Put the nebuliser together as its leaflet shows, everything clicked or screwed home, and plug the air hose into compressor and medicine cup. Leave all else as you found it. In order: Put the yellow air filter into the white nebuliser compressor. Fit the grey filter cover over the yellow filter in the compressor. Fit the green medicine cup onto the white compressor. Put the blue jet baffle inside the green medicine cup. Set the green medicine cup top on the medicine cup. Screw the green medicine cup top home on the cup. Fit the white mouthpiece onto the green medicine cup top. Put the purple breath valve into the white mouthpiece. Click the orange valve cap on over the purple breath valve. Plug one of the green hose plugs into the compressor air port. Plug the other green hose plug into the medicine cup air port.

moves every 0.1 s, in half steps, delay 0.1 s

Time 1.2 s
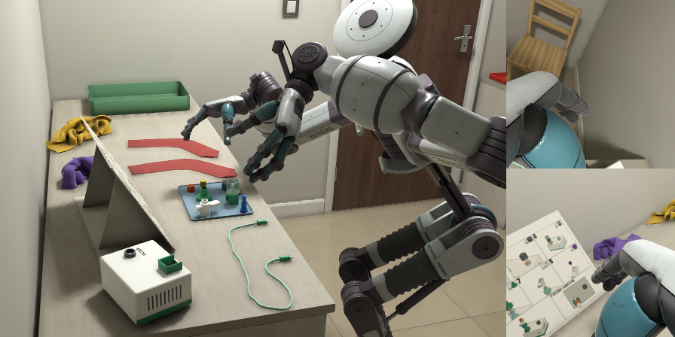C524 R469658670467562429409500542119t521486652i530630654m506630655e536700781 L497615533421561490469474592119t521513652i530370654m506370654e618601498

hold
R500498500 L500498500
R500490500e502508484 L500490500e509478504
R500480500e506510472 L502482501e514460508
R501472498e510502467 L503472500e514448508
R502464501e511490473 L503464500e511446506
R500456500e509482472 L501456498e509442504
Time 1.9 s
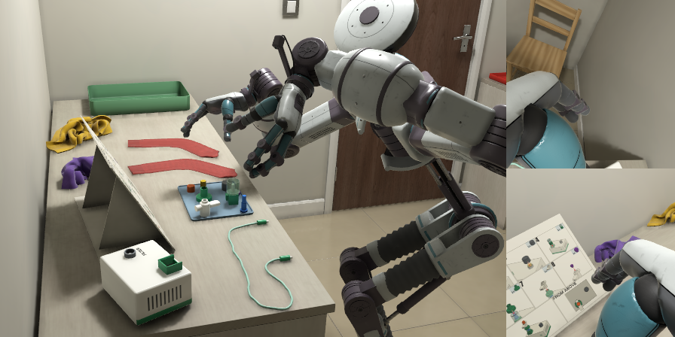C524 R469655670468562429409500541119t521486652i530630654m506630655e537701777 L497612533421561490469474592119t521513652i530370654m506370654e620594499

R500450500e505476471 L500450500e508442503
R500442500e499470469 L500444500e506442505
R500448500e503468477 L500448500e505446504
R501452498500500503500e505468481 L500452500e506448502
R500458500e508470486 L500458500500500503500e504454501
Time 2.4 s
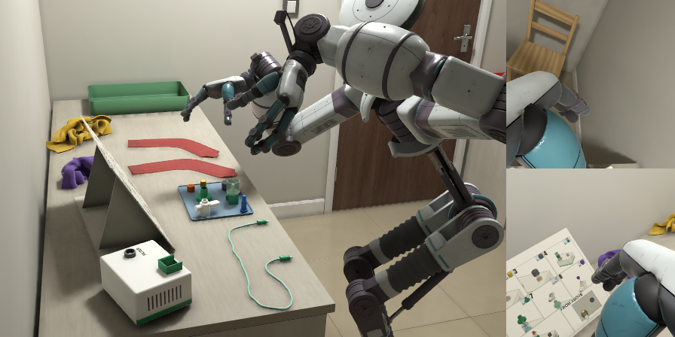C524 R469641670468562429409500542119t521486652i530630654m506630655e538694770 L498599533421561490469474592119t521513652i530370654m506370654e622579500

R500456500e505468486 L500458500e504456501
R498456499e504466485 L500456500e503456500
R500456500e504464485 L500456500e502454501
R500456500e502464487 L502454501e500454500
R500456500e504464488 L502456501e500456500
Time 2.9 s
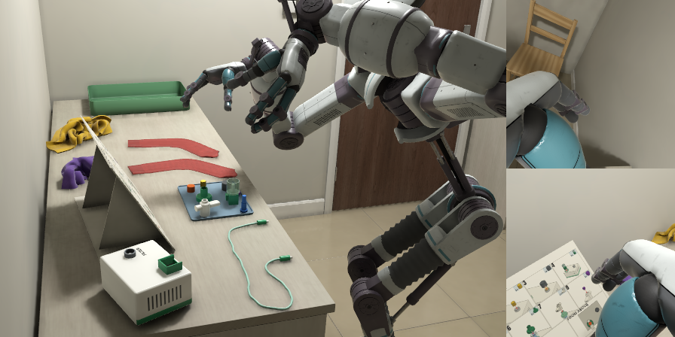C524 R469630670467562429409499541119t521486652i530630654m506630655e539685766 L498587533421560490469474591119t521513652i530370654m506370654e622568500

R500456500e506462489 L500456500e501456498
R500456500e507462490 L500458500e501456498
R500454500e507462488 L501454498e501454498
R500454500e508460489 L501454498e501454498
R500452500e507458490 L500452500e501452498
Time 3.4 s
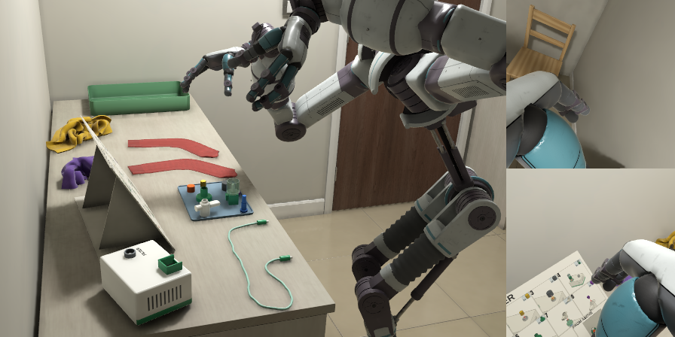C524 R469619670467562429409499542119t521486652i530630654m506630655e540676763 L498576533421560490469474591119t521513652i530370654m506370654e622556500

R500454500e509458492 L502456501e500454497
R500452500e510456490 L502454501e501454498
R500454500e514458491 L502454501e501456496
R501454498e516456492 L500454500e501456496
R503454500e518456493 L500456500e499456494
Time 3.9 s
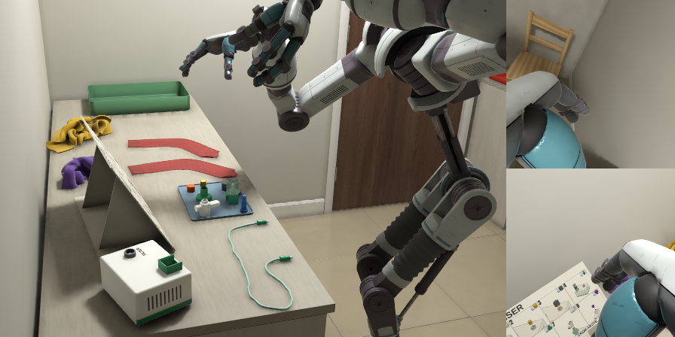C524 R469606670467562429409499542119t521486652i530630654m506630655e542665760 L498564533420560490469474591119t521513652i530370654m506370654e622544500

R503450500500500503500e519454492 L501452498500500503500e501454496
R500454500e522454491 L503454500e501456496
R500456500e523454493 L503454500e499456494
R500456500e523454490 L502456501e495456494
R500458500e526454489 L500458500e495458494
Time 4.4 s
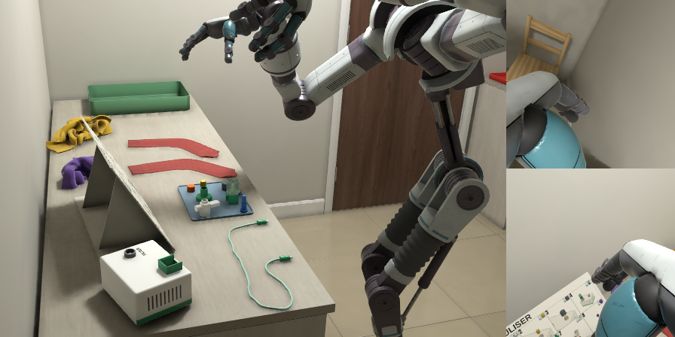C524 R469594670466562429409498541119t521486652i530630654m506630655e547653758 L499552533420559491470473591119t521513652i530370654m506370654e622533498

R500460500e527456488 L500460500e495458494
R500464500e531458486 L498464499500500497500e494458495
R500472500500500497500e535462487 L498472499e495456496
R499486502e537470488 L497482500e498456499
Re528488486 L494492501e500462503
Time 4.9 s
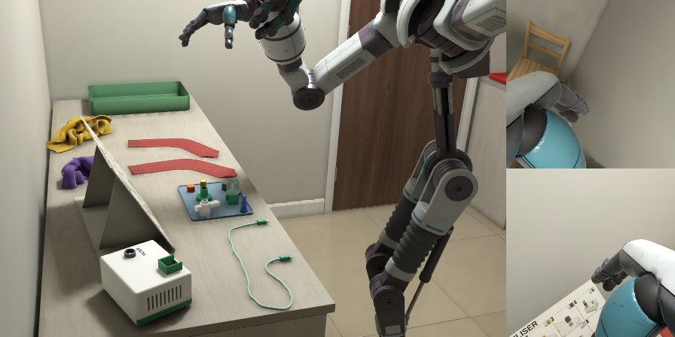C524 R469585670467562429409499541119t521486652i530630654m506630655e555642755 L498542533421560490469474591119t521514652i530370654m506370654e621522497

R497508500500502497500 L493502502500500497500e496476505
R497508500 L494504501e498490503
Re496502492
hold
hold
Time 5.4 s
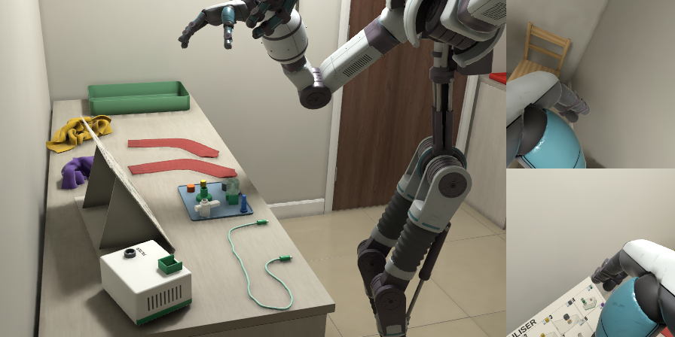C524 R469586670468562429409501542119t521486652i530630654m506630655e559641753 L497542533421561490469475592119t521514652i530370654m506370654e620516498

hold
B500501500
B499504500
B498508499
B497511499
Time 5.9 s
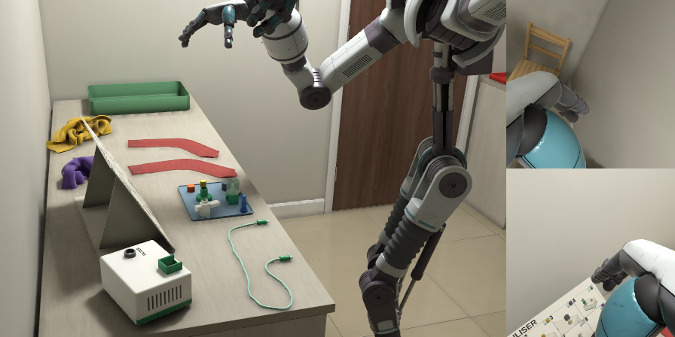C524 R469585669467562429409501542119t521486652i530630654m506630655e559642751 L497542533421561490469475592119t521514652i530370654m506370654e620516496

B496514499
B495517499
B495520499
B494523498
B494526498
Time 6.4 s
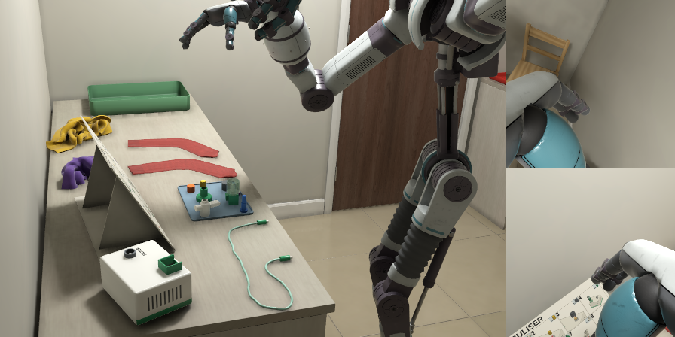C524 R471585661467562429409500542119t521486652i530630654m506630655e561641742 L498542524421561490469475592119t521514652i530370654m506370654e621516487

B493529498
B492531498
B491533498
B491535498
B491537497
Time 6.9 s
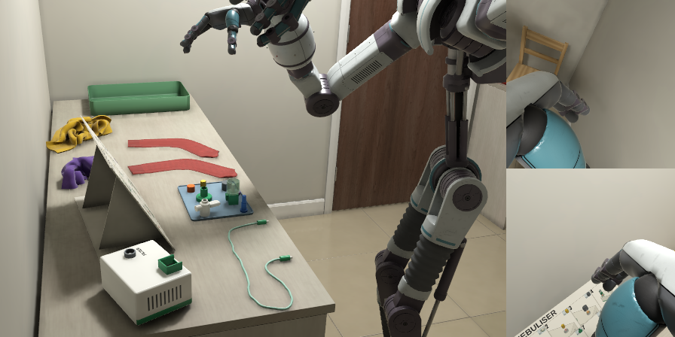C524 R472585648467562429410500543119t521486652i530630654m506630655e563641730 L499542511421561491470475592119t521514652i530370654m506370654e622516475

L500500500 B490538497
B490539497
B490541497
B490542497
B489542497
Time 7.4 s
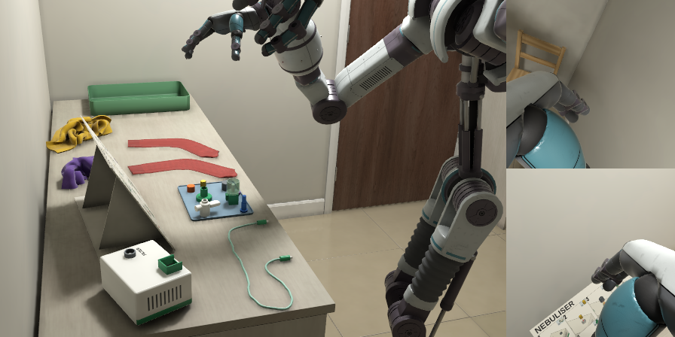C524 R475585630466562430410500544119t521486652i530630654m506630655e567641711 L501542492421561492471475592119t521514652i530370654m506370654e623516455

B489542497
B489542497
B489542497
B489541497
B490540497
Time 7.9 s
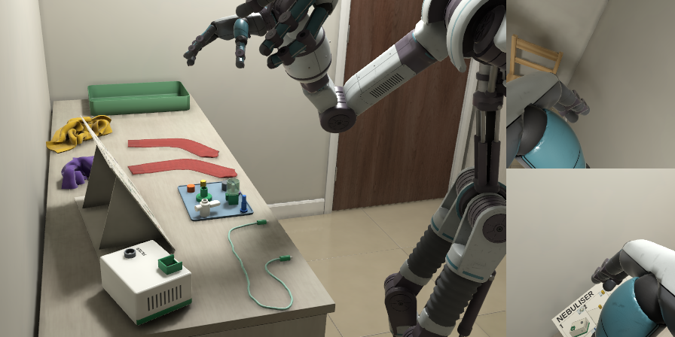C524 R478585610465562430411500545119t521486652i530630654m506630655e571641689 L502542472421561493472474592119t521514652i530370654m506370654e624516433

B490539498
B490538498
B491536497
B491534497
B492532498
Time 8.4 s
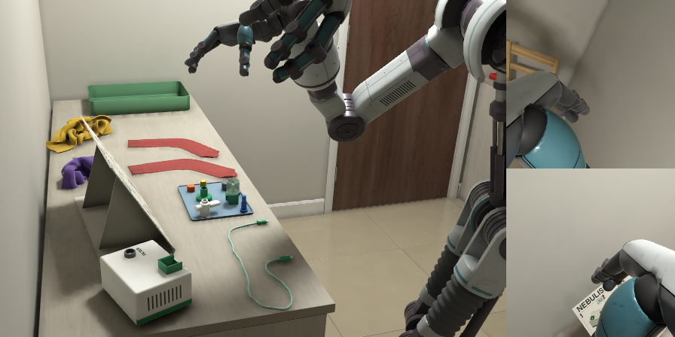C524 R481585591464562430411500546119t521486652i530630654m506630655e574641670 L504542453421561493473474593119t521514652i530370654m506370654e625516413

B492530498
B493528498
B494525498
B495522499
B495519499
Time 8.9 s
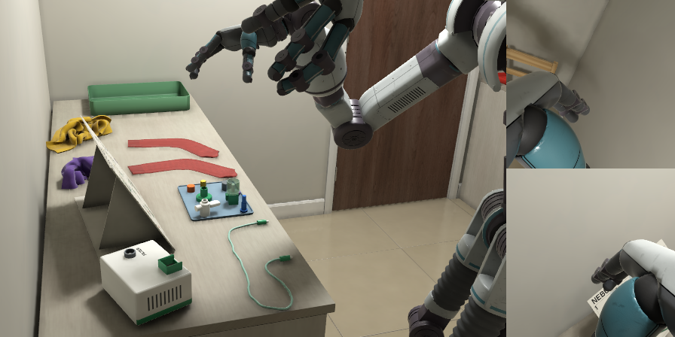C524 R483585576464562431411500546119t521486652i530630654m506630655e576641655 L504542438421561494473474593119t521514652i530370654m506370654e626516397

B495516499
B496513499
B498510499
B499506499
B499503500
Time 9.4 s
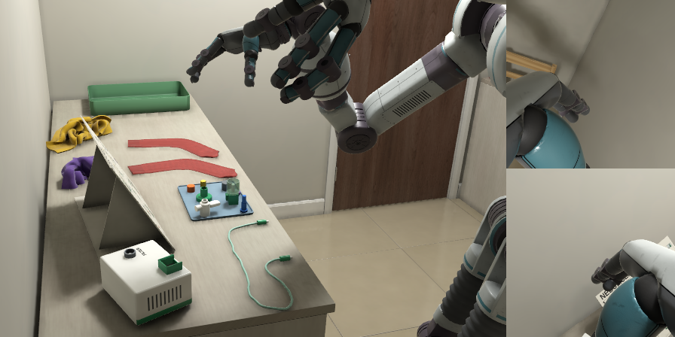C524 R484585569464562431412500547119t521486652i530630654m506630655e578641647 L505542431421561494474474593119t521514652i530370654m506370654e626516389

hold
hold
hold
hold
hold
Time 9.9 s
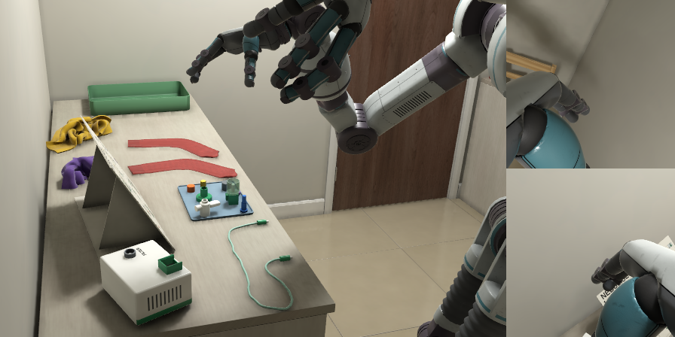C524 R484585569464562431412500547119t521486652i530630654m506630655e578641646 L505542430421561494474474593119t521514652i530370654m506370654e626516389

hold
hold
hold
hold
Ri499500500m500495500
Ri496500500m500471496
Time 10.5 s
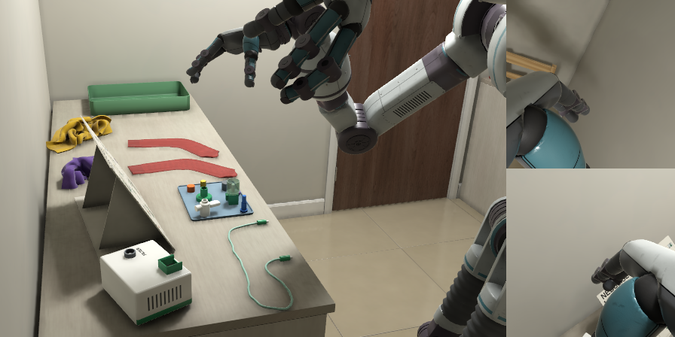C524 R484585568464562431412500547119t521486652i530630654m506629654e578641646 L505542430421561494474474593119t521514652i530370654m506370654e626516389

Ri494500499m501438475
Ri493500499m502436452
Rm502458448
Rm502484467
hold
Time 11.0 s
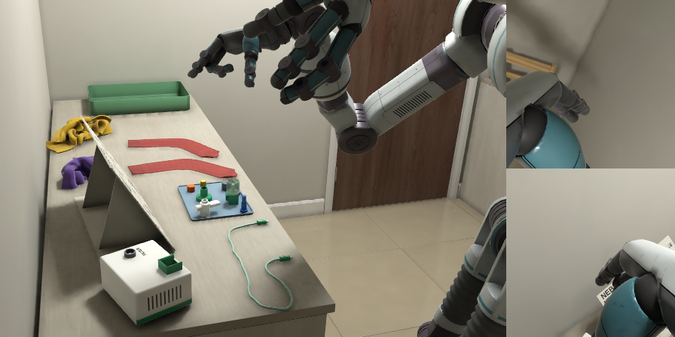C524 R484585568464562431412500547087t521486652i522629653m508557604e578641646 L505542430421561494474474593119t521514652i530370654m506370654e626516389

Rm501498493
Rm500499495
hold
hold
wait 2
R498506529501504498500t500503501i500490502
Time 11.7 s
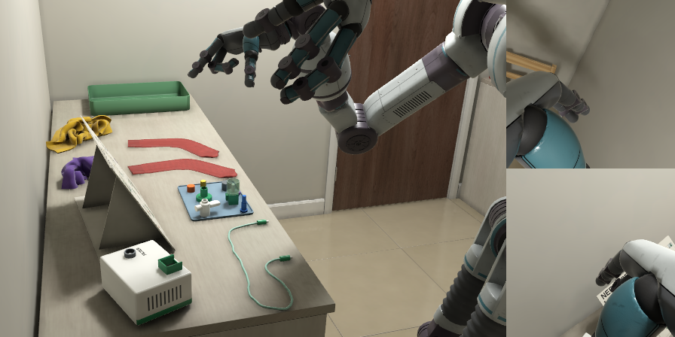C524 R484585568464562431412500547085t521486652i522630653m508554593e578641646 L505542430421561494474474593119t521514652i530370654m506370654e626516389

R498512559501508498500t500506501i500486502
R497526586503512500500t500509501i500485501
R496538598504512498500t500511500i500488500
R495546602504514498500t500511500i500490500
R494546601504514498500t500511500i500490500e558510556
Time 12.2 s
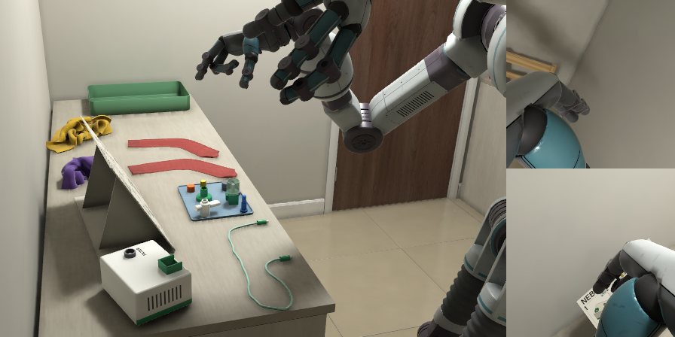C524 R483590584460564435415500553067t522496653i522612654m508554593e585643654 L505542430421561495474474593119t521514652i530370654m506370654e626516389

R495548599504514498500t500510500i500489500
R497546600505514496500t500511500i500489500
R497546600505514496500t500511500i500489500
R494546601504514498500t500512500i501489500
R494548601502514497500t500511500i501489500e558504539
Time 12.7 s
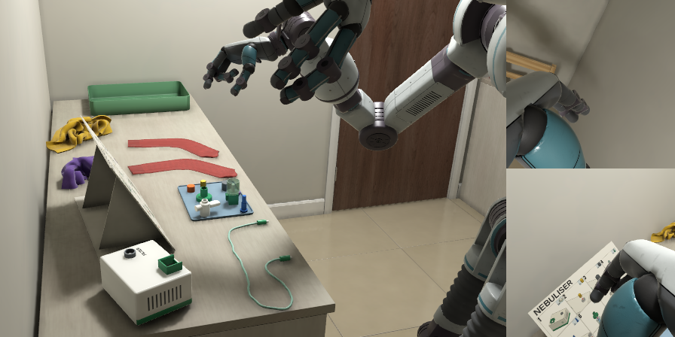C524 R482602610454567442422500562042t522512653i522596654m508554593e600646667 L505542430421561495474474593119t521514652i530370654m506370654e626516389

R495548599502516497500t500510500i501489500e555500537
R495546599504516498500t500510500i500496500
R495548599505514496500t500510500i500496500
R496552598505514496500t500505500i500501500
R496556595502516497500t500505499i501490499m500500498
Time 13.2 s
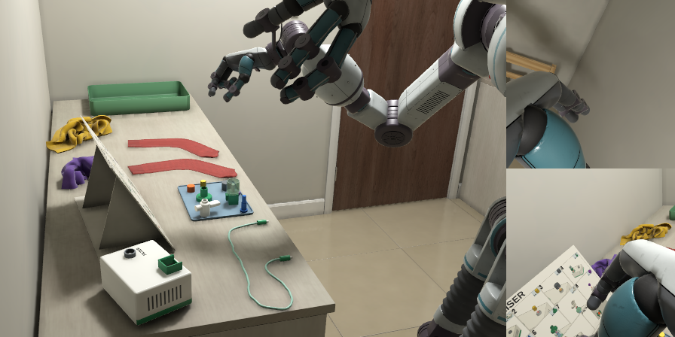C524 R481615638449570451431500572019t522529653i523583655m508554593e616646677 L505542430421561494474474593119t521514652i530370654m506370654e626516389

R496568588502516497500t500499500i500499500m500501500
R495576579504516495500t500502500e543508510
R497584570505516496500t500506499i500496499m500501500
R497590563504516498500t502519496i503482495m500499496
R497598553502516497500t500501500i500501500m500499500
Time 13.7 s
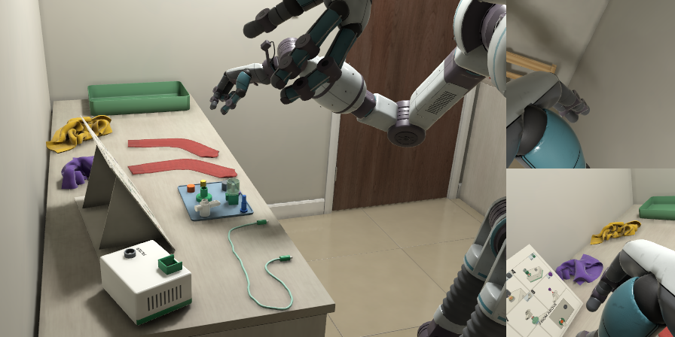C524 R480631658446573459440501580015t522533653i523580654m508555593e625648679 L505542430421561494474474593119t521514652i530370654m506370654e626516389

R496600548502516497500
R496600545504514495500i498512503e525520481
R497604543504514495500e523520480
R497602543502516497500e520520477
R497602543502516497500
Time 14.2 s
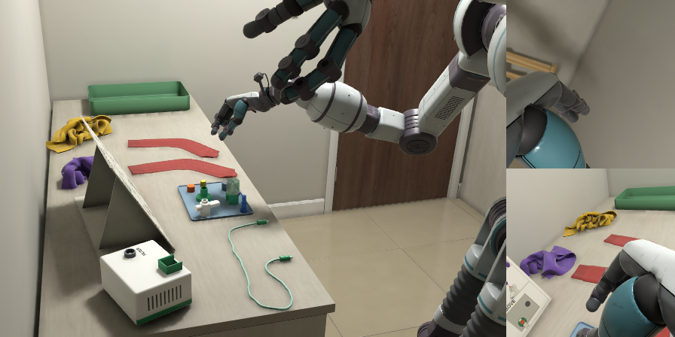C524 R479657671444576467450501587013t522534653i523581655m508554593e633653674 L505542430421561494474474593119t521514652i530370654m506370654e626516389

R497596543504514498500
R498594539502514497500
R500580533502512497500
R499558524502510497500e498510483
R498536516
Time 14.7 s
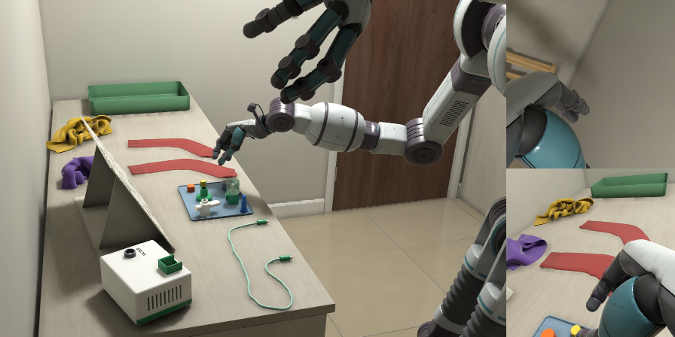C524 R479683683443578475461501592013t522534653i523581655m508554593e635659667 L505542430421561494474474593119t521514652i530370654m506370654e626516389

R498522509503504500500
R499510504
hold
hold
hold
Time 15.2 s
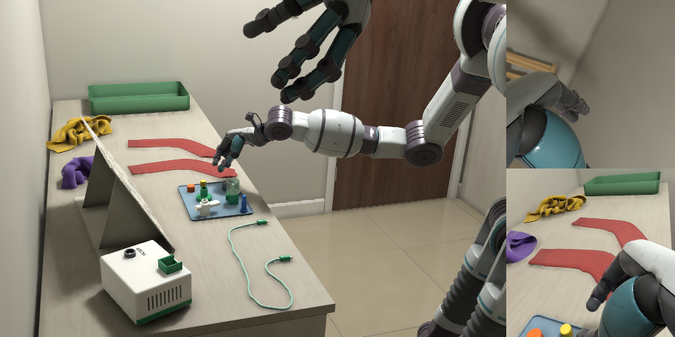C524 R479687685443579478463500593013t522534653i523581655m508554593e635659666 L505542430421561494474474593119t521514652i530370654m506370654e626516389

R479514494
R457526487
R445534483498500499500
R451536485
R467536490
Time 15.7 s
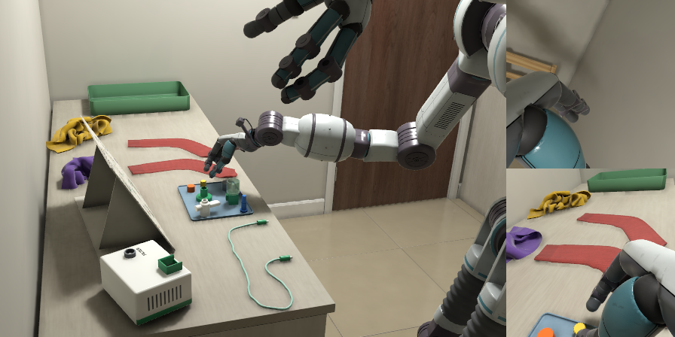C524 R469693682443579477463501593013t522534653i523581655m508554593e626660661 L505542430421561494474474593119t521514652i530370654m506370654e626516389

R484532495
R494528498e496504492
R498526499e499502494
R500518500e501502498
Re501500498
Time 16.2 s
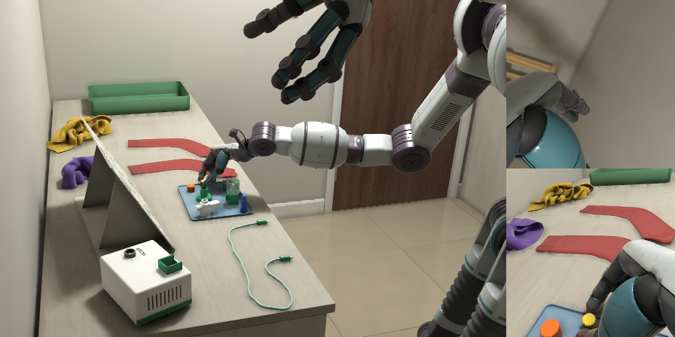C524 R467700682443579477463500593013t522534653i523581655m508554593e623660659 L505542430421561494474474593119t521514652i530370654m506370654e626516389

hold
hold
hold
hold
Rt500503500i500497500
Rt500504500i501496500
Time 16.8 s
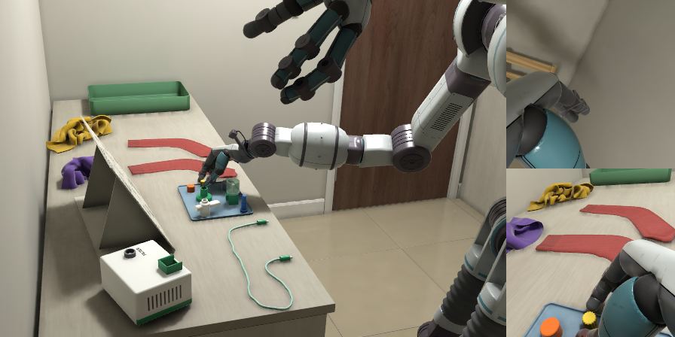C524 R467700681443579477463500593013t522534653i523581655m508554593e623660659 L505542430421561494474474593119t521514652i530370654m506370654e626516389

Ri501495500
Rt499503500i500495500
Rt500503500i500496500
Ri499500500
Rt500503501i500501500
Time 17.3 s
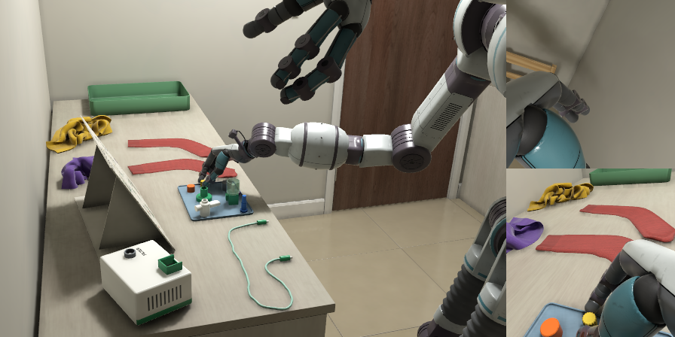C524 R467700681443579477463500593006t521539653i524576655m508554593e623660659 L505542430421561494474474593119t521514652i530370654m506370654e626516389

Rt500499500i500499499
Rt500504499i501493498m500500499
Rt501509497i502488497m500500496
Rt501513496i502484496
Ri502486496m500500496
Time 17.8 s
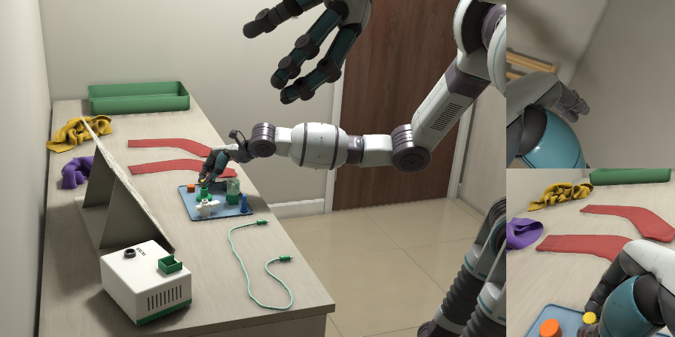C524 R467700681443579477463500593003t522540653i524575654m509554592e623660659 L505542430421561494474474593119t521514652i530370654m506370654e626516389

R500486500t501508498i502491497m500500496
R500464500t501504499i501495499m500500496
R500436497m500500496
R499418492500498500500m500500496e496486522
R497402488500496500500t501506499m500500496e493482530
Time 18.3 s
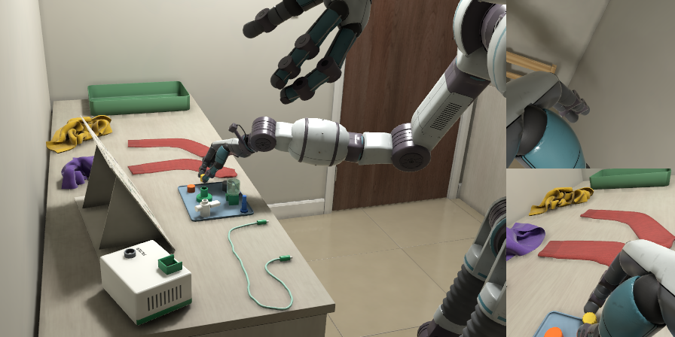C524 R467691681443579477463500593004t522540653i524574655m509554584e623659661 L505542430421561494474474593119t521514652i530370654m506370654e626516389

R495390486500494500500t501507498i501493497m500500496e486478532
R494388478500492500500t501509498i501491497m500501497e479478527
R492388464500492500500t501510497i501490497m500501498e473480519
R488402443498492499500t501511497i501489497e466484505
R483426419498490499500t502513496i502488496m500501499e460492487
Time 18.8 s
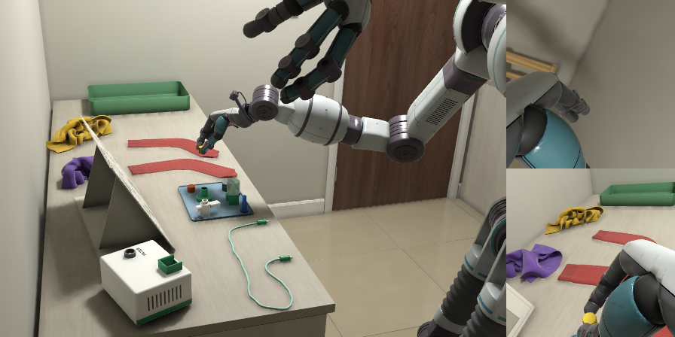C524 R466666676443578475459500591003t521540653i524573655m509555580e620655666 L505542430421561494474474593119t521514652i530370654m506370654e626516389

R476450399500490500500e457500470
R476478389500492500500t502511497e460510457
R474492385500494500500t501509498i501490497e460512450
R473498384500494500500t501505499i501494499e461512445
R473496384500494500500e461510443
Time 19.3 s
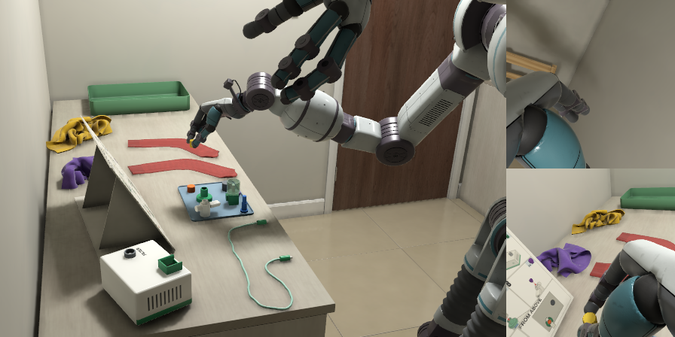C524 R461655651445579471453500588004t521541653i524573655m509556579e610656658 L505542430421561494474475593119t521514652i530370654m506370654e626516389

R474500385500492500500e462508441
R476500383500492500500m500499501e462506441
R476498383500494500500e462504441
R476500383500494500500e462502438
R474500385500494500500e462498444
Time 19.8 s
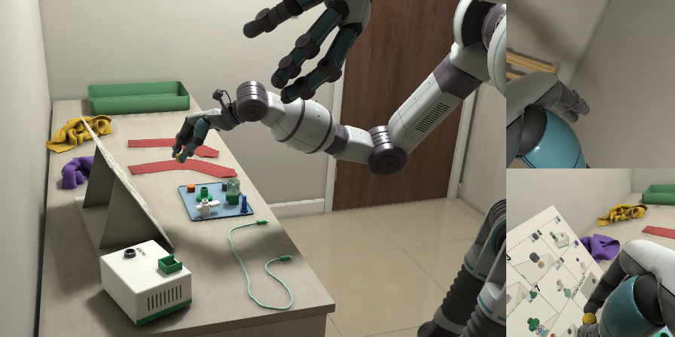C524 R454655621447579468448500586004t522540653i524574655m509555579e600658644 L505542430421561494474475593119t521514652i530370654m506370654e626516389

R474498385499494502500e456484469
R474500385500494500500e449472491
R476498386500492500500t502508498i501493497e444466495
R474498385498492499500t502509498i501491497e438458498
R477500385498492499500t502511498i501490497m500501499e434450500
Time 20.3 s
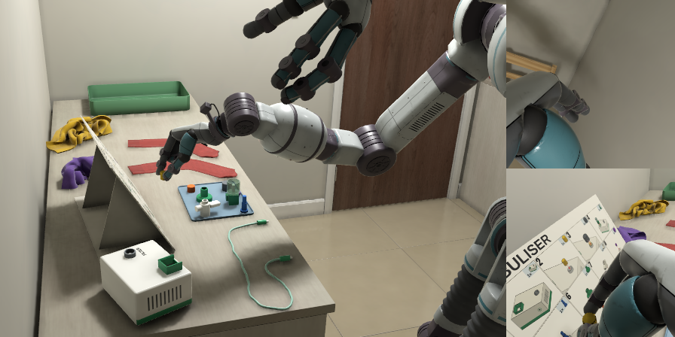C524 R447655592449579466444499583004t522540653i524573655m509555580e587653636 L505542430421561494474475593119t521514652i530370654m506370654e626516389

R476500386500494500500t501512497i501489497e440458477
R476500386500494500500t502513496i502487496e451474445
R476504383498492499500t502511497i502488496e461486425
R475514388500492500500t502509497i502490496e468488423
R477534395500492500500t502511497i502488496e477492427
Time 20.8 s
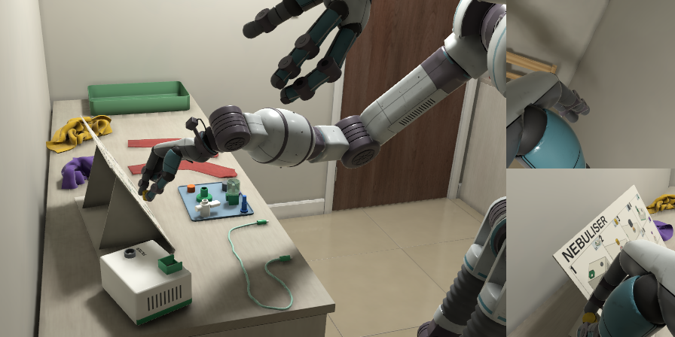C524 R440655562451579462439500579003t522541653i524573655m509556579e573645626 L505542430421561494473475593119t521514652i530370654m506370654e626516389

R481554415499492502500t502513496i502487496e489498439
R486568439499494502500e499504454
R492566464499496502500e505506471
R497552480e505508484
R498532493
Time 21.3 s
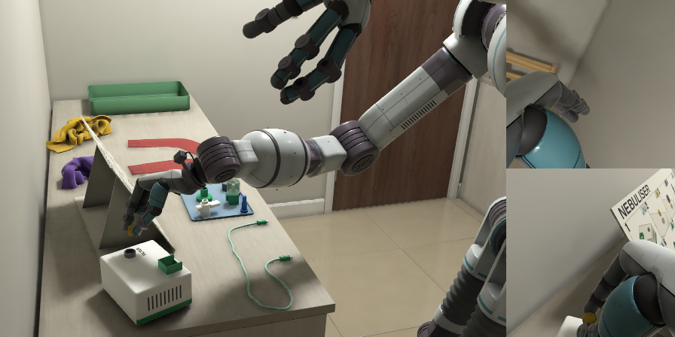C524 R435668542453579460435500576003t522541653i524573655m509556579e570644612 L505542430421561494474475593119t521514652i530370654m506370654e626516389

Rt501509498i501491497
Rt501505499i501494498
hold
Rm500500501
hold
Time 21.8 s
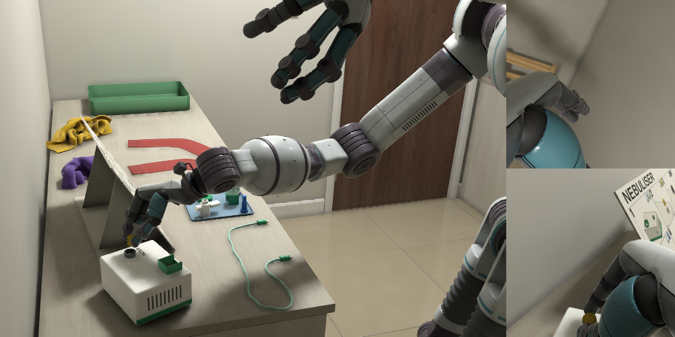C524 R435672541453578459434500576004t522540653i524573655m509556579e571644611 L505542430421561494474474593119t521514652i530370654m506370654e626516389

hold
R497504500
R493506500
R493508500
R497510500
R500512500
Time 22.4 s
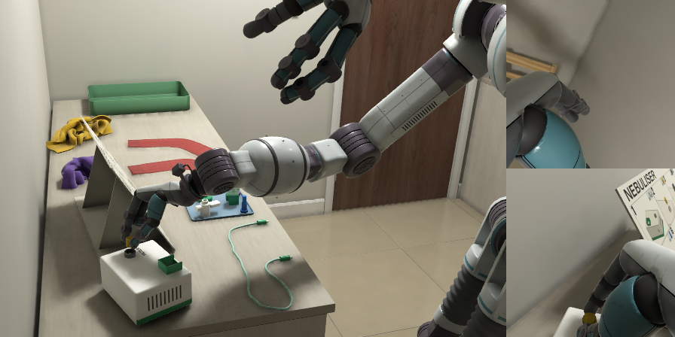C524 R434673541453578459434500575004t522540653i524573655m509556579e570644610 L505542430421561494474474593119t521514652i530370654m506370654e626516389

R500512500
R500512500
R502514501
R500514500
R500512500
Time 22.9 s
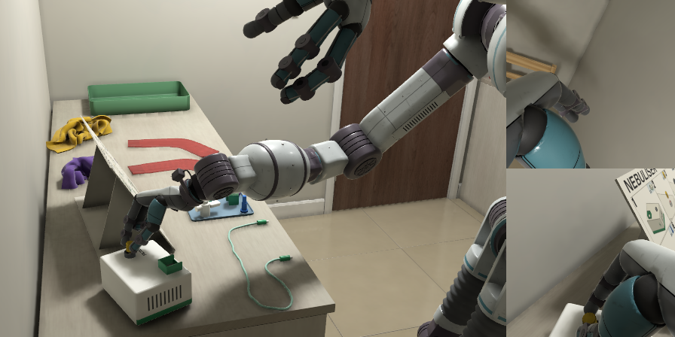C524 R434676541453578459434500575004t522540653i524573655m509556579e571645610 L505542430421561494474474593119t521514652i530370654m506370654e626516389

R500510500
hold
hold
hold
Rt500503499i500497499
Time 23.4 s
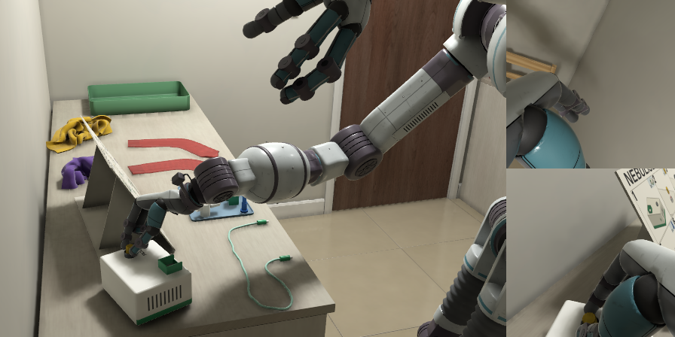C524 R434678541453578459434500575004t522540653i524573655m509556579e571645610 L505542430421561494474474593119t521514652i530370654m506370654e626516389

Rt501500500i500499500
Rt500499500i500501500
Rt500499500
Rt500499500i500501500
Rt500498500i500501500
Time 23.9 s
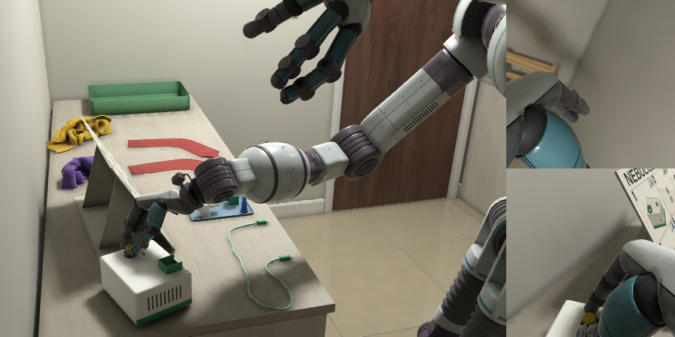C524 R434678541453578459434500575007t522539653i524575655m509556580e571645610 L505542430421561494474474593119t521514652i530370654m506370654e626516389

Rt500495500i499505500m500500501
Rt500492500i499509500m500500502
Rt499490500i498512500m500497506
Rt499492500i498510500m500496507
Rm500499509
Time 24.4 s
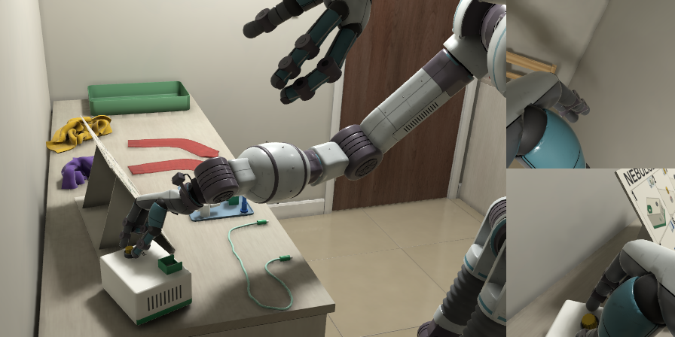C524 R434678541453578459434500575018t522531653i523584655m509555582e571645610 L505542430421561494474474593119t521514652i530370654m506370654e626516389

Rm500501507
Rm500500503
Rm500501503
R502486501
R502460504
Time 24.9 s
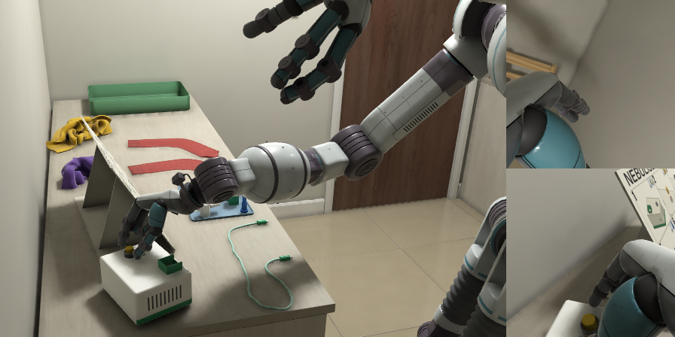C524 R434678541453578459434500575025t521526653i522590655m509553591e571645610 L505542430421561494474474593119t521514652i530370654m506370654e626516389

R504428511e488486519
R510406523501504498500e487484528
R519410545501506498500e495492539
R531434571501508498500e512506554
R540466593501508498500e528518572
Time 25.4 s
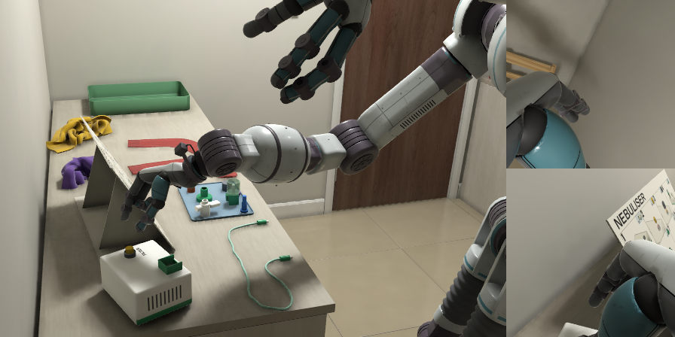C524 R436661546452578461436500577026t521526653i522590655m509554593e570643615 L505542430421561494474474593119t521514652i530370654m506370654e626516389

R544492604501506498500e542522580
R548512609500506497500e551526582
R548516609498506499500e557524581
R548516609500506500500e558520579
R548518609501506498500e559516580
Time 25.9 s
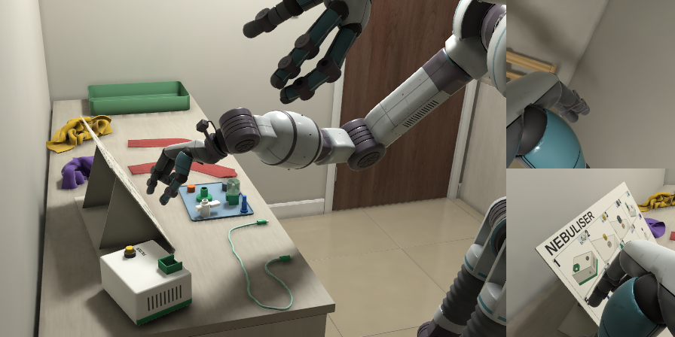C524 R448658571450579464441500581026t521526653i522590655m509554593e581649634 L505542430421561495474474593119t521514652i530370654m506370654e626516389

R548516609501508498500e559512578
R549518608501508498500e562508574
R546516608501508498500e564504574
R546516608501506498500e564500574
R549518608500506497500e567498574
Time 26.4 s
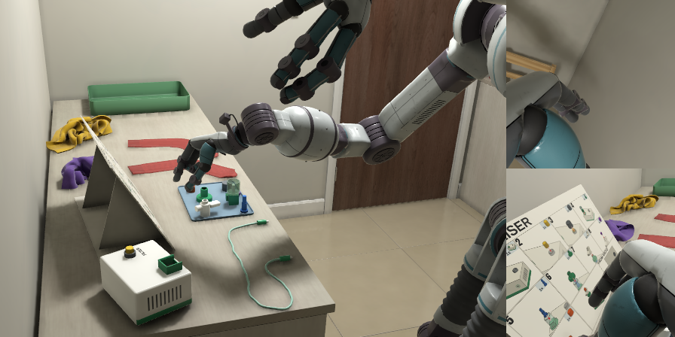C524 R460662599448579468446500584026t521526653i522590655m509554593e597652654 L505542430421561495474474593119t521514652i530370654m506370654e626516389

R549516608500506500500e568494572
R546514608500508500500e568488569
R548516609501508498500e569484568
R547518606501506498500e569482565
R547522606501506498500e571480562
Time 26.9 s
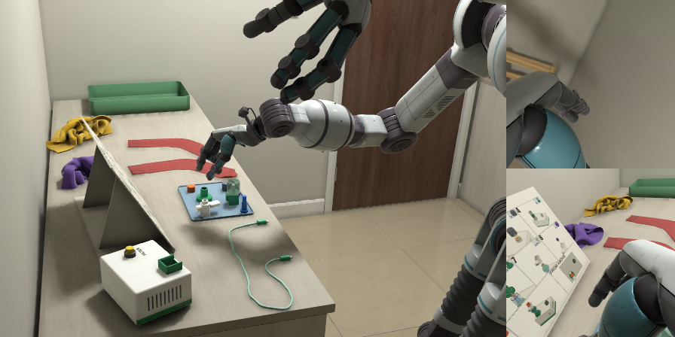C524 R473666627447579471452500587026t521526653i522590655m509554593e614650672 L505542430421561495474474593119t521514652i530370654m506370654e626516389

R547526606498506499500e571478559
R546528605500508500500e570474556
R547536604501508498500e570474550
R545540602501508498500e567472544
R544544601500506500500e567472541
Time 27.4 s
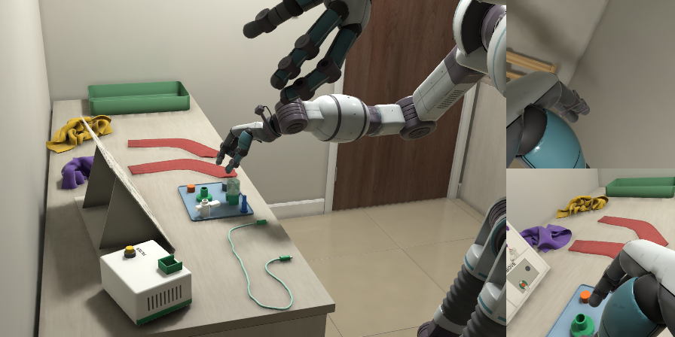C524 R485673654446580474457500590026t521526653i522590655m509554593e633644686 L505542430421561495474474593119t521514652i530370654m506370654e626516389

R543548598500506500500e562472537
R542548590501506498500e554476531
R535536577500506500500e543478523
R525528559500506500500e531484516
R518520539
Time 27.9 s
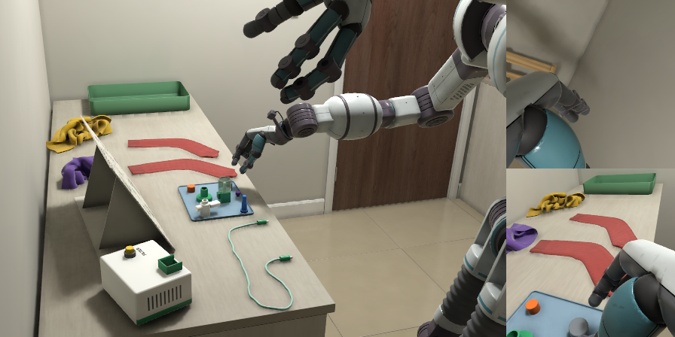C524 R496683677445580477461500592026t521526653i522590655m509554593e648637695 L505542430421561494474474593119t521514652i530370654m506370654e626516389

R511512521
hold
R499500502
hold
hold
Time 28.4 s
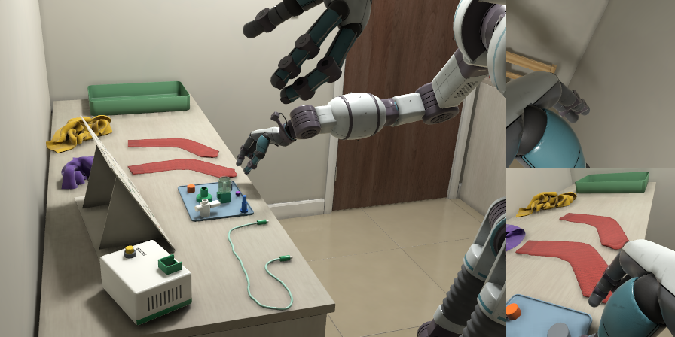C524 R499686683445580478463500593026t521526653i522590655m509554593e651635697 L505542430421561494474474593119t521514652i530370654m506370654e626516389

R484510491
R466520482
R454528475
R453528476500502500500
R463530479
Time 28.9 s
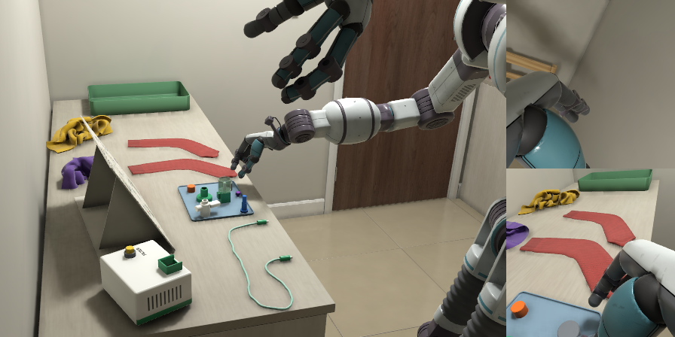C524 R493689680445580478463500593026t521526653i522590655m509554593e646640692 L505542430421561494474474593119t521514652i530370654m506370654e626516389

R474528485
R484528491e482512484
R491526496
R497524498
R498524499
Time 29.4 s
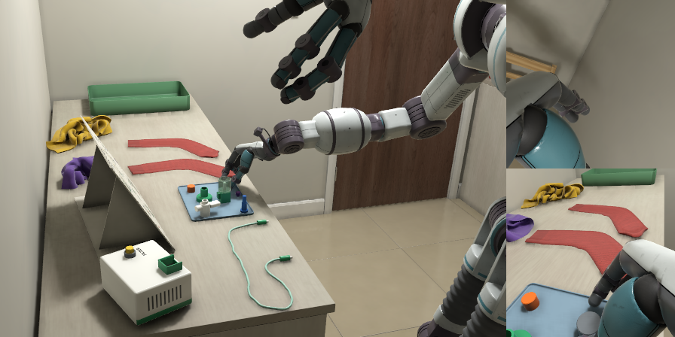C524 R486697677445580478463500593026t521526653i522590655m509554593e639645686 L505542430421561494474474593119t521514652i530370654m506370654e626516389

R500514500
hold
hold
hold
Rt500502500i500497500
Rt500506500i501494500
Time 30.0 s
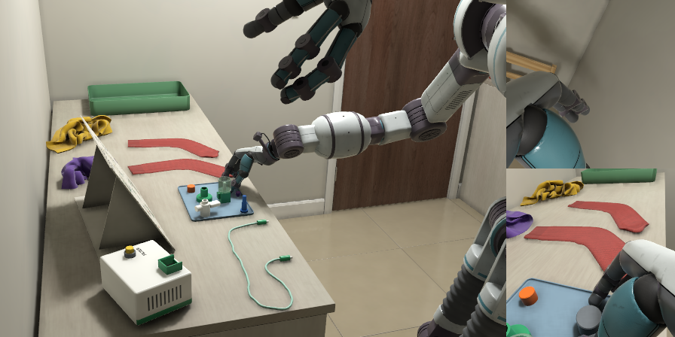C524 R486700676445580478464500593026t521526653i522590655m509554593e639646685 L505542430421561494474474593119t521514652i530370654m506370654e626516389

Ri501494500
Rt500505500i501494500
Rt500504500i500494500
Rt500499500i500498500
Rt501506498i501494498m500500499
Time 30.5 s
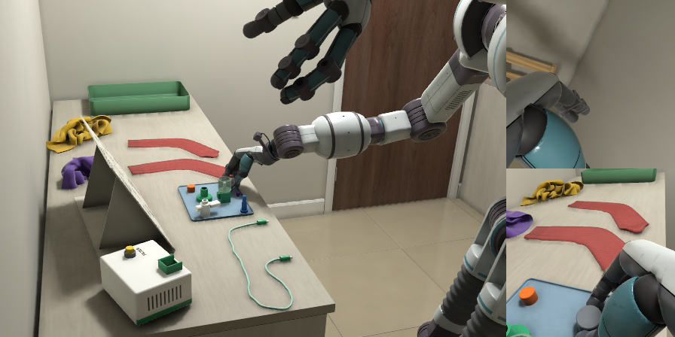C524 R486700676445580478464500593016t521532654i523583655m509555593e639646685 L505542430421561494474474593119t521514652i530370654m506370654e626516389

Rt501512497i502488497m500499496
R500498500t501518496i502484496
R500478500t501516496i502485496m500500496
R498452499t501517496i502484495m500500496
R498428496t502516496m500500496e493476525
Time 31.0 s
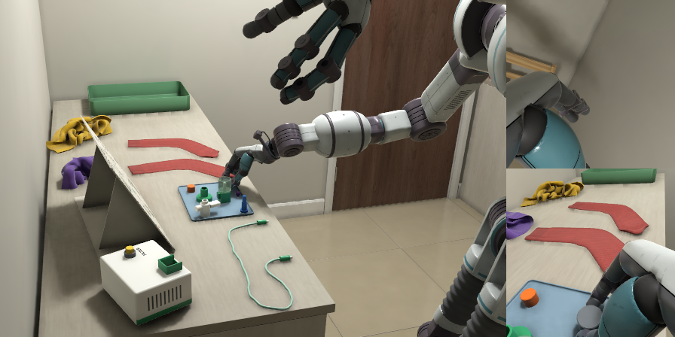C524 R486697676444580478464500593014t521533653i523581655m509554588e639646685 L505542430421561494474474593119t521514652i530370654m506370654e626516389

R496416492501496498500m500500496
R496402489501494498500
R492392487498494499500m500500496e483464532
R491390478498494499500e478464529
R486394469500492500500m500500496e469470521
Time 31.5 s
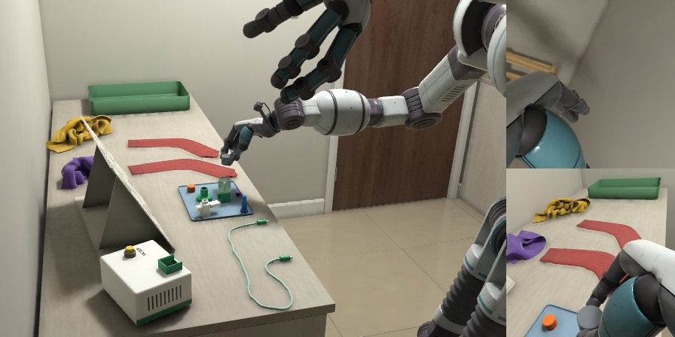C524 R485673674445580477461500592014t521533653i523581654m509554583e637639692 L505542430421561494474474593119t521514652i530370654m506370654e626516389

R479406449500492500500e456484505
R473426429498492499500
R465448411500492500500m500502499
R461470400500492500500
R459488396500492500500e432526448
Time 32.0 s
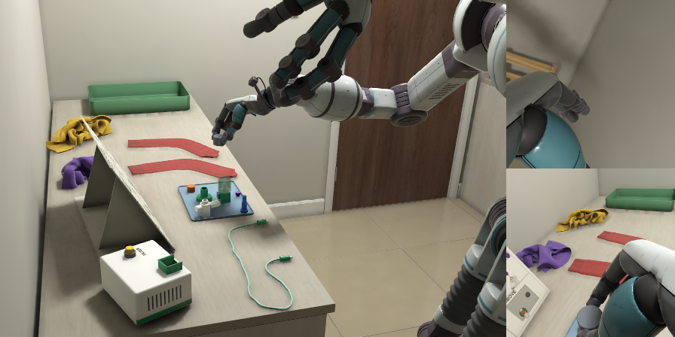C524 R479654657447580473455500589014t521533653i523581654m509555579e626636692 L505542430421561494474475593119t521514652i530370654m506370654e626516389

R459494396500494500500e431522445
R460498394500494500500e434522442
R461500393500494500500e436522436
R460502394500494500500e437520434
R458500393500494500500e438516433
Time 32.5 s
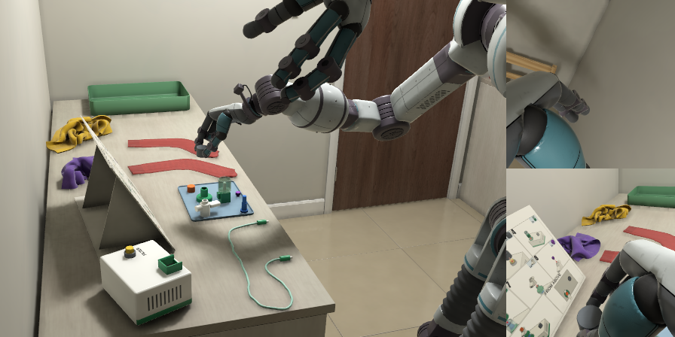C524 R468653630449581471450500587015t521533653i523581654m509556579e609643677 L505542430421561494473475593119t521514652i530370654m506370654e626516389

R460502394500494500500e439514431
R460498394499494502500e441510432
R460500394499494502500e442506431
R460500394500494500500e444504428
R460498394500494500500e446500426
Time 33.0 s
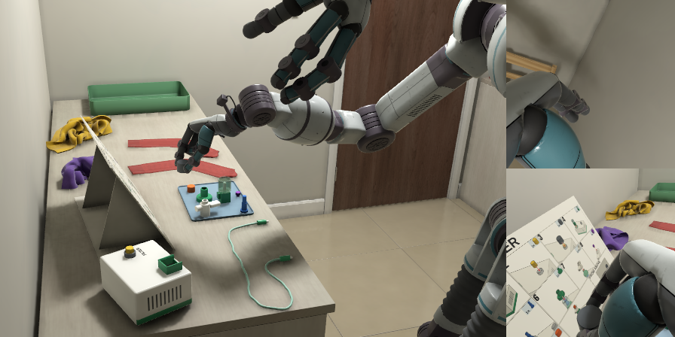C524 R457653603450580468446500584015t521533653i523581654m509556579e593646660 L505542430421561494474475593119t521514652i530370654m506370654e626516389

R463500394500494500500e448498426
R460500394500494500500e448496426
R460500394500494500500e450492424
R460498394500494503500e452488424
R461498395500494503500e455486423
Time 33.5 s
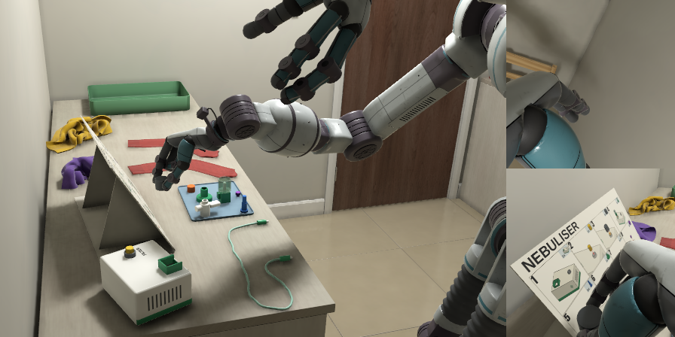C524 R446653573452581465441500581015t521533653i523581654m509556579e576644637 L505542430421561494474475593119t521514652i530370654m506370654e626516389

R461504395500494500500e456484422
R463512397500494500500e461482420
R464528402499494502500e470486424
R467548415499494502500e481490433
R477566437500494500500e493500450
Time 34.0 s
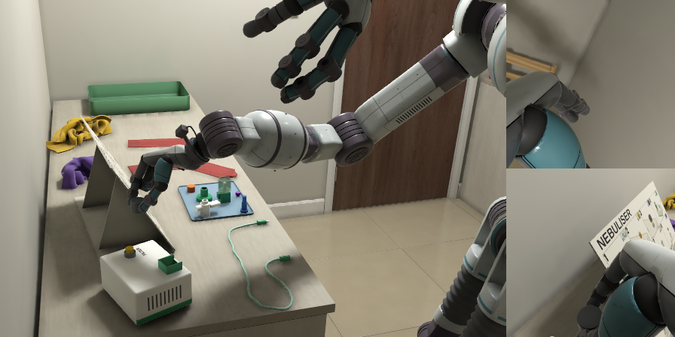C524 R436659548455581462436500577015t521533653i523581654m509556579e567640617 L505542430421561494473475593119t521514652i530370654m506370654e626516389

R483566459499494502500e501504466
R491556478499496502500e505508481
R497542490
R500520497
Rt503517496i502485496
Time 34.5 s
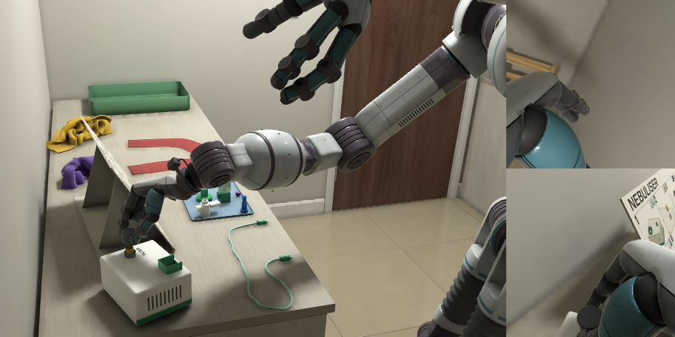C524 R434671541455581461434500575015t521533653i523581654m509556579e567641612 L505542430421561494474475593119t521514652i530370654m506370654e626516389

hold
hold
hold
hold
R500502500
R502508497
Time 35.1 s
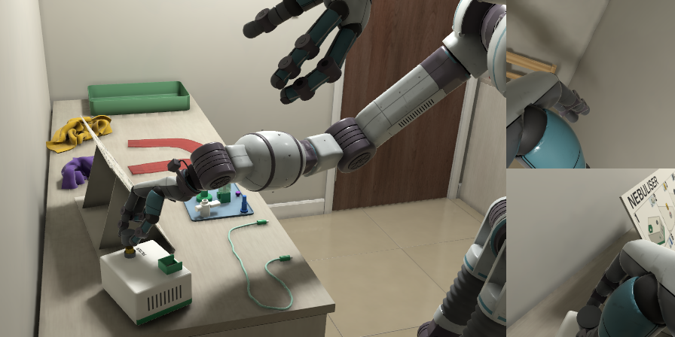C524 R434671541455580461434500575015t522533653i523581655m509556579e567641612 L505542430421561494474474593119t521514652i530370654m506370654e626516389

R502512497
R502512497
R500510500
R500512500
R500514500
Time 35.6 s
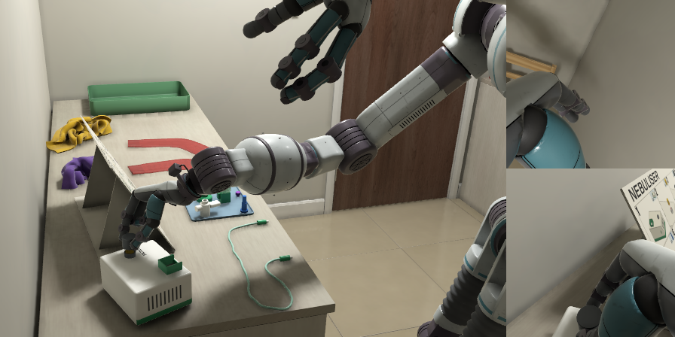C524 R434673541455580461434500575015t522533653i523581655m509556579e568642611 L505542430421561494474474593119t521514652i530370654m506370654e626516389

R500512500
R500512500
R500512500
R500512500
R500508500
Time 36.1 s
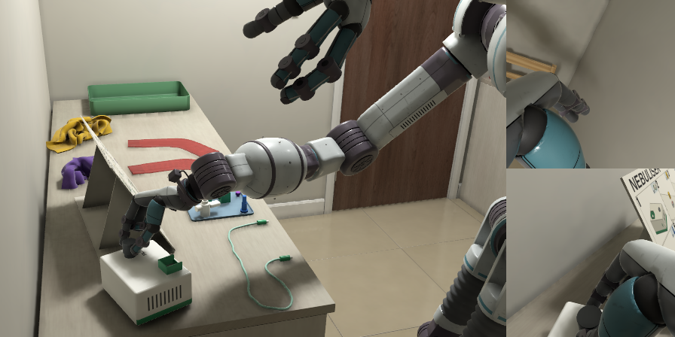C524 R434677541455580461434500575015t522533653i523581655m509556579e569642610 L505542430421561494474474593119t521514652i530370654m506370654e626516389

hold
hold
hold
R500502500t502522494i503479494
R500506500t503530490i505471489
R500510500t503531490i505470489
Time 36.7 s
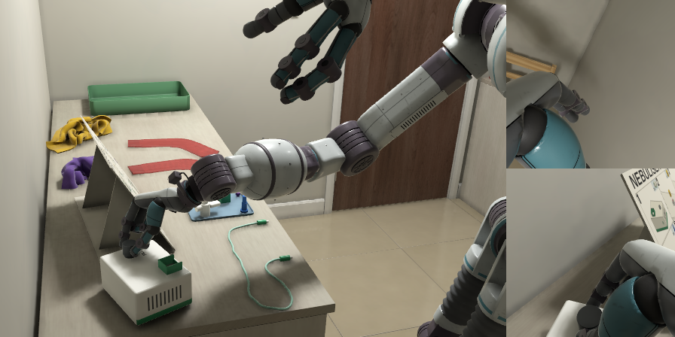C524 R434678541455580461434500575014t522534653i523581655m509556579e569643610 L505542430421561494474474593119t521514652i530370654m506370654e626516389

R500512500i505469489
R502512501
R502514501
R502518501
R500522500
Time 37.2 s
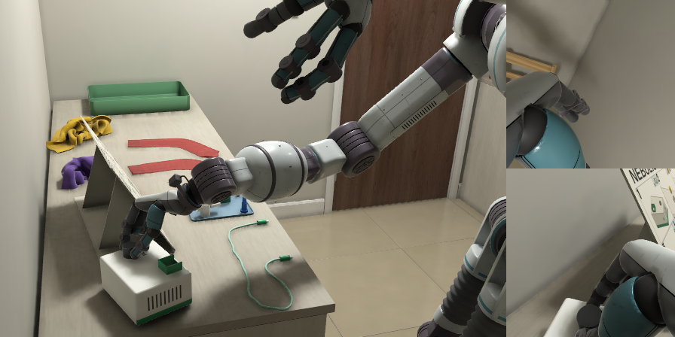C524 R434679541455580461434500575014t522534653i523581655m509556579e569643610 L505542430421561494474474593119t521514652i530370654m506370654e626516389

R500526500
Re499500502
hold
hold
R500512500t501526492i505473491
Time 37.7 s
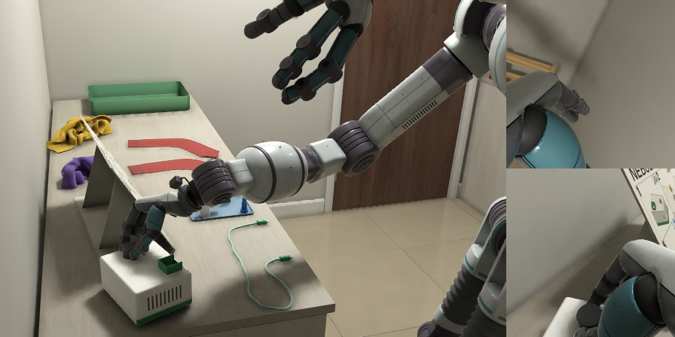C524 R434680541454580461434499575013t524535653i523581655m509556579e569643610 L505542430421561494474475593119t521514652i530370654m506370654e626516389

R500502500501500498500t500511497i502489497
R500500500t500499500i500499500
Ri499500500
Rt500499500i499500500
Ri500501500
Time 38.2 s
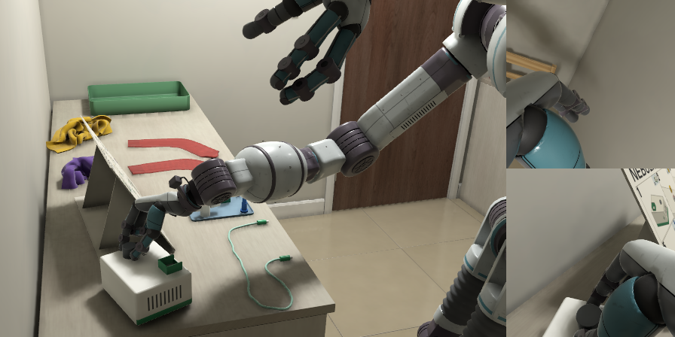C524 R434680541455580461434499575017t524532653i523582655m509556579e569643610 L505542430421561494474474593119t521514652i530370654m506370654e626516389

Rt500499500i500502500
R501498498t499495500i499506499m500499503
R500476500t498490500i498511499m500498508
R500446503500496500500i499508500m500498509
R500416510502484497500t498495500m500499509e480478540
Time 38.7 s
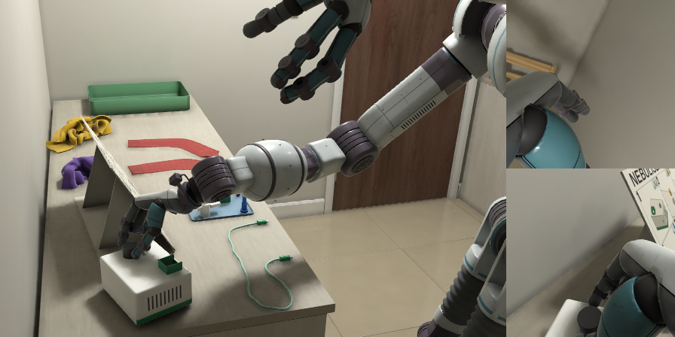C524 R434677541455580461434499575027t523525653i522591654m509554584e569643610 L505542430421561494474474593119t521514652i530370654m506370654e626516389

R502400517508470493500t499499500m500500506e472464564
R504392531509458492500e467452580
R509394542510452490500m500501502e471446591
R519416567513448492500e483450608
R528444589515448494500e501458621
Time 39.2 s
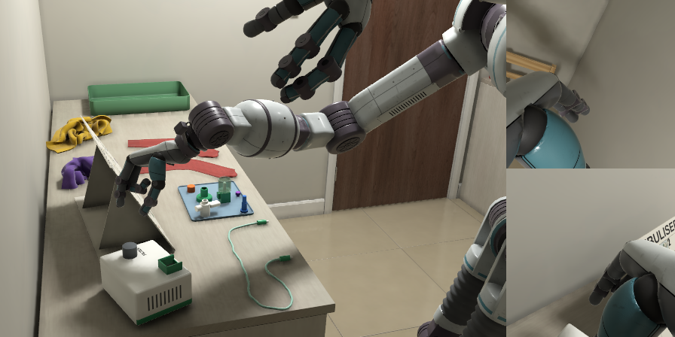C524 R437650549474586456412498548030t522523653i522593655m509554592e562631631 L505542430421561494474474593119t521514652i530370654m506370654e626516389

R535474607514450495500e517466626
R535486612511452496500e528468622
R538496615511454496500e533466615
R538500615511456496500
R537502613512456497500
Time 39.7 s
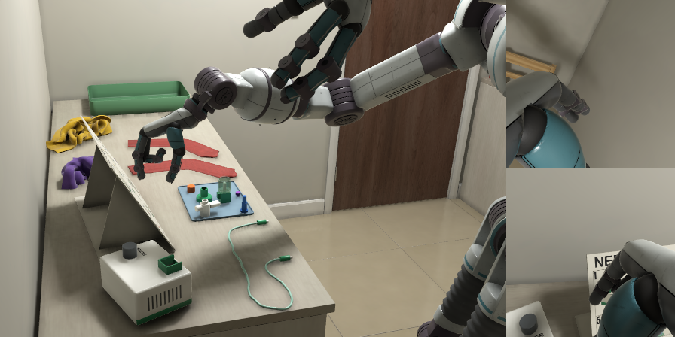C524 R447646577494592461400497509031t522523653i522593655m509555592e569623661 L505542430421561495474474593119t521514652i530370654m506370654e626516389

R537500613512456497500
R538498612512456497500
R540498613511456498500
R540500613512456501500
R540502613510456503500
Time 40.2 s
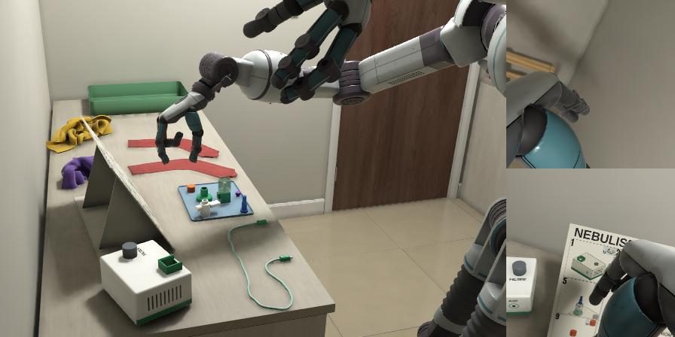C524 R457646602506596471403498475031t522523653i522593655m509555592e577616677 L505542430421561495474474593119t521514652i530370654m506370654e626516389

R541502611511456506500
R541502611511456506500e537470553
R541500611511456506500
R541502611511456506500
R541518609512452504500
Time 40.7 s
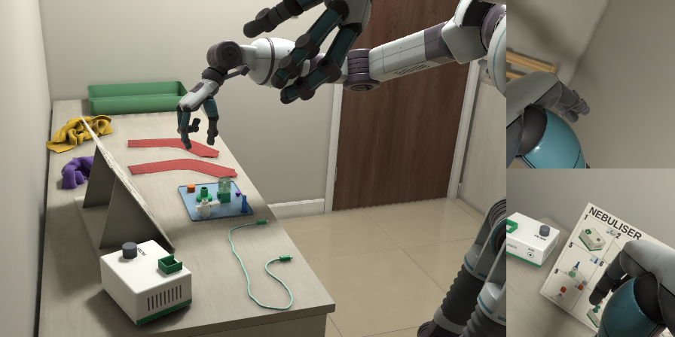C524 R468646630508598484420497440031t522523653i522593655m509555592e587609691 L505542430421561494474474593119t521514652i530370654m506370654e626516389

R539536605514450505500
R534560591511448508500
R530582573510448510500
R521590549507454510500
R513582530507464508500
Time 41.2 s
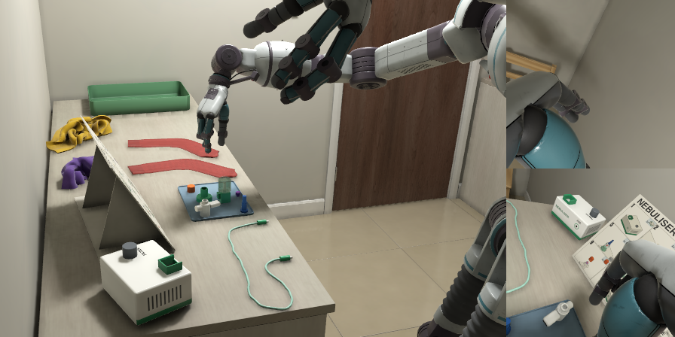C524 R477661654503600497456499410031t522523653i522593655m509555592e593610695 L505542430421561494474474593119t521514652i530370654m506370654e626516389

R505564516505476506500
R503542510503484502500
R502522504502492501500
hold
hold
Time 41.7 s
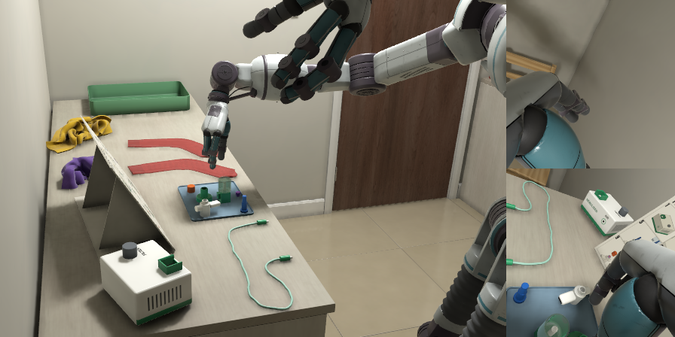C524 R478671656500600500469500405031t522523653i522593655m509555592e592613693 L505542430421561494474474593119t521514652i530370654m506370654e626516389

hold
R511524498e512502507
R524546495
R531558496
R522550497
R516542499
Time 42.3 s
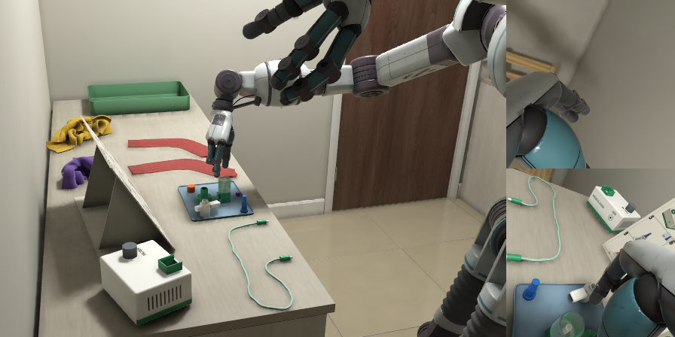C524 R482678656500600500468500405031t522523653i522593655m509555592e595615693 L505542430421561494474474593119t521514652i530370654m506370654e626516389

R508536499
R503530500
R501528498
hold
R500506500
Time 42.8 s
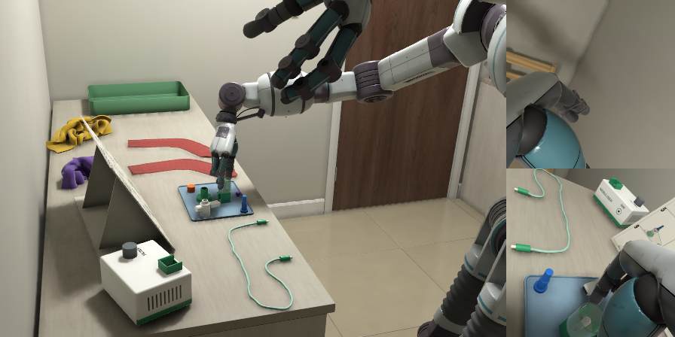C524 R484688655500600500468500405031t522523653i522593655m509555592e597619692 L505542430421561494474474593119t521514652i530370654m506370654e626516389

hold
hold
Rt500502500i500498500
Rt500505500i501494500
hold
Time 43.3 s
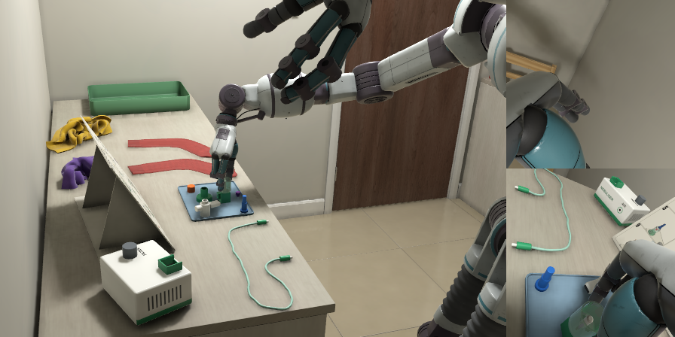C524 R484688655500600500468500405029t522524653i522592655m509555592e597619692 L505542430421561494474474593119t521514652i530370654m506370654e626516389

Rt500504500i501494500
Rt499504500i500495500
Ri500495500
Rt500499500i500499500
Rt501506499i501493498m500500499
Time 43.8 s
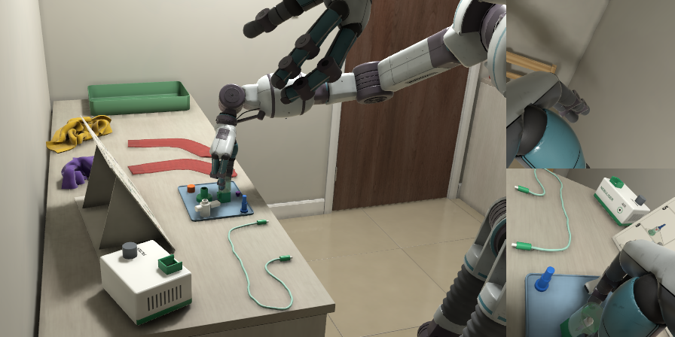C524 R484688655500600500468500405021t521528653i523585655m509555592e597619692 L505542430421561494474474593119t521514652i530370654m506370654e626516389

Rt502514497i502486496m500499496
Rt502519496i503482495
R500496500m500500496
R500476497t501519496i502483496m500500496
R498454489500504500500m500500496
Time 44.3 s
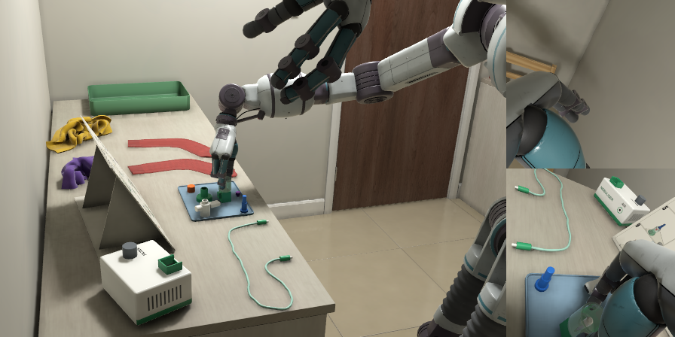C524 R484688655500600500468500405019t522529653i523583654m509554588e597619692 L505542430421561494474474593119t521514652i530370654m506370654e626516389

R494444468500522500500m500500496
R491448443500540500500t502518496i503482495m500500496
R486452419500556500500e519492517
R484452405500564500500m500500496e512494511
R483454399499566502500e504516491
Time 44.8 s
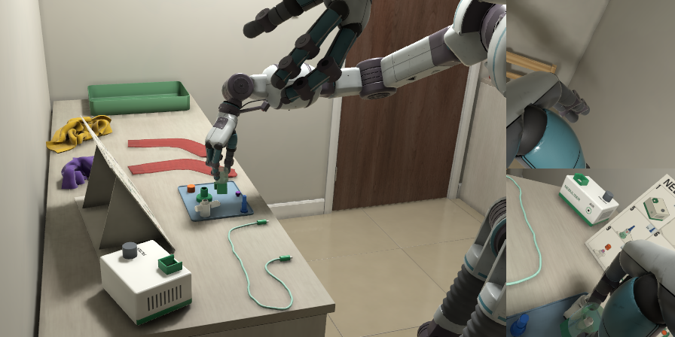C524 R481675643501600501441501419019t521530653i523583655m509554582e600617695 L505542430421561494474474593119t521514652i530370654m506370654e626516389

R482462398499564502500e497544468
R480466397500564503500m500502499e484550452
R480470394502566501500
R479474391502568501500
R479482389502568501500
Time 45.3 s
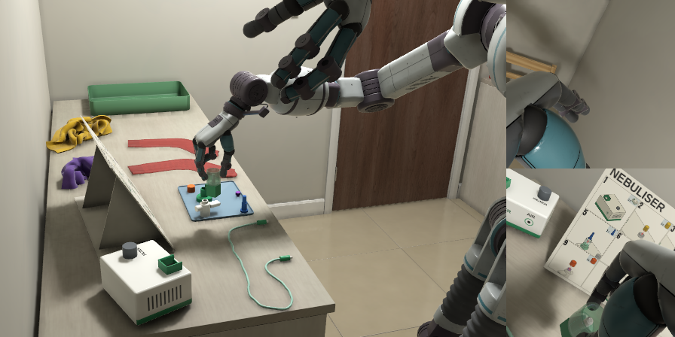C524 R476665617501600500407501464020t521530653i523583655m509556579e597625688 L505542430421561494474474593119t521514652i530370654m506370654e626516389

R479486389502568501500
R478486387503568502500
R478488387503568502500
R479488386504568501500e423520366
R480488387503568500500e420504364
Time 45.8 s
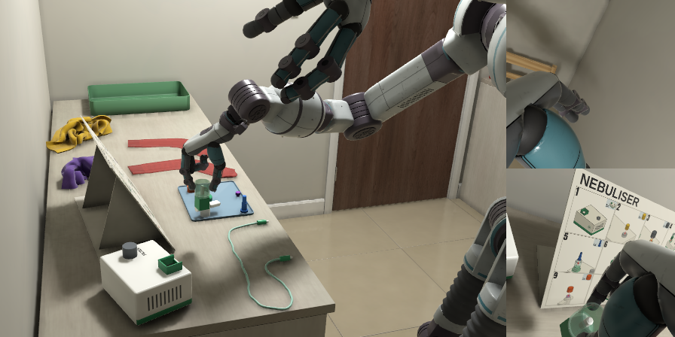C524 R470662589500600499403500523020t521530653i523583655m509556579e582637661 L505542430421561494473475593119t521514652i530370654m506370654e626516389

R480488387504566501500e424496352
R478490387503566500500e432494338
R478488390503566500500e440484334
R485492411504552498500e456480363
R492494438506536499500e469476409
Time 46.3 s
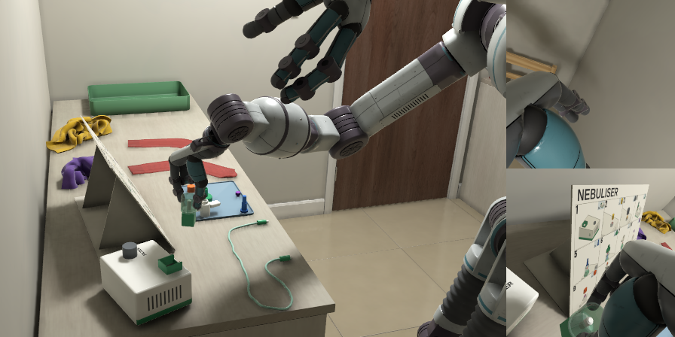C524 R465659562500600498431501573020t521530653i523583655m509556579e564636624 L505542430421561494473475593119t521514652i530370654m506370654e626516389

R494496458503526500500e474474442
R493496462502524501500e474468455
R493494457500522500500e453438479
R492496454500524500500e428394506
R491494453501530498500e418366498
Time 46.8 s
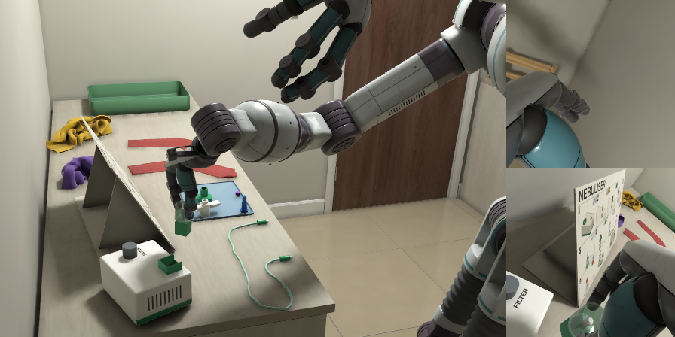C524 R463658550499600500450500586020t521530653i523583655m509556579e556628608 L505542430421561494474475593119t521514652i530370654m506370654e626516389

R488494450500536497500e433376462
R488492443500536497500e453400429
R488496436498540499500e472422401
R487500428498546499500e490432372
R488506433498542499500e501442370
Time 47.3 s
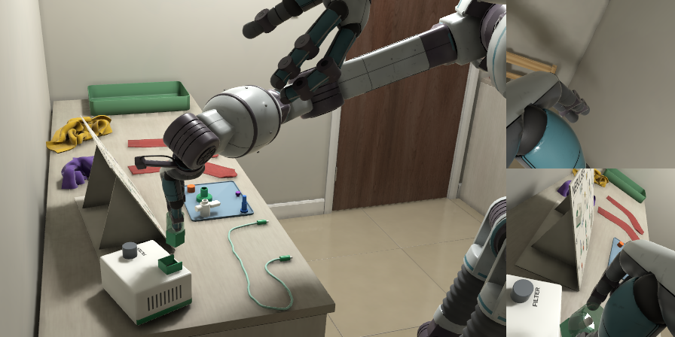C524 R459657536500600500480499598020t521530653i523583655m509556579e541600597 L505542430421561494473475593119t521514652i530370654m506370654e626516389

R492514451500532500500e507456395
R495512476502518501500e507474438
R496504492t503519496
R499498502499502502500
hold
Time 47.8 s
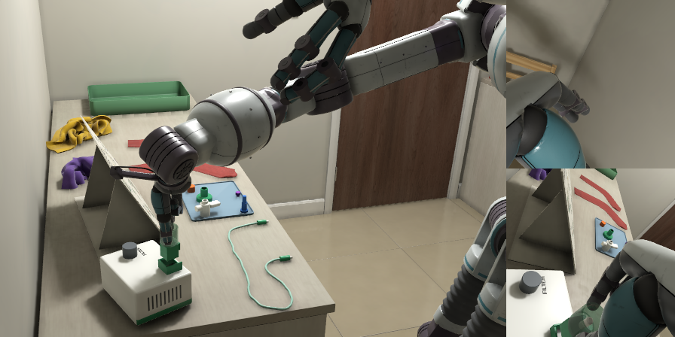C524 R458659527500600501500499600020t522530653i523583655m509556579e542591574 L505542430421561494474474593119t521514652i530370654m506370654e626516389

hold
hold
hold
hold
R500506500
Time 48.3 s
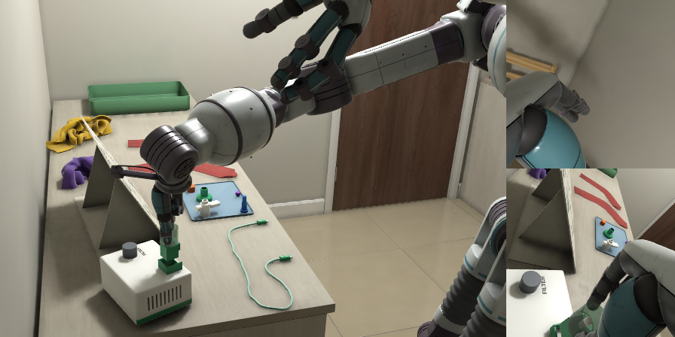C524 R458660527500600500501500600020t522530653i523583655m509556579e542591574 L505542430421561494474474593119t521514652i530370654m506370654e626516389

R501510498e500494493
R501512498e500492493
R500510497e499492494
R501514498e499500494
R500514500e501504496
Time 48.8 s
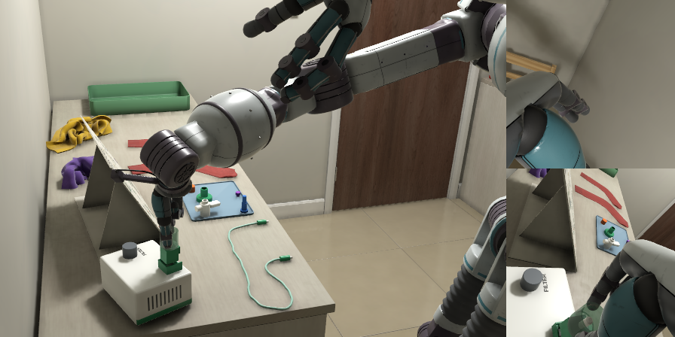C524 R458663527500600500501500600020t522530653i523583655m509556579e542590573 L505542430421561494474474593119t521514652i530370654m506370654e626516389

R500510500e501504496
R500510500e501504496
R501512498
hold
hold
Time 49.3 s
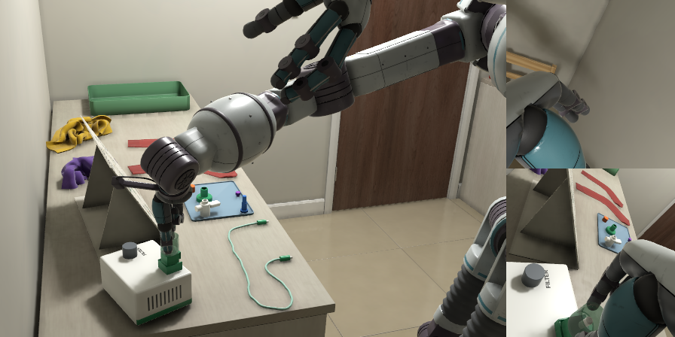C524 R458665527500600500501500600020t522530653i523583655m509556579e543591572 L505542430421561494474474593119t521514652i530370654m506370654e626516389

hold
hold
R500502500t502523494i503478494
R500506500t502530491i504472491
R500510500t503531490i505471490
R500512500t503532490i505469490
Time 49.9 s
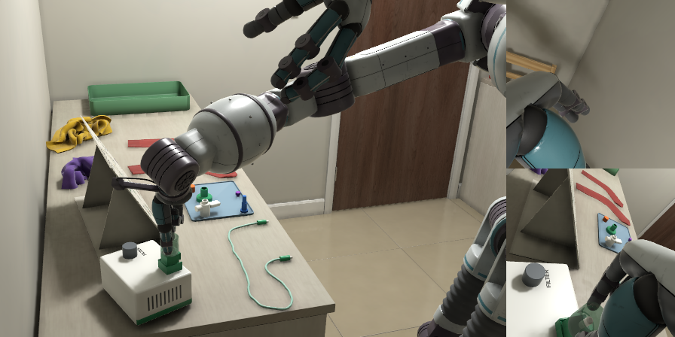C524 R458666527500600500501500600019t522530653i523583655m509556579e543591572 L505542430421561494474474593119t521514652i530370654m506370654e626516389

R500512500i505469489
R500512500
R500514500500502500500
R500518500
R500522500
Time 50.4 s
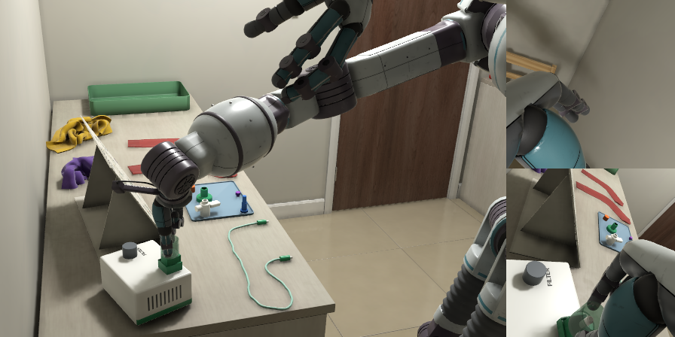C524 R458667527500600500502500600019t522531653i523584655m509556579e544592570 L505542430421561494474474593119t521514652i530370654m506370654e626516389

R500526500
hold
R501524498
hold
hold
R500512500t502525493i505474492
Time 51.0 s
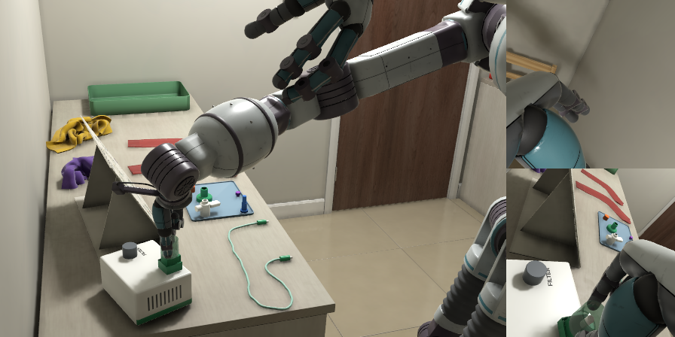C524 R458668527499600501502499600018t522531653i523584654m509556579e544592569 L505542430421561494474475593119t521514652i530370654m506370654e626516389

R500502500t501510498i502490498
R500502500500500500500t500499500i500501500
R500502500
Rt500499500i499500500
hold
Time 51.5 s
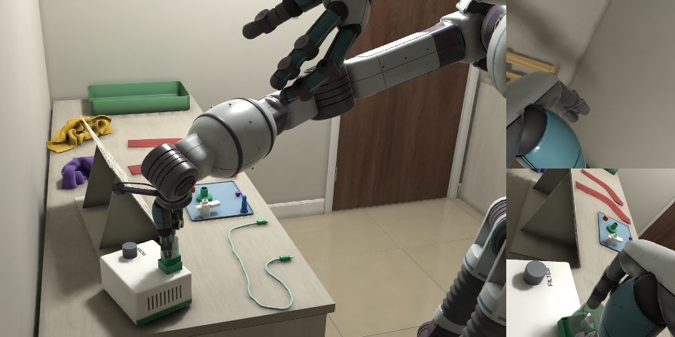C524 R458668527499600501501499600021t522529653i523586655m509556579e543593571 L505542430421561494474474593119t521514652i530370654m506370654e626516389

Rt500498500i500502500
R500498500t500494500i499506500m500499503
R502478504t499491500i499509500m500499507
R503456510t499494500i499507500m500500507e480476540
R513454532499498504500i500503500m499500507e470476585
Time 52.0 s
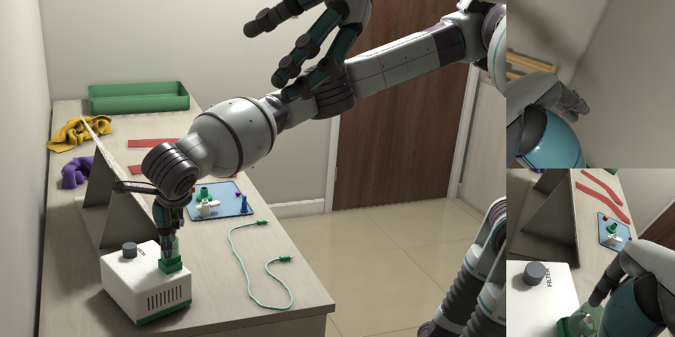C524 R458666527499600501501499600029t522524653i522592655m509555582e543592572 L505542430421561494474474593119t521514652i530370654m506370654e626516389

R524470554500494507500m499500507e472492622
R535482577500490507500t500501500i500499500m500499506e480508645
R543490593498488509500m500500503
R547490604499488512500m500500502
R549492608499488512500m500500501
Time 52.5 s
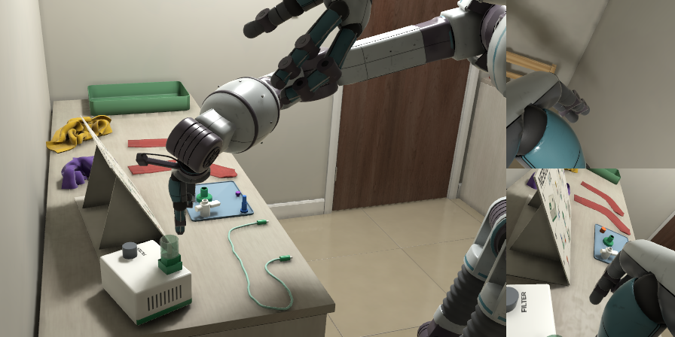C524 R464658541491600500495499600033t521522653i522594655m509555592e538591603 L505542430421561495474474593119t521514652i530370654m506370654e626517389

R552494607497486510500
R551498609497486510500
R549500608497488510500
R549504608499488512500e546498635
R549504608499488512500e552490633
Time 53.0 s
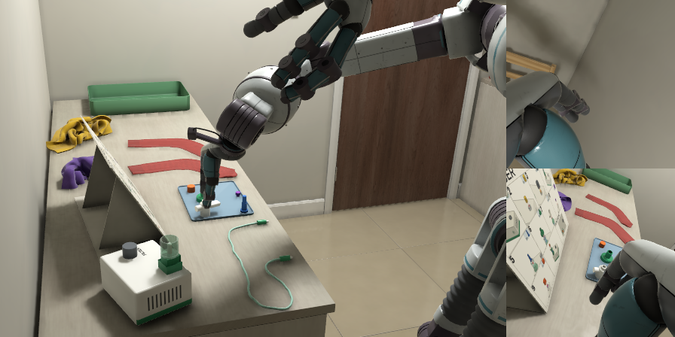C524 R476656568479598497483500599032t521522653i521594655m509555593e544594642 L505542430421561495474474593119t521514652i530370654m506370654e626517389

R548502609496486512500e559488630
R549502608496486512500e569490628
R549504608496488512500e577488624
R549504608496488512500e586484618
R549508608494486511500e596484615
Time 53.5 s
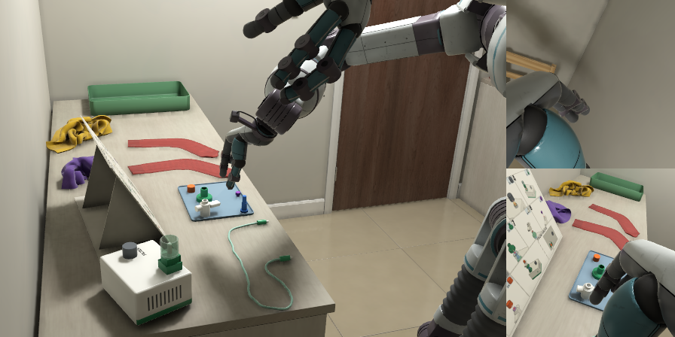C524 R489656598467594490471500596032t521522653i521594655m509555593e565590681 L505542430421561495474474593119t521514652i530370654m506370654e626517389

R549516605494486511500e602486610
R547526604495486514500e609488601
R544538601494488515500e615490593
R543550595492488514500e617494581
R541560591493486512500e615496570
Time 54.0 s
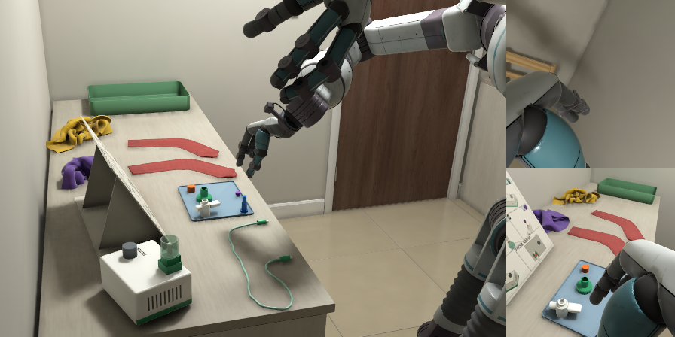C524 R501662623458589482459500591032t521522653i521594655m509555593e593587705 L505542430421561495474474593119t521514652i530370654m506370654e626517389

R541564589493486512500e612496560
R535562582493488512500e602494547
R532556570493490510500e583496536
R523540555494492508500e563494526
R517530538496494505500
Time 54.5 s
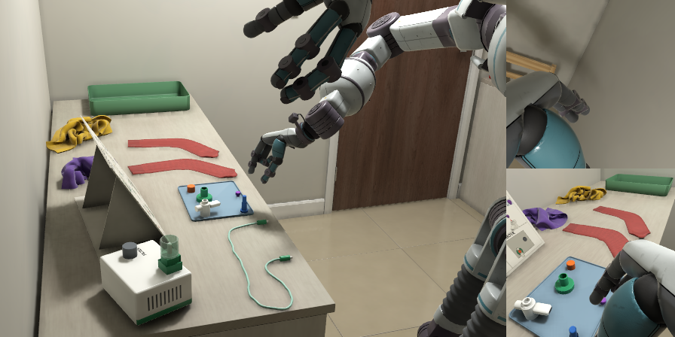C524 R510675642453584473450500587032t521522653i521594655m509555593e613586715 L505541430421560495474474593119t521514652i530370654m506370654e626516389

R507516520
R501508508499500502500
hold
R500500500
hold
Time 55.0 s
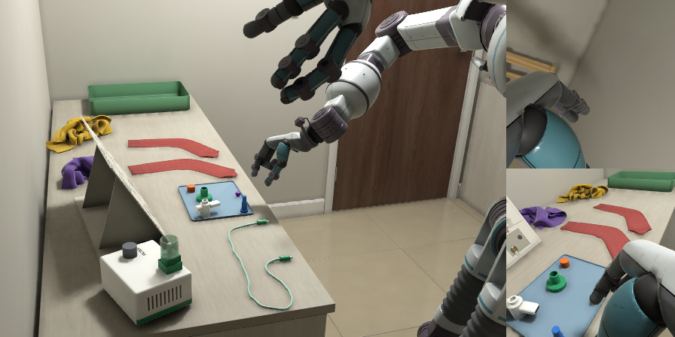C524 R512679647452582470448500585032t521522653i521594655m509555593e619586717 L505542430421561494474474593119t521514652i530370654m506370654e626516389

R494504495t500503500i500496500
R478514486t500506500i501493500
R464522475t500509500i501490500
R454526468t500511500i501489500
R456526472502500501500t500510500i501494500e452524474
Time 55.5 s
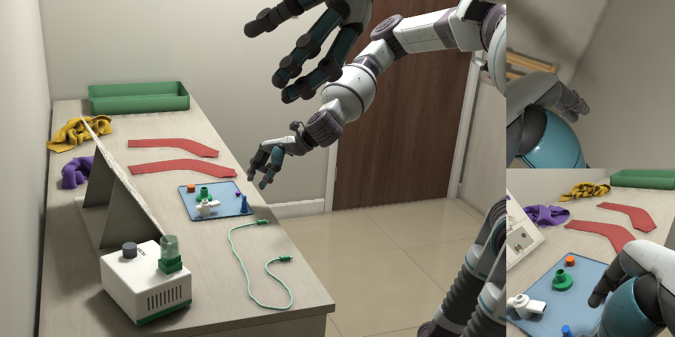C524 R507682644452582470448501586021t522529653i522586655m509555593e615589715 L505542430421561494474474593119t521514652i530370654m506370654e626516389

R465526476t500503500i501495500e460520477
R476526485t500502500e472516481
R488528489i500497500e482516487
R492526497t501510498i502489497m500500498
R497526498t500501500i500499500m500499500
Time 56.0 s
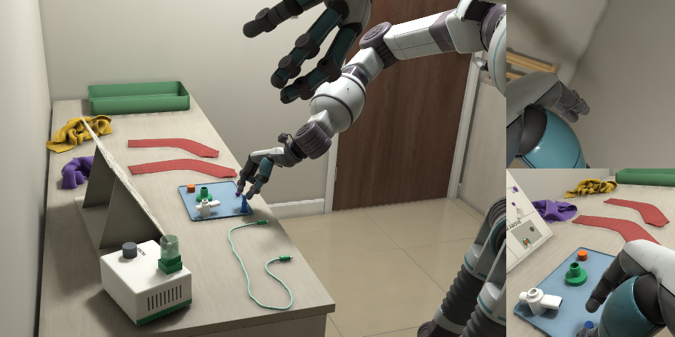C524 R500689639451582471448500585011t522535653i523579655m509555593e606594710 L505542430421561494474474593119t521514652i530370654m506370654e626516389

R497518500t499500500m500500501
R500510500t499497501m500500501
hold
hold
hold
Rt500503500i500497500
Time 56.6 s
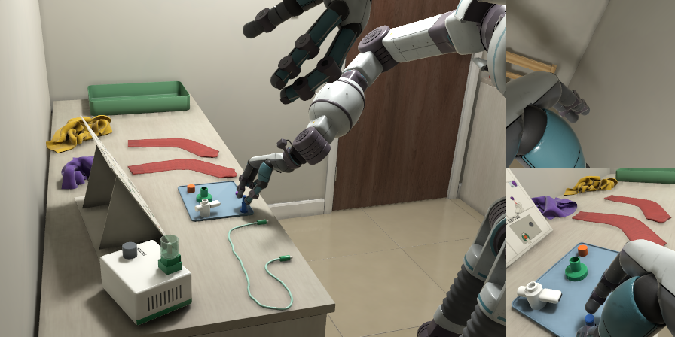C524 R500692639451582471448500586009t521537653i524578655m509554593e605596708 L505542430421561494474474593119t521514652i530370654m506370654e626516389

Rt500505500i500495500
Rt500505500
Rt500505500i501495500
Rt500504500i501495500
Rt500504500i501495500
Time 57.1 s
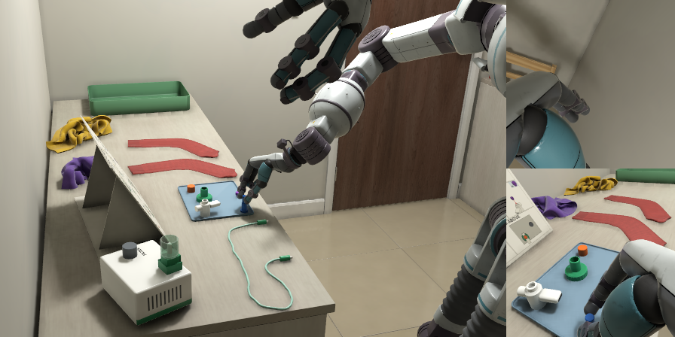C524 R500692639451582471448500586001t521542653i524573655m509554593e605596708 L505542430421561494474474593119t521514652i530370654m506370654e626516389

Rt500503499i500496499
Rt501508497i501492497m500500496
Rt501512495i502488495
Rt501513496m500500496
R500488500t501513496i502488496m500500496
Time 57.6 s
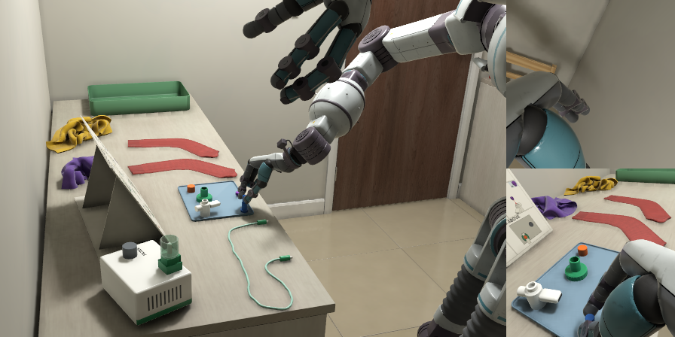C524 R500692639451582471448500586000t521544653i524570655m509555589e605596708 L505542430421561494474474593119t521514652i530370654m506370654e626516389

R500466497i502488496m500500496
R495444486500498500500t502513496i502487496m500500496e497476508
R487436465500496500500m500500496e482474501
R479432441500492500500t502514496m500500496e467480490
R471430425500492500500m500500496e456486482
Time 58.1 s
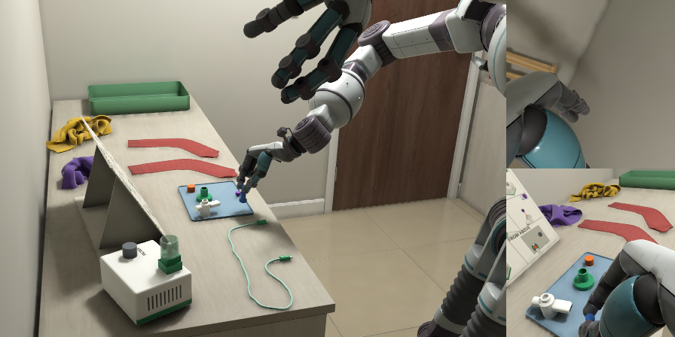C524 R498681634451582470447500585000t521544653i525570655m509555583e604592710 L505542430421561494474474593119t521514652i530370654m506370654e626516389

R470430417500492500500m500500496e448488476
R467432412500490500500e440490470
R466438409500490500500e437490464
R464446405498490499500e431494458
R462454401498490499500e429498451
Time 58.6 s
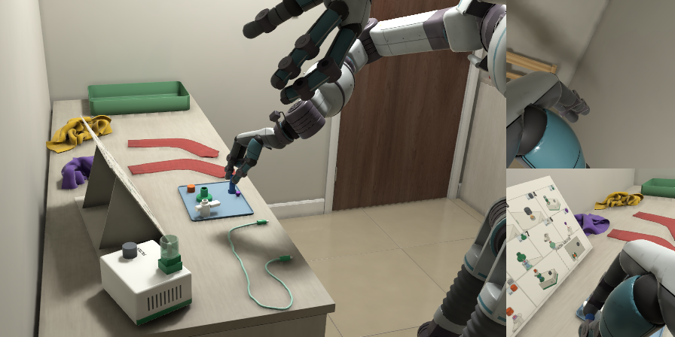C524 R490664612454582466440500580000t521545653i525571655m509555579e591590703 L505542430421561494474475593119t521514652i530370654m506370654e626516389

R462464398501490498500e428502443
R460468397500490500500e427502437
R461474395500492500500e428502433
R463482394500492500500e430506427
R461476393499490502500e432504424
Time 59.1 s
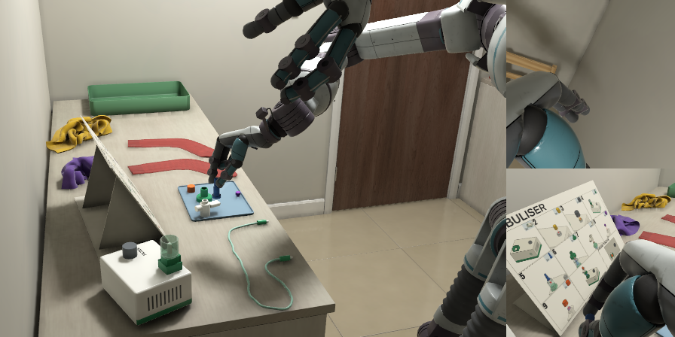C524 R480656586458582462434500575000t521545653i525571655m509555579e572590688 L505542430421561494473475593119t521514652i530370654m506370654e626516389

R460476394499490502500e437500424
R463482394500490500500t503513496m500501500e441502420
R460478394500492500500e443498416
R460476394500492500500e447496414
R463480394500490500500e450496414
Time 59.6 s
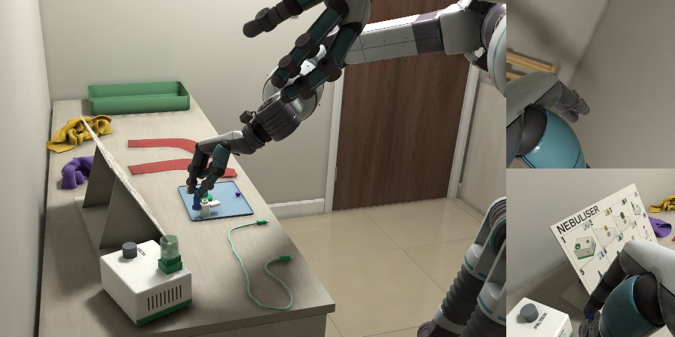C524 R468650556461582459427501569000t522544653i525571655m509556579e553590664 L505542430421561494473475593119t521514652i530370654m506370654e626516389

R463478394499490502500e454494415
R463482399499492502500e460496414
R466492409499492502500e468500420
R473502427499494502500e477504435
R482512451500496503500
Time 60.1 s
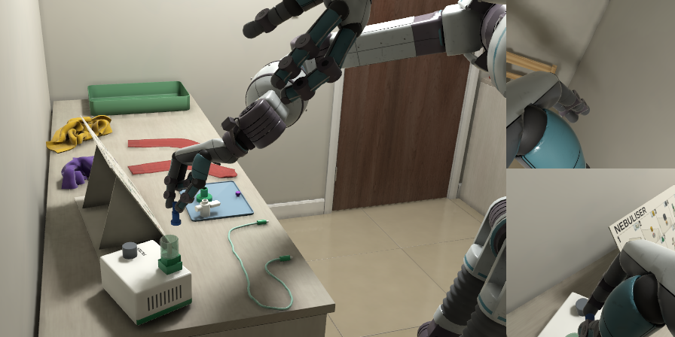C524 R460647533464582456423501564000t522544653i525571655m509556579e545589647 L505542430421561494473475593119t521514652i530370654m506370654e626516389

R491514473
R496510489500498500500
hold
hold
R502500501
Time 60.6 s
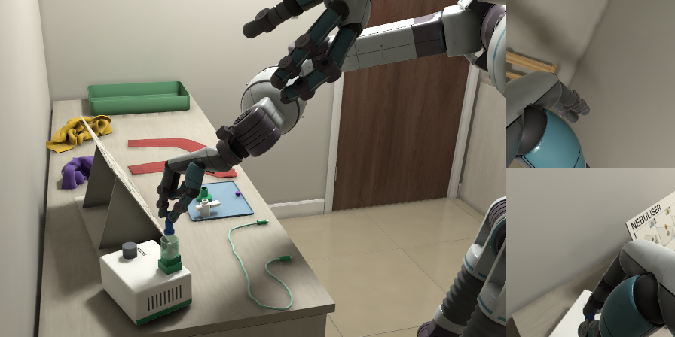C524 R458649528465582455422500562000t522544653i525571655m509556579e543590640 L505542430421561494474474593119t521514652i530370654m506370654e626516389

R500502500
R500506500
R500512500
R500514500
R500512500
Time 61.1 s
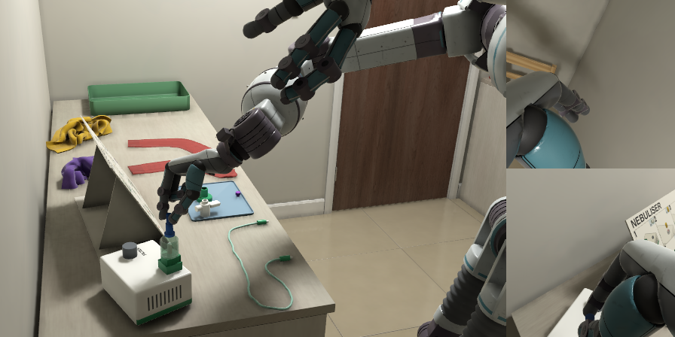C524 R458651528465582455422500562000t522544653i525571655m509556579e543591640 L505542430421561494474474593119t521514652i530370654m506370654e626516389

R500512500
R500512500
R500512500
R500510500
R500512500e500500497
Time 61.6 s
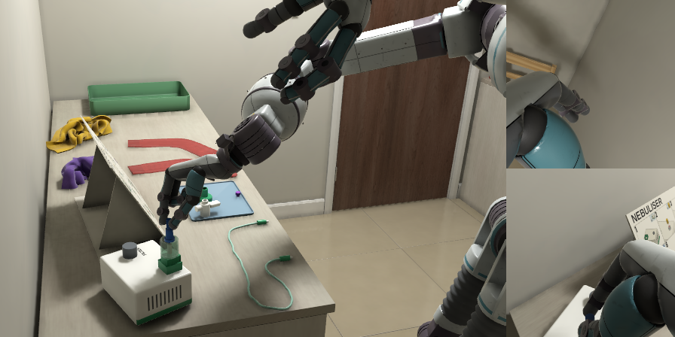C524 R458654528465582455422500562000t522544653i525571655m509556579e543593639 L505542430421561494474474593119t521514652i530370654m506370654e626516389

R500512500
R500512500
R500514500
R500514500
R500512500
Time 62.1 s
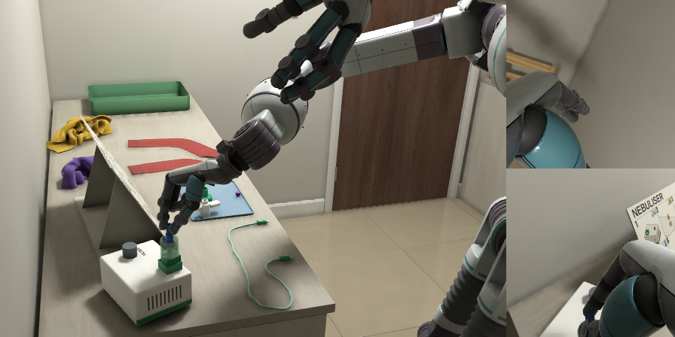C524 R458657528465582455422500562000t522544653i525571655m509556579e544594639 L505542430421561494474474593119t521514652i530370654m506370654e626516389

R500512500t504513496
R500512500
R500512500
R500512500
R500512500
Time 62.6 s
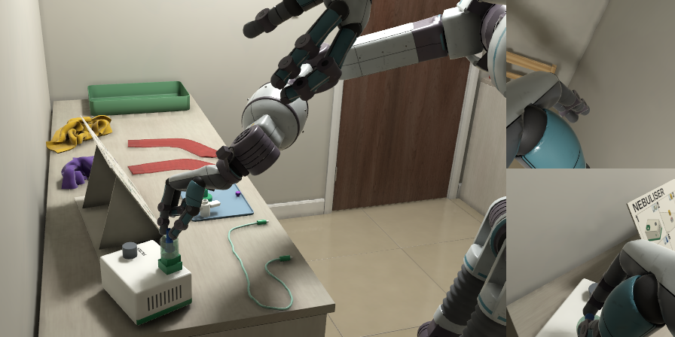C524 R458660528465582455422500562000t523544653i525571655m509556579e544596638 L505542430421561494474474593119t521514652i530370654m506370654e626516389

R500510500
Re497496500
hold
hold
Rt501512496
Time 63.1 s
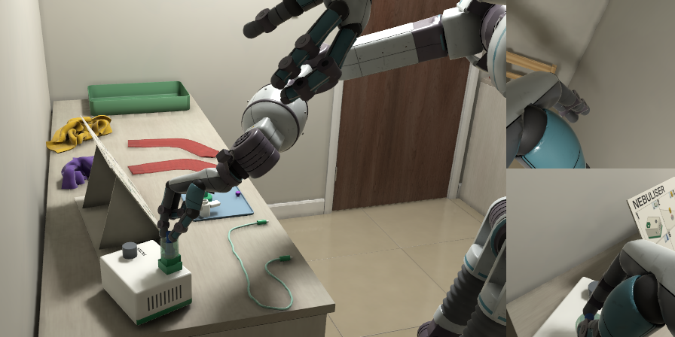C524 R458661528465582455422500562000t523544653i525571655m509556579e544596638 L505542430421561494474474593119t521514652i530370654m506370654e626516389

Rt501506498i501494498
Rt500499500i500501500
hold
hold
Rt500498500i500501500
Rt500497500i500502500
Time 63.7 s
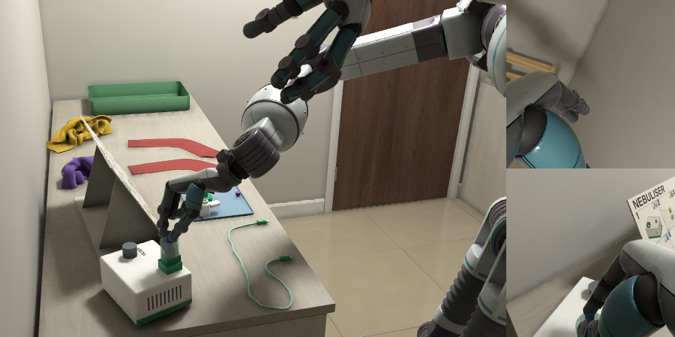C524 R458661528465582455422500562000t523544653i525572655m509556579e544596638 L505542430421561494474474593119t521514652i530370654m506370654e626516389

Rt500492501i499506500m500500501
Rt499488501i498510500m500498505
Rt498486501i498511500m500499509
Rt498485501i498512500m500499506
Rt497484502i498512501m500500503
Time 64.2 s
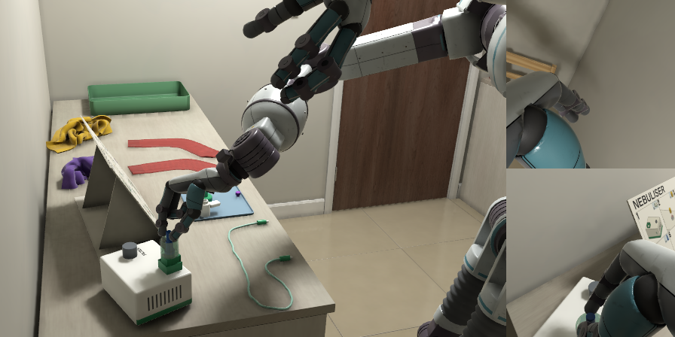C524 R458661528465582455422500562002t523542651i524575654m509554584e544596638 L505542430421561494474474593119t521514652i530370654m506370654e626516389

Rt496485502i499503500m500500503
R504488498t496485503i500497501
R505466496t495485503i500495501m500500503
R503450500t498497501m500500503
R500454500t501508500e495472506
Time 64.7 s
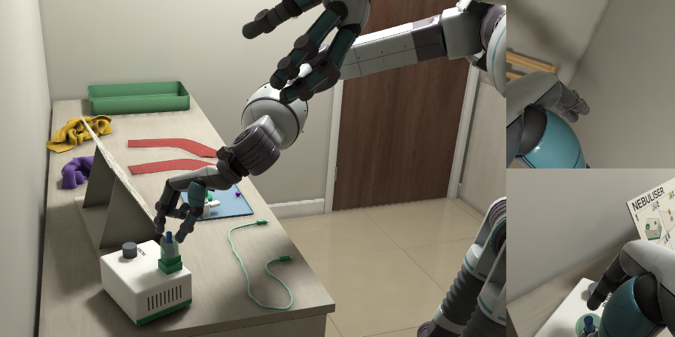C524 R458659528465582455422500562022t520526654i523583655m509554589e544595639 L505542430421561494474474593119t521514652i530370654m506370654e626516389

R500476500500500500500t502510499i500499499m500500503
R498488499
hold
R500500500
Rt500501500
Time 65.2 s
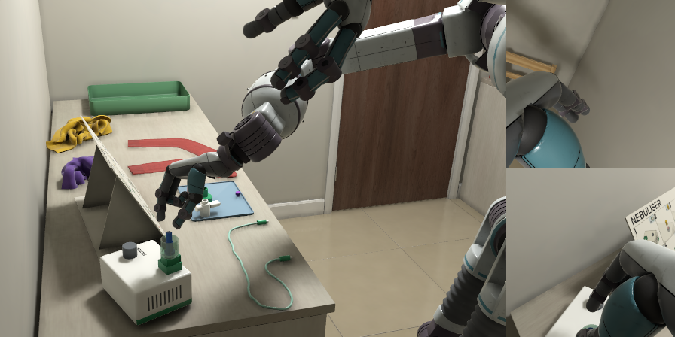C524 R458652528464582455422500562012t521535653i523581655m509554593e543592640 L505542430421561494474474593119t521514652i530370654m506370654e626516389

Rt500499500i500503501m499500501
Rt500488502i500516503m499502515
Rt500470503i503529503m498515541
Rt500462500i507536500m498551556
Rt501464497i509530497m500566544
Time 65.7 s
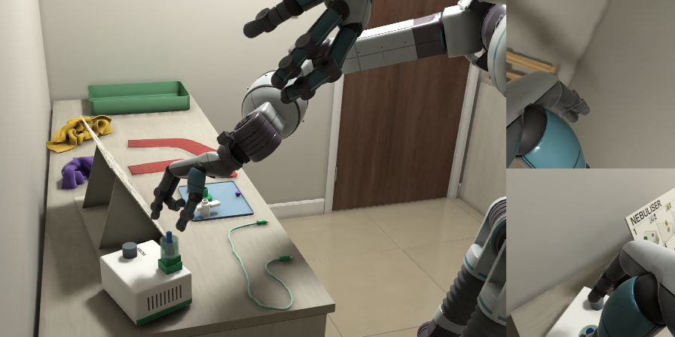C524 R458652528464582455422500562045t521515656i524603658m507560622e543592640 L505542430421561494474474593119t521514652i530370654m506370654e626516389

Rt500477496i508521496m502557521
Rt500488497m503532503
Rm502514500
hold
hold
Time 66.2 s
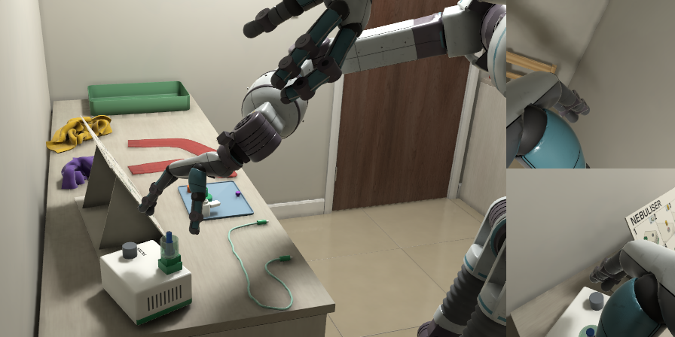C524 R458652528464582455422500562119t521486652i534630654m509629655e543592640 L505542430421561494474474593119t521514652i530370654m506370654e626516389

hold
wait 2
R501502531502500497500t500508502i500498501m500498500
R504502564506502495500t500512502i500494501m500495500e511486546
R506504595508504493500t500514502i500491501m500491500e516480565
R510508606509504492500t500512500i500490500m500490500e521478571
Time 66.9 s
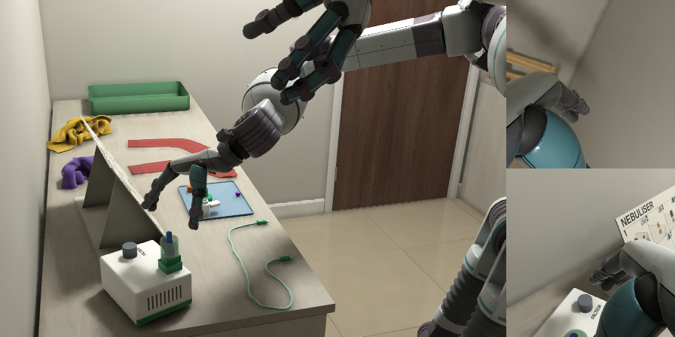C524 R459652536466584458422500563110t521495653i534625655m509627655e544591644 L505542430421561494474474593119t521514652i530370654m506370654e626516389

R510514616513504490500t500510500i500490500m500489500e527482573
R510510613513504490500t500509500i500490500m500489500e527480571
R508510612511504488500t500509500i500490500m500489500e528478569
R509514610511504488500t500510500i500490500m500489500e530480566
R508512612513504490500t500510500i500490500m500489500e533478563
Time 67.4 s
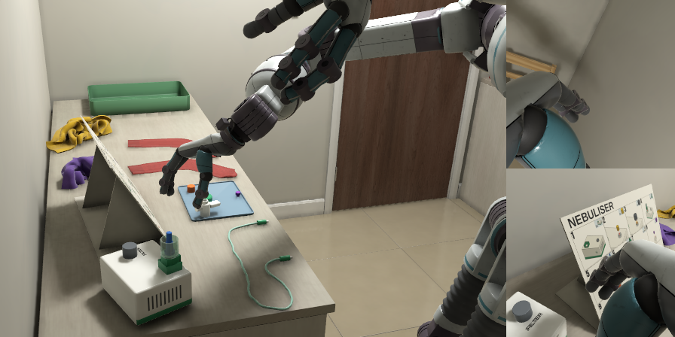C524 R462656565472590467425500566078t522510654i533608655m509609655e551586662 L505542430421561494474474593119t521514652i530370654m506370654e626517389

R508510612513504490500t500509500i500489500m500489500e534478561
R508512614511504488500t500508500i500489500m500489500e535480559
R510512613511504488500t500508500i500489500m500489500e535480557
R508510612510504490500t500509500i500489500m500489500e537480553
R509512610510504490500t500509500i500494500m500494500e535482549
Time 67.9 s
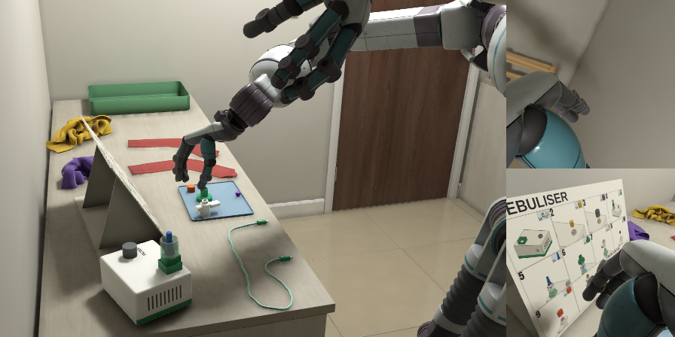C524 R465658594479595477427500568048t521524654i533592655m509592655e560581678 L505542430421561494474474593119t521514652i530370654m506370654e626516389

R508514612511506488500t500503500i500494500m500494500e536482545
R508518612511504488500t500504500e534486541
R506520610513504490500t500503499i500496499m500497499e534488538
R509530610511504488500t500501500i500499500e532492534
R509534607511504488500t500501500e530496530
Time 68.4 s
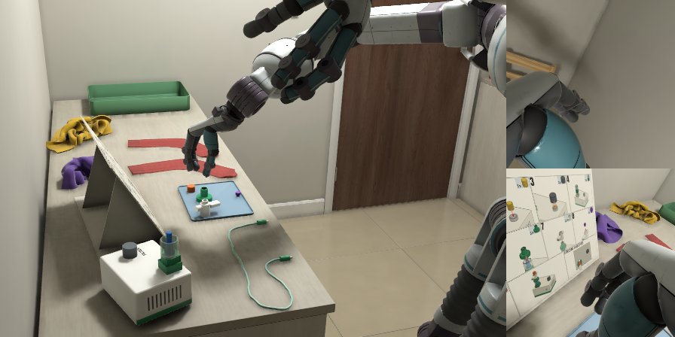C524 R468664626488599488430500571032t522532653i533583654m509584654e571576691 L505542430421561494474474593119t521514652i530370654m506370654e626516389

R507536606510506490500i500501500e528498526
R507546603510506490500e524504521
R506548598510504490500e521508516
R506544585510504490500e516508512
R505536569508502493500e511506508
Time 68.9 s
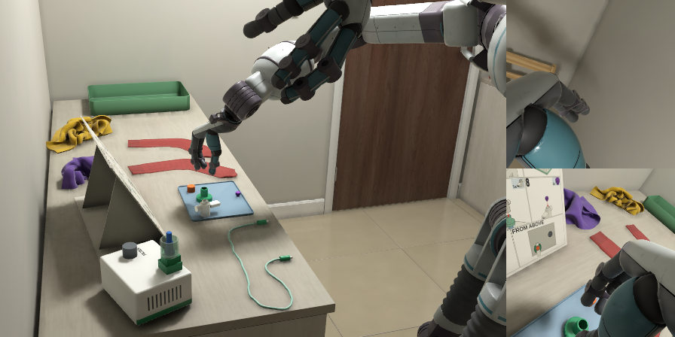C524 R470674650497600496433501574032t522532654i533584654m509584654e577577696 L505542430421561494474474593119t521514652i530370654m506370654e626516389

R504526548506502495500
R501514531
R502506514
hold
R500500500
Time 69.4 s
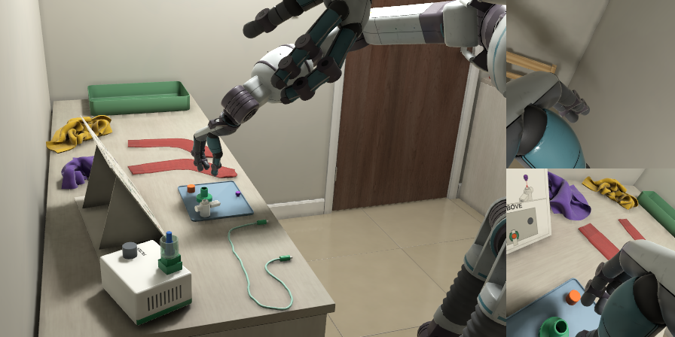C524 R471679659500600499434500575032t522532654i533584654m509584654e579578697 L505542430421561494474474593119t521514652i530370654m506370654e626516389

hold
R498504499
R492522494
R485542486501500498500
R485554484
R484550485e476524472
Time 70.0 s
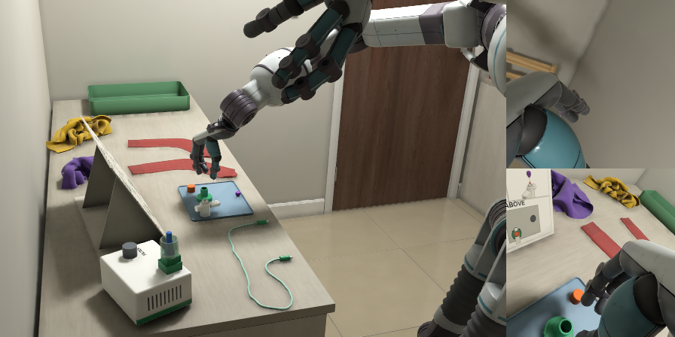C524 R470685658501600500434501575032t522532654i533584654m509584654e575582694 L505542430421561494474474593119t521514652i530370654m506370654e626516389

R489542492
R496534495
R500528497
R500524500
R500516500
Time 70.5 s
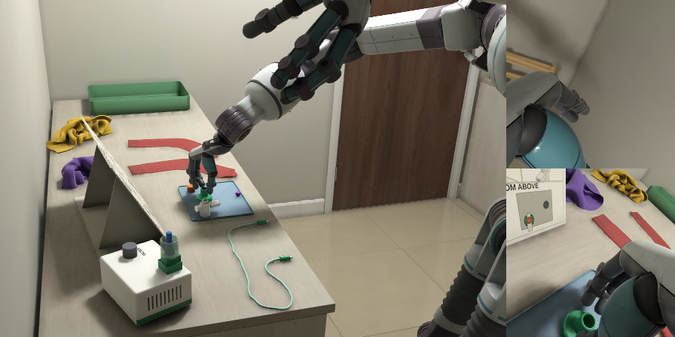C524 R468694656501600500434500575032t522532654i533584654m509584654e573586690 L505542430421561494474474593119t521514652i530370654m506370654e626516389

hold
hold
hold
Rt500503499i500499500m500499500
Rt500506499i500496500m500496500
Rt500506500
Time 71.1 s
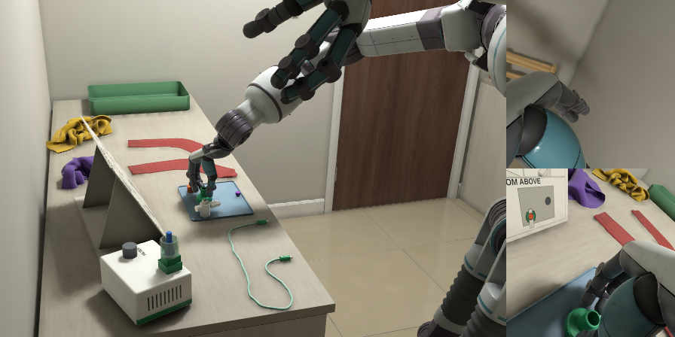C524 R468695656500600500434500575030t522533653i533584654m509584654e573587690 L505542430421561494474474593119t521514652i530370654m506370654e626516389

Ri500495500m500496500
Rt500503500i500495500m500496500
Rt500504500i500495500m500496500
Rt500504500i500495500m500496500
Rt500504500i500495500m500496500
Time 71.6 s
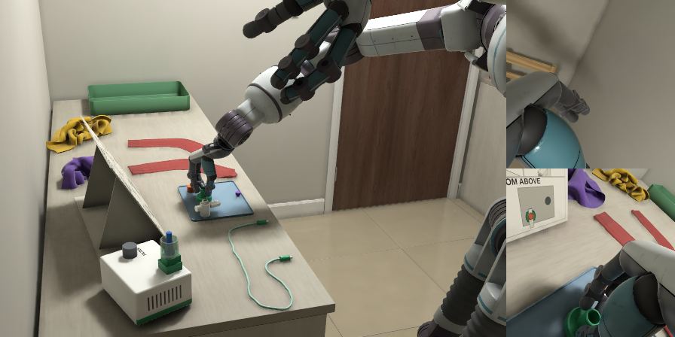C524 R468696656500600500434500575018t522539653i533577655m509578654e573587690 L505542430421561494474474593119t521514652i530370654m506370654e626516389

Rt500501500i500499500m500501500
Rt500510497i499496498m500497498
Rt501519494i499492497m499492497
Rt502519494m499491497
R500496500
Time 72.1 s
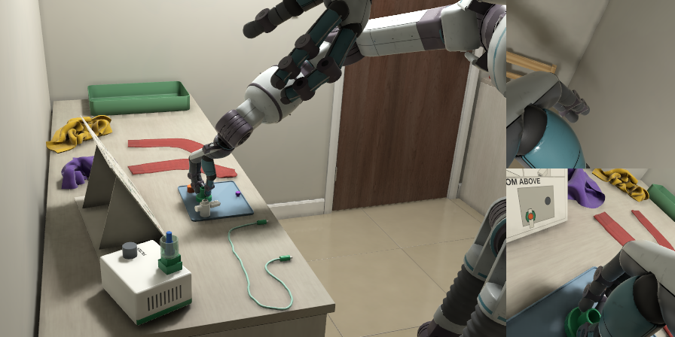C524 R468696656500600500434500575013t521542653i534574654m509576654e573587690 L505542430421561494474474593119t521514652i530370654m506370654e626516389

R500476497
R499454492500498500500i498492497m500491496e500472510
R497436470500482500500e502460514
R497432448500462500500e505458516
R496430426500446500500e505458516
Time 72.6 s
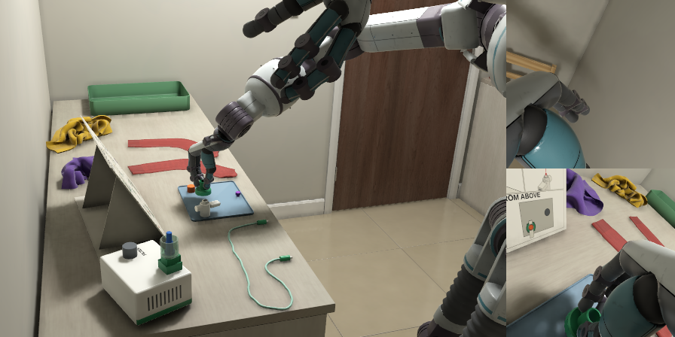C524 R467686652500600500428500569012t522542653i534574654m509576654e574581693 L505542430421561494474474593119t521514652i530370654m506370654e626516389

R496428416500440500500t502519493i498491497m499490496e502456514
R496430409500436497500t502521493i498490497m499489496e498458509
R493432407498434499500t502524491i498488496m499488495e495458504
R491438403498434499500m500488495e488458496
R493446397498434499500e480462487
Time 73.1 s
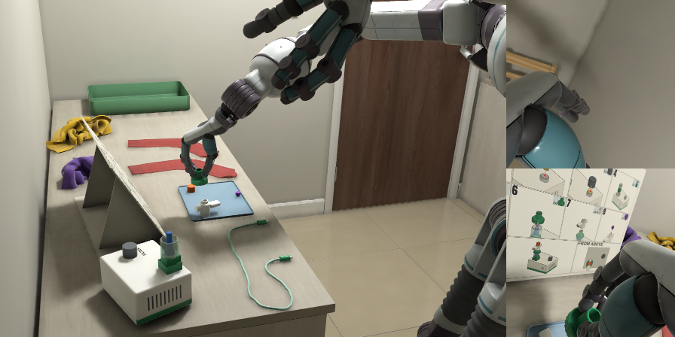C524 R466670633500600501404500528012t522543653i534574654m508576654e573572694 L505542430421561494474474593119t521514652i530370654m506370654e626516389

R492454391498434499500e473464477
R491460390497434500500e466466469
R490468387497434500500e460468460
R492476386497436498500e455474451
R490480384497436498500e451478442
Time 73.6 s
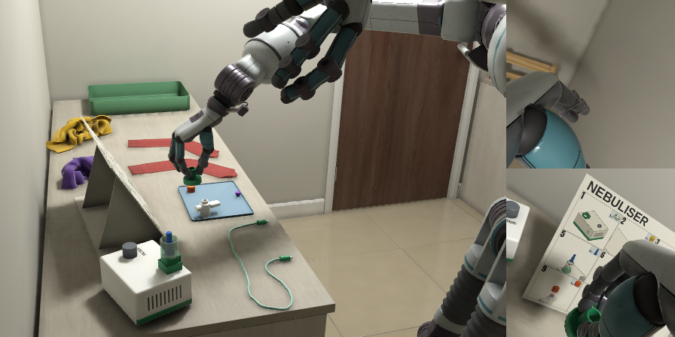C524 R464658603500600502406500465012t522543653i534574654m509576654e563561685 L505542430421561494474475593119t521514652i530370654m506370654e626516389

R490478384498436499500e449488438
R493480384498436499500e451508435
R491480383498436499500e454530432
R488476383497436500500e454544425
R491482383497436498500e454552415
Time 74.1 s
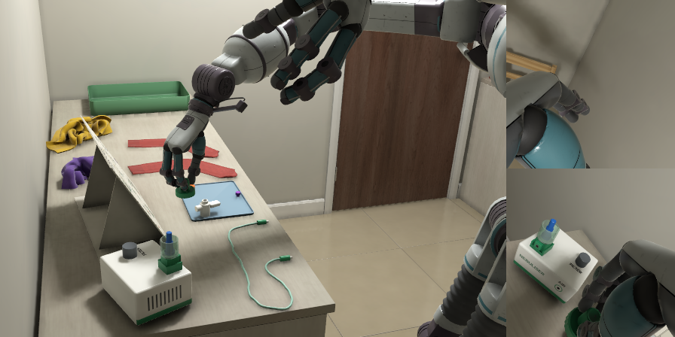C524 R461652574500600502440501420012t522543653i534574654m509576654e551564668 L505542430421561494474475593119t521514652i530370654m506370654e626516389

R493480384498436499500e454550402
R491478383498436499500e455544388
R493480384500436500500e456536373
R492484386500438500500e458528360
R491490396500442500500e465520358
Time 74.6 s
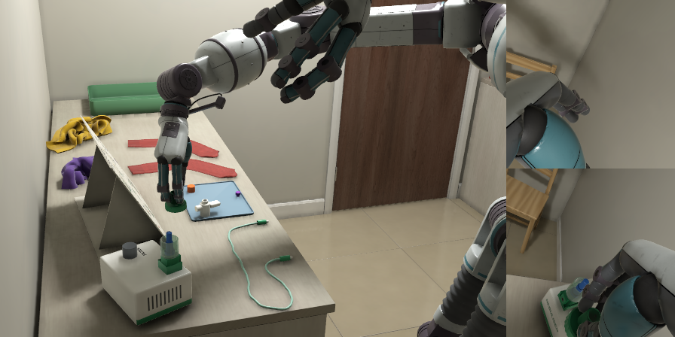C524 R459648547500600501486501401011t522543653i534574654m509576654e541573646 L505542430421561494473475593119t521514652i530370654m506370654e626516389

R492498411500448500500e474514359
R496512436500462500500
R496514459502474501500
R499512482
R502504494500496500500
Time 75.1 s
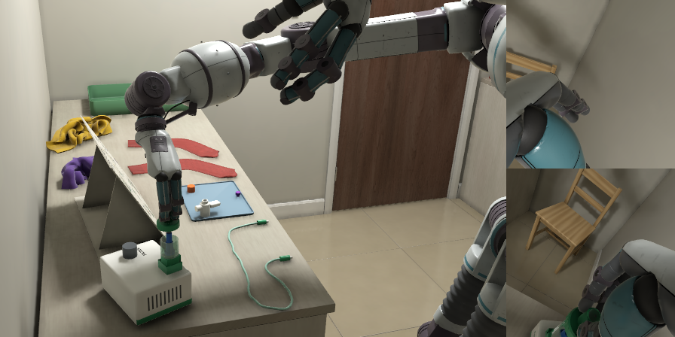C524 R457648527500600500526500403011t522543653i534574654m509576654e535578615 L505542430421561494473474593119t521514652i530370654m506370654e626516389

hold
R500500503
R499500502502500501500
R498500499
R499502502
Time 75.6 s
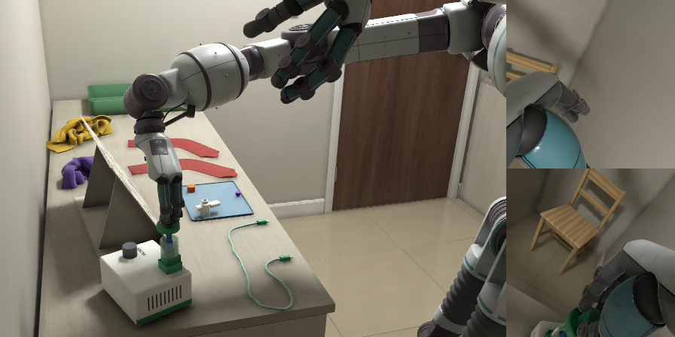C524 R457649527500600500528500404011t522543653i534574654m509576654e535578614 L505542430421561494474474593119t521514652i530370654m506370654e626516389

R499504504
R498506509
R500508507
R499510504
R500512500
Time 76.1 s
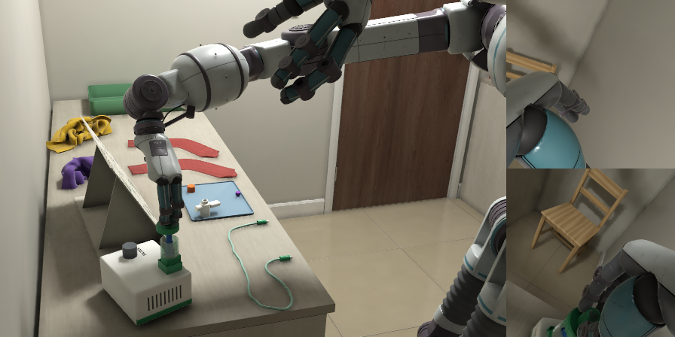C524 R457650528500600501528501404011t522543653i534574654m509576654e535579614 L505542430421561494474474593119t521514652i530370654m506370654e626516389

R500512500
R500514500
R500512500
R500512500
R500512500t502522492m499487494
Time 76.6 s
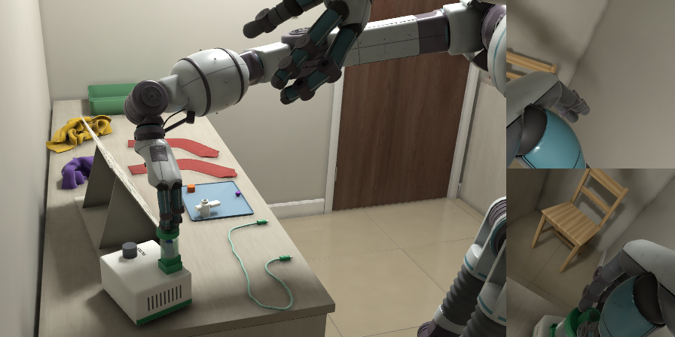C524 R457653528500600501528501404011t522543653i534574654m509576654e535581613 L505542430421561494474474593119t521514652i530370654m506370654e626516389

R500512500
R500512500
R499512502
R500512500
R500512500
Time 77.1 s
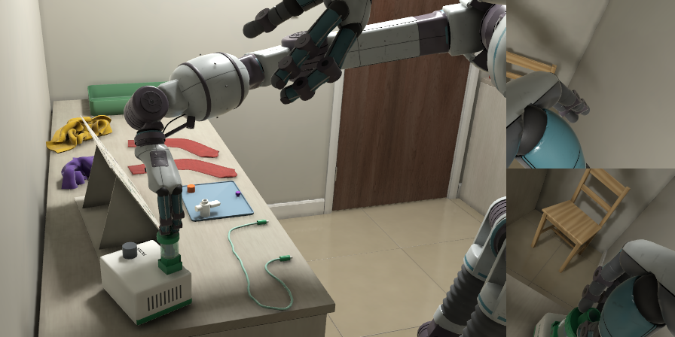C524 R457656528500600501528501404011t522543653i534573654m508576654e536582612 L505542430421561494474474593119t521514652i530370654m506370654e626516389

hold
Rt500516495i498491497m500491496
Rt500518494i498490497m500490496
Rt500521492i497489496m500489495
R497502500500506500500t500523492i497488496e499494512
R499504502500524500500e500492540
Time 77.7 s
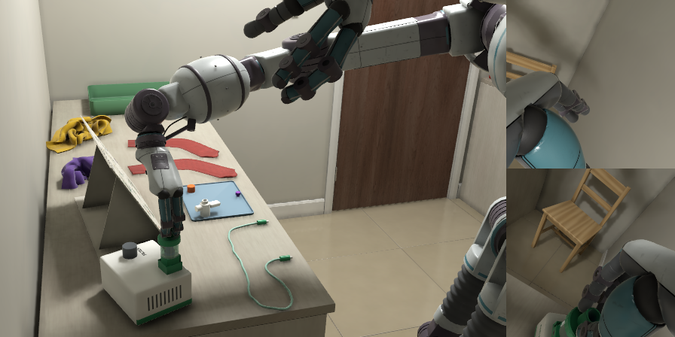C524 R457657528500600501528501404012t523542653i534574654m509575654e536583612 L505542430421561494474474593119t521514652i530370654m506370654e626516389

R499504502500544500500
R500504500500562500500e505476582
R500504500499572502500e504456581
R499504502499570502500
R499504502499562502500
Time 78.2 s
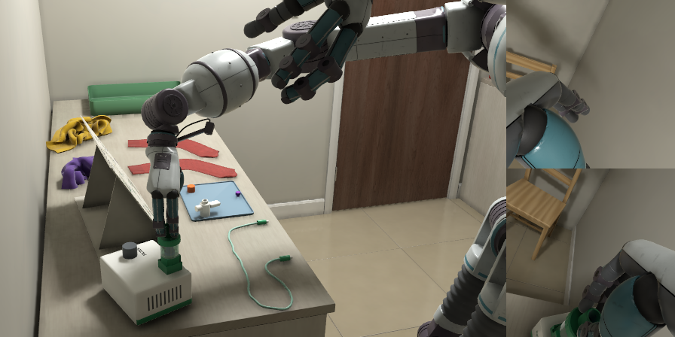C524 R458657528500600501488501401012t521542653i533573654m509575653e537577627 L505542430421561494474474593119t521514652i530370654m506370654e626516389

R499504502499556502500e496434525
R499504502499554502500
R499504502499550502500
R499504502500548500500e495436486
R499504502500548500500e497466490
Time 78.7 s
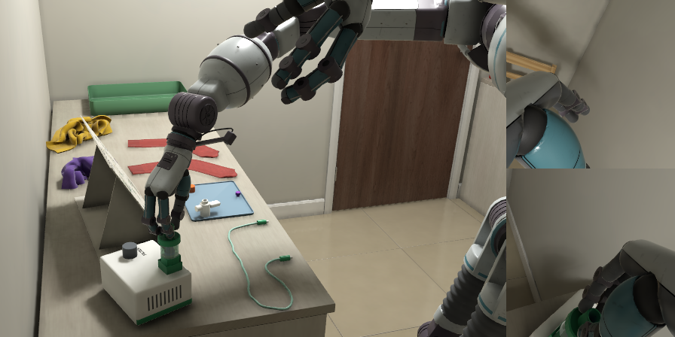C524 R458657527500600500443500418012t521542653i533573654m509575653e536560632 L505542430421561494474474593119t521514652i530370654m506370654e626516389

R499506502500548500500e499500502
R499506502502550501500e503534510
R500506500502562501500e504574511
R498504499502576501500t504523492e508604503
R498506499502588501500e504594478
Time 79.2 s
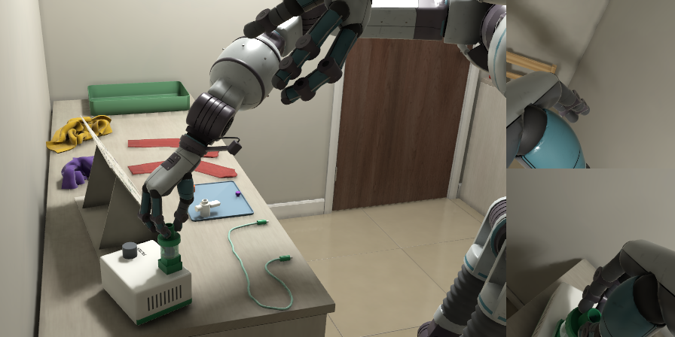C524 R458657527501600500413501451012t520542653i533573654m509576654e536563632 L505542430421561494474474593119t521514652i530370654m506370654e626516389

R498504499502596501500
R498504499503600502500
R498504499503602502500e491522400
R497504498503604502500e499538389
R497504498504604501500e505552381
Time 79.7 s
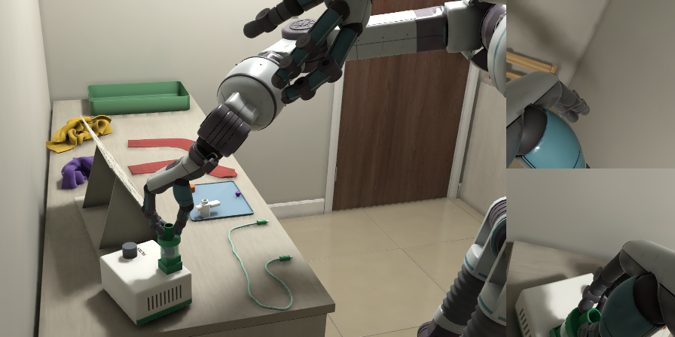C524 R458657526500600499405501531012t521542653i533573654m509576653e535578620 L505542430421561494474474593119t521514652i530370654m506370654e626516389

R497504498504602501500
R497504498503602500500e512522366
R498502499503588500500
R498502499504568501500
R500504500504542501500
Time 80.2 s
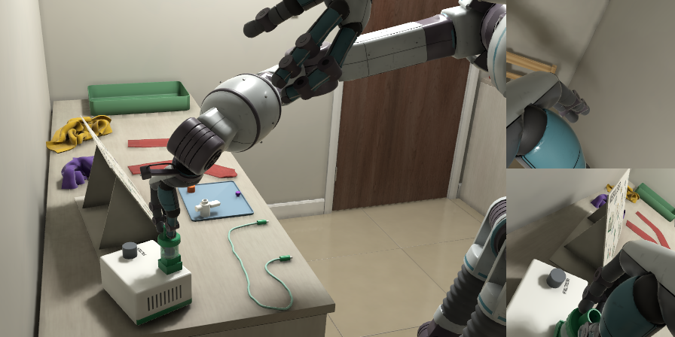C524 R457658526500600499462501593012t520542653i533572654m509576654e537586591 L505542430421561494474475593119t521514652i530370654m506370654e626516389

hold
Rt505524492
R500502500
Rt505521493i498490497m500489496
R498500499500498500500t502510497i499495498m500495498
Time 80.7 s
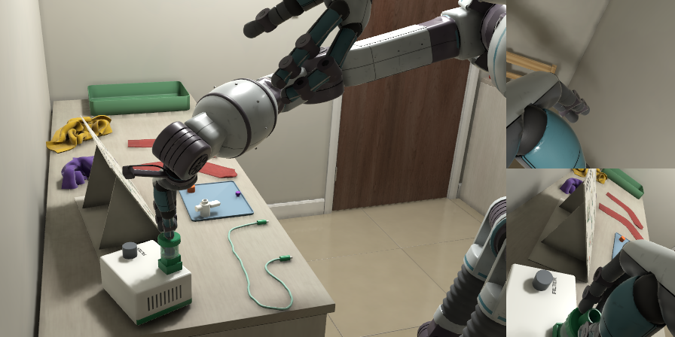C524 R457658526499600500480499598012t520542653i533573654m509576654e539587583 L505542430421561494474474593119t521514652i530370654m506370654e626516389

R498498499500496500500t499500500i500500499m499500500
R498498499500496500500t499499500i500501500m499500500
Rm500501500
Rt500500499i500501500
Rt500499500i500501500m501502500
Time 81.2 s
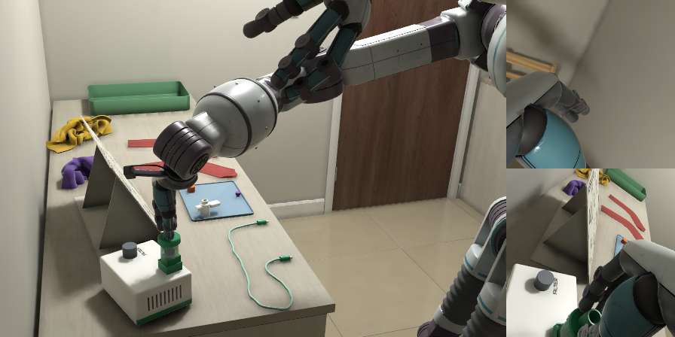C524 R457657526499600501477499597016t520540653i533575655m508578654e539587583 L505542430421561494474474593119t521514652i530370654m506370654e626516389

Rt501494500i500507500m500506500
Rt501490500i500510500m500511499
R500502503500488500500t501488500i500512500m500513500e493492522
R500504507500470500500t501489500i500512500m500512500
R498504509500444500500t501489500i500512500m500510500
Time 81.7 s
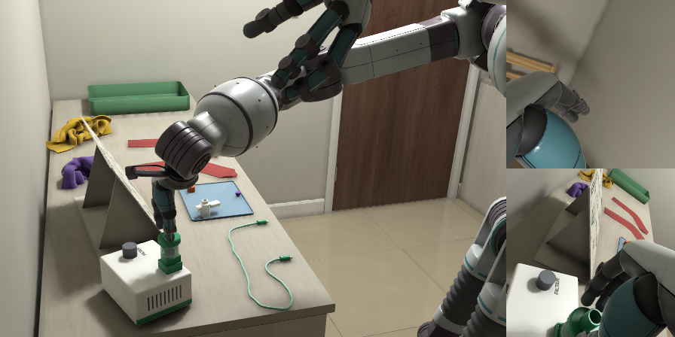C524 R457658526499600501468499595042t521528653i533588654m509592654e538585587 L505542430421561494474474593119t521514652i530370654m506370654e626516389

R498502506500418500500t501490500i500510500m500508500
R500500503498404499500t500493500m500504500e494500621
R502500501498398499500
R502502501498398499500m500499500
R500500500498398499500
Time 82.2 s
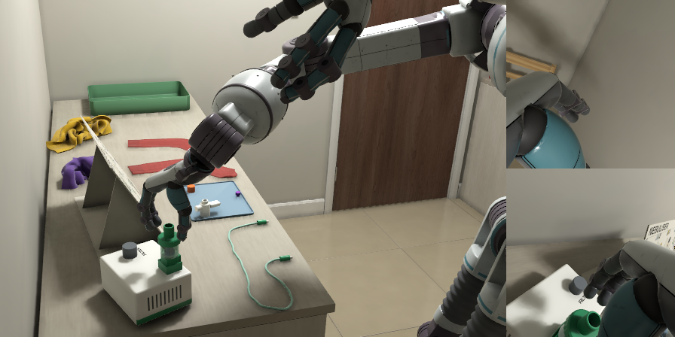C524 R457658527499600501414499551060t521518653i533598654m509599654e536585609 L505542430421561495474474593119t521514652i530370654m506370654e626517389

R501500498497398498500e510484603
R501500498497398498500
R500498503496406499500e510480576
R500500503496414499500
R499498502496422499500
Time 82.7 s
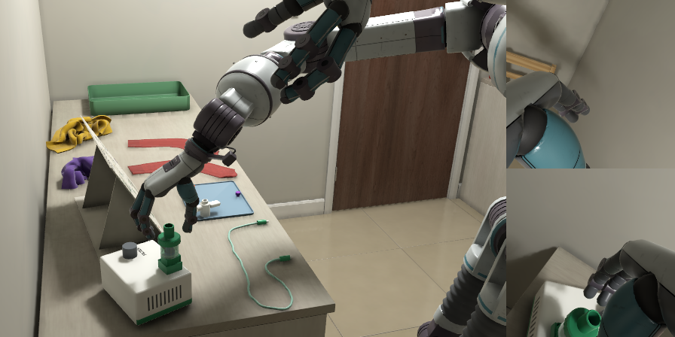C524 R457658527499600502406500467060t521518653i533598654m509598654e538580632 L505542430421561494474474593119t521514652i530370654m506370654e626516389

R498498499497430498500
R498498499497438498500
R498498499497440498500
R498500499497440498500
R498500499498440499500e500528480
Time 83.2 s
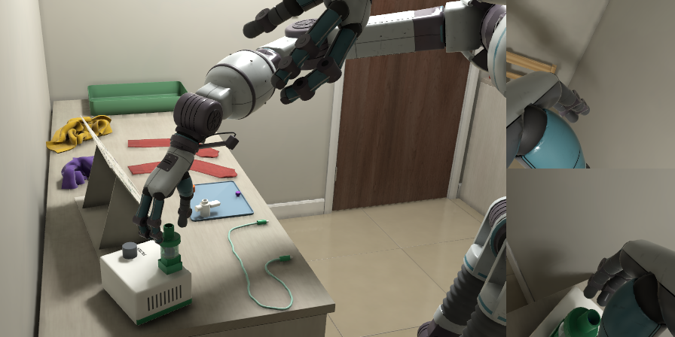C524 R457658527499600501440501420060t521518653i533598654m509598654e539579637 L505542430421561494474474593119t521514652i530370654m506370654e626516389

R498502499498440499500
R498502499498440499500e496524459
R500508500500436497500
R498508499501430498500
R501514498501432498500e492514411
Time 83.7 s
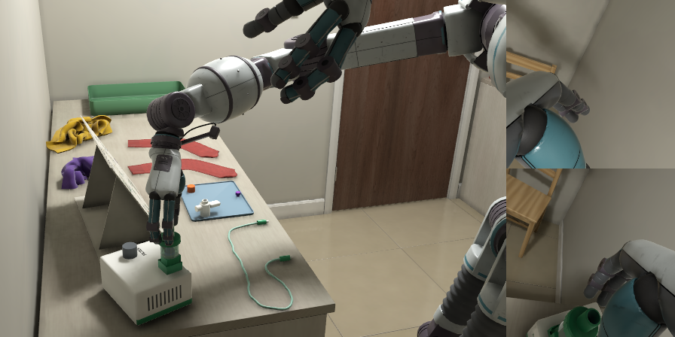C524 R457659527499600500491500400060t521518653i533598654m509598654e539586628 L505542430421561494474474593119t521514652i530370654m506370654e626516389

R500516497501440498500e492504408
R498516499501458498500e494500425
R501518498501480498500e498504453
R500514500
R499506502
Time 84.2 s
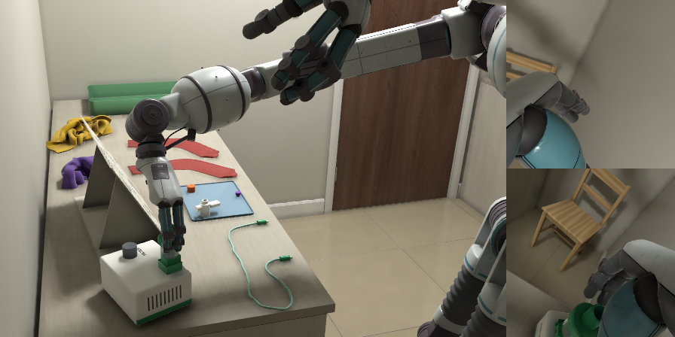C524 R457663527500600500528500404060t521518653i533598654m509598654e537589611 L505542430421561494474474593119t521514652i530370654m506370654e626516389

R502504501
hold
hold
Rt500504500i500497500m500497500
Rt500505500i500495500m500496500
Rt500505500m500496500
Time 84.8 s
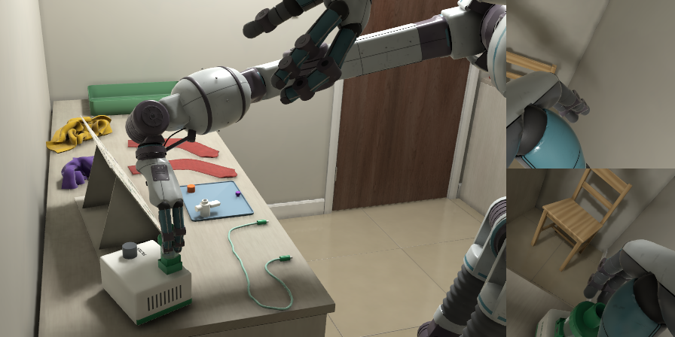C524 R457663527500600500528500404059t521518653i533597654m509598654e537589610 L505542430421561494474474593119t521514652i530370654m506370654e626516389

Rt500504500i500495500m500496500
Rt500504500i500496500m500496500
Ri500496500m500496500
Rt500499500i500496500m500496500
Ri500496500m500496500
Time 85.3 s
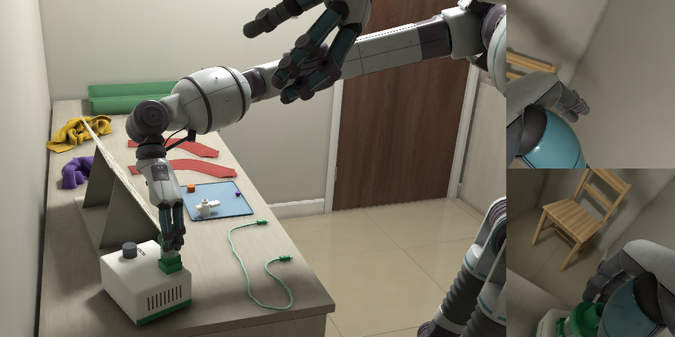C524 R457663527500600500528500404046t521524653i533590654m509591654e537589610 L505542430421561494474474593119t521514652i530370654m506370654e626516389

Ri500499500m500496500
Ri500501500m500496501
Rm500496500
Rt500505500i500497500m500499500
Rt501514498i499493499m500496498
Rt502523496i499489498m500492497
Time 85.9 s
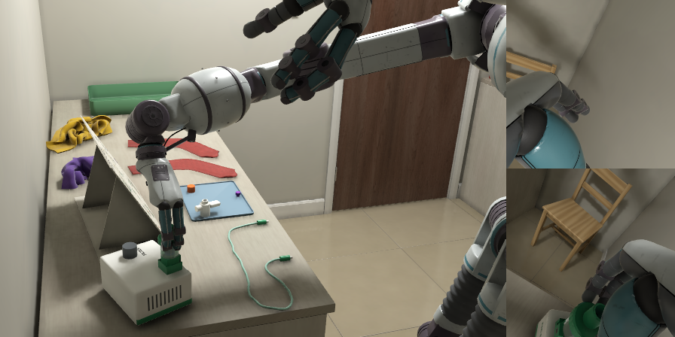C524 R457663527500600500528500404045t521522653i534588655m509586655e537589610 L505542430421561494474474593119t521514652i530370654m506370654e626516389

R500500500500510500500t502523495i499489497m500490496
R501500498500530500500t502524495i499487497m500488496
R503500500500550500500e505494579
R502500501499564502500
R502500501499572502500e505470586
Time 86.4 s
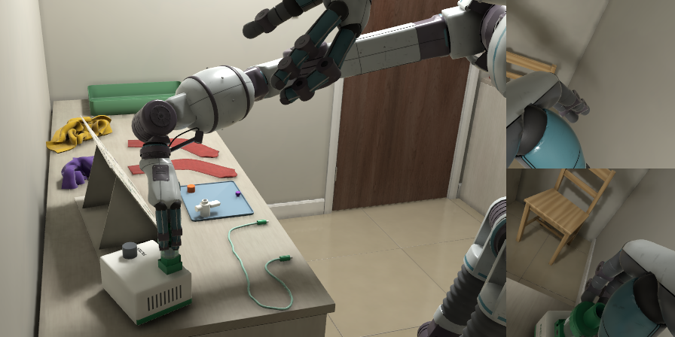C524 R457664527500600501509501400040t521525653i534586654m509585654e538589618 L505542430421561494474474593119t521514652i530370654m506370654e626516389

R502502501497568500500
R500502500497560500500
R500502500499556502500e497452533
R502502501499556502500
R502502501499554502500e499474517
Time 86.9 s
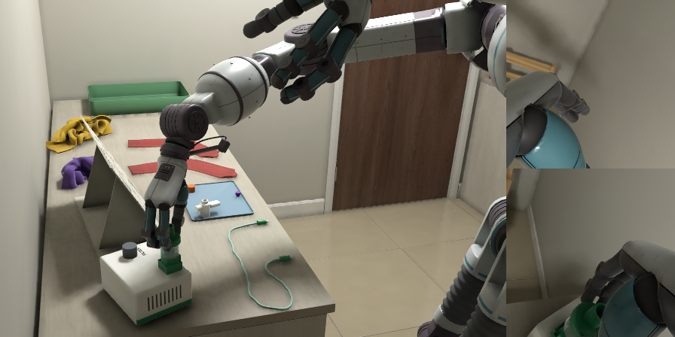C524 R457663527500600501455501411040t520525653i534586654m509586654e538580633 L505542430421561494474474593119t521514652i530370654m506370654e626516389

R500502500499554502500e506516515
R500502500500554500500e512550511
R501502498500562500500t505524495e518580503
R501502498502576501500e524608485
R500502500502588501500
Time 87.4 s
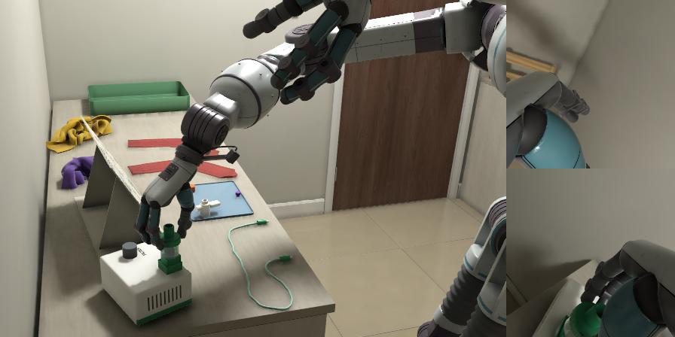C524 R457663527501600500418500443040t520525653i534586654m509586654e540585636 L505542430421561494474474593119t521514652i530370654m506370654e626516389

R500502500502598501500
R500502497503602502500
R500502497503602502500
R500502497503602502500e495516391
R500502497504602501500e488488383
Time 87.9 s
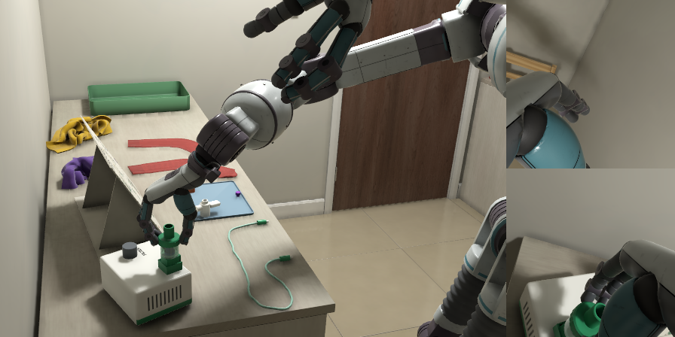C524 R457664527500600498403501523040t520525653i534586654m509586654e542600622 L505542430421561494474475593119t521514652i530370654m506370654e626516389

R500502497506602499500e487470375
R498502499506602499500t506524495m499489497e492464368
R498502499504596501500e498460370
R498502499504578501500
R498500499503556500500
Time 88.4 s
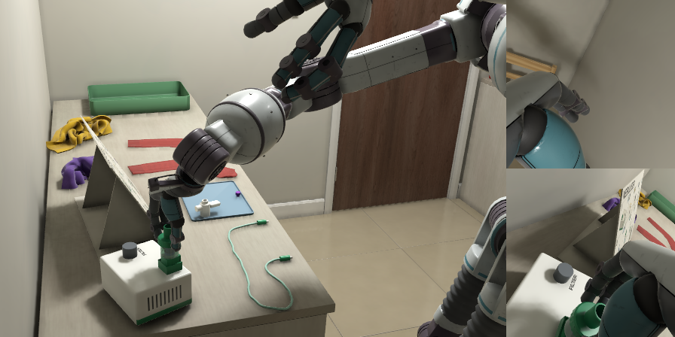C524 R457664527499600499455501590040t520525653i534586654m509585654e540595593 L505542430421561494473475593119t521514652i530370654m506370654e626516389

R498502499501530498500
hold
hold
hold
R498500499502498501500t504516497i499492498m500493498
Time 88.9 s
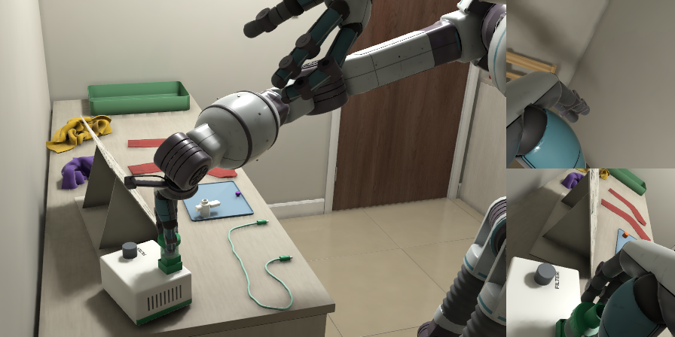C524 R457664527500600500480500598040t521525653i534586654m508586654e541594582 L505542430421561494474474593119t521514652i530370654m506370654e626516389

R498498499500494500500t501504500i500498500m500498500
Rt500499500i500501500m500501500
hold
Rt500499500i500501500m500501500
hold
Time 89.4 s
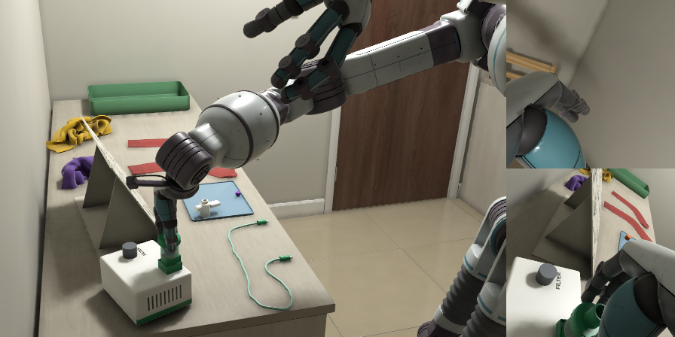C524 R457664527499600500477500597044t521523653i534587655m508587655e541594584 L505542430421561494474474593119t521514652i530370654m506370654e626516389

Rt500497500i500504500m500504500
R500500500500498500500t501494500i500508500m500509500
R500502500500484500500i500508500m501512499e493496522
R497504500501464498500t501498500i500506500m501507500
R497502500501436498500m501502500
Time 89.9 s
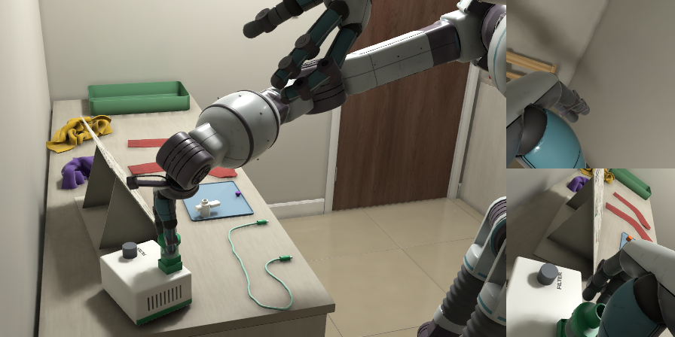C524 R457664527499600500473500596057t521518653i534595655m508596655e540593585 L505542430421561494474474593119t521514652i530370654m506370654e626516389

R499500502500412500500e484490614
R500500503498400499500m500499500
R502500504498398499500e492478627
R502500501497400498500
R503500500497400498500e504478611
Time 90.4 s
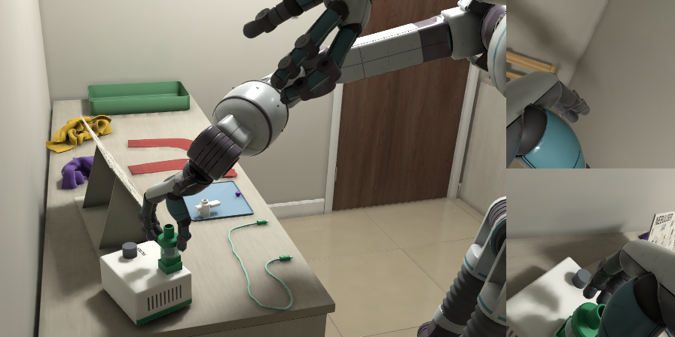C524 R457664527500600502416499554059t522518653i534597655m509598655e538590610 L505542430421561495474474593119t521514652i530370654m506370654e626517389

R501500498496398499500
R500498500496400499500e509478587
R500500503496408499500e506472565
R499496502496418499500e502462544
R499500502497426498500
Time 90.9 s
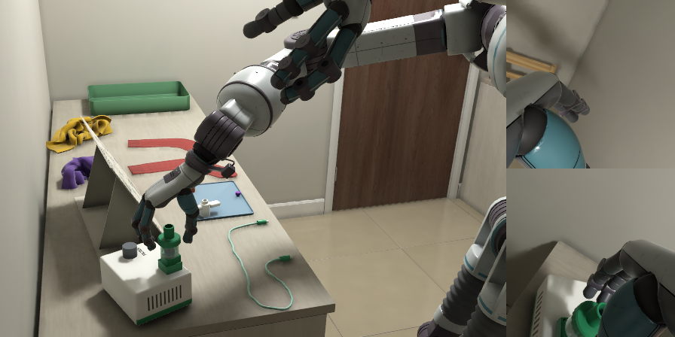C524 R457664527500600502407500463059t522518653i534597655m509598655e539582633 L505542430421561494474474593119t521514652i530370654m506370654e626516389

R498500499497434498500
R498500499497440498500
R497498500496442499500
R499498502497442498500
R500500500497444498500
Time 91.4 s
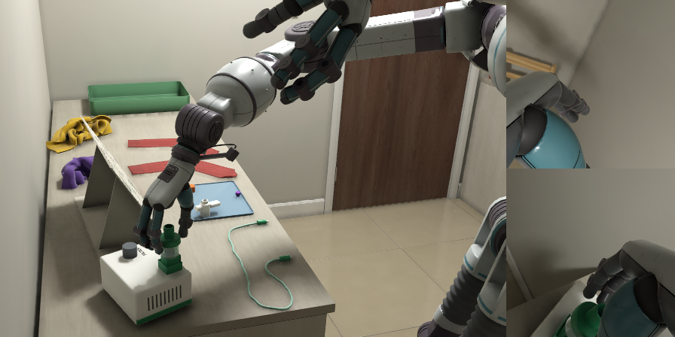C524 R457664527499600502437501422059t522518653i534597655m509598655e539581635 L505542430421561494474474593119t521514652i530370654m506370654e626516389

R498498499498442499500e499530472
R500502500498440499500e496520459
R500498497500434497500
R498498499500428497500
R502502497500432497500
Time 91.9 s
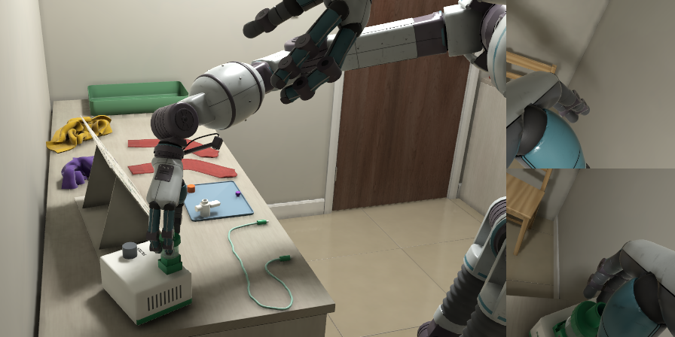C524 R457664527499600501485500401059t522518653i534597655m509598655e539588627 L505542430421561494474474593119t521514652i530370654m506370654e626516389

R501502498501442498500
R501498498501460498500
R500498500501480498500
hold
hold
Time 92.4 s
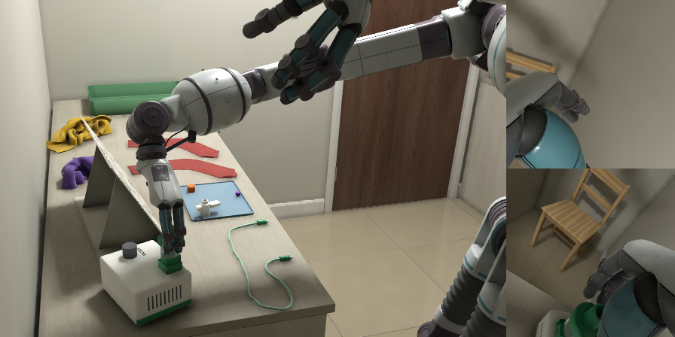C524 R458664527500600499528499404059t522518653i534597655m509598655e538590610 L505542430421561494474474593119t521514652i530370654m506370654e626516389

hold
hold
Rt500502500i500498500m500498500
Rt500505500i500495500m500495500
Rm500495500
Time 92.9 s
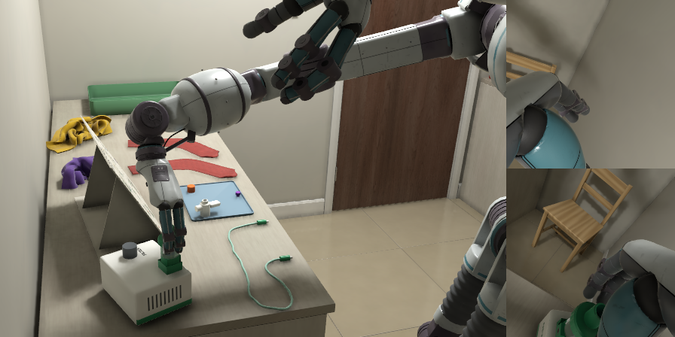C524 R458664527500600500528500404057t522519653i534596655m509597655e538590609 L505542430421561494474474593119t521514652i530370654m506370654e626516389

Rt500505500i500495500m500495500
Rt500504500i500495500m500495500
Rt500499500i500495500m500495500
Ri500494500m500495500
Ri500494500m500495500
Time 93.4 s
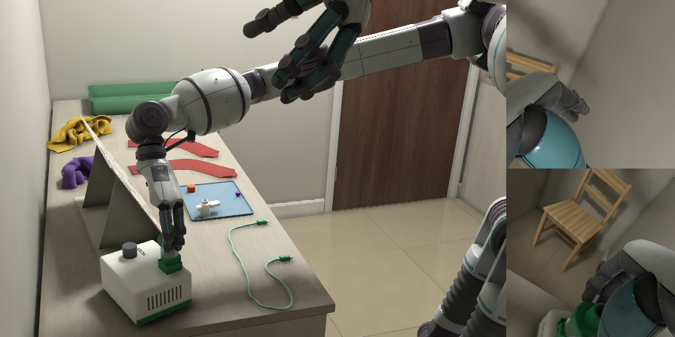C524 R458664527500600500528500404045t522523654i534588655m509589655e538590609 L505542430421561494474474593119t521514652i530370654m506370654e626516389

Rt500502500i500499500m500499500
Rt500512498i499496498m500496498
Rt501521496i499493498m499493497
Rt502525494i498489497m499490496
R500500500502506501500t502523495e498494513
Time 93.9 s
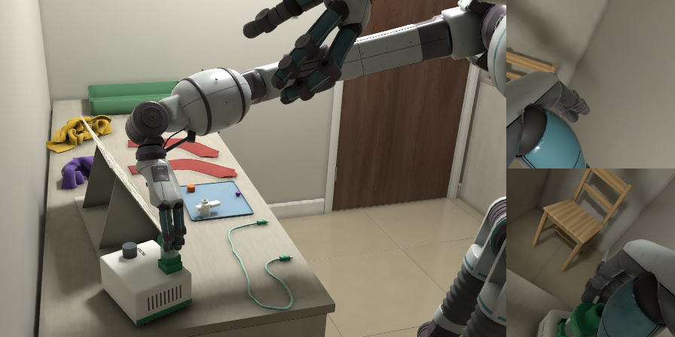C524 R458664527500600500528500404041t522525653i534586654m509587654e538590609 L505542430421561494474474593119t521514652i530370654m506370654e626516389

R498500499502524501500t501523495i498487497m500488496e499494544
R498500499500546500500
R499500502499562502500m500489497e505484589
R499500502499570502500
R499500502499570502500
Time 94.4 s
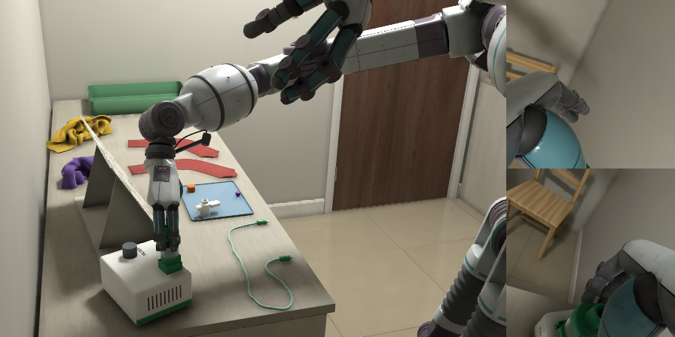C524 R457664527500600501495501400040t521525653i534586654m509586654e538588621 L505542430421561494474474593119t521514652i530370654m506370654e626517389

R499502502499566502500e499456554
R499502502499560502500
R499502502499556502500
R499502502499554502500e498472516
R499502502500556500500e505506514
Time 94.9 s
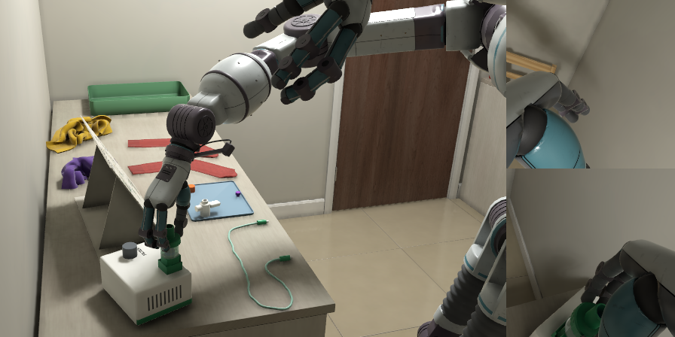C524 R457664527500600501443500418040t521525653i534586654m509586654e538577633 L505542430421561494474474593119t521514652i530370654m506370654e626516389

R499504502500558500500e510540510
R499502502502560501500e513562502
R500502500502564501500e518584493
R498502499502582501500e522606471
R497502500502600501500t504524495
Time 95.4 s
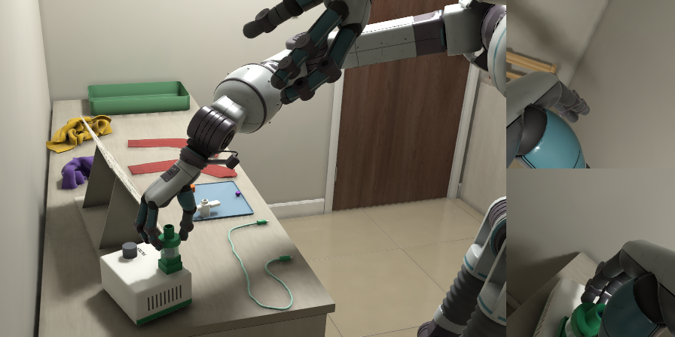C524 R457664527501600500406500466040t520525653i534585654m509586654e541592633 L505542430421561494474474593119t521514652i530370654m506370654e626516389

R499502502502610501500
R499502502504612501500
R500504500504614501500e492510378
R500502500506612499500e492494368
R500502500506592499500e490478384
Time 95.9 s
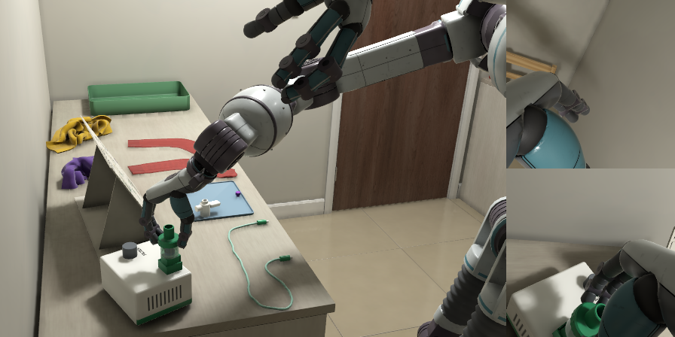C524 R457664527499600498414500551040t521525653i534585654m509586654e541601616 L505542430421561494474474593119t521514652i530370654m506370654e626516389

R500502500504570498500e493478407
R500502500504550498500
R500502500504538498500e500484444
R501502498503530500500e497476455
R500502500501530498500
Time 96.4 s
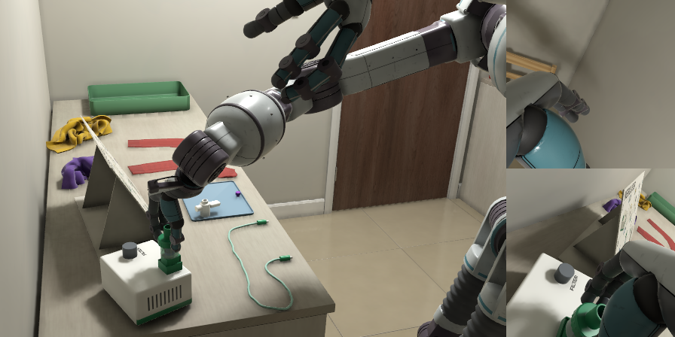C524 R457664527499600500450500587040t519525653i534585654m509586654e540597595 L505542430421561494474475593119t521514652i530370654m506370654e626516389

R500502500501530498500
R500502500501530498500t508524495i499490498
R501502498501530498500e501486456
R503502500501530498500e500476457
R500502500501520498500
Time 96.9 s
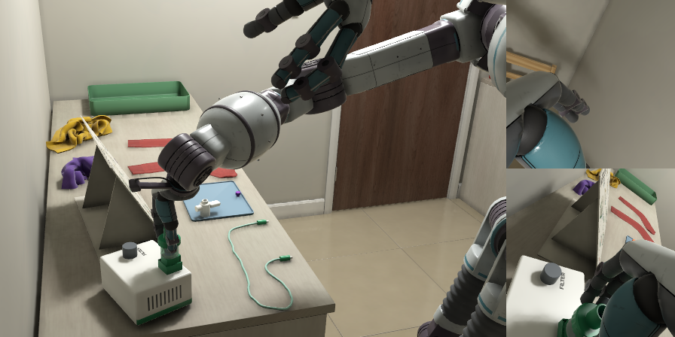C524 R457664527499600500474500596040t518525653i534584654m509587654e540594585 L505542430421561494474474593119t521514652i530370654m506370654e626516389

hold
hold
Rt509524495i498490497m499488496
R500502500500502500500
R501502498500510500500
R503502500500516500500
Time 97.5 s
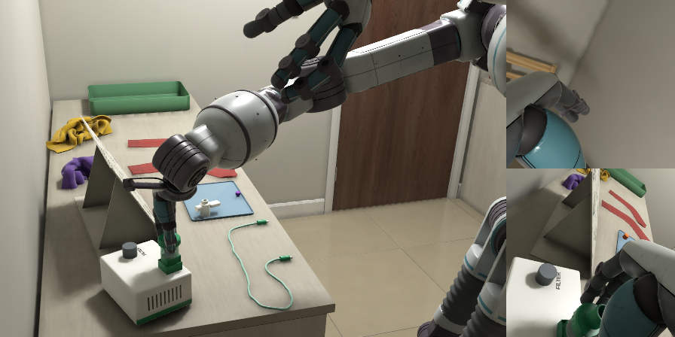C524 R457664527500600501479499598040t519525653i534584654m509586654e540592581 L505542430421561494474474593119t521514652i530370654m506370654e626516389

R501502498500520500500
R501502498500520500500
R501502498500514500500
hold
Rt509524495
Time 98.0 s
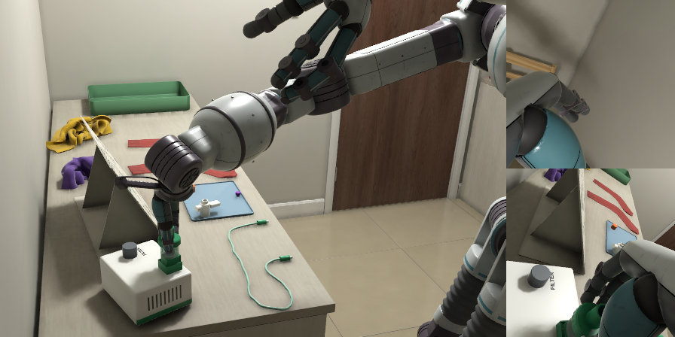C524 R457664527500600500492500600040t520525653i534584654m509587654e542591576 L505542430421561494474474593119t521514652i530370654m506370654e626516389

hold
R500500500500500500500
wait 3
Rt507521496i498491498m499490497
Rt503509499i499496499m500496499
Rt500499500i500501500m501500500
Rm500501500
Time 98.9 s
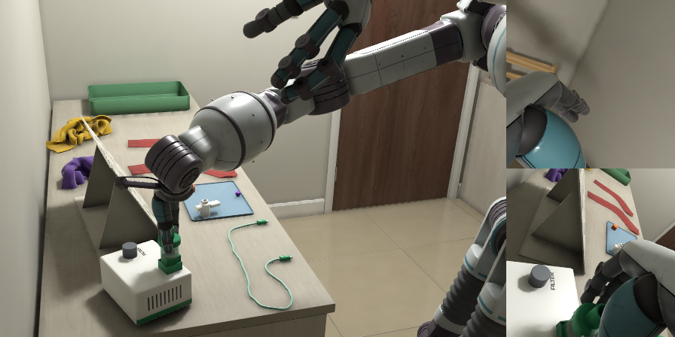C524 R457664527500600501492499600042t520524653i534585654m509588655e542591576 L505542430421561494474474593119t521514652i530370654m506370654e626516389

Ri500501500
Rt501500500i500501500m500501500
Rt501498500i500502500m500502500
Rt501494500i500508500m500507500
Rt501492500i499512500m500510500
Rt500495500i499509500m500508500
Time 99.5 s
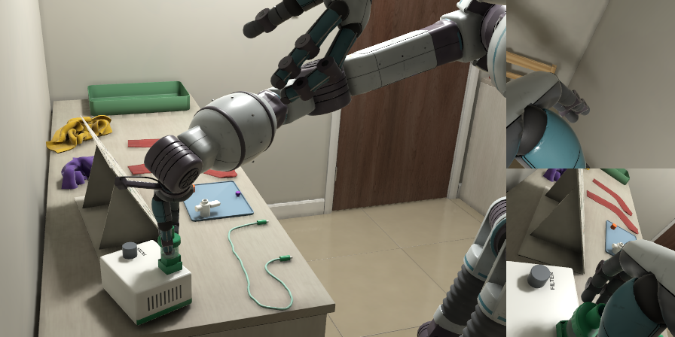C524 R457664527500600501492499600051t521520653i535591654m509593655e542591576 L505542430421561494474474593119t521514652i530370654m506370654e626516389

Rt500499500
hold
R500500500
R500482500500502500500
R500462500e488470513
R500444500e484458521
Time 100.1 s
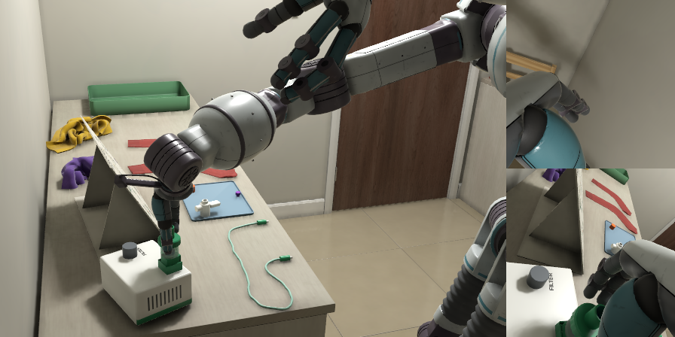C524 R457661527500600500493499600060t521517653i534598654m509599655e541589577 L505542430421561494474474593119t521514652i530370654m506370654e626517389

R502442501e485462519
R502452501e490472513
R499464502e494474508
R500482500e498482503
R498492499
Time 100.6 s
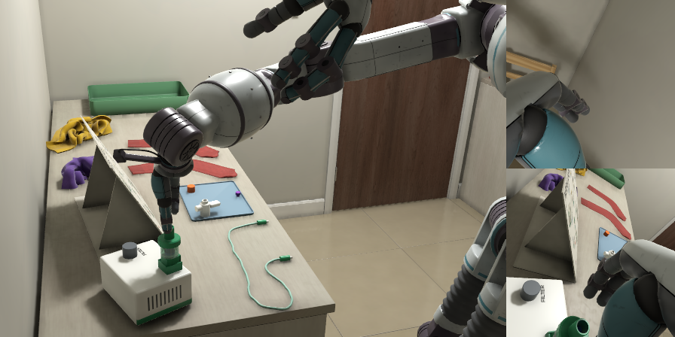C524 R457650528499600501493499600060t521517653i534598654m509599655e538583580 L505542430421561494474474593119t521514652i530370654m506370654e626517389

R500500500
hold
Ri500501500
Rt500498500i499504501m500496499
Rt500490501i496513502m498480489
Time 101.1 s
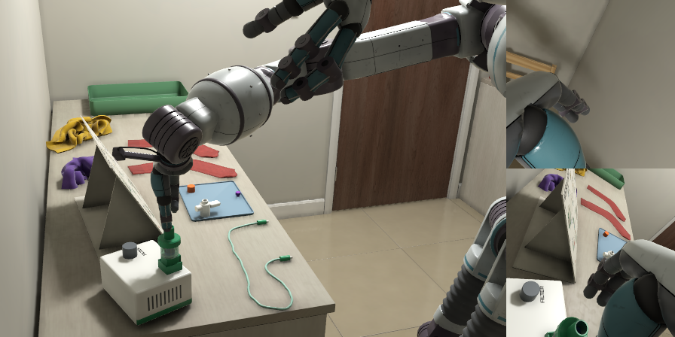C524 R457650528500600501493499600061t521517653i534598654m509599655e538581580 L505542430421561494474474593119t521514652i530370654m506370654e626516389

Rt500479501i494521501m498462468
Rt501477500i493525498m500462448
Rt500479497i492517497m500477456
Ri496510497m501493476
Ri496504498m501499489
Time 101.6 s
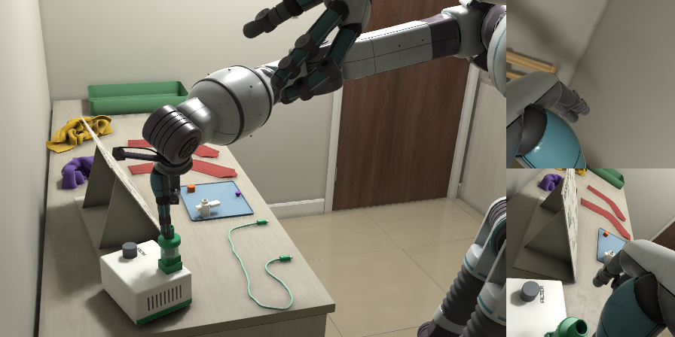C524 R457650527500600501493499600080t522491653i524627654m508555601e538581580 L505542430421561494474474593119t521514652i530370654m506370654e626516389

Ri498502499m501500494
Rt500499500m500500495
Rm500500498
hold
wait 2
R507500530499496504500t500508501i500490502
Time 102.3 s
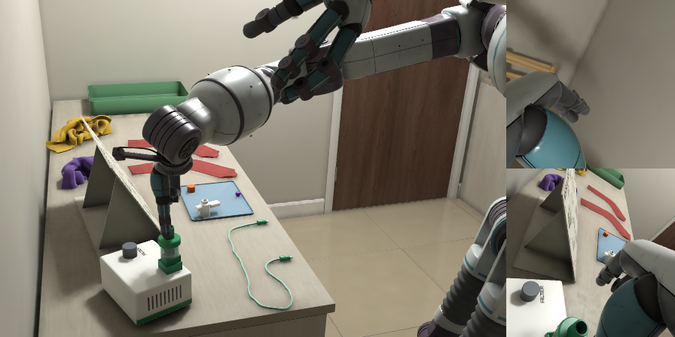C524 R457650527500600501493499600085t521486652i522630652m508554593e538581580 L505542430421561494474474593119t521514652i530370654m506370654e626516389

R516500562498492509500t500511501i500487502
R521502599498490513500t500513501i500485501
R525500612496488515500t500512500i500488500e490496668
R527500623496488515500t500511500i500489500e498474672
R528500622496486515500t500511500i500490500e511474664
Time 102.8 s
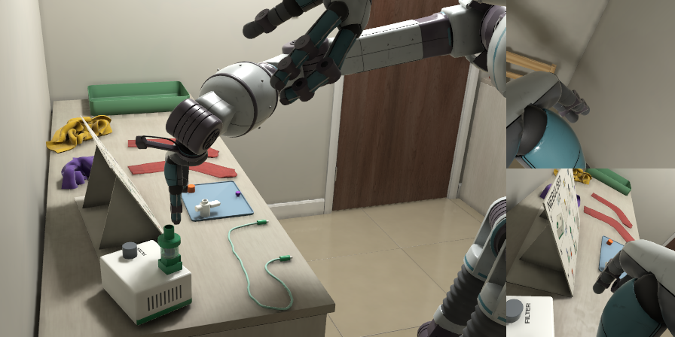C524 R461650547489599499485500599060t521502653i522611654m508554593e536582616 L505542430421561495474474593119t521514652i530370654m506370654e626517389

R530502619495486514500t500511500i500489500e524488657
R530504619495488514500t500512500i500489500e536494651
R529502620495488514500t500511500i500489500e544492644
R528500622496488515500t500510500i500489500e552490640
R528502622496488515500t500510500i500496500e560492636
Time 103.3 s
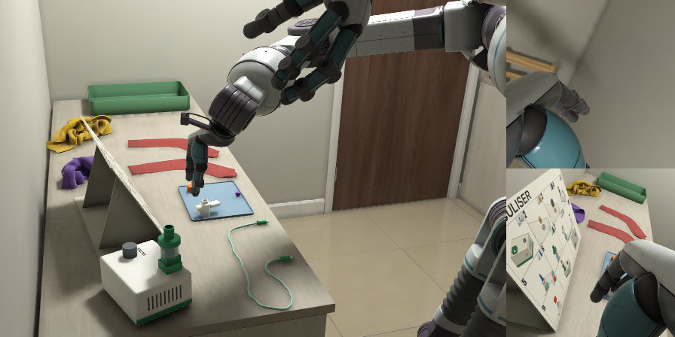C524 R467650573477597494475500597037t521517653i522596654m508554593e543579647 L505542430421561495474474593119t521514652i530370654m506370654e626517388

R528504619495488514500t500508500i500496500e572506633
R526506618494486515500t500499500i500498500e584510631
R527514616494486515500t501505499i502489499m500500497e591508625
R527532613492486517500t500500501i500499500m500500501e595506613
R525546607491486516500t500502500i500499500m500500501e598510599
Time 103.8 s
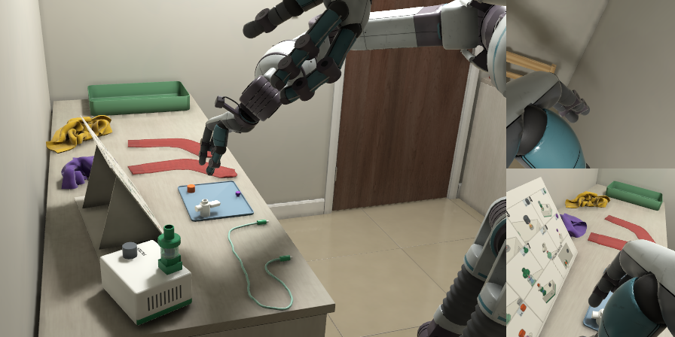C524 R474652603465593486463500593025t521525653i522588654m508554592e562580680 L505542430421561495474474593119t521514652i530370654m506370654e626517388

R525572597491486516500t501511498i501492498m500500499e594522584
R520584586491488516500t500501500i499500500m500501500e588530569
R518592579491488516500i499503501m500500501e583532556
R515586576491488516500e578530546
R516580568492488514500e567526538
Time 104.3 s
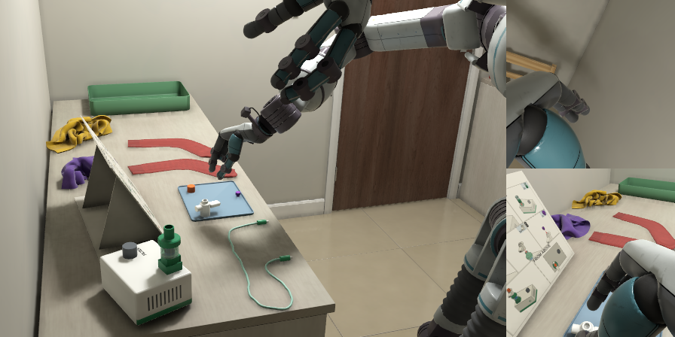C524 R480668627455586475452501588019t522531653i523585654m509555592e585585700 L505542430421561495474474593119t521514652i530370654m506370654e626517389

R515568556493490512500e554524528
R508546539496494509500e537516518
R505530524495496506500e523510510
R502514511
hold
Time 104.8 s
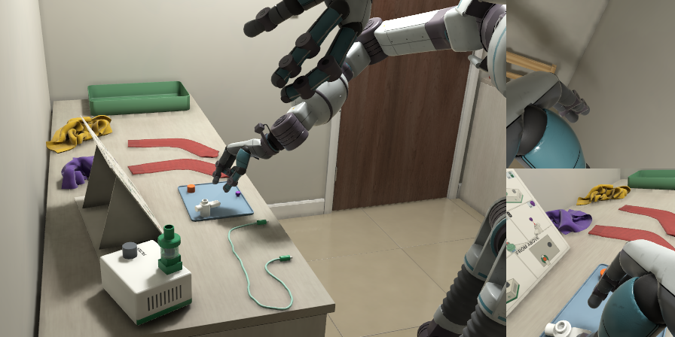C524 R483682639450580467446500584022t521529653i522588655m509554593e597590706 L505542430421561494474474593119t521514652i530370654m506370654e626517389

hold
hold
R478514486
R458524473
R447534464503502500500
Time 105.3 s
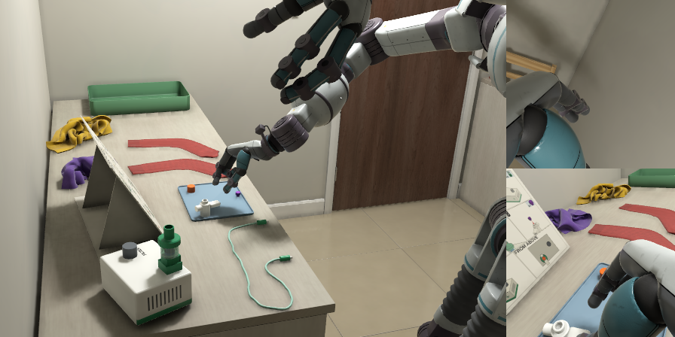C524 R480685638450580467445501584022t521528653i522588655m509554593e593592704 L505542430421561494474474593119t521514652i530370654m506370654e626516389

R450534470
R465534476e464520465
R481530488e478514476
R494528495e489514484
R500530497e496516489
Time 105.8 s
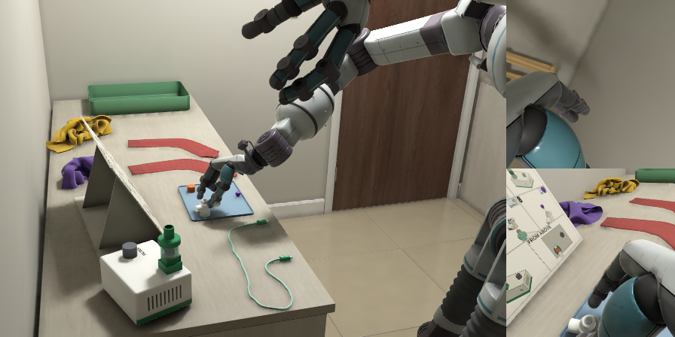C524 R471692633450580468446500584022t521528653i522588655m509554593e586597697 L505542430421561494474474593119t521514652i530370654m506370654e626516389

R500520500
hold
hold
hold
Rt500502500i500497500
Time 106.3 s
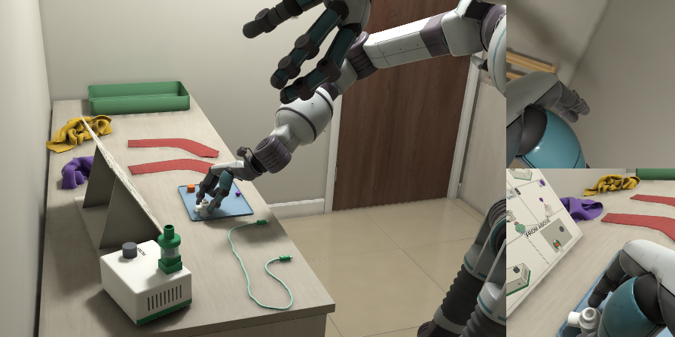C524 R471696632450580468446500584022t521528653i522588655m509554593e585599695 L505542430421561494474474593119t521514652i530370654m506370654e626516389

Rt500505500i501494500
Rt500505500i501494500
Rt500505500i501494500
Rt500504500i501494500
Rt500501500i501494500
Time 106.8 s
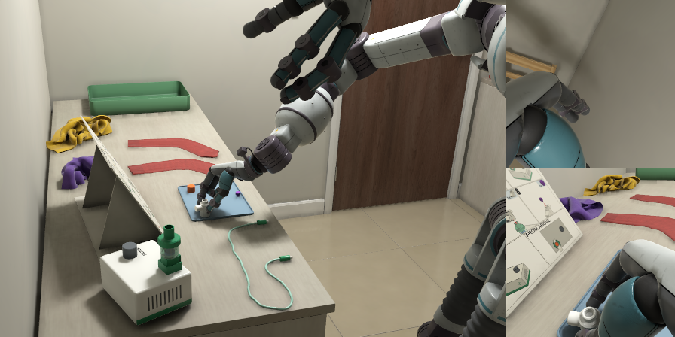C524 R471696632450580468446500584013t522534653i523581655m509554593e585599695 L505542430421561494474474593119t521514652i530370654m506370654e626516389

Rt500503499i500496499m500500499
Rt501510497i501490497m500500496
Rt501518495i502485495
Ri502484495m500500496
R500496500t502518496i503483495m500500496
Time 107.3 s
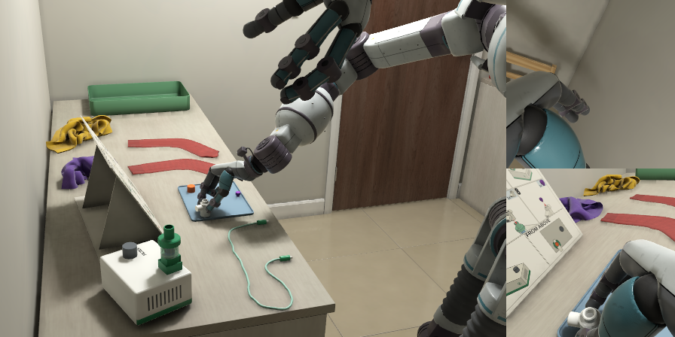C524 R471696632450580468446500584011t521535653i523579655m509554590e585599695 L505542430421561494474474593119t521514652i530370654m506370654e626516389

R498476499m500500496
R498452493m500500496
R497432475m500500496e491468508
R497424455500498500500e482466501
R492418434m500500496e472470491
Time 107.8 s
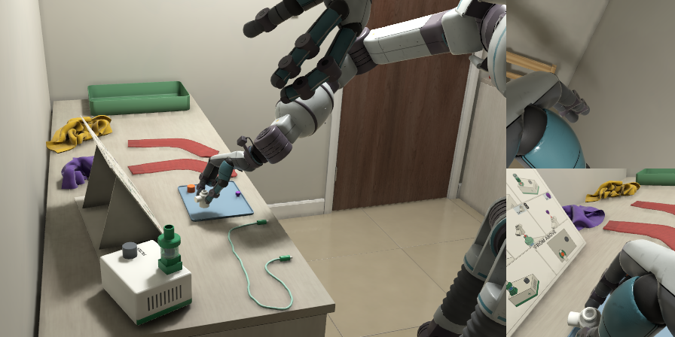C524 R471686629449580468446500584011t521535653i524579655m509555584e585596697 L505542430421561494474474593119t521514652i530370654m506370654e626516389

R490416424e465472483
R489418416500498500500m500500497e458474476
R491424410m500501497e454478468
R490432404501496498500e450484460
R489440399e445488450
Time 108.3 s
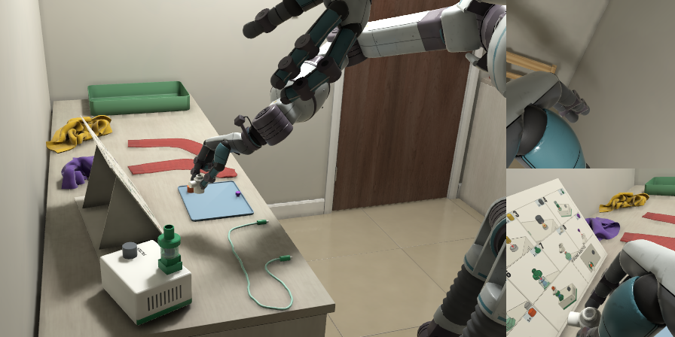C524 R468665609450580467445500584011t521535653i524579655m509555579e576589692 L505542430421561494474475593119t521514652i530370654m506370654e626516389

R488452393e442494441
R486460389498498499500e440498434
R486466386e440500427
R488472388500498500500e441502422
R488470388e445502418
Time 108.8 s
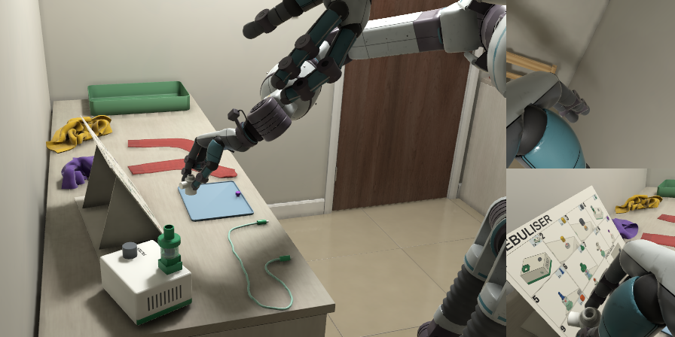C524 R465655581451580466443500582011t521535653i524579655m509556578e561588677 L505542430421561494473475593119t521514652i530370654m506370654e626516389

R488472388500498500500e447500414
R489472386500498500500e451500410
R489472386500498500500e455498408
R487472385500498500500t504517495e459498406
R488474388e461496405
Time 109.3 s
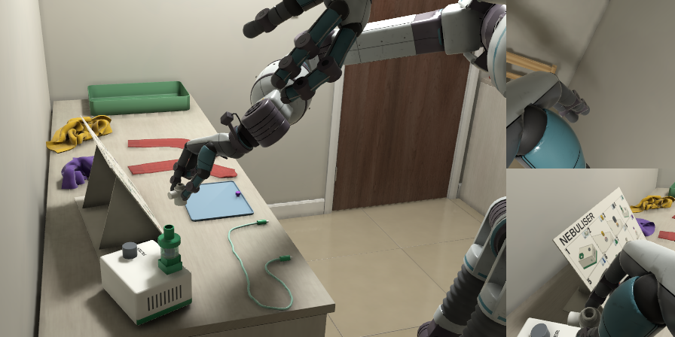C524 R461647552452580465442500582011t521535653i524579655m509556578e548588655 L505542430421561494473475593119t521514652i530370654m506370654e626516389

R489484396502498501500e468500410
R492494411e476502422
R494504435499498502500e486506442
R496512459
R498514483
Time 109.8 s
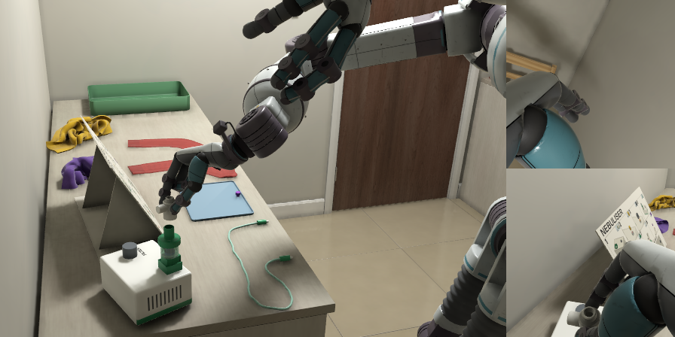C524 R458645530452580465441500581011t523535653i524579655m509556578e540588633 L505542430421561494474474593119t521514652i530370654m506370654e626516389

hold
hold
hold
hold
R500504497
R501508496500502500500
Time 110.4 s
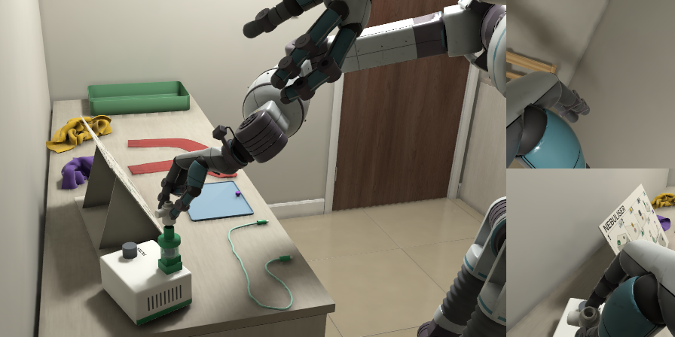C524 R458646528452580464441500581011t523535653i524579655m509556578e540589631 L505542430421561494474474593119t521514652i530370654m506370654e626516389

R501512496
R498512499
R497512500
R500512500
R503512500
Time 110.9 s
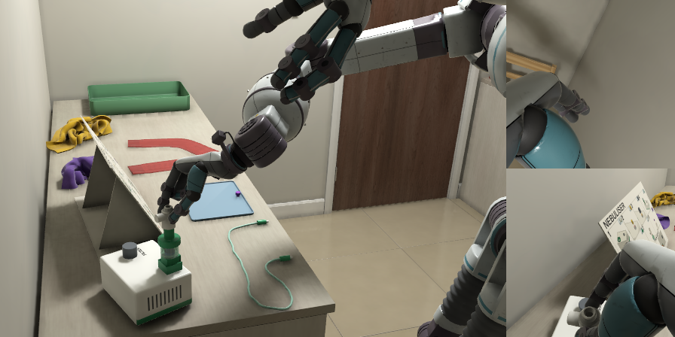C524 R458649528451580465441500581011t523535653i524579655m509556578e540591630 L505542430421561494474474593119t521514652i530370654m506370654e626516389

R503510500
hold
hold
hold
R498506499t502524492i503475491m500500501
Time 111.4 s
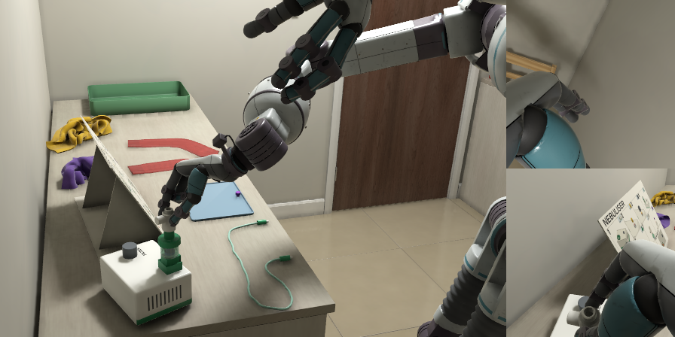C524 R458650528451580465441500581011t523536653i524579655m509556578e540592630 L505542430421561494474474593119t521514652i530370654m506370654e626516389

R498510499t503530490i505470488
R500510500t503531490i505469488
R502514501t503531489
R499516502i500469487m500500499e500500497
R497520500
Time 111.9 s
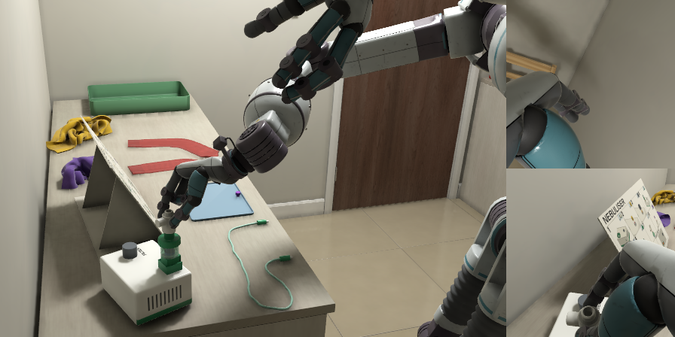C524 R459652528451580465441500581010t523536653i526578655m509556579e541593630 L505542430421561494474474593119t521514652i530370654m506370654e626516389

R498522499
R500518500
R500518500
Rt501530489
hold
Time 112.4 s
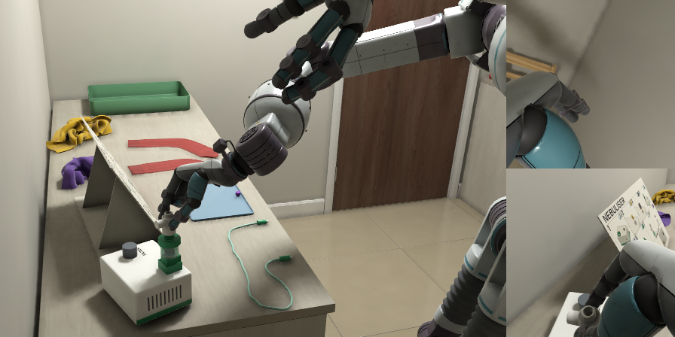C524 R458653528451579465441500581010t524536653i525578655m509556578e541593629 L505542430421561494474474593119t521514652i530370654m506370654e626516389

hold
R500508500t500516496i502484495
R500502500500500500500t500500501i500500501
R500502500t500499500i500501500
hold
R500498500t500500499i500500499
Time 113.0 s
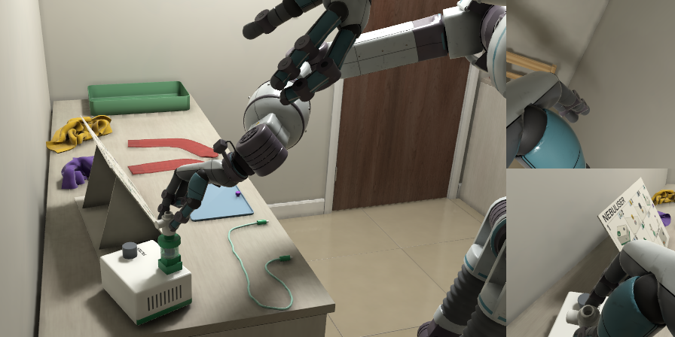C524 R458653528451579465441500581013t524534653i525581656m509556578e541593630 L505542430421561494474474593119t521514652i530370654m506370654e626517389

Rt500500499
Rt499496500i499504500m500500501
R500496500t498491500i498509499m500499507
R500476500i498510499m500498509
R501452506t498496500i498505500m500498509e494472511
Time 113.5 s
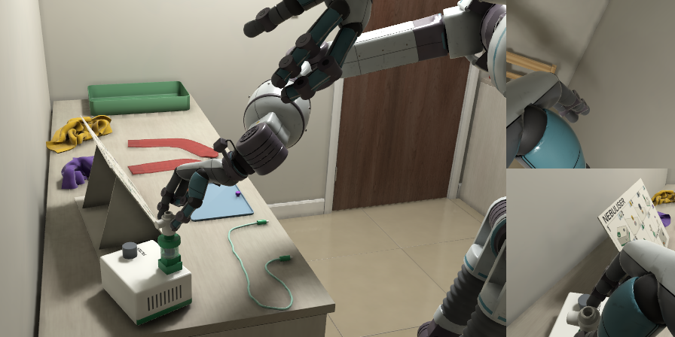C524 R458652528451579465441500581022t523528653i523587655m509555582e541593630 L505542430421561494474474593119t521514652i530370654m506370654e626516389

R509440524501502498500m500500507e497462528
R517448551502504497500m500501505e502468547
R526476578502506497500i500499500m500500503e514484568
R532502597501508496500m500500502e523498583
R533518608501510496500e531504589
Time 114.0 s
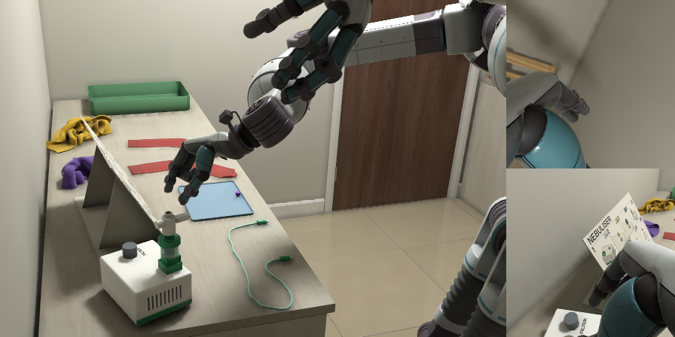C524 R463641539450580467444499583025t522526653i522590655m509554592e541586639 L505542430421561495474474593119t521514652i530370654m506370654e626517389

R535520609502510494500m500501501e535504587
R536522608504508495500e539502585
R536522605504508495500e541500584
R537524606502508497500e544502581
R536522608501510496500e547500581
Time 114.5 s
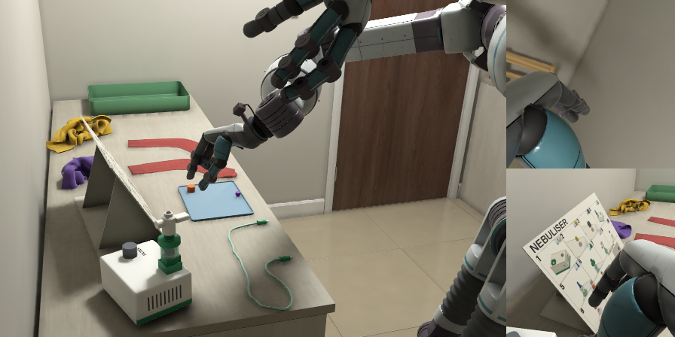C524 R473646569450582473451500587026t522526653i522590655m509554593e553586665 L505542430421561495474474593119t521514652i530370654m506370654e626517389

R535520607502510494500e551498579
R535520607502510494500e553496576
R535520607504508495500e557494574
R535522607502508497500e560494573
R533518605502510497500e562492570
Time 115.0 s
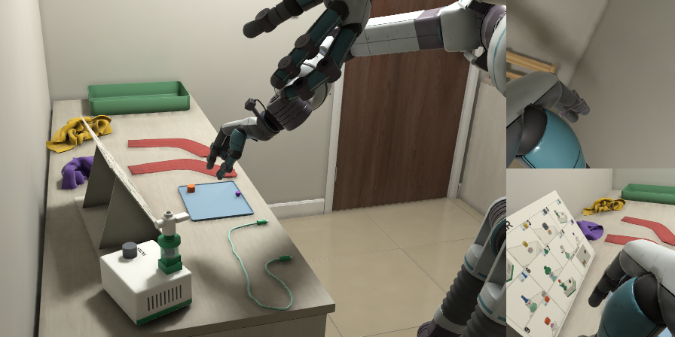C524 R482651597451584478458500591026t522526653i522590655m509554593e567585685 L505542430421561495474474593119t521514652i530370654m506370654e626517389

R535522607502510494500e565494567
R536522605502510494500e566492565
R536526605501508496500e568492562
R534530604502508497500e568494556
R533536603502510497500e568494549
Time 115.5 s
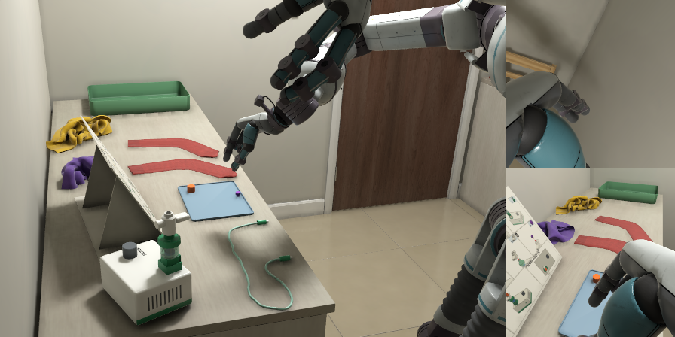C524 R490656621453586482465500594026t522526653i522590655m509554593e581584698 L505542430421561495474474593119t521514652i530370654m506370654e626517389

R532546597501510496500e564498541
R531552594501510496500e561502536
R531562591501510496500e554508531
R528564589502510497500e549508528
R527566586502508497500e546508522
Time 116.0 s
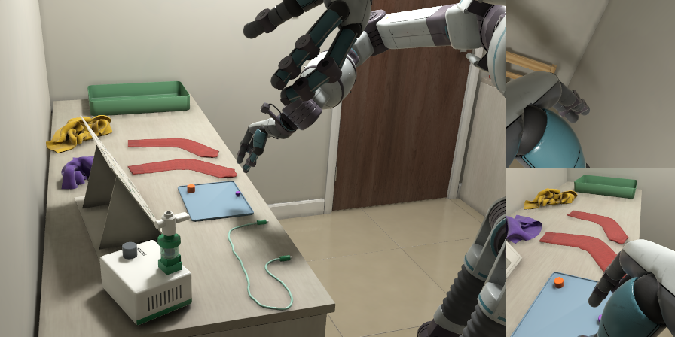C524 R499669646454588487473500596026t522526653i522590655m509554593e597584708 L505542430421561494474474593119t521514652i530370654m506370654e626517389

R528566579501508496500e542508517
R524556571501508496500e535508514
R519546557501506498500e526506509
R514534538501504498500
R507520523
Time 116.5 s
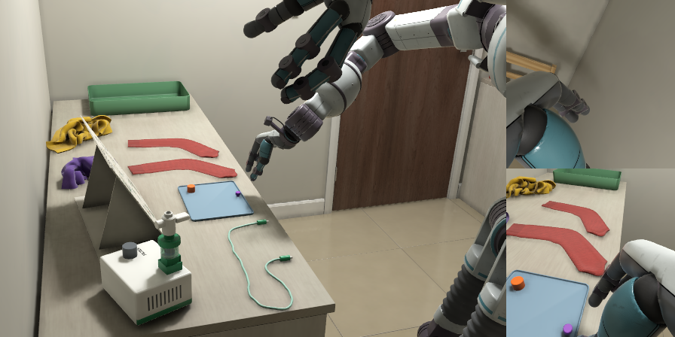C524 R505684664456589490479500598026t522526653i522590655m509554593e607586713 L505542430421561494474474593119t521514652i530370654m506370654e626517389

R503508512
hold
hold
hold
R479516494500502500500t500503500i501496500
R459532491t500504500i501495500
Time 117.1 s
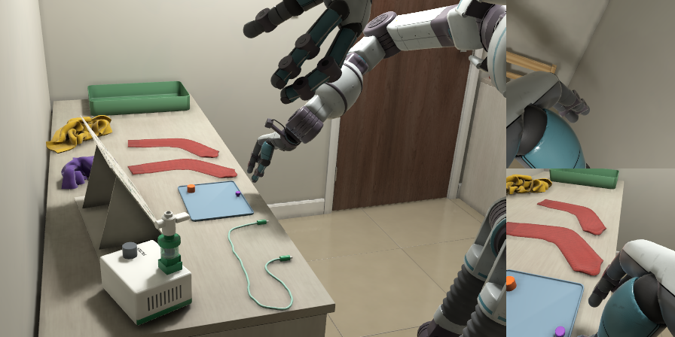C524 R506685666456589491479500598026t522526653i522590655m509554593e609586713 L505542430421561494474474593119t521514652i530370654m506370654e626517389

R450544487t500504500i501495500
R454544491t499503500i500495500e459524471
R470540493t499503500i500496500e467518477
R484532498t500503500i500497500
R496532499500502500500t500504500
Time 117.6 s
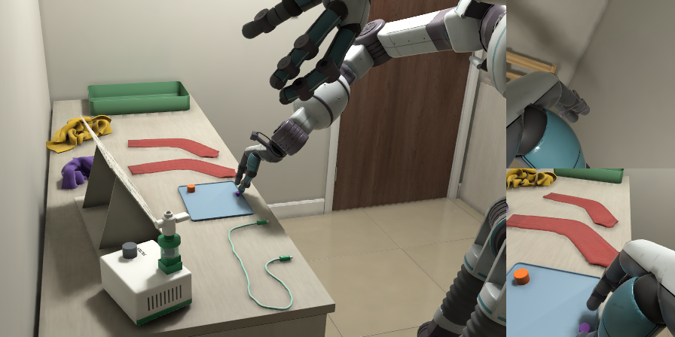C524 R495695664456590491480500598017t521531653i523583655m509555593e599592707 L505542430421561494474474593119t521514652i530370654m506370654e626516389

R498526499t500501500i500497500
R498516499t501510498i502488497m500500498
Rt500501500i500499500m499500500
Ri500503500m500500501
Rt499497501
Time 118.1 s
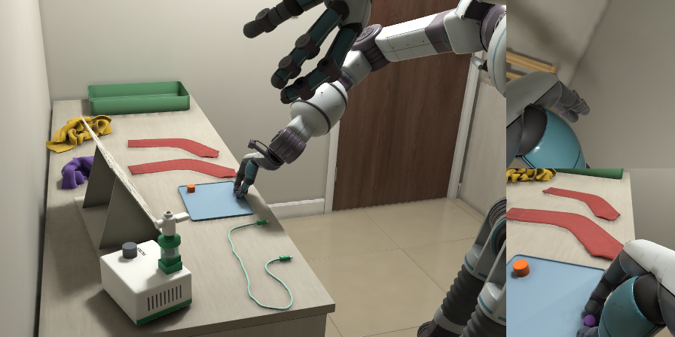C524 R495700664456590492481500598006t522538652i524574653m509555592e598595705 L505542430421561494474474593119t521514652i530370654m506370654e626517389

hold
Ri500500501
Rt500504500i500497500
Rt500505500i500496500
Ri500495500
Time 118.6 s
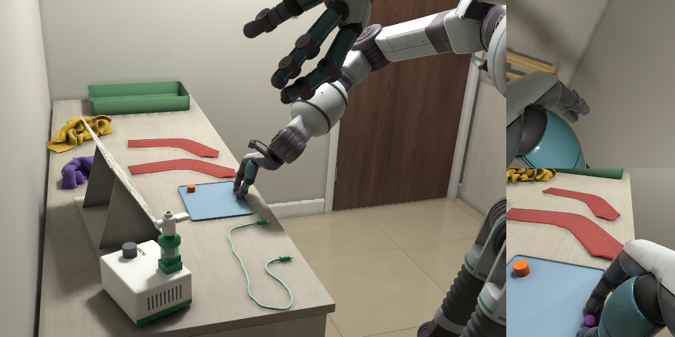C524 R495700664456590492481500598011t522536653i523580655m509555593e598595705 L505542430421561494474474593119t521514652i530370654m506370654e626517389

Rt499505500i500496500
Rt499504500i500495500
Rt499504500i500495500
Rt499501500i500499500
Rt500506498i501496498m500500499
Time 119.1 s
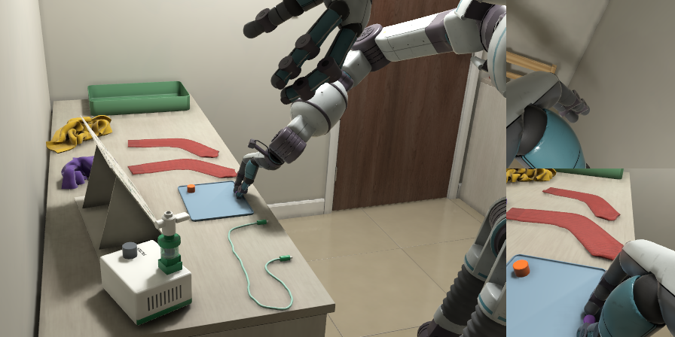C524 R495700664456590491481500598004t522540654i524574655m509555593e598595705 L505542430421561494474474593119t521514652i530370654m506370654e626517389

Rt500510497i501492497m500499496
R500498500t501513496i502489496
R498478499m500500496
R498452493500498500500t501510497i502491497m500500496e503476510
R492432474500494500500t501506499i501495499m500500496e498468509
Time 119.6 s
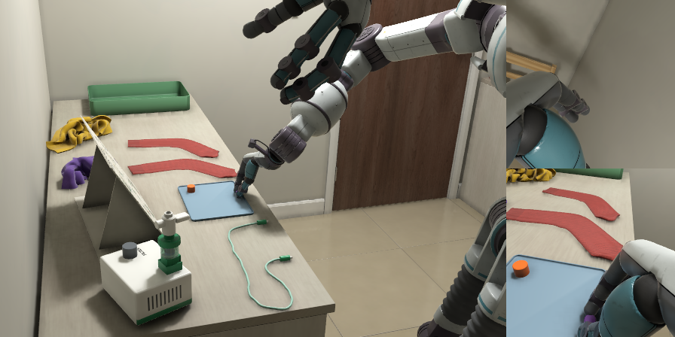C524 R495699664456590492481500598001t522542653i524573654m509554589e598594706 L505542430421561494474474593119t521514652i530370654m506370654e626517389

R488424450500490500500t500504499i500496499m500500496e489470502
R482422431500488500500t501505499i500495499m500500496e480474497
R476418422500486500500t501506498i501493498m500500496e473476492
R477420417500484500500t501507498i501492498m500500496e468476489
R477418417500484500500t501506498i501493498e465474486
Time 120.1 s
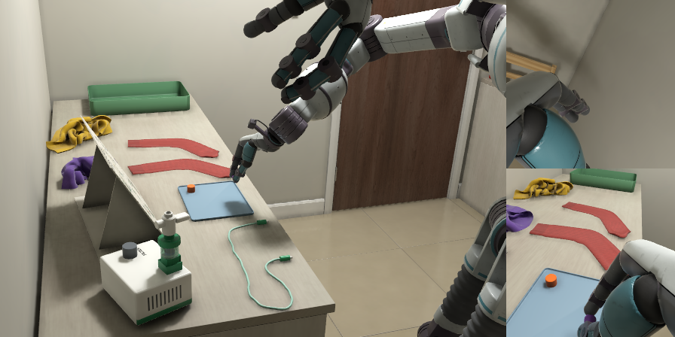C524 R491678649457589487471500596001t521542653i524573655m509554582e593586706 L505542430421561494474474593119t521514652i530370654m506370654e626516389

R477424415500484500500t501507498i501492498m500501497e459476481
R476430409498484499500t501506498i501494498e454482475
R474438402498484499500t501504499i501495499m500501500e447486467
R472446398500484500500e443488459
R471458393500484500500t501505499m500500502e439492451
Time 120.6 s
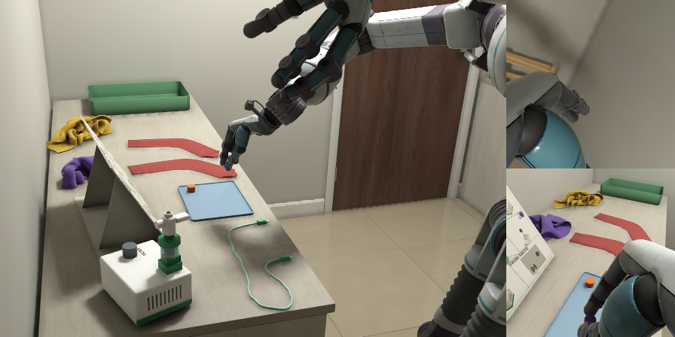C524 R485661628459589482460500592002t521542653i524573655m509555579e584582701 L505542430421561494474475593119t521514652i530370654m506370654e626516389

R469464391500484500500e436494446
R471472390500484500500e436498442
R472474388500484500500e437500437
R469470389499484502500e440496434
R472476388500484500500e442496431
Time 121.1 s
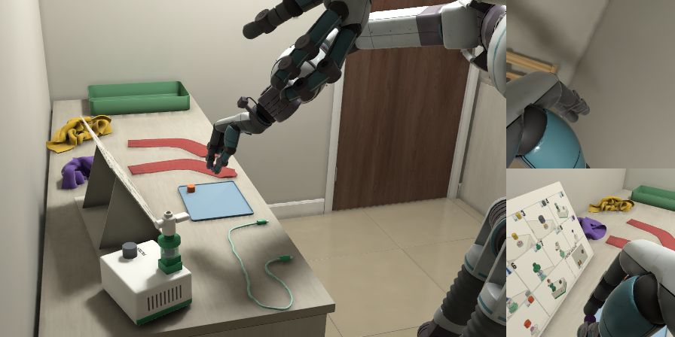C524 R477651597462589476446500584002t522542653i524573655m509555581e564580683 L505542430421561494474475593119t521514652i530370654m506370654e626516389

R472478388500486500500t501506499i500494498e443498429
R469474389499486502500t501505499i500495498e446494426
R471476390499484502500e448494426
R471474390499484502500t502507498i501494498e452492424
R472474388500484500500t502506499i501495499m500500499e455492421
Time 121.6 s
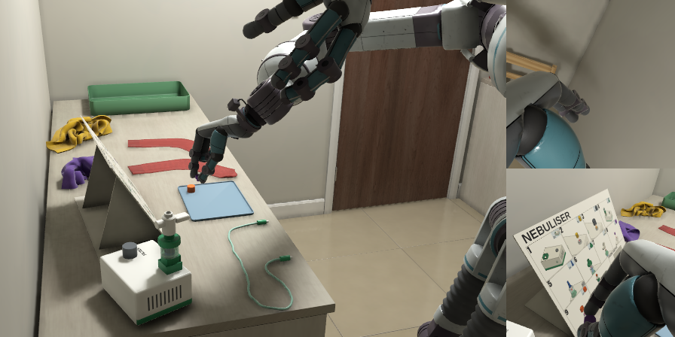C524 R470646572465589472437500577002t522542653i524573655m509555581e553579668 L505542430421561494473475593119t521514652i530370654m506370654e626516389

R472474388500484500500t501507498i501494498e457492417
R470474387500484500500t501508498i501492498m500500498e460492417
R471476390499486502500t501509498i501491497e466492416
R472484398499486502500t501510497i501490497e472494421
R477496412499488502500t501511497i502489496e478500430
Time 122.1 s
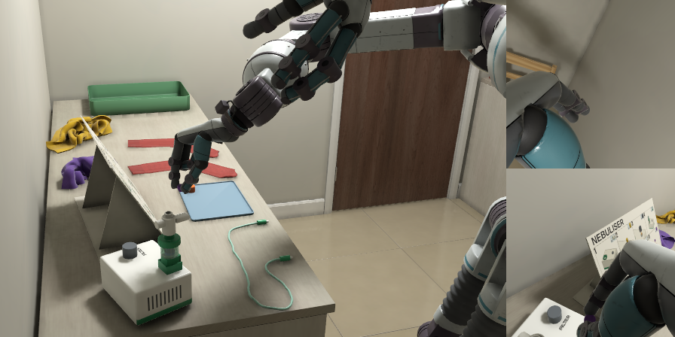C524 R462639543470590467427500568002t522542653i524573655m509555579e542577647 L505542430421561494473475593119t521514652i530370654m506370654e626516389

R483510437497490500500e486508449
R490516460499494502500
R495510484
Rt501509497i501491497m500501499
Rt501505499i500495499
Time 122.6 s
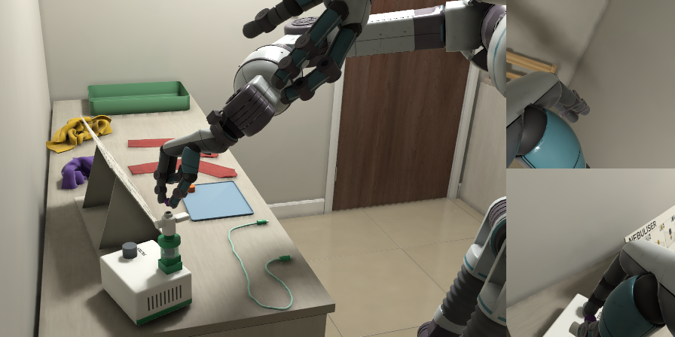C524 R458640527472589465422500562001t522543653i524573654m509555579e538578634 L505542430421561494474474593119t521514652i530370654m506370654e626516389

R499500502t501504499i500496499m500500501
Rm500499502
R499506502
R498510503m500500502
R498512503
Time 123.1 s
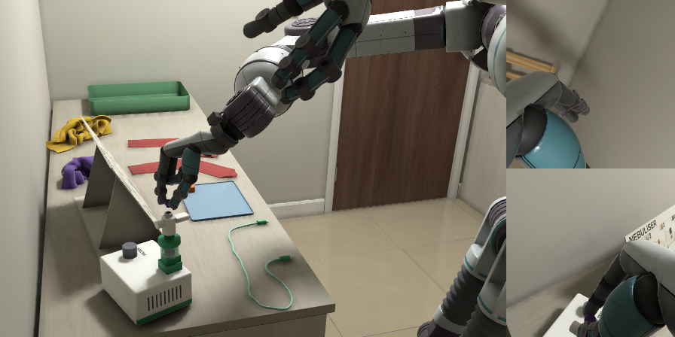C524 R458641527471589465422500562002t522542653i524574655m509555580e538578635 L505542430421561494474474593119t521514652i530370654m506370654e626516389

R499512502
R500512500
R501514498
R501512498
R500512500
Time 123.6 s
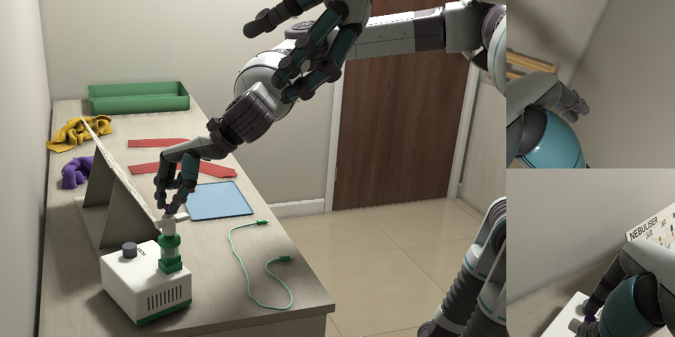C524 R458644528471589465422500563002t522542653i524574655m509555581e539580635 L505542430421561494474474593119t521514652i530370654m506370654e626516389

R500510500
hold
R500502500
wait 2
Rt500503499i500497499
Rt500501500i500499500
Rt500499500i500501500
hold
Rt500499500i500501500
Rt500499500i500501500
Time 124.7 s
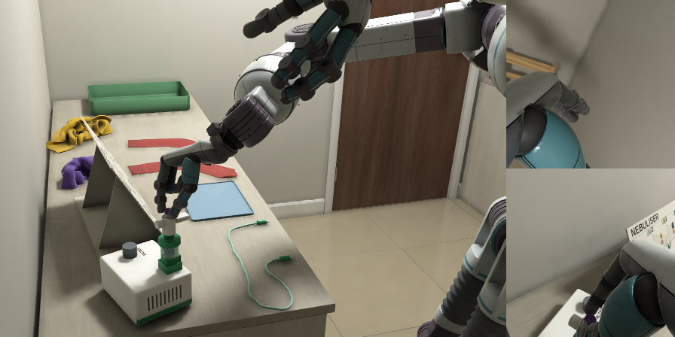C524 R458646528471589465422500562004t522541653i524575655m509556581e539582634 L505542430421561494474474593119t521514652i530370654m506370654e626516389

Rt500496500i499504500
Rt500492500i499507500m500499504
Rt500491500i499509500m500499506
Rm500501505
Rt499497500m499502505
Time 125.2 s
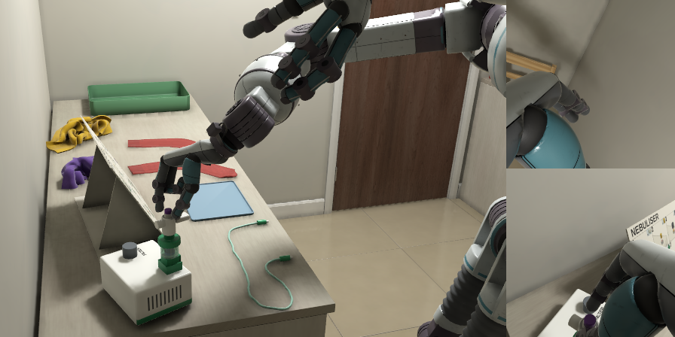C524 R458646528471589465422500563017t522532653i523584655m509555587e539582634 L505542430421561494474474593119t521514652i530370654m506370654e626516389

Rm500500503
Rm500500503
Rm500500502
R500492503m500500502
R500470510e498476513
R501452528
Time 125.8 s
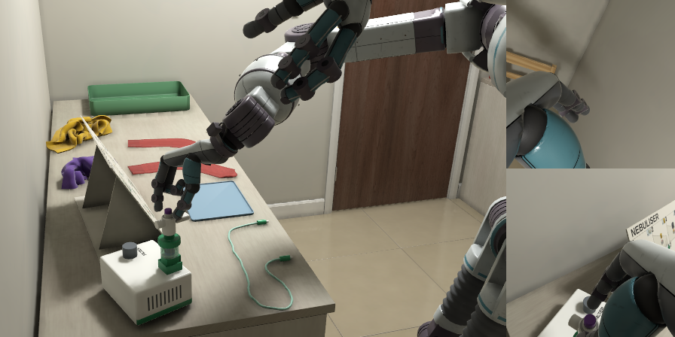C524 R458646528472589465422500562019t521530653i523585655m509556591e539582635 L505542430421561494474474593119t521514652i530370654m506370654e626516389

R503460565497500500500m500499501
R505484596e528488592
R504506616496500502500m500499501e539496605
R503514618e544500604
R506524618497500500500e550508603
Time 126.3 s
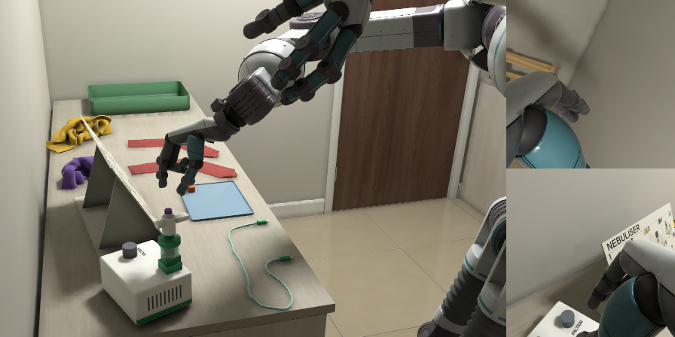C524 R459639545470588463422499563019t521531653i523585655m509554592e544576651 L505542430421561495474474593119t521514652i530370654m506370654e626517388

R504522616496500502500e553506598
R503518615e559502595
R504520616496498502500e562502590
R507522616496500502500e563502586
R506524618496500502500e565502582
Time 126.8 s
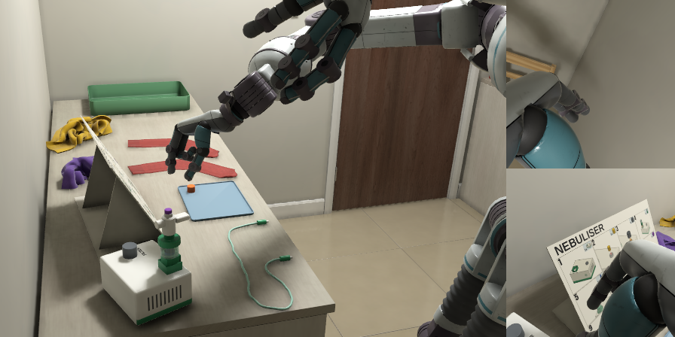C524 R460644578469586461422500562019t521531653i523585655m509554593e561578680 L505542430421561495474474593119t521514652i530370654m506370654e626517388

R504522616496500502500e568500576
R504520616496500502500e570500570
R506520615496500502500e569498565
R504520616496500502500e568498562
R504522616496500502500e568496556
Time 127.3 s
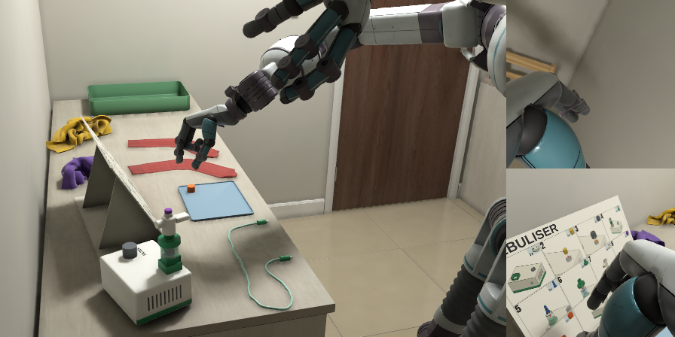C524 R462649604467585458422500562019t521531653i523585655m509554593e575578694 L505542430421561495474474593119t521514652i530370654m506370654e626517388

R506522618498500503500e567496551
R504522616498500503500e566496545
R506530615496500502500e561500539
R505536612495500504500e555504534
R504544611e549506528
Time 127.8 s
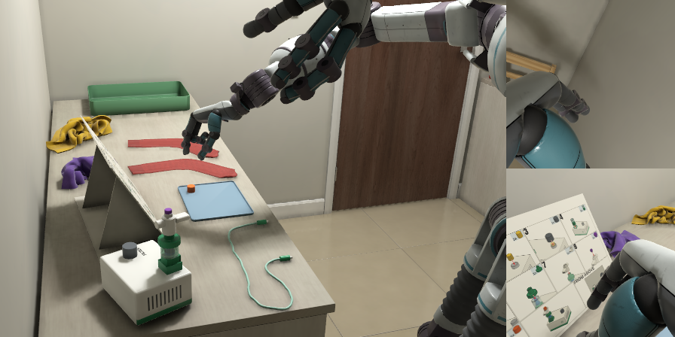C524 R463655634466583456421500562019t521531653i523585655m509554593e592577707 L505542430421561494474474593119t521514652i530370654m506370654e626517389

R505554606498500503500e541512521
R504558601498500503500e534516515
R506570598496502502500e527522511
R503572592495502504500e522526504
R503570592e517526501
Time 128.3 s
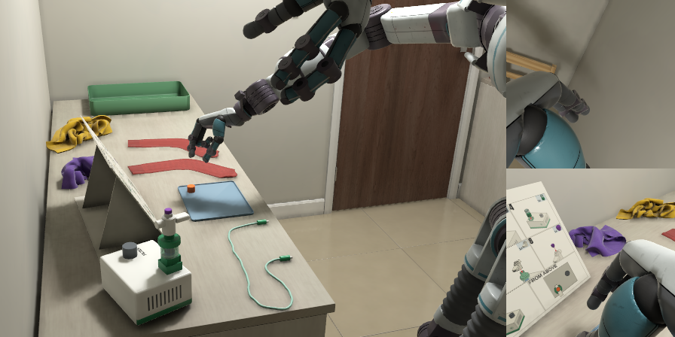C524 R465670660464581454421501562019t521531653i523585655m509554593e601580712 L505542430421561494474474593119t521514652i530370654m506370654e626517389

R505570586498500503500e511528498
R504562574
R504546558498502503500
R501528538
R502518524
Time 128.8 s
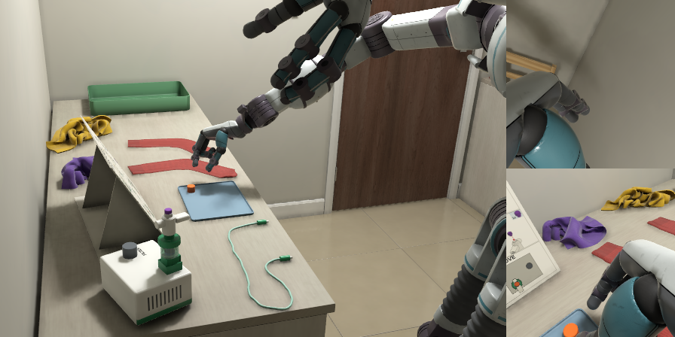C524 R466685680462579451421500562019t521531653i523585655m509554593e604586711 L505542430421561494474474593119t521514652i530370654m506370654e626517389

R500508510
hold
hold
hold
R489508484
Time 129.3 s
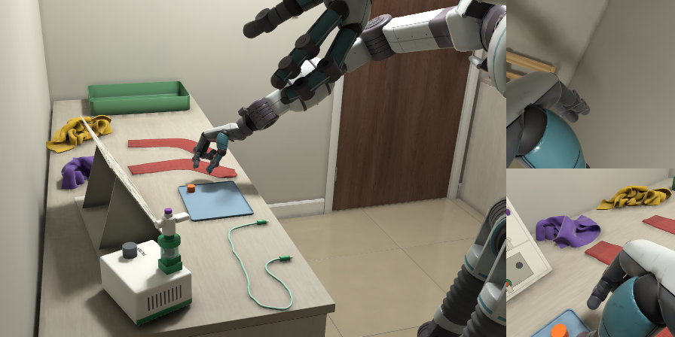C524 R466688684461578451422500562019t521531653i523585655m509554593e604588711 L505542430421561494474474593119t521514652i530370654m506370654e626517389

R477518467
R468526456
R468528456
R473528462
R481528473
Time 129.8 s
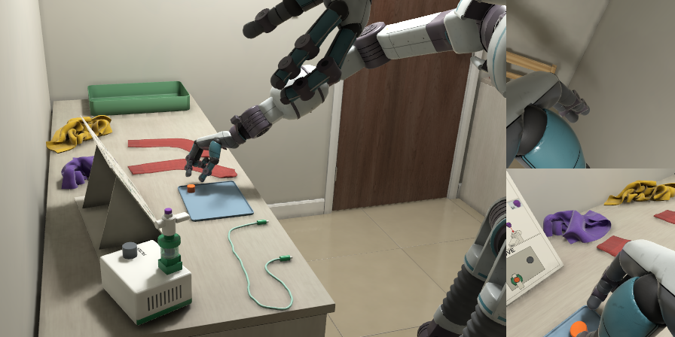C524 R460693675462579451422500562019t521531653i523585655m509554593e599593707 L505542430421561494474474593119t521514652i530370654m506370654e626517389

R488526483499500502500
R493526492
R498528496e494518488
R498522499
R500512497
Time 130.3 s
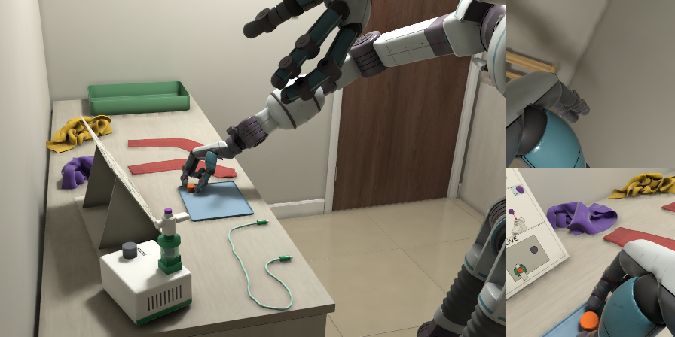C524 R458700672461578451422500562019t521531653i523585655m509554593e595599702 L505542430421561494474474593119t521514652i530370654m506370654e626517389

R501506498
hold
hold
Rt500504500i500496500
Rt500505500i501494500
hold
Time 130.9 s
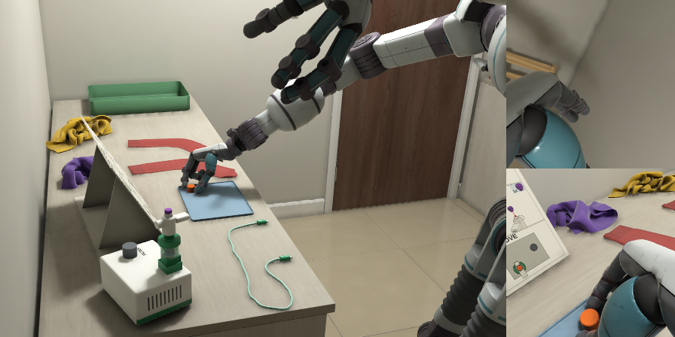C524 R458701672461578451422500562016t522532653i523583655m509554593e595600702 L505542430421561494474474593119t521514652i530370654m506370654e626517389

Rt499506500i500494500
Rt499506500i500495500
Rt499506500i500495500
Rt499503499i500498500
Rt500508498i501494498m500500499
Rt500513496i502489496m500499496
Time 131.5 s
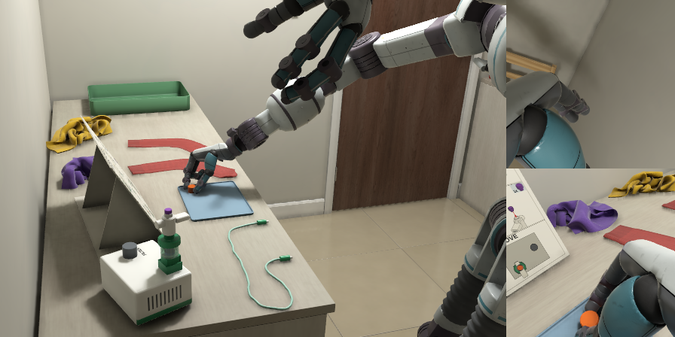C524 R458700672461578451422500562010t522535654i523577656m509554593e595600702 L505542430421561494474474593119t521514652i530370654m506370654e626517389

Rt500516496i502487496
R499490502m500500496
R498466499t500515496i502487496m500500496
R498442486t501512497i502488497m500500496
R499430464t501508498i501492498m500500496
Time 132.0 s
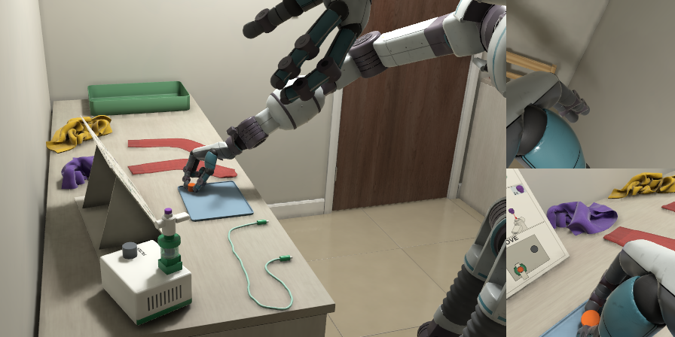C524 R458698672461578451422500562007t521537653i524576655m509554587e596599703 L505542430421561494474474593119t521514652i530370654m506370654e626517389

R502428444t502506498i501493498m500500496e501460516
R502424428m500500496
R501420420t502508498i501492498m500501497
R500422417t501510498i501491498m500501497
R501422416t501511497i501490497m500501498e486470499
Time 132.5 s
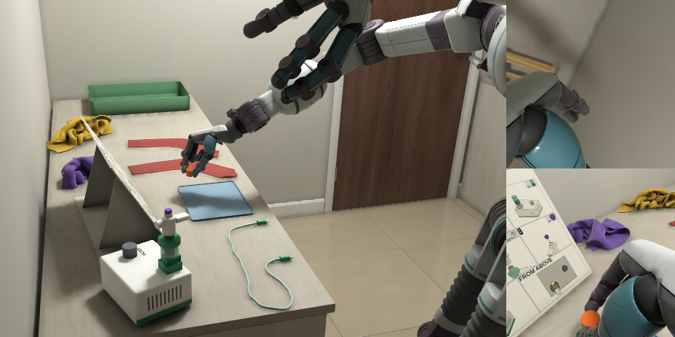C524 R458679658461578451422500563008t522536653i524576655m509554581e596590706 L505542430421561494474474593119t521514652i530370654m506370654e626517389

R500424414t501512497i502488496m500501498e478470496
R501432410t501513497i502487496e474478491
R503444404t501514497i502487496e469488484
R501446400e466494479
R500454394t502512497i502489497e458498473
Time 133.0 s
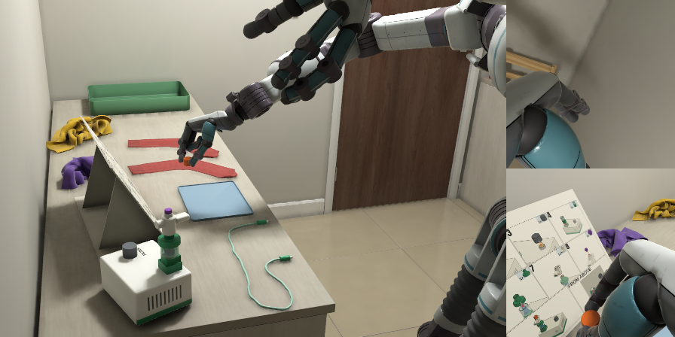C524 R458661635461578451422500563008t522537653i524576655m509556579e592585705 L505542430421561494474475593119t521514652i530370654m506370654e626516389

R502468391501500498500t502511497i502490497e453504466
R501472390t502512497i502489497e449508461
R499472389t502508498i501492498e448508456
R502478388t501506498i500494498e446510452
R502476388m500500501e444508448
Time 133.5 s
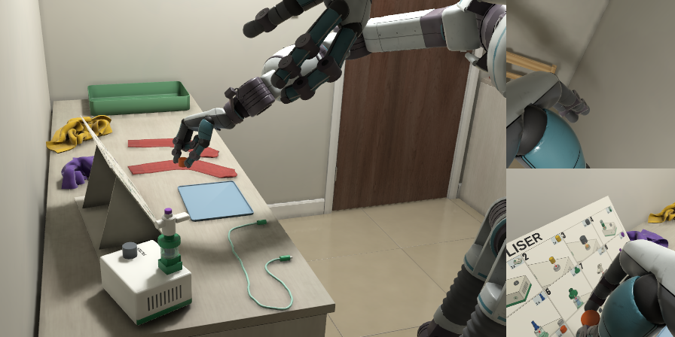C524 R458652608461578451422500563008t522537653i524576655m509556579e580586696 L505542430421561494474475593119t521514652i530370654m506370654e626516389

R502478388e444508445
R502478388t501507499e443508439
R502476388m500500501e444506435
R502476388e445504430
R502476388e446504426
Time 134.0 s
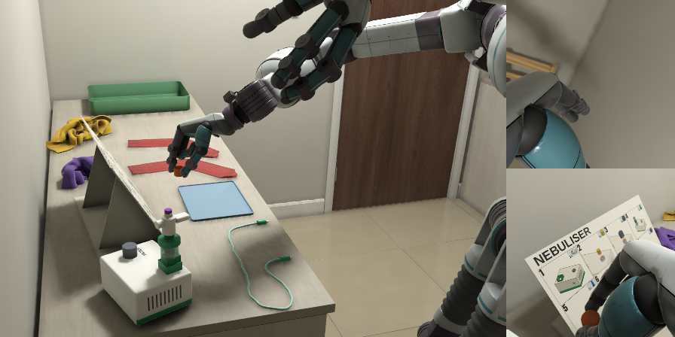C524 R458646579461578451422500563009t522537653i524576655m509556580e565588682 L505542430421561494474475593119t521514652i530370654m506370654e626516389

R502478388e445504423
R502476388e448502420
R502476388e450502417
R501474390e454500412
R501484396e460502414
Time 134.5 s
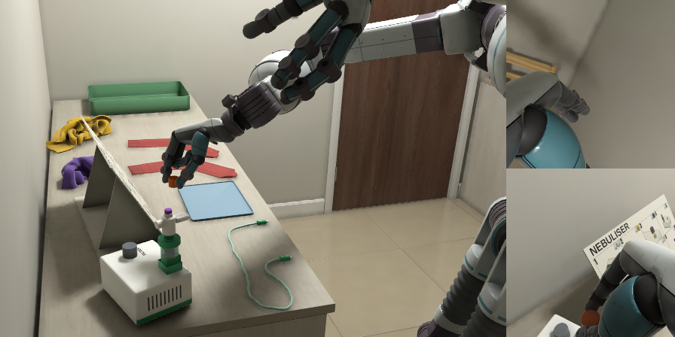C524 R458640551461578451422500563009t522537653i524577655m509556580e552588662 L505542430421561494474475593119t521514652i530370654m506370654e626516389

R501494406502500501500e468504420
R501506426e477508435
R502514448e485512454
R501514473e494510475
R500508490
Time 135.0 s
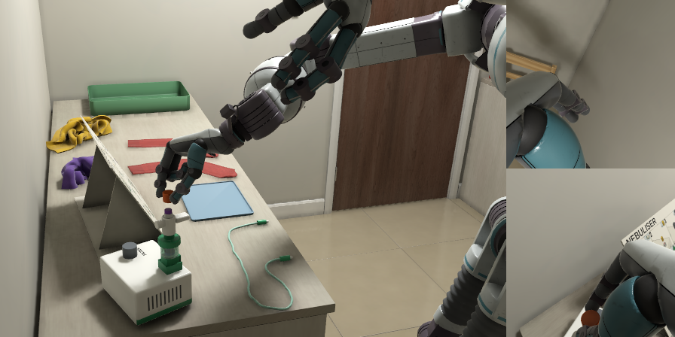C524 R458639528461579452422500562009t522537653i524577655m509556580e544590643 L505542430421561494474474593119t521514652i530370654m506370654e626517389

hold
hold
hold
R500502500
R501508498
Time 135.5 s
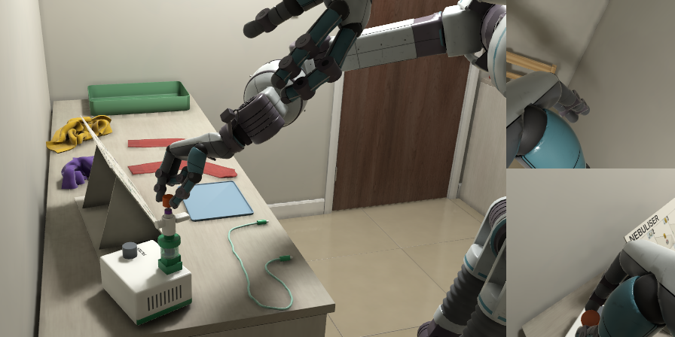C524 R458640528461578452422499563009t522537653i524577655m509556580e544590643 L505542430421561494474474593119t521514652i530370654m506370654e626517389

R501512498
R501512498
R500510500
R500512500
R500512500
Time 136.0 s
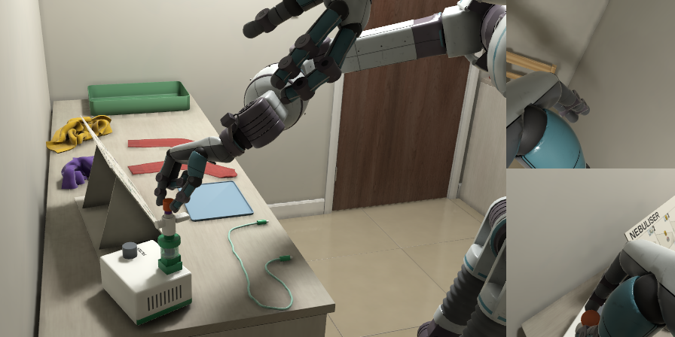C524 R458643528461578452422500563009t522537653i524577655m509556580e544592642 L505542430421561494474474593119t521514652i530370654m506370654e626517389

R500512500
R500512500
R500512500
R500508500
hold
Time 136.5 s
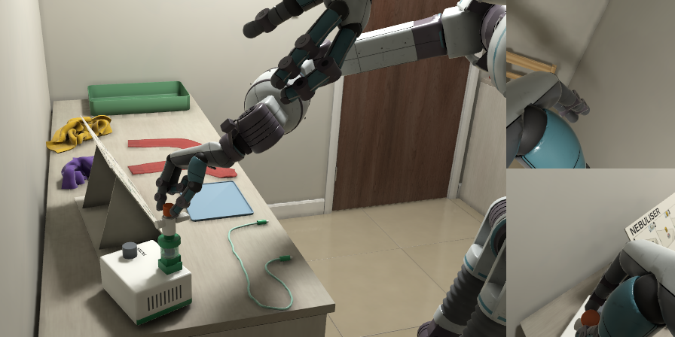C524 R458645528461578452422499563009t522537653i524577655m509556580e545594642 L505542430421561494474474593119t521514652i530370654m506370654e626517389

hold
hold
Rt501508498i501491498m500500501
R500504500t502511497i502487497m499500500
R500510500t502512497m500500499e498498499
R500514500i502487496
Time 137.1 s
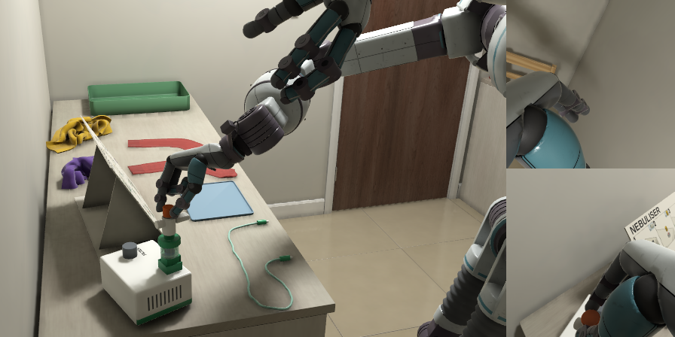C524 R458646528461578452422499563008t522538653i523577655m509556581e545594642 L505542430421561494474474593119t521514652i530370654m506370654e626517389

R502514501t501513496i502485495
R503516500t501517495i503482494m500500499
Rt500519494i503480493
R501512498t501521494i504477492
Rt500523493i504474491
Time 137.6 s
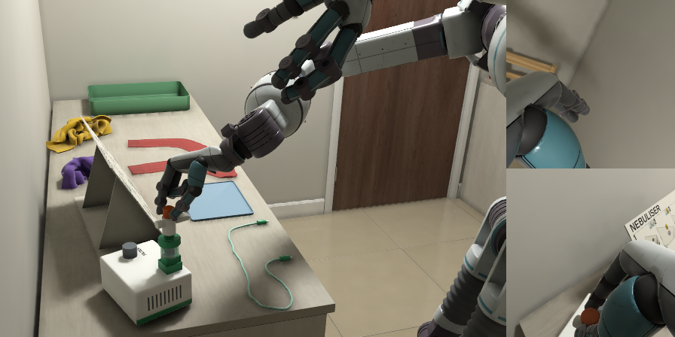C524 R458647528460578452422499562007t524539653i524576655m509556579e545595642 L505542430421561494474474593119t521514652i530370654m506370654e626517389

Rt500524492i504473490
Rt500523493i503476492
Rt499511498i502491498m500500501
Rt498488503i499518503m500498504
Rt497464503i497543500m500499508
Rt497455500i498541499m500500508
Rt500463497i500529497m500500508
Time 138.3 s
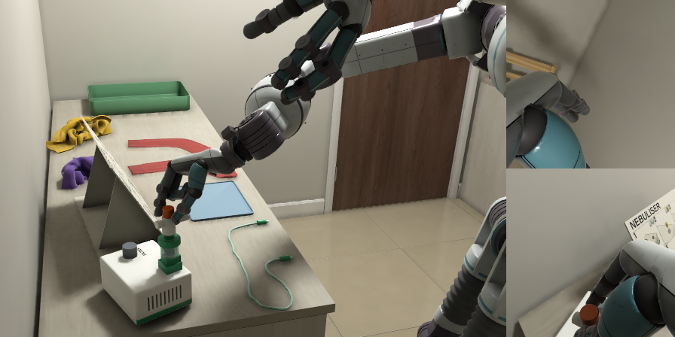C524 R458649528461578452422500562026t522528656i522594658m509554583e545595642 L505542430421561494474474593119t521514652i530370654m506370654e626517389

Rt500477495i500517496m500500507
Rt500488497
Ri500506498
hold
hold
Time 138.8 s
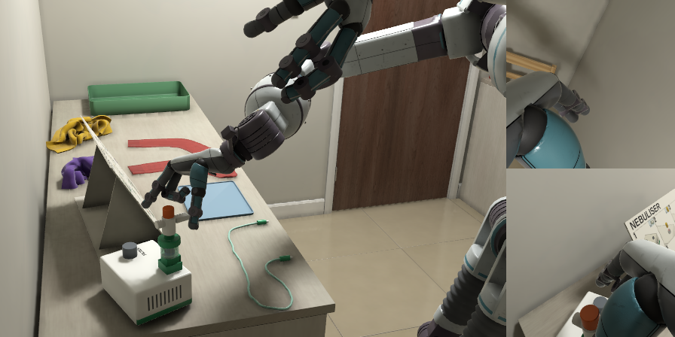C524 R458649528461578452422499563085t521486652i521629653m509554593e545595642 L505542430421561494474474593119t521514652i530370654m506370654e626517389

hold
hold
Li498500500m500515500
Li495500500m500548488
Li493500499m502569459
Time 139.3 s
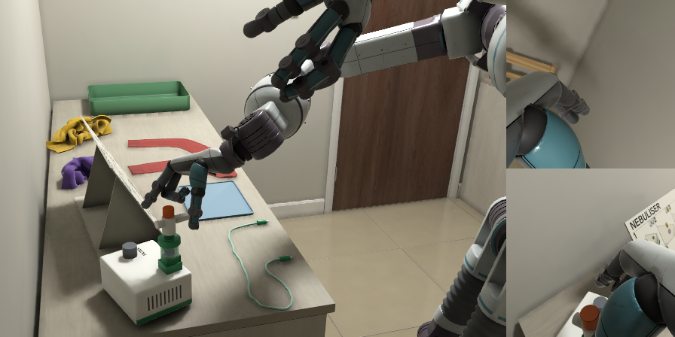C524 R458649528461578452422499563084t521486652i522628653m509554593e545595642 L505542430421561494474474593118t521514652i529370654m506379655e626517389

Li494500499m503557442
Lm503527453
hold
Lm500501493
hold
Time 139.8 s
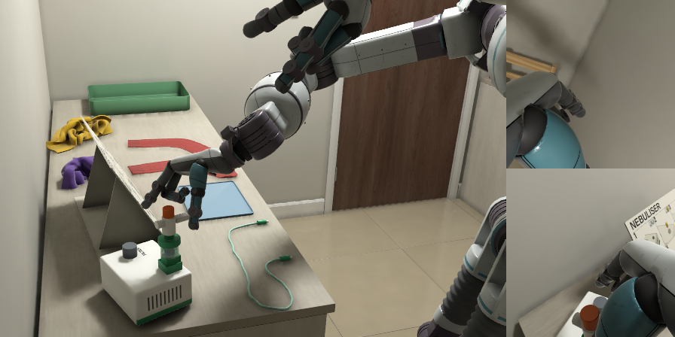C524 R458649528461578452422499563084t521486652i522628653m509554593e545595642 L505542430421561494474474593085t521514652i522371653m509445594e626517389

hold
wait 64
R506498515505492496500t500501500i499498500 L492512507498508499500t500499500i499508502
R513496530511480496500t500504501i499495501 L484526515497518498500t500495501i499512502
R518492546516470492500t500507501i500493501e508456562 L473540525494528498500t500492501i500514501
R522494554519464492500t500510501i500494500e511444568 L467550533494534498500t500490501i500512500
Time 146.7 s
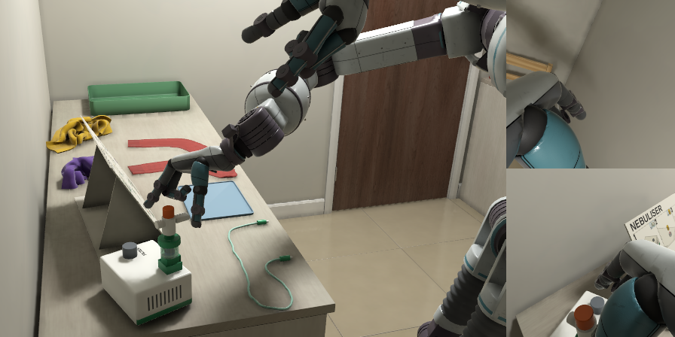C524 R459648530465581453418498558080t521488652i521622655m509554593e545593645 L503544432421561498479476595080t522512652i521378654m508446593e626519388

R522492560522460491500t500511501i500494499e514438571 L463556535492538497500t500490500i500510500
R525494559523458490500t500511500e516440568 L462558537492540497500t500490500i500510500
R526494558521458489500t500511500e517438561 L462560537492542497500t500489500i500511500
R526494558520458490500t500511500i500498499e518438556 L461558535492542497500t500489500i500511500
R524496561519458492500t500509497i500494499e522440554 L461558535492540497500t499489500i500511500
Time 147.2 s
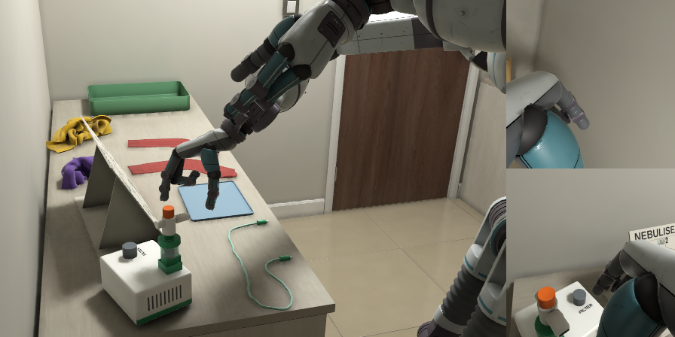C524 R467648544486591460404497527058t522504653i521611655m509554593e549579662 L494558441426564519510482598055t522496653i521396654m508446593e624527385

R526498562518456493500t501510491i500491496e524446554 L459560537494540498500t500489500i501511500
R526498565514456498500t502510485i501491491e531452559 L459558537494540498500t500489500i501511500
R529500567512454501500t502509484i502491487e535456559 L461558535492540497500t500489500i501511500
R529502567512454501500t502506488i503491484e535456557 L459558537492540497500t500490500i501511500
R529500567510454503500t500507494i502491489e534452548 L459558537494542498500t500490500i501509500
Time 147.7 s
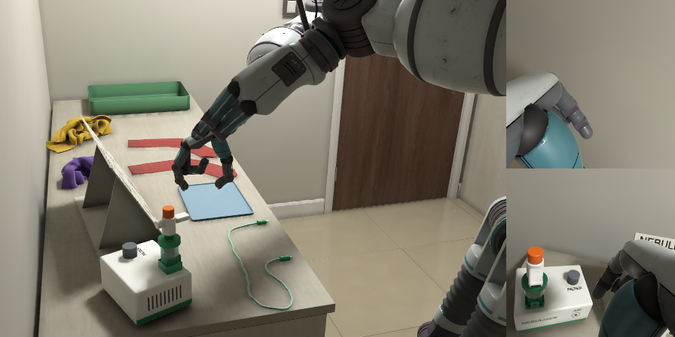C524 R474648561501596472401498489035t523521639i523598646m509554593e556566676 L485573451439569539543488589030t521480653i522413654m508446593e620535384

R529506565509454502500t500508497i502491494 L458560536494542498500t500490500i500504500
R526508565510454500500t500510499i501490499 L458556536494540498500t500490500i500502500
R526516562510454500500t500500499i500500499 L458558539492540497500t500499500i500503500
R524522558510454500500t501503499i501497498m500500497 L455556539492538497500t501489497i502515496m500500497
R520526553505458496500t500494500i500498500m499500500 L459554537494536498500t500499500i500501500m500500499
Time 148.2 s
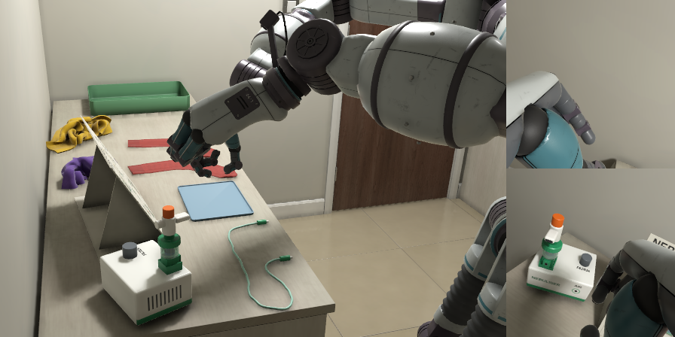C524 R482649577508598484413499451018t524531633i525585635m509554593e564555686 L475588462458574553572491569012t521466653i523421655m508446593e611555384

R516526548498462493500t500499501e523542525 L462548537494534498500t500497501m500500501
R515532549493462490500t500502501i500497501m500500502e528576526 L460552540494530501500t500500501i500497501m500500501
R517540551492458487500e524588518 L453566555496526502500t501486496i502513496m500500498
R515546549492456487500t500505500i500499500 L445576566496524502500t500497499i500499500m500500501
R515552546492454487500t500503499i500497499m500500499 L441582568496524502500t500502501i499494502m500500501
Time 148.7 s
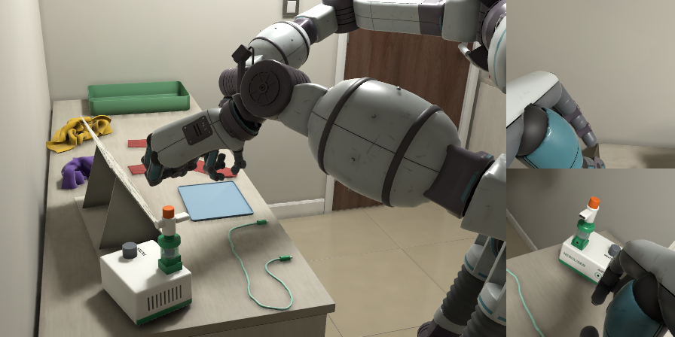C524 R487657590517598488436502424016t524531634i526582635m509554593e570566692 L466602473476577559589493546003t522460653i525428653m508446592e598584391

R515556544492454487500t500508497i501492497m500500497 L439582567495524504500t499507502
R515554544492454487500t500501500i500501500m499500500 L442580566496524505500
R516556542492456487500m500500501e479550464 L444578570496524505500
R516558542492456487500i499505502 L444578570496524502500
R511560538496456485500 L444578570496524502500
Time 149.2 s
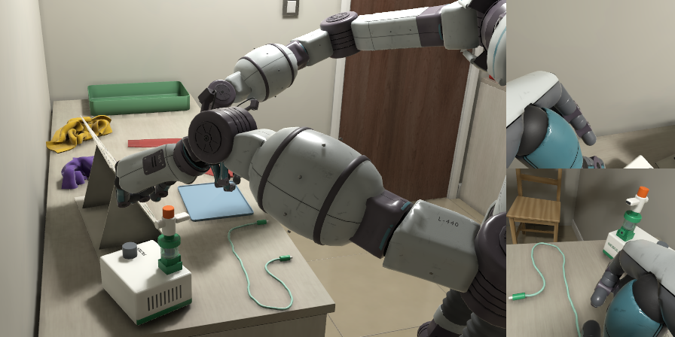C524 R493671603533594491474500403012t524535633i526581635m508554592e568585686 L450625493489579560597496523007t521462653i524422655m509446593e578608410

R509560534500456480500 L442580569496524505500
R507560530503458477500 L445582569496524505500
R508558526505460476500e443536404 L446582567496524505500
R507556523504462478500e448532400 L455586566496520502500
R505548519505466481500 L466592565498514503500
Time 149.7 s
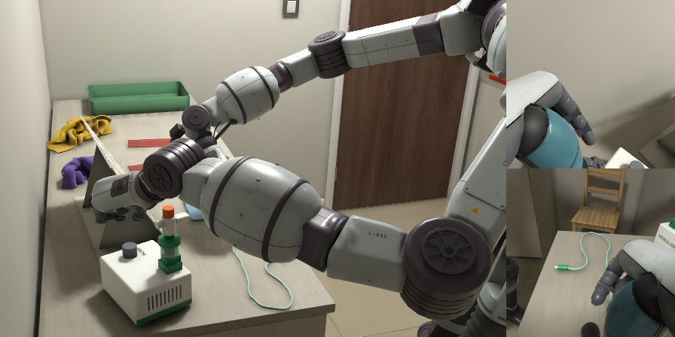C524 R496685612548588503507500400013t524534633i526582635m509554593e559594670 L438643509500581559600499502008t521462653i524422655m509446593e566616425

R505538516504474485500 L479592557499508502500
R504524511506482489500 L489586547e491540548
R502510507505488494500 L497566533e501534536
R502504501504494498500 L502550524499498502500
R501502498 L502528511
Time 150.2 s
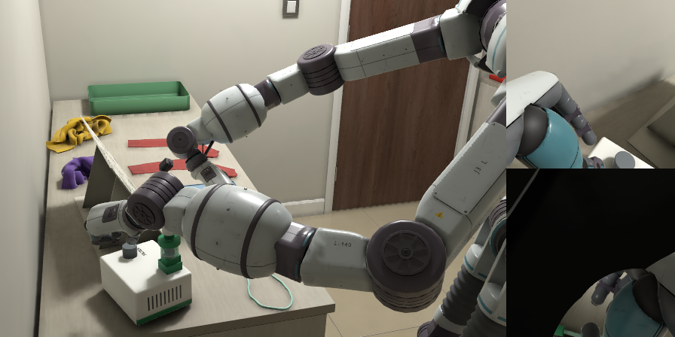C524 R497693616556582514526499404013t524534633i526582635m509554593e551601653 L433665523504582558600499494008t521462653i524422655m509446593e560625439

hold
L503506500
L501502498
hold
R509506504
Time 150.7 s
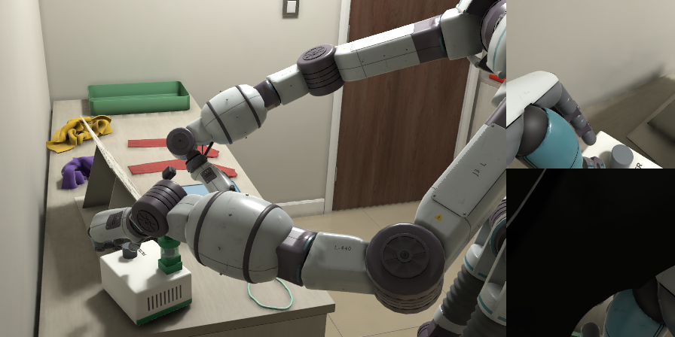C524 R497693616556582516527500404013t524534633i526582635m509554593e551600652 L433668525503582557600500495008t521462653i524422655m509446593e560627440

R527516511
R545528517
R553532520
R548530519
R535526514e518502529
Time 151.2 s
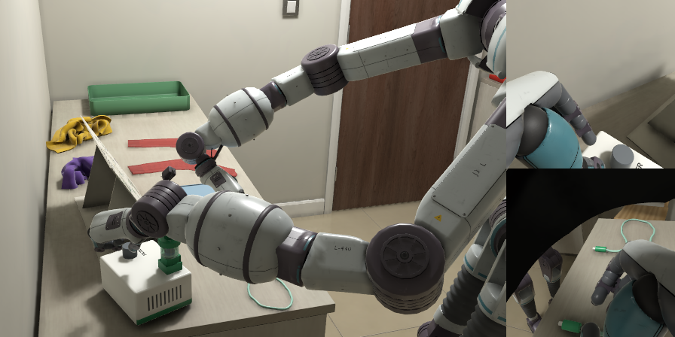C524 R506699619555582516528500404013t524534633i526582635m509554593e557603662 L433668525503582557600500495008t521462653i524422655m509446593e560627440

R522524507
R510524503500500500500
R504518501
R500510500
hold
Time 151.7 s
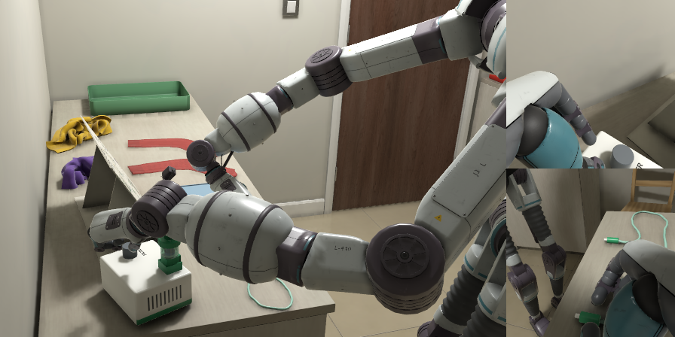C524 R511704620555582516527500404013t524534633i526582635m509554593e559604663 L433669524503582557600500495008t521462653i524422655m509446593e560627440

R500500500
hold
R500502500
R500506500
R500510500
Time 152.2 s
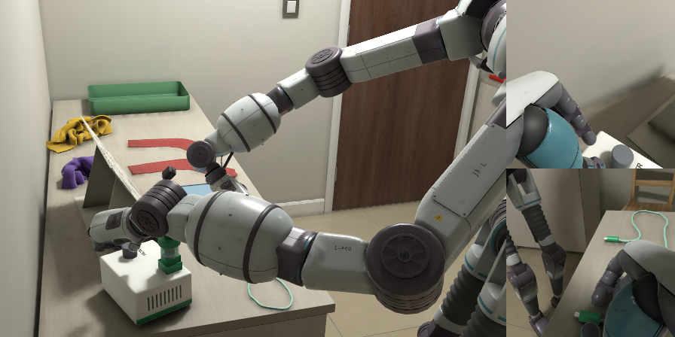C524 R510704620555582516527500404013t524534633i526582635m509554593e559604663 L433668525503582557600500495008t521462653i524422655m509446593e560627440

R500512500
R500512500
R500512500
R500512500
R502500501t499500500
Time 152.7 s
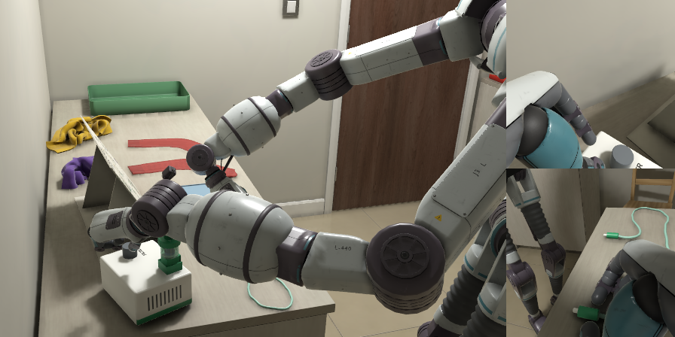C524 R510707620555582516528500404013t526535633i526582635m509554593e558606661 L433668524503582557600500495008t521462653i524422655m509446593e560627440

R502498501t498500500
hold
hold
hold
Rt499500501
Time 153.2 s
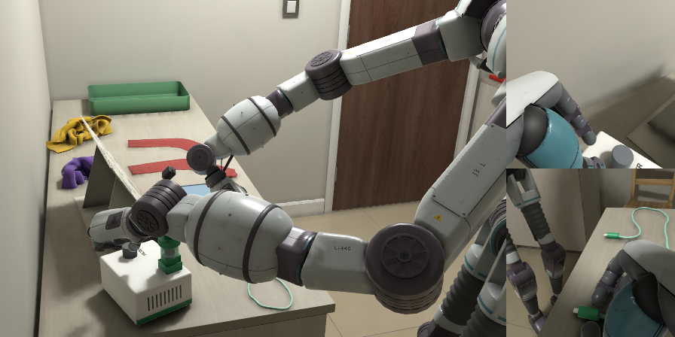C524 R510707620555582516527500404013t524535633i526582635m509554593e559606662 L433668525503582557600500495008t521462653i524422655m509446593e560627440

Rt499502500i500497500
Rt500504500i501495500
Rt500504500
Ri500495500
Rt500502500i500495500
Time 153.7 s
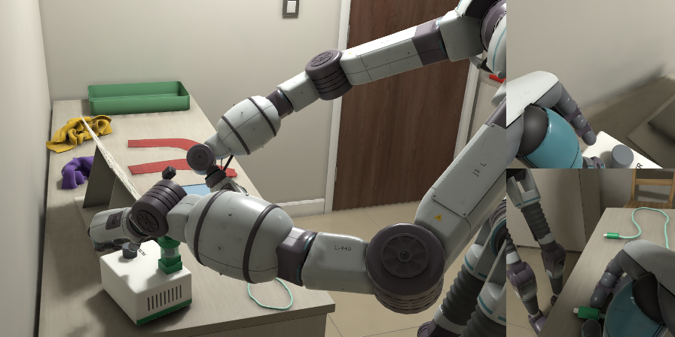C524 R510707620555582516527500404007t524538633i527577635m509554593e559606662 L433668525503582557600500495008t521462653i524422655m509446593e560627440

Ri500495500
Rt500503500i501495500
Rt500503500i501495500
Rt500504500i501495500
Rt500501499i500498499
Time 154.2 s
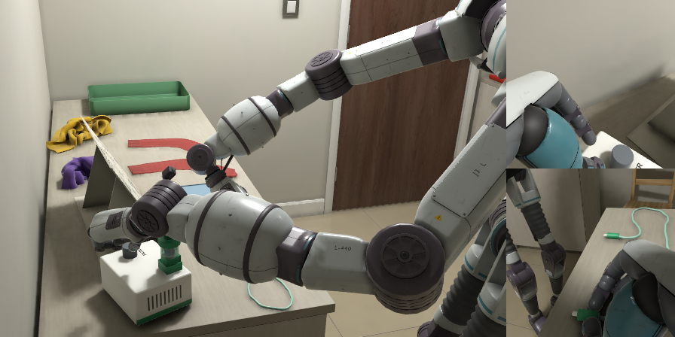C524 R510707620555582516527500404001t524541634i527571636m509554593e559606662 L433668525503582557600500495008t521462653i524422655m509446593e560627440

Rt501508496i501493495m500500497
Rt502515492i503487491m500499496
R500492500t502514493 L502506501
R498472499t501511496i501490495m500500496 L504520501
R495456494500504503500t500508497i498492496m500500496 L508536503
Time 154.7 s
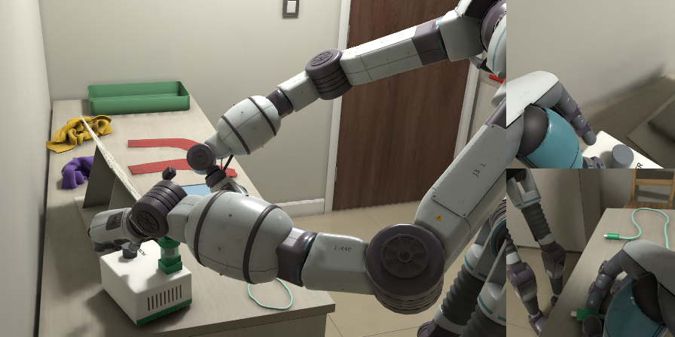C524 R511706620555582516527500404000t525542633i531569635m509553589e559606662 L433669525503582557600500495008t521462653i524422655m509446593e560627440

R488456486503518510500m500500496 L508542503
R483464477504534518500m500500496e528464566 L506536502
R476474469506548525500t502509496i502490495m500500496e538462576 L504526501
R469474461508556529500t502511495i502488494m500500496e544462578 L503518502
R467478457507560530500t502513494i503487493m500501497e547468574 L502516501
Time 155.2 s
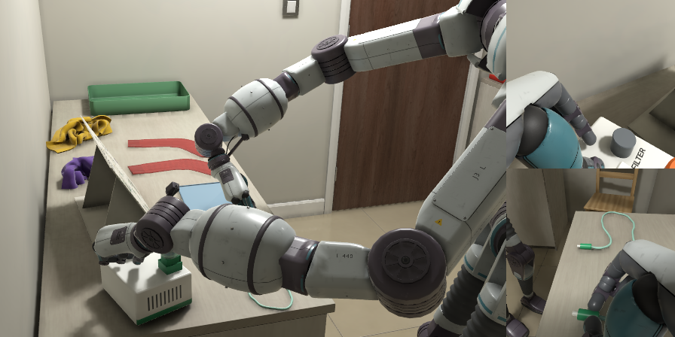C524 R505696614547588507502507400000t524543633i527570635m509554582e564598675 L434677525503582557600500495008t521462653i524422655m509446593e562629442

R468480453507560530500t502515493i503485492m500501498e543468565 L500518500
R464482452510560530500t502517492i503484490m500501498e531462551 L498516499
R465488451511560526500t503518491i502483489m500501498e515456534 L500520500
R464492452511558518500t502518491m500501499e493450512 L500524500
R464494455512556511500e468432489 L500528503t497500500
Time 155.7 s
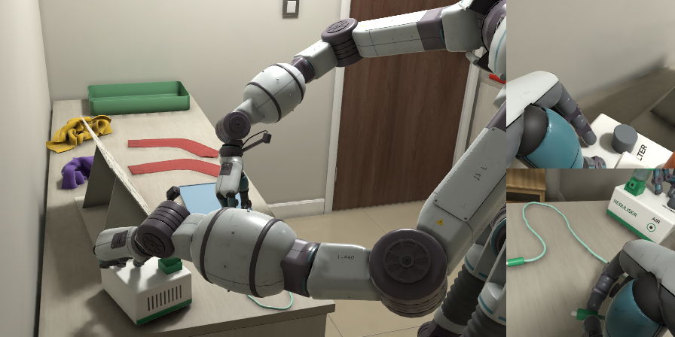C524 R496692602526596498451512414000t525543633i528569636m509555579e571588688 L434679525503582557600500495008t524462653i524422655m509446593e562630442

R464498458511550506500e453426472 L500530503
R466498462511546506500e454440468 Lt496500500i499499499
R468502463512544504500e469480474 Lt495500500
R463500459509548504500e489526482 Lt494499501i498498500
R456498459509554504500e498556483 Lt495498500i499502500
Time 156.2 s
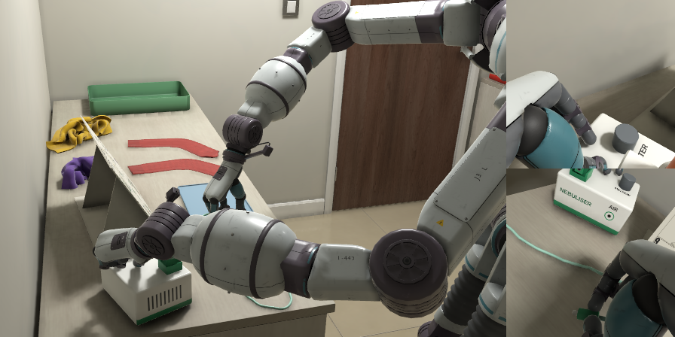C524 R489692592522598498419517443000t524543633i527569636m509556579e562575682 L434679525503581558600500494008t525462653i524422654m509446593e562630443

R453498456500560503500e500560480 Lt497491498i501510498m500500497
R453500456490564503500e500556480 Lt499483495i503517495m500501496
R453502459483564502500e503554480 Lt498486496i502514496
R456506459480564500500e503556477 Lt495493498i500502499m500500496
R457506457480564500500e500558470 Lt493502500i498494502m500500496
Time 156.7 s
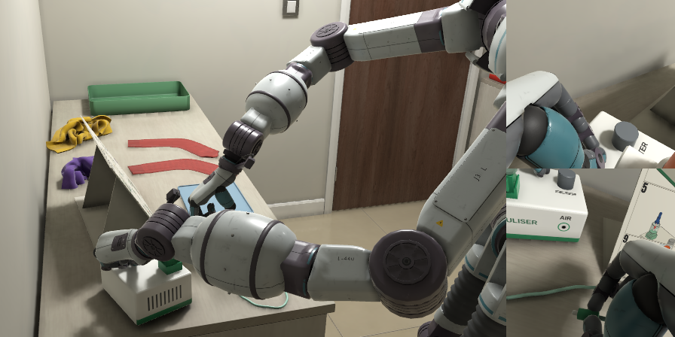C524 R477692580516596478401516496000t524543633i527569636m509556579e562592675 L435680525503582558600500495000t529452651i526435651m509446589e562631443

R460506457480564500500e499560464 Lt493504501i498492503m500500496
R460508457480564500500e499560462 Lt493506502i498491503m500500496
R460510457481564498500e497558455 Lt493506502i498490503
R463512457481566498500e494558448 Lt494507502i498490503m500499499
R462510454481566498500e495556441 Li498490503m500500502
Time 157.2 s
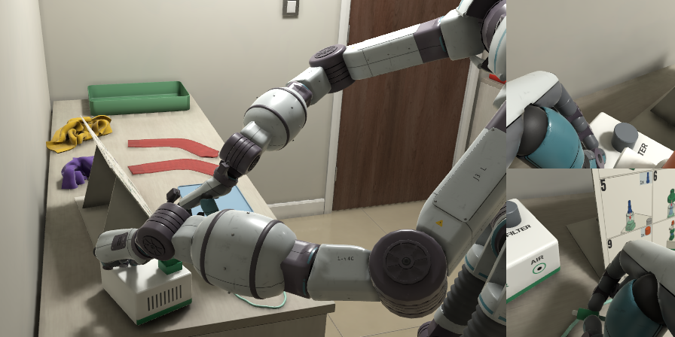C524 R468693569502591458411521541000t524543633i527569636m509556579e561603668 L434680525503582558600500495000t528453651i525433651m509446583e562631443

R465510453481564498500e493552437 Lm500500503
R465510456483560499500e492548434 Lt494507502i498490503m500500504
R471512463486552499500e493540440 Lt494508502m500500503
R476510469488542499500e494532448 Lm500500503
R483506479493528500500e495520464 Li498490503
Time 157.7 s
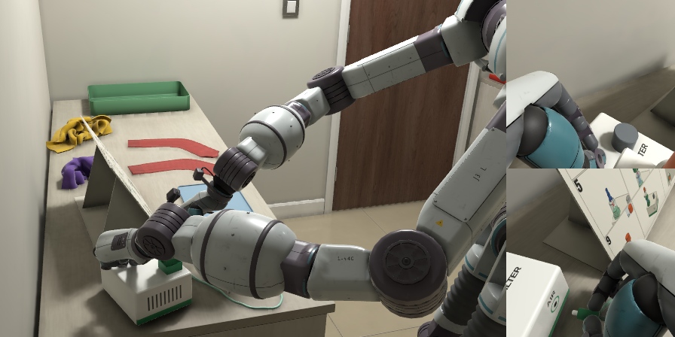C524 R459694558477583448444533577000t524543633i527569636m509556579e559617650 L434680525503582558600501495000t528454651i525433651m509446588e562631443

R490506487496518499500e497512478 Lm500500502
R492504494t503517491
Rt502513494i503487492m500500499
R497504500502500501500t501509496i502490494m500501498 Lm500500501
R497502500t501507497i502492495m500501499
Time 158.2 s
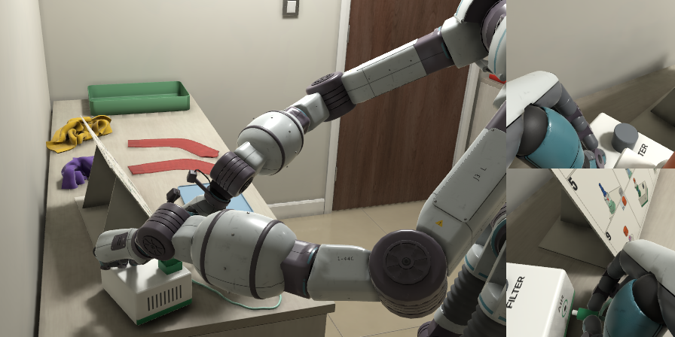C524 R458695556473581449451534580000t525543633i528569636m509556578e558618647 L434680525503582558600501495000t528454651i525432652m509446590e562631443

hold
Ri501492495m500500501
hold
R496504499
R493506500
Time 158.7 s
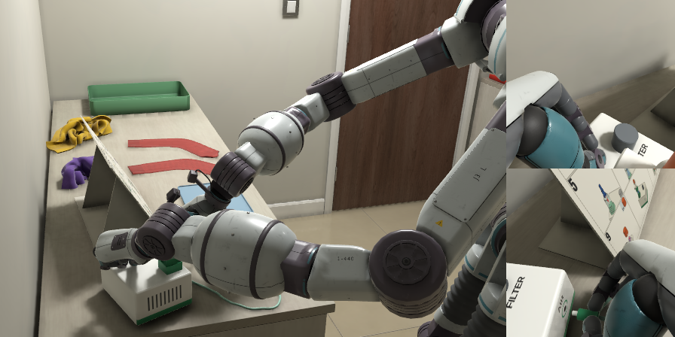C524 R458695556473582449451534580000t525543633i527569636m509556578e558618647 L434680525502582558600501495000t528454651i525432652m509446591e562631443

hold
hold
hold
R491506498 L502526501
R487508498 L502528501
L502532501
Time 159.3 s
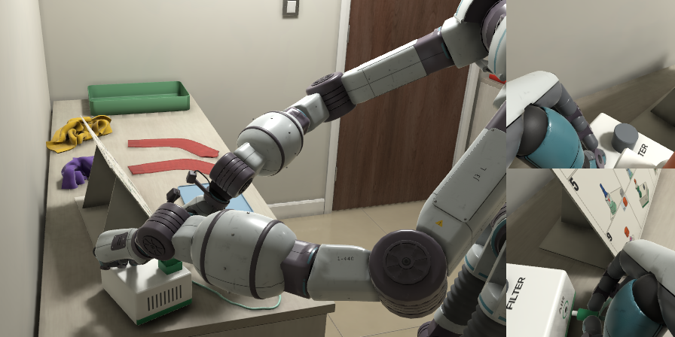C524 R457695556473582449451534580000t525543633i527569636m509556578e558618646 L434680525502582558600501495000t528454651i525432652m509446591e562631443

R493504500 L502534501
hold
hold
hold
hold
hold
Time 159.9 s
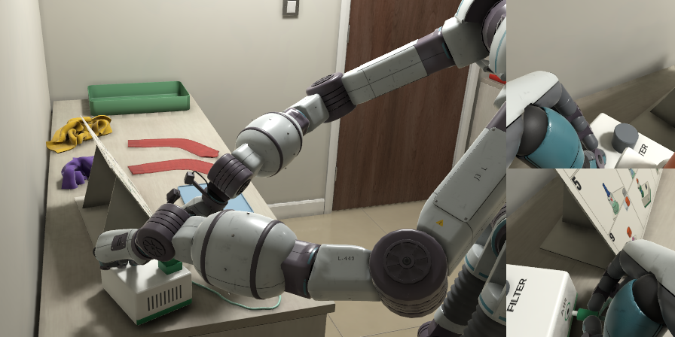C524 R456696556473582449451534580000t525543633i527569636m509556578e558619646 L434680525502581558600501495000t528454651i525432652m509446591e562631443

R493502500
hold
hold
R494502498
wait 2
R493504500
hold
R490504497
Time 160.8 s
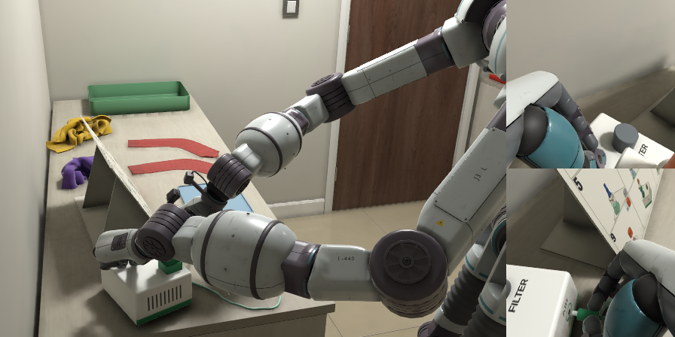C524 R456696556473582449451534580000t525543633i527569636m509556578e558619645 L434680525502581558600501495000t528454651i525432652m509446591e562631443

R488504493
R488504493
R489504494
Rt502509496i502490494
Rt502511495i502488493
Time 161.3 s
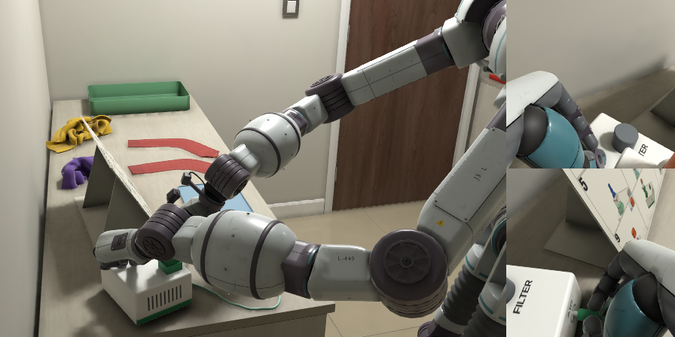C524 R454696555473582449451534580000t524543633i527570635m509556578e557619644 L434680525502581558600501495000t528454651i525432652m509446591e562631443

Rt503513494i503487492
Rt502515493i503485491
R491504498t503519490i504481488
R489504494t503520490i502480487
R487502490t504521489i502478486
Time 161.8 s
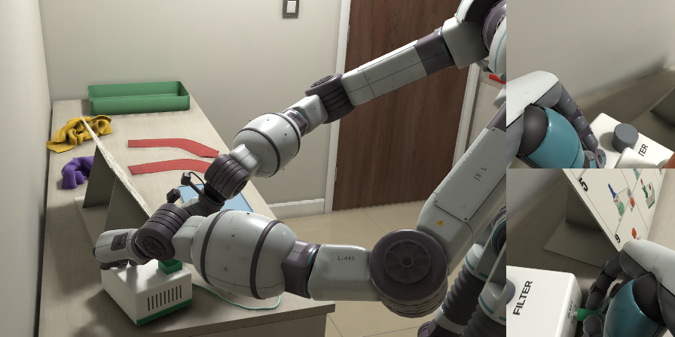C524 R454696555473581449451534580000t523543633i529570636m509556578e557619643 L434680525502581558600501495000t528454651i525432652m509446591e562631443

R484504491
R483504489
R481504488
R481504488
hold
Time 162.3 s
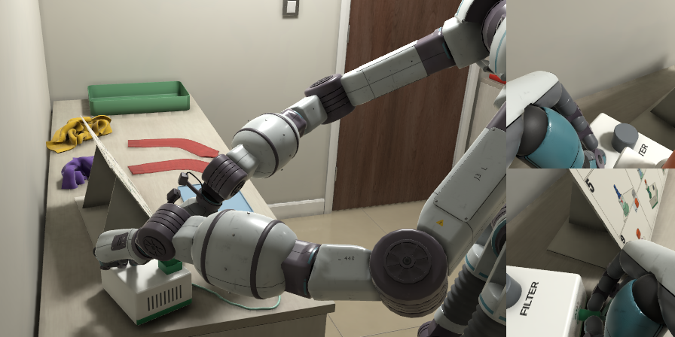C524 R452696554473582449451534580000t522543633i527569636m509556578e556619641 L434680525502581558600501495000t528454651i525432652m509446591e562631443

hold
hold
R491504496498500499500t503511495i502489494
R494504498t501500500i500499500
R496504499t500499500i500501500
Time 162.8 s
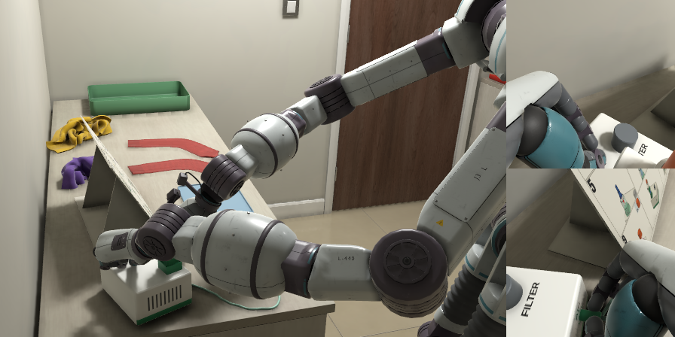C524 R452696554473581448451534580000t522543633i527570636m509556578e556619642 L434680525502581558600501495000t528454651i525432652m509446591e562631443

Rt500499500
R497506498501500498500t500499500
Rt500498500i500501500e496494499
Rt500494500i499505499m500500501
R499506502t501491501i498511499m500499506
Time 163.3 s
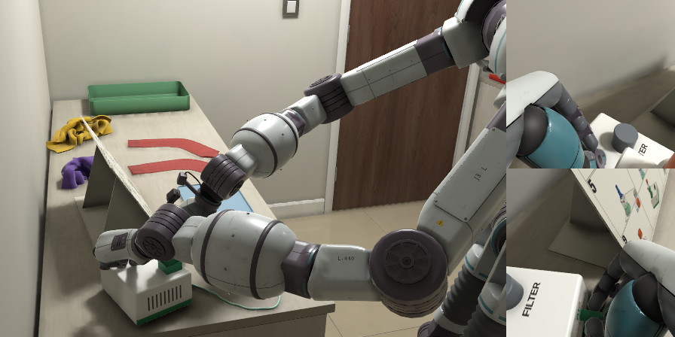C524 R452695554473581448451534580002t522541633i527572636m509556578e556618642 L434680525502581558600501495000t528454651i525432652m509446591e562631443

R512504511t502492501i499512499m500497509
R522500524t502497500i499507499m500498509
R529490535i500501500m500499508
R531484536501498498500m500501506
R529478532505484496500t500501500e510476553
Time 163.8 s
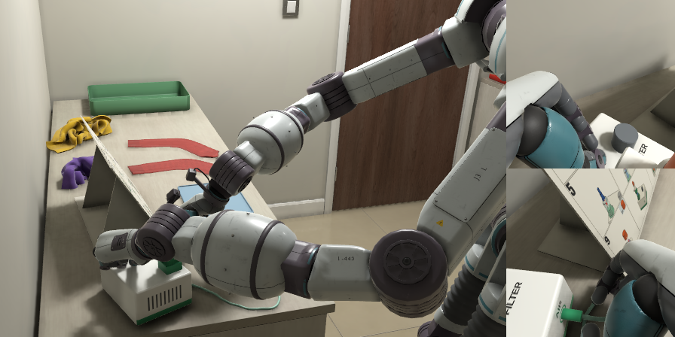C524 R458694559472581449451534580014t524534633i526583635m509554590e559618648 L434680525502581558600501495000t528454651i525432652m509446591e562631443

R529478525512468494500e501460551
R525480517519452492500m500500501e493450542
R526488509521442489500e487450530
R522492504524438488500e481448521
R523492503524436488500e480448513
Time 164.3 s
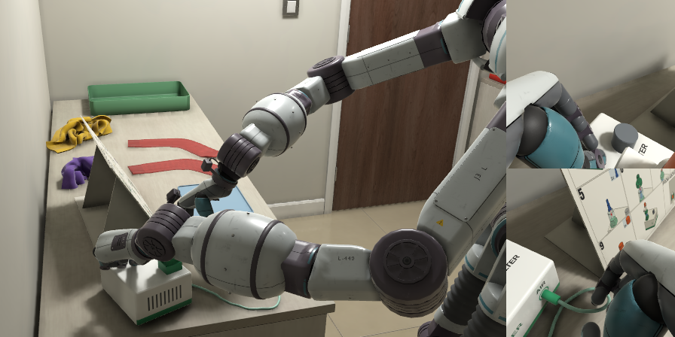C524 R468689564497590457424526559013t524535633i526582635m509554593e558607660 L434680525502581558600501495000t528454651i525432652m509446591e562631443

R524494501524436488500e481452508
R525494504522436491500e484454508
R529498502518436496500e492462517
R532498504515436504500e501468526
R535502504512434507500e505472529
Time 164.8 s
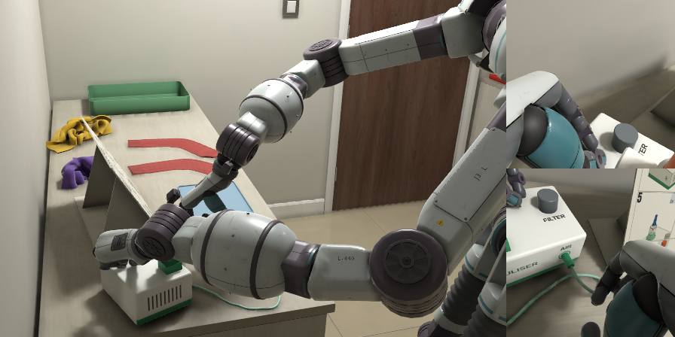C524 R477687565519596480404522514013t524535633i526582635m509554593e555596664 L434680525502581558600501495000t528454651i525432652m509446591e562631443

R535502504510434507500e505472529
R536504502506434505500e505472526
R536506505503436502500e506472525
R534508505494438495500
R531508509485442486500
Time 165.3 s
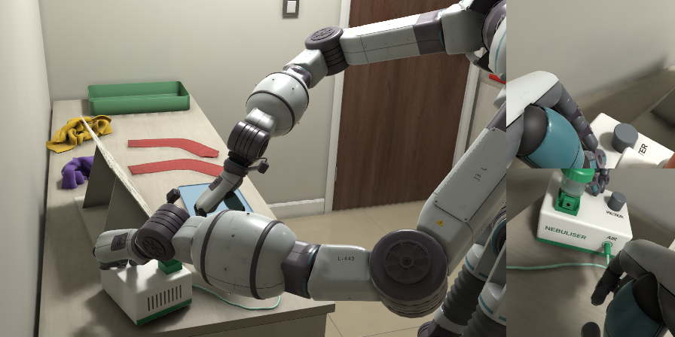C524 R486687567520598496408518465013t524535633i526582635m509554593e557591669 L434680525502581558600501495000t528454651i525432652m509446591e562631443

R528512509479446481500
R527512508477448480500
R525512507477446480500
R528512506477444480500
R529512505476442479500
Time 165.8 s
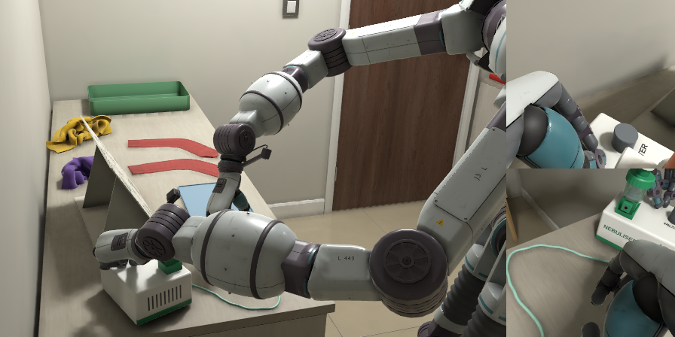C524 R496689569536593495439519423013t524535633i526582635m509554593e559592672 L434680525502581558600501495000t528454651i525432652m509446591e562631443

R532514504476440479500
R532514504476440479500
R532514504479442479500e482542441
R529514502480446480500e477530437
R524512501485456484500
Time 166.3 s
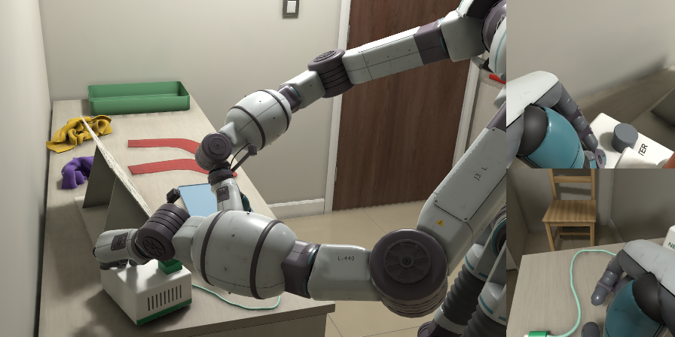C524 R506691571551586499487507401013t524535633i526582635m509554593e560606663 L434680525502581558600501495000t528454651i525432652m509446591e562631443

R517510501490466487500
R509506502494478491500
R503506500498488493500
hold
hold
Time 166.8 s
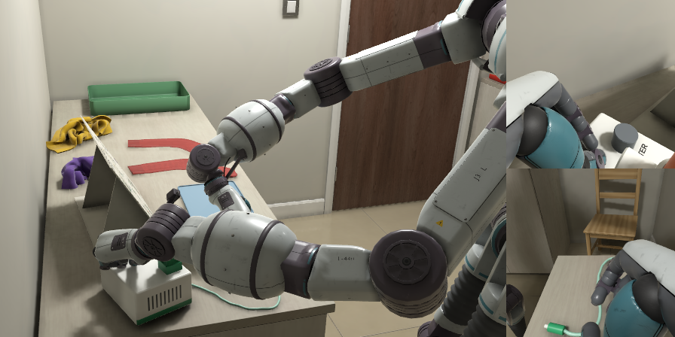C524 R510692571557582505509499400013t524535633i526582635m509554593e556610654 L434680525502581558600501495000t528454651i525432652m509446591e562631443

hold
hold
hold
R497506500
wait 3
R516514502
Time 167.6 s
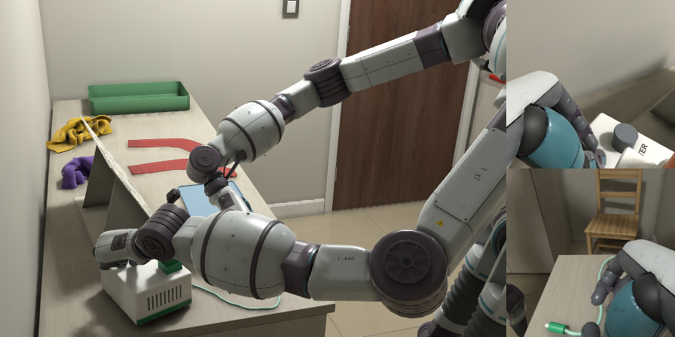C524 R510693571557582505509500400013t524535633i526582635m509554593e556610653 L434680525502581558600501495000t528454651i525432652m509446591e562631443

R536526505
R550536508
R547534508500498500500e524512528
R538534506e518510519
R525532504e513510510
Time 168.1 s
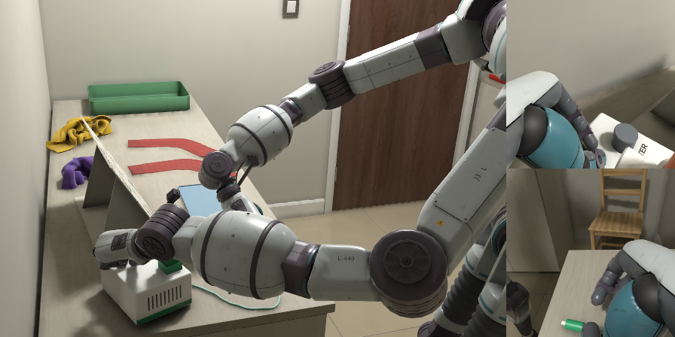C524 R519698572557582506510500400013t524535633i526582635m509554593e561613659 L434680525502581558600501495000t528454651i525432652m509446591e562631443

R514530501e509514502
R504528501e505512496
R500526500
R498524499
R498516499
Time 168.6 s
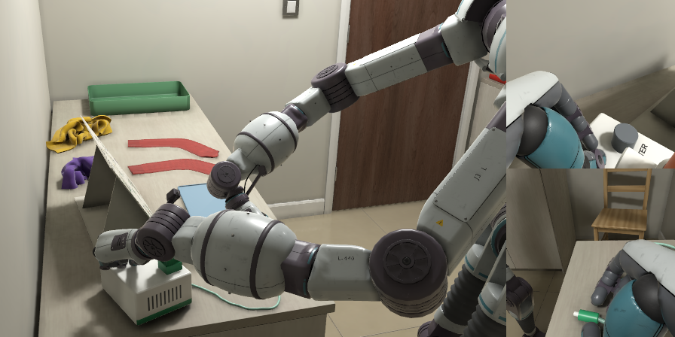C524 R524705573557582506510500401013t524535633i526582635m509554593e563615659 L434680525502581558600501495000t528454651i525432652m509446591e562631443

R496508499
hold
hold
R481490498
R468476496
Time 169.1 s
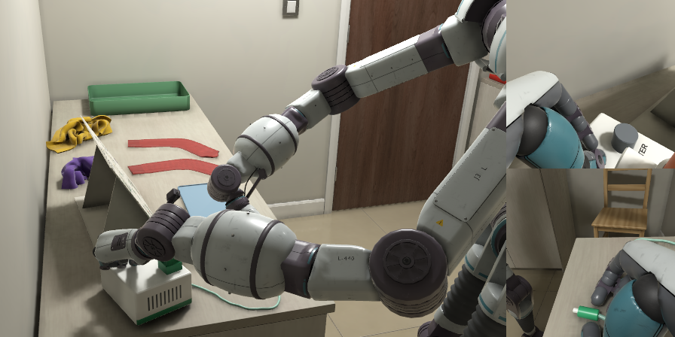C524 R523706573557582506510500401013t524535633i526582635m509554593e563616658 L434680525502581558600501495000t528454651i525432652m509446591e562631443

R456462495
R456462495
R457464497e478478486
R458468496e479478484
R467476497e484484488
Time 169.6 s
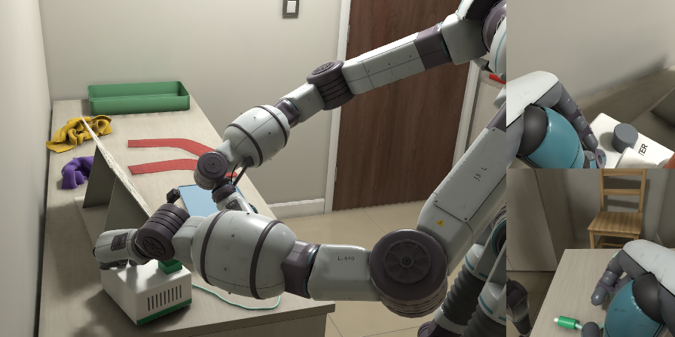C524 R513696572557582506510500401013t524535633i526582635m509554593e558611655 L434680525502581558600501495000t528454651i525432652m509446591e562631443

R475484496e489490492
R486494499e495494496
hold
hold
hold
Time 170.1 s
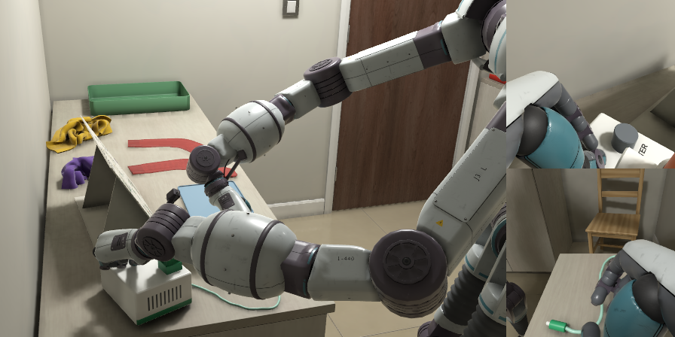C524 R510693572557582506510500401013t524535633i526582635m509554593e556610654 L434680525502581558600501495000t528454651i525432652m509446591e562631443

R516514502
R535524504
R549534505498502499500
R546532505498502499500
R538532503e519512522
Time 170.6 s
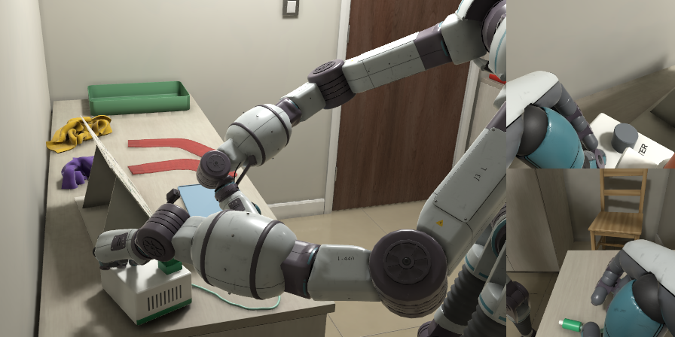C524 R518698572557582505510500400013t524535633i526582635m509554593e560612658 L434680525502581558600501495000t528454651i525432652m509446591e562631443

R524532501e510508510
R512528501e507508500
R506528502
R500526500
R500526500
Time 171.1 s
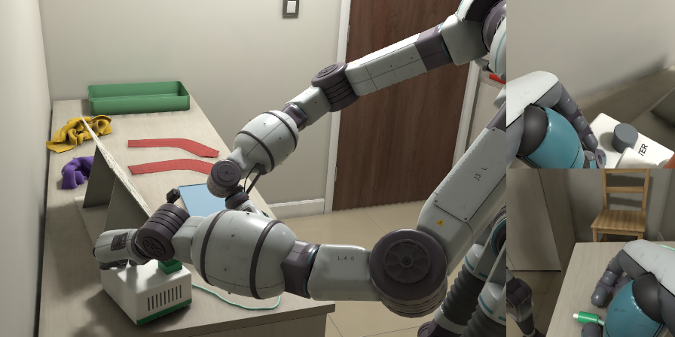C524 R524704573557582505510500400013t524535633i526582635m509554593e563615660 L434680525502581558600501495000t528454651i525432652m509446591e562631443

R497516500
R496508499
hold
hold
R482490497
R468474496
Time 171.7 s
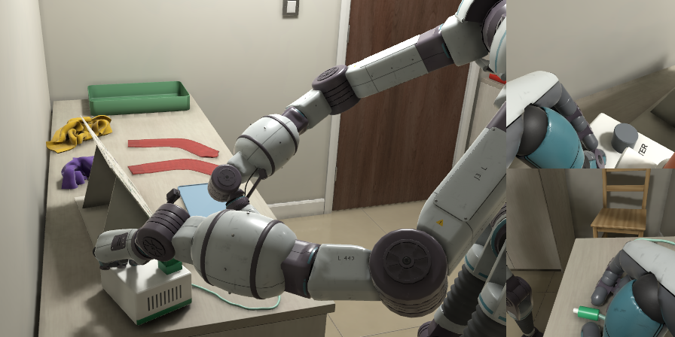C524 R523706573557582505510500400013t524535633i526582635m509554593e563616659 L434680525502581558600501495000t528454651i525432652m509446591e562631443

R456462495
R455464496
R457466497e476478485
R458466496e476476485
R466472495
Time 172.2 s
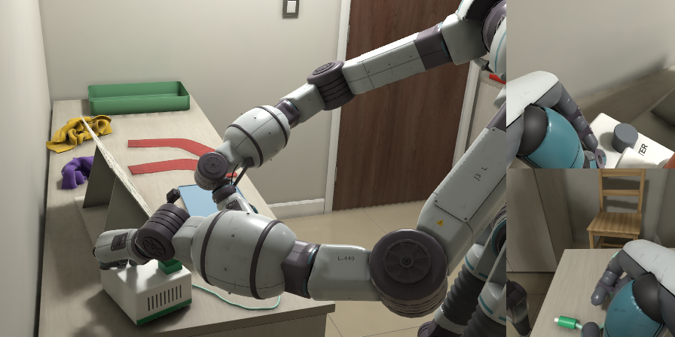C524 R514697572557582505510499400013t524535633i526582635m509554593e559612656 L434680525502581558600501495000t528454651i525432652m509446591e562631443

R477484497
R486494499
hold
hold
hold
R516514502
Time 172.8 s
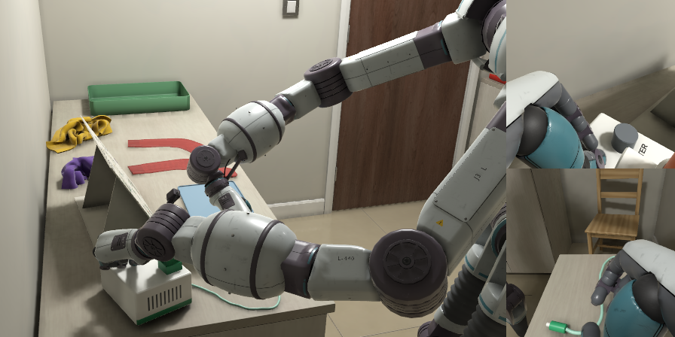C524 R511693571557582505510499400013t524535633i526582635m509554593e556610654 L434680525502581558600501495000t528454651i525432652m509446591e562631443

R535526504
R548536506
R546532505500500500500
R536532505e519508522
R525530504
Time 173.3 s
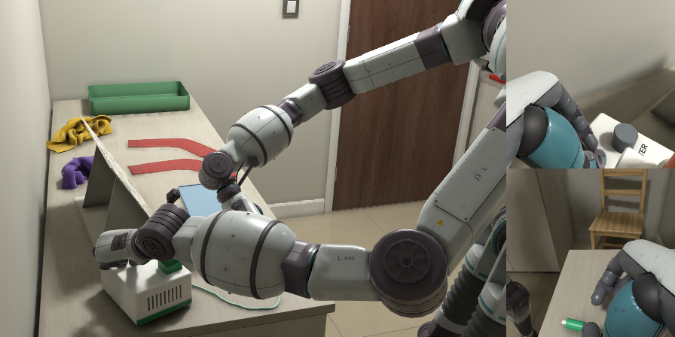C524 R521699573557582506510500400013t524535633i526582635m509554593e562613660 L434680525502581558600501495000t528454651i525432652m509446591e562631443

R512528501
R507530500
R500528500
R497524500
R496516499
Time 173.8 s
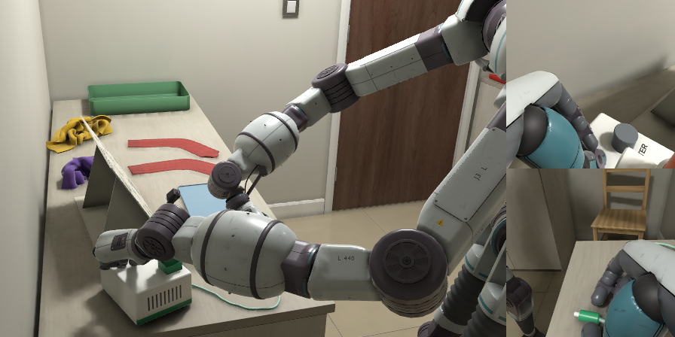C524 R524705573557582505510500400013t524535633i526582635m509554593e563616660 L434680525502581558600501495000t528454651i525432652m509446591e562631443

hold
hold
hold
R482490497
R468474496
R456462495
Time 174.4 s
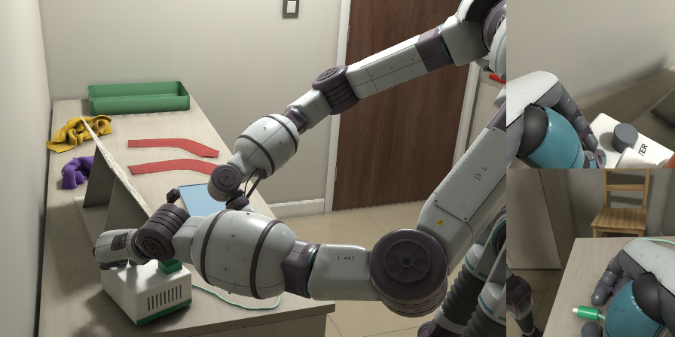C524 R523706573557582506510500400013t524535633i526582635m509554593e563616659 L434680525502581558600501495000t528454651i525432652m509446591e562631443

R455464496e475476483
R456466495
R458466496
R468474496501500498500
R477484497
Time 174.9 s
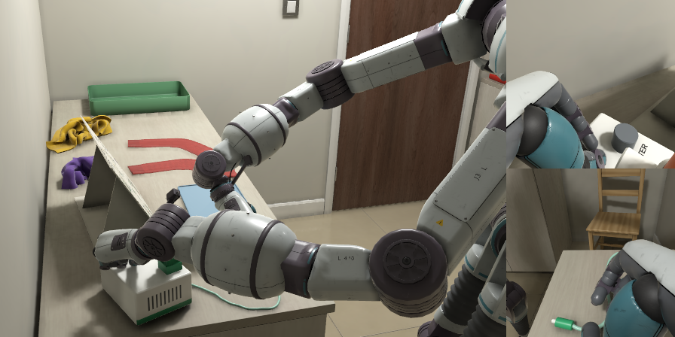C524 R513696572557582505510500400013t524535633i526582635m509554593e558611655 L434680525502581558600501495000t528454651i525432652m509446591e562631443

R484494498
hold
hold
hold
R516514502
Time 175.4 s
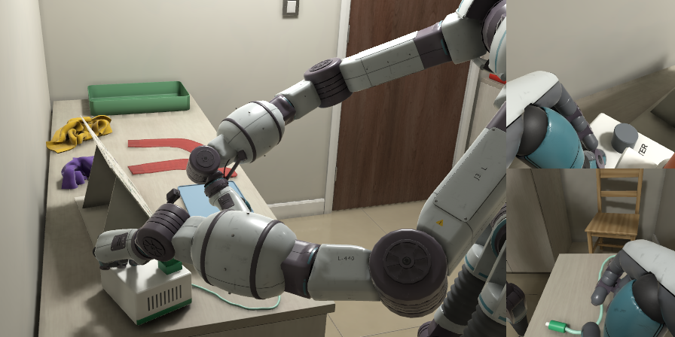C524 R510693571557582506510500400013t524535633i526582635m509554593e556610653 L434680525502581558600501495000t528454651i525432652m509446591e562631443

R536524505
R550534508
R547532508500500500500e521510531
R536532505
R523530503
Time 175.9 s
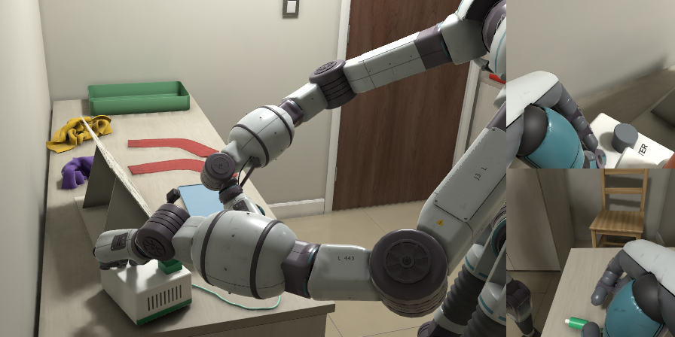C524 R521699573557582506510501401013t524535633i526582635m509554593e561612659 L434680525502581558600501495000t528454651i525432652m509446591e562631443

R513530500
R506528502
R500526500
R498524499
hold
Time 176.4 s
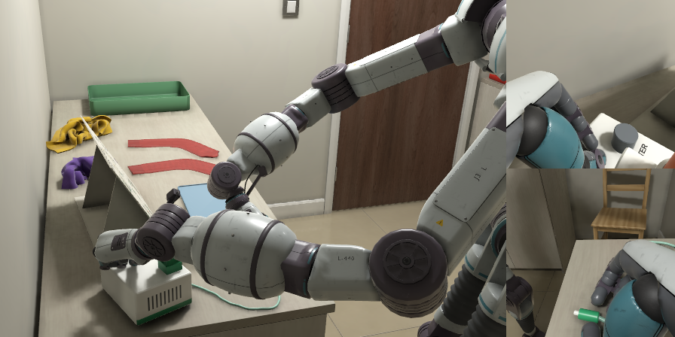C524 R524705573557582506510500400013t524535633i526582635m509554593e563616660 L434680525502581558600501495000t528454651i525432652m509446591e562631443

R496508499
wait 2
Rt500501500i500498500
Rt500504500i500495500
hold
Ri501495500
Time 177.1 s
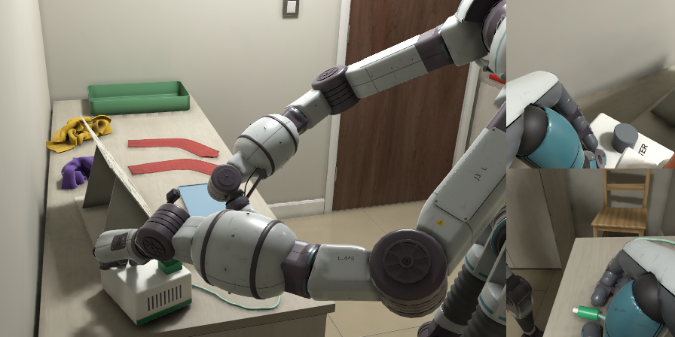C524 R524707573557582506510500401011t524536633i526580635m509554593e563617659 L434680525502581558600501495000t528454651i525432652m509446591e562631443

Rt500502500i501495500
Ri501495500
Rt500502500i500495500
Rt500503500i500495500
Rt500504500i500495500
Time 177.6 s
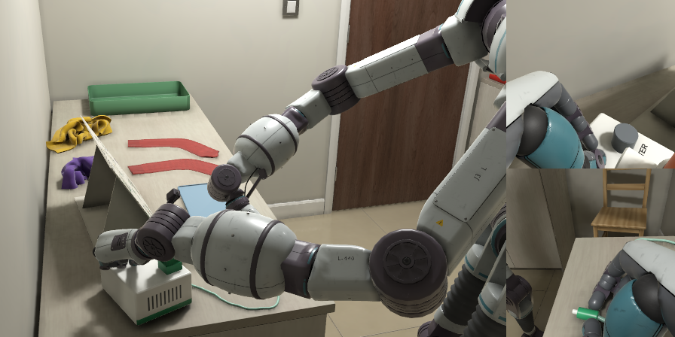C524 R524707573557582506510500401003t524540633i527572636m509554593e563617659 L434680525502581558600501495000t528454651i525432652m509446591e562631443

Rt500500499i500499500
R497504500t501506497i502494496m500500498
Rt502513493i503488492m500499496
R497500500t502518491i503483489
R494480498i502484490m500500496
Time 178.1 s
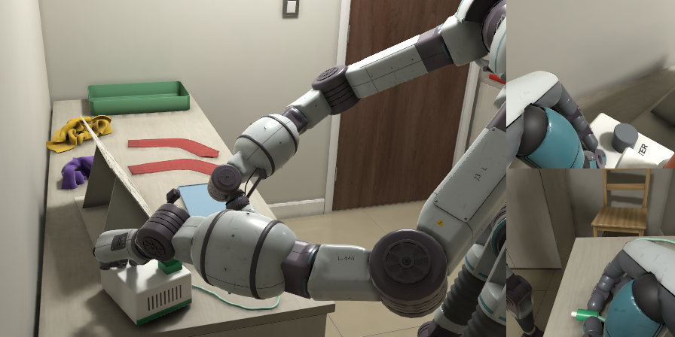C524 R524707573557582506510500401000t524542633i528569635m509554591e563617659 L434680525502581558600501495000t528454651i525432652m509446591e562631443

R491462498500502500500t501514494i501486493m500500496e495476516
R484456495500514503500t501510496i500490495m500500496e502472534
R479462491501532506500t501508497i499492496m500500496e515476549
R471466485501550508500t501509496i500491495m500500496
R462464481502560511500t502511495i501489494m500500496
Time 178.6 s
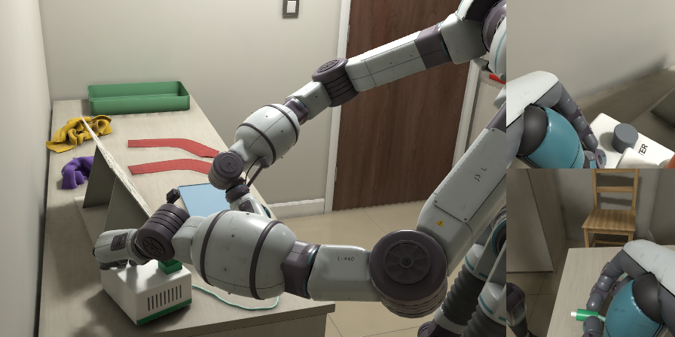C524 R522698572555583501500501400000t524542633i529569636m509554585e564612665 L434680525502581558600501495000t528454651i525432652m509446591e562631443

R460470477503566512500t502513494i502488493m500500496
R460474477503568512500t502514493i503486492m500501497e531468561
R458474476503568512500t502516492i503485490e520458553
R458478476502566511500t503518491i504483489m500502499e501440538
R464484475501558508500m500501499e486436522
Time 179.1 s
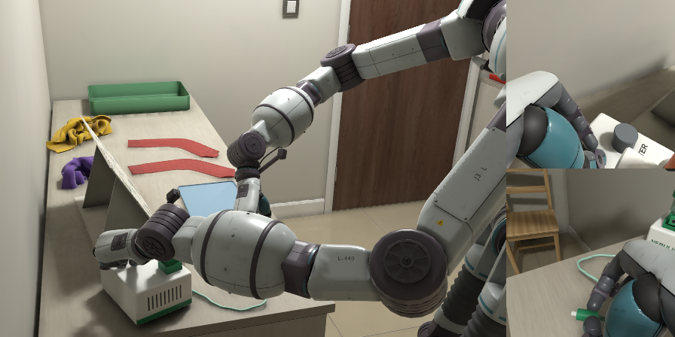C524 R512690566540589478447503415000t524542633i529569636m509555579e571604680 L434680525502581558600501495000t528454651i525432652m509446591e562631443

R466488479501548506500t503519491i502482489e486452509
R471492478500544503500e500494503
R470494477503544502500e519538502
R467496477503546502500e528564496
R464496478503548502500
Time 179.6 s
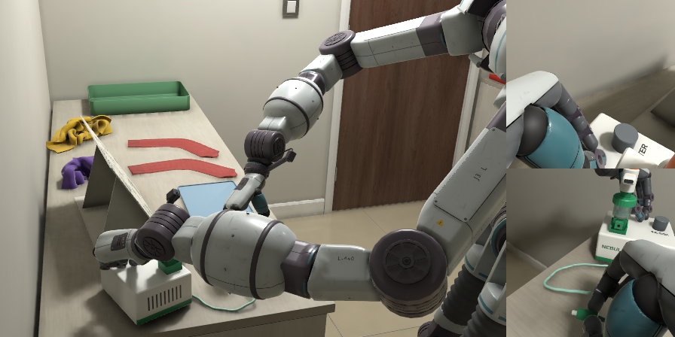C524 R503686559524591465416501445000t524543633i527569636m509556578e570598683 L434680525502581558600501495000t528454651i525432652m509446591e562631443

R458494473502554504500
R454496468499562504500
R451498465496568505500
R450498467495570506500e519598432
R449498464494570505500e509588419
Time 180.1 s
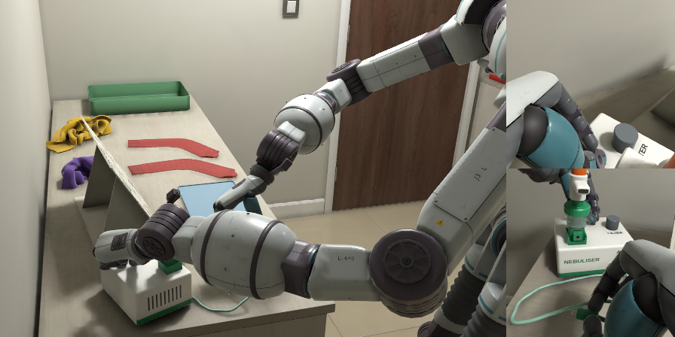C524 R493684552504591458400500491000t525543633i527569636m509556578e577618675 L434680525502581558600501495000t528454651i525432652m509446591e562631443

R451498462494570505500e501580406
R452500461495570504500e494574392
R450500460496570505500e487564382
R452502461496570505500e483554374
R452500461495568504500e473532374
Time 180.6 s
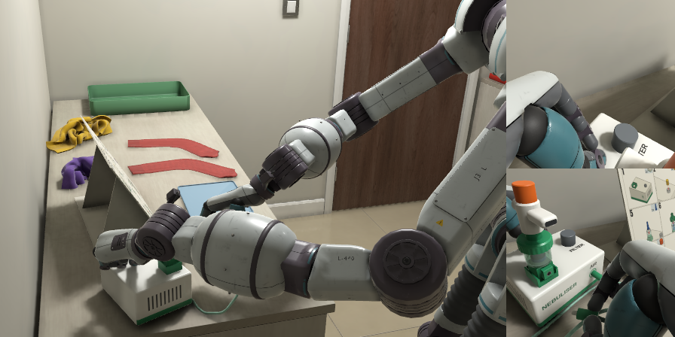C524 R480682544476588458412499548000t525543633i527569636m509556578e576637652 L434680525502581558600501495000t528454651i525432652m509446591e562631443

R458500466496558502500e470514387
R463500472498548503500e474506402
R475504481500534503500
R484506488502522501500
R490504493t502517491
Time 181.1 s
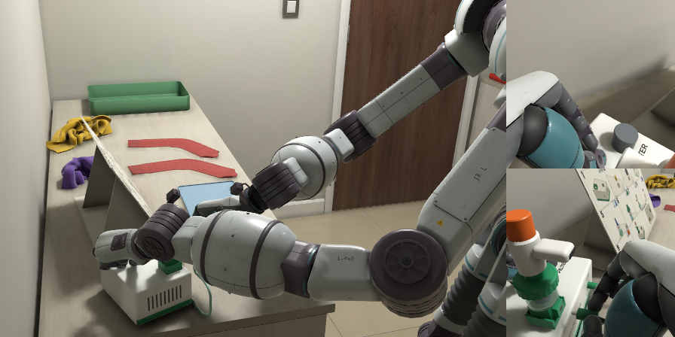C524 R470680537457585470443500582000t525543633i527569636m509556578e570641627 L434680525502581558600501495000t528454651i525432652m509446591e562631443

R494504498500504500500t502513494i503485491m500500499
Rt501509496i502489494
Rt501508497i502490495
Ri500490494
Rm500500501
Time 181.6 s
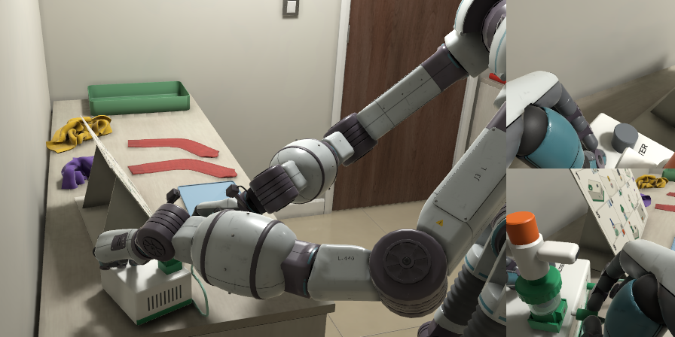C524 R470680536456585472447500585000t524543633i528569636m509556578e570642624 L434680525502581558600501495000t528454651i525432652m509446591e562631443

hold
hold
hold
hold
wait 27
R490506497
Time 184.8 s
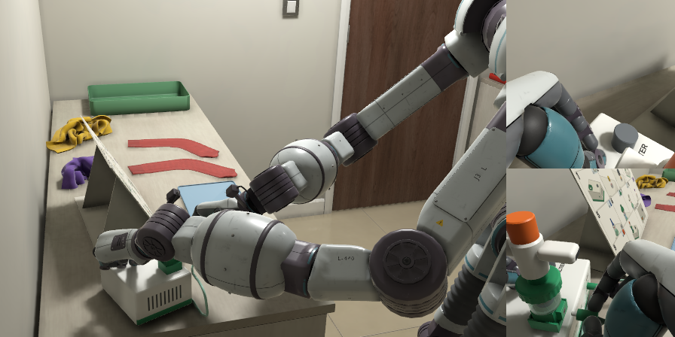C524 R470680536456585472447500585000t524543634i527569636m509556578e570642624 L434680525502581558600501495000t528454651i525432652m509446591e562631443

R485506496
R487506498
hold
R494504501
hold
hold
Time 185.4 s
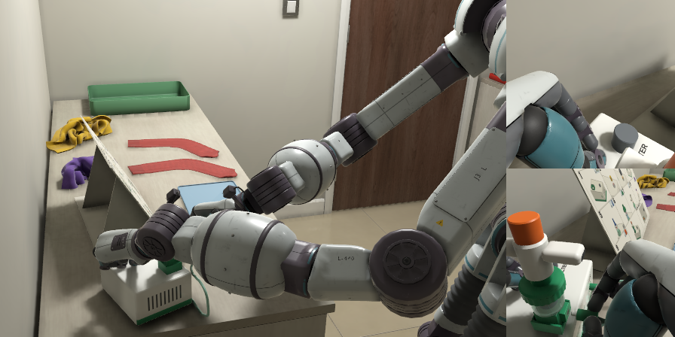C524 R468680536456585472447500584000t524543634i527569636m509556578e570642623 L434680525502581558600501495000t528454651i525432652m509446591e562631443

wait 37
R496506499
R493508500
R490508497
R489504494
R489502494
R491504496
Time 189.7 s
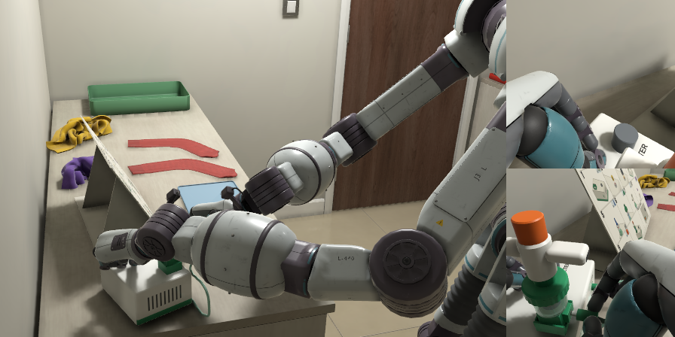C524 R467681535456585472446500584000t524542634i527569636m509556578e569641622 L434680525502581558600501495000t528454651i525432652m509446591e562631443

hold
Rt502510496i502488493
Rt503512495i503487492
Rt502514494i503485491
Rt503518491i504482488
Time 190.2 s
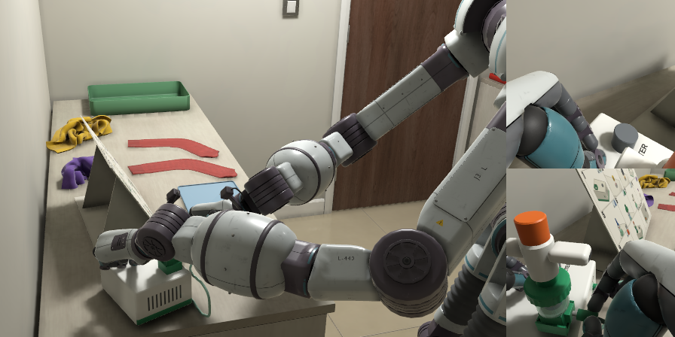C524 R467681535456585472446500584000t525543634i528569636m509556578e569641622 L434680525502581558600501495000t528454651i525432652m509446591e562631443

R492502497504500495500t503521489i503478485
R492500494506500492500
R489502494506500492500t504522489
R488504496
R485504494
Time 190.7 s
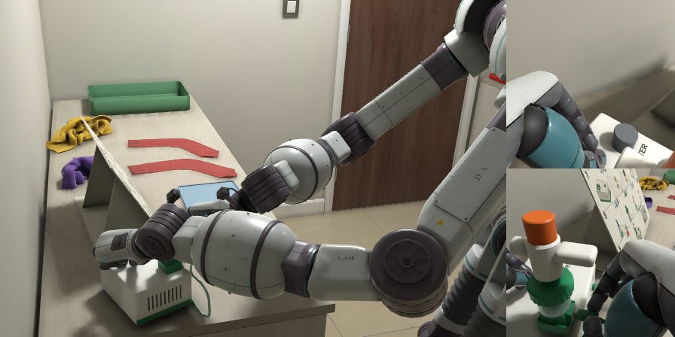C524 R467680535459588474446499584000t524543634i527569636m509556578e568640620 L434680525502581558600501495000t528454651i525432652m509446591e562631443

R483504492501500498500
R480504490
R480506490
R486506492
hold
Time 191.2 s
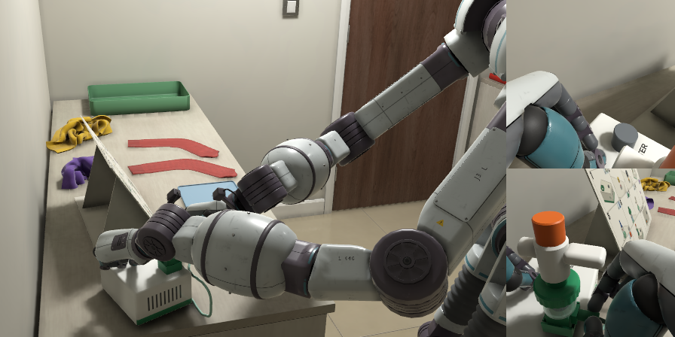C524 R465680534459588475446499584000t523543634i527569636m509556578e566639618 L434680525502581558600501495000t528454651i525431652m509446591e562631443

hold
R491506496t503512495i503488493
R496506499t500500501i500499500e496496505
Rt500499500i499501500
hold
Rt500499499i499501499
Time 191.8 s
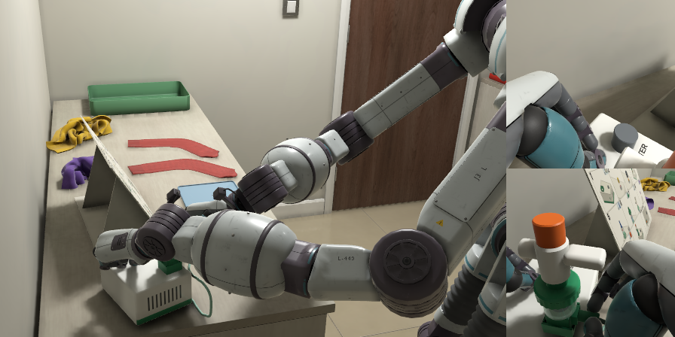C524 R465680534459588475446499584001t523542634i527570637m509556578e566639619 L434680525502581558600501495000t528454651i525432652m509446591e562631443

R496506499t500498500i500501500 L502532501
Rt500494500i499506500m500500501 L502512501
R497502500t501491500i499512499m500499506 L502490501
R504486505t501490501i498514498m500498509 L500466497
R512466511t501494500i499509499m500498509 L496444489
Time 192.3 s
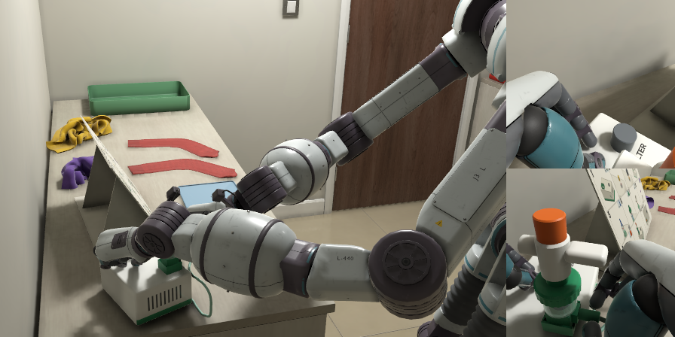C524 R465680534460588475446499584014t523533634i526581635m509554584e566639619 L434678525503582557600500495005t522460653i524424654m509446591e562630441

R524450518t501498500i500503500m500500507 L497430470t499502501i500498501m500500502
R533446523t500502499m500501505e503492532 L499432454
R541436531i500499500m500501504e502490544 L498434440e505472466
R545424544500500500500e503488555 L494432432
R542424564e509488567 L493438430
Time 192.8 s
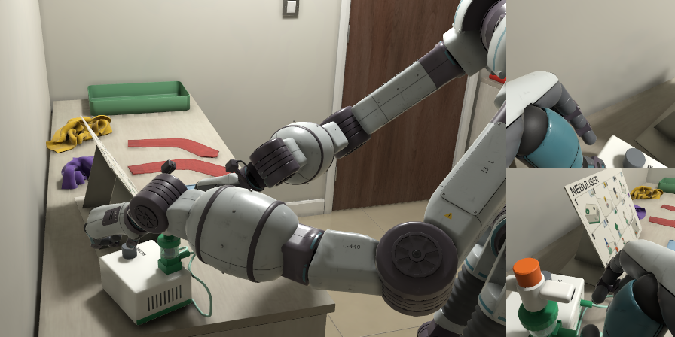C524 R473662541458587475446499584016t524533633i526584635m509555592e566637629 L433658513503582557600500495008t522462654i524422655m509446593e562622433

R532428580497500500500e512486577 L494438435
R527434591e516484585 L495446444
R527440596497500500500e522484587 L497460458
R525448602499500502500e531484591 L497474468
R526458608499500502500e539484595 L497484480
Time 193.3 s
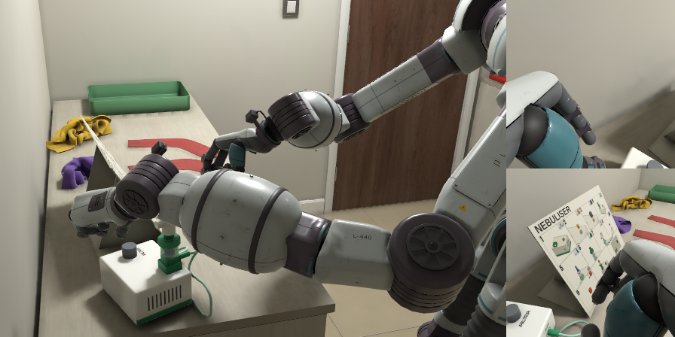C524 R480646561457586473446500584016t524533633i525584635m509555593e570634646 L432646501503582557600500495008t522462654i524422655m509446593e563616427

R528472612499500502500e549484598 L500494490
R530480613499500502500e558484599
R528480615499500502500e565480600
R528482615497500500500e571476599
R528486615497500500500e575474597
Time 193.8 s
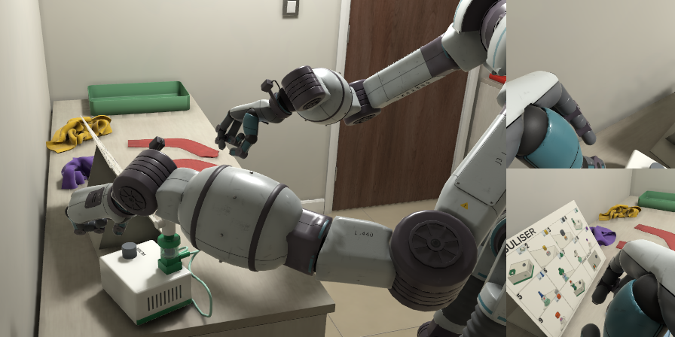C524 R488638589455585472446499584016t524533633i525584635m509555593e583629671 L432643499503582557600500495008t522462654i524422655m509446593e563614426

R528484615498500503500e579468595
R528484615498500503500e583462593
R530484613e586454588
R527484603499500502500e583452579
R524486591498500503500e578454566
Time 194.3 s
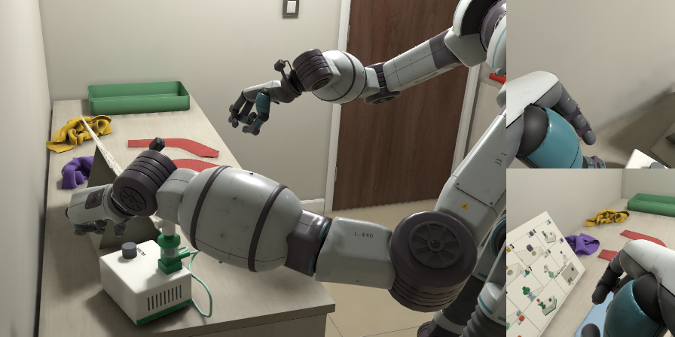C524 R495633618453583470446500584016t524533633i525584635m509555593e603620695 L432644499503582557600500495008t522462654i524422655m509446593e563614426

R518494569e561464549
R511500548e543474533
R505500524
hold
R500504500
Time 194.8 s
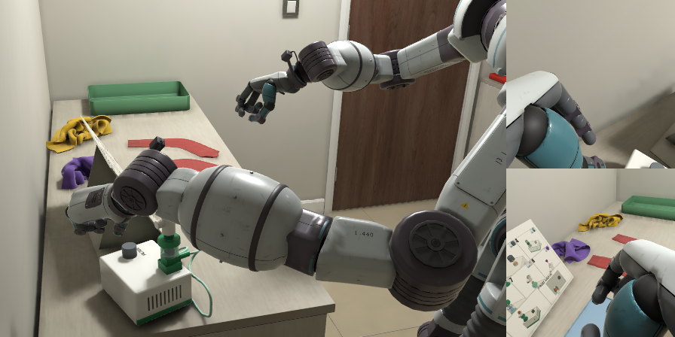C524 R499631631452582469446500584016t524533633i525584635m509555593e617612706 L432644499503582557600500495008t522462654i524422655m509446593e563614426

hold
hold
L500502500
R503500500
R504500501 L500504500
hold
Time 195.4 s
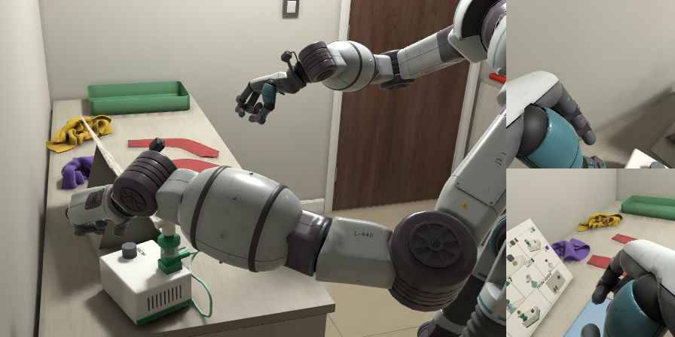C524 R499631631452582470446500584016t524533633i525584635m509555593e617612706 L432644499503582557600500495008t522462654i524422655m509446593e563614426

hold
R500500500
hold
hold
hold
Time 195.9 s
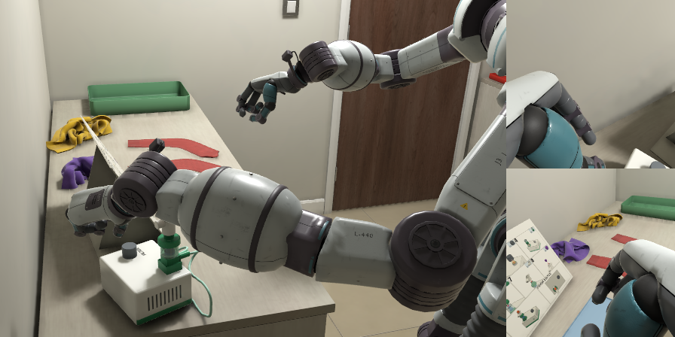C524 R499631632452582470446500584016t524533633i525584635m509555593e618611707 L432644499503582557600500495008t522462654i524422655m509446593e563614426

hold
hold
hold
hold
hold
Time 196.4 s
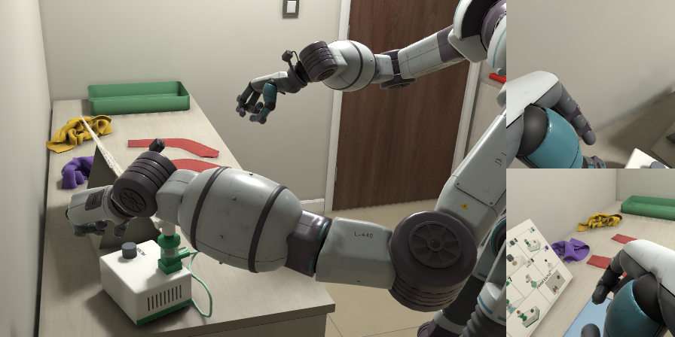C524 R499631632452582470446500584016t524533633i525584635m509555593e618611707 L432644499503582557600500495008t522462654i524422655m509446593e563614426

done
